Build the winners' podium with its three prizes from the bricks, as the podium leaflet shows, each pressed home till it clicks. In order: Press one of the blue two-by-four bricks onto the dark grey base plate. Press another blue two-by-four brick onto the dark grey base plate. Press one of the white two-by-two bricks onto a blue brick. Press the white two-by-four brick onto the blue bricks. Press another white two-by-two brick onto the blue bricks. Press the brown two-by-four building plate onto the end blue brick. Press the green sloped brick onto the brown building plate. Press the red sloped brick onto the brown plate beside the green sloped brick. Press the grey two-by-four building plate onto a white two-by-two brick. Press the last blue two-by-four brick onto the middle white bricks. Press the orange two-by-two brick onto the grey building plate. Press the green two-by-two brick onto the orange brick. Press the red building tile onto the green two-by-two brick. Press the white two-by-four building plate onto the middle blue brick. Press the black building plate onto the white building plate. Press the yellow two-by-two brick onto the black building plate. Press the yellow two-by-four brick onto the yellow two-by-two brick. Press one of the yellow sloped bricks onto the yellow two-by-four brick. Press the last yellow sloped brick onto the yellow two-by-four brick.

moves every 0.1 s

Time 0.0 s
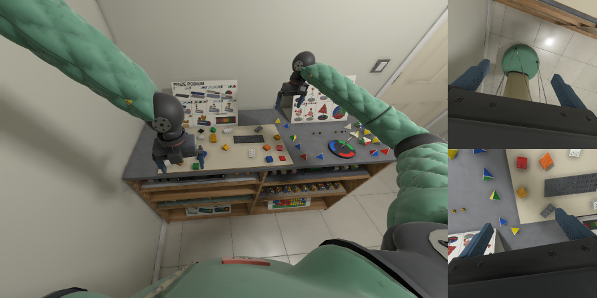C548 R582610424500600500401500485110e655586325 L464601320500600500599500515110e388447298

R499498498 L499499498
R497498499
R491500500
R479503500500500501500e488503512
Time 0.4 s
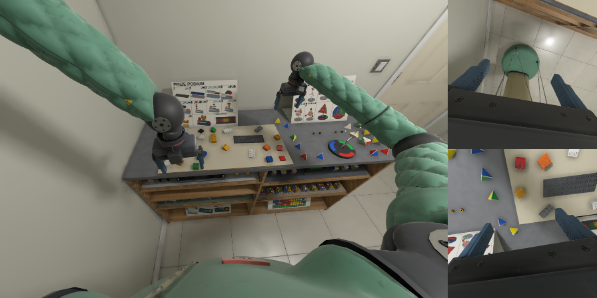C548 R579611424500600500401500485110e654587326 L464601320500600500599500515110e388447298

R465507500501501501500e484501517
R451509499501501502500e479501522
R439512498e474502526
R429513495500501503500e469500530 L499499499
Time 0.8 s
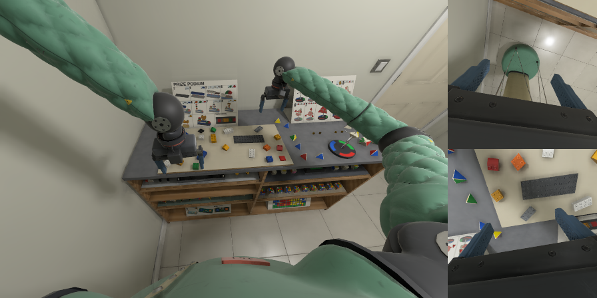C548 R558616424497600500401497486110e647586334 L464601320500600500599500515110e388447298

R421514491500501503500e465497532
R414515486500501503500e461494534
R412515481500502502500e458492535
R413516475500502502500e455489535
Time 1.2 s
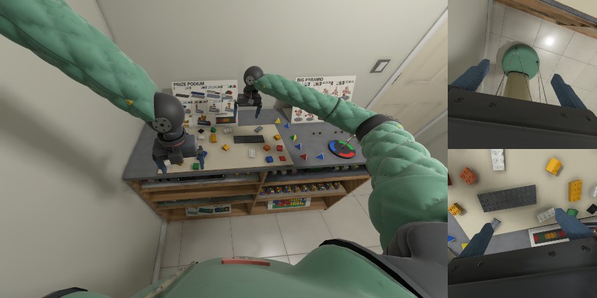C548 R522623418494600500401494489110e632583347 L464601320500600500599500515110e389446298

R413517470500502502500e454485534
R418517466500502501500e453482532
R426517463499502500500e452480530
R435518462499503499500e453477527
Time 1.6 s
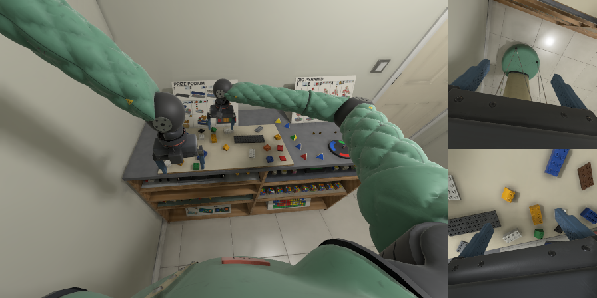C548 R489631404494600500400494492110e614575360 L465601320500600500599500515110e389446298

R445518462500503499500e455478523
R456517465500503498500e459479519
R466516468500503498500e464481515
R472515472500503498500e466482513
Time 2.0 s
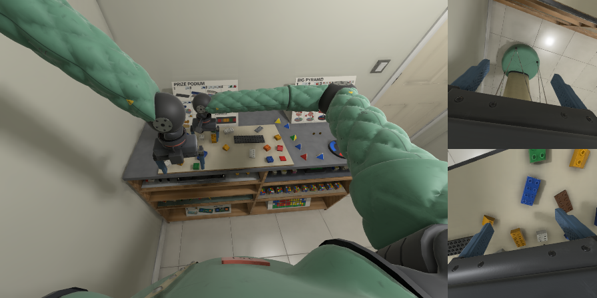C548 R472640390497600500400497497110e598565369 L465601320500600500599500515110e390447298

R480512477500503498500e471485510
R487509483500502498500e478490507
R492505488e486495504
R496502493e492499502
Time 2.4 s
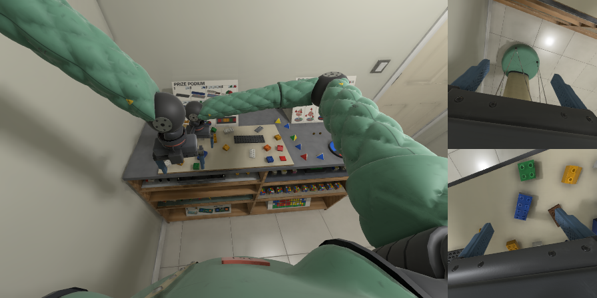C548 R467643383500600500400500499110e589559372 L465601320500600500599500515110e390447298

R500500497500501500500e496500501
Re496501501
hold
hold
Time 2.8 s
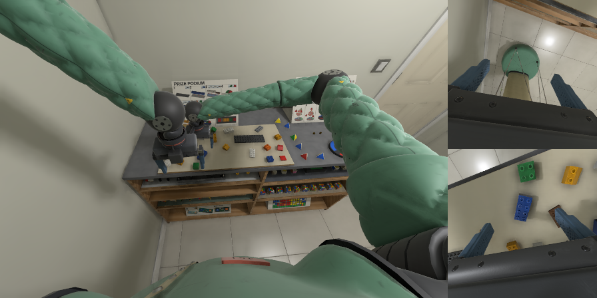C548 R467643383500600500400500500110e588557372 L465600320500600500599500515110e389446297

hold
hold
R500498498
R500497498
hold
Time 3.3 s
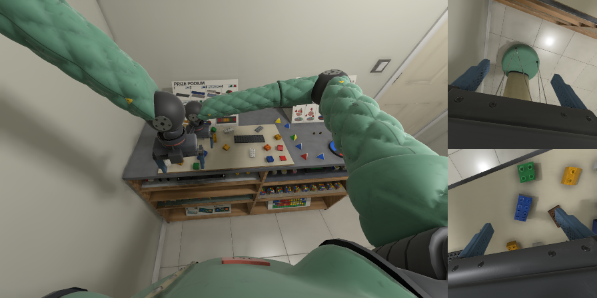C548 R467643383500600500400500500110e588557372 L465600320500600500599500515110e389446297

R501498499
hold
R500499499500500500460
R500501499500505500460
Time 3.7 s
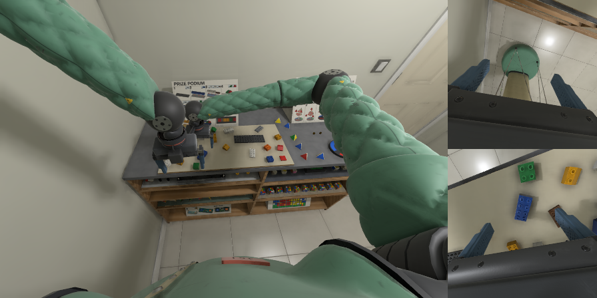C548 R467643383500600500400500500110e589557372 L465600320500600500599500515110e389446297

R500505499500513500460
R500510499500519500460
R500513499500522500468
R500513499500521500500
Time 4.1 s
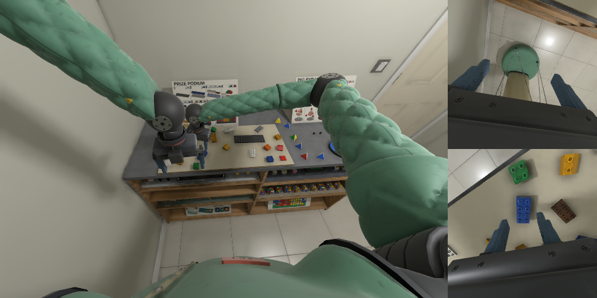C548 R467647383500600500403500525046e588561372 L465600320500600500599500515110e389446297

R500510499500517500500
R500507499500511500500
R501506499500507500500
R500503499
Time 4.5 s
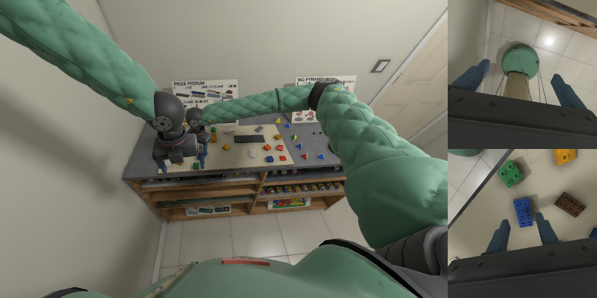C548 R467651383500600499409500542046e588564371 L465600320500600500599500515110e389446297

hold
R500499499
hold
hold
R500503500
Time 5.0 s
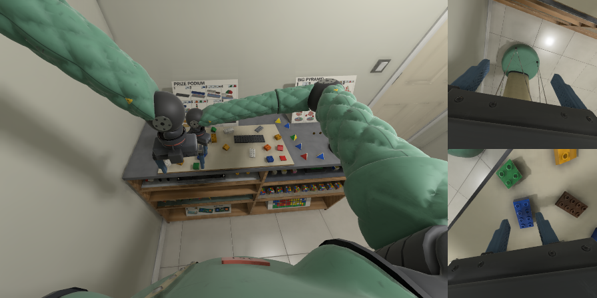C548 R467652383500600500410500543046e588564371 L465600320500600500599500515110e389446297

R500509502
R501514502501501500500
R501515502
R500515501
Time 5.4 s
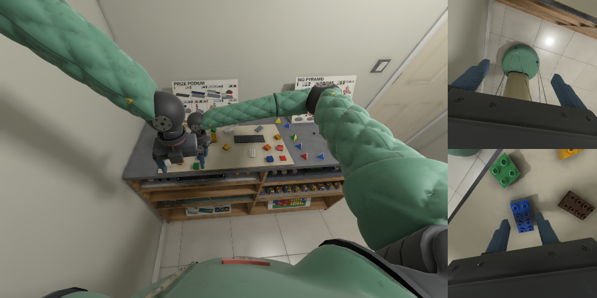C548 R467658385500600500410500543046e588567371 L465600320500600500599500515110e389446297

R500514500
R500511499
R500506499500500500460
R500502499500500500460
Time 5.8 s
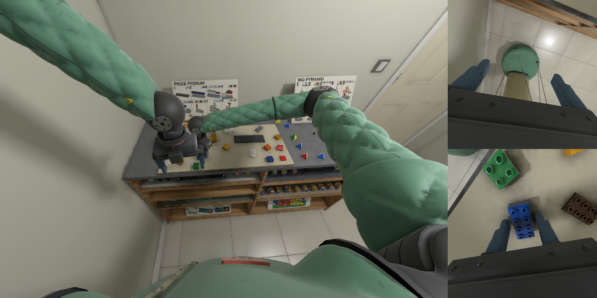C548 R467662385500600500410500543046e587570371 L465600320500600500599500515110e389446297

R500500499500500500460
R500499499500500500460
R501498499500500500490
R506490502500504500490
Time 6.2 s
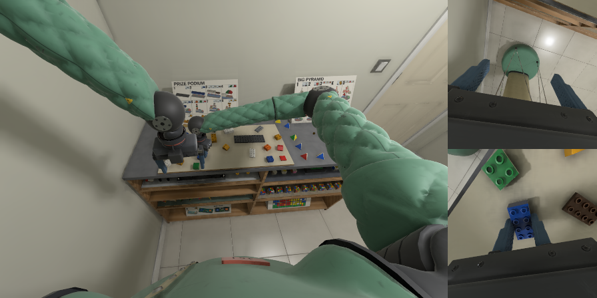C548 R467662385500600500410500544030e587570371 L465600320500600500599500515110e390446297

R514477507500509500490
R528474517500516500500
R544479528500524500500
R554488533500529500500e542494487
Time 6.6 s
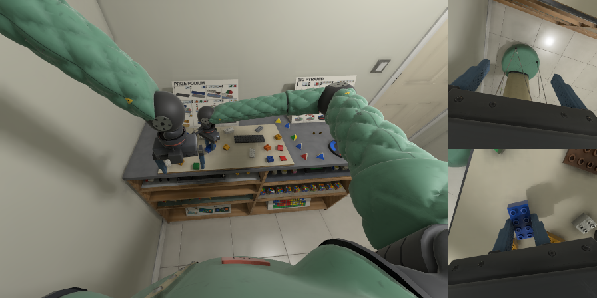C548 R481654394500600500426500567030e598566369 L465600320500600500599500515110e390446297

R556494535500530500500e540495486
R554498535500530500500
R554499534500530500500
R551498532501528500500
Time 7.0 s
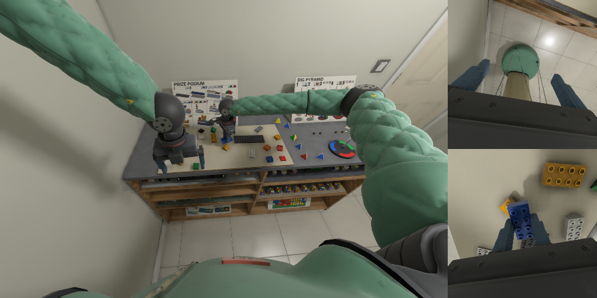C548 R504654409499600500462500592030e615565362 L465601320500600500599500515110e389446298

R545499528501525499500
R537500523500521499500
R529500518500516500500
R519502512501511500500
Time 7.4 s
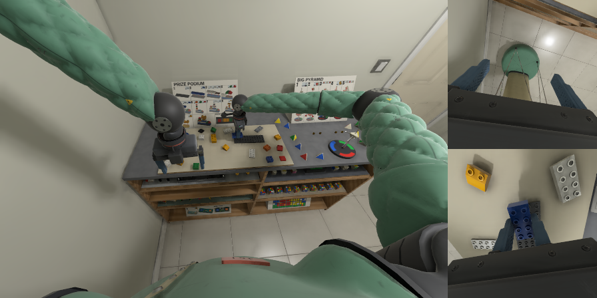C548 R519654419500600500489500599030e624565357 L465601320500600500599500515110e389446298

R511505506501508500500
R504504502
R501501500
R499499499
hold
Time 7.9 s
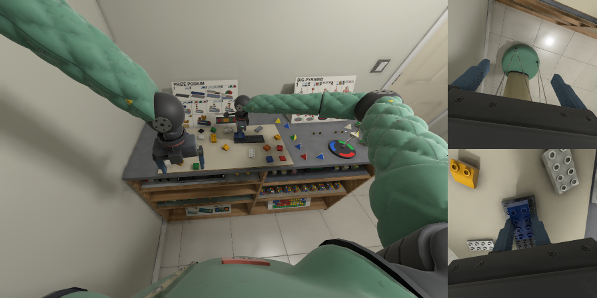C548 R521656420500600500494500600030e625566356 L465601320500600500599500515110e389446298

hold
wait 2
R498498499e493500504
hold
hold
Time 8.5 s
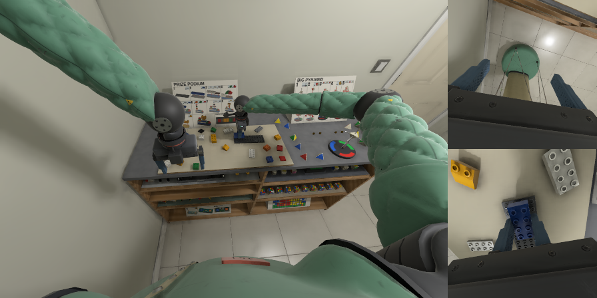C548 R521656420500600500494500600030e625566356 L465601320500600500599500515110e389447298

hold
R500500498500501500500
R501502497
R501505497
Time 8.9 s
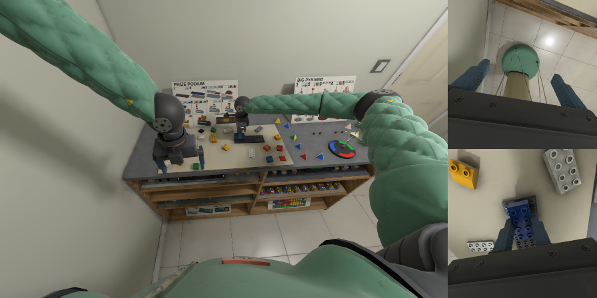C548 R521657419500600500495500600030e625566356 L465601320500600500599500515110e389446298

R500506498
R499506498
R499504499
R499501499
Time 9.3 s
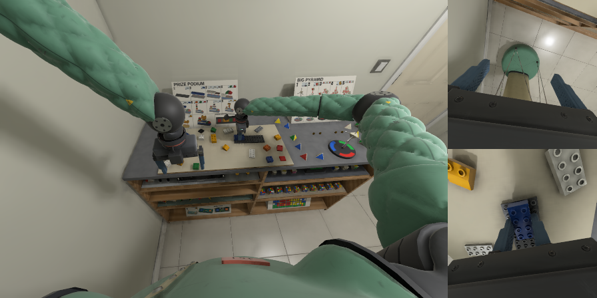C548 R521660419499600500495500600030e625568356 L465601320500600500599500515110e389447298

hold
hold
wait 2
R500501499500501499500
R501504499
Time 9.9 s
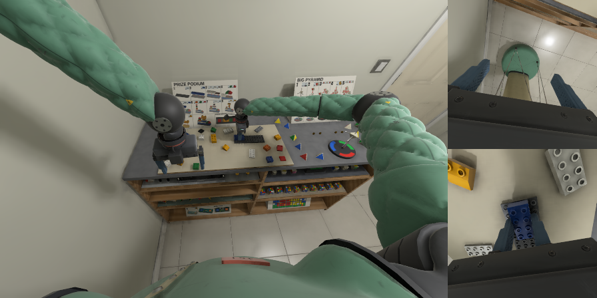C548 R521661419500600500496500600030e625568356 L465601320500600500599500515110e389447298

R500507499
R499511499
R499513499
R499511499
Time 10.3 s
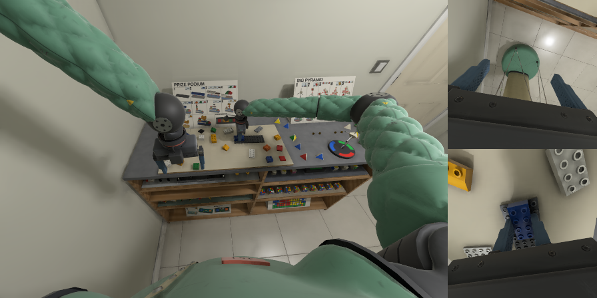C548 R521662420500600500496500600030e624569357 L465601320500600500599500515110e389447299

R500509498
R500505498
R500502498
R499500498
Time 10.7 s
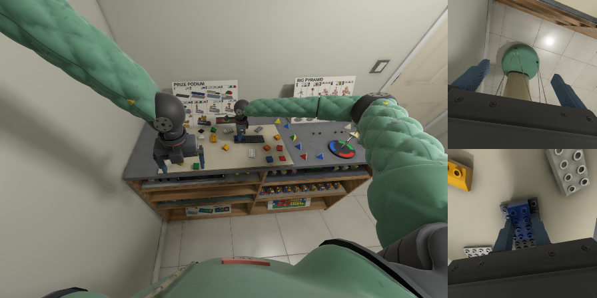C548 R521662420500600500496500600030e624569357 L465601321500600500599500515110e389447299

hold
hold
R500499498500500500516
hold
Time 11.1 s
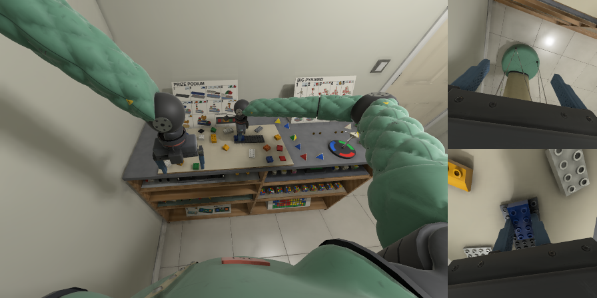C548 R521662419500600500496500600039e624569356 L465601320500600500599500515110e389447298

R499499499
hold
R494492499500501500500
R486481500500503500500
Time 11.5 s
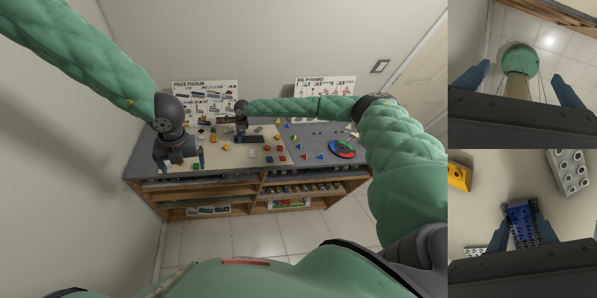C548 R520661419500600500497500600046e624568356 L465601320500600500599500515110e389446298

R471476502500507500500
R453480504500511500500e460498521
R441489505500513500500e449503524
R436495506500514500500e442506524
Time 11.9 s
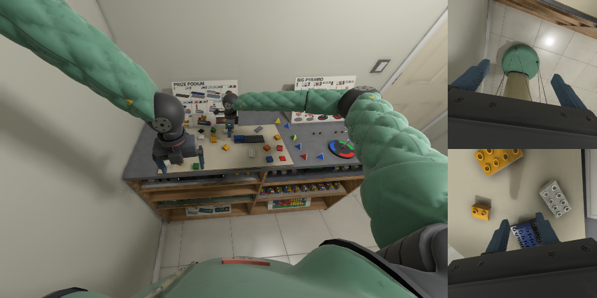C548 R503654422500600500511500599046e611566363 L464601320500600500599500515110e389447298

R437498506500514500500
R439498505501514500500
R439498505501515500500
R438498505501515500500
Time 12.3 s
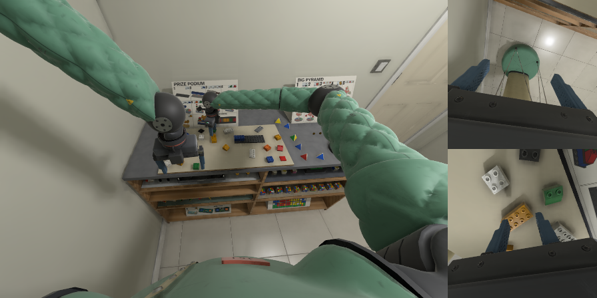C548 R477654424500600500532500595046e588569370 L465601320500600500599500515110e390446297

R437498505500514500500
R437499505500514500500
R441499505501513500500
R447498505501512500500
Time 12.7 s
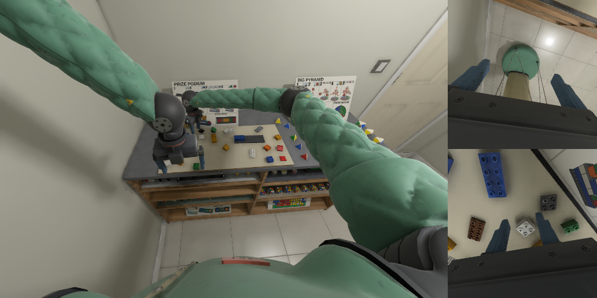C548 R451654427501600499551500586046e563572374 L465601320500600500599500515110e390446297

R458498504501510501500
R467500503501508501500
R478503502501506500500
R487505501501504500500
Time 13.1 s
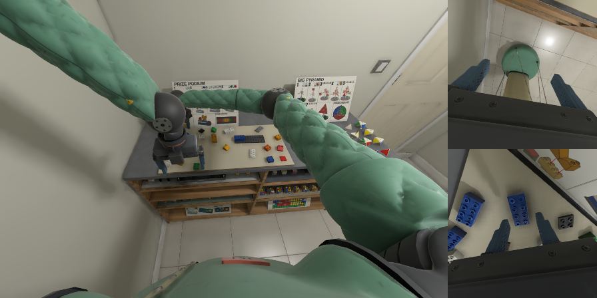C548 R436655429501600499561500579046e547573373 L465601319500600500599500515110e391446297

R495504500
hold
R501499499
hold
hold
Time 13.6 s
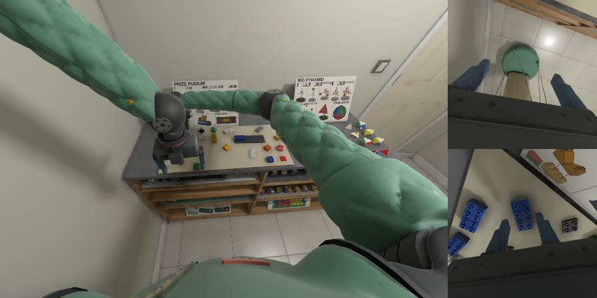C548 R434656429500600500562500578046e545574373 L465601319500600500599500515110e391446297

hold
hold
R503498499
hold
hold
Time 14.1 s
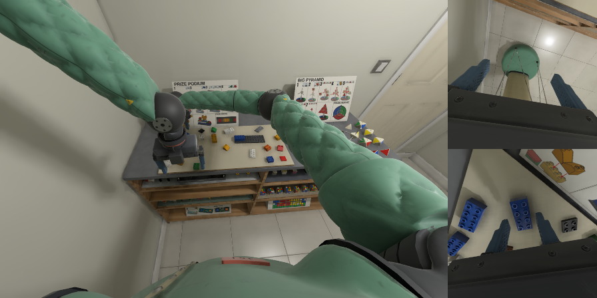C548 R435656429500600500562500578046e546574373 L465601319500600500599500515110e391446297

hold
R501506499500501500500
R501514499
R501515498500501500500
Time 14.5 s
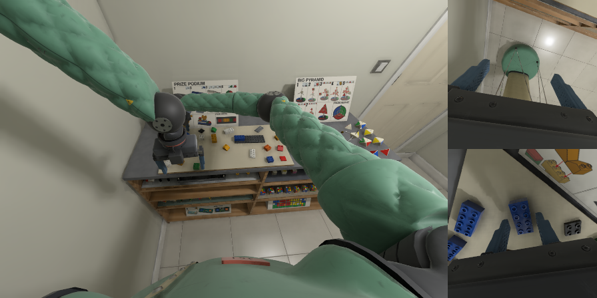C548 R435660429501600500563500578046e545576373 L465601320500600500599500515110e391446297

R501510499
R501505499
R501503499500500501460
R501500499500500501460
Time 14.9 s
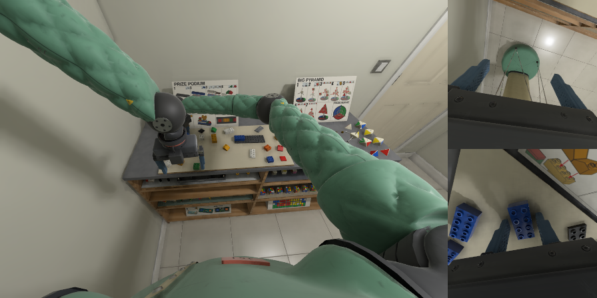C548 R435663429500600500563500577046e545578372 L465601319500600500599500515110e391446297

R501499499500500500460
R501498499500500500460
hold
hold
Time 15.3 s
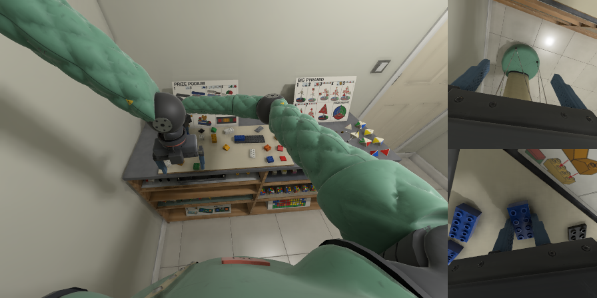C548 R435663429500600500563500577030e545578372 L465601319500600500599500515110e391446297

R502496499
R509485498501498500500
R520473497500496500500
R539471496500493500500
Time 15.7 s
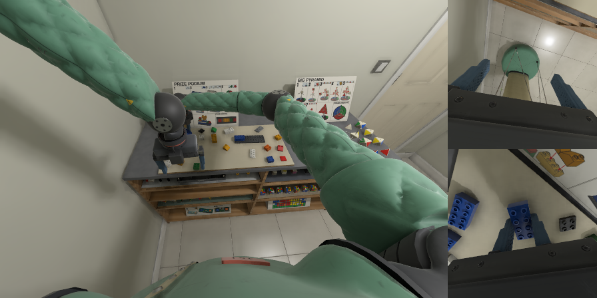C548 R441656428500600500560500580030e550575373 L465601319500600500599500515110e391446297

R555478495500489500500
R563488494499488500500
R565494494499488500500e555494496
R567498494499487500500
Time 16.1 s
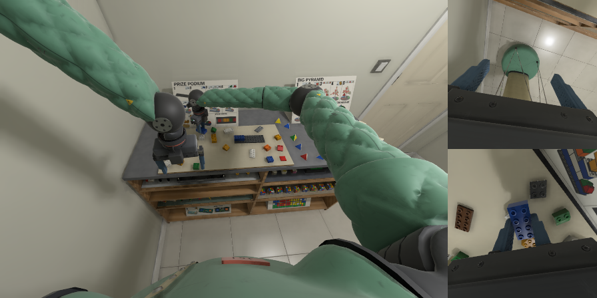C548 R466652426500600501545499589030e575570373 L465601320500600500599500515110e390446297

R565498493499487500500
R566499493499487499500
R566499493500487499500
R564499493500488500500
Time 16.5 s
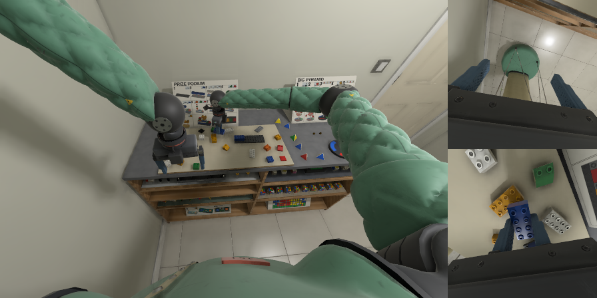C548 R494652424500600501527499596030e600567367 L465601320500600500599500515110e390446297

R564499494499488500500
R564499494499487500500e546494480
R563499493500487499500e543494479
R556497494500489499500e537496480
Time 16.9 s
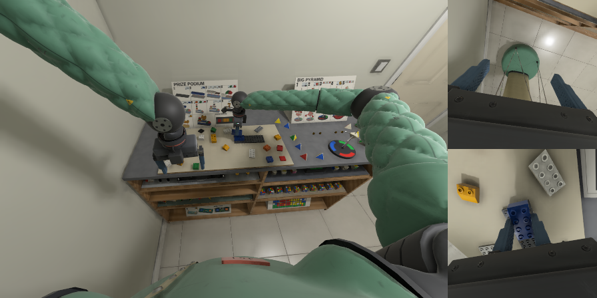C548 R520652421500600500509500600030e622564358 L465601320500600500599500515110e389447298

R550499494500491499500
R540500496500492500500
R530501496499494500500
R519504497499496500500
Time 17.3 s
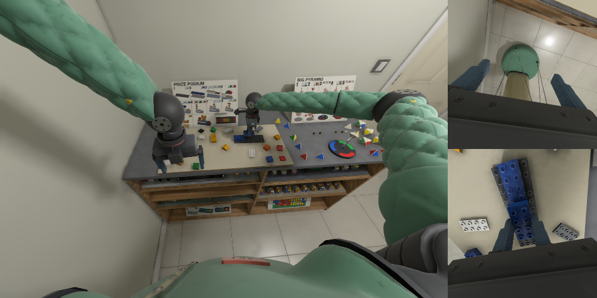C548 R536653420500600500498500600030e635563350 L464600320500600500599500515110e388447298

R510506498500497499500
R503509499
R499511499
R497511499
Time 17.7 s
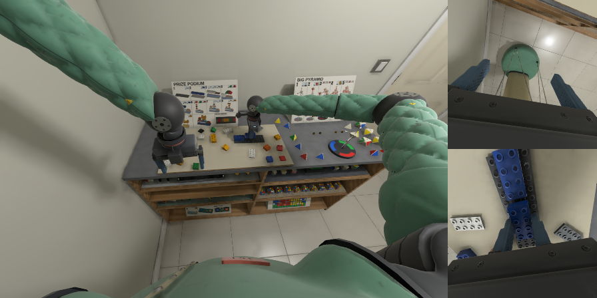C548 R538658420501600500496500600030e636565349 L464601320500600500599500515110e389447298

R497508499
R498504498
R499502498
hold
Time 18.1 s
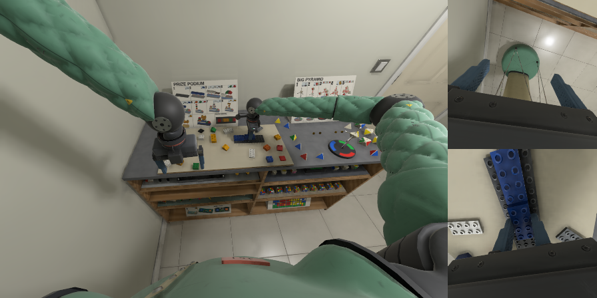C548 R537660420500600500496500600030e635566349 L464601320500600500599500515110e389446298

hold
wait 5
R498498499
hold
hold
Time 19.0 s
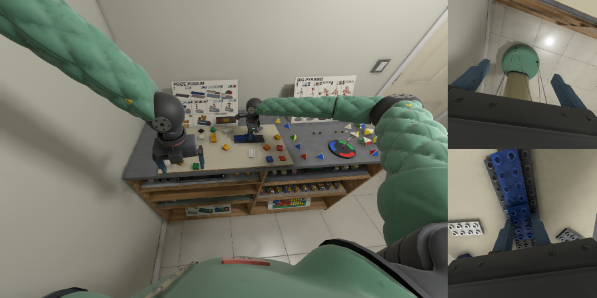C548 R537660420500600500496500600030e635566349 L464601320500600500599500515110e389447298

hold
R499501499
R498504499
R498507498
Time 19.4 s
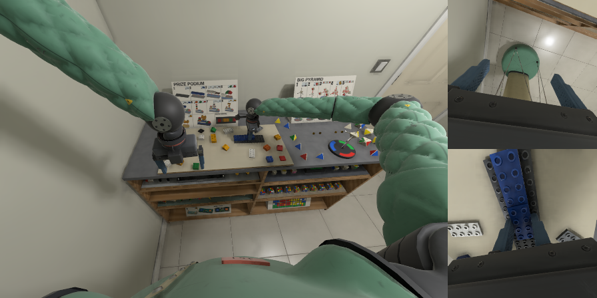C548 R537661420500600500496500600030e635567350 L464601320500600500599500515110e389447298

R499511498
R500513498
R500512499
R500509498
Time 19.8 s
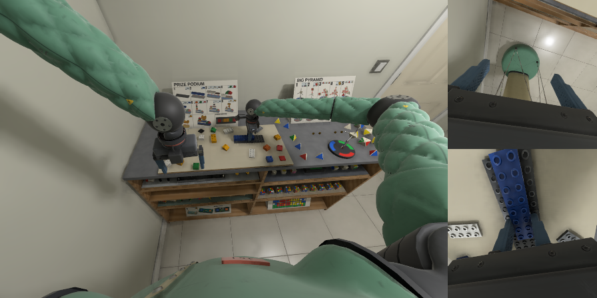C548 R537662421500600500496500600030e634568351 L464601321500600500599500515110e389447299

R499505498
R499502498
R499500498
hold
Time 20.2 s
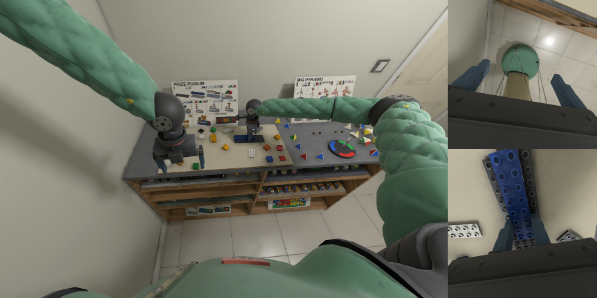C548 R537662420500600500496500600030e634567350 L464601320500600500599500515110e389447298

R499499498
hold
hold
R500499499500500501516
hold
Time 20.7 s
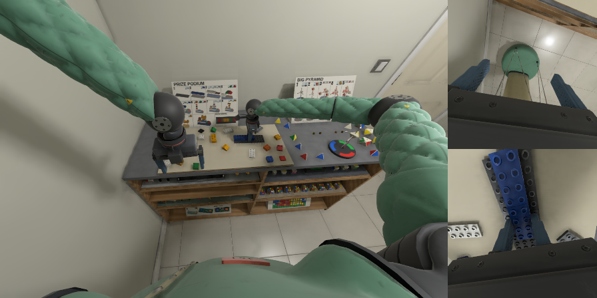C548 R537662420500600500496500600030e635567349 L464600320500600500599500515110e389447298

hold
hold
R497497499
R489486498500504500500e491495507
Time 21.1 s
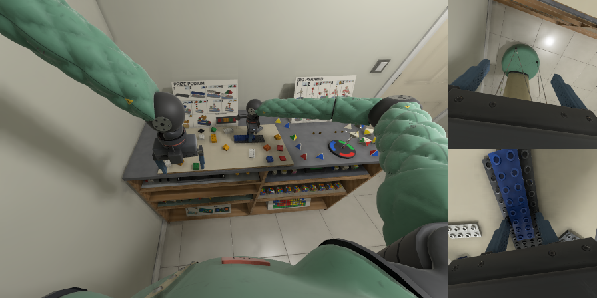C548 R537662420500600500496500600046e635568349 L464600320500600500599500515110e389446297

R477476497500508500500
R458476496500515500500
R441485495500520499500
R433492495500523499500
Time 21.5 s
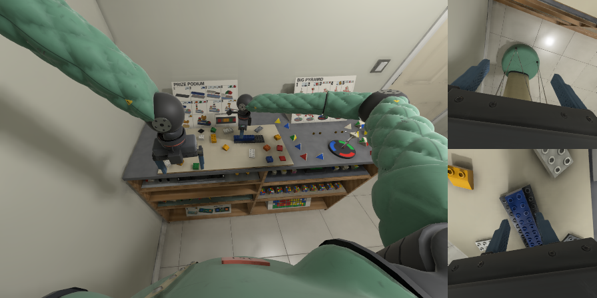C548 R520654419500600500517500599046e625566356 L464601320500600500599500515110e388447298

R434497495500523500500e448509526
R435499495500523500500e446509524
R433498494500523500500e442509523
R433498494501523500500
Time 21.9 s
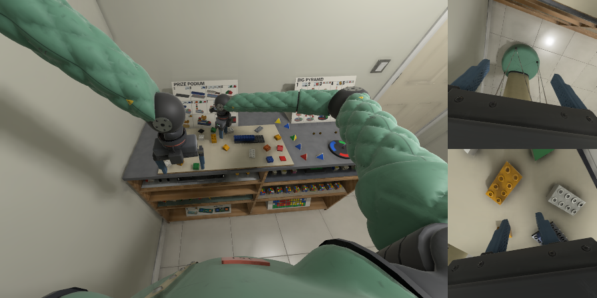C548 R493654417500600499549500587046e604568365 L465601320500600500599500515110e390446298

R433498495501523500500
R433498495501524500500
R434498495500523500500
R434498495500523501500
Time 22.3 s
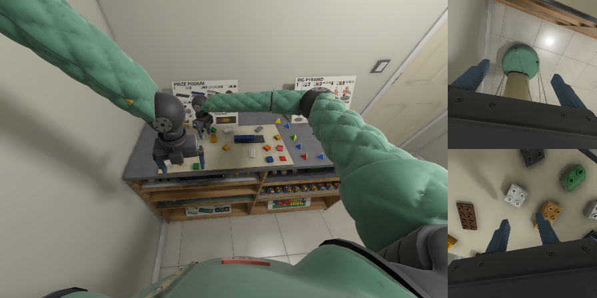C548 R465653416501600499575500566046e581572372 L465601320500600500599500515110e390446298

R433499495501523501500
R435499495501523500500
R435498494501523500500e432507500
R442498495501521500500e437506497
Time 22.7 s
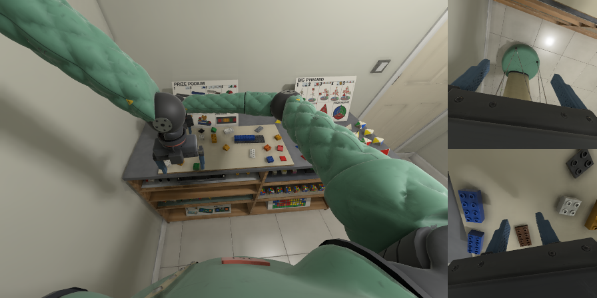C548 R437654414500600500593500536046e555575373 L465601320500600500599500515110e390446297

R448498496501518500500e443507494
R459500496500515501500e453509493
R468501497500512501500
R482503499501508501500
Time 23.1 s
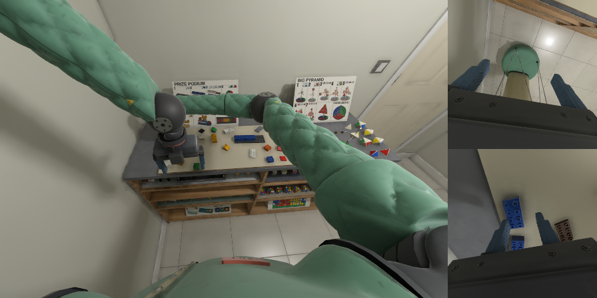C548 R419654413500600499599500514046e537577371 L465601320500600500599500515110e391446298

R490505498501505500500
R498503499
hold
hold
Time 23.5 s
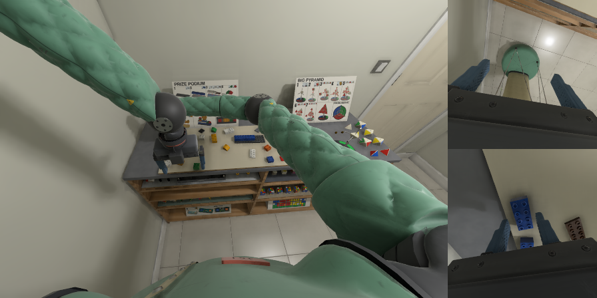C548 R416656413500600500600500509046e533578371 L465601320500600500599500515110e391446298

hold
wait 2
R503498500
hold
hold
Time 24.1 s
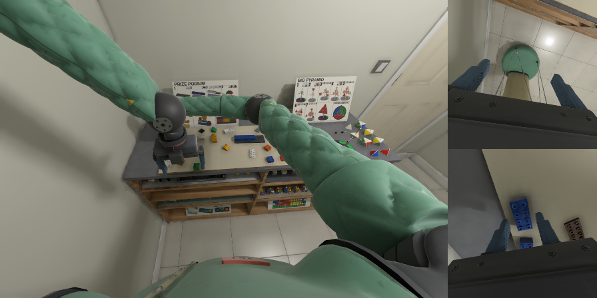C548 R416656413500600500600500510046e534578371 L465601320500600500599500515110e391446298

hold
R501506499
R501514499
R501515498
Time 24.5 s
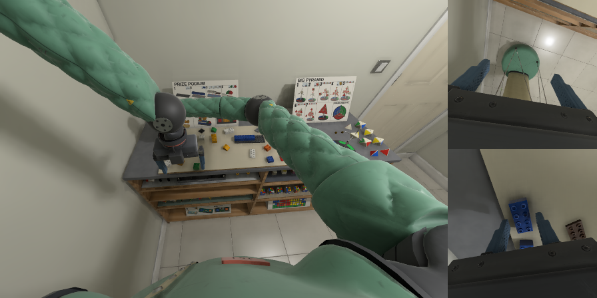C548 R416659413500600500600500510046e533579370 L465601320500600500599500515110e391446298

R500511498
R500506499
R501503499500501501460
R502500499500501501460
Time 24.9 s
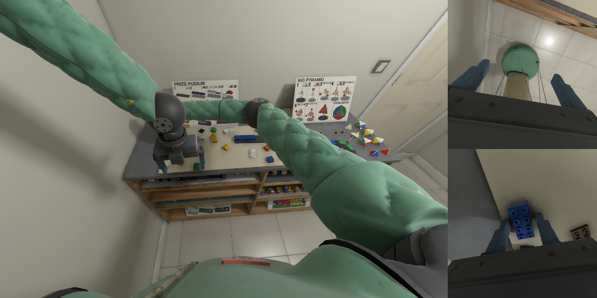C548 R416663413500600500600500509046e533581369 L465601320500600500599500515110e391446298

R502499499500500500460
R501498499500500500460
R501498499500500500500
R501498499
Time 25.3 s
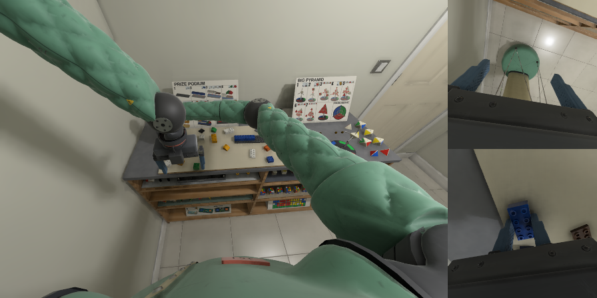C548 R416663413500600500600500509030e533582370 L465601320500600500599500515110e391446298

R502496499
R508485499500497500500
R518474500500494500500
R536472501500489500500
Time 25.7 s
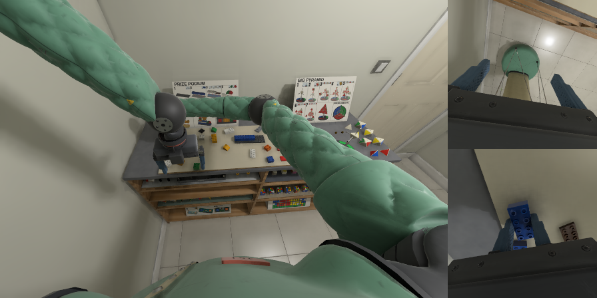C548 R421657413500600500599500515030e537578371 L465601320500600500599500515110e391446298

R553478502500484500500
R561487503500481500500
R564492503499480500500
R564497503499481500500
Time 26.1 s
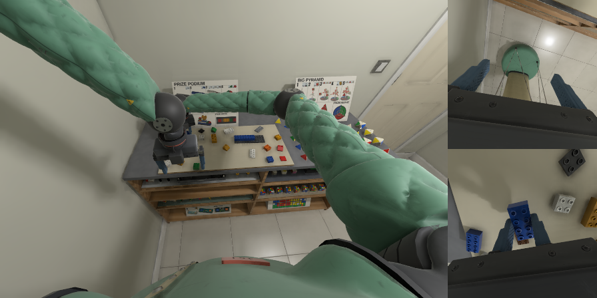C548 R446652414500600500591500542030e561574373 L465601320500600500599500515110e390446298

R562499503499481500500
R561500502500481499500
R561499502500481499500
R562498503500481500500
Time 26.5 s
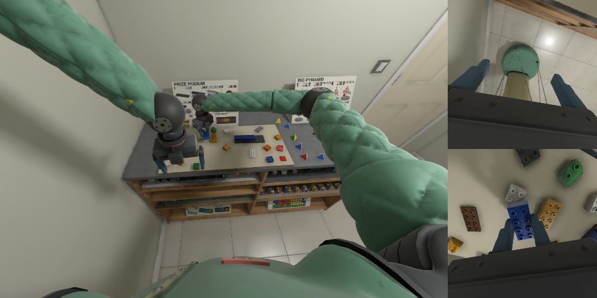C548 R472652416500600500576500565030e585571371 L465601320500600500599500515110e390446297

R562498503499481500500e547493489
R563499503500481500500
R560498502500482500500
R561499502499482500500
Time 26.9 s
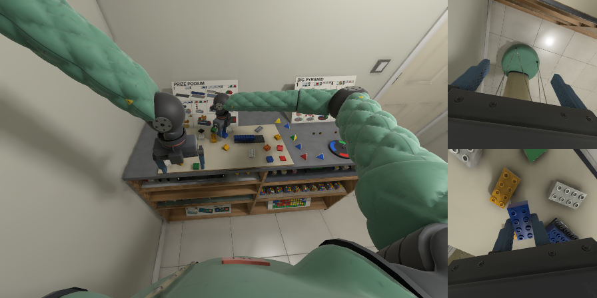C548 R498652417499600500555500584030e607568365 L465601320500600500599500515110e389446297

R561499502499481499500
R561499502500481499500
R560499502500481500500
R561498503500481500500e536494479
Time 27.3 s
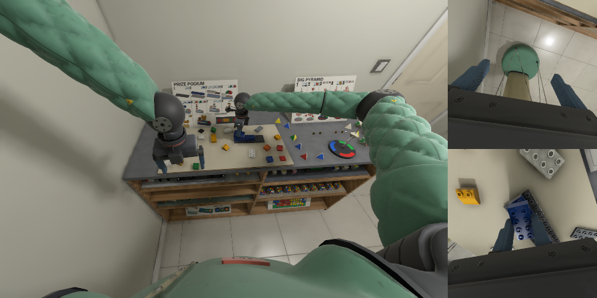C548 R524652419500600500529500596030e626566355 L465601320500600500599500515110e389446298

R561498503500481500500e535492478
R555497503500483500500
R547499501500485499500
R538500501500488499500
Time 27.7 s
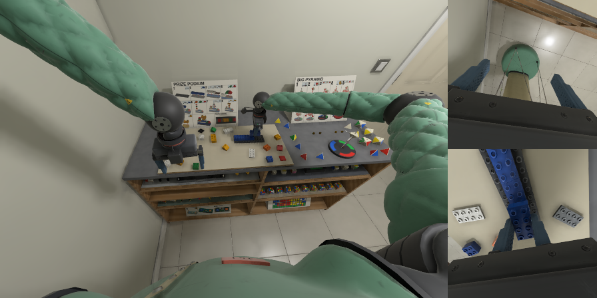C548 R547652420500600500505500600030e641562345 L464600320500600500599500515110e388446298

R529502500500491499500
R518503500500494500500
R509506500500496500500
R502509500
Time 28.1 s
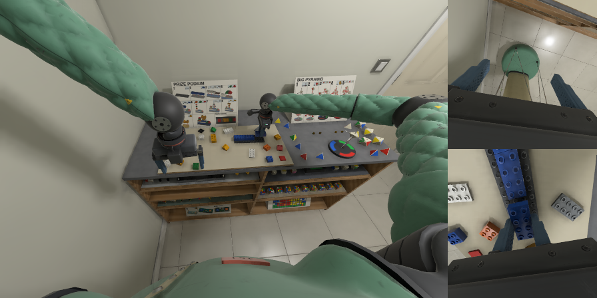C548 R554655421500600500497500600030e646563341 L464600320500600500599500515110e388447298

R500511499
R498510499
R497508498
R498505498
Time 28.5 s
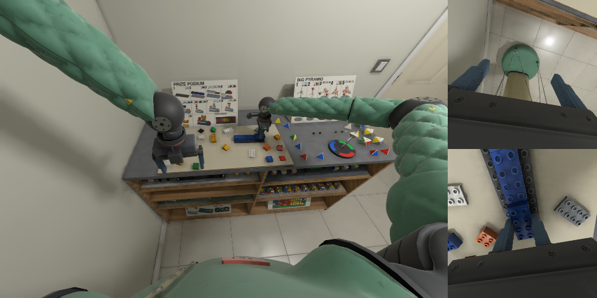C548 R553659421500600500497500600030e645565342 L464600320500600500599500515110e388447297

R499502499
hold
hold
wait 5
R498498498
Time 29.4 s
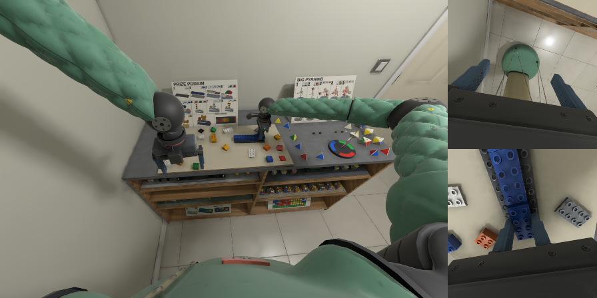C548 R553660421500600500497500600030e645565342 L464600320500600500599500515110e388447297

R497498498
hold
hold
hold
R500501499
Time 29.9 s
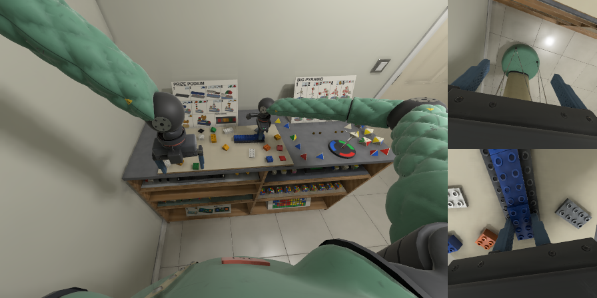C548 R553660421500600500497500600030e644565342 L464600320500600500599500515110e388447297

R500503500
R499507499
R499511499
R499513498
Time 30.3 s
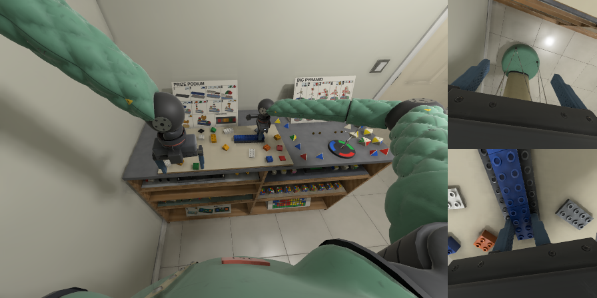C548 R553662422500600500497500600030e644566343 L464601320500600500599500515110e389447299

R499512498e493505505
R499509498
R499505498
R499502498
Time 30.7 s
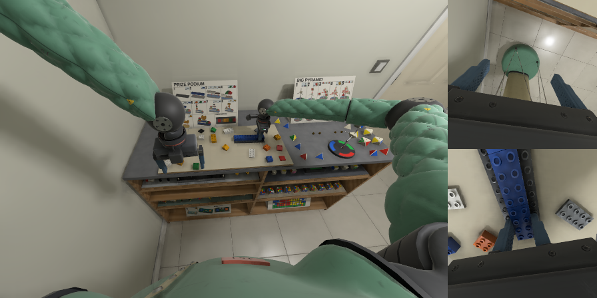C548 R553662422500600500497500600030e644566343 L464601321500600500599500515110e389447299

R499500498
hold
R499499498
hold
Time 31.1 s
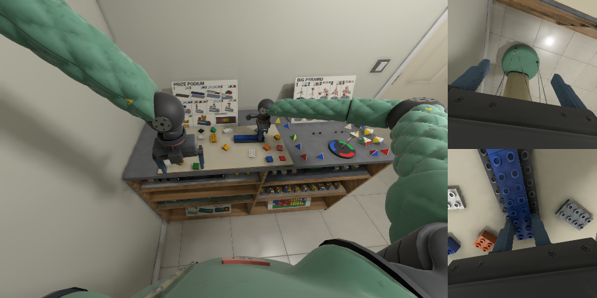C548 R553662421500600500497500600030e644566342 L464601320500600500599500515110e388447298

hold
R499499498500500500516
hold
hold
hold
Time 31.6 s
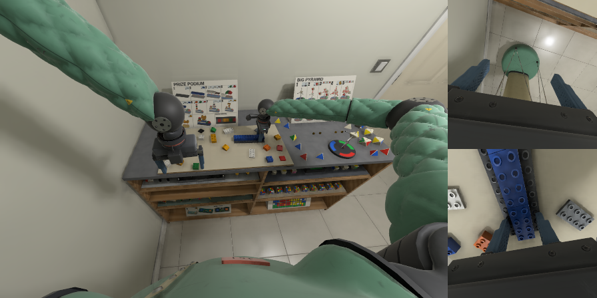C548 R553662421500600500497500600046e644566342 L464601320500600500599500515110e389447298

R498496498
R491487496500501500500
R481477492500503500500
R463477486500505500500
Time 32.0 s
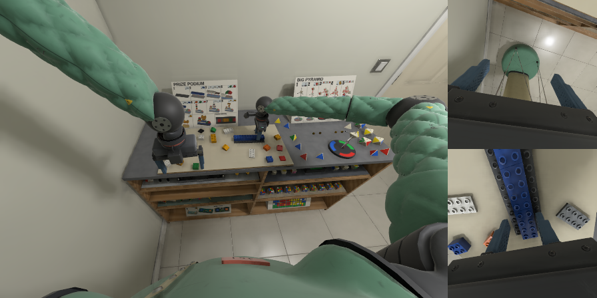C548 R547656419500600500500500600046e643564343 L464601320500600500599500515110e388447298

R449484480500506500500
R440492477500506500500e468503524
R442497477500507500500e466504524
R442498477500507500500
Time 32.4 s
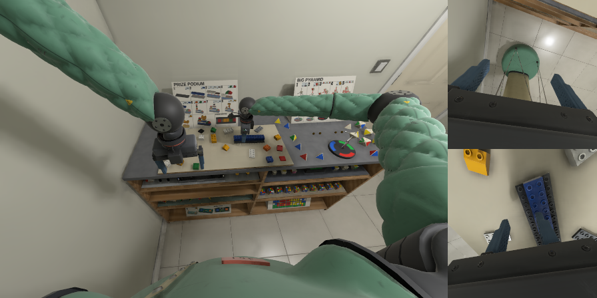C548 R523654410500600500510500600046e633564351 L464601320500600500599500515110e389447298

R441498477500507500500
R441498477500507500500
R441499476500507500500e455509523
R441499476500507500500e453508522
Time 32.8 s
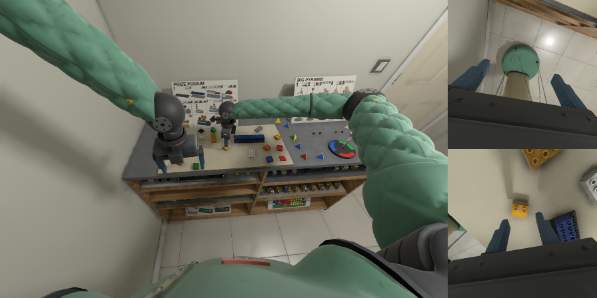C548 R499653400500600500520500598046e617567360 L465601320500600500599500515110e389446298

R441498477500507500500
R440498477500507500500
R441499477500507500500
R441499477500507500500
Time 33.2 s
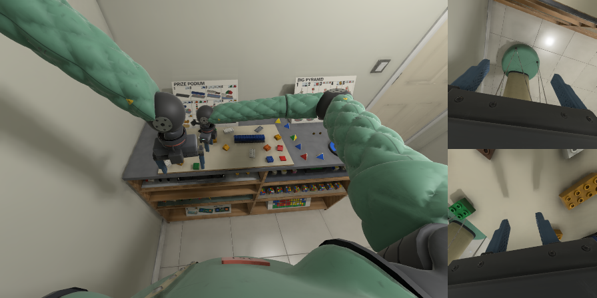C548 R474654391500600500530500595046e598571368 L465601320500600500599500515110e390446298

R442498477500507500500e445508513
R441498476500507501500
R441498477501507501500
R442499477501507500500
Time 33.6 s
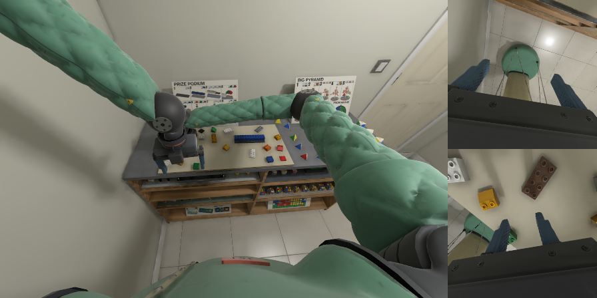C548 R449653382500600500540500592046e576574372 L465601320500600500599500515110e390446298

R442498477500507500500
R447499479500506500500
R456499482500505501500
R465500485500504501500
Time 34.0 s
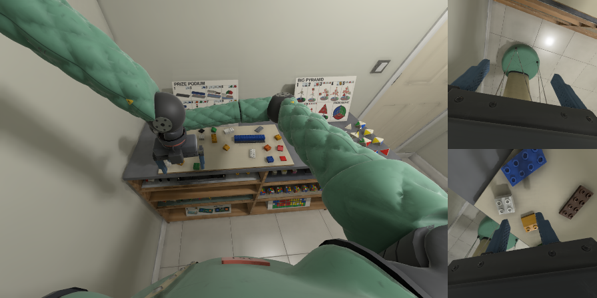C548 R428654373500600499548500588046e555577373 L465601320500600500599500515110e391446298

R473501488501504500500
R483503492
R492505495500501501500
R498504498
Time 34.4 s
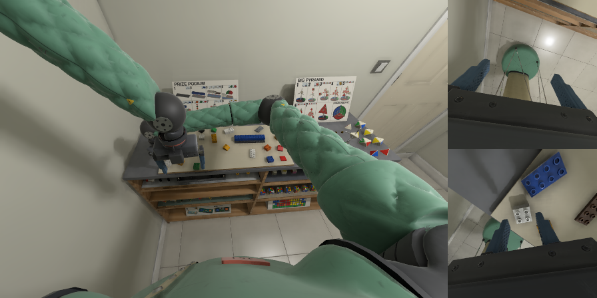C548 R421656371500600500550500586046e546579372 L465601320500600500599500515110e391446298

hold
hold
hold
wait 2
R502498500
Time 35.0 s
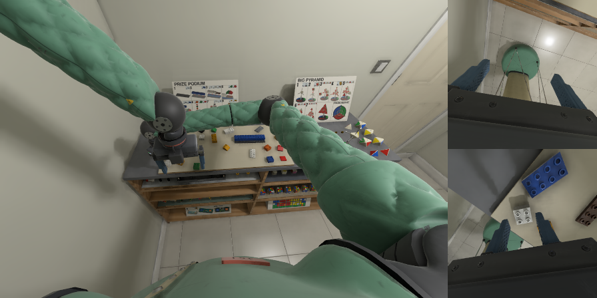C548 R421656371500600500550500586046e546580372 L465601320500600500599500515110e391446298

hold
hold
hold
R501507498500501500500
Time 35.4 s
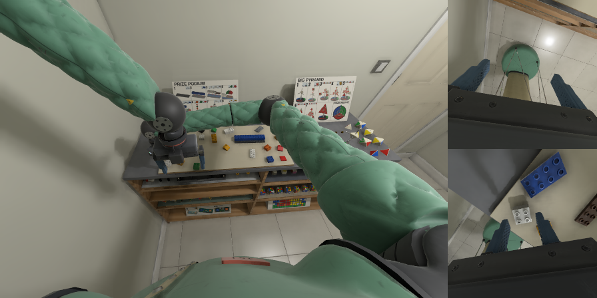C548 R422656371500600500550500586046e546580372 L465601320500600500599500515110e391446298

R501514498
R501515499
R501511499
R501508498
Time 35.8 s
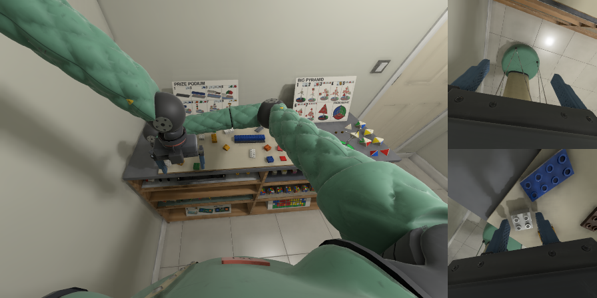C548 R422662371500600500551500586046e546583371 L465601320500600500599500515110e391446298

R501504499500501500460
R501500500500501500460
R501499499501500500460
R501498499501500500468
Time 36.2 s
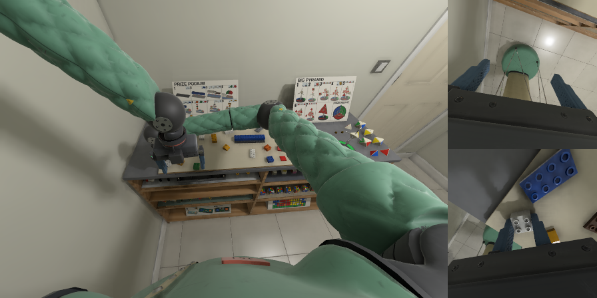C548 R422663371500600500552500586030e545584371 L465601320500600500599500515110e391446298

R501496499500500500500
R503483500
R507470502500499500500
R524469511500496500500
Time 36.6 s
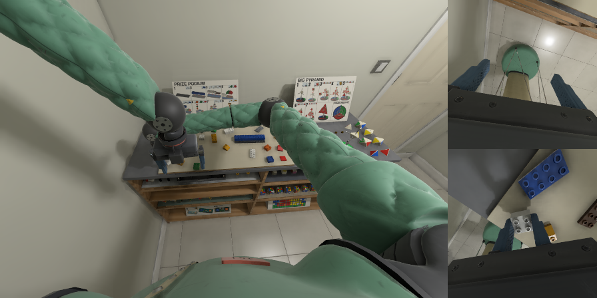C548 R423658371500600500551500586030e547581372 L465601320500600500599500515110e391446298

R542475520500492500500
R554486525500491500500
R556494526500491500500e549491500
R556498527499491500500e548492498
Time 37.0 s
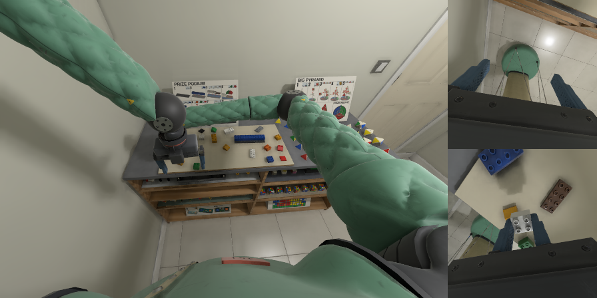C548 R442651381500600501540500591030e566575373 L465601320500600500599500515110e391446298

R555498527499491500500
R555499527500491500500
R555499527500491500500
R555499526500491499500
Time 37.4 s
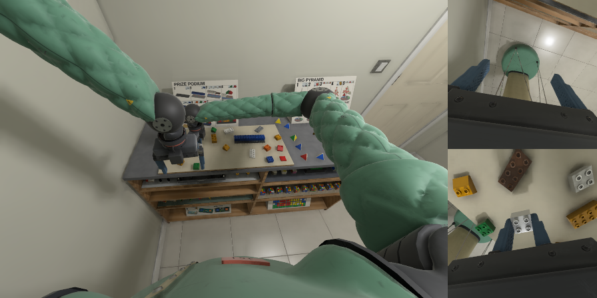C548 R465651393499600500528500596030e587571371 L465601320500600500599500515110e390446298

R556498527500491499500
R555498526500491500500
R556499527500491500500e537495488
R554499526500491500500e534492488
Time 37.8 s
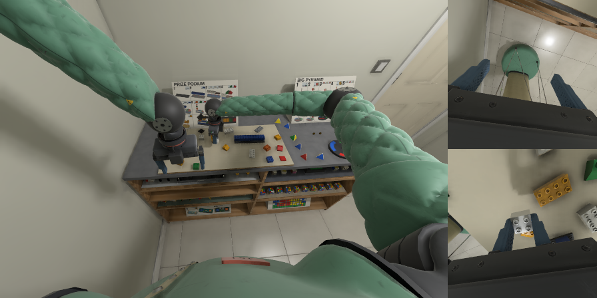C548 R488651404500600500515501599030e605568365 L465601320500600500599500515110e390446298

R554498527501491499500e533493487
R548498524501491500500
R543499521500492500500
R533500516500494499500
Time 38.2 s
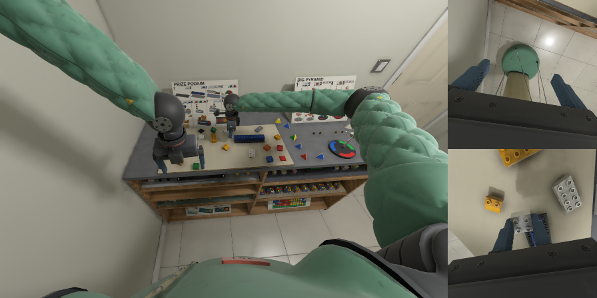C548 R509651415499600500502500600030e619565359 L465601320500600500599500515110e389446298

R525501512500496499500
R516503507500497500500
R508505503500498500500
R502506501
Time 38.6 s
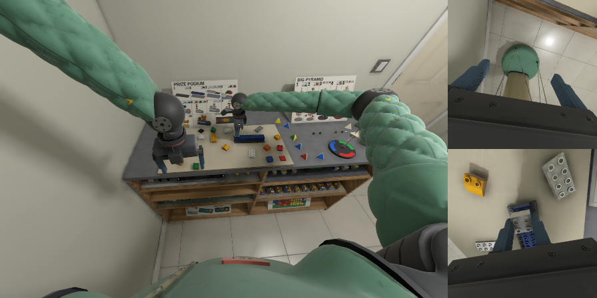C548 R517653419500600500497500600030e623566357 L464601320500600500599500515110e389446297

R500505500
R500504499
R499502498
R499501498
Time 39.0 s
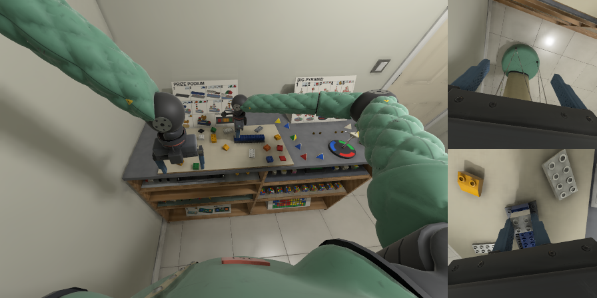C548 R518655419500600500497500600030e623567357 L465601320500600500599500515110e389446297

hold
hold
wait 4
R498498499
hold
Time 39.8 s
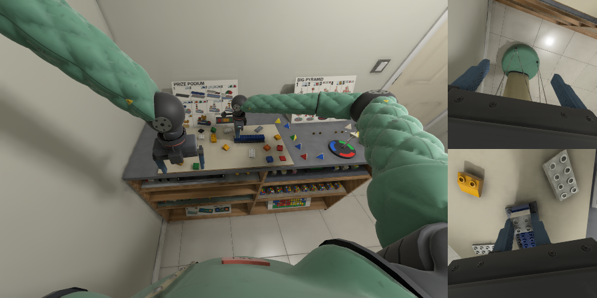C548 R517656419500600500497500600030e623567357 L465601320500600500599500515110e389446298

hold
hold
R499501498500499500500
R498503498
R498506499
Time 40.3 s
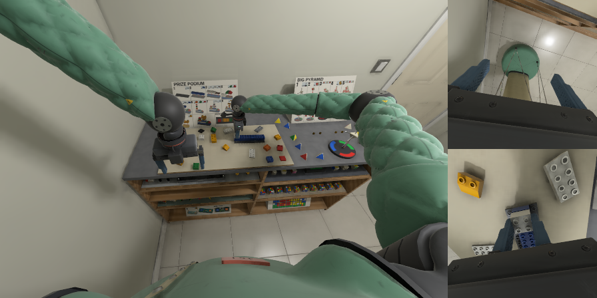C548 R517656419500600500496500600030e622567357 L465601320500600500599500515110e389446298

R499508499
R500509499
hold
R500506499500500500500
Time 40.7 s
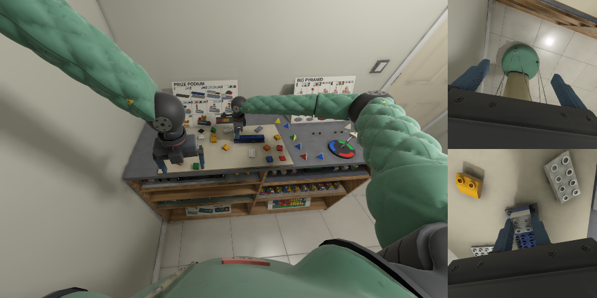C548 R517657420500600500496500600030e622568358 L465601320500600500599500515110e389447299

R499503499
R499501499
R499500499
hold
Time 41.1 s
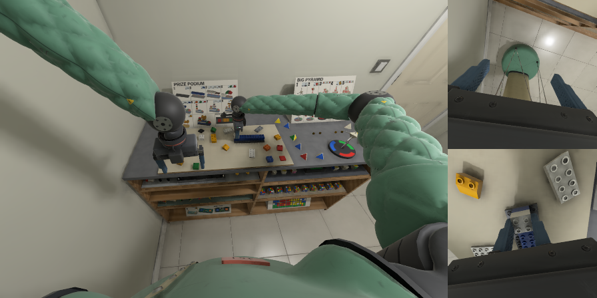C548 R517657420500600500496500600030e622568358 L465601320500600500599500515110e389447298

hold
R500499498500500500516
hold
hold
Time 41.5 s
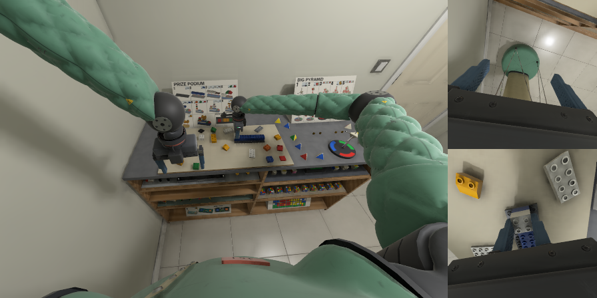C548 R517657419500600500496500600041e622568357 L465601320500600500599500515110e389446298

hold
R499496499
R498483499
R496471503500498500500e494488505
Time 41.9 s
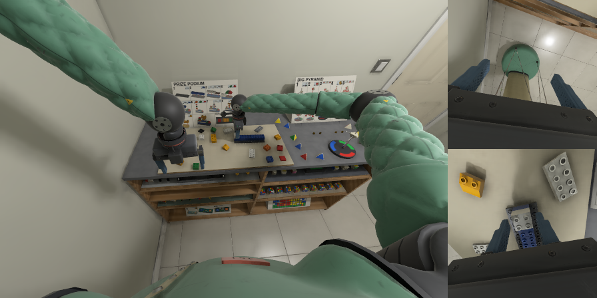C548 R517653419500600500496500600046e623567357 L465601320500600500599500515110e389446297

R487469517500491500500
R478478531500484500500
R474493535500483500500
R476508532500485500500
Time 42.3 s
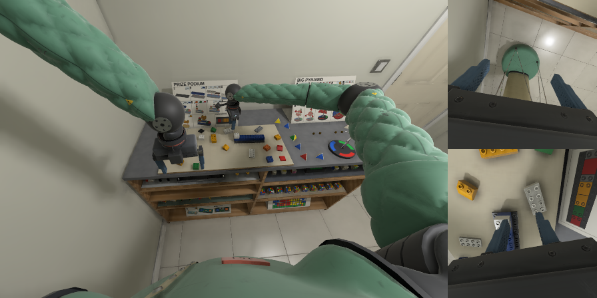C548 R508647432500600500475500597046e613563363 L465601320500600500599500515110e389447298

R483517522501487500500
R491520511501490500500
R497516504501493500500
R499510500
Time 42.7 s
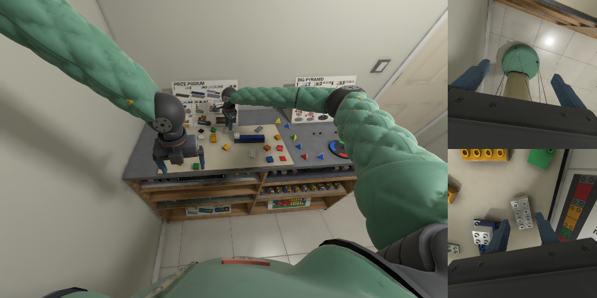C548 R505655437500600500462500593046e605567365 L465601319500600500599500515110e390446297

R500504499501499500500
hold
hold
R499499499
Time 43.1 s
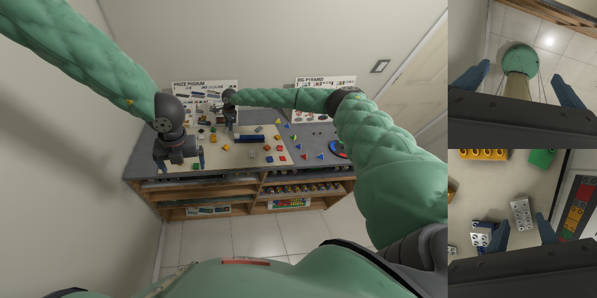C548 R505656437500600500462500592046e605568365 L465601320500600500599500515110e390446298

R499500499
R500506499
R500513499500501500500
R500515499
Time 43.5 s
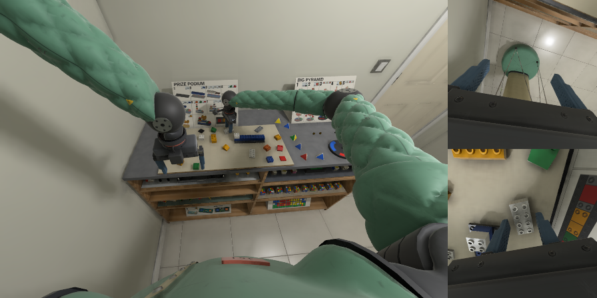C548 R505660437500600500463500593046e604570365 L465601320500600500599500515110e390446298

R499511499
R499507499
R499504499500500500460
R499501499500500500460
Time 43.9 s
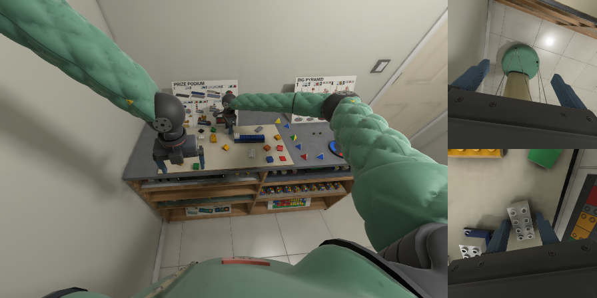C548 R505664438500600500463500593044e604572365 L465601320500600500599500515110e390446297

R499499498500500500460
R499498498500500500466
R500495498
R501481498
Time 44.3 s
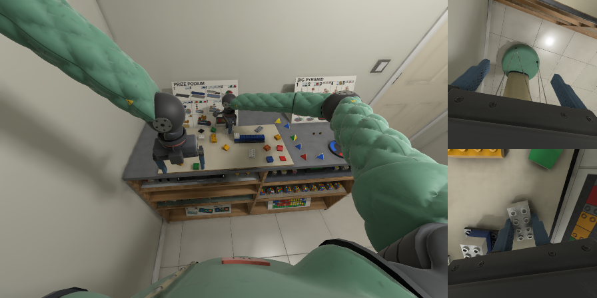C548 R505663437500600500463500593030e604572365 L465601320500600500599500515110e390446297

R505467495500501500500e504485501
R519461485500507500500
R534464474500513499500
R542477469500516500500
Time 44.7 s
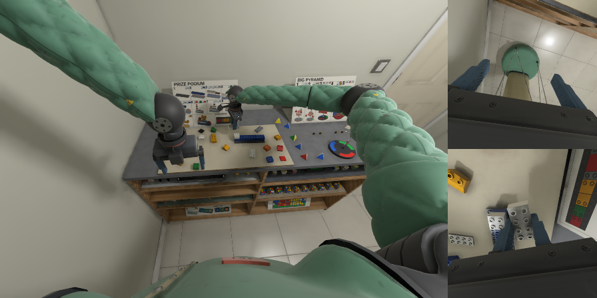C548 R515648430500600501475499597030e615564361 L465601319500600500599500515110e390446297

R541491470500516500500
R535500474499514500500
R526502480499512500500
R515505487499508499500
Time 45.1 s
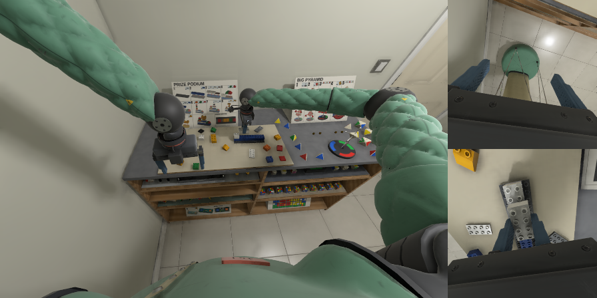C548 R528648421499600500494500600030e630563353 L464601320500600500599500515110e389447298

R507507492500505499500
R503509496
R501511498
R499510499
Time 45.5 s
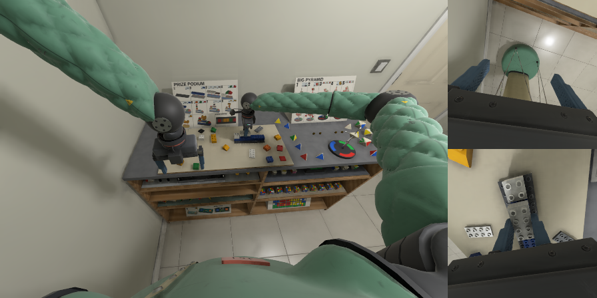C548 R530653420500600500496500600030e632565352 L465601320500600500599500515110e389447298

R497508499
R498505499
R498503498
hold
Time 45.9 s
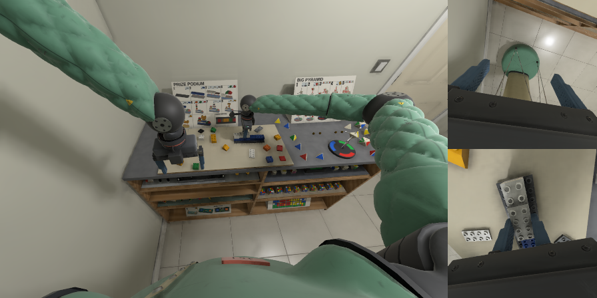C548 R529656420500600500496500600030e631566352 L464601320500600500599500515110e389447298

R499499499
hold
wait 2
R500500498
R500503498
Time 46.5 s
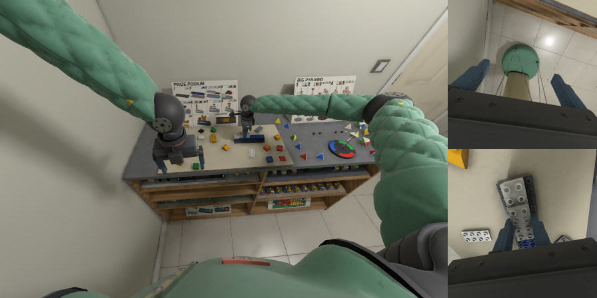C548 R529656420500600500496500600030e631567352 L464601320500600500599500515110e389447298

R499507499
R499511499
R499513499
R499512499e494506503
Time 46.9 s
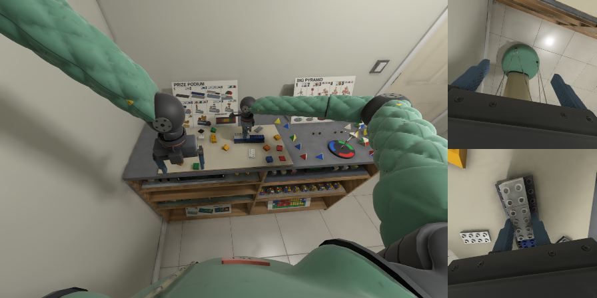C548 R529658421500600501496499600030e630568353 L464601320500600500599500515110e389447299

R499509499e495503503
R499505499
R499502499
R499500499
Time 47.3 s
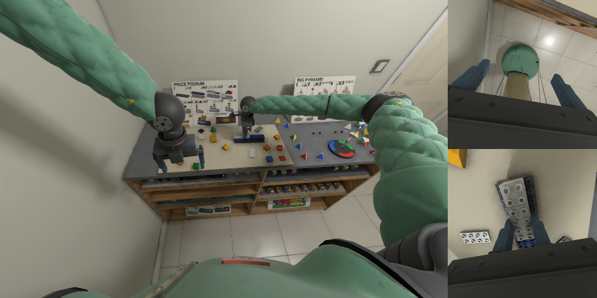C548 R529657420500600500496500600030e630566353 L465601321500600500599500515110e389447299

hold
hold
hold
R499499498499500500516
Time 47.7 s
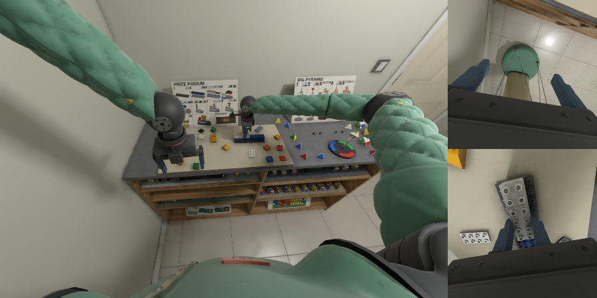C548 R529657420500600501496499600030e630566353 L465600320500600500599500515110e389447298

hold
hold
hold
R498490498
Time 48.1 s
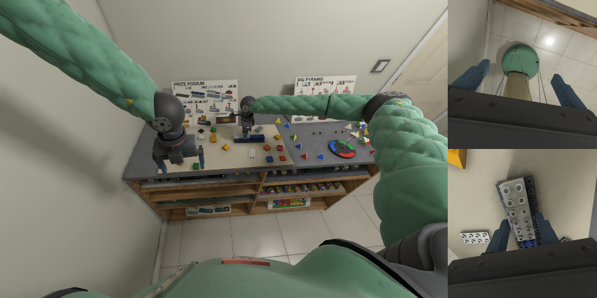C548 R529657420500600500496500600046e630566353 L464600320500600500599500515110e389446297

R495475499
R481468500
R461473500
R445481500
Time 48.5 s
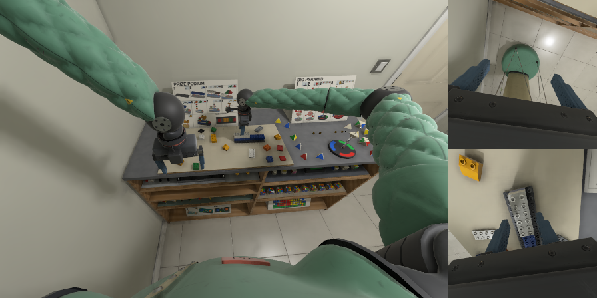C548 R521647420500600500497500600046e626563356 L464600320500600500599500515110e388446298

R439491501500501500500e451501526
R438498501
R436499501
R438499501
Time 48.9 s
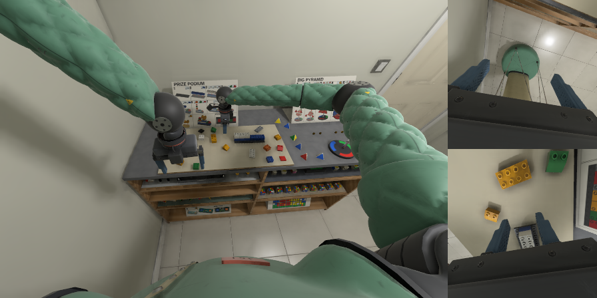C548 R495646421500600499497501600046e606564365 L465601320500600500599500515110e390446297

R437500500
R441504499501501500500
R448508500
R458513500
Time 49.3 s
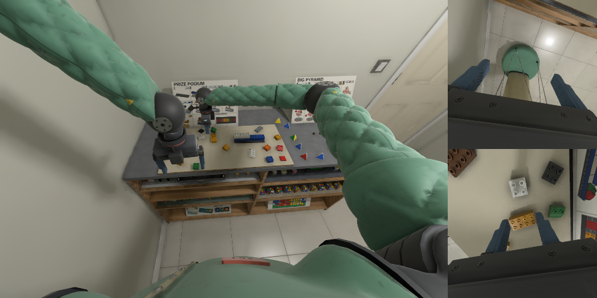C548 R471648421500600500498500600046e584567372 L465601320500600500599500515110e390446297

R471516500
R484516499
R493513499
R499509499
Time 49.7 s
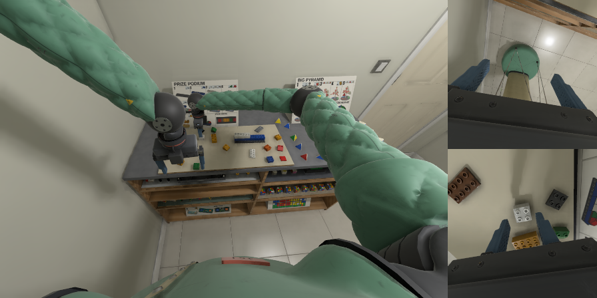C548 R462655421500600500498500600046e576571373 L465601319500600500599500515110e390446297

hold
hold
hold
hold
hold
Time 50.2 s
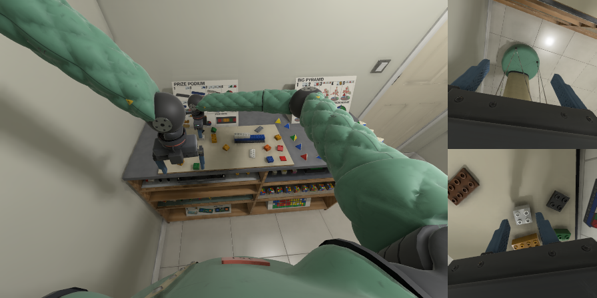C548 R462656422500600500498500600046e576572373 L465601320500600500599500515110e390446297

R502498500
hold
hold
hold
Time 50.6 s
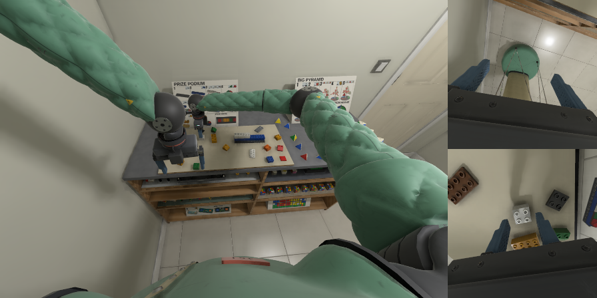C548 R462656422500600500498500600046e576572372 L465601320500600500599500515110e390446297

R500507499500501500500
R500514498
R500516498500501500500
R500512499
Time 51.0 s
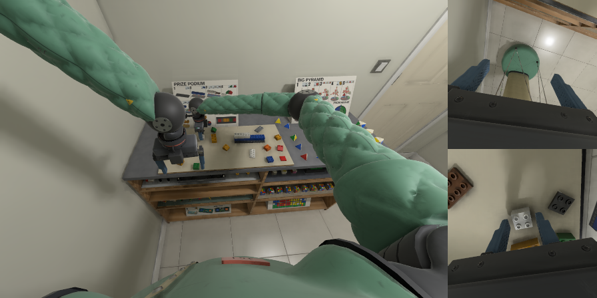C548 R462661422500600500500500600046e575574372 L465601320500600500599500515110e390446297

R500508498
R500503498500500500460e493503500
R500500499500500500460
R500498499500500500460
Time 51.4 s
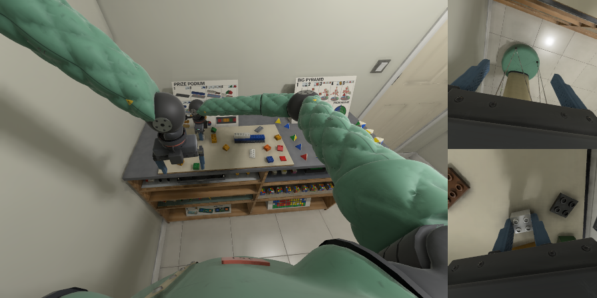C548 R462663422500600500500500600030e574575372 L465601320500600500599500515110e390446297

R500499499500500500490
R501497499500500500490
R506485499500500500490
R513472499
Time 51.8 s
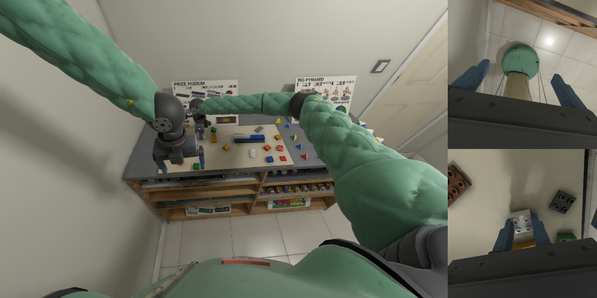C548 R464660422500600500500500600030e576574372 L465601320500600500599500515110e390446297

R529466499
R545470498
R555477498
R557486498500499500500
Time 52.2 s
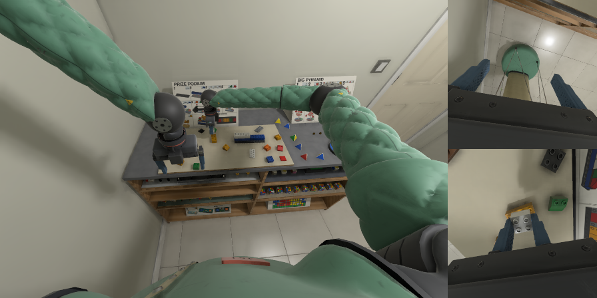C548 R482649421500600500500500600030e592567370 L465601320500600500599500515110e390446297

R560491499
R559495498
R559497498499499500500e542496483
R558498498
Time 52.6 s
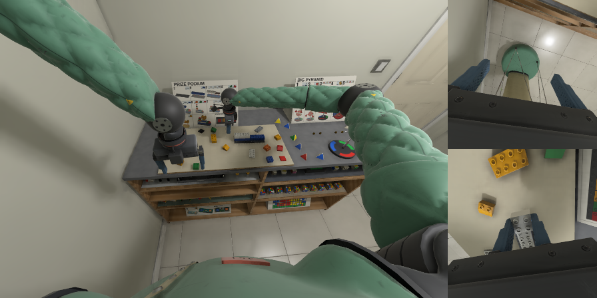C548 R507648421500600500498500600030e613564362 L465601320500600500599500515110e390447298

R558498498
R557499497
R553499498500499499500
R546499498
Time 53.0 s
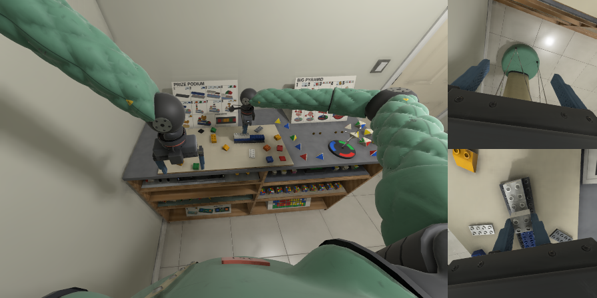C548 R530648421500600500497500600030e631563353 L464601320500600500599500515110e389446298

R537500498e519499487
R528501498500500500500e514499490
R516503499
R508506499
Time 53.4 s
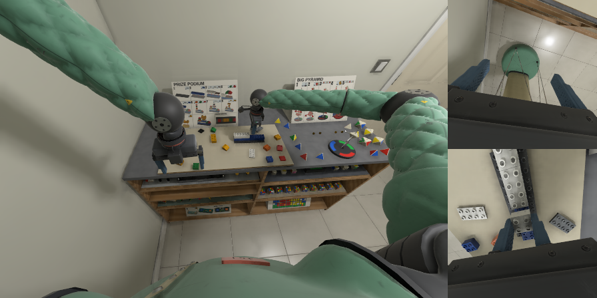C548 R541649421500600500497500600030e639562347 L464601320500600500599500515110e388447298

R503510499
R500511499
R498510499
R497508498
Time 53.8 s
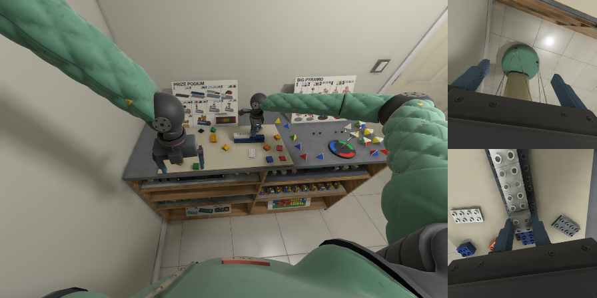C548 R541654421500600500497500600030e639564347 L464601320500600500599500515110e389447298

R498505498
R499502499
R500500499
hold
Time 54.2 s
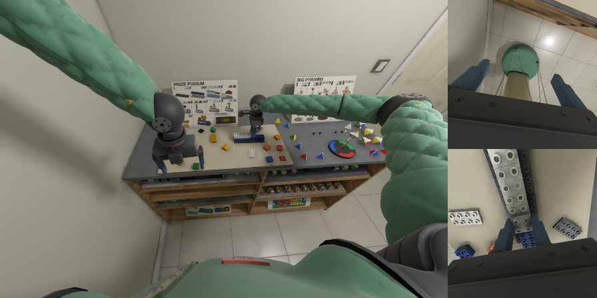C548 R541656420500600500497500600030e638565347 L464601320500600500599500515110e389446298

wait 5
R498498498
hold
R498498499
hold
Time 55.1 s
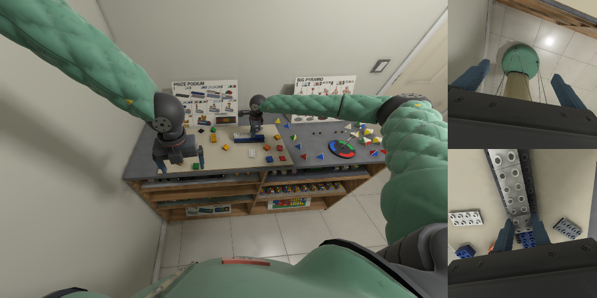C548 R541656420500600500497500600030e638565347 L464601320500600500599500515110e389447298

hold
R500501498
R500503498500499500500
R499506499
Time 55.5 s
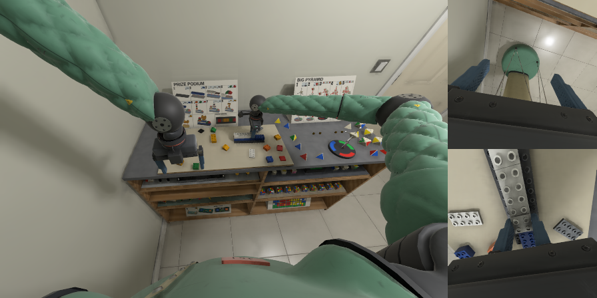C548 R541656420500600500496500600030e638565347 L464601320500600500599500515110e389447298

R499508499
R499509499
hold
R499506499
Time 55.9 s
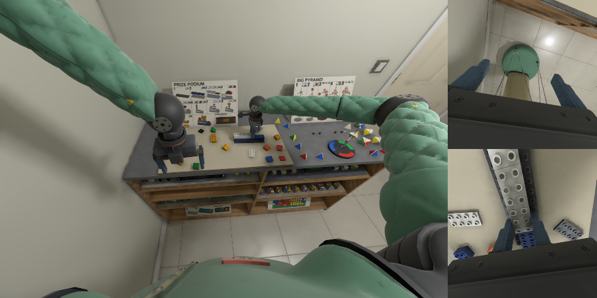C548 R541657421500600500496500600030e638566348 L464601320500600500599500515110e389447299

R500504499
R500502499
R499500499
hold
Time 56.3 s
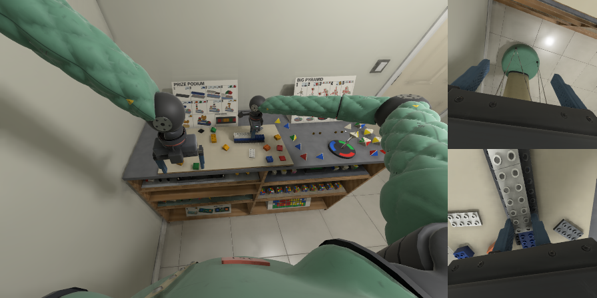C548 R541657421500600500496500600030e638566348 L464601320500600500599500515110e389447298

hold
hold
R499500498500500500516
hold
hold
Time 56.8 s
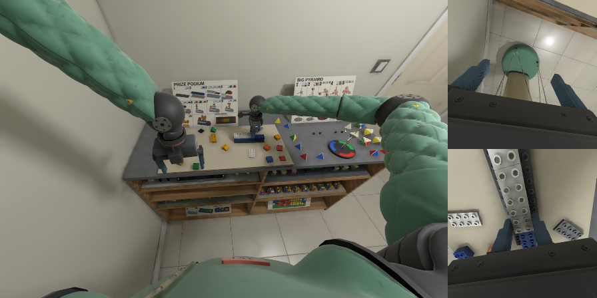C548 R541657420500600500496500600044e638566347 L464601320500600500599500515110e389447298

hold
hold
hold
R498489498
R494473497
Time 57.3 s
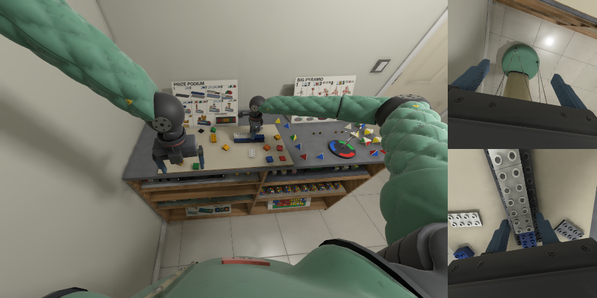C548 R541656420500600500496500600046e638565347 L464601320500600500599500515110e389446298

R480467495500505500500e490489509
R460474490500513500500e475493519
R443483486500519500500
R436492484500522499500
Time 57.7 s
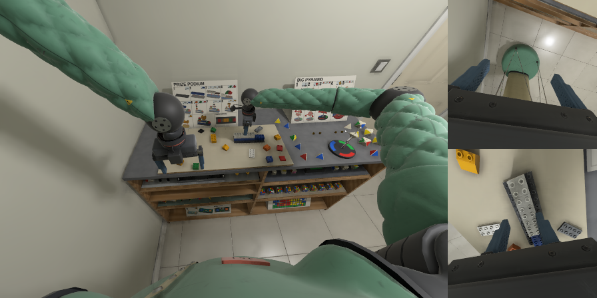C548 R525646417500600500513500599046e631562353 L464601320500600500599500515110e388447298

R436498484500522499500
R434499483500522500500
R436499483500522500500e452508523
R436498483501523500500
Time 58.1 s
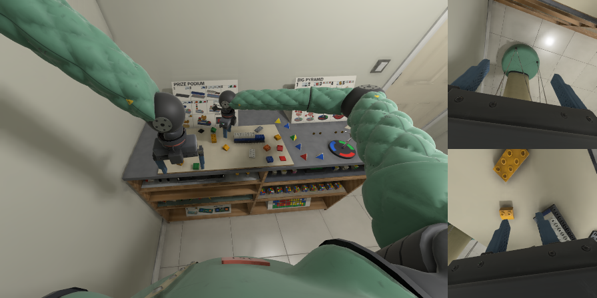C548 R499646410500600499544500590046e613565362 L465601320500600500599500515110e390446298

R436497484501523500500
R435498483500522501500
R436499484500522501500
R436501484500522500500e442511513
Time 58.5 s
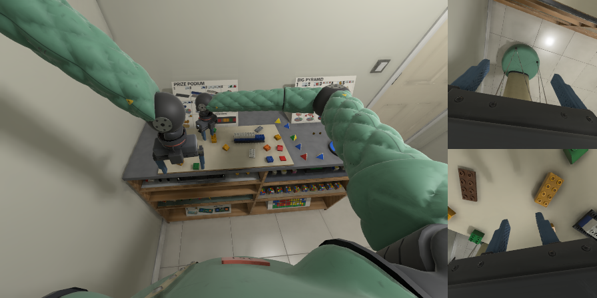C548 R472645404500600500571500570046e592569370 L465601320500600500599500515110e390446298

R440504484500521500500e441509511
R446508485501519500500e446513507
R457513488501516500500
R472517492500512500500
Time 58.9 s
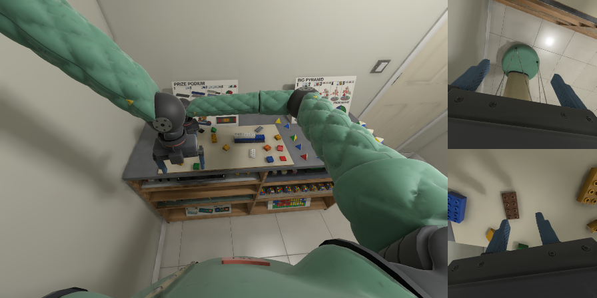C548 R449649398501600500588499548046e571573373 L465601320500600500599500515110e391446298

R484516495500509501500
R493514497500506501500
R499508499
hold
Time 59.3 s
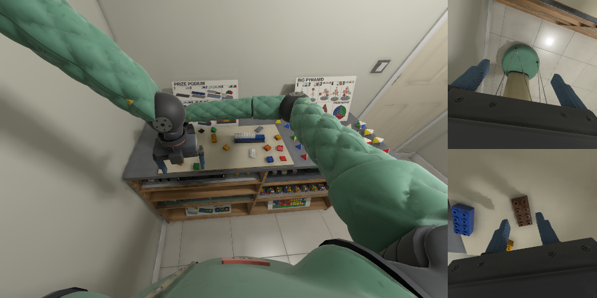C548 R444656397500600499592500539046e566577373 L465601320500600500599500515110e390446298

hold
hold
hold
hold
R502499499
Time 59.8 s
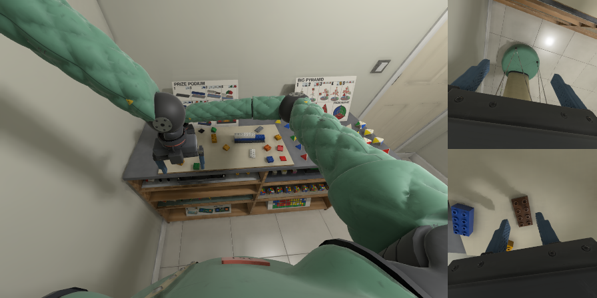C548 R445656397500600500592500539046e566577373 L465601320500600500599500515110e390446298

hold
hold
hold
R501507499
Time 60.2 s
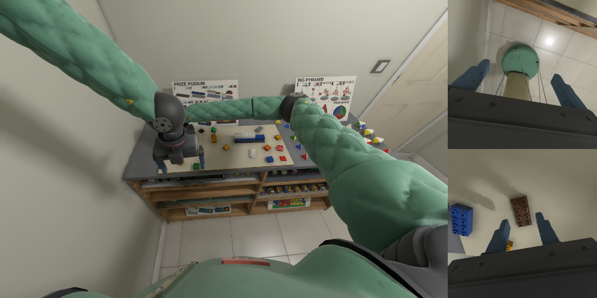C548 R445656397500600500592500539046e567577373 L465601320500600500599500515110e390446298

R501516499501501500500
R500517499
R500513499500501500500
R501508500
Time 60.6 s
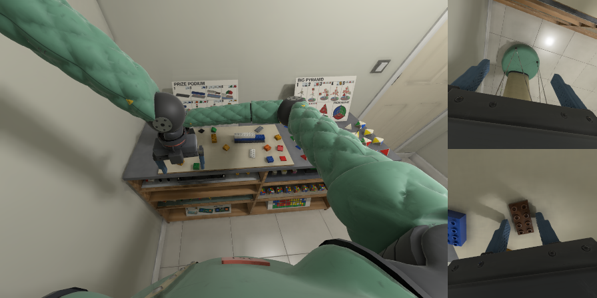C548 R445663397500600500592500538046e566581372 L465601320500600500599500515110e390446298

R501504499500500500460
R501501499500500500460
R501499499500500500460
R501499499500500500460
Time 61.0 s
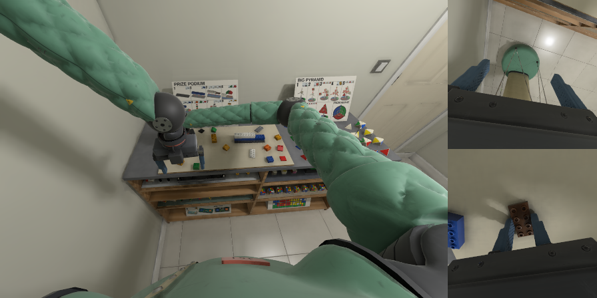C548 R445664397500600500592500538031e565582372 L465601320500600500599500515110e390446298

hold
hold
R502496499
R506484500500498500500
R514471502500496500500
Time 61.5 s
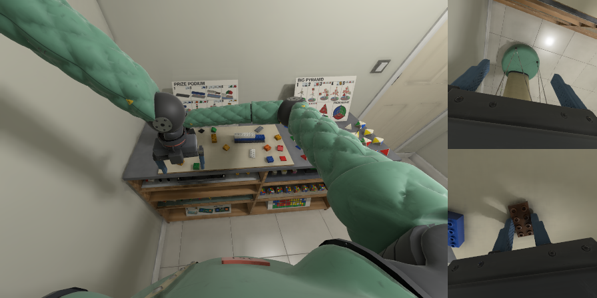C548 R446662397500600500592500539031e567580372 L465601320500600500599500515110e390446297

R531465506500490501500
R547469509500484500500
R558478512500482500500
R562486512500481500500e550487492
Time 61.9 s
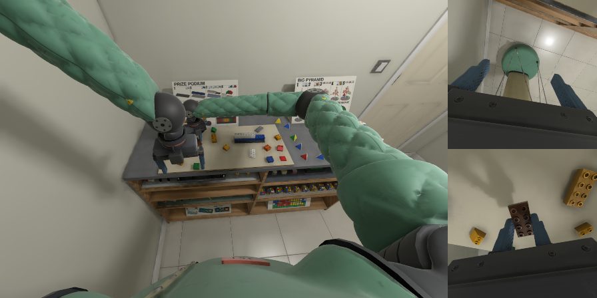C548 R463650401500600501582500557031e584572371 L465601320500600500599500515110e390446298

R562493512499481500500e548488490
R561494513500481500500e548491487
R561497512500481500500
R562499512500481499500
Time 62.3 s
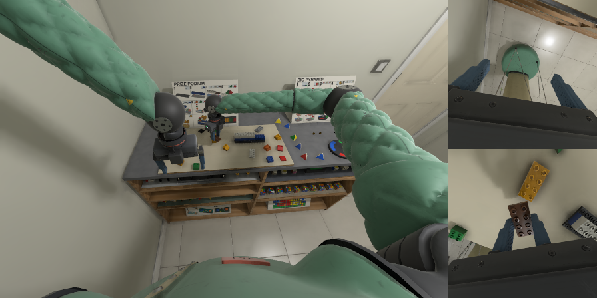C548 R489648407499600500563500578031e606567365 L465601320500600500599500515110e390446298

R561499512500481499500
R561499513500481499500
R562498512500481500500e539493480
R561498512500481500500
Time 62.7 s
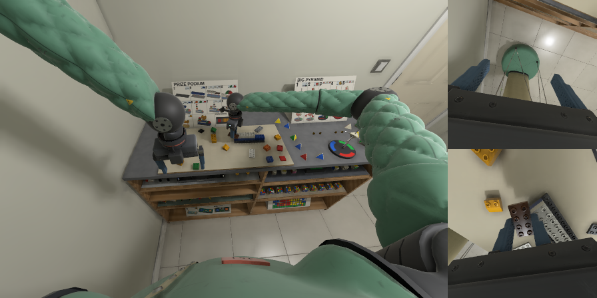C548 R515649412500600500539500592031e625564356 L465601320500600500599500515110e389446298

R559498512500481500500
R559499512500482499500
R555498511500483499500
R547498509500485499500
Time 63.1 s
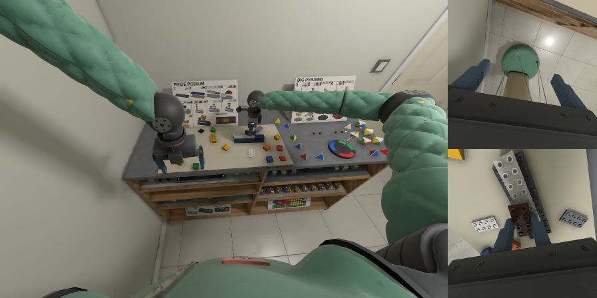C548 R539649418500600500513500599031e640562346 L464601320500600500599500515110e389447298

R538500507500488500500e514497489
R530501506500490500500
R518503503500493500500
R509506501500496499500
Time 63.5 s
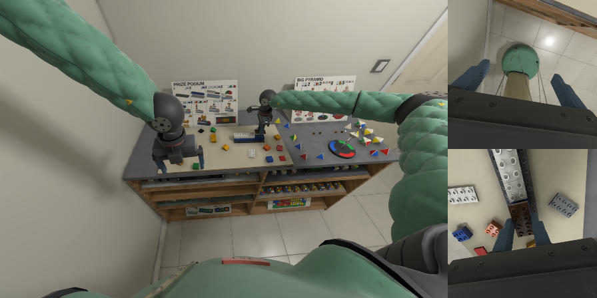C548 R553650421500600500498500600031e646561341 L464601320500600500599500515110e388447298

R502510500
R500511499
R498510498
R497507499
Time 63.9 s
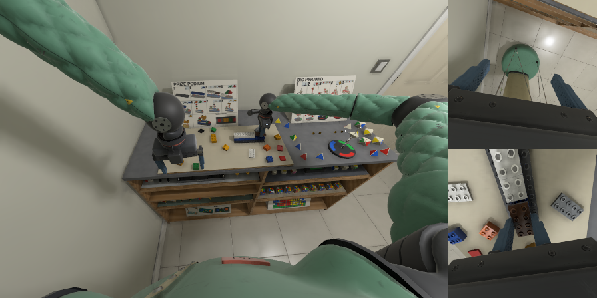C548 R554655421500600500497500600031e645563341 L464601320500600500599500515110e389447298

R498504499
R499502499
hold
R499499499
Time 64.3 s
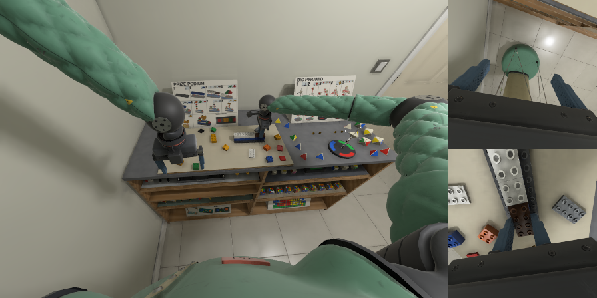C548 R553657421500600500497500600031e645564342 L464601320500600500599500515110e389447298

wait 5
R498498498
hold
hold
hold
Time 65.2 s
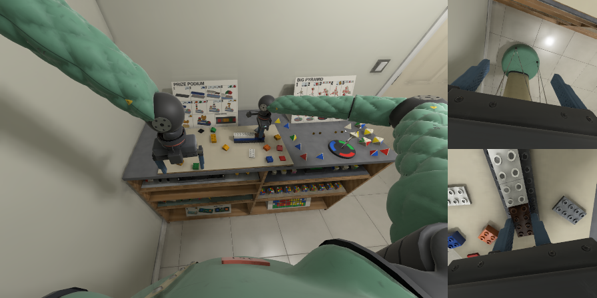C548 R553657421500600500497500600031e645564342 L464601320500600500599500515110e389447298

R499501499
R498504500
R499507499
R499510499
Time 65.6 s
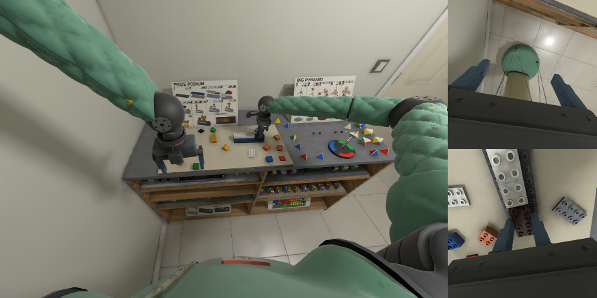C548 R553658422500600500497500600031e644564343 L464601320500600500599500515110e389447298

R500512498
R500511498
R500508498
R500505498
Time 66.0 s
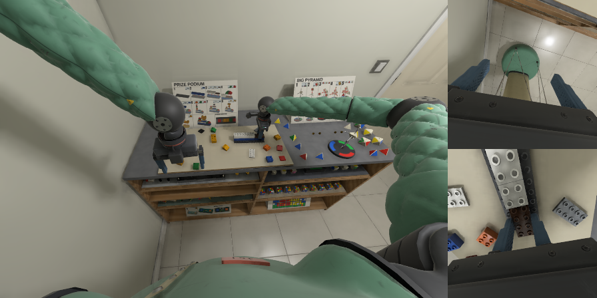C548 R553658422500600500497500600031e644565343 L464601321500600500599500515110e389447299

R500502498
R500500498
R500499498
hold
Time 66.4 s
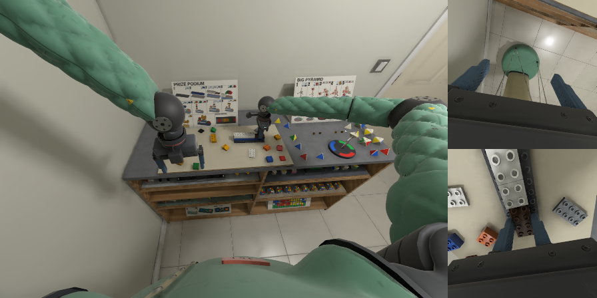C548 R553658421500600500497500600031e644565342 L464601320500600500599500515110e389447298

hold
R499499498500500501515
hold
hold
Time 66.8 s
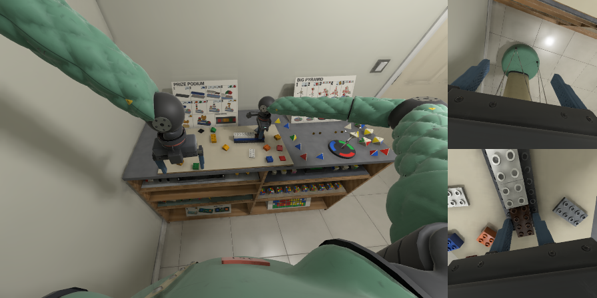C548 R553658421500600500497500600045e645565342 L464601320500600500599500515110e389447298

hold
hold
hold
R498490499
R496476500
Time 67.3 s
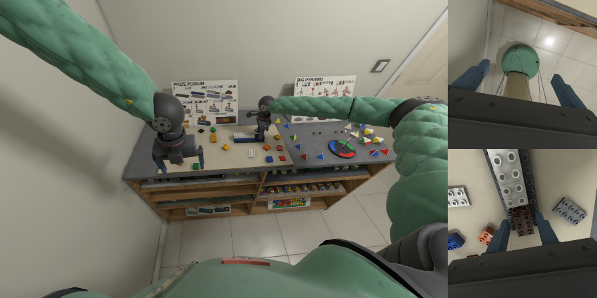C548 R552656421499600500497500600046e645564342 L464601320500600500599500515110e389447298

R485468503e489489511
R467469507500502499500
R452477511500504499500
R444489514500506500500
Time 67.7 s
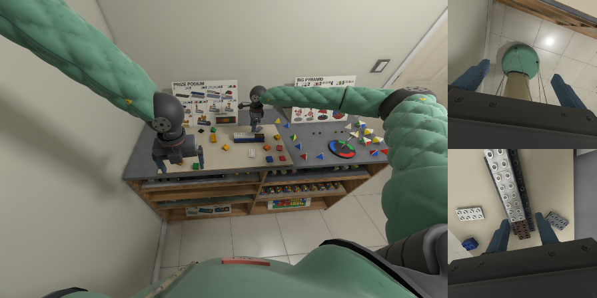C548 R537645425500600500501500600046e637560349 L464601320500600500599500515110e388447298

R442497515500506500500
R443499514500505500500e450506530
R444498513500505500500e448506528
R442497513501506500500e446506526
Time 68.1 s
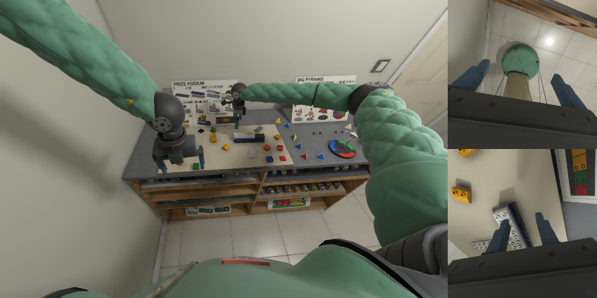C548 R514646431500600499509501600046e619562360 L465601320500600500599500515110e389447297

R441498513501506500500e442508525
R443501514501505500500e440509523
R445505513500505500500
R452509511500505500500
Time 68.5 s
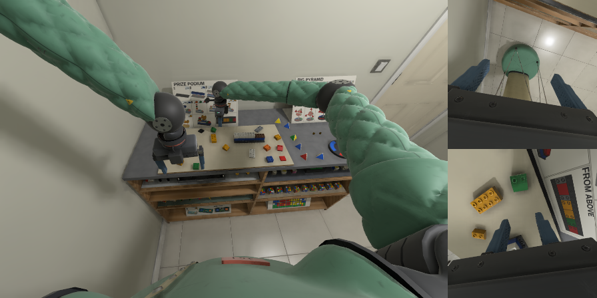C548 R490647437500600499517501598046e597564369 L465601320500600500599500515110e390446297

R463513508501504500500
R474516506501503500500
R486516503
R494512500501501501500
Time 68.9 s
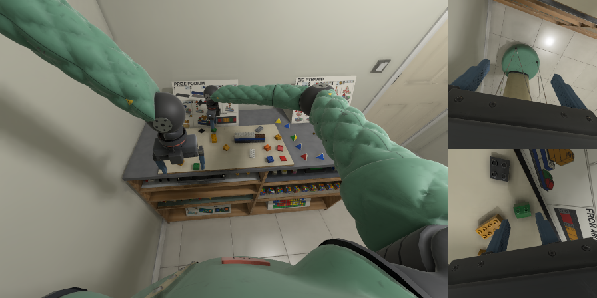C548 R481654440500600500521500598046e584569371 L465601319500600500599500515110e390446297

R499507499
R500503499
R500500499
hold
hold
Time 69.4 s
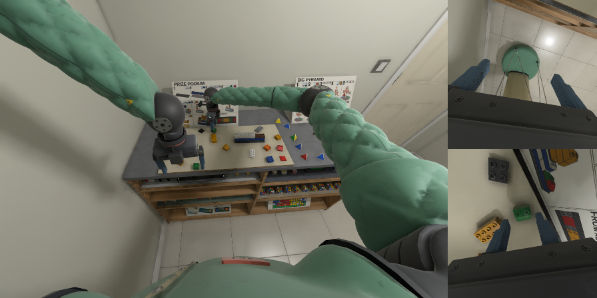C548 R480656440500600500522500598046e583570371 L465601319500600500599500515110e390446297

R500507499
R500515499500501500500
R500517499
R500512500
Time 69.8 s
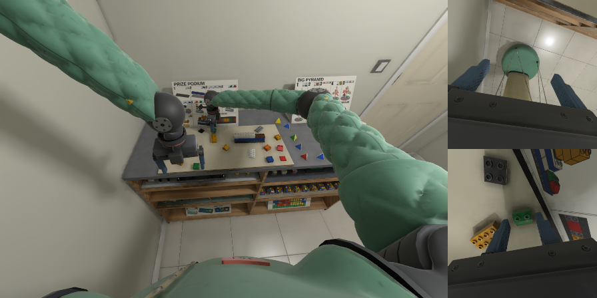C548 R480661440500600500522500597046e582573371 L465601320500600500599500515110e390446297

R500508499
R500504498500500500460
R500500498500500500460
R500499498500500500460
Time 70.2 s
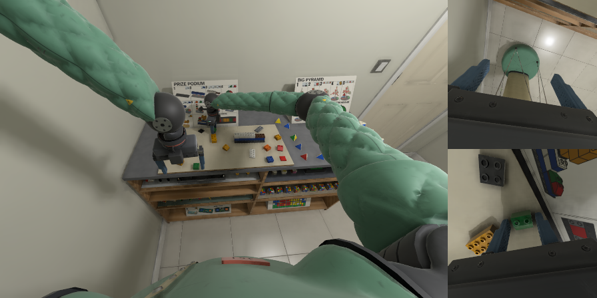C548 R480664440500600500522500597035e582574371 L465601319500600500599500515110e390446297

R500499499500500500465
R500497499500501500500
R504486498500503500500
R509474497500508500500
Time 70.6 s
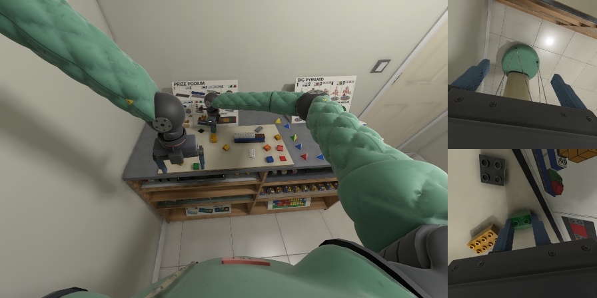C548 R481662440500600500524500597031e583573371 L465601319500600500599500515110e390446297

R518471494501521500500
R525475492500534500500
R531480491500540500500
R532485490499541500500e524495494
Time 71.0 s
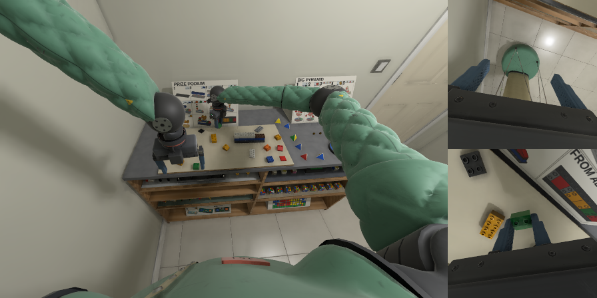C548 R491652437500600501563500578031e595569369 L465601319500600500599500515110e390446297

R533490490499540500500
R534492490500541500500
R534494489500540499500
R534494489500540499500
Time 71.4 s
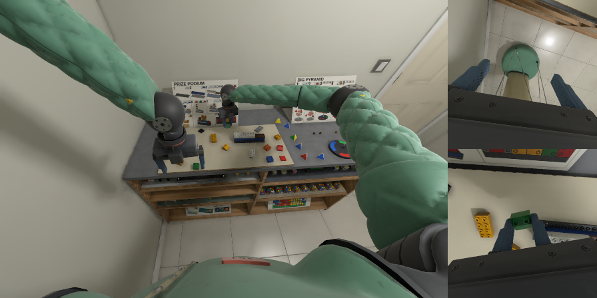C548 R505649433500600501596500529031e609566364 L465600320500600500599500515110e389446297

R534496489499540500500
R534497489499540500500
R535498489500541500500
R534498488500540500500e523501487
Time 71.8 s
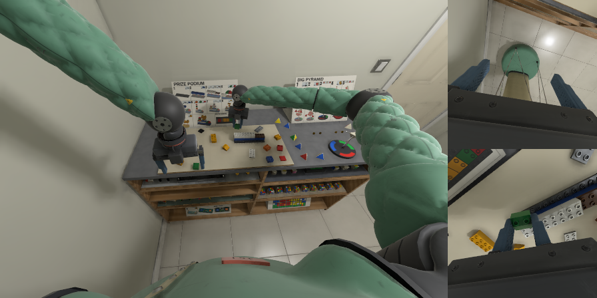C548 R520648429500600500595500469031e622567358 L465600320500600500599500515110e389446297

R534499489500540500500
R534498490500541500500
R534499489500541500500
R534498489499539500500
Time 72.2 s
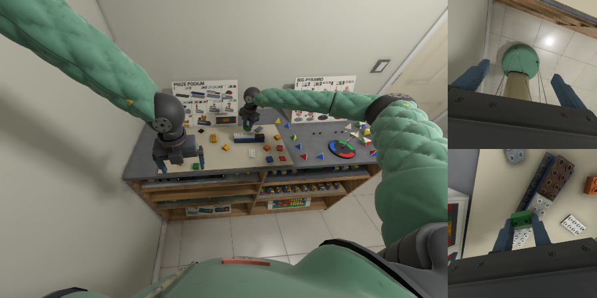C548 R534648425499600501562501421031e634567350 L464601320500600500599500515110e389446298

R531499489499537500500
R526499491500532499500e514500489
R521501493500526499500e510500492
R516502495500520500500e506502495
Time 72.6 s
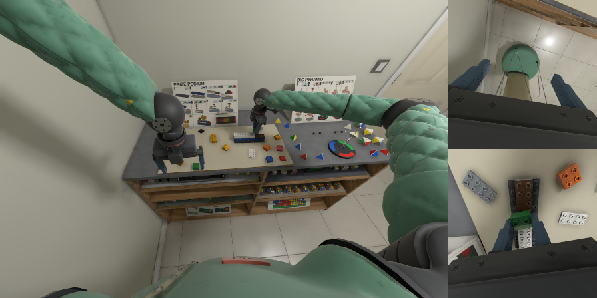C548 R546649422500600500518500402031e642567343 L464601320500600500599500515110e389447298

R509504496499514500500
R503504497500508500500
R501508498500504500500
R500511499
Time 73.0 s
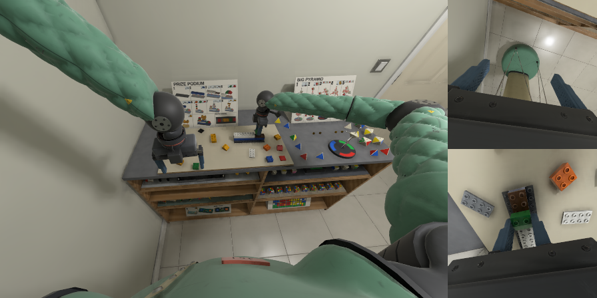C548 R549651421500600500503500400031e644567342 L464600320500600500599500515110e388447297

R498509499
R498505499
hold
R499499498
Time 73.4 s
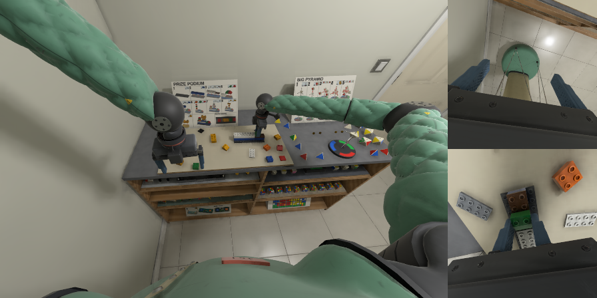C548 R549655421500600500503500400031e644569342 L464600320500600500599500515110e388446297

hold
hold
R499498499
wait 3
R499498499
hold
hold
R499498499
hold
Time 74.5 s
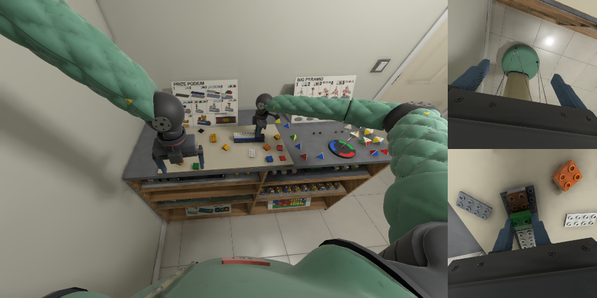C548 R549654421500600500503500400031e644569342 L464600320500600500599500515110e388446297

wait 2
R498500499
R498503499
R499506499
R500508498
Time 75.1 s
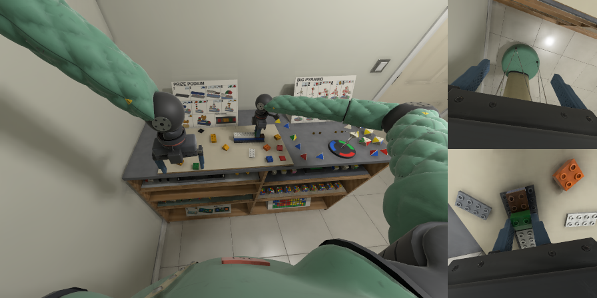C548 R548655421500600500503500400031e643569343 L464600320500600500599500515110e389447298

R500509498
R500508498
R500506498
R500504498
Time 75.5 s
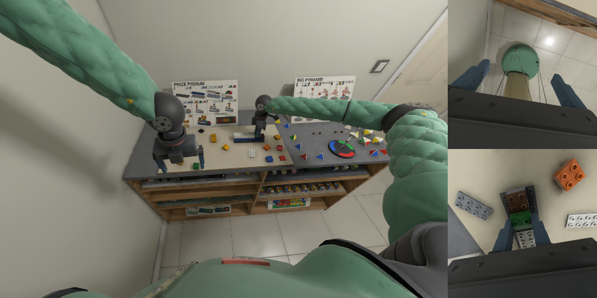C548 R549656422500600500503500400031e643570343 L464601321500600500599500515110e389447299

R500501498
R500500498
R500500498500500500500
hold
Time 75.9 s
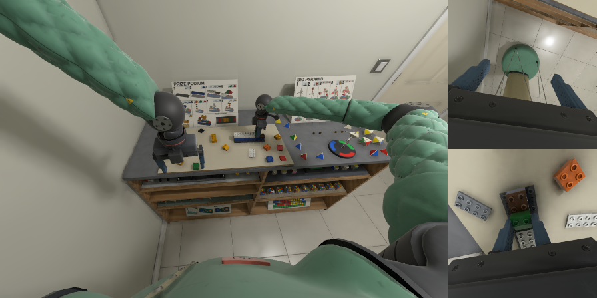C548 R549656421500600501503501400031e643570342 L464600320500600500599500515110e389447298

hold
R499499498500500500515
hold
hold
R499499499
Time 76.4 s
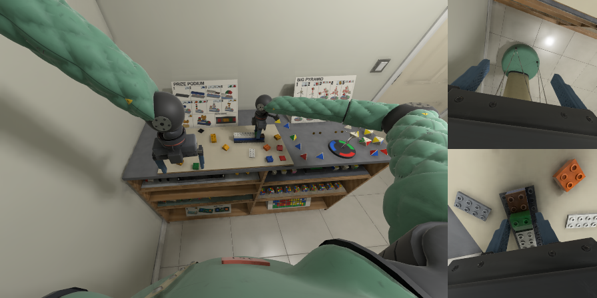C548 R548656421500600500503500400046e643570342 L464600320500600500599500515110e388446297

R500489499
R500474498
R508468493500490500500
R522476484500473500500e517486487
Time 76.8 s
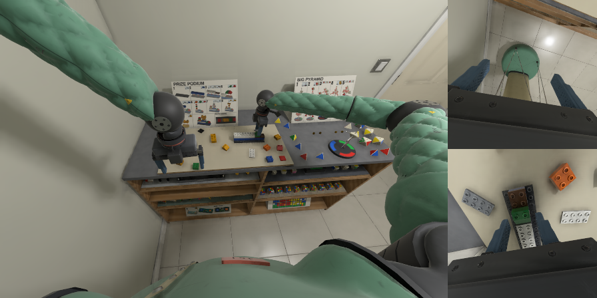C548 R550648420500600500509500400046e646567340 L464600320500600500599500515110e389446297

R534487477500462500500
R538494474500458500500
R539500473499456499500
R537504474500456499500
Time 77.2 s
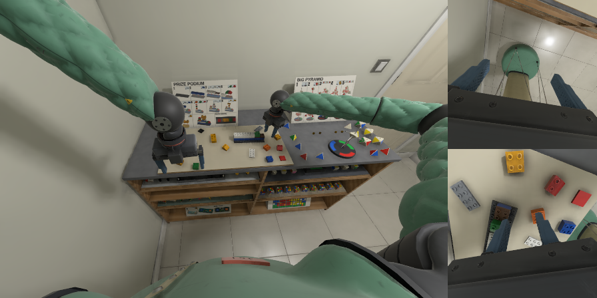C548 R565645410500600500563500423046e658562329 L464600320500600500599500515110e388447298

R534507476500459500500
R530510478500463500500e517497478
R522513483500469500500
R515514489500475500500
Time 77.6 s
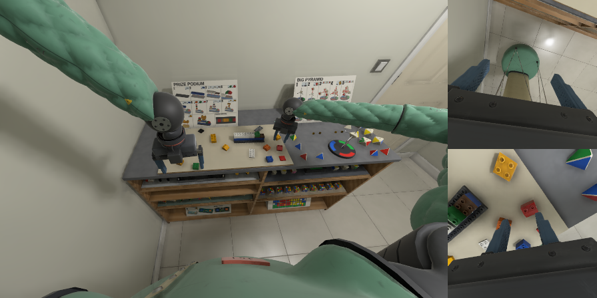C548 R578650402500600501594501467046e667561318 L464601320500600500599500515110e388447298

R509514493499482499500
R504511496500490499500
R500507498500496500500
hold
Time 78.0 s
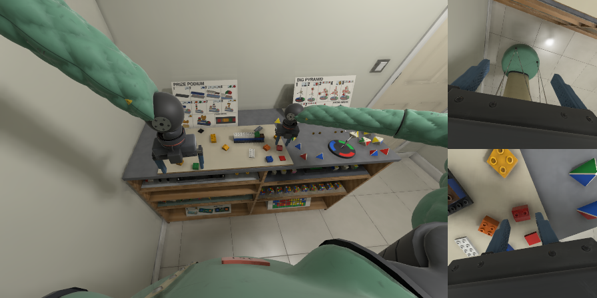C548 R581656400500600500599500484046e668563316 L464601320500600500599500515110e388447298

hold
hold
R499507498
R498515498500501500500
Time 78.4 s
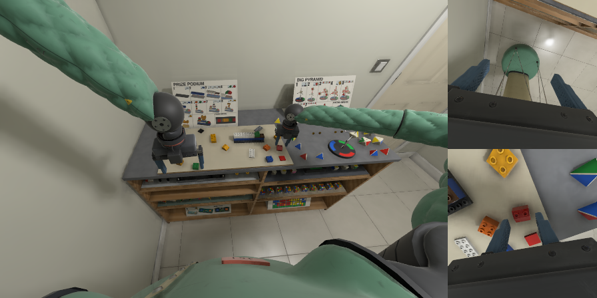C548 R580657400500600500599500484046e667563316 L464601320500600500599500515110e388447298

R498516498
R499512499
R499507499
R499504498501501500460
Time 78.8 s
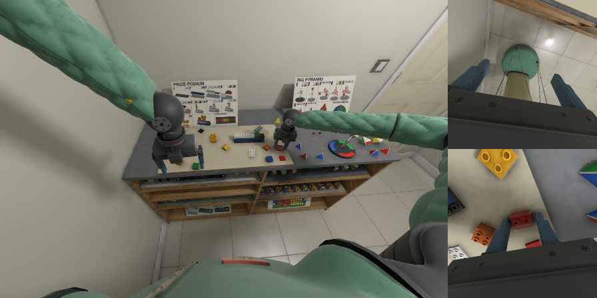C548 R580663400500600500599500483046e666565317 L464601320500600500599500515110e388447298

R499501498501501500460
R499499499500500500460
R499498500500499500465
R499496500
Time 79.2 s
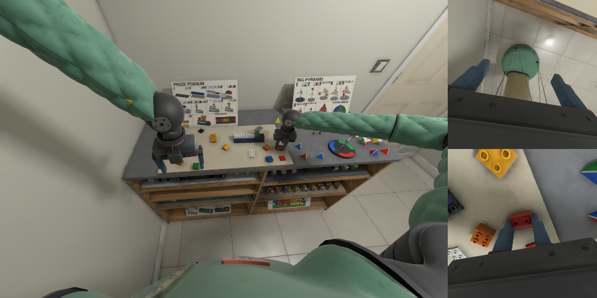C548 R580664400500600500599500483031e666566317 L464601320500600500599500515110e388447298

R497485501500497500500
R495472503500492500500e497491506
R491469506500478500500e494491510
R487472510500465499500e490494515
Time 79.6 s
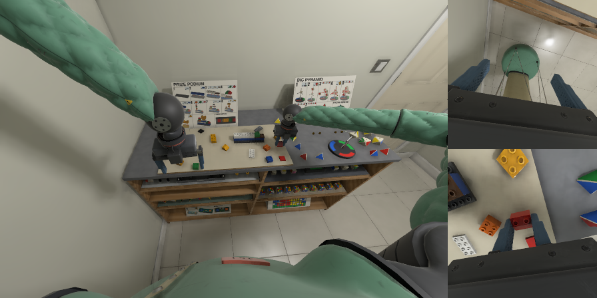C548 R578656401500600500600500499031e666563318 L464601320500600500599500515110e388447298

R483479514500459499500e485496521
R479482517500456500500e482497524
R478487518500456500500e481500524
R478489519500457500500e479501525
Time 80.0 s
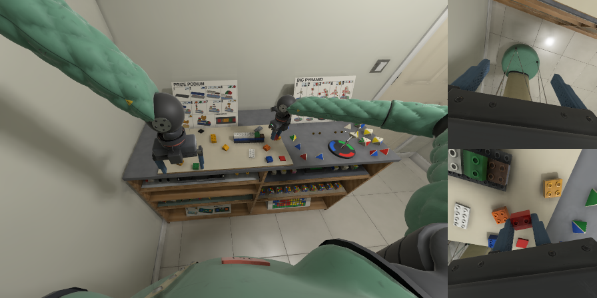C548 R570649409500600500581500558031e661561326 L464601320500600500599500515110e388447298

R478493519500458500500e478499526
R478494519501458500500
R478495518501460500500
R482497515500466500500
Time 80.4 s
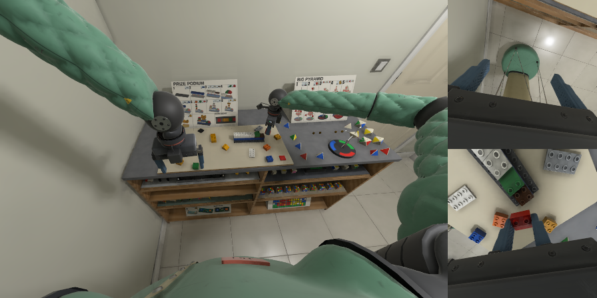C548 R562646417500600500534500594031e653559334 L464600320500600500599500515110e388446297

R486501511500472500500
R489503508500479500500
R494504504501486500500
R496504501500490500500
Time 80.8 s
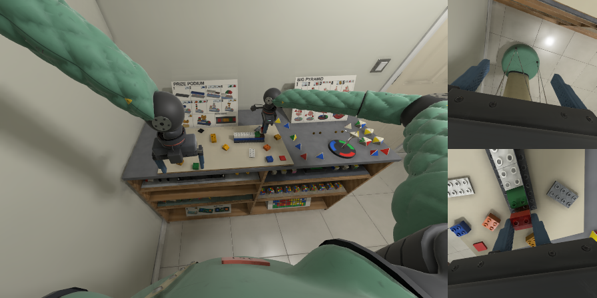C548 R557648421500600500501500600031e649561339 L464600320500600500599500515110e388446297

R498507499500495500500
R498510499
R498511499
R498508499
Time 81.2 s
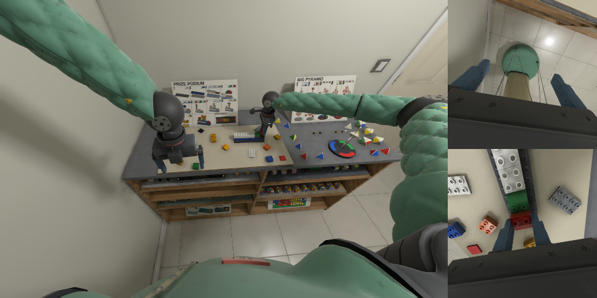C548 R556652421500600500496500600031e647563340 L464600320500600500599500515110e388446297

R499504499
R499502499e494501505
hold
R499499499
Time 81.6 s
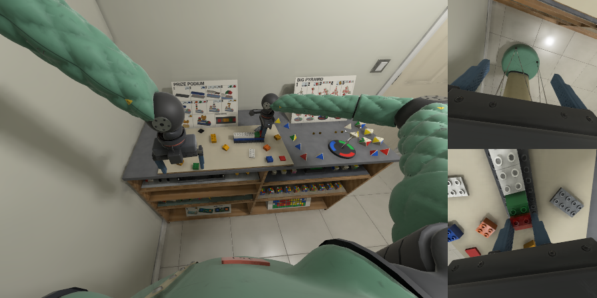C548 R556655421500600500497500600031e647563340 L464601320500600500599500515110e389447298

hold
hold
hold
R500500499
R500503499
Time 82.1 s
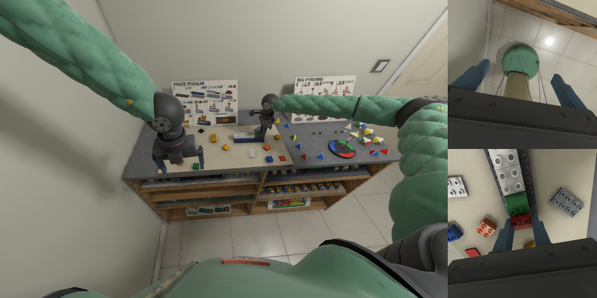C548 R556655421500600500497500600031e647563340 L464601320500600500599500515110e389447298

R500506498
R499508498
R499509498
R499507498
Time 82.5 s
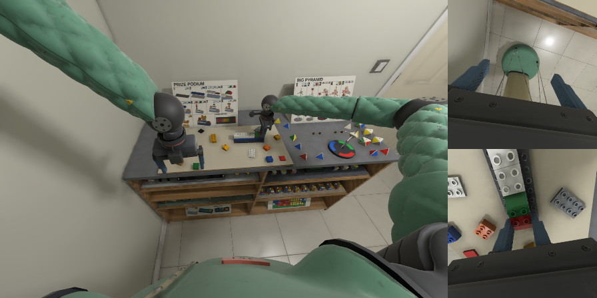C548 R557657422500600500497500600031e647564341 L464601320500600500599500515110e389447298

R499505498
R499503498
R499501498
R499499498
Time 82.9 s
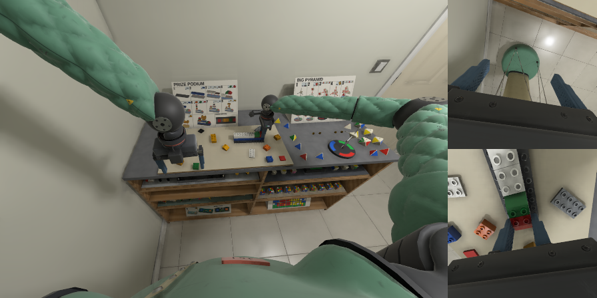C548 R556656422500600500497500600031e647564340 L464601320500600500599500515110e389447298

hold
hold
R499499498500500500515
hold
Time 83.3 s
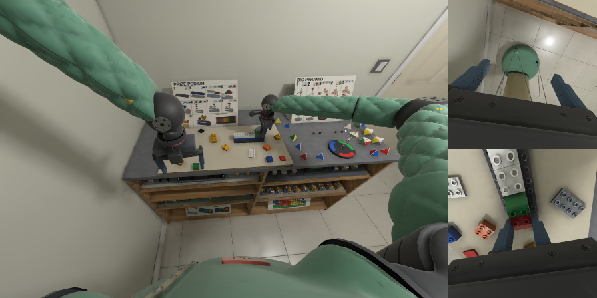C548 R556656421500600500497500600037e647564340 L464601320500600500599500515110e388447298

hold
hold
R499489499
R499473500
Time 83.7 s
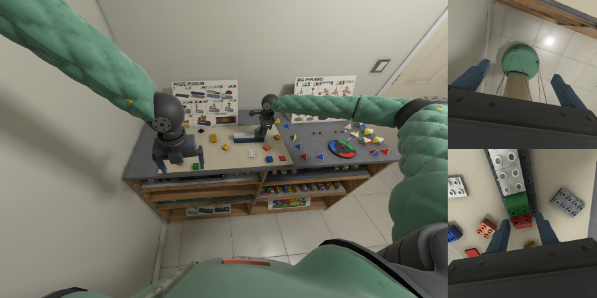C548 R556654421500600500497500600046e647564340 L464601320500600500599500515110e388447297

R499468512500489500500
R499476531500472500500
R498491543500463500500e471498525
R498505544500463499500
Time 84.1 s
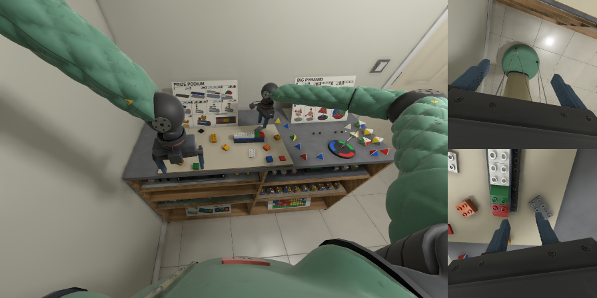C548 R556647435500600500458500591046e642560345 L464601320500600500599500515110e388447298

R499513535500468499500
R499517522501473500500
R500517511501481500500
R500513503501489500500
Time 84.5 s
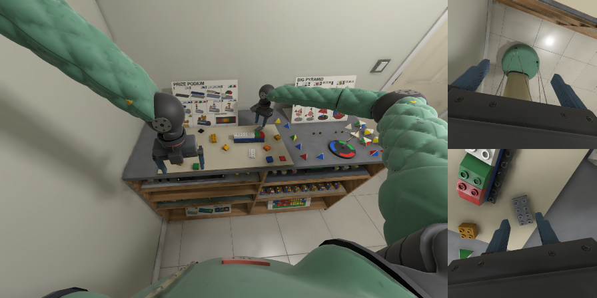C548 R556655443500600500430500571046e635563349 L464601319500600500599500515110e389446297

R499507500501495500500
hold
hold
hold
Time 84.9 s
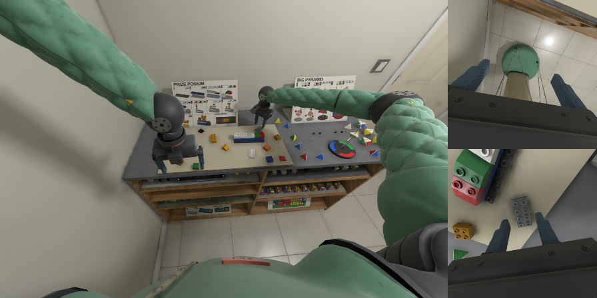C548 R556656444500600500428500569046e634565350 L464601320500600500599500515110e389446298

hold
R500507498
R500515498500501500500
R500517498
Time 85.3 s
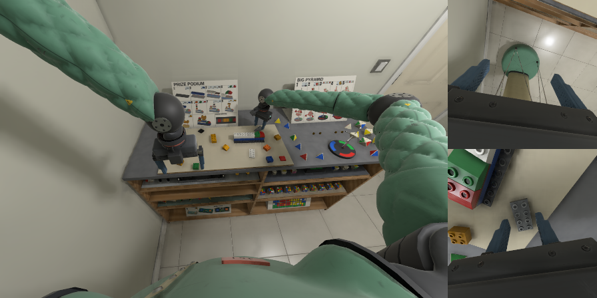C548 R556661444500600500428500570046e634566350 L464601320500600500599500515110e389446298

R499513499
R499508499
R499504499500500500460
R499501499500500500460
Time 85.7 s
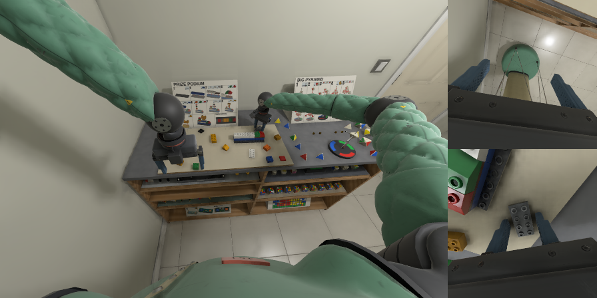C548 R556664444500600500428500570046e633568350 L464601320500600500599500515110e389446297

R499499498500500500460
R499498498500500500460
R499498499500500500490
R499498499500500500490
R499496498500500499490
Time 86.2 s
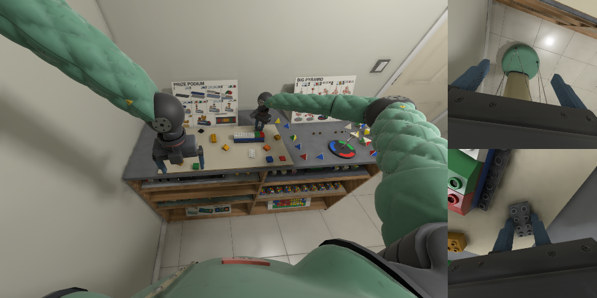C548 R556664444500600500428500570031e633569350 L464601320500600500599500515110e389446297

R498482497
R493466495500501500500
R481458487500509500500e498485503
R467460477500518500500e494486506
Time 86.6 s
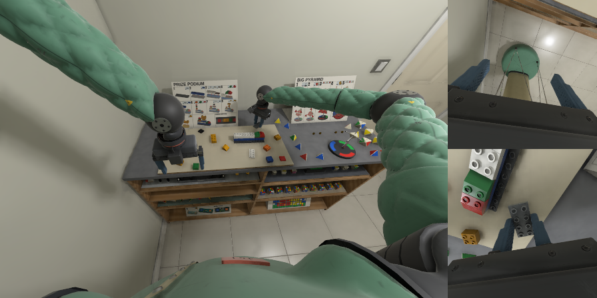C548 R551652440500600500435500576031e634564350 L464601320500600500599500515110e389447297

R455473469500526500500e489492509
R450490466500530500500
R450497467500530500500
R455499470500527500500
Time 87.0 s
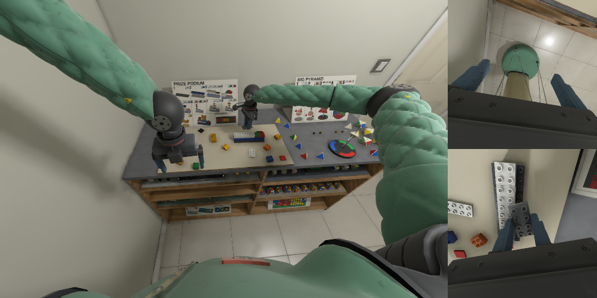C548 R531646427500600500471500596031e631561353 L464600320500600500599500515110e388446297

R466501475500522500500
R473501480500518501500
R483503487500512501500
R491505492500507500500
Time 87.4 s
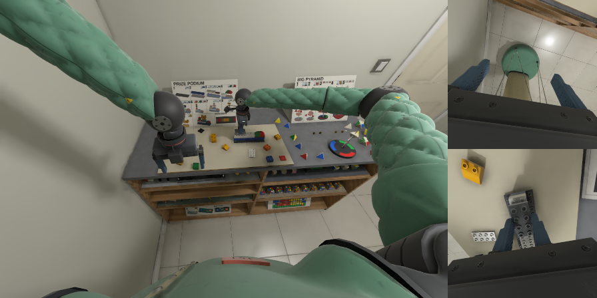C548 R521648420500600500494500600031e627563355 L465600320500600500599500515110e389446297

R496506496
R498505499500501500500
R499504499
R499502499
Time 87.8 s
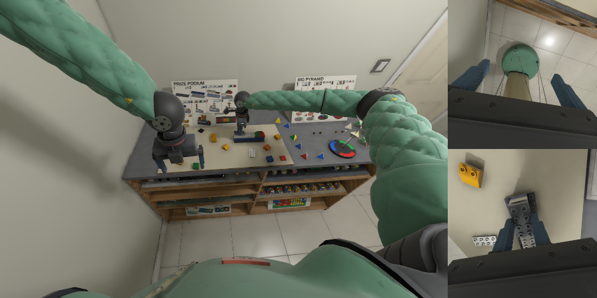C548 R521651420500600500496500600031e626564356 L465600320500600500599500515110e389446297

R499500499
hold
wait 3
R498501499
R498504499
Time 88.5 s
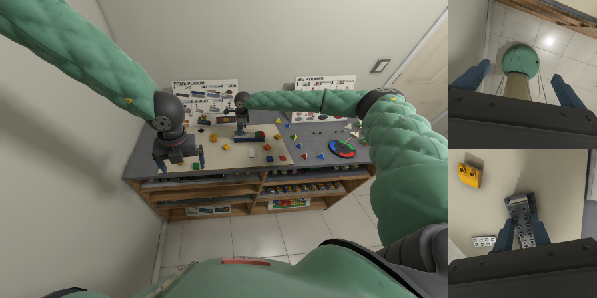C548 R521651420500600500496500600031e626565356 L465600320500600500599500515110e389446297

R499507499
R500510499
R500512499
R500512499
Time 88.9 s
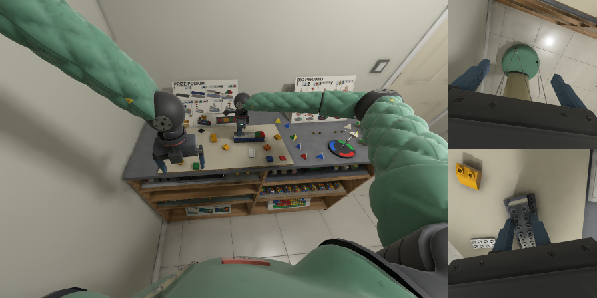C548 R520653421500600501496499600031e625566357 L465600320500600500599500515110e389447298

R500508499
R500505499
R500502499e496500502
R500500499
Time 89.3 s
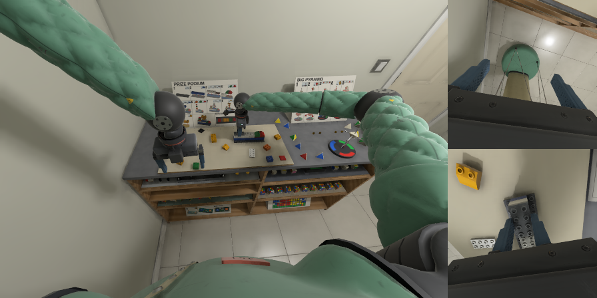C548 R520653421500600501496499600031e625566357 L465600321500600500599500515110e389447298

hold
R500499498
hold
hold
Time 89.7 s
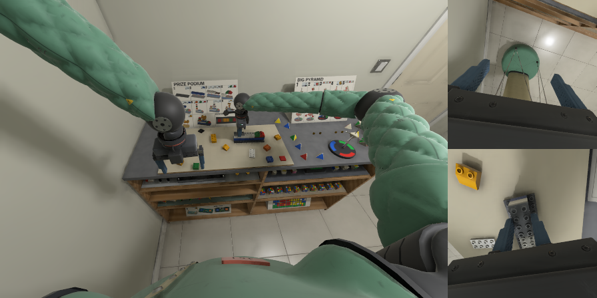C548 R521653420500600501496499600031e625565356 L465601320500600500599500515110e389446298

R500499498499500500515
hold
hold
hold
R498497498
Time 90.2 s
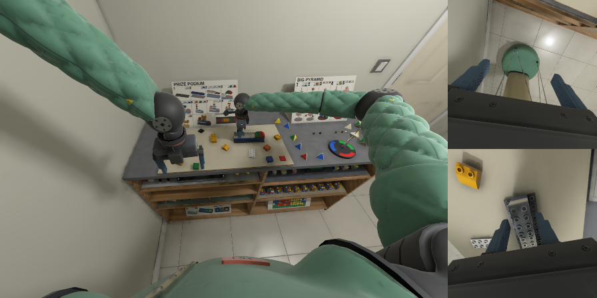C548 R521653420500600500496500600046e625565356 L465601320500600500599500515110e389446298

R493486497500498499500
R485477495501495499500
R465481489501487500500
R447492483500480500500
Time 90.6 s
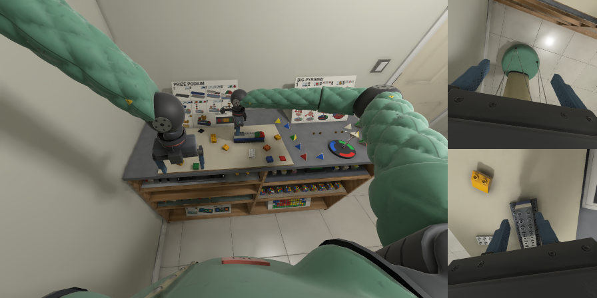C548 R514647418500600501487499599046e622563358 L464601320500600500599500515110e389446298

R437498480499477500500
R437499481500477500500e450502522
R439499481500477500500
R438498480500477500500
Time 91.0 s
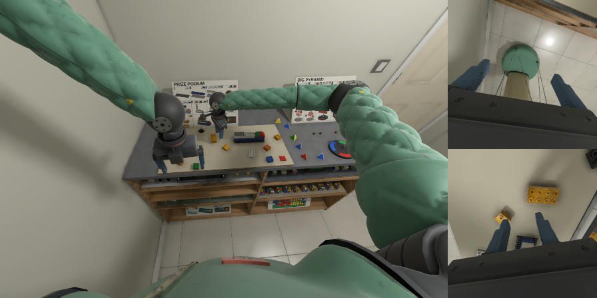C548 R487647410500600500454500589046e603564367 L465601320500600500599500515110e390446298

R439499479500477500500
R437498479500476500500
R437498480500476500500
R437499480500477501500
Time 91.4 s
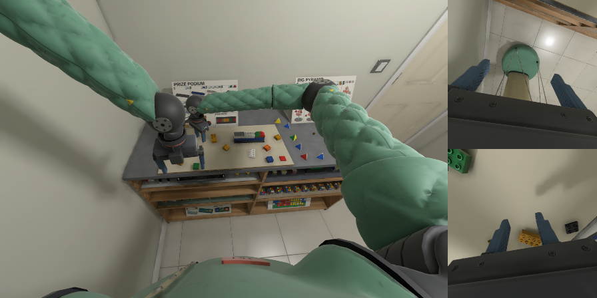C548 R461647402501600500426501568046e581565373 L465601320500600500599500515110e390446298

R439499480500477501500
R438499479500476500500
R439498481501477500500
R439498481501477501500
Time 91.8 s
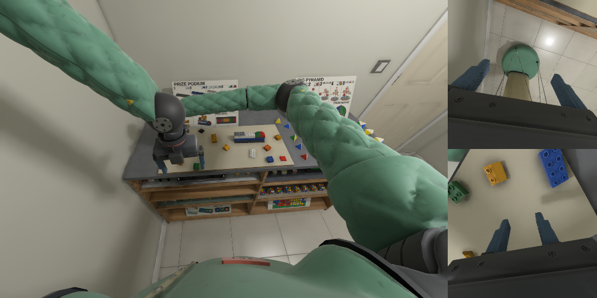C548 R435648394501600500408501539046e557566375 L465601320500600500599500515110e391446298

R445499482500479501500
R456501485500483500500
R471510489500489500500
R488519495
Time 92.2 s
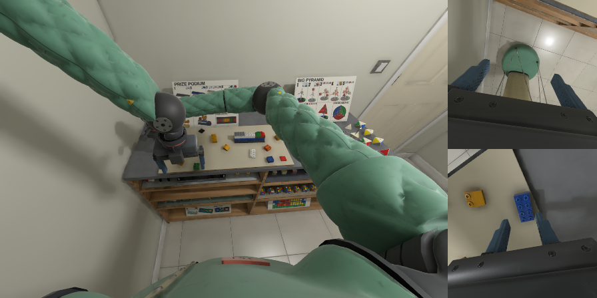C548 R416649388501600500401501514046e539568373 L465601320500600500599500515110e391446298

R499520499500499501500
R501512500
R501505499
hold
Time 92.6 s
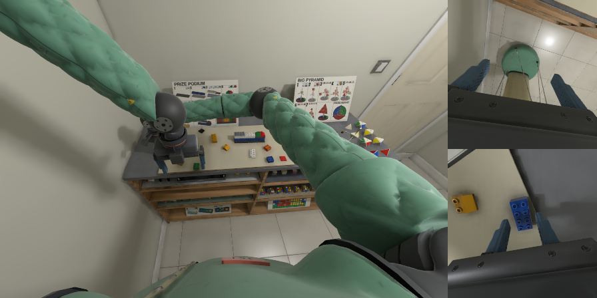C548 R415656388500600499401500513046e537572372 L465601320500600500599500515110e391446298

hold
hold
hold
hold
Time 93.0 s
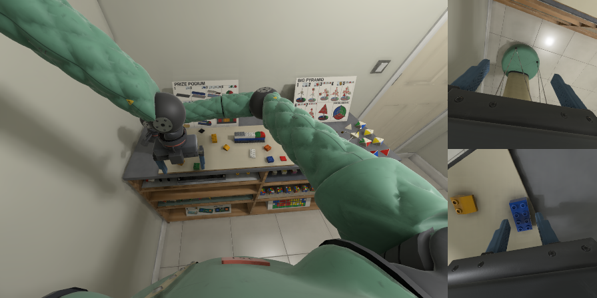C548 R415656388500600500401500513046e537572372 L465601320500600500599500515110e391446298

R502499500
R503499500
hold
R502498499
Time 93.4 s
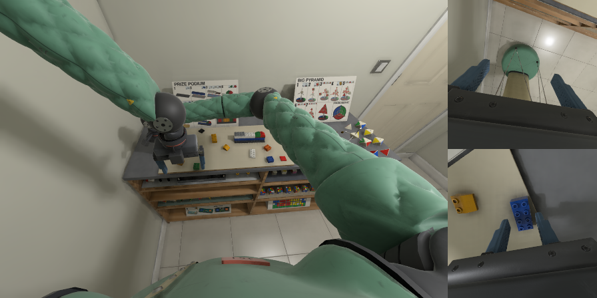C548 R415656388500600500401500513046e537572372 L465601320500600500599500515110e391446298

hold
hold
R501506499
R501514499
R501515499
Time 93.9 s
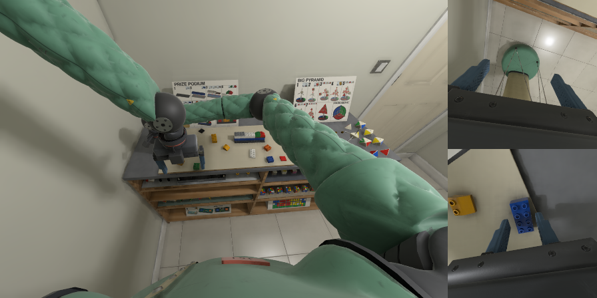C548 R415660388500600500401500513046e537574372 L465601320500600500599500515110e391446298

R501510499
R501507499501501500500
R501504499501501500460
R501501499500500500460
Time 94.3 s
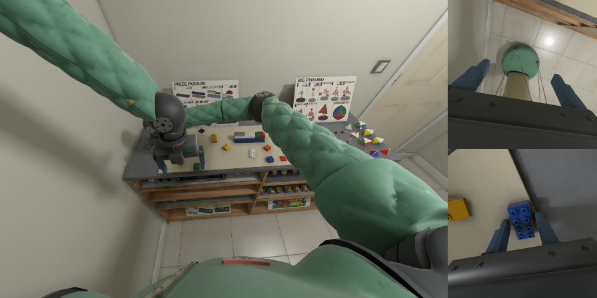C548 R415663388500600500401500514046e537576372 L465601320500600500599500515110e391446298

R502499499500500500460
R501499499500500500465
R502496499
R506483500500501501500
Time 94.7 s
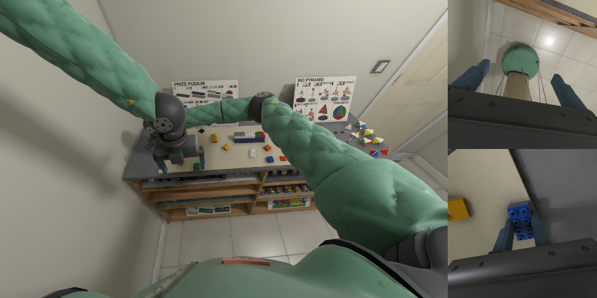C548 R415663388501600500401501514030e537576372 L465601320500600500599500515110e391446298

R514470503500504501500
R531464507500510500500e528480507
R547467511500516500500
R558473515500519500500
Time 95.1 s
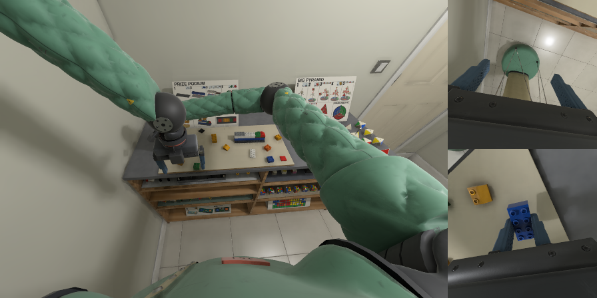C548 R427651391500600501404500528030e550567375 L465601320500600500599500515110e391446298

R560484515499520500500
R562491516499520500500
R562494516500520499500
R562496515500519499500
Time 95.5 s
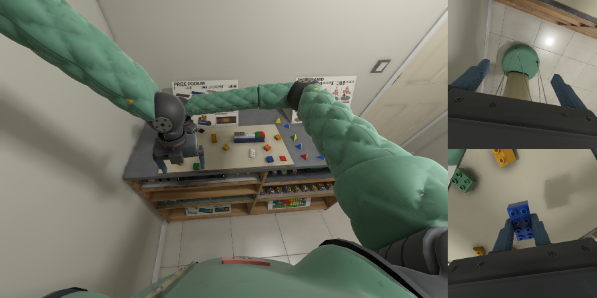C548 R452646398500600500416500554030e574564374 L465601320500600500599500515110e390446297

R562497515500520500500
R562498515500520500500
R564499516500520500500
R563499516500519500500e545499486
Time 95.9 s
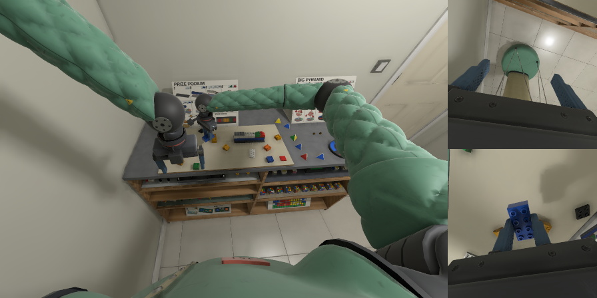C548 R478646405500600500435499576030e597564369 L465601320500600500599500515110e390446297

R562499516500519499500e542499485
R560498515500519499500e542498483
R561499515500520500500e540499482
R561498516500520500500
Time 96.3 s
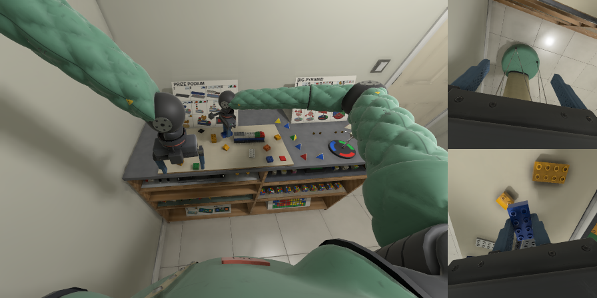C548 R505646412500600500460500591030e617562361 L465601320500600500599500515110e390446298

R559499515500519500500
R554498513500517499500
R549498512500516499500
R538499510500513500500
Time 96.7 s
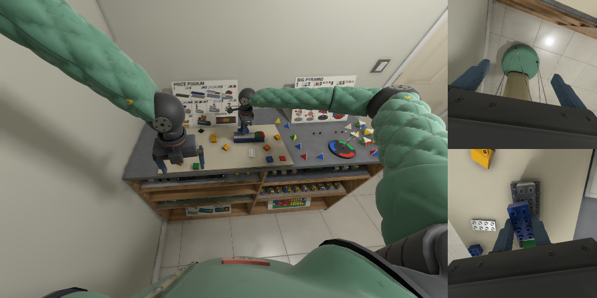C548 R528646418500600500485500599030e632561352 L464601320500600500599500515110e389446298

R528502507500510500500
R518504504500506499500
R509506501500503499500
R502506500500502500500
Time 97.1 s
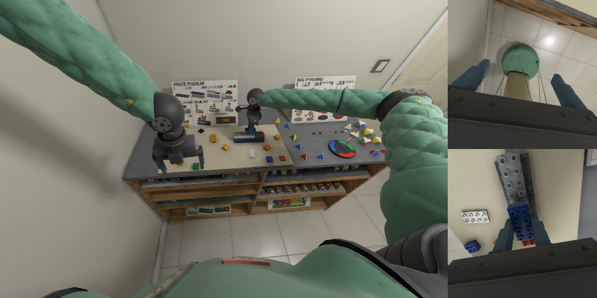C548 R537648421500600500495500600030e637562349 L464601320500600500599500515110e389447298

R498506499
R498504499
R499502499
R499500499
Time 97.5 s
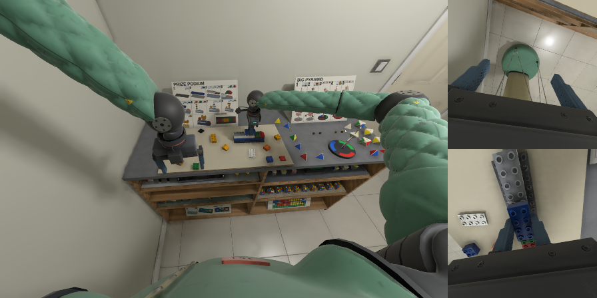C548 R537651421500600500496500600030e636564349 L464601320500600500599500515110e389446298

hold
hold
hold
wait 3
R498498498e493500505
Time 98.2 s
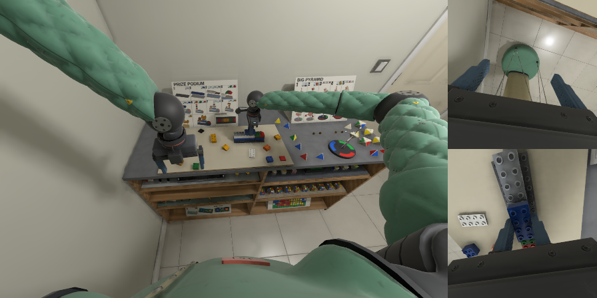C548 R537651421500600500496500600030e636564349 L464601320500600500599500515110e389446298

R497498498
hold
hold
hold
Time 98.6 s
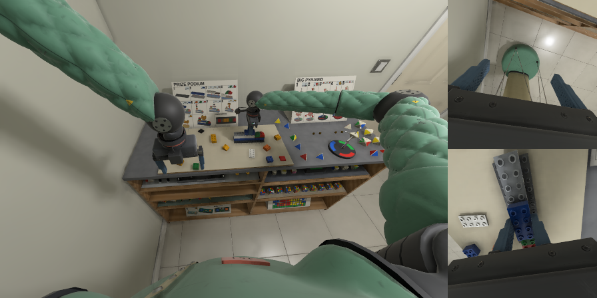C548 R536651421500600500496500600030e636563349 L464601320500600500599500515110e389447298

R499501499
R499504498
R499507498
R499510499
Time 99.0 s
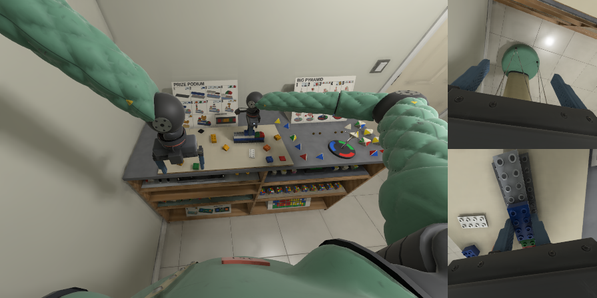C548 R536652421500600500496500600030e636564350 L464601320500600500599500515110e389447298

R499513499
hold
R500508499
R500505498
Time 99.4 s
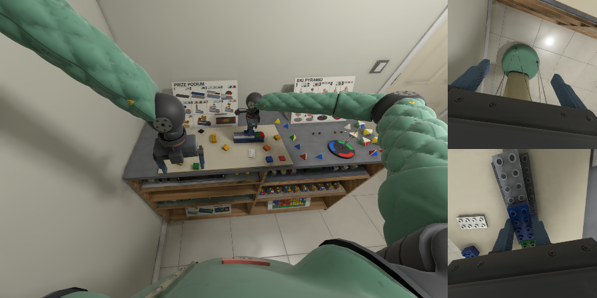C548 R536653422500600500496500600030e635564351 L464601321500600500599500515110e389447300

R500502498
R499500498
R499499498
hold
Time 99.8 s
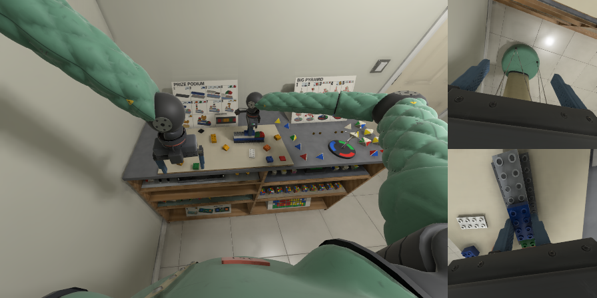C548 R536653421500600500496500600030e636564349 L464601320500600500599500515110e389447298

hold
R499499498500500500516
hold
hold
hold
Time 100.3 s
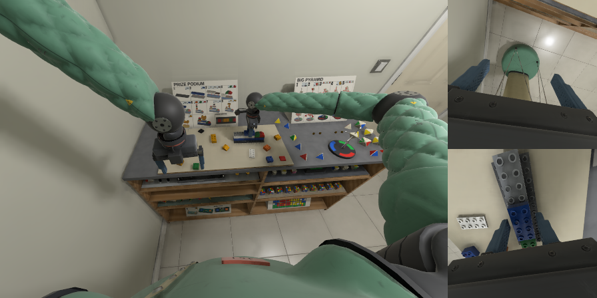C548 R536653421500600500496500600046e636564349 L464601320500600500599500515110e389447298

hold
hold
R500491499
R501477498500499500500
R510471490501493500500
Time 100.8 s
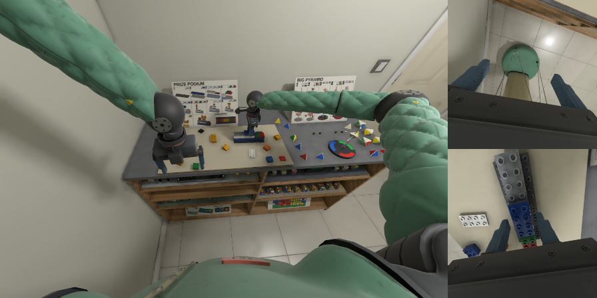C548 R537649420500600500495500600046e637563348 L464601320500600500599500515110e389446298

R525475477500485500500
R537487467500479500500e531491475
R541497465500477500500
R537508468500478500500
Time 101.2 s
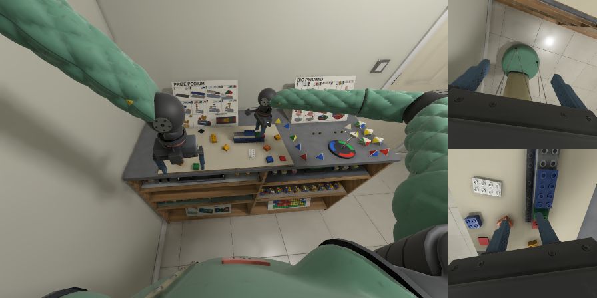C548 R550643409500600501469499595046e650558337 L465601320500600500599500515110e389446298

R532518471499480499500
R522521479499483499500
R513522488500487500500
R506520493500491500500
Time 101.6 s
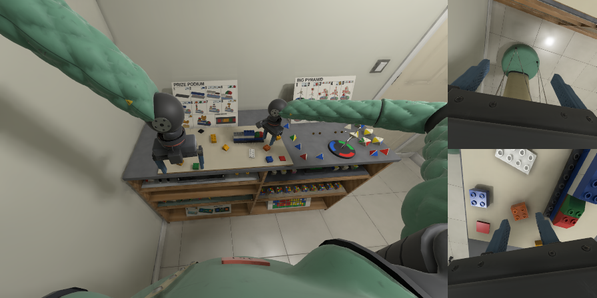C548 R560652401500600500446500584046e658560329 L464601320500600500599500515110e388447298

R502513496500495500500
R500506498
R500502498
hold
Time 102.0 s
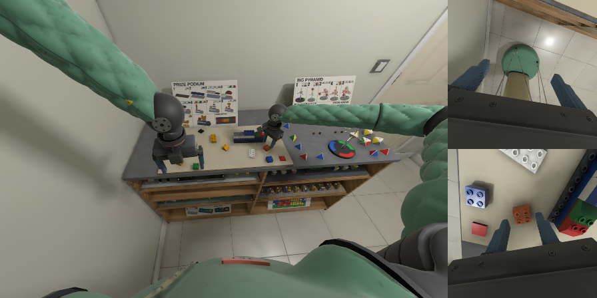C548 R561656400500600500442500581046e658562328 L464601320500600500599500515110e389447298

hold
hold
R499506499
R499514499500501500500
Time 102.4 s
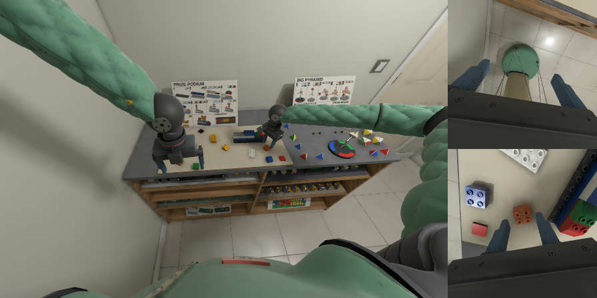C548 R561657400500600500442500582046e658562329 L464601320500600500599500515110e389447298

R499515499
R499510500
R499507499e494501507
R499504499e495500506
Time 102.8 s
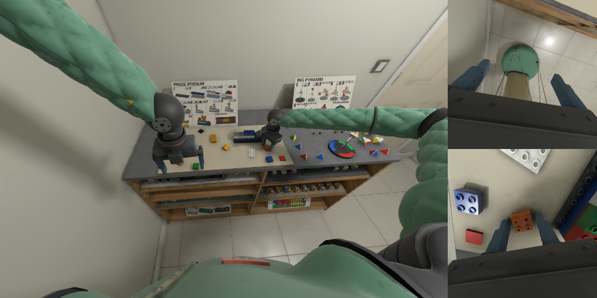C548 R561663400500600500443500582046e657564329 L464601320500600500599500515110e388447298

R499500499e496503504
Re496502504
hold
R500498499500500500460
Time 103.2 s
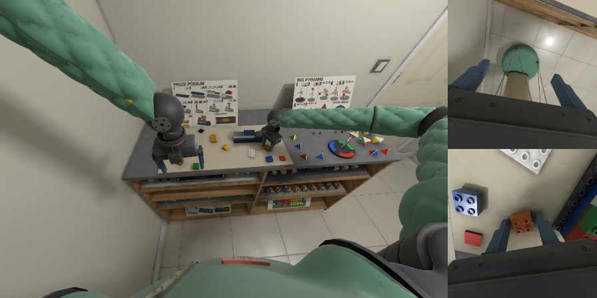C548 R561664400500600500443500582046e657564330 L464601320500600500599500515110e388447298

R500498499500500500460
R499498499500500500460
R499498499500500499466
R499496499
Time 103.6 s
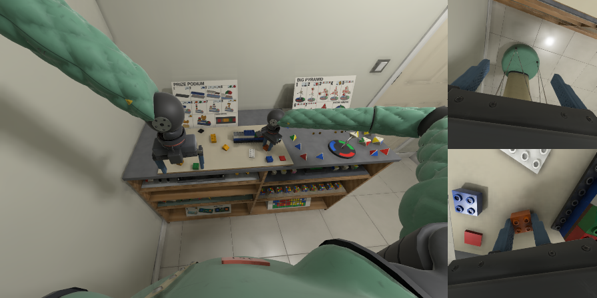C548 R561664400500600500443500582030e657564330 L464601320500600500599500515110e388447298

R497484500
R493470501500502500500
R483460506500507500500
R472459512500513500500
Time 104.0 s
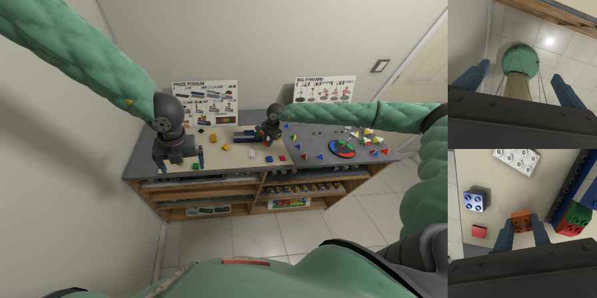C548 R558653401500600500447500585030e656561331 L464601320500600500599500515110e388447298

R461465518500517500500
R454474521500518500500
R450483523500517500500e459499537
R449489524501517500500e454500538
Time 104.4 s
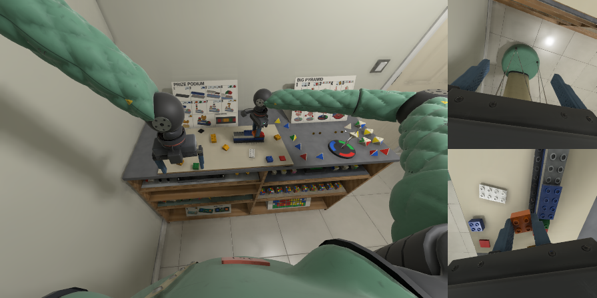C548 R540642411500600499470501595030e643559344 L464601320500600500599500515110e388447298

R454496521501516500500
R460500517501514500500
R470506513501511500500
R479511509501509500500
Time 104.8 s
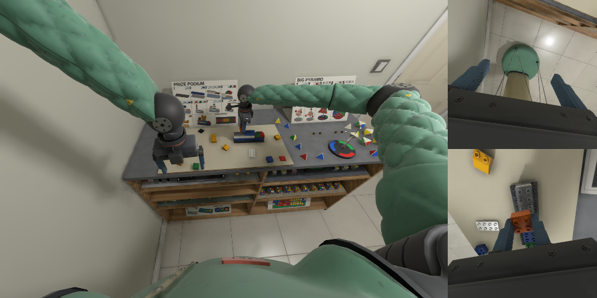C548 R523643418500600500490500599030e629560354 L465601320500600500599500515110e390446298

R488512504500506500500
R495509501500503500500
R498507500
R499505499
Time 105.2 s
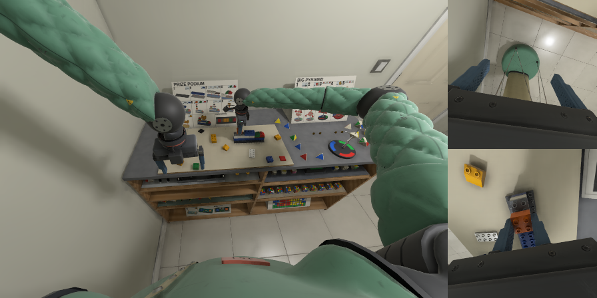C548 R520648420500600500496500600030e626563356 L465601320500600500599500515110e390446298

R499504498
R499502498
R499500499
hold
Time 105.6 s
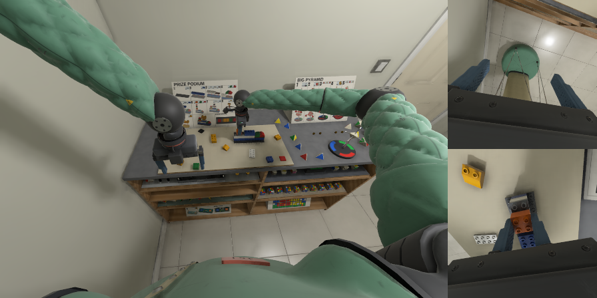C548 R520649420500600500496500600030e625564356 L465601320500600500599500515110e389446298

hold
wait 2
R499501498
R500503498
R500506498
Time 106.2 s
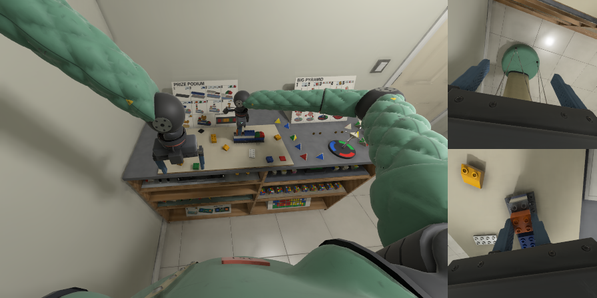C548 R520650420500600500496500600030e625564356 L465601320500600500599500515110e389446298

R500508499
R500509499500500500500
R500508499
R500506499
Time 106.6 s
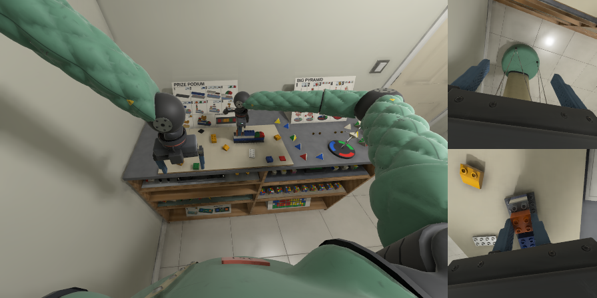C548 R520651421500600500496500600030e625565357 L465601320500600500599500515110e390447299

R500503499
R500501499
R500500499
hold
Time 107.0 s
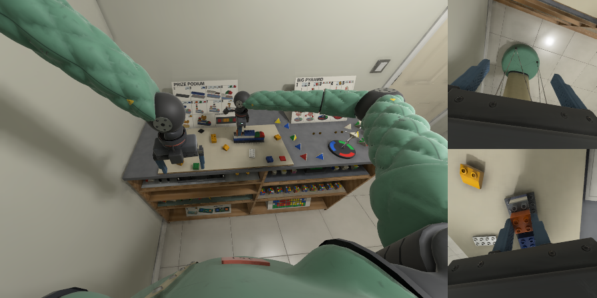C548 R520651420500600500496500600030e625565356 L465601320500600500599500515110e389447298

hold
R499499499500500500516
hold
hold
R500499498
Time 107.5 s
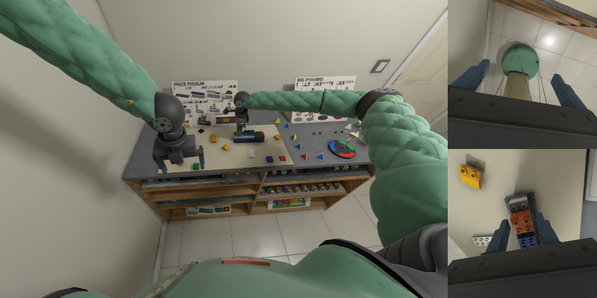C548 R520651420500600500496500600046e625565356 L465601320500600500599500515110e389446298

R499490498
R498474497e497490503
R487468488e494488505
R470476473e486493509
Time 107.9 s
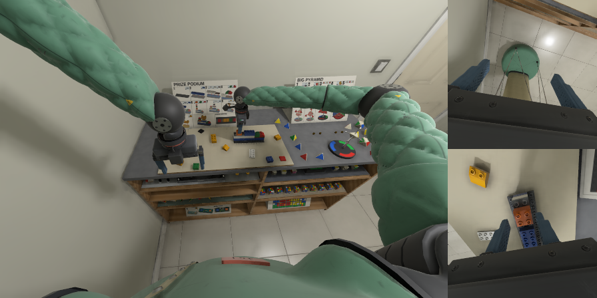C548 R519643418500600500496500600046e626561356 L465601320500600500599500515110e389446298

R456488460500501500500e477501513
R452495458e472503515
R451499456500501500500
R451500456500501500500
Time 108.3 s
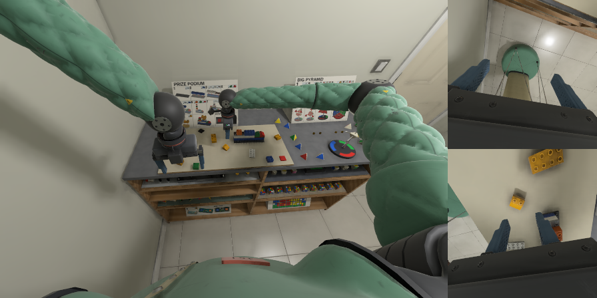C548 R499640401500600500497500600046e617560361 L465600320500600500599500515110e389446298

R452499456500501500500
R452500456500501500500
R451503456
R451506456500501500500
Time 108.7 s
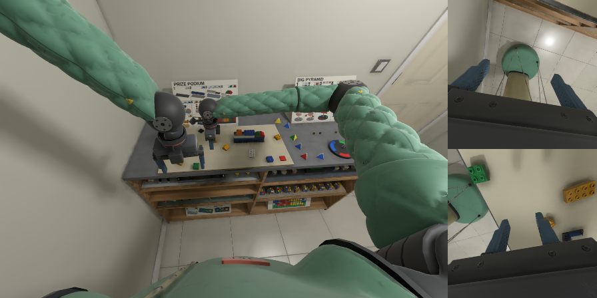C548 R479641383500600501499499600046e602564367 L465600320500600500599500515110e389446298

R456511460e458514511
R462517466499501500500e460514509
R472521474
R482523482
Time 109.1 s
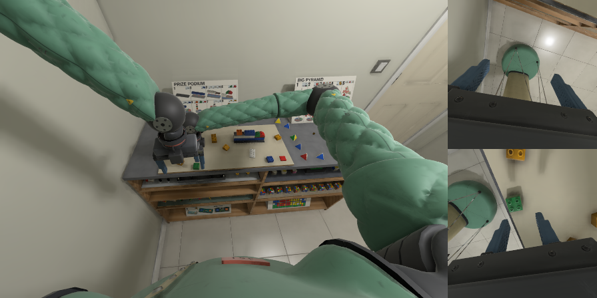C548 R463648369501600500500500600046e587569371 L465601320500600500599500515110e390446298

R490520489
R496516495
R499509498
hold
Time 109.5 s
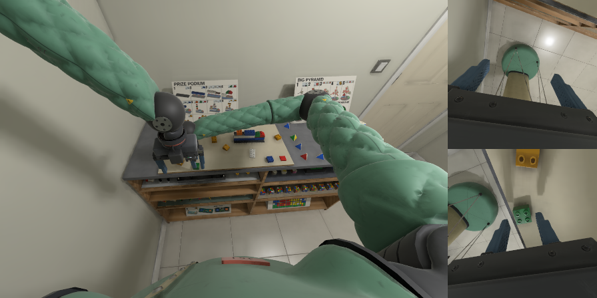C548 R460656366500600500500500600046e583574371 L465600320500600500599500515110e390446298

hold
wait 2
R501499499
R502499499
hold
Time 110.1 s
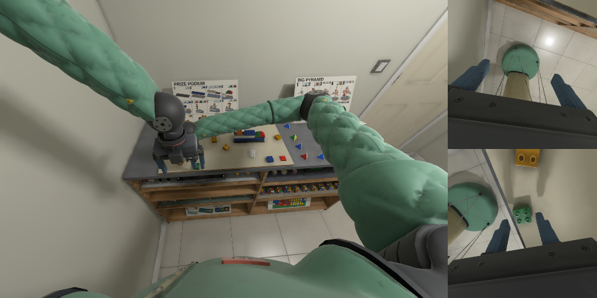C548 R461656366500600500500500600046e583574371 L465601320500600500599500515110e390446298

R501499499
hold
hold
R500507499500501500500
R500514499
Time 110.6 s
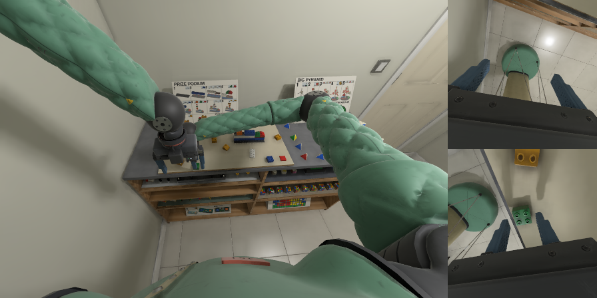C548 R461658366500600500501500600046e583575371 L465601320500600500599500515110e390446298

R501515499500501500500
R501511499
R500508499
R500504499501500500460
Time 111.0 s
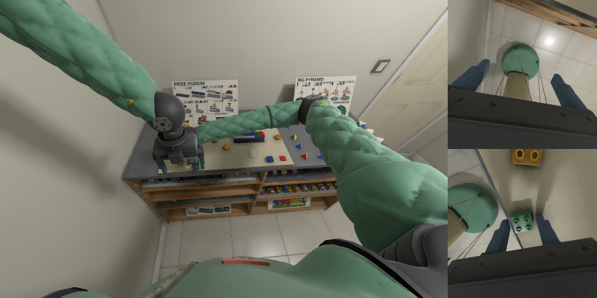C548 R461663366500600500501500600046e583578370 L465601320500600500599500515110e390446298

R500501499501500500460
R500499499500500500460
R500499499500500500466
R501496499
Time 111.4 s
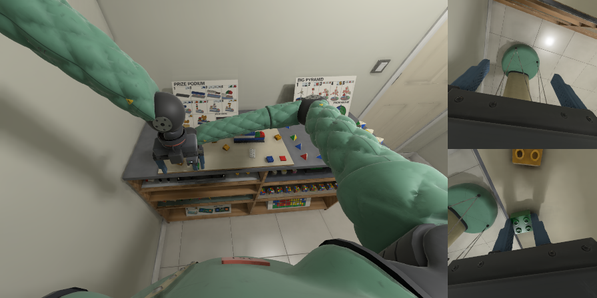C548 R461663366500600500501500600030e582578370 L465601320500600500599500515110e390446298

R503483501
R508469506
R519461516
R530461525500499500500
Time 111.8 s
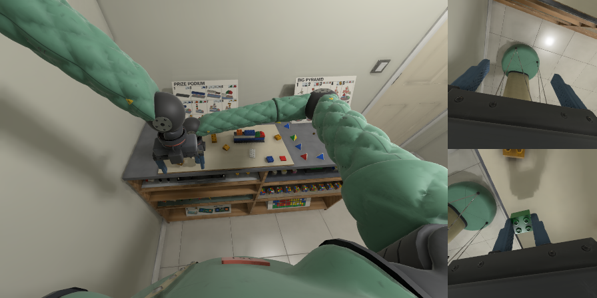C548 R466651371500600501501499600030e588572370 L465601320500600500599500515110e390446298

R538467532
R543475536500499500500e538482491
R545483539e535484490
R544488539500499500500
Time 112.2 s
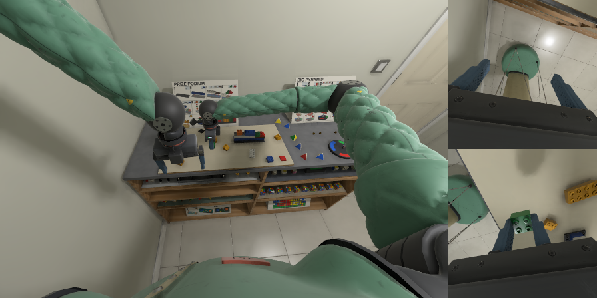C548 R484642387500600500500500600030e604564367 L465601320500600500599500515110e390446298

R545492539
R546493541500499500500
R546495540500498499500
R544497539
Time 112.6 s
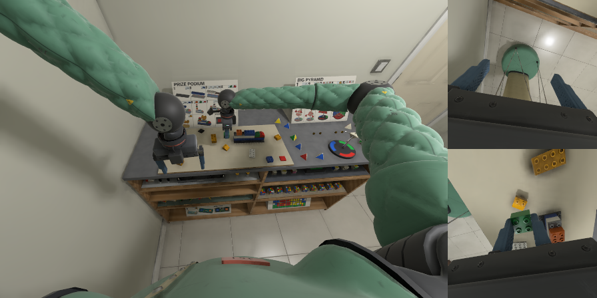C548 R504640405500600500497500600030e618561361 L465601320500600500599500515110e390446298

R540499535
R535499531501499500500e513498493
R528500524
R523501520
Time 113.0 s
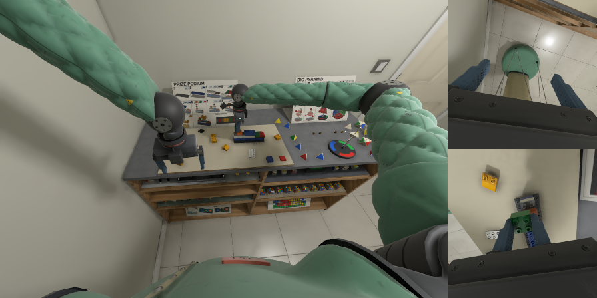C548 R518640417500600500496500600030e625559356 L465601320500600500599500515110e389446298

R513504511
R506505506
R502506501
R500505499
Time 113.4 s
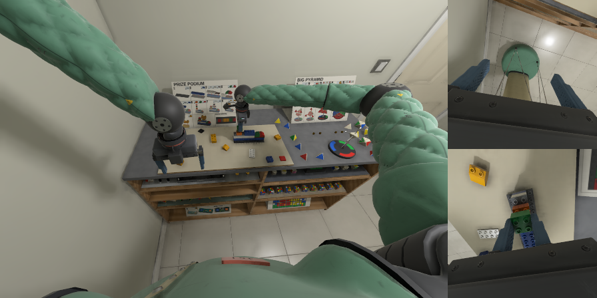C548 R521643420500600500496500600030e627561356 L464601320500600500599500515110e389446298

R499503499500500500500
R499501499
R499500499
hold
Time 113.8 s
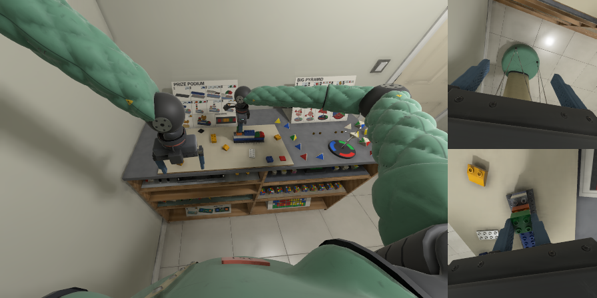C548 R521645420500600500496500600030e626561356 L465601320500600500599500515110e389446298

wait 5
R498498498
hold
hold
hold
R500500500
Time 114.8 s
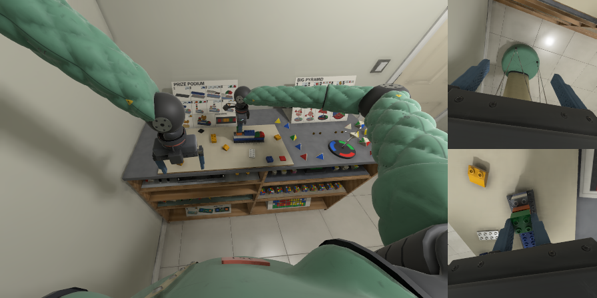C548 R520645420500600500496500600030e626561356 L465601320500600500599500515110e389446298

R500503500500501500500
R499507499
R499508499
R499509499
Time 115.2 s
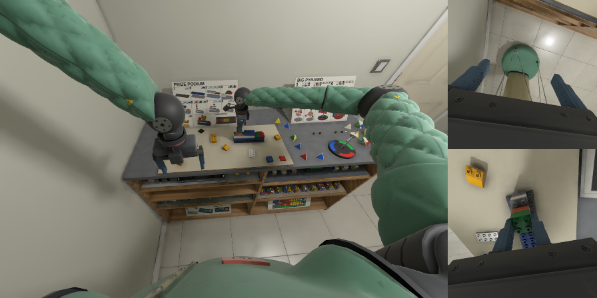C548 R520646420500600500497500600030e626562356 L465601320500600500599500515110e389447298

hold
R499506499
R499504498
R499502498
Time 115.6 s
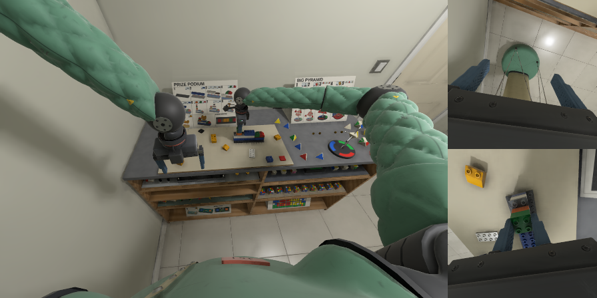C548 R520646421500600500497500600030e626563357 L465601320500600500599500515110e389447299

R499500498
hold
hold
R499500498500499500516
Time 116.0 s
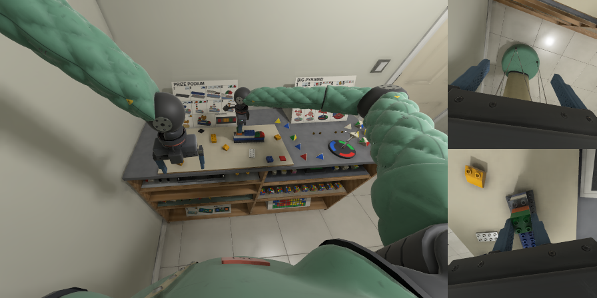C548 R520646420500600500497500600030e626562356 L465601320500600500599500515110e389447298

hold
hold
R499500498
hold
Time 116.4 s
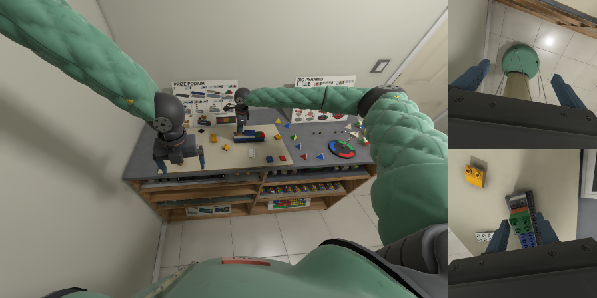C548 R520647420500600500496500600046e626563356 L465601320500600500599500515110e389446298

hold
R499490498
R500475498
R510469492
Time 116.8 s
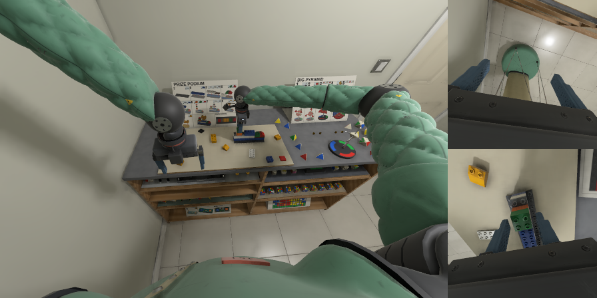C548 R520642420500600500496500600046e627561355 L465601320500600500599500515110e389446297

R529476480e526490484
R544487470e540492473
R550494466e543496468
R550499466500499500500e540498467
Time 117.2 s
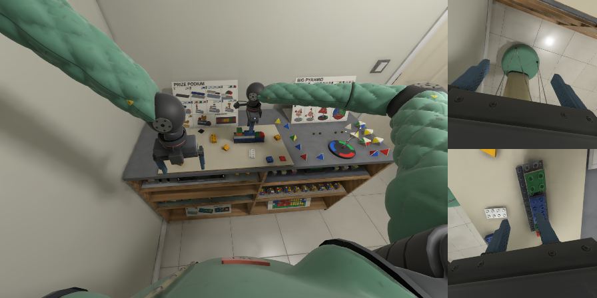C548 R536636410500600501496499600046e643557345 L465601320500600500599500515110e390446298

R550501466
R548502467
R549505467
R547509468499499500500
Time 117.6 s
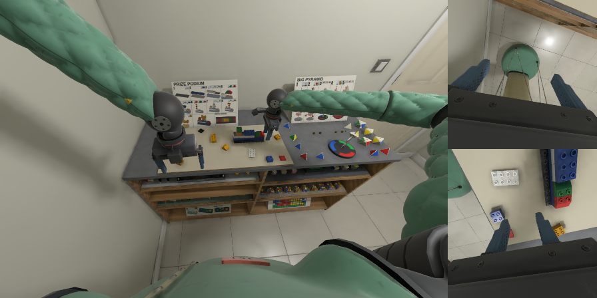C548 R557637396500600501495499600046e660556327 L464600320500600500599500515110e388447298

R548513467
R543519470
R536524475500499499500e518501472
R525525482e510503483
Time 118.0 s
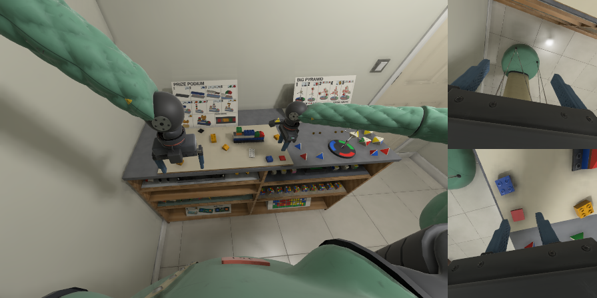C548 R575646384500600501494499600046e672557310 L464600320500600500599500515110e388447298

R514524489e504505493
R507521494
R503514497
R500507498500500500500
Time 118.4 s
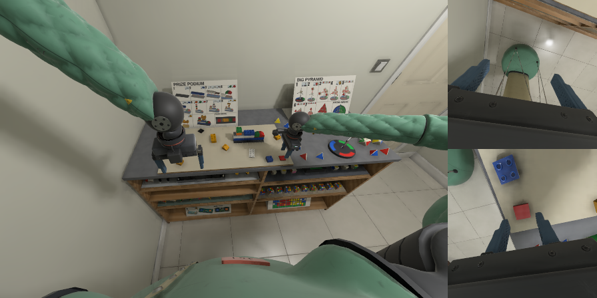C548 R580655381500600500494500600046e674558307 L464601320500600500599500515110e388447298

hold
R500499498
hold
hold
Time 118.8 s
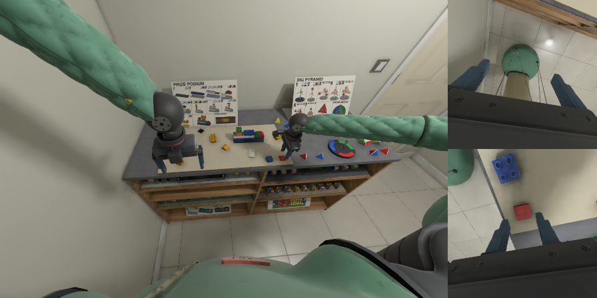C548 R580656381500600500494500600046e674559307 L464600320500600500599500515110e388447298

R498507500
R498516500500501500500
R499517499
R499512499500501500500
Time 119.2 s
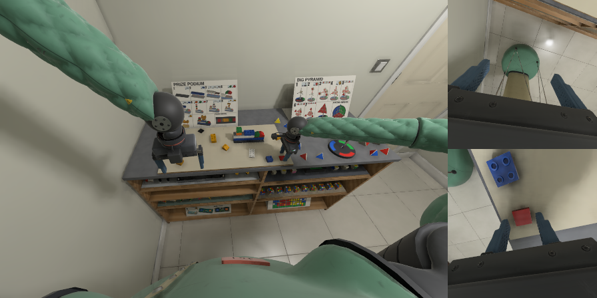C548 R580661381500600500495500600046e673561308 L464601320500600500599500515110e388447298

R499508499
R499504499
R499501499
hold
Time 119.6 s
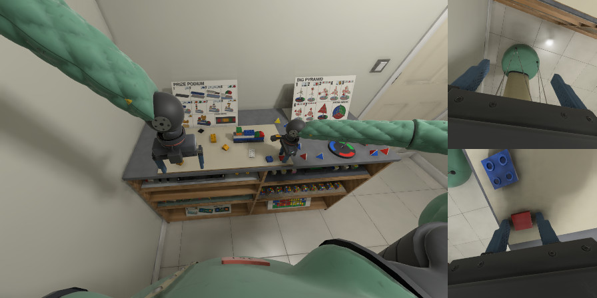C548 R580664381500600500495500600046e672562309 L464600320500600500599500515110e388447298

hold
R499498499500500500460
R499498499500500500460
R500498499500500500460
R500498499500500500469
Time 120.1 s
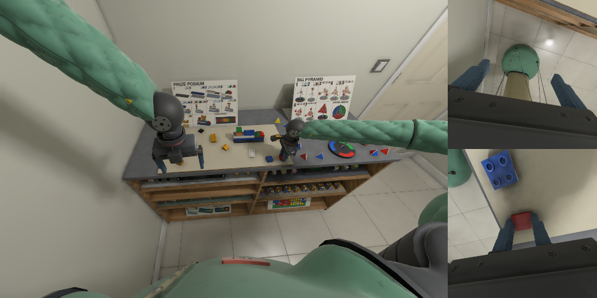C548 R580664381500600500495500600031e672562309 L464601320500600500599500515110e388447298

R499496499
R497484500
R493470503
R484459509
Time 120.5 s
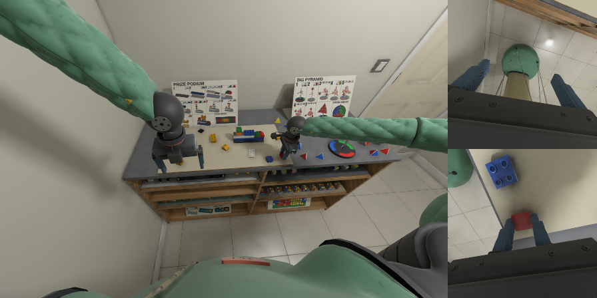C548 R579658382500600500495500600031e672560309 L464601320500600500599500515110e388447298

R473457515e486491524
R464462522e479492534
R458469526e472496541
R455477527e467498544
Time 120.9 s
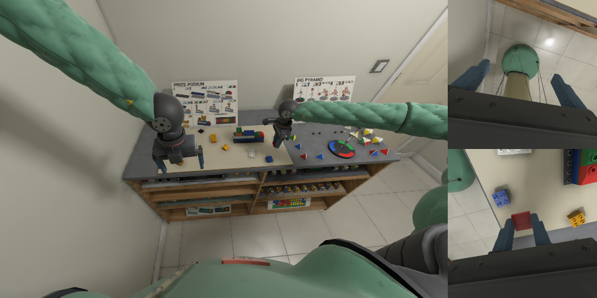C548 R565644391500600499495501600031e665557321 L464601320500600500599500515110e388447299

R454481529501501500500 Le499505505
R453486529
R453490528
R452491529e457501541
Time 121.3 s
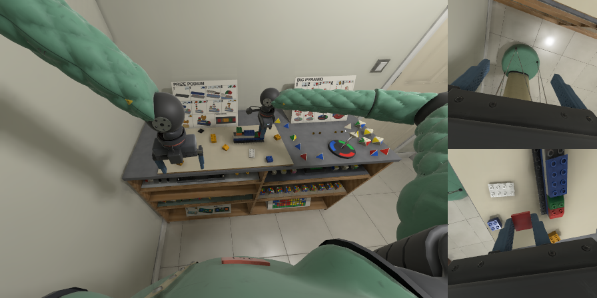C548 R546638403500600500496500600031e651557337 L464601320500600500599500515110e388447298

R451493530e453500541
R455495528
R461497524
R470500517
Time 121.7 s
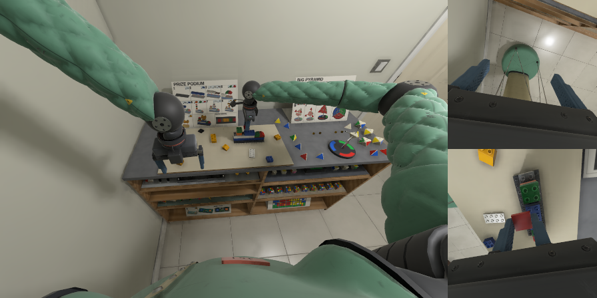C548 R528636416500600500496500600031e634557351 L464601320500600500599500515110e389446297

R476501513
R485503508
R492505504
R497506500
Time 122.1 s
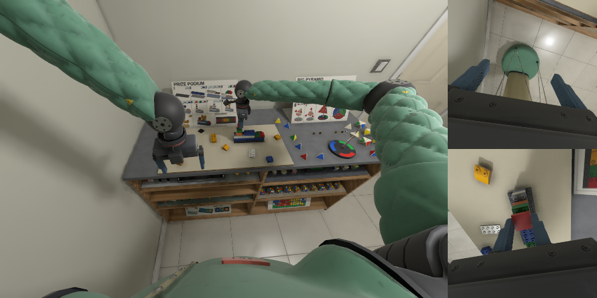C548 R521638420500600500496500600031e627558355 L465601320500600500599500515110e389446297

R498505499
R499504499
R499503499
hold
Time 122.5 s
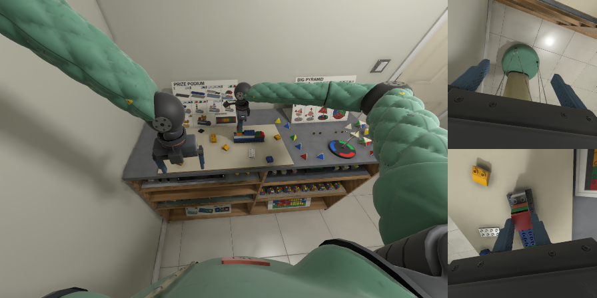C548 R520640420500600500496500600031e627560356 L465601320500600500599500515110e389446297

hold
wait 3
R499498498
R499498498500499500500
R499499498
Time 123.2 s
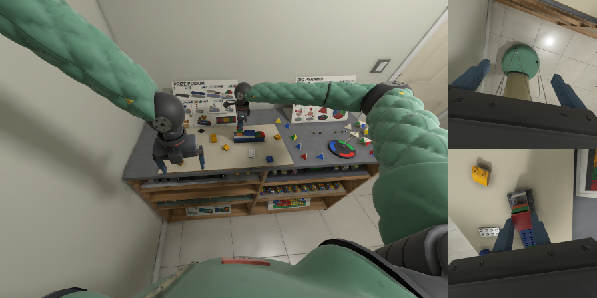C548 R520640420500600500495500600031e627560356 L465601320500600500599500515110e389446297

R499499498
hold
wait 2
R499500498
R499503498
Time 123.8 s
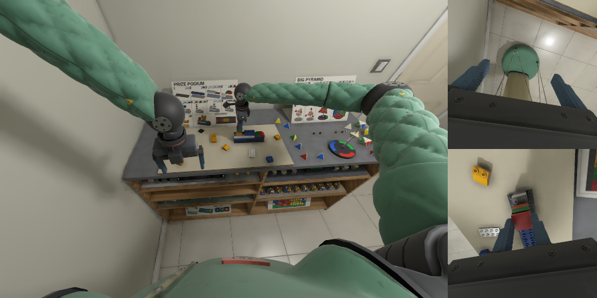C548 R520641420500600500495500600031e627560356 L465601320500600500599500515110e389446297

R499506498
R500508499
R500509499
R500508499
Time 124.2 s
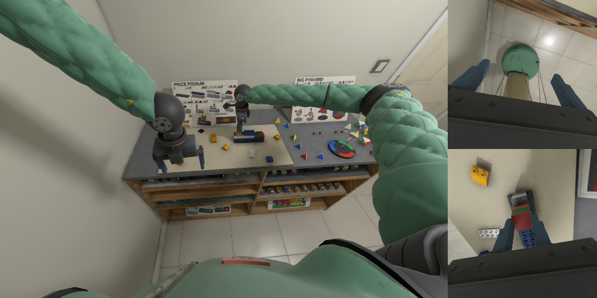C548 R520642420500600500495500600031e627561356 L465601320500600500599500515110e389447298

R500506499
R500503499
R500501499
R500500499
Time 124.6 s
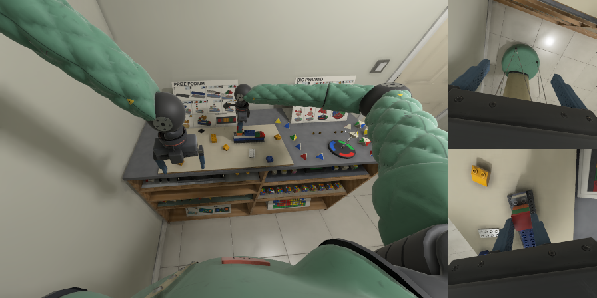C548 R520642420500600500495500600031e627561356 L465601320500600500599500515110e389447298

hold
hold
R500500499500500499515
hold
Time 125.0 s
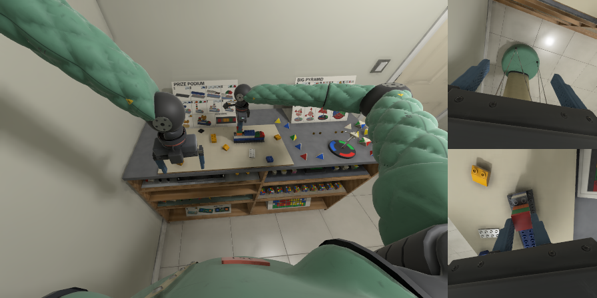C548 R520642420500600500495500600031e627561356 L465601320500600500599500515110e389447298

hold
R499498499
R500491497500498500500
R501480493500494500500
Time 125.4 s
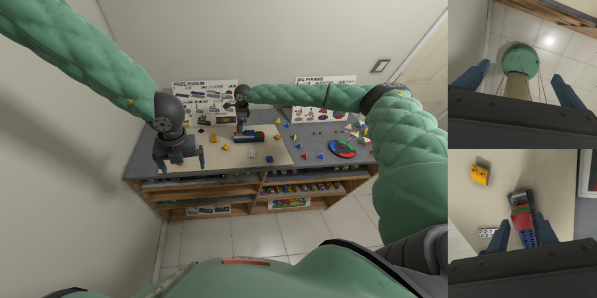C548 R520642419500600500494500600046e627560355 L465601320500600500599500515110e389446297

R506478486501484500500e508489496
R513486476500470500500
R518495469500462500500
R520499467500459500500
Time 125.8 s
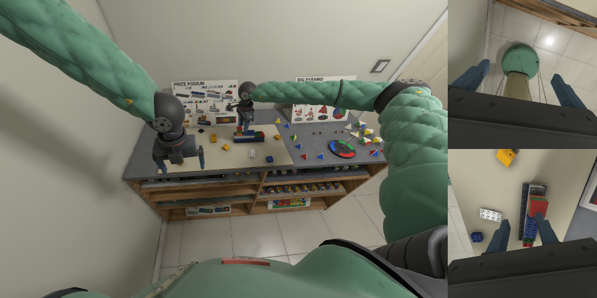C548 R526636411500600500457500590046e635556351 L465600320500600500599500515110e389446298

R519500467500459500500
R519500467499459500500e519498485
R518504467499459499500e517498486
R518508469500460499500e517501485
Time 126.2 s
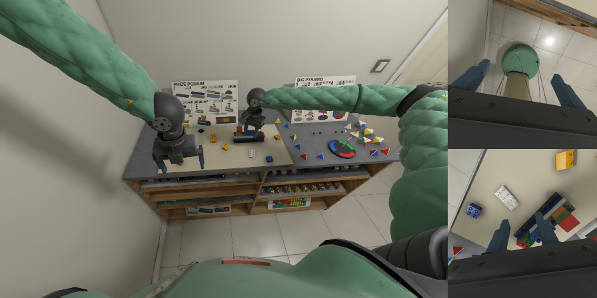C548 R534637398500600500413500550046e644555343 L464601320500600500599500515110e388447298

R514517474500465500500e513506488
R508526485499475500500
R503532492499485499500
R500531498
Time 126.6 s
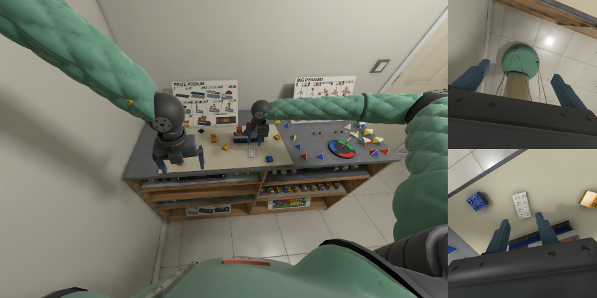C548 R538648391500600500401500513046e648559340 L464601320500600500599500515110e389447298

R499524499500499500500
R500516499
R500508498
hold
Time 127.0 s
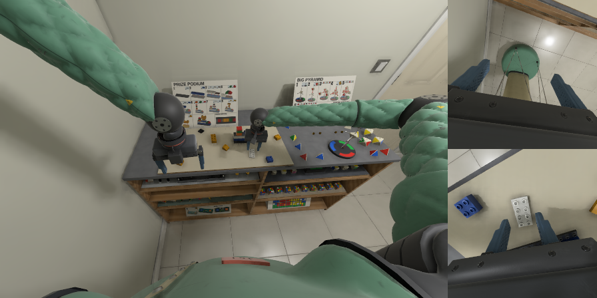C548 R538656390500600500401500512046e647562340 L464601320500600500599500515110e389447298

hold
hold
hold
R499507500
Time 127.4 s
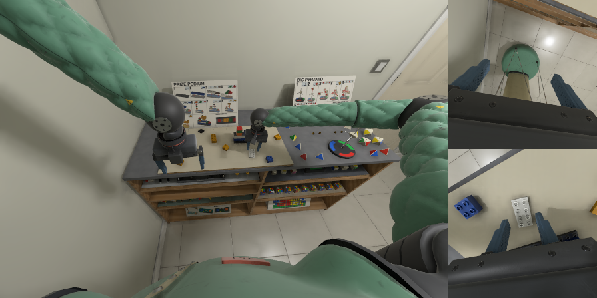C548 R538656391500600500401500512046e647562340 L464601320500600500599500515110e389447298

R499516500
R499517499500501500500
R499513498
R499508498
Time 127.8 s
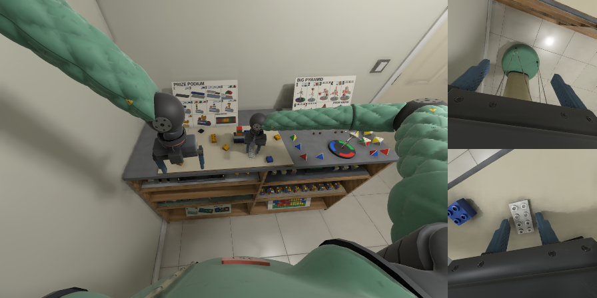C548 R538663391500600500401500513046e646566340 L464601320500600500599500515110e389447298

R499505499500500500460
R499501499500500500460
R499499499501500500460
hold
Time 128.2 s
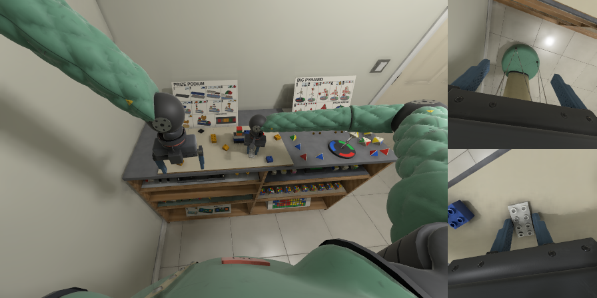C548 R538664391500600500401500513031e646566341 L464601320500600500599500515110e389447298

R500499499500500500490
R500499499500500500490
R500496499500500500490
R499483501500501500500e497492504
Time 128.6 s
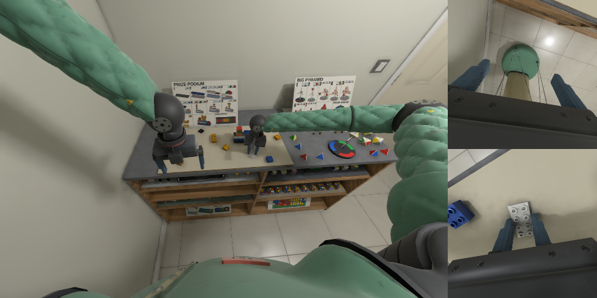C548 R538664391500600500401500513031e646566340 L464601320500600500599500515110e389447298

R498469504500504500500
R498463510500518499500
R498464516500534499500
R497470523500542500500
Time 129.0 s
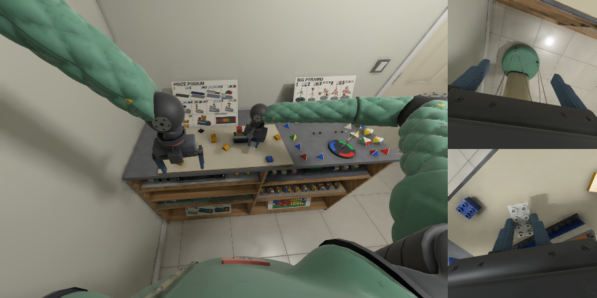C548 R538650395500600500408500538031e646561341 L464600320500600500599500515110e388447298

R497477528500542500500e488496511
R497482533500542500500e485498513
R497486535501541500500e483500514
R497492532501537500500e484502513
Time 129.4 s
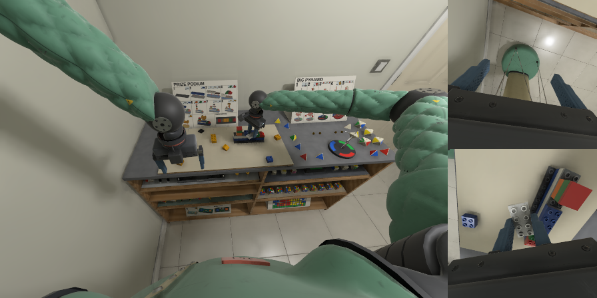C548 R537643409500600500448500585031e642559345 L464601320500600500599500515110e389447298

R497495528501533500500e483504513
R497498523501528500500e484504512
R498501517501522500500
R499504509500514500500
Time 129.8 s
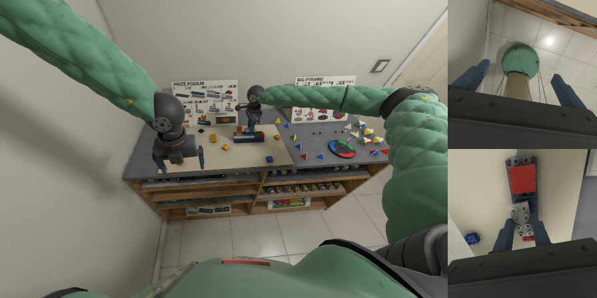C548 R536643419500600500487500599031e638560348 L464601320500600500599500515110e389446297

R499505503500509500500
R499505500
R499505499
R499503499
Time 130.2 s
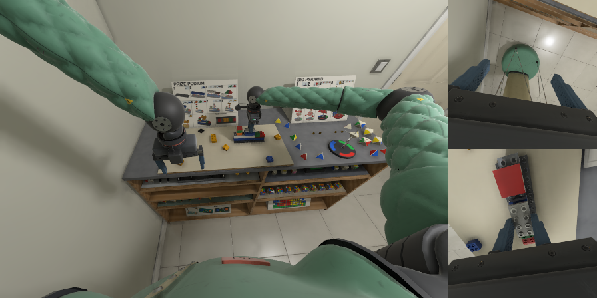C548 R536646421500600500495500600031e637561349 L464600320500600500599500515110e389446297

R499502499
hold
R499499498
hold
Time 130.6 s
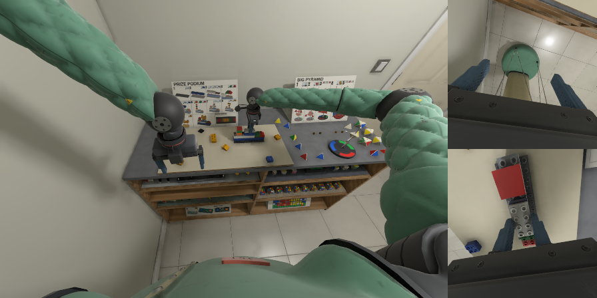C548 R536647421500600500494500600031e636562349 L464600320500600500599500515110e389446297

hold
hold
R500501498500501500500
R500504498
R500507499
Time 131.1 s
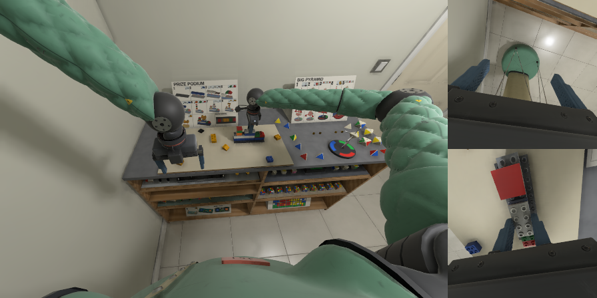C548 R536647421500600500495500600031e637562349 L464600320500600500599500515110e389447298

R499510499
R499512499
R499512499
R499507499
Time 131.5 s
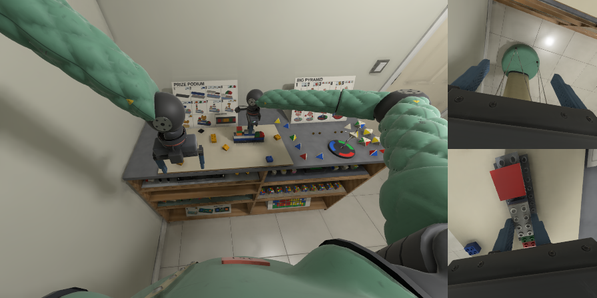C548 R536648422500600500495500600031e636563350 L464601321500600500599500515110e389447299

R499504499
R499502499
R499500499
R499499499
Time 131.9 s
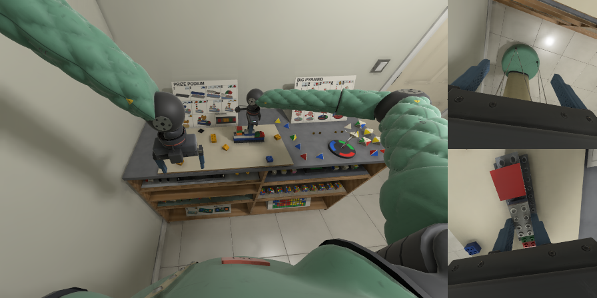C548 R536648421500600500495500600031e636563349 L464601320500600500599500515110e389447298

hold
hold
R499499498500500500515
hold
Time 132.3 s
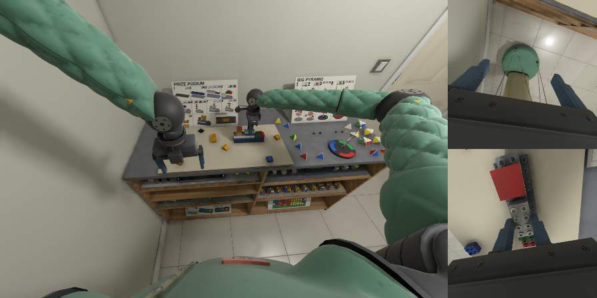C548 R536648421500600500495500600041e636563349 L464600320500600500599500515110e389447298

hold
hold
R499495499
R497481500
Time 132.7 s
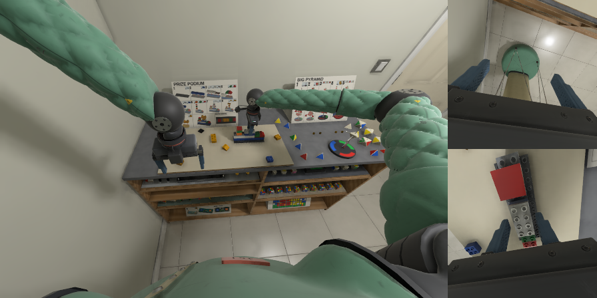C548 R536647420500600500495500600046e636562349 L464600320500600500599500515110e389446297

R491467501
R474462505500504500500
R456467509500509500500e464490525
R442479513500513500500
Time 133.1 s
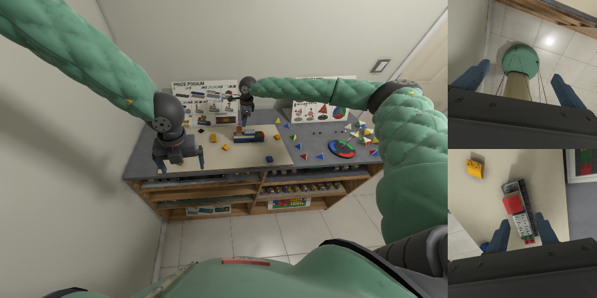C548 R523634424500600500504500600046e629558354 L464601320500600500599500515110e388447298

R437493515500514499500
R434501515500515499500
R436502514501515500500
R436503513501515500500
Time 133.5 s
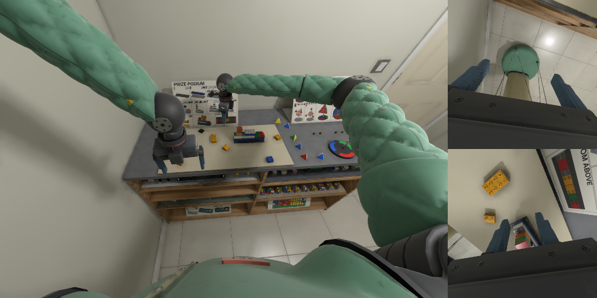C548 R496634430500600499526501597046e607559365 L465601320500600500599500515110e390446297

R437506513501515500500e433510521
R437512513501514500500e432512517
R439518513501514500500e432515513
R448526512501513500500
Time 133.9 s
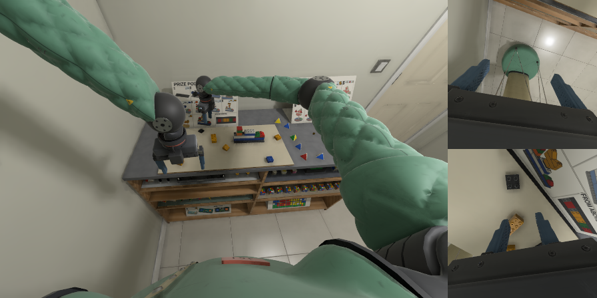C548 R470641437501600499546500589046e581563373 L465601320500600500599500515110e390446297

R459529509501512501500
R474530506501510501500
R487527503501508500500
R496520501
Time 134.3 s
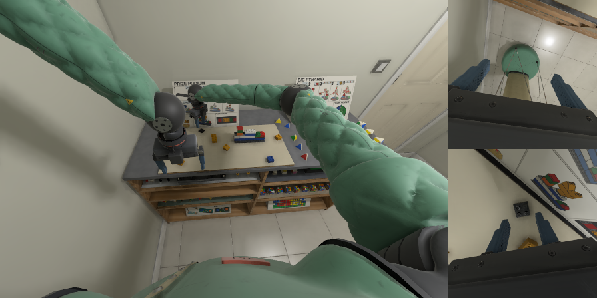C548 R460653439501600499557500582046e566570374 L465601319500600500599500515110e391446297

R499513499
R501507499
hold
hold
hold
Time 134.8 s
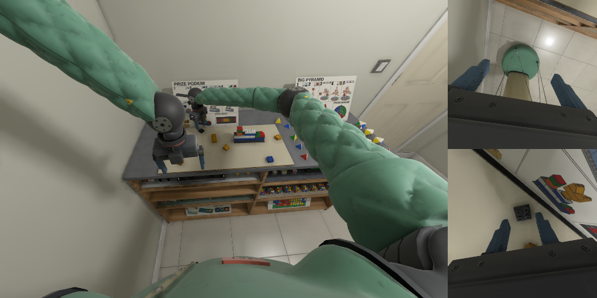C548 R460656439500600500557500582046e565572373 L465601319500600500599500515110e390446297

hold
hold
R503498500
hold
hold
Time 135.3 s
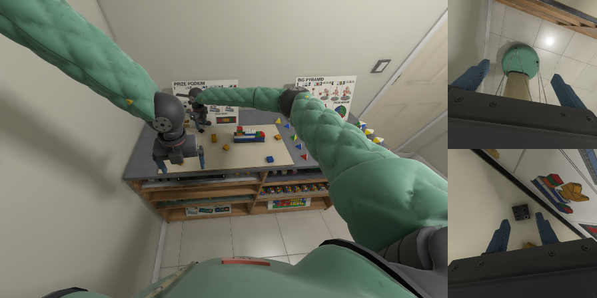C548 R460656439500600500557500582046e565572373 L465601319500600500599500515110e390446297

hold
R500507498500501500500
R500516498
R500517499500501500500
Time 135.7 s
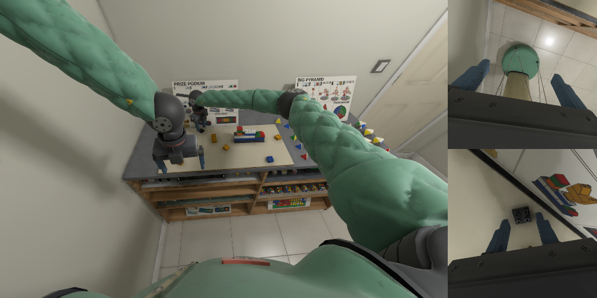C548 R460660439500600500558500581046e565574373 L465601319500600500599500515110e390446297

R500513499
R501508499
R501504499500500500460
R501501499500500500460
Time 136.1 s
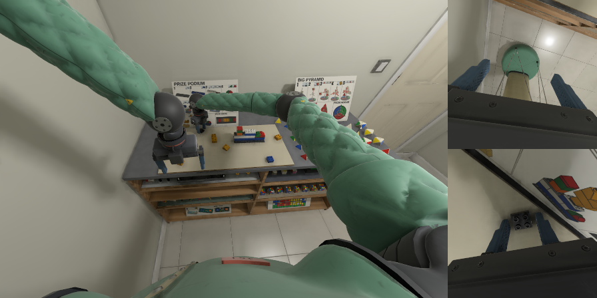C548 R460664439500600500558500581046e563576373 L465601319500600500599500515110e390446297

R501499498501500500460
hold
hold
hold
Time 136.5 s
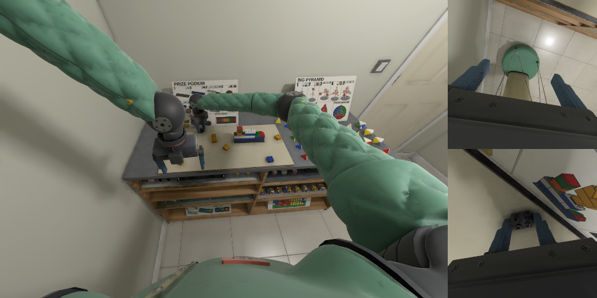C548 R460664439501600500558499581031e564576373 L465601319500600500599500515110e390446297

R500499499500500501460
hold
R501496499500500500500
R502483499
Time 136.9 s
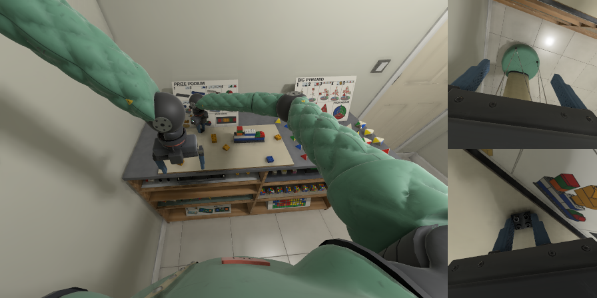C548 R460663439500600500558500581031e564576373 L465601319500600500599500515110e390446297

R503468498
R510453497
R518448494499499500500
R532451492499495500500
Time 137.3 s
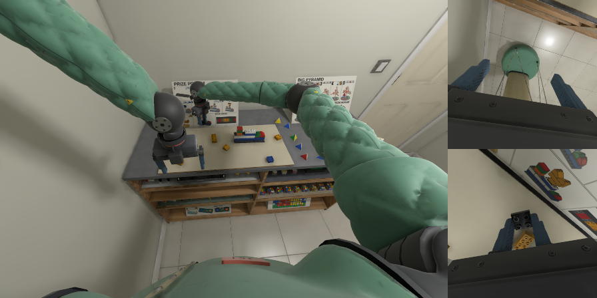C548 R465645438500600500557500582031e572568374 L465601319500600500599500515110e390446297

R543463488499489500500
R553478487500486500500
R557490486500485500500
R560497485499484500500
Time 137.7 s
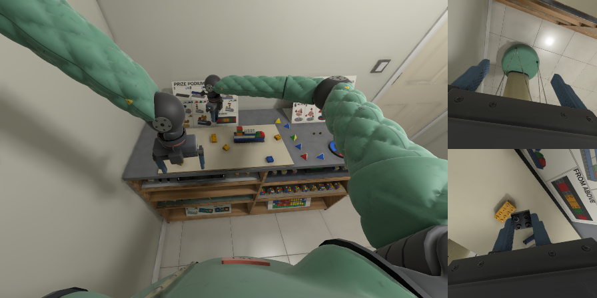C548 R487637433500600501540499592031e593561370 L465601320500600500599500515110e390446297

R559498484499484500500
R558499484499484499500e547497482
R558499484500485499500e543496482
R558499485500485499500
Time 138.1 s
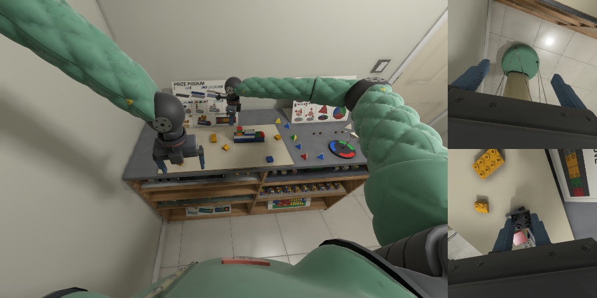C548 R512637426500600501518499598031e616559362 L465601320500600500599500515110e390446297

R556499485499485500500
R551498486499486500500
R545500488500488500500
R532506491500491500500
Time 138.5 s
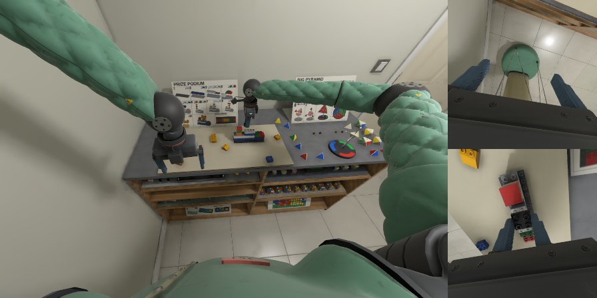C548 R533637422500600501498499600031e634558351 L464600320500600500599500515110e389446298

R520513494499495499500
R509514496500498499500
R502511498
R500507498
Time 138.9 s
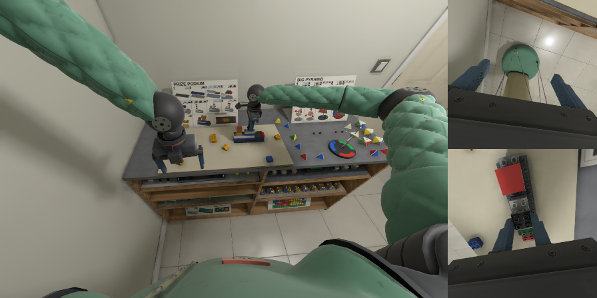C548 R536643421500600500495500600031e637561348 L464601320500600500599500515110e388447297

R500504498500500500500
R500503499e493501505
R500502499
R499500499
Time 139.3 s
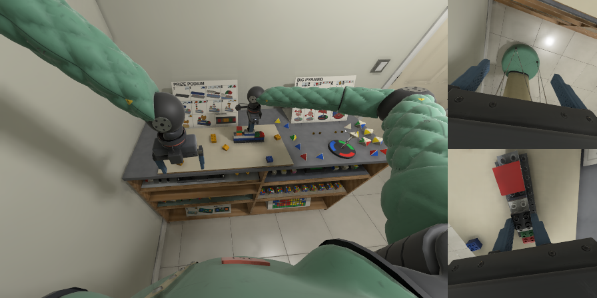C548 R537645421500600500495500600031e637561349 L464601320500600500599500515110e389446298

hold
hold
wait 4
R498498498
R497498498
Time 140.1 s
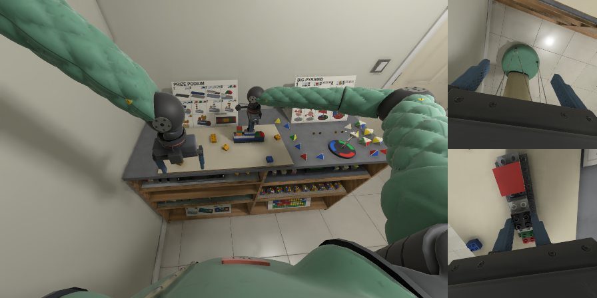C548 R537645421500600500495500600031e637561349 L464601320500600500599500515110e389446298

hold
hold
hold
R500499499
R501499499
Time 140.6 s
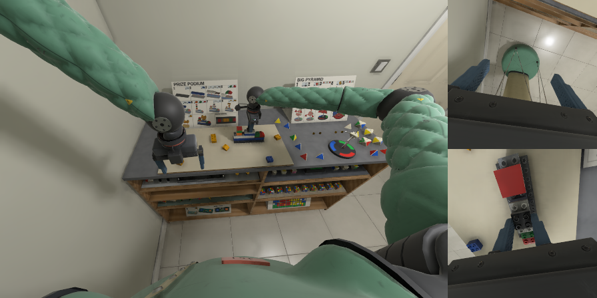C548 R536645421500600500495500600031e637561349 L464601320500600500599500515110e389446298

hold
hold
R499498499
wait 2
R499500499
R498503499
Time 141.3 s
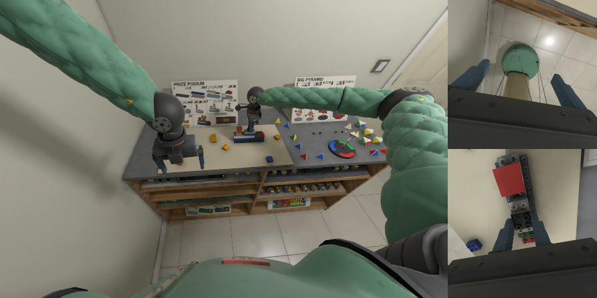C548 R537646421500600500495500600031e637561349 L464601320500600500599500515110e389446298

R499506499
R499508498
R500509498
R500508498
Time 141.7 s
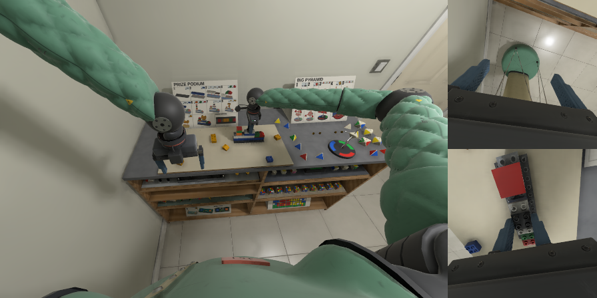C548 R536647421500600501495499600031e637562349 L464601320500600500599500515110e389447298

R500506498
R500504498
R499502498
R499500498
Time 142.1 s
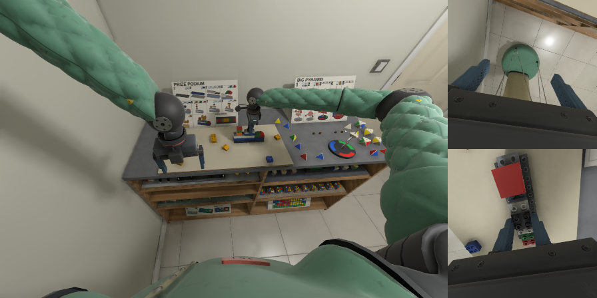C548 R536647421500600500495500600031e637562349 L464601320500600500599500515110e389447298

hold
hold
R500500498500500500515
hold
hold
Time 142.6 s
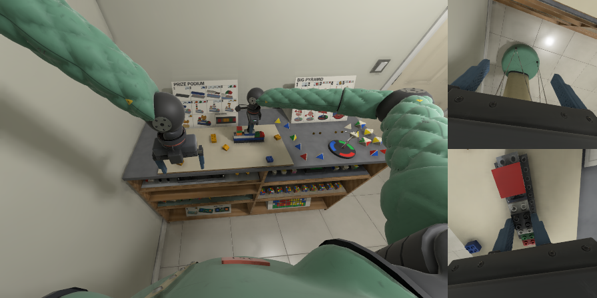C548 R537647421500600501495499600041e637562349 L464601320500600500599500515110e389447298

hold
R499498499
hold
R504491499500499500500
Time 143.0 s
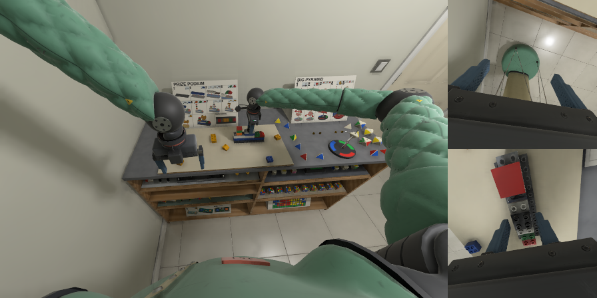C548 R537647421500600500495500600046e637562349 L464601320500600500599500515110e389446297

R512480499500497500500
R529478500500494500500
R549488500500489500500
R563499501500486500500e529497475
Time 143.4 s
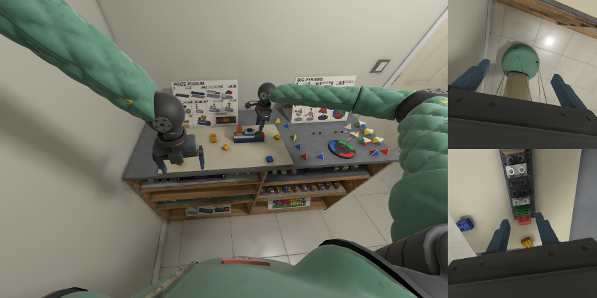C548 R552641421500600500483500599046e646559342 L465601320500600500599500515110e389446298

R565505501500485500500e527497475
R562510502500486499500
R553516501500487499500
R538520500500489500500
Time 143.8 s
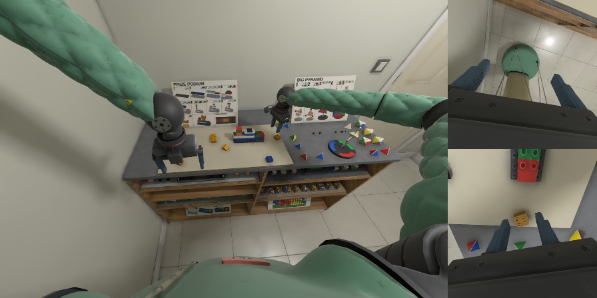C548 R576647422500600500463500593046e656558331 L464601320500600500599500515110e388447298

R526523500500491500500
R513520499500494499500
R506515499500497499500
R502508499
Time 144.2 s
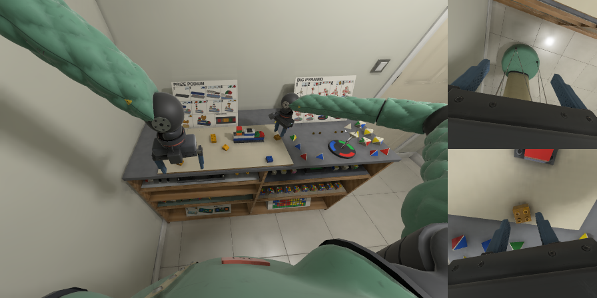C548 R582655422500600500456500590046e658561328 L464601320500600500599500515110e388447298

R500503499
hold
hold
R499506498
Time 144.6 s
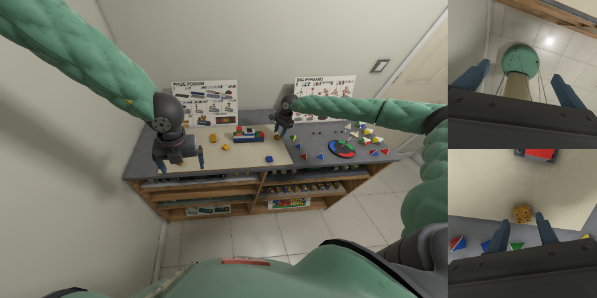C548 R582656423500600500456500590046e658562328 L464601320500600500599500515110e388447298

R499513498500501500500
R499515499
R499511500
R499507499
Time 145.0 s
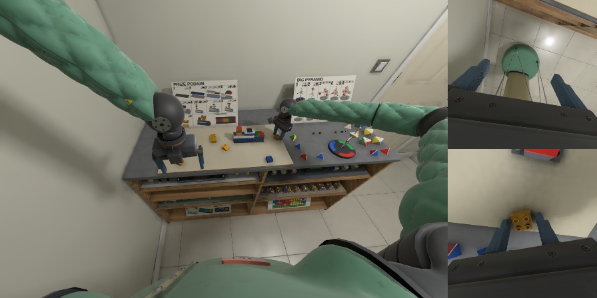C548 R582663422500600500457500590046e657564329 L464601320500600500599500515110e388447298

R500503498
R500500498
hold
R499498499500500500460
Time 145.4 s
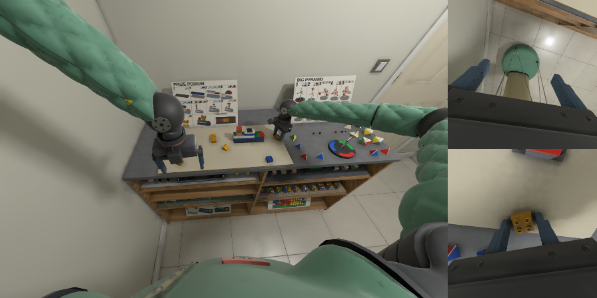C548 R582663422500600500457500590046e657565329 L464601320500600500599500515110e388447298

R499498500500500500460
R499498500501500500460
R499498499501500500469
R499496498
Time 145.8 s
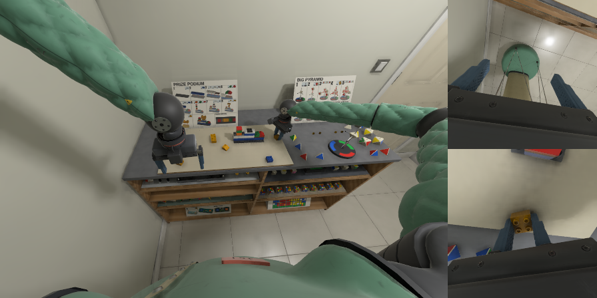C548 R582663422500600500457500590030e657565329 L464601320500600500599500515110e388447298

R497484498e497495504
R493469499500501500500e497490505
R483458499500505500500e494487509
R471456497499509500500
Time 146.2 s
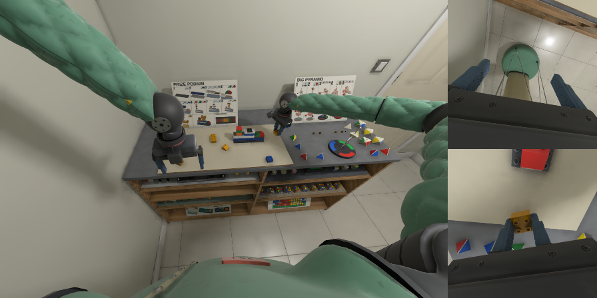C548 R577651422500600500462499592030e657560329 L464600320500600500599500515110e388446298

R459461497499511500500
R451470497500512500500
R447480498500512500500
R445486497500512500500
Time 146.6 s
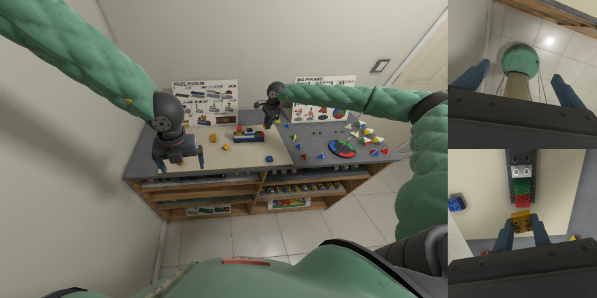C548 R557639422500600500478500598030e651557337 L464600320500600500599500515110e388447298

R448491497500511500500e469501528
R454495497500510500500
R464498497500508500500
R471501497500506500500
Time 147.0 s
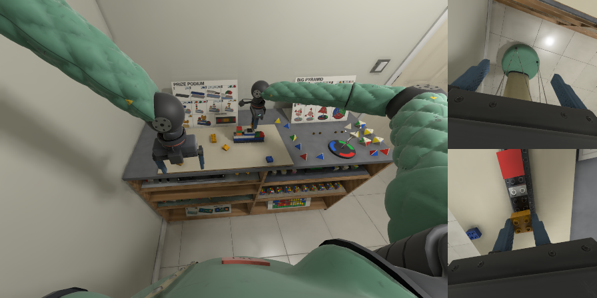C548 R540639421500600500492500600030e640558346 L464601320500600500599500515110e389446298

R482503498500504500500
R491506498
R497506499501501500500
R499505499
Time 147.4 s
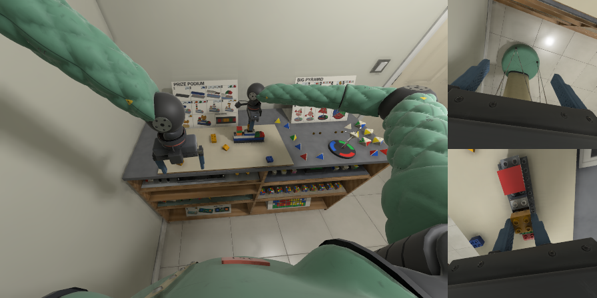C548 R536641421500600500495500600030e637560349 L464601320500600500599500515110e389446298

R499503499
R499502499500500500500
R499500499
hold
hold
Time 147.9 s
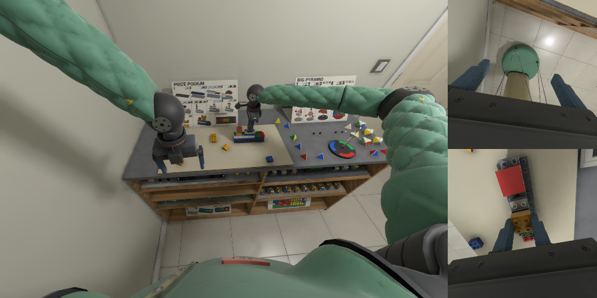C548 R536643421500600500495500600030e637560349 L464601320500600500599500515110e389446298

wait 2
R500501498
R500503498500499500500
R499506498
R499508499500500500500
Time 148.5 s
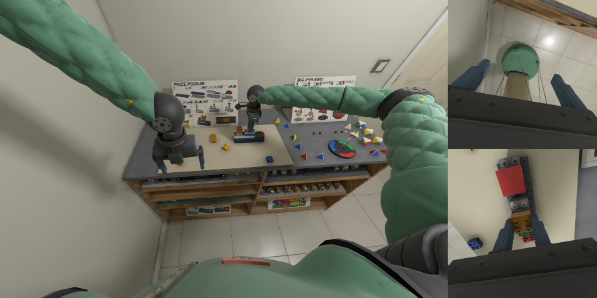C548 R536644421500600500495500600030e637561349 L464601320500600500599500515110e389447298

R499509499
hold
R499506499
R499503499
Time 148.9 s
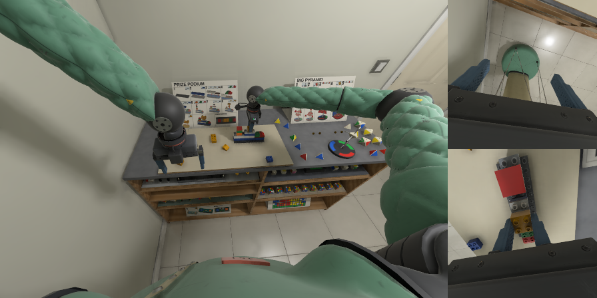C548 R536644421500600500495500600030e637561350 L464601320500600500599500515110e389447299

R499501499
R499500499
R499499498
hold
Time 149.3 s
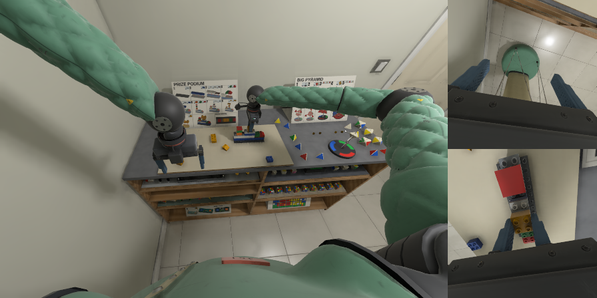C548 R536644421500600500495500600030e637561349 L464601320500600500599500515110e389447298

hold
R499499498500500500516
hold
hold
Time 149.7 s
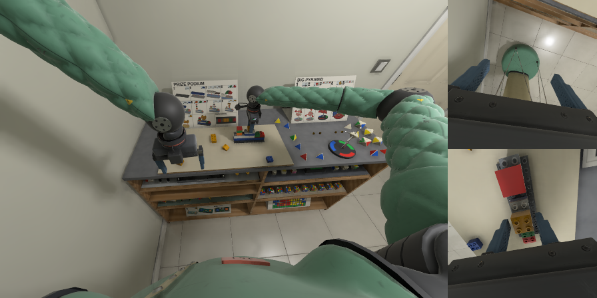C548 R536644421500600500495500600046e637561349 L464601320500600500599500515110e389446298

hold
R498491499
R495477499e493491506
R483471499500508500500
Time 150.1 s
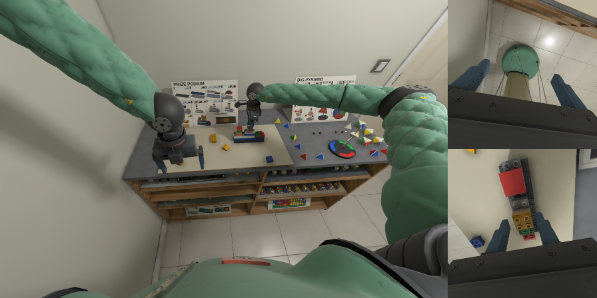C548 R535639421500600500496500600046e637559349 L464601320500600500599500515110e389447297

R464475498500522500500
R450487498500533500500
R444495499500537500500
R442502498500538500500
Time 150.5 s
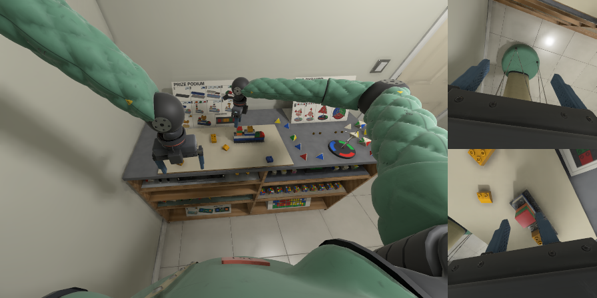C548 R514635420500600500542500591046e625559357 L464601320500600500599500515110e389447298

R444507498500538500500e452510524
R445511497501539500500e450510523
R446515498501539500500
R452522497500537500500
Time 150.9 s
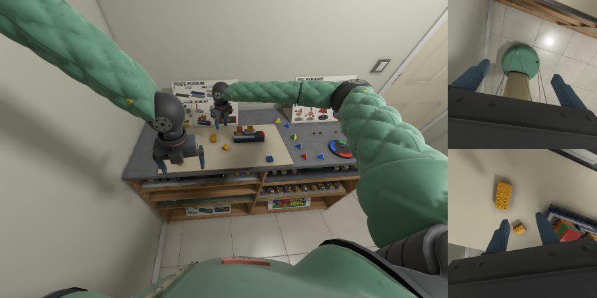C548 R492641420500600500584500554046e606562366 L465600320500600500599500515110e390446297

R463525498500533500500
R473528498501528500500
R485526499501522500500
R493521499501515500500
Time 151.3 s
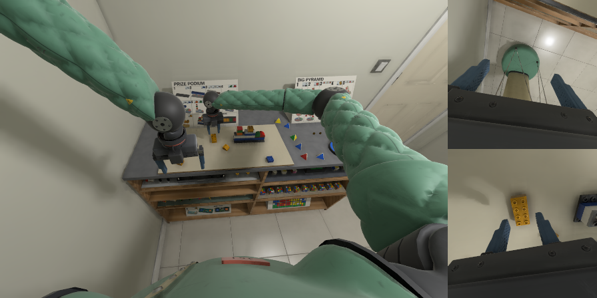C548 R482653420500600500598500518046e596570368 L465600320500600500599500515110e390446297

R497514498500507500500
R499506499
R500503499
hold
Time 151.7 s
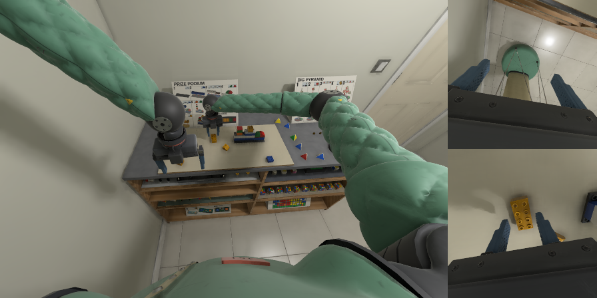C548 R481656420500600500599500515046e594573368 L465600320500600500599500515110e390446297

hold
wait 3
R501498499
hold
hold
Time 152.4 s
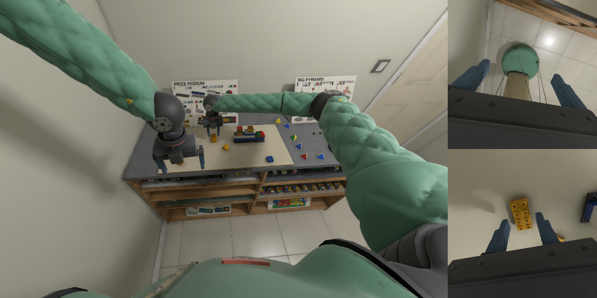C548 R482656420500600500599500515046e594573368 L465600320500600500599500515110e390446297

hold
R500507499
R500514499500501500500
R500516499
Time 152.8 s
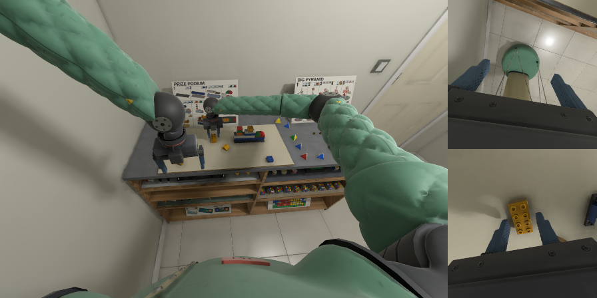C548 R482660420500600499599500514046e594575368 L465600320500600500599500515110e390446297

R499511499
R499507499
R500503499501500500460
R500501499501500500460
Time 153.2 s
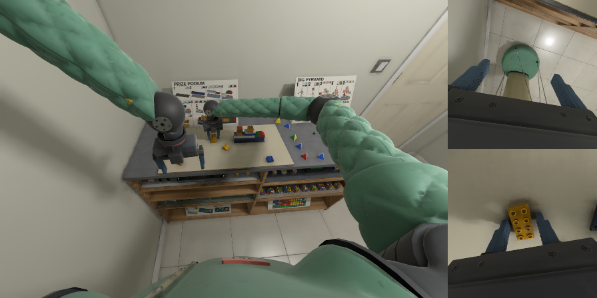C548 R482663420500600500599500514040e593577368 L465600320500600500599500515110e390446297

R500499499500500500460
R500499499500500500469
R500496499
R501484499
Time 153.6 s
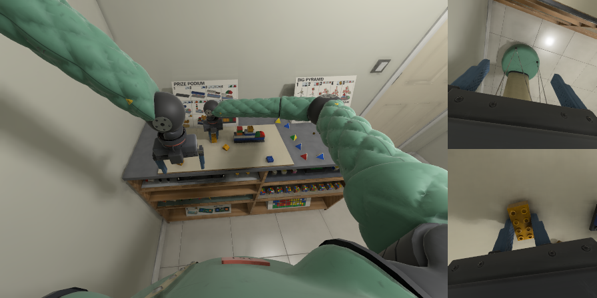C548 R482662420500600500599500514030e593577368 L465600320500600500599500515110e390446297

R503468499
R508454499
R514447498500498500500e513475500
R524450499500489500500e520475497
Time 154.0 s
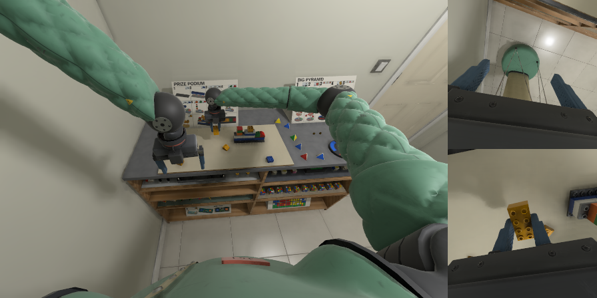C548 R486644420500600501598500517030e599568368 L465601320500600500599500515110e390446297

R533460500499478500500e524481494
R541473500499468500500e530487490
R544482499499463500500e531491488
R546491500500462500500e530493487
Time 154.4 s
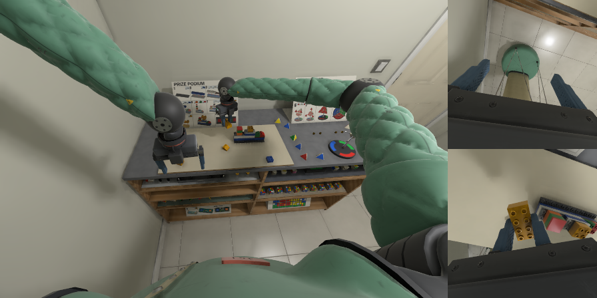C548 R503634420500600500579500561030e613560363 L465601320500600500599500515110e390446298

R547496500500461500500
R547498499500461500500
R546498499500462499500
R542498500500465499500
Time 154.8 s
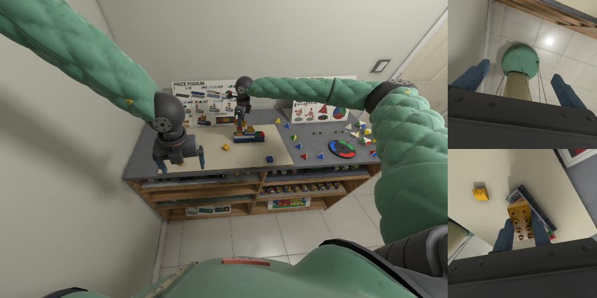C548 R523633421500600500535500594030e628558355 L465601320500600500599500515110e389446298

R537499499500468500500
R530501499500474500500
R523502499500480500500
R513504499500487499500
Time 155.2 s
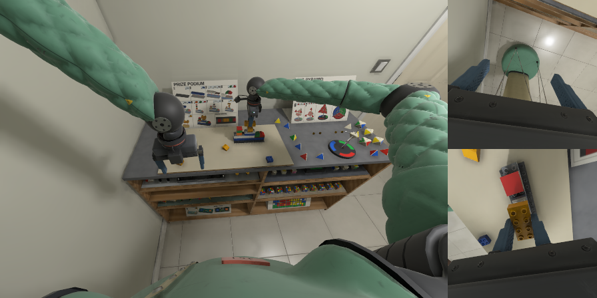C548 R535634421499600500500500600030e637558349 L464601320500600500599500515110e389447298

R506505499500492499500
R502505499
R500505499500499500500
R500503499
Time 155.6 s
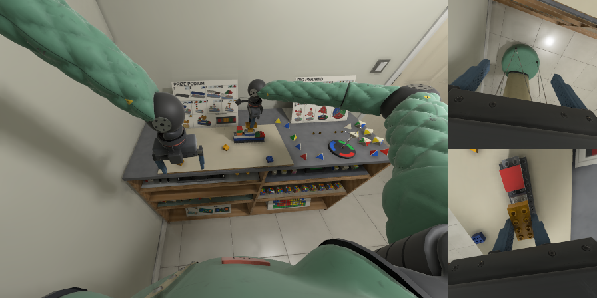C548 R537637421500600500495500600030e638559348 L464601320500600500599500515110e389447298

R500502499
R499500499
hold
hold
hold
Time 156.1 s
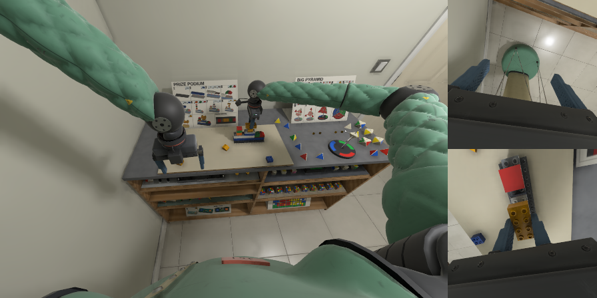C548 R537638421500600500495500600030e638559348 L464601320500600500599500515110e389446298

hold
hold
hold
R499498498
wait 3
R498501499
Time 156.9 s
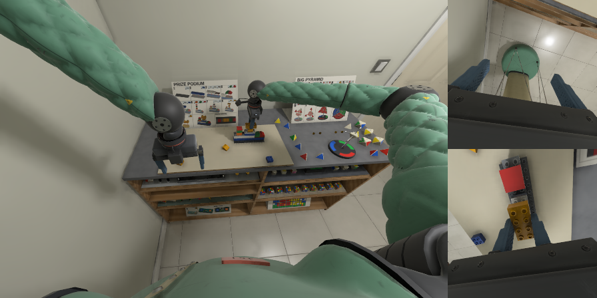C548 R536638421500600500495500600030e638559348 L464601320500600500599500515110e389446298

R497503500e493502505
R498506499e493502505
R499508499
R500509498
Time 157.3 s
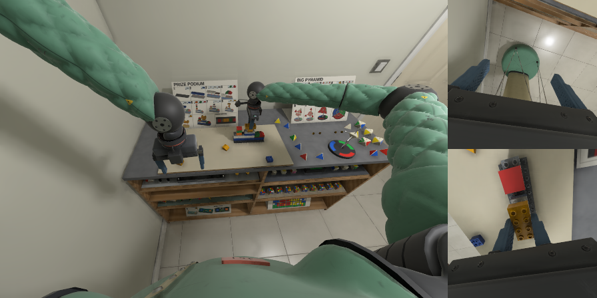C548 R536640421500600500495500600030e637559349 L464601320500600500599500515110e389447298

R500508498
R500506498
R500503498
R500501498
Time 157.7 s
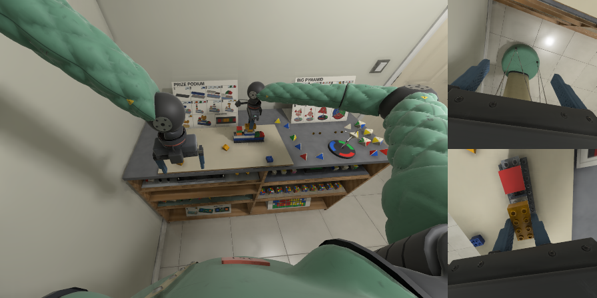C548 R536640421500600500495500600030e637559349 L464601320500600500599500515110e389447299

R499500498
R499499498
hold
hold
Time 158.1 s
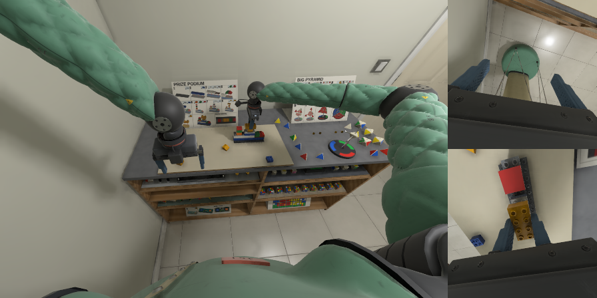C548 R536639421500600500495500600030e637559349 L464601320500600500599500515110e389447298

R500499498500500500516
hold
hold
R499499499
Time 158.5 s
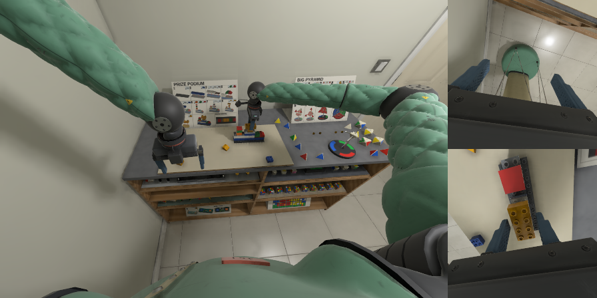C548 R536640421500600500495500600046e637559348 L464601320500600500599500515110e389446298

R498490498
R496476497
R485470491500504500500
R468477481500512500500
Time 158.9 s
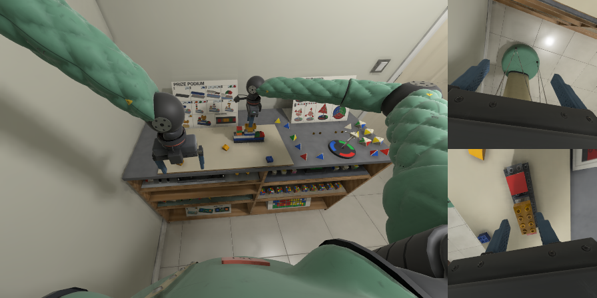C548 R532631418500600500500500600046e637557349 L464601320500600500599500515110e389446298

R453489473500518500500
R449503471500520499500e470505520
R451514472500520499500e468509520
R453523473500521500500
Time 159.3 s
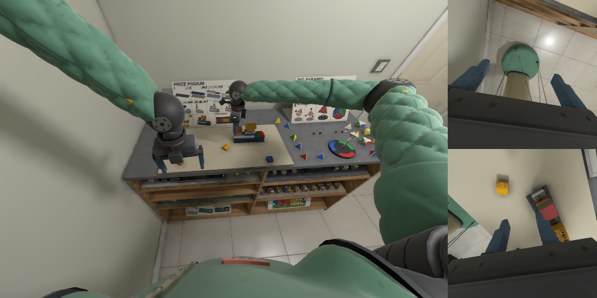C548 R512634407501600500529500596046e627557356 L464600320500600500599500515110e389446298

R462531477500520501500
R472535483500517501500
R483535489500514500500
R491531493500511500500
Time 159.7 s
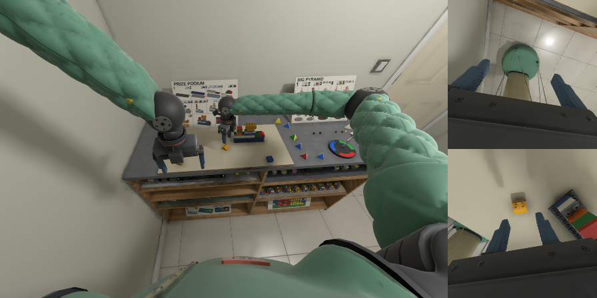C548 R501649401500600500551500586046e618566360 L465600320500600500599500515110e389446297

R495523496501508500500
R498515497
R499508499
hold
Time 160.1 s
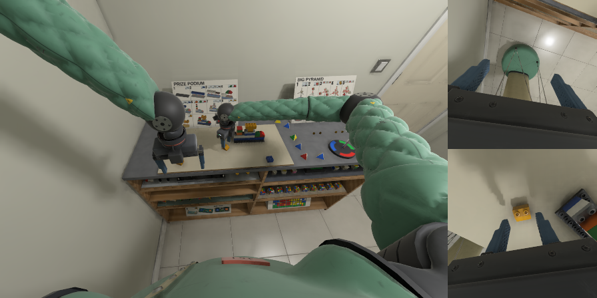C548 R500655400500600500556500583046e616571360 L465600320500600500599500515110e389446297

hold
hold
R499507498
R499516498500501500500e492508502
R500517499
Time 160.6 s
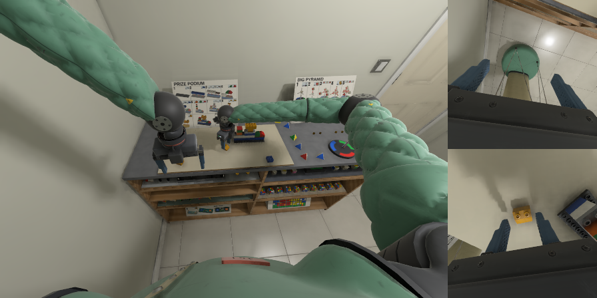C548 R500660400500600500556500583046e616572360 L465600320500600500599500515110e389446298

R500511500
R499509499500500500500
R499504498500500500460
R499501498500500500460
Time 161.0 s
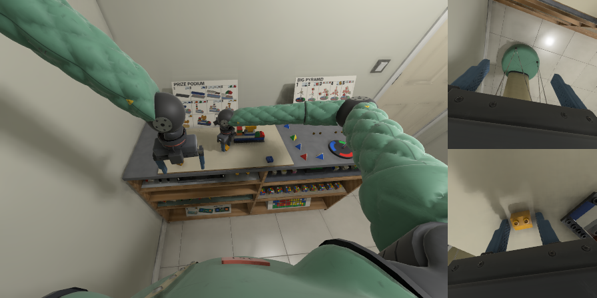C548 R500664400500600500556500583046e615574360 L465601320500600500599500515110e390446298

R499499498500500500460
R499499499500500500462
hold
hold
R500496499
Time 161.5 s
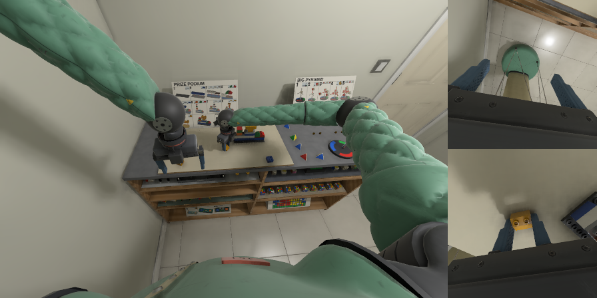C548 R500664400500600500556500583031e615575360 L465601320500600500599500515110e390446298

R500484499
R501469500500499500500
R506456503500494500500
R512448507500489500500
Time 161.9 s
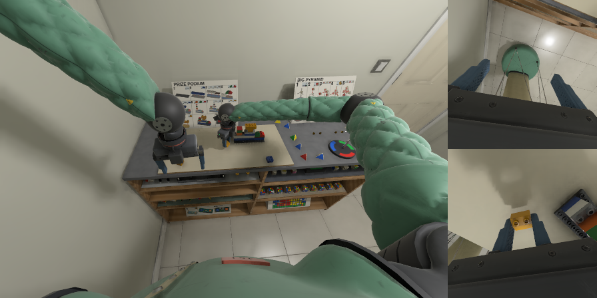C548 R502653401500600500553500585031e618570359 L465601320500600500599500515110e390446298

R520448512500484500500e513473497
R527455516500480499500
R534464522500479500500
R540472525500479500500
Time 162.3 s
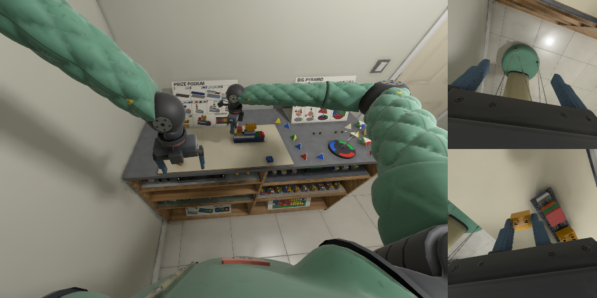C548 R513634408500600500529500596031e627559356 L465601320500600500599500515110e390446298

R541482525500480500500
R536489523500482499500
R529495519500486499500
R522499514500489500500
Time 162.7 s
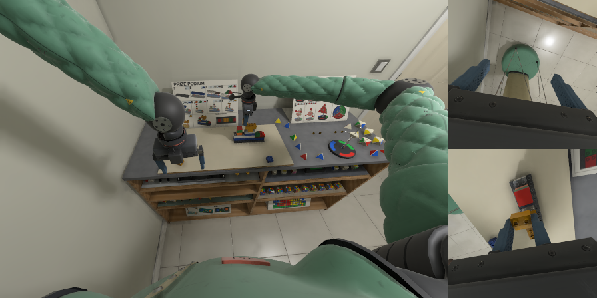C548 R528630418500600500503500600031e634556351 L464601320500600500599500515110e389446298

R514503507500493500500
R505506502501496499500e497502502
R501507500501498499500e494502504
R499505500
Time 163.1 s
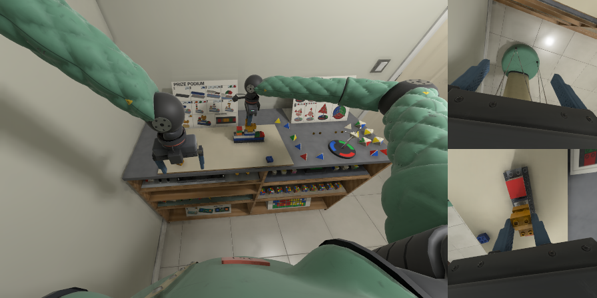C548 R532632421500600500495500600031e635556350 L464601320500600500599500515110e389446298

R499504499
R499502498
hold
hold
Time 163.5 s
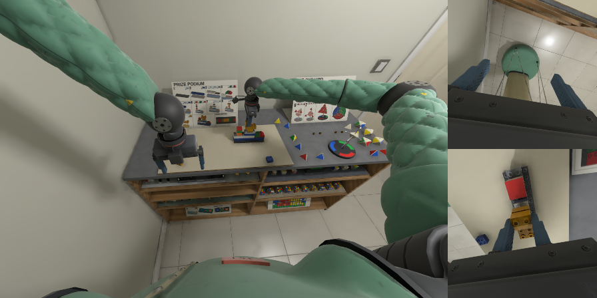C548 R532634421500600500496500600031e635557350 L464601320500600500599500515110e389446298

R499498499
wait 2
R499501499
R500503499
R500505499
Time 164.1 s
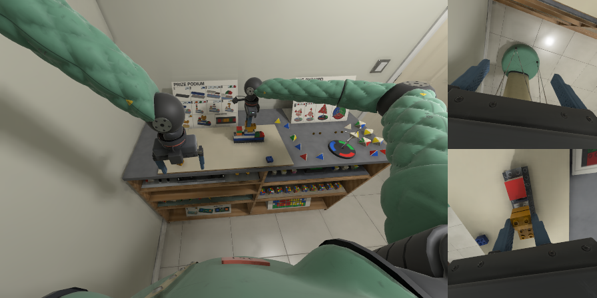C548 R532635421500600500496500600031e635557350 L464601320500600500599500515110e389447298

R500508499
R499509499
R499508499
R500506499
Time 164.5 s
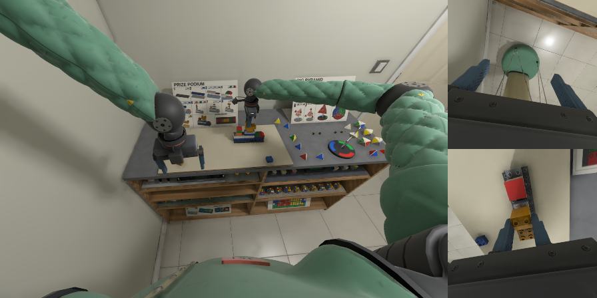C548 R532636422500600500496500600031e635558351 L465601320500600500599500515110e389447299

R500503498
R500501498
R500500498
hold
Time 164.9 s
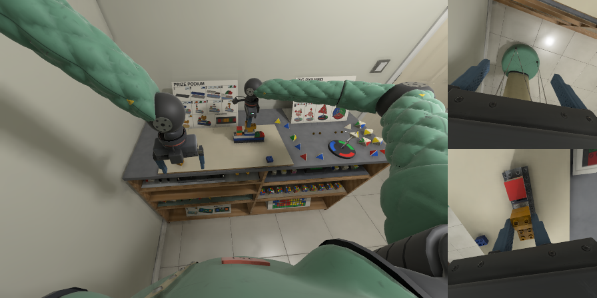C548 R532636421500600500496500600031e635558350 L465601320500600500599500515110e389447298

hold
R499499499500500500515
hold
hold
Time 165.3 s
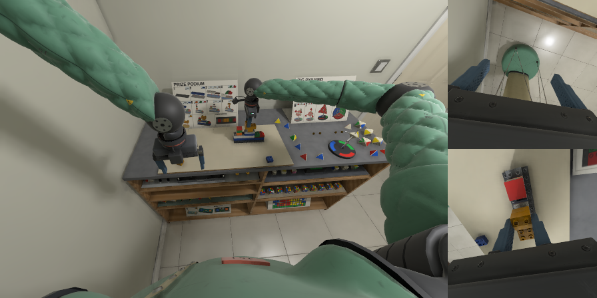C548 R532636421500600500496500600034e635558350 L464601320500600500599500515110e389447298

hold
hold
R500498498
R499490498
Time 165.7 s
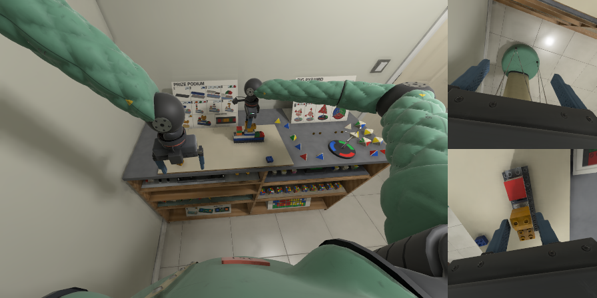C548 R532636421500600500496500600046e635558350 L464601320500600500599500515110e389446298

R499475498
R487470493500501500500
R467477483500503500500
R450487475500505500500e472497519
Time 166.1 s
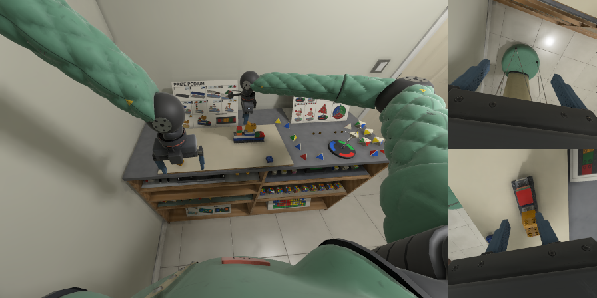C548 R523626416500600500498500600046e633555352 L464601320500600500599500515110e389447298

R446494473500505500500e467500521
R444497472500505500500e463503522
R445500472500506500500e462506521
R446499472500506500500e461506520
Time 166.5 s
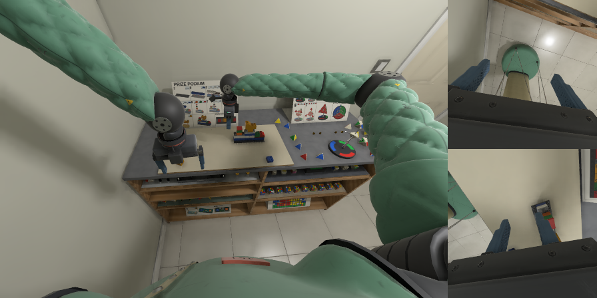C548 R501625405500600500507500600046e620554360 L465601320500600500599500515110e390447298

R445500471500505500500e458506520
R445502471500505500500e456508519
R446503472500505500500e453508518
R445505472500505500500
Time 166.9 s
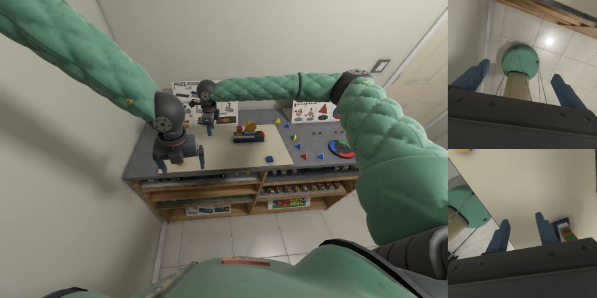C548 R478627394500600500515500599046e603555368 L465600320500600500599500515110e390446298

R446508472500506500500
R447511472500506500500
R447515472500505501500
R450519474500505501500
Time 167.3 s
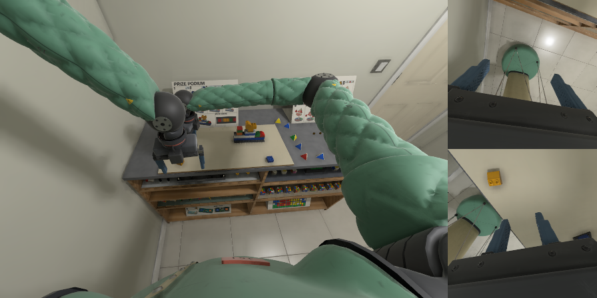C548 R456632382500600500523500597046e583560373 L465600320500600500599500515110e390446297

R453525476500505500500
R459530478500505500500e456522502
R469533483501505501500e464521500
R480532488501504501500
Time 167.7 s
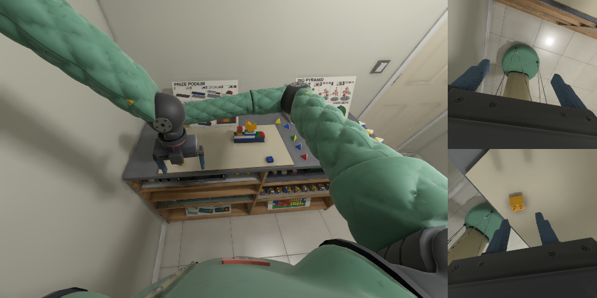C548 R440646374501600500530500595046e565568374 L465601320500600500599500515110e391446298

R489530492500503501500
R495521497
R499516498
R501508499
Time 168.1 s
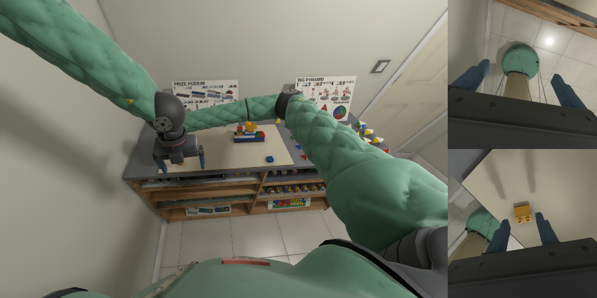C548 R437655373500600500532500595046e561574374 L465600320500600500599500515110e390446297

hold
hold
hold
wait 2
R502499500
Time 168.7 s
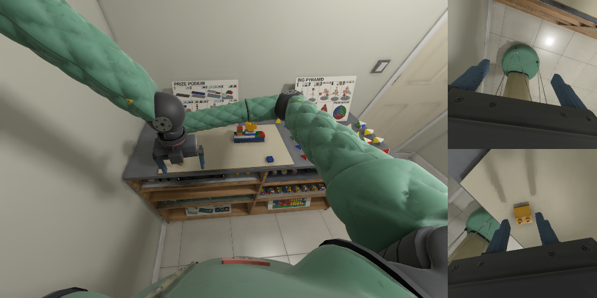C548 R437656373500600500532500595046e561575373 L465601320500600500599500515110e390446298

hold
R502498499
hold
hold
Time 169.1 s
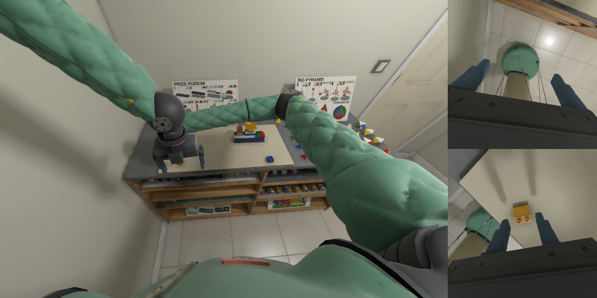C548 R438656373500600500532500595046e561575373 L465601320500600500599500515110e390446298

R501508499500501500500
R501516499
R501517498
R501511500
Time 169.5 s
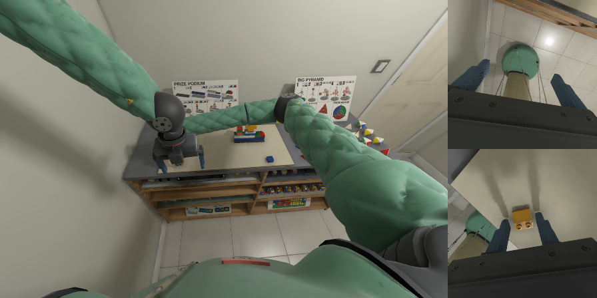C548 R438662373500600500532500595046e561578373 L465601320500600500599500515110e390446298

R501508499
R501504499500500500460
R501501499500500500460
R501499499500500500460
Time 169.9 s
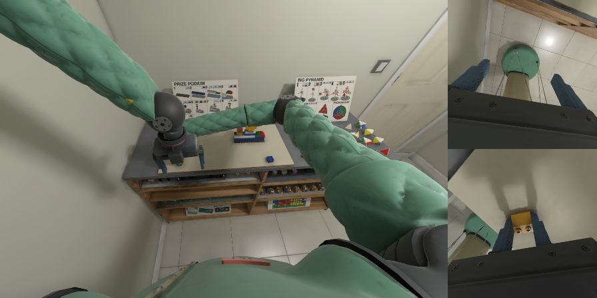C548 R438664373500600500533500595031e560579373 L465600320500600500599500515110e390446298

hold
R502497499
R503484500
R507468502
R516454506501499500500
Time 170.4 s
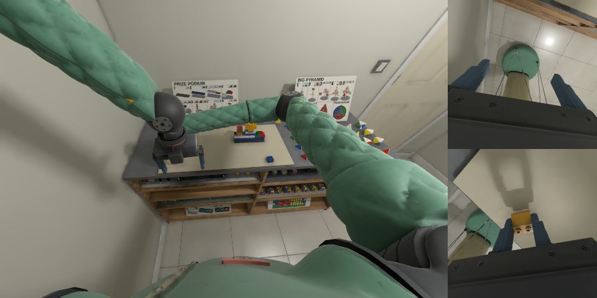C548 R440655374500600500532500595031e562576373 L465601320500600500599500515110e390446297

R527449511500497500500
R537454515500496500500
R545460520500495500500
R551468522500494500500
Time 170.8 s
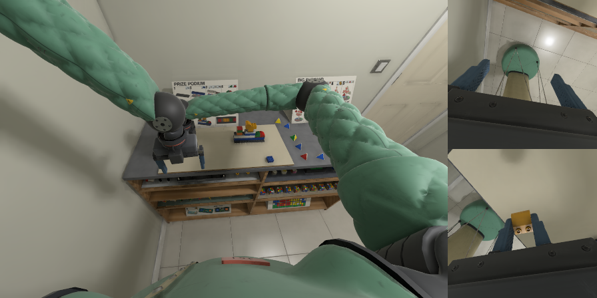C548 R456637382499600501526500597031e578565374 L465600320500600500599500515110e390446298

R553475523499494499500e545482493
R554480524500494499500
R554483524500495500500
R555486524500495500500
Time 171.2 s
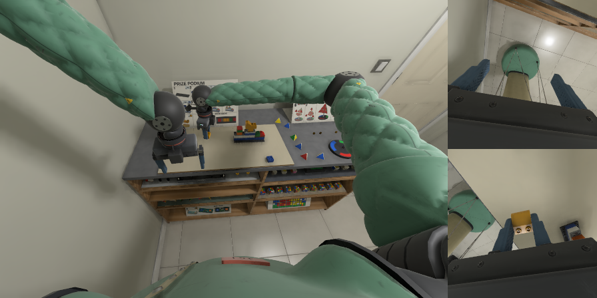C548 R479629392499600500518500598031e599557369 L465600320500600500599500515110e390446297

R555489524500494499500
R556491525500494499500
R556492526500494500500e540493482
R556494525500494500500
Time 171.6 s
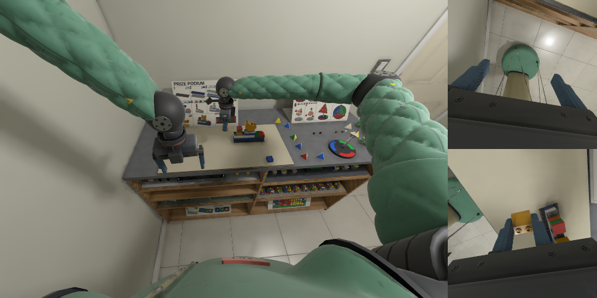C548 R502626403499600500509500600031e618554361 L465600320500600500599500515110e389446297

R555495524500495499500
R556497525500495499500
R554498524500494500500
R551498523500495500500
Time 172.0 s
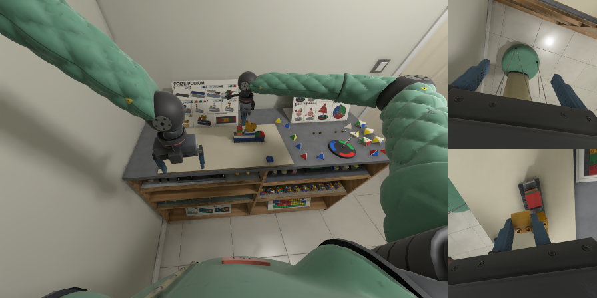C548 R526625414499600500501500600031e633553352 L465600320500600500599500515110e389446297

R543498519500496500500e517498488
R535499515501496499500
R527501511501497499500
R516505507500498499500
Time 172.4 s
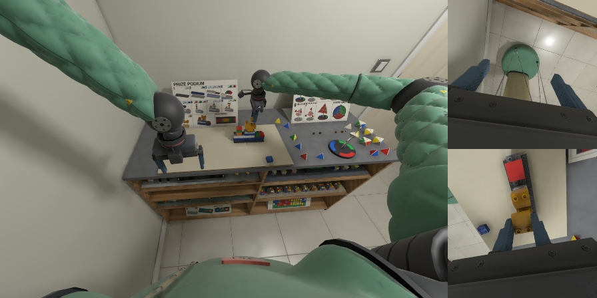C548 R540627420500600500496500600031e640553346 L464601320500600500599500515110e389446298

R508506504
R502508500
R499509499
R498509498
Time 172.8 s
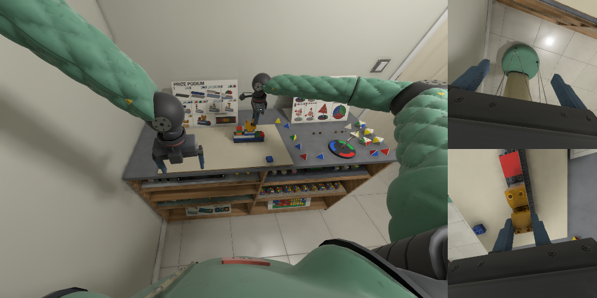C548 R541631421501600500495500600031e641554346 L464601320500600500599500515110e389446297

R498508499
R498506499
R498504499
hold
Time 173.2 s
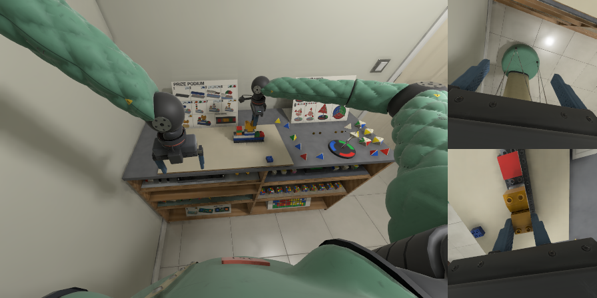C548 R541634421500600500495500600031e640556346 L464600320500600500599500515110e389446297

hold
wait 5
R498498498
hold
hold
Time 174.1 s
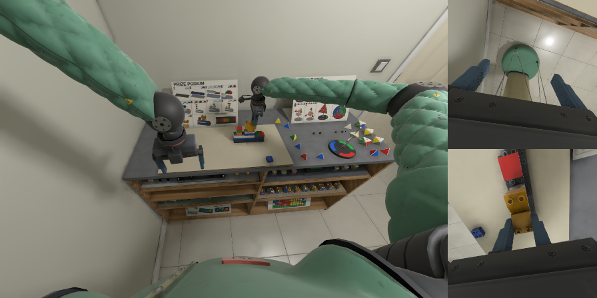C548 R540634421500600500495500600031e640556347 L464600320500600500599500515110e389446297

hold
hold
R499498499
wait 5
R498500499500499501500
R497503499
R498506498
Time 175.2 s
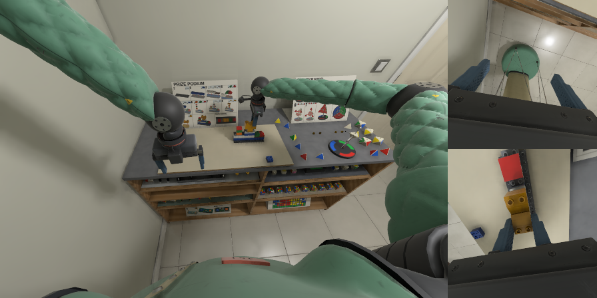C548 R540634421500600500494500600031e640556347 L464600320500600500599500515110e389446298

R499508498
R499509499
R499507499500500500500
R499505499
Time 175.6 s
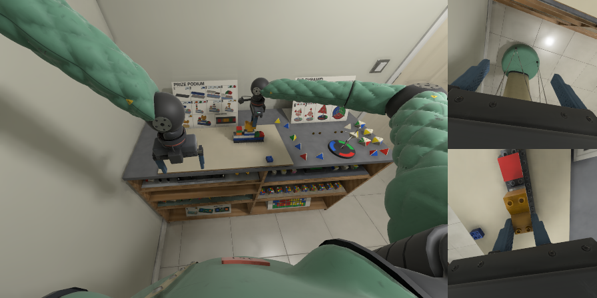C548 R540635422500600500494500600031e640557348 L464601320500600500599500515110e389447299

R499503499
R499501499
R499500498
R499499498
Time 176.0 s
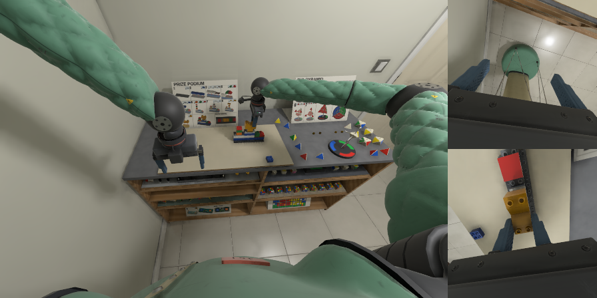C548 R540635421500600500494500600031e640557347 L464601320500600500599500515110e389447298

hold
hold
R499499499500500500515
hold
hold
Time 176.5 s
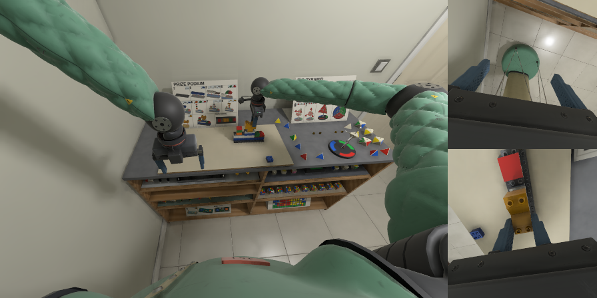C548 R540635421500600500494500600037e640557347 L464600320500600500599500515110e389446298

hold
hold
R499498498
R499491498
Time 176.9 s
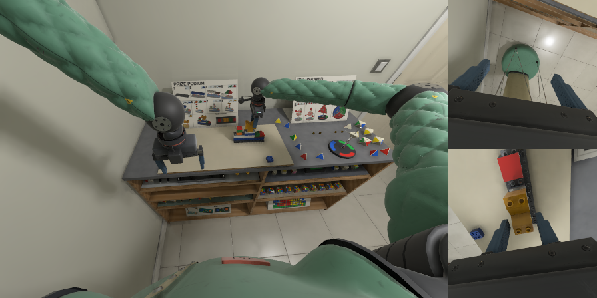C548 R540635421500600500494500600046e640557346 L464600320500600500599500515110e389446297

R499478499
R499465496500500500524e500487501
R497457490e501483500 Le498506507
R495457479e503485498
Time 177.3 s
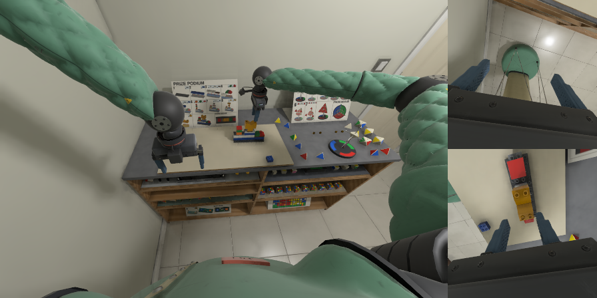C548 R539620418500600500495500600058e642552345 L464600320500600500599500515110e388447297

R493464466e506488496
R492478459
R491485459
R492492464
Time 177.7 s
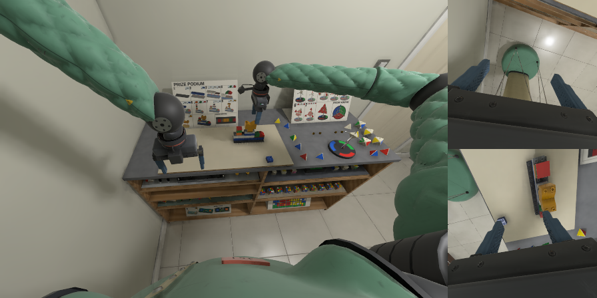C548 R536612403500600500494500600070e646548342 L464601320500600500599500515110e389447298

R493496471
R495498478
R496498484
R497498490
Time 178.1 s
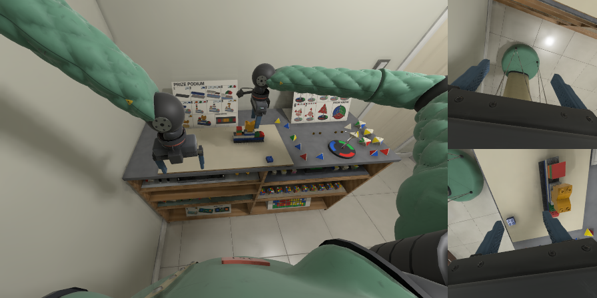C548 R535612395500600500494500600070e648548340 L464601320500600500599500515110e389447298

hold
hold
hold
hold
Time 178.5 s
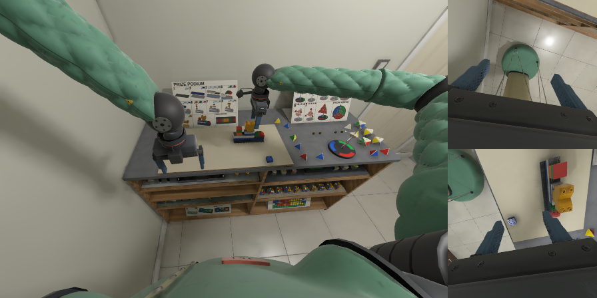C548 R534612394500600500494500600070e648548340 L464601320500600500599500515110e389447298

hold
hold
hold
hold
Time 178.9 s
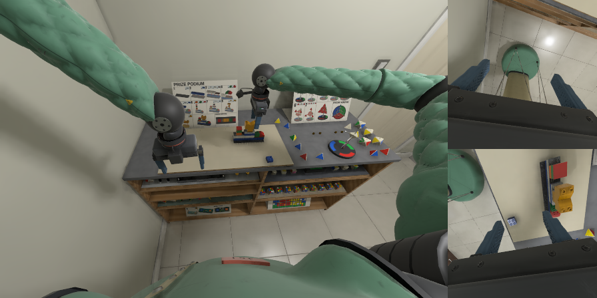C548 R534612394500600500494500600070e648548340 L464601320500600500599500515110e389447298

done
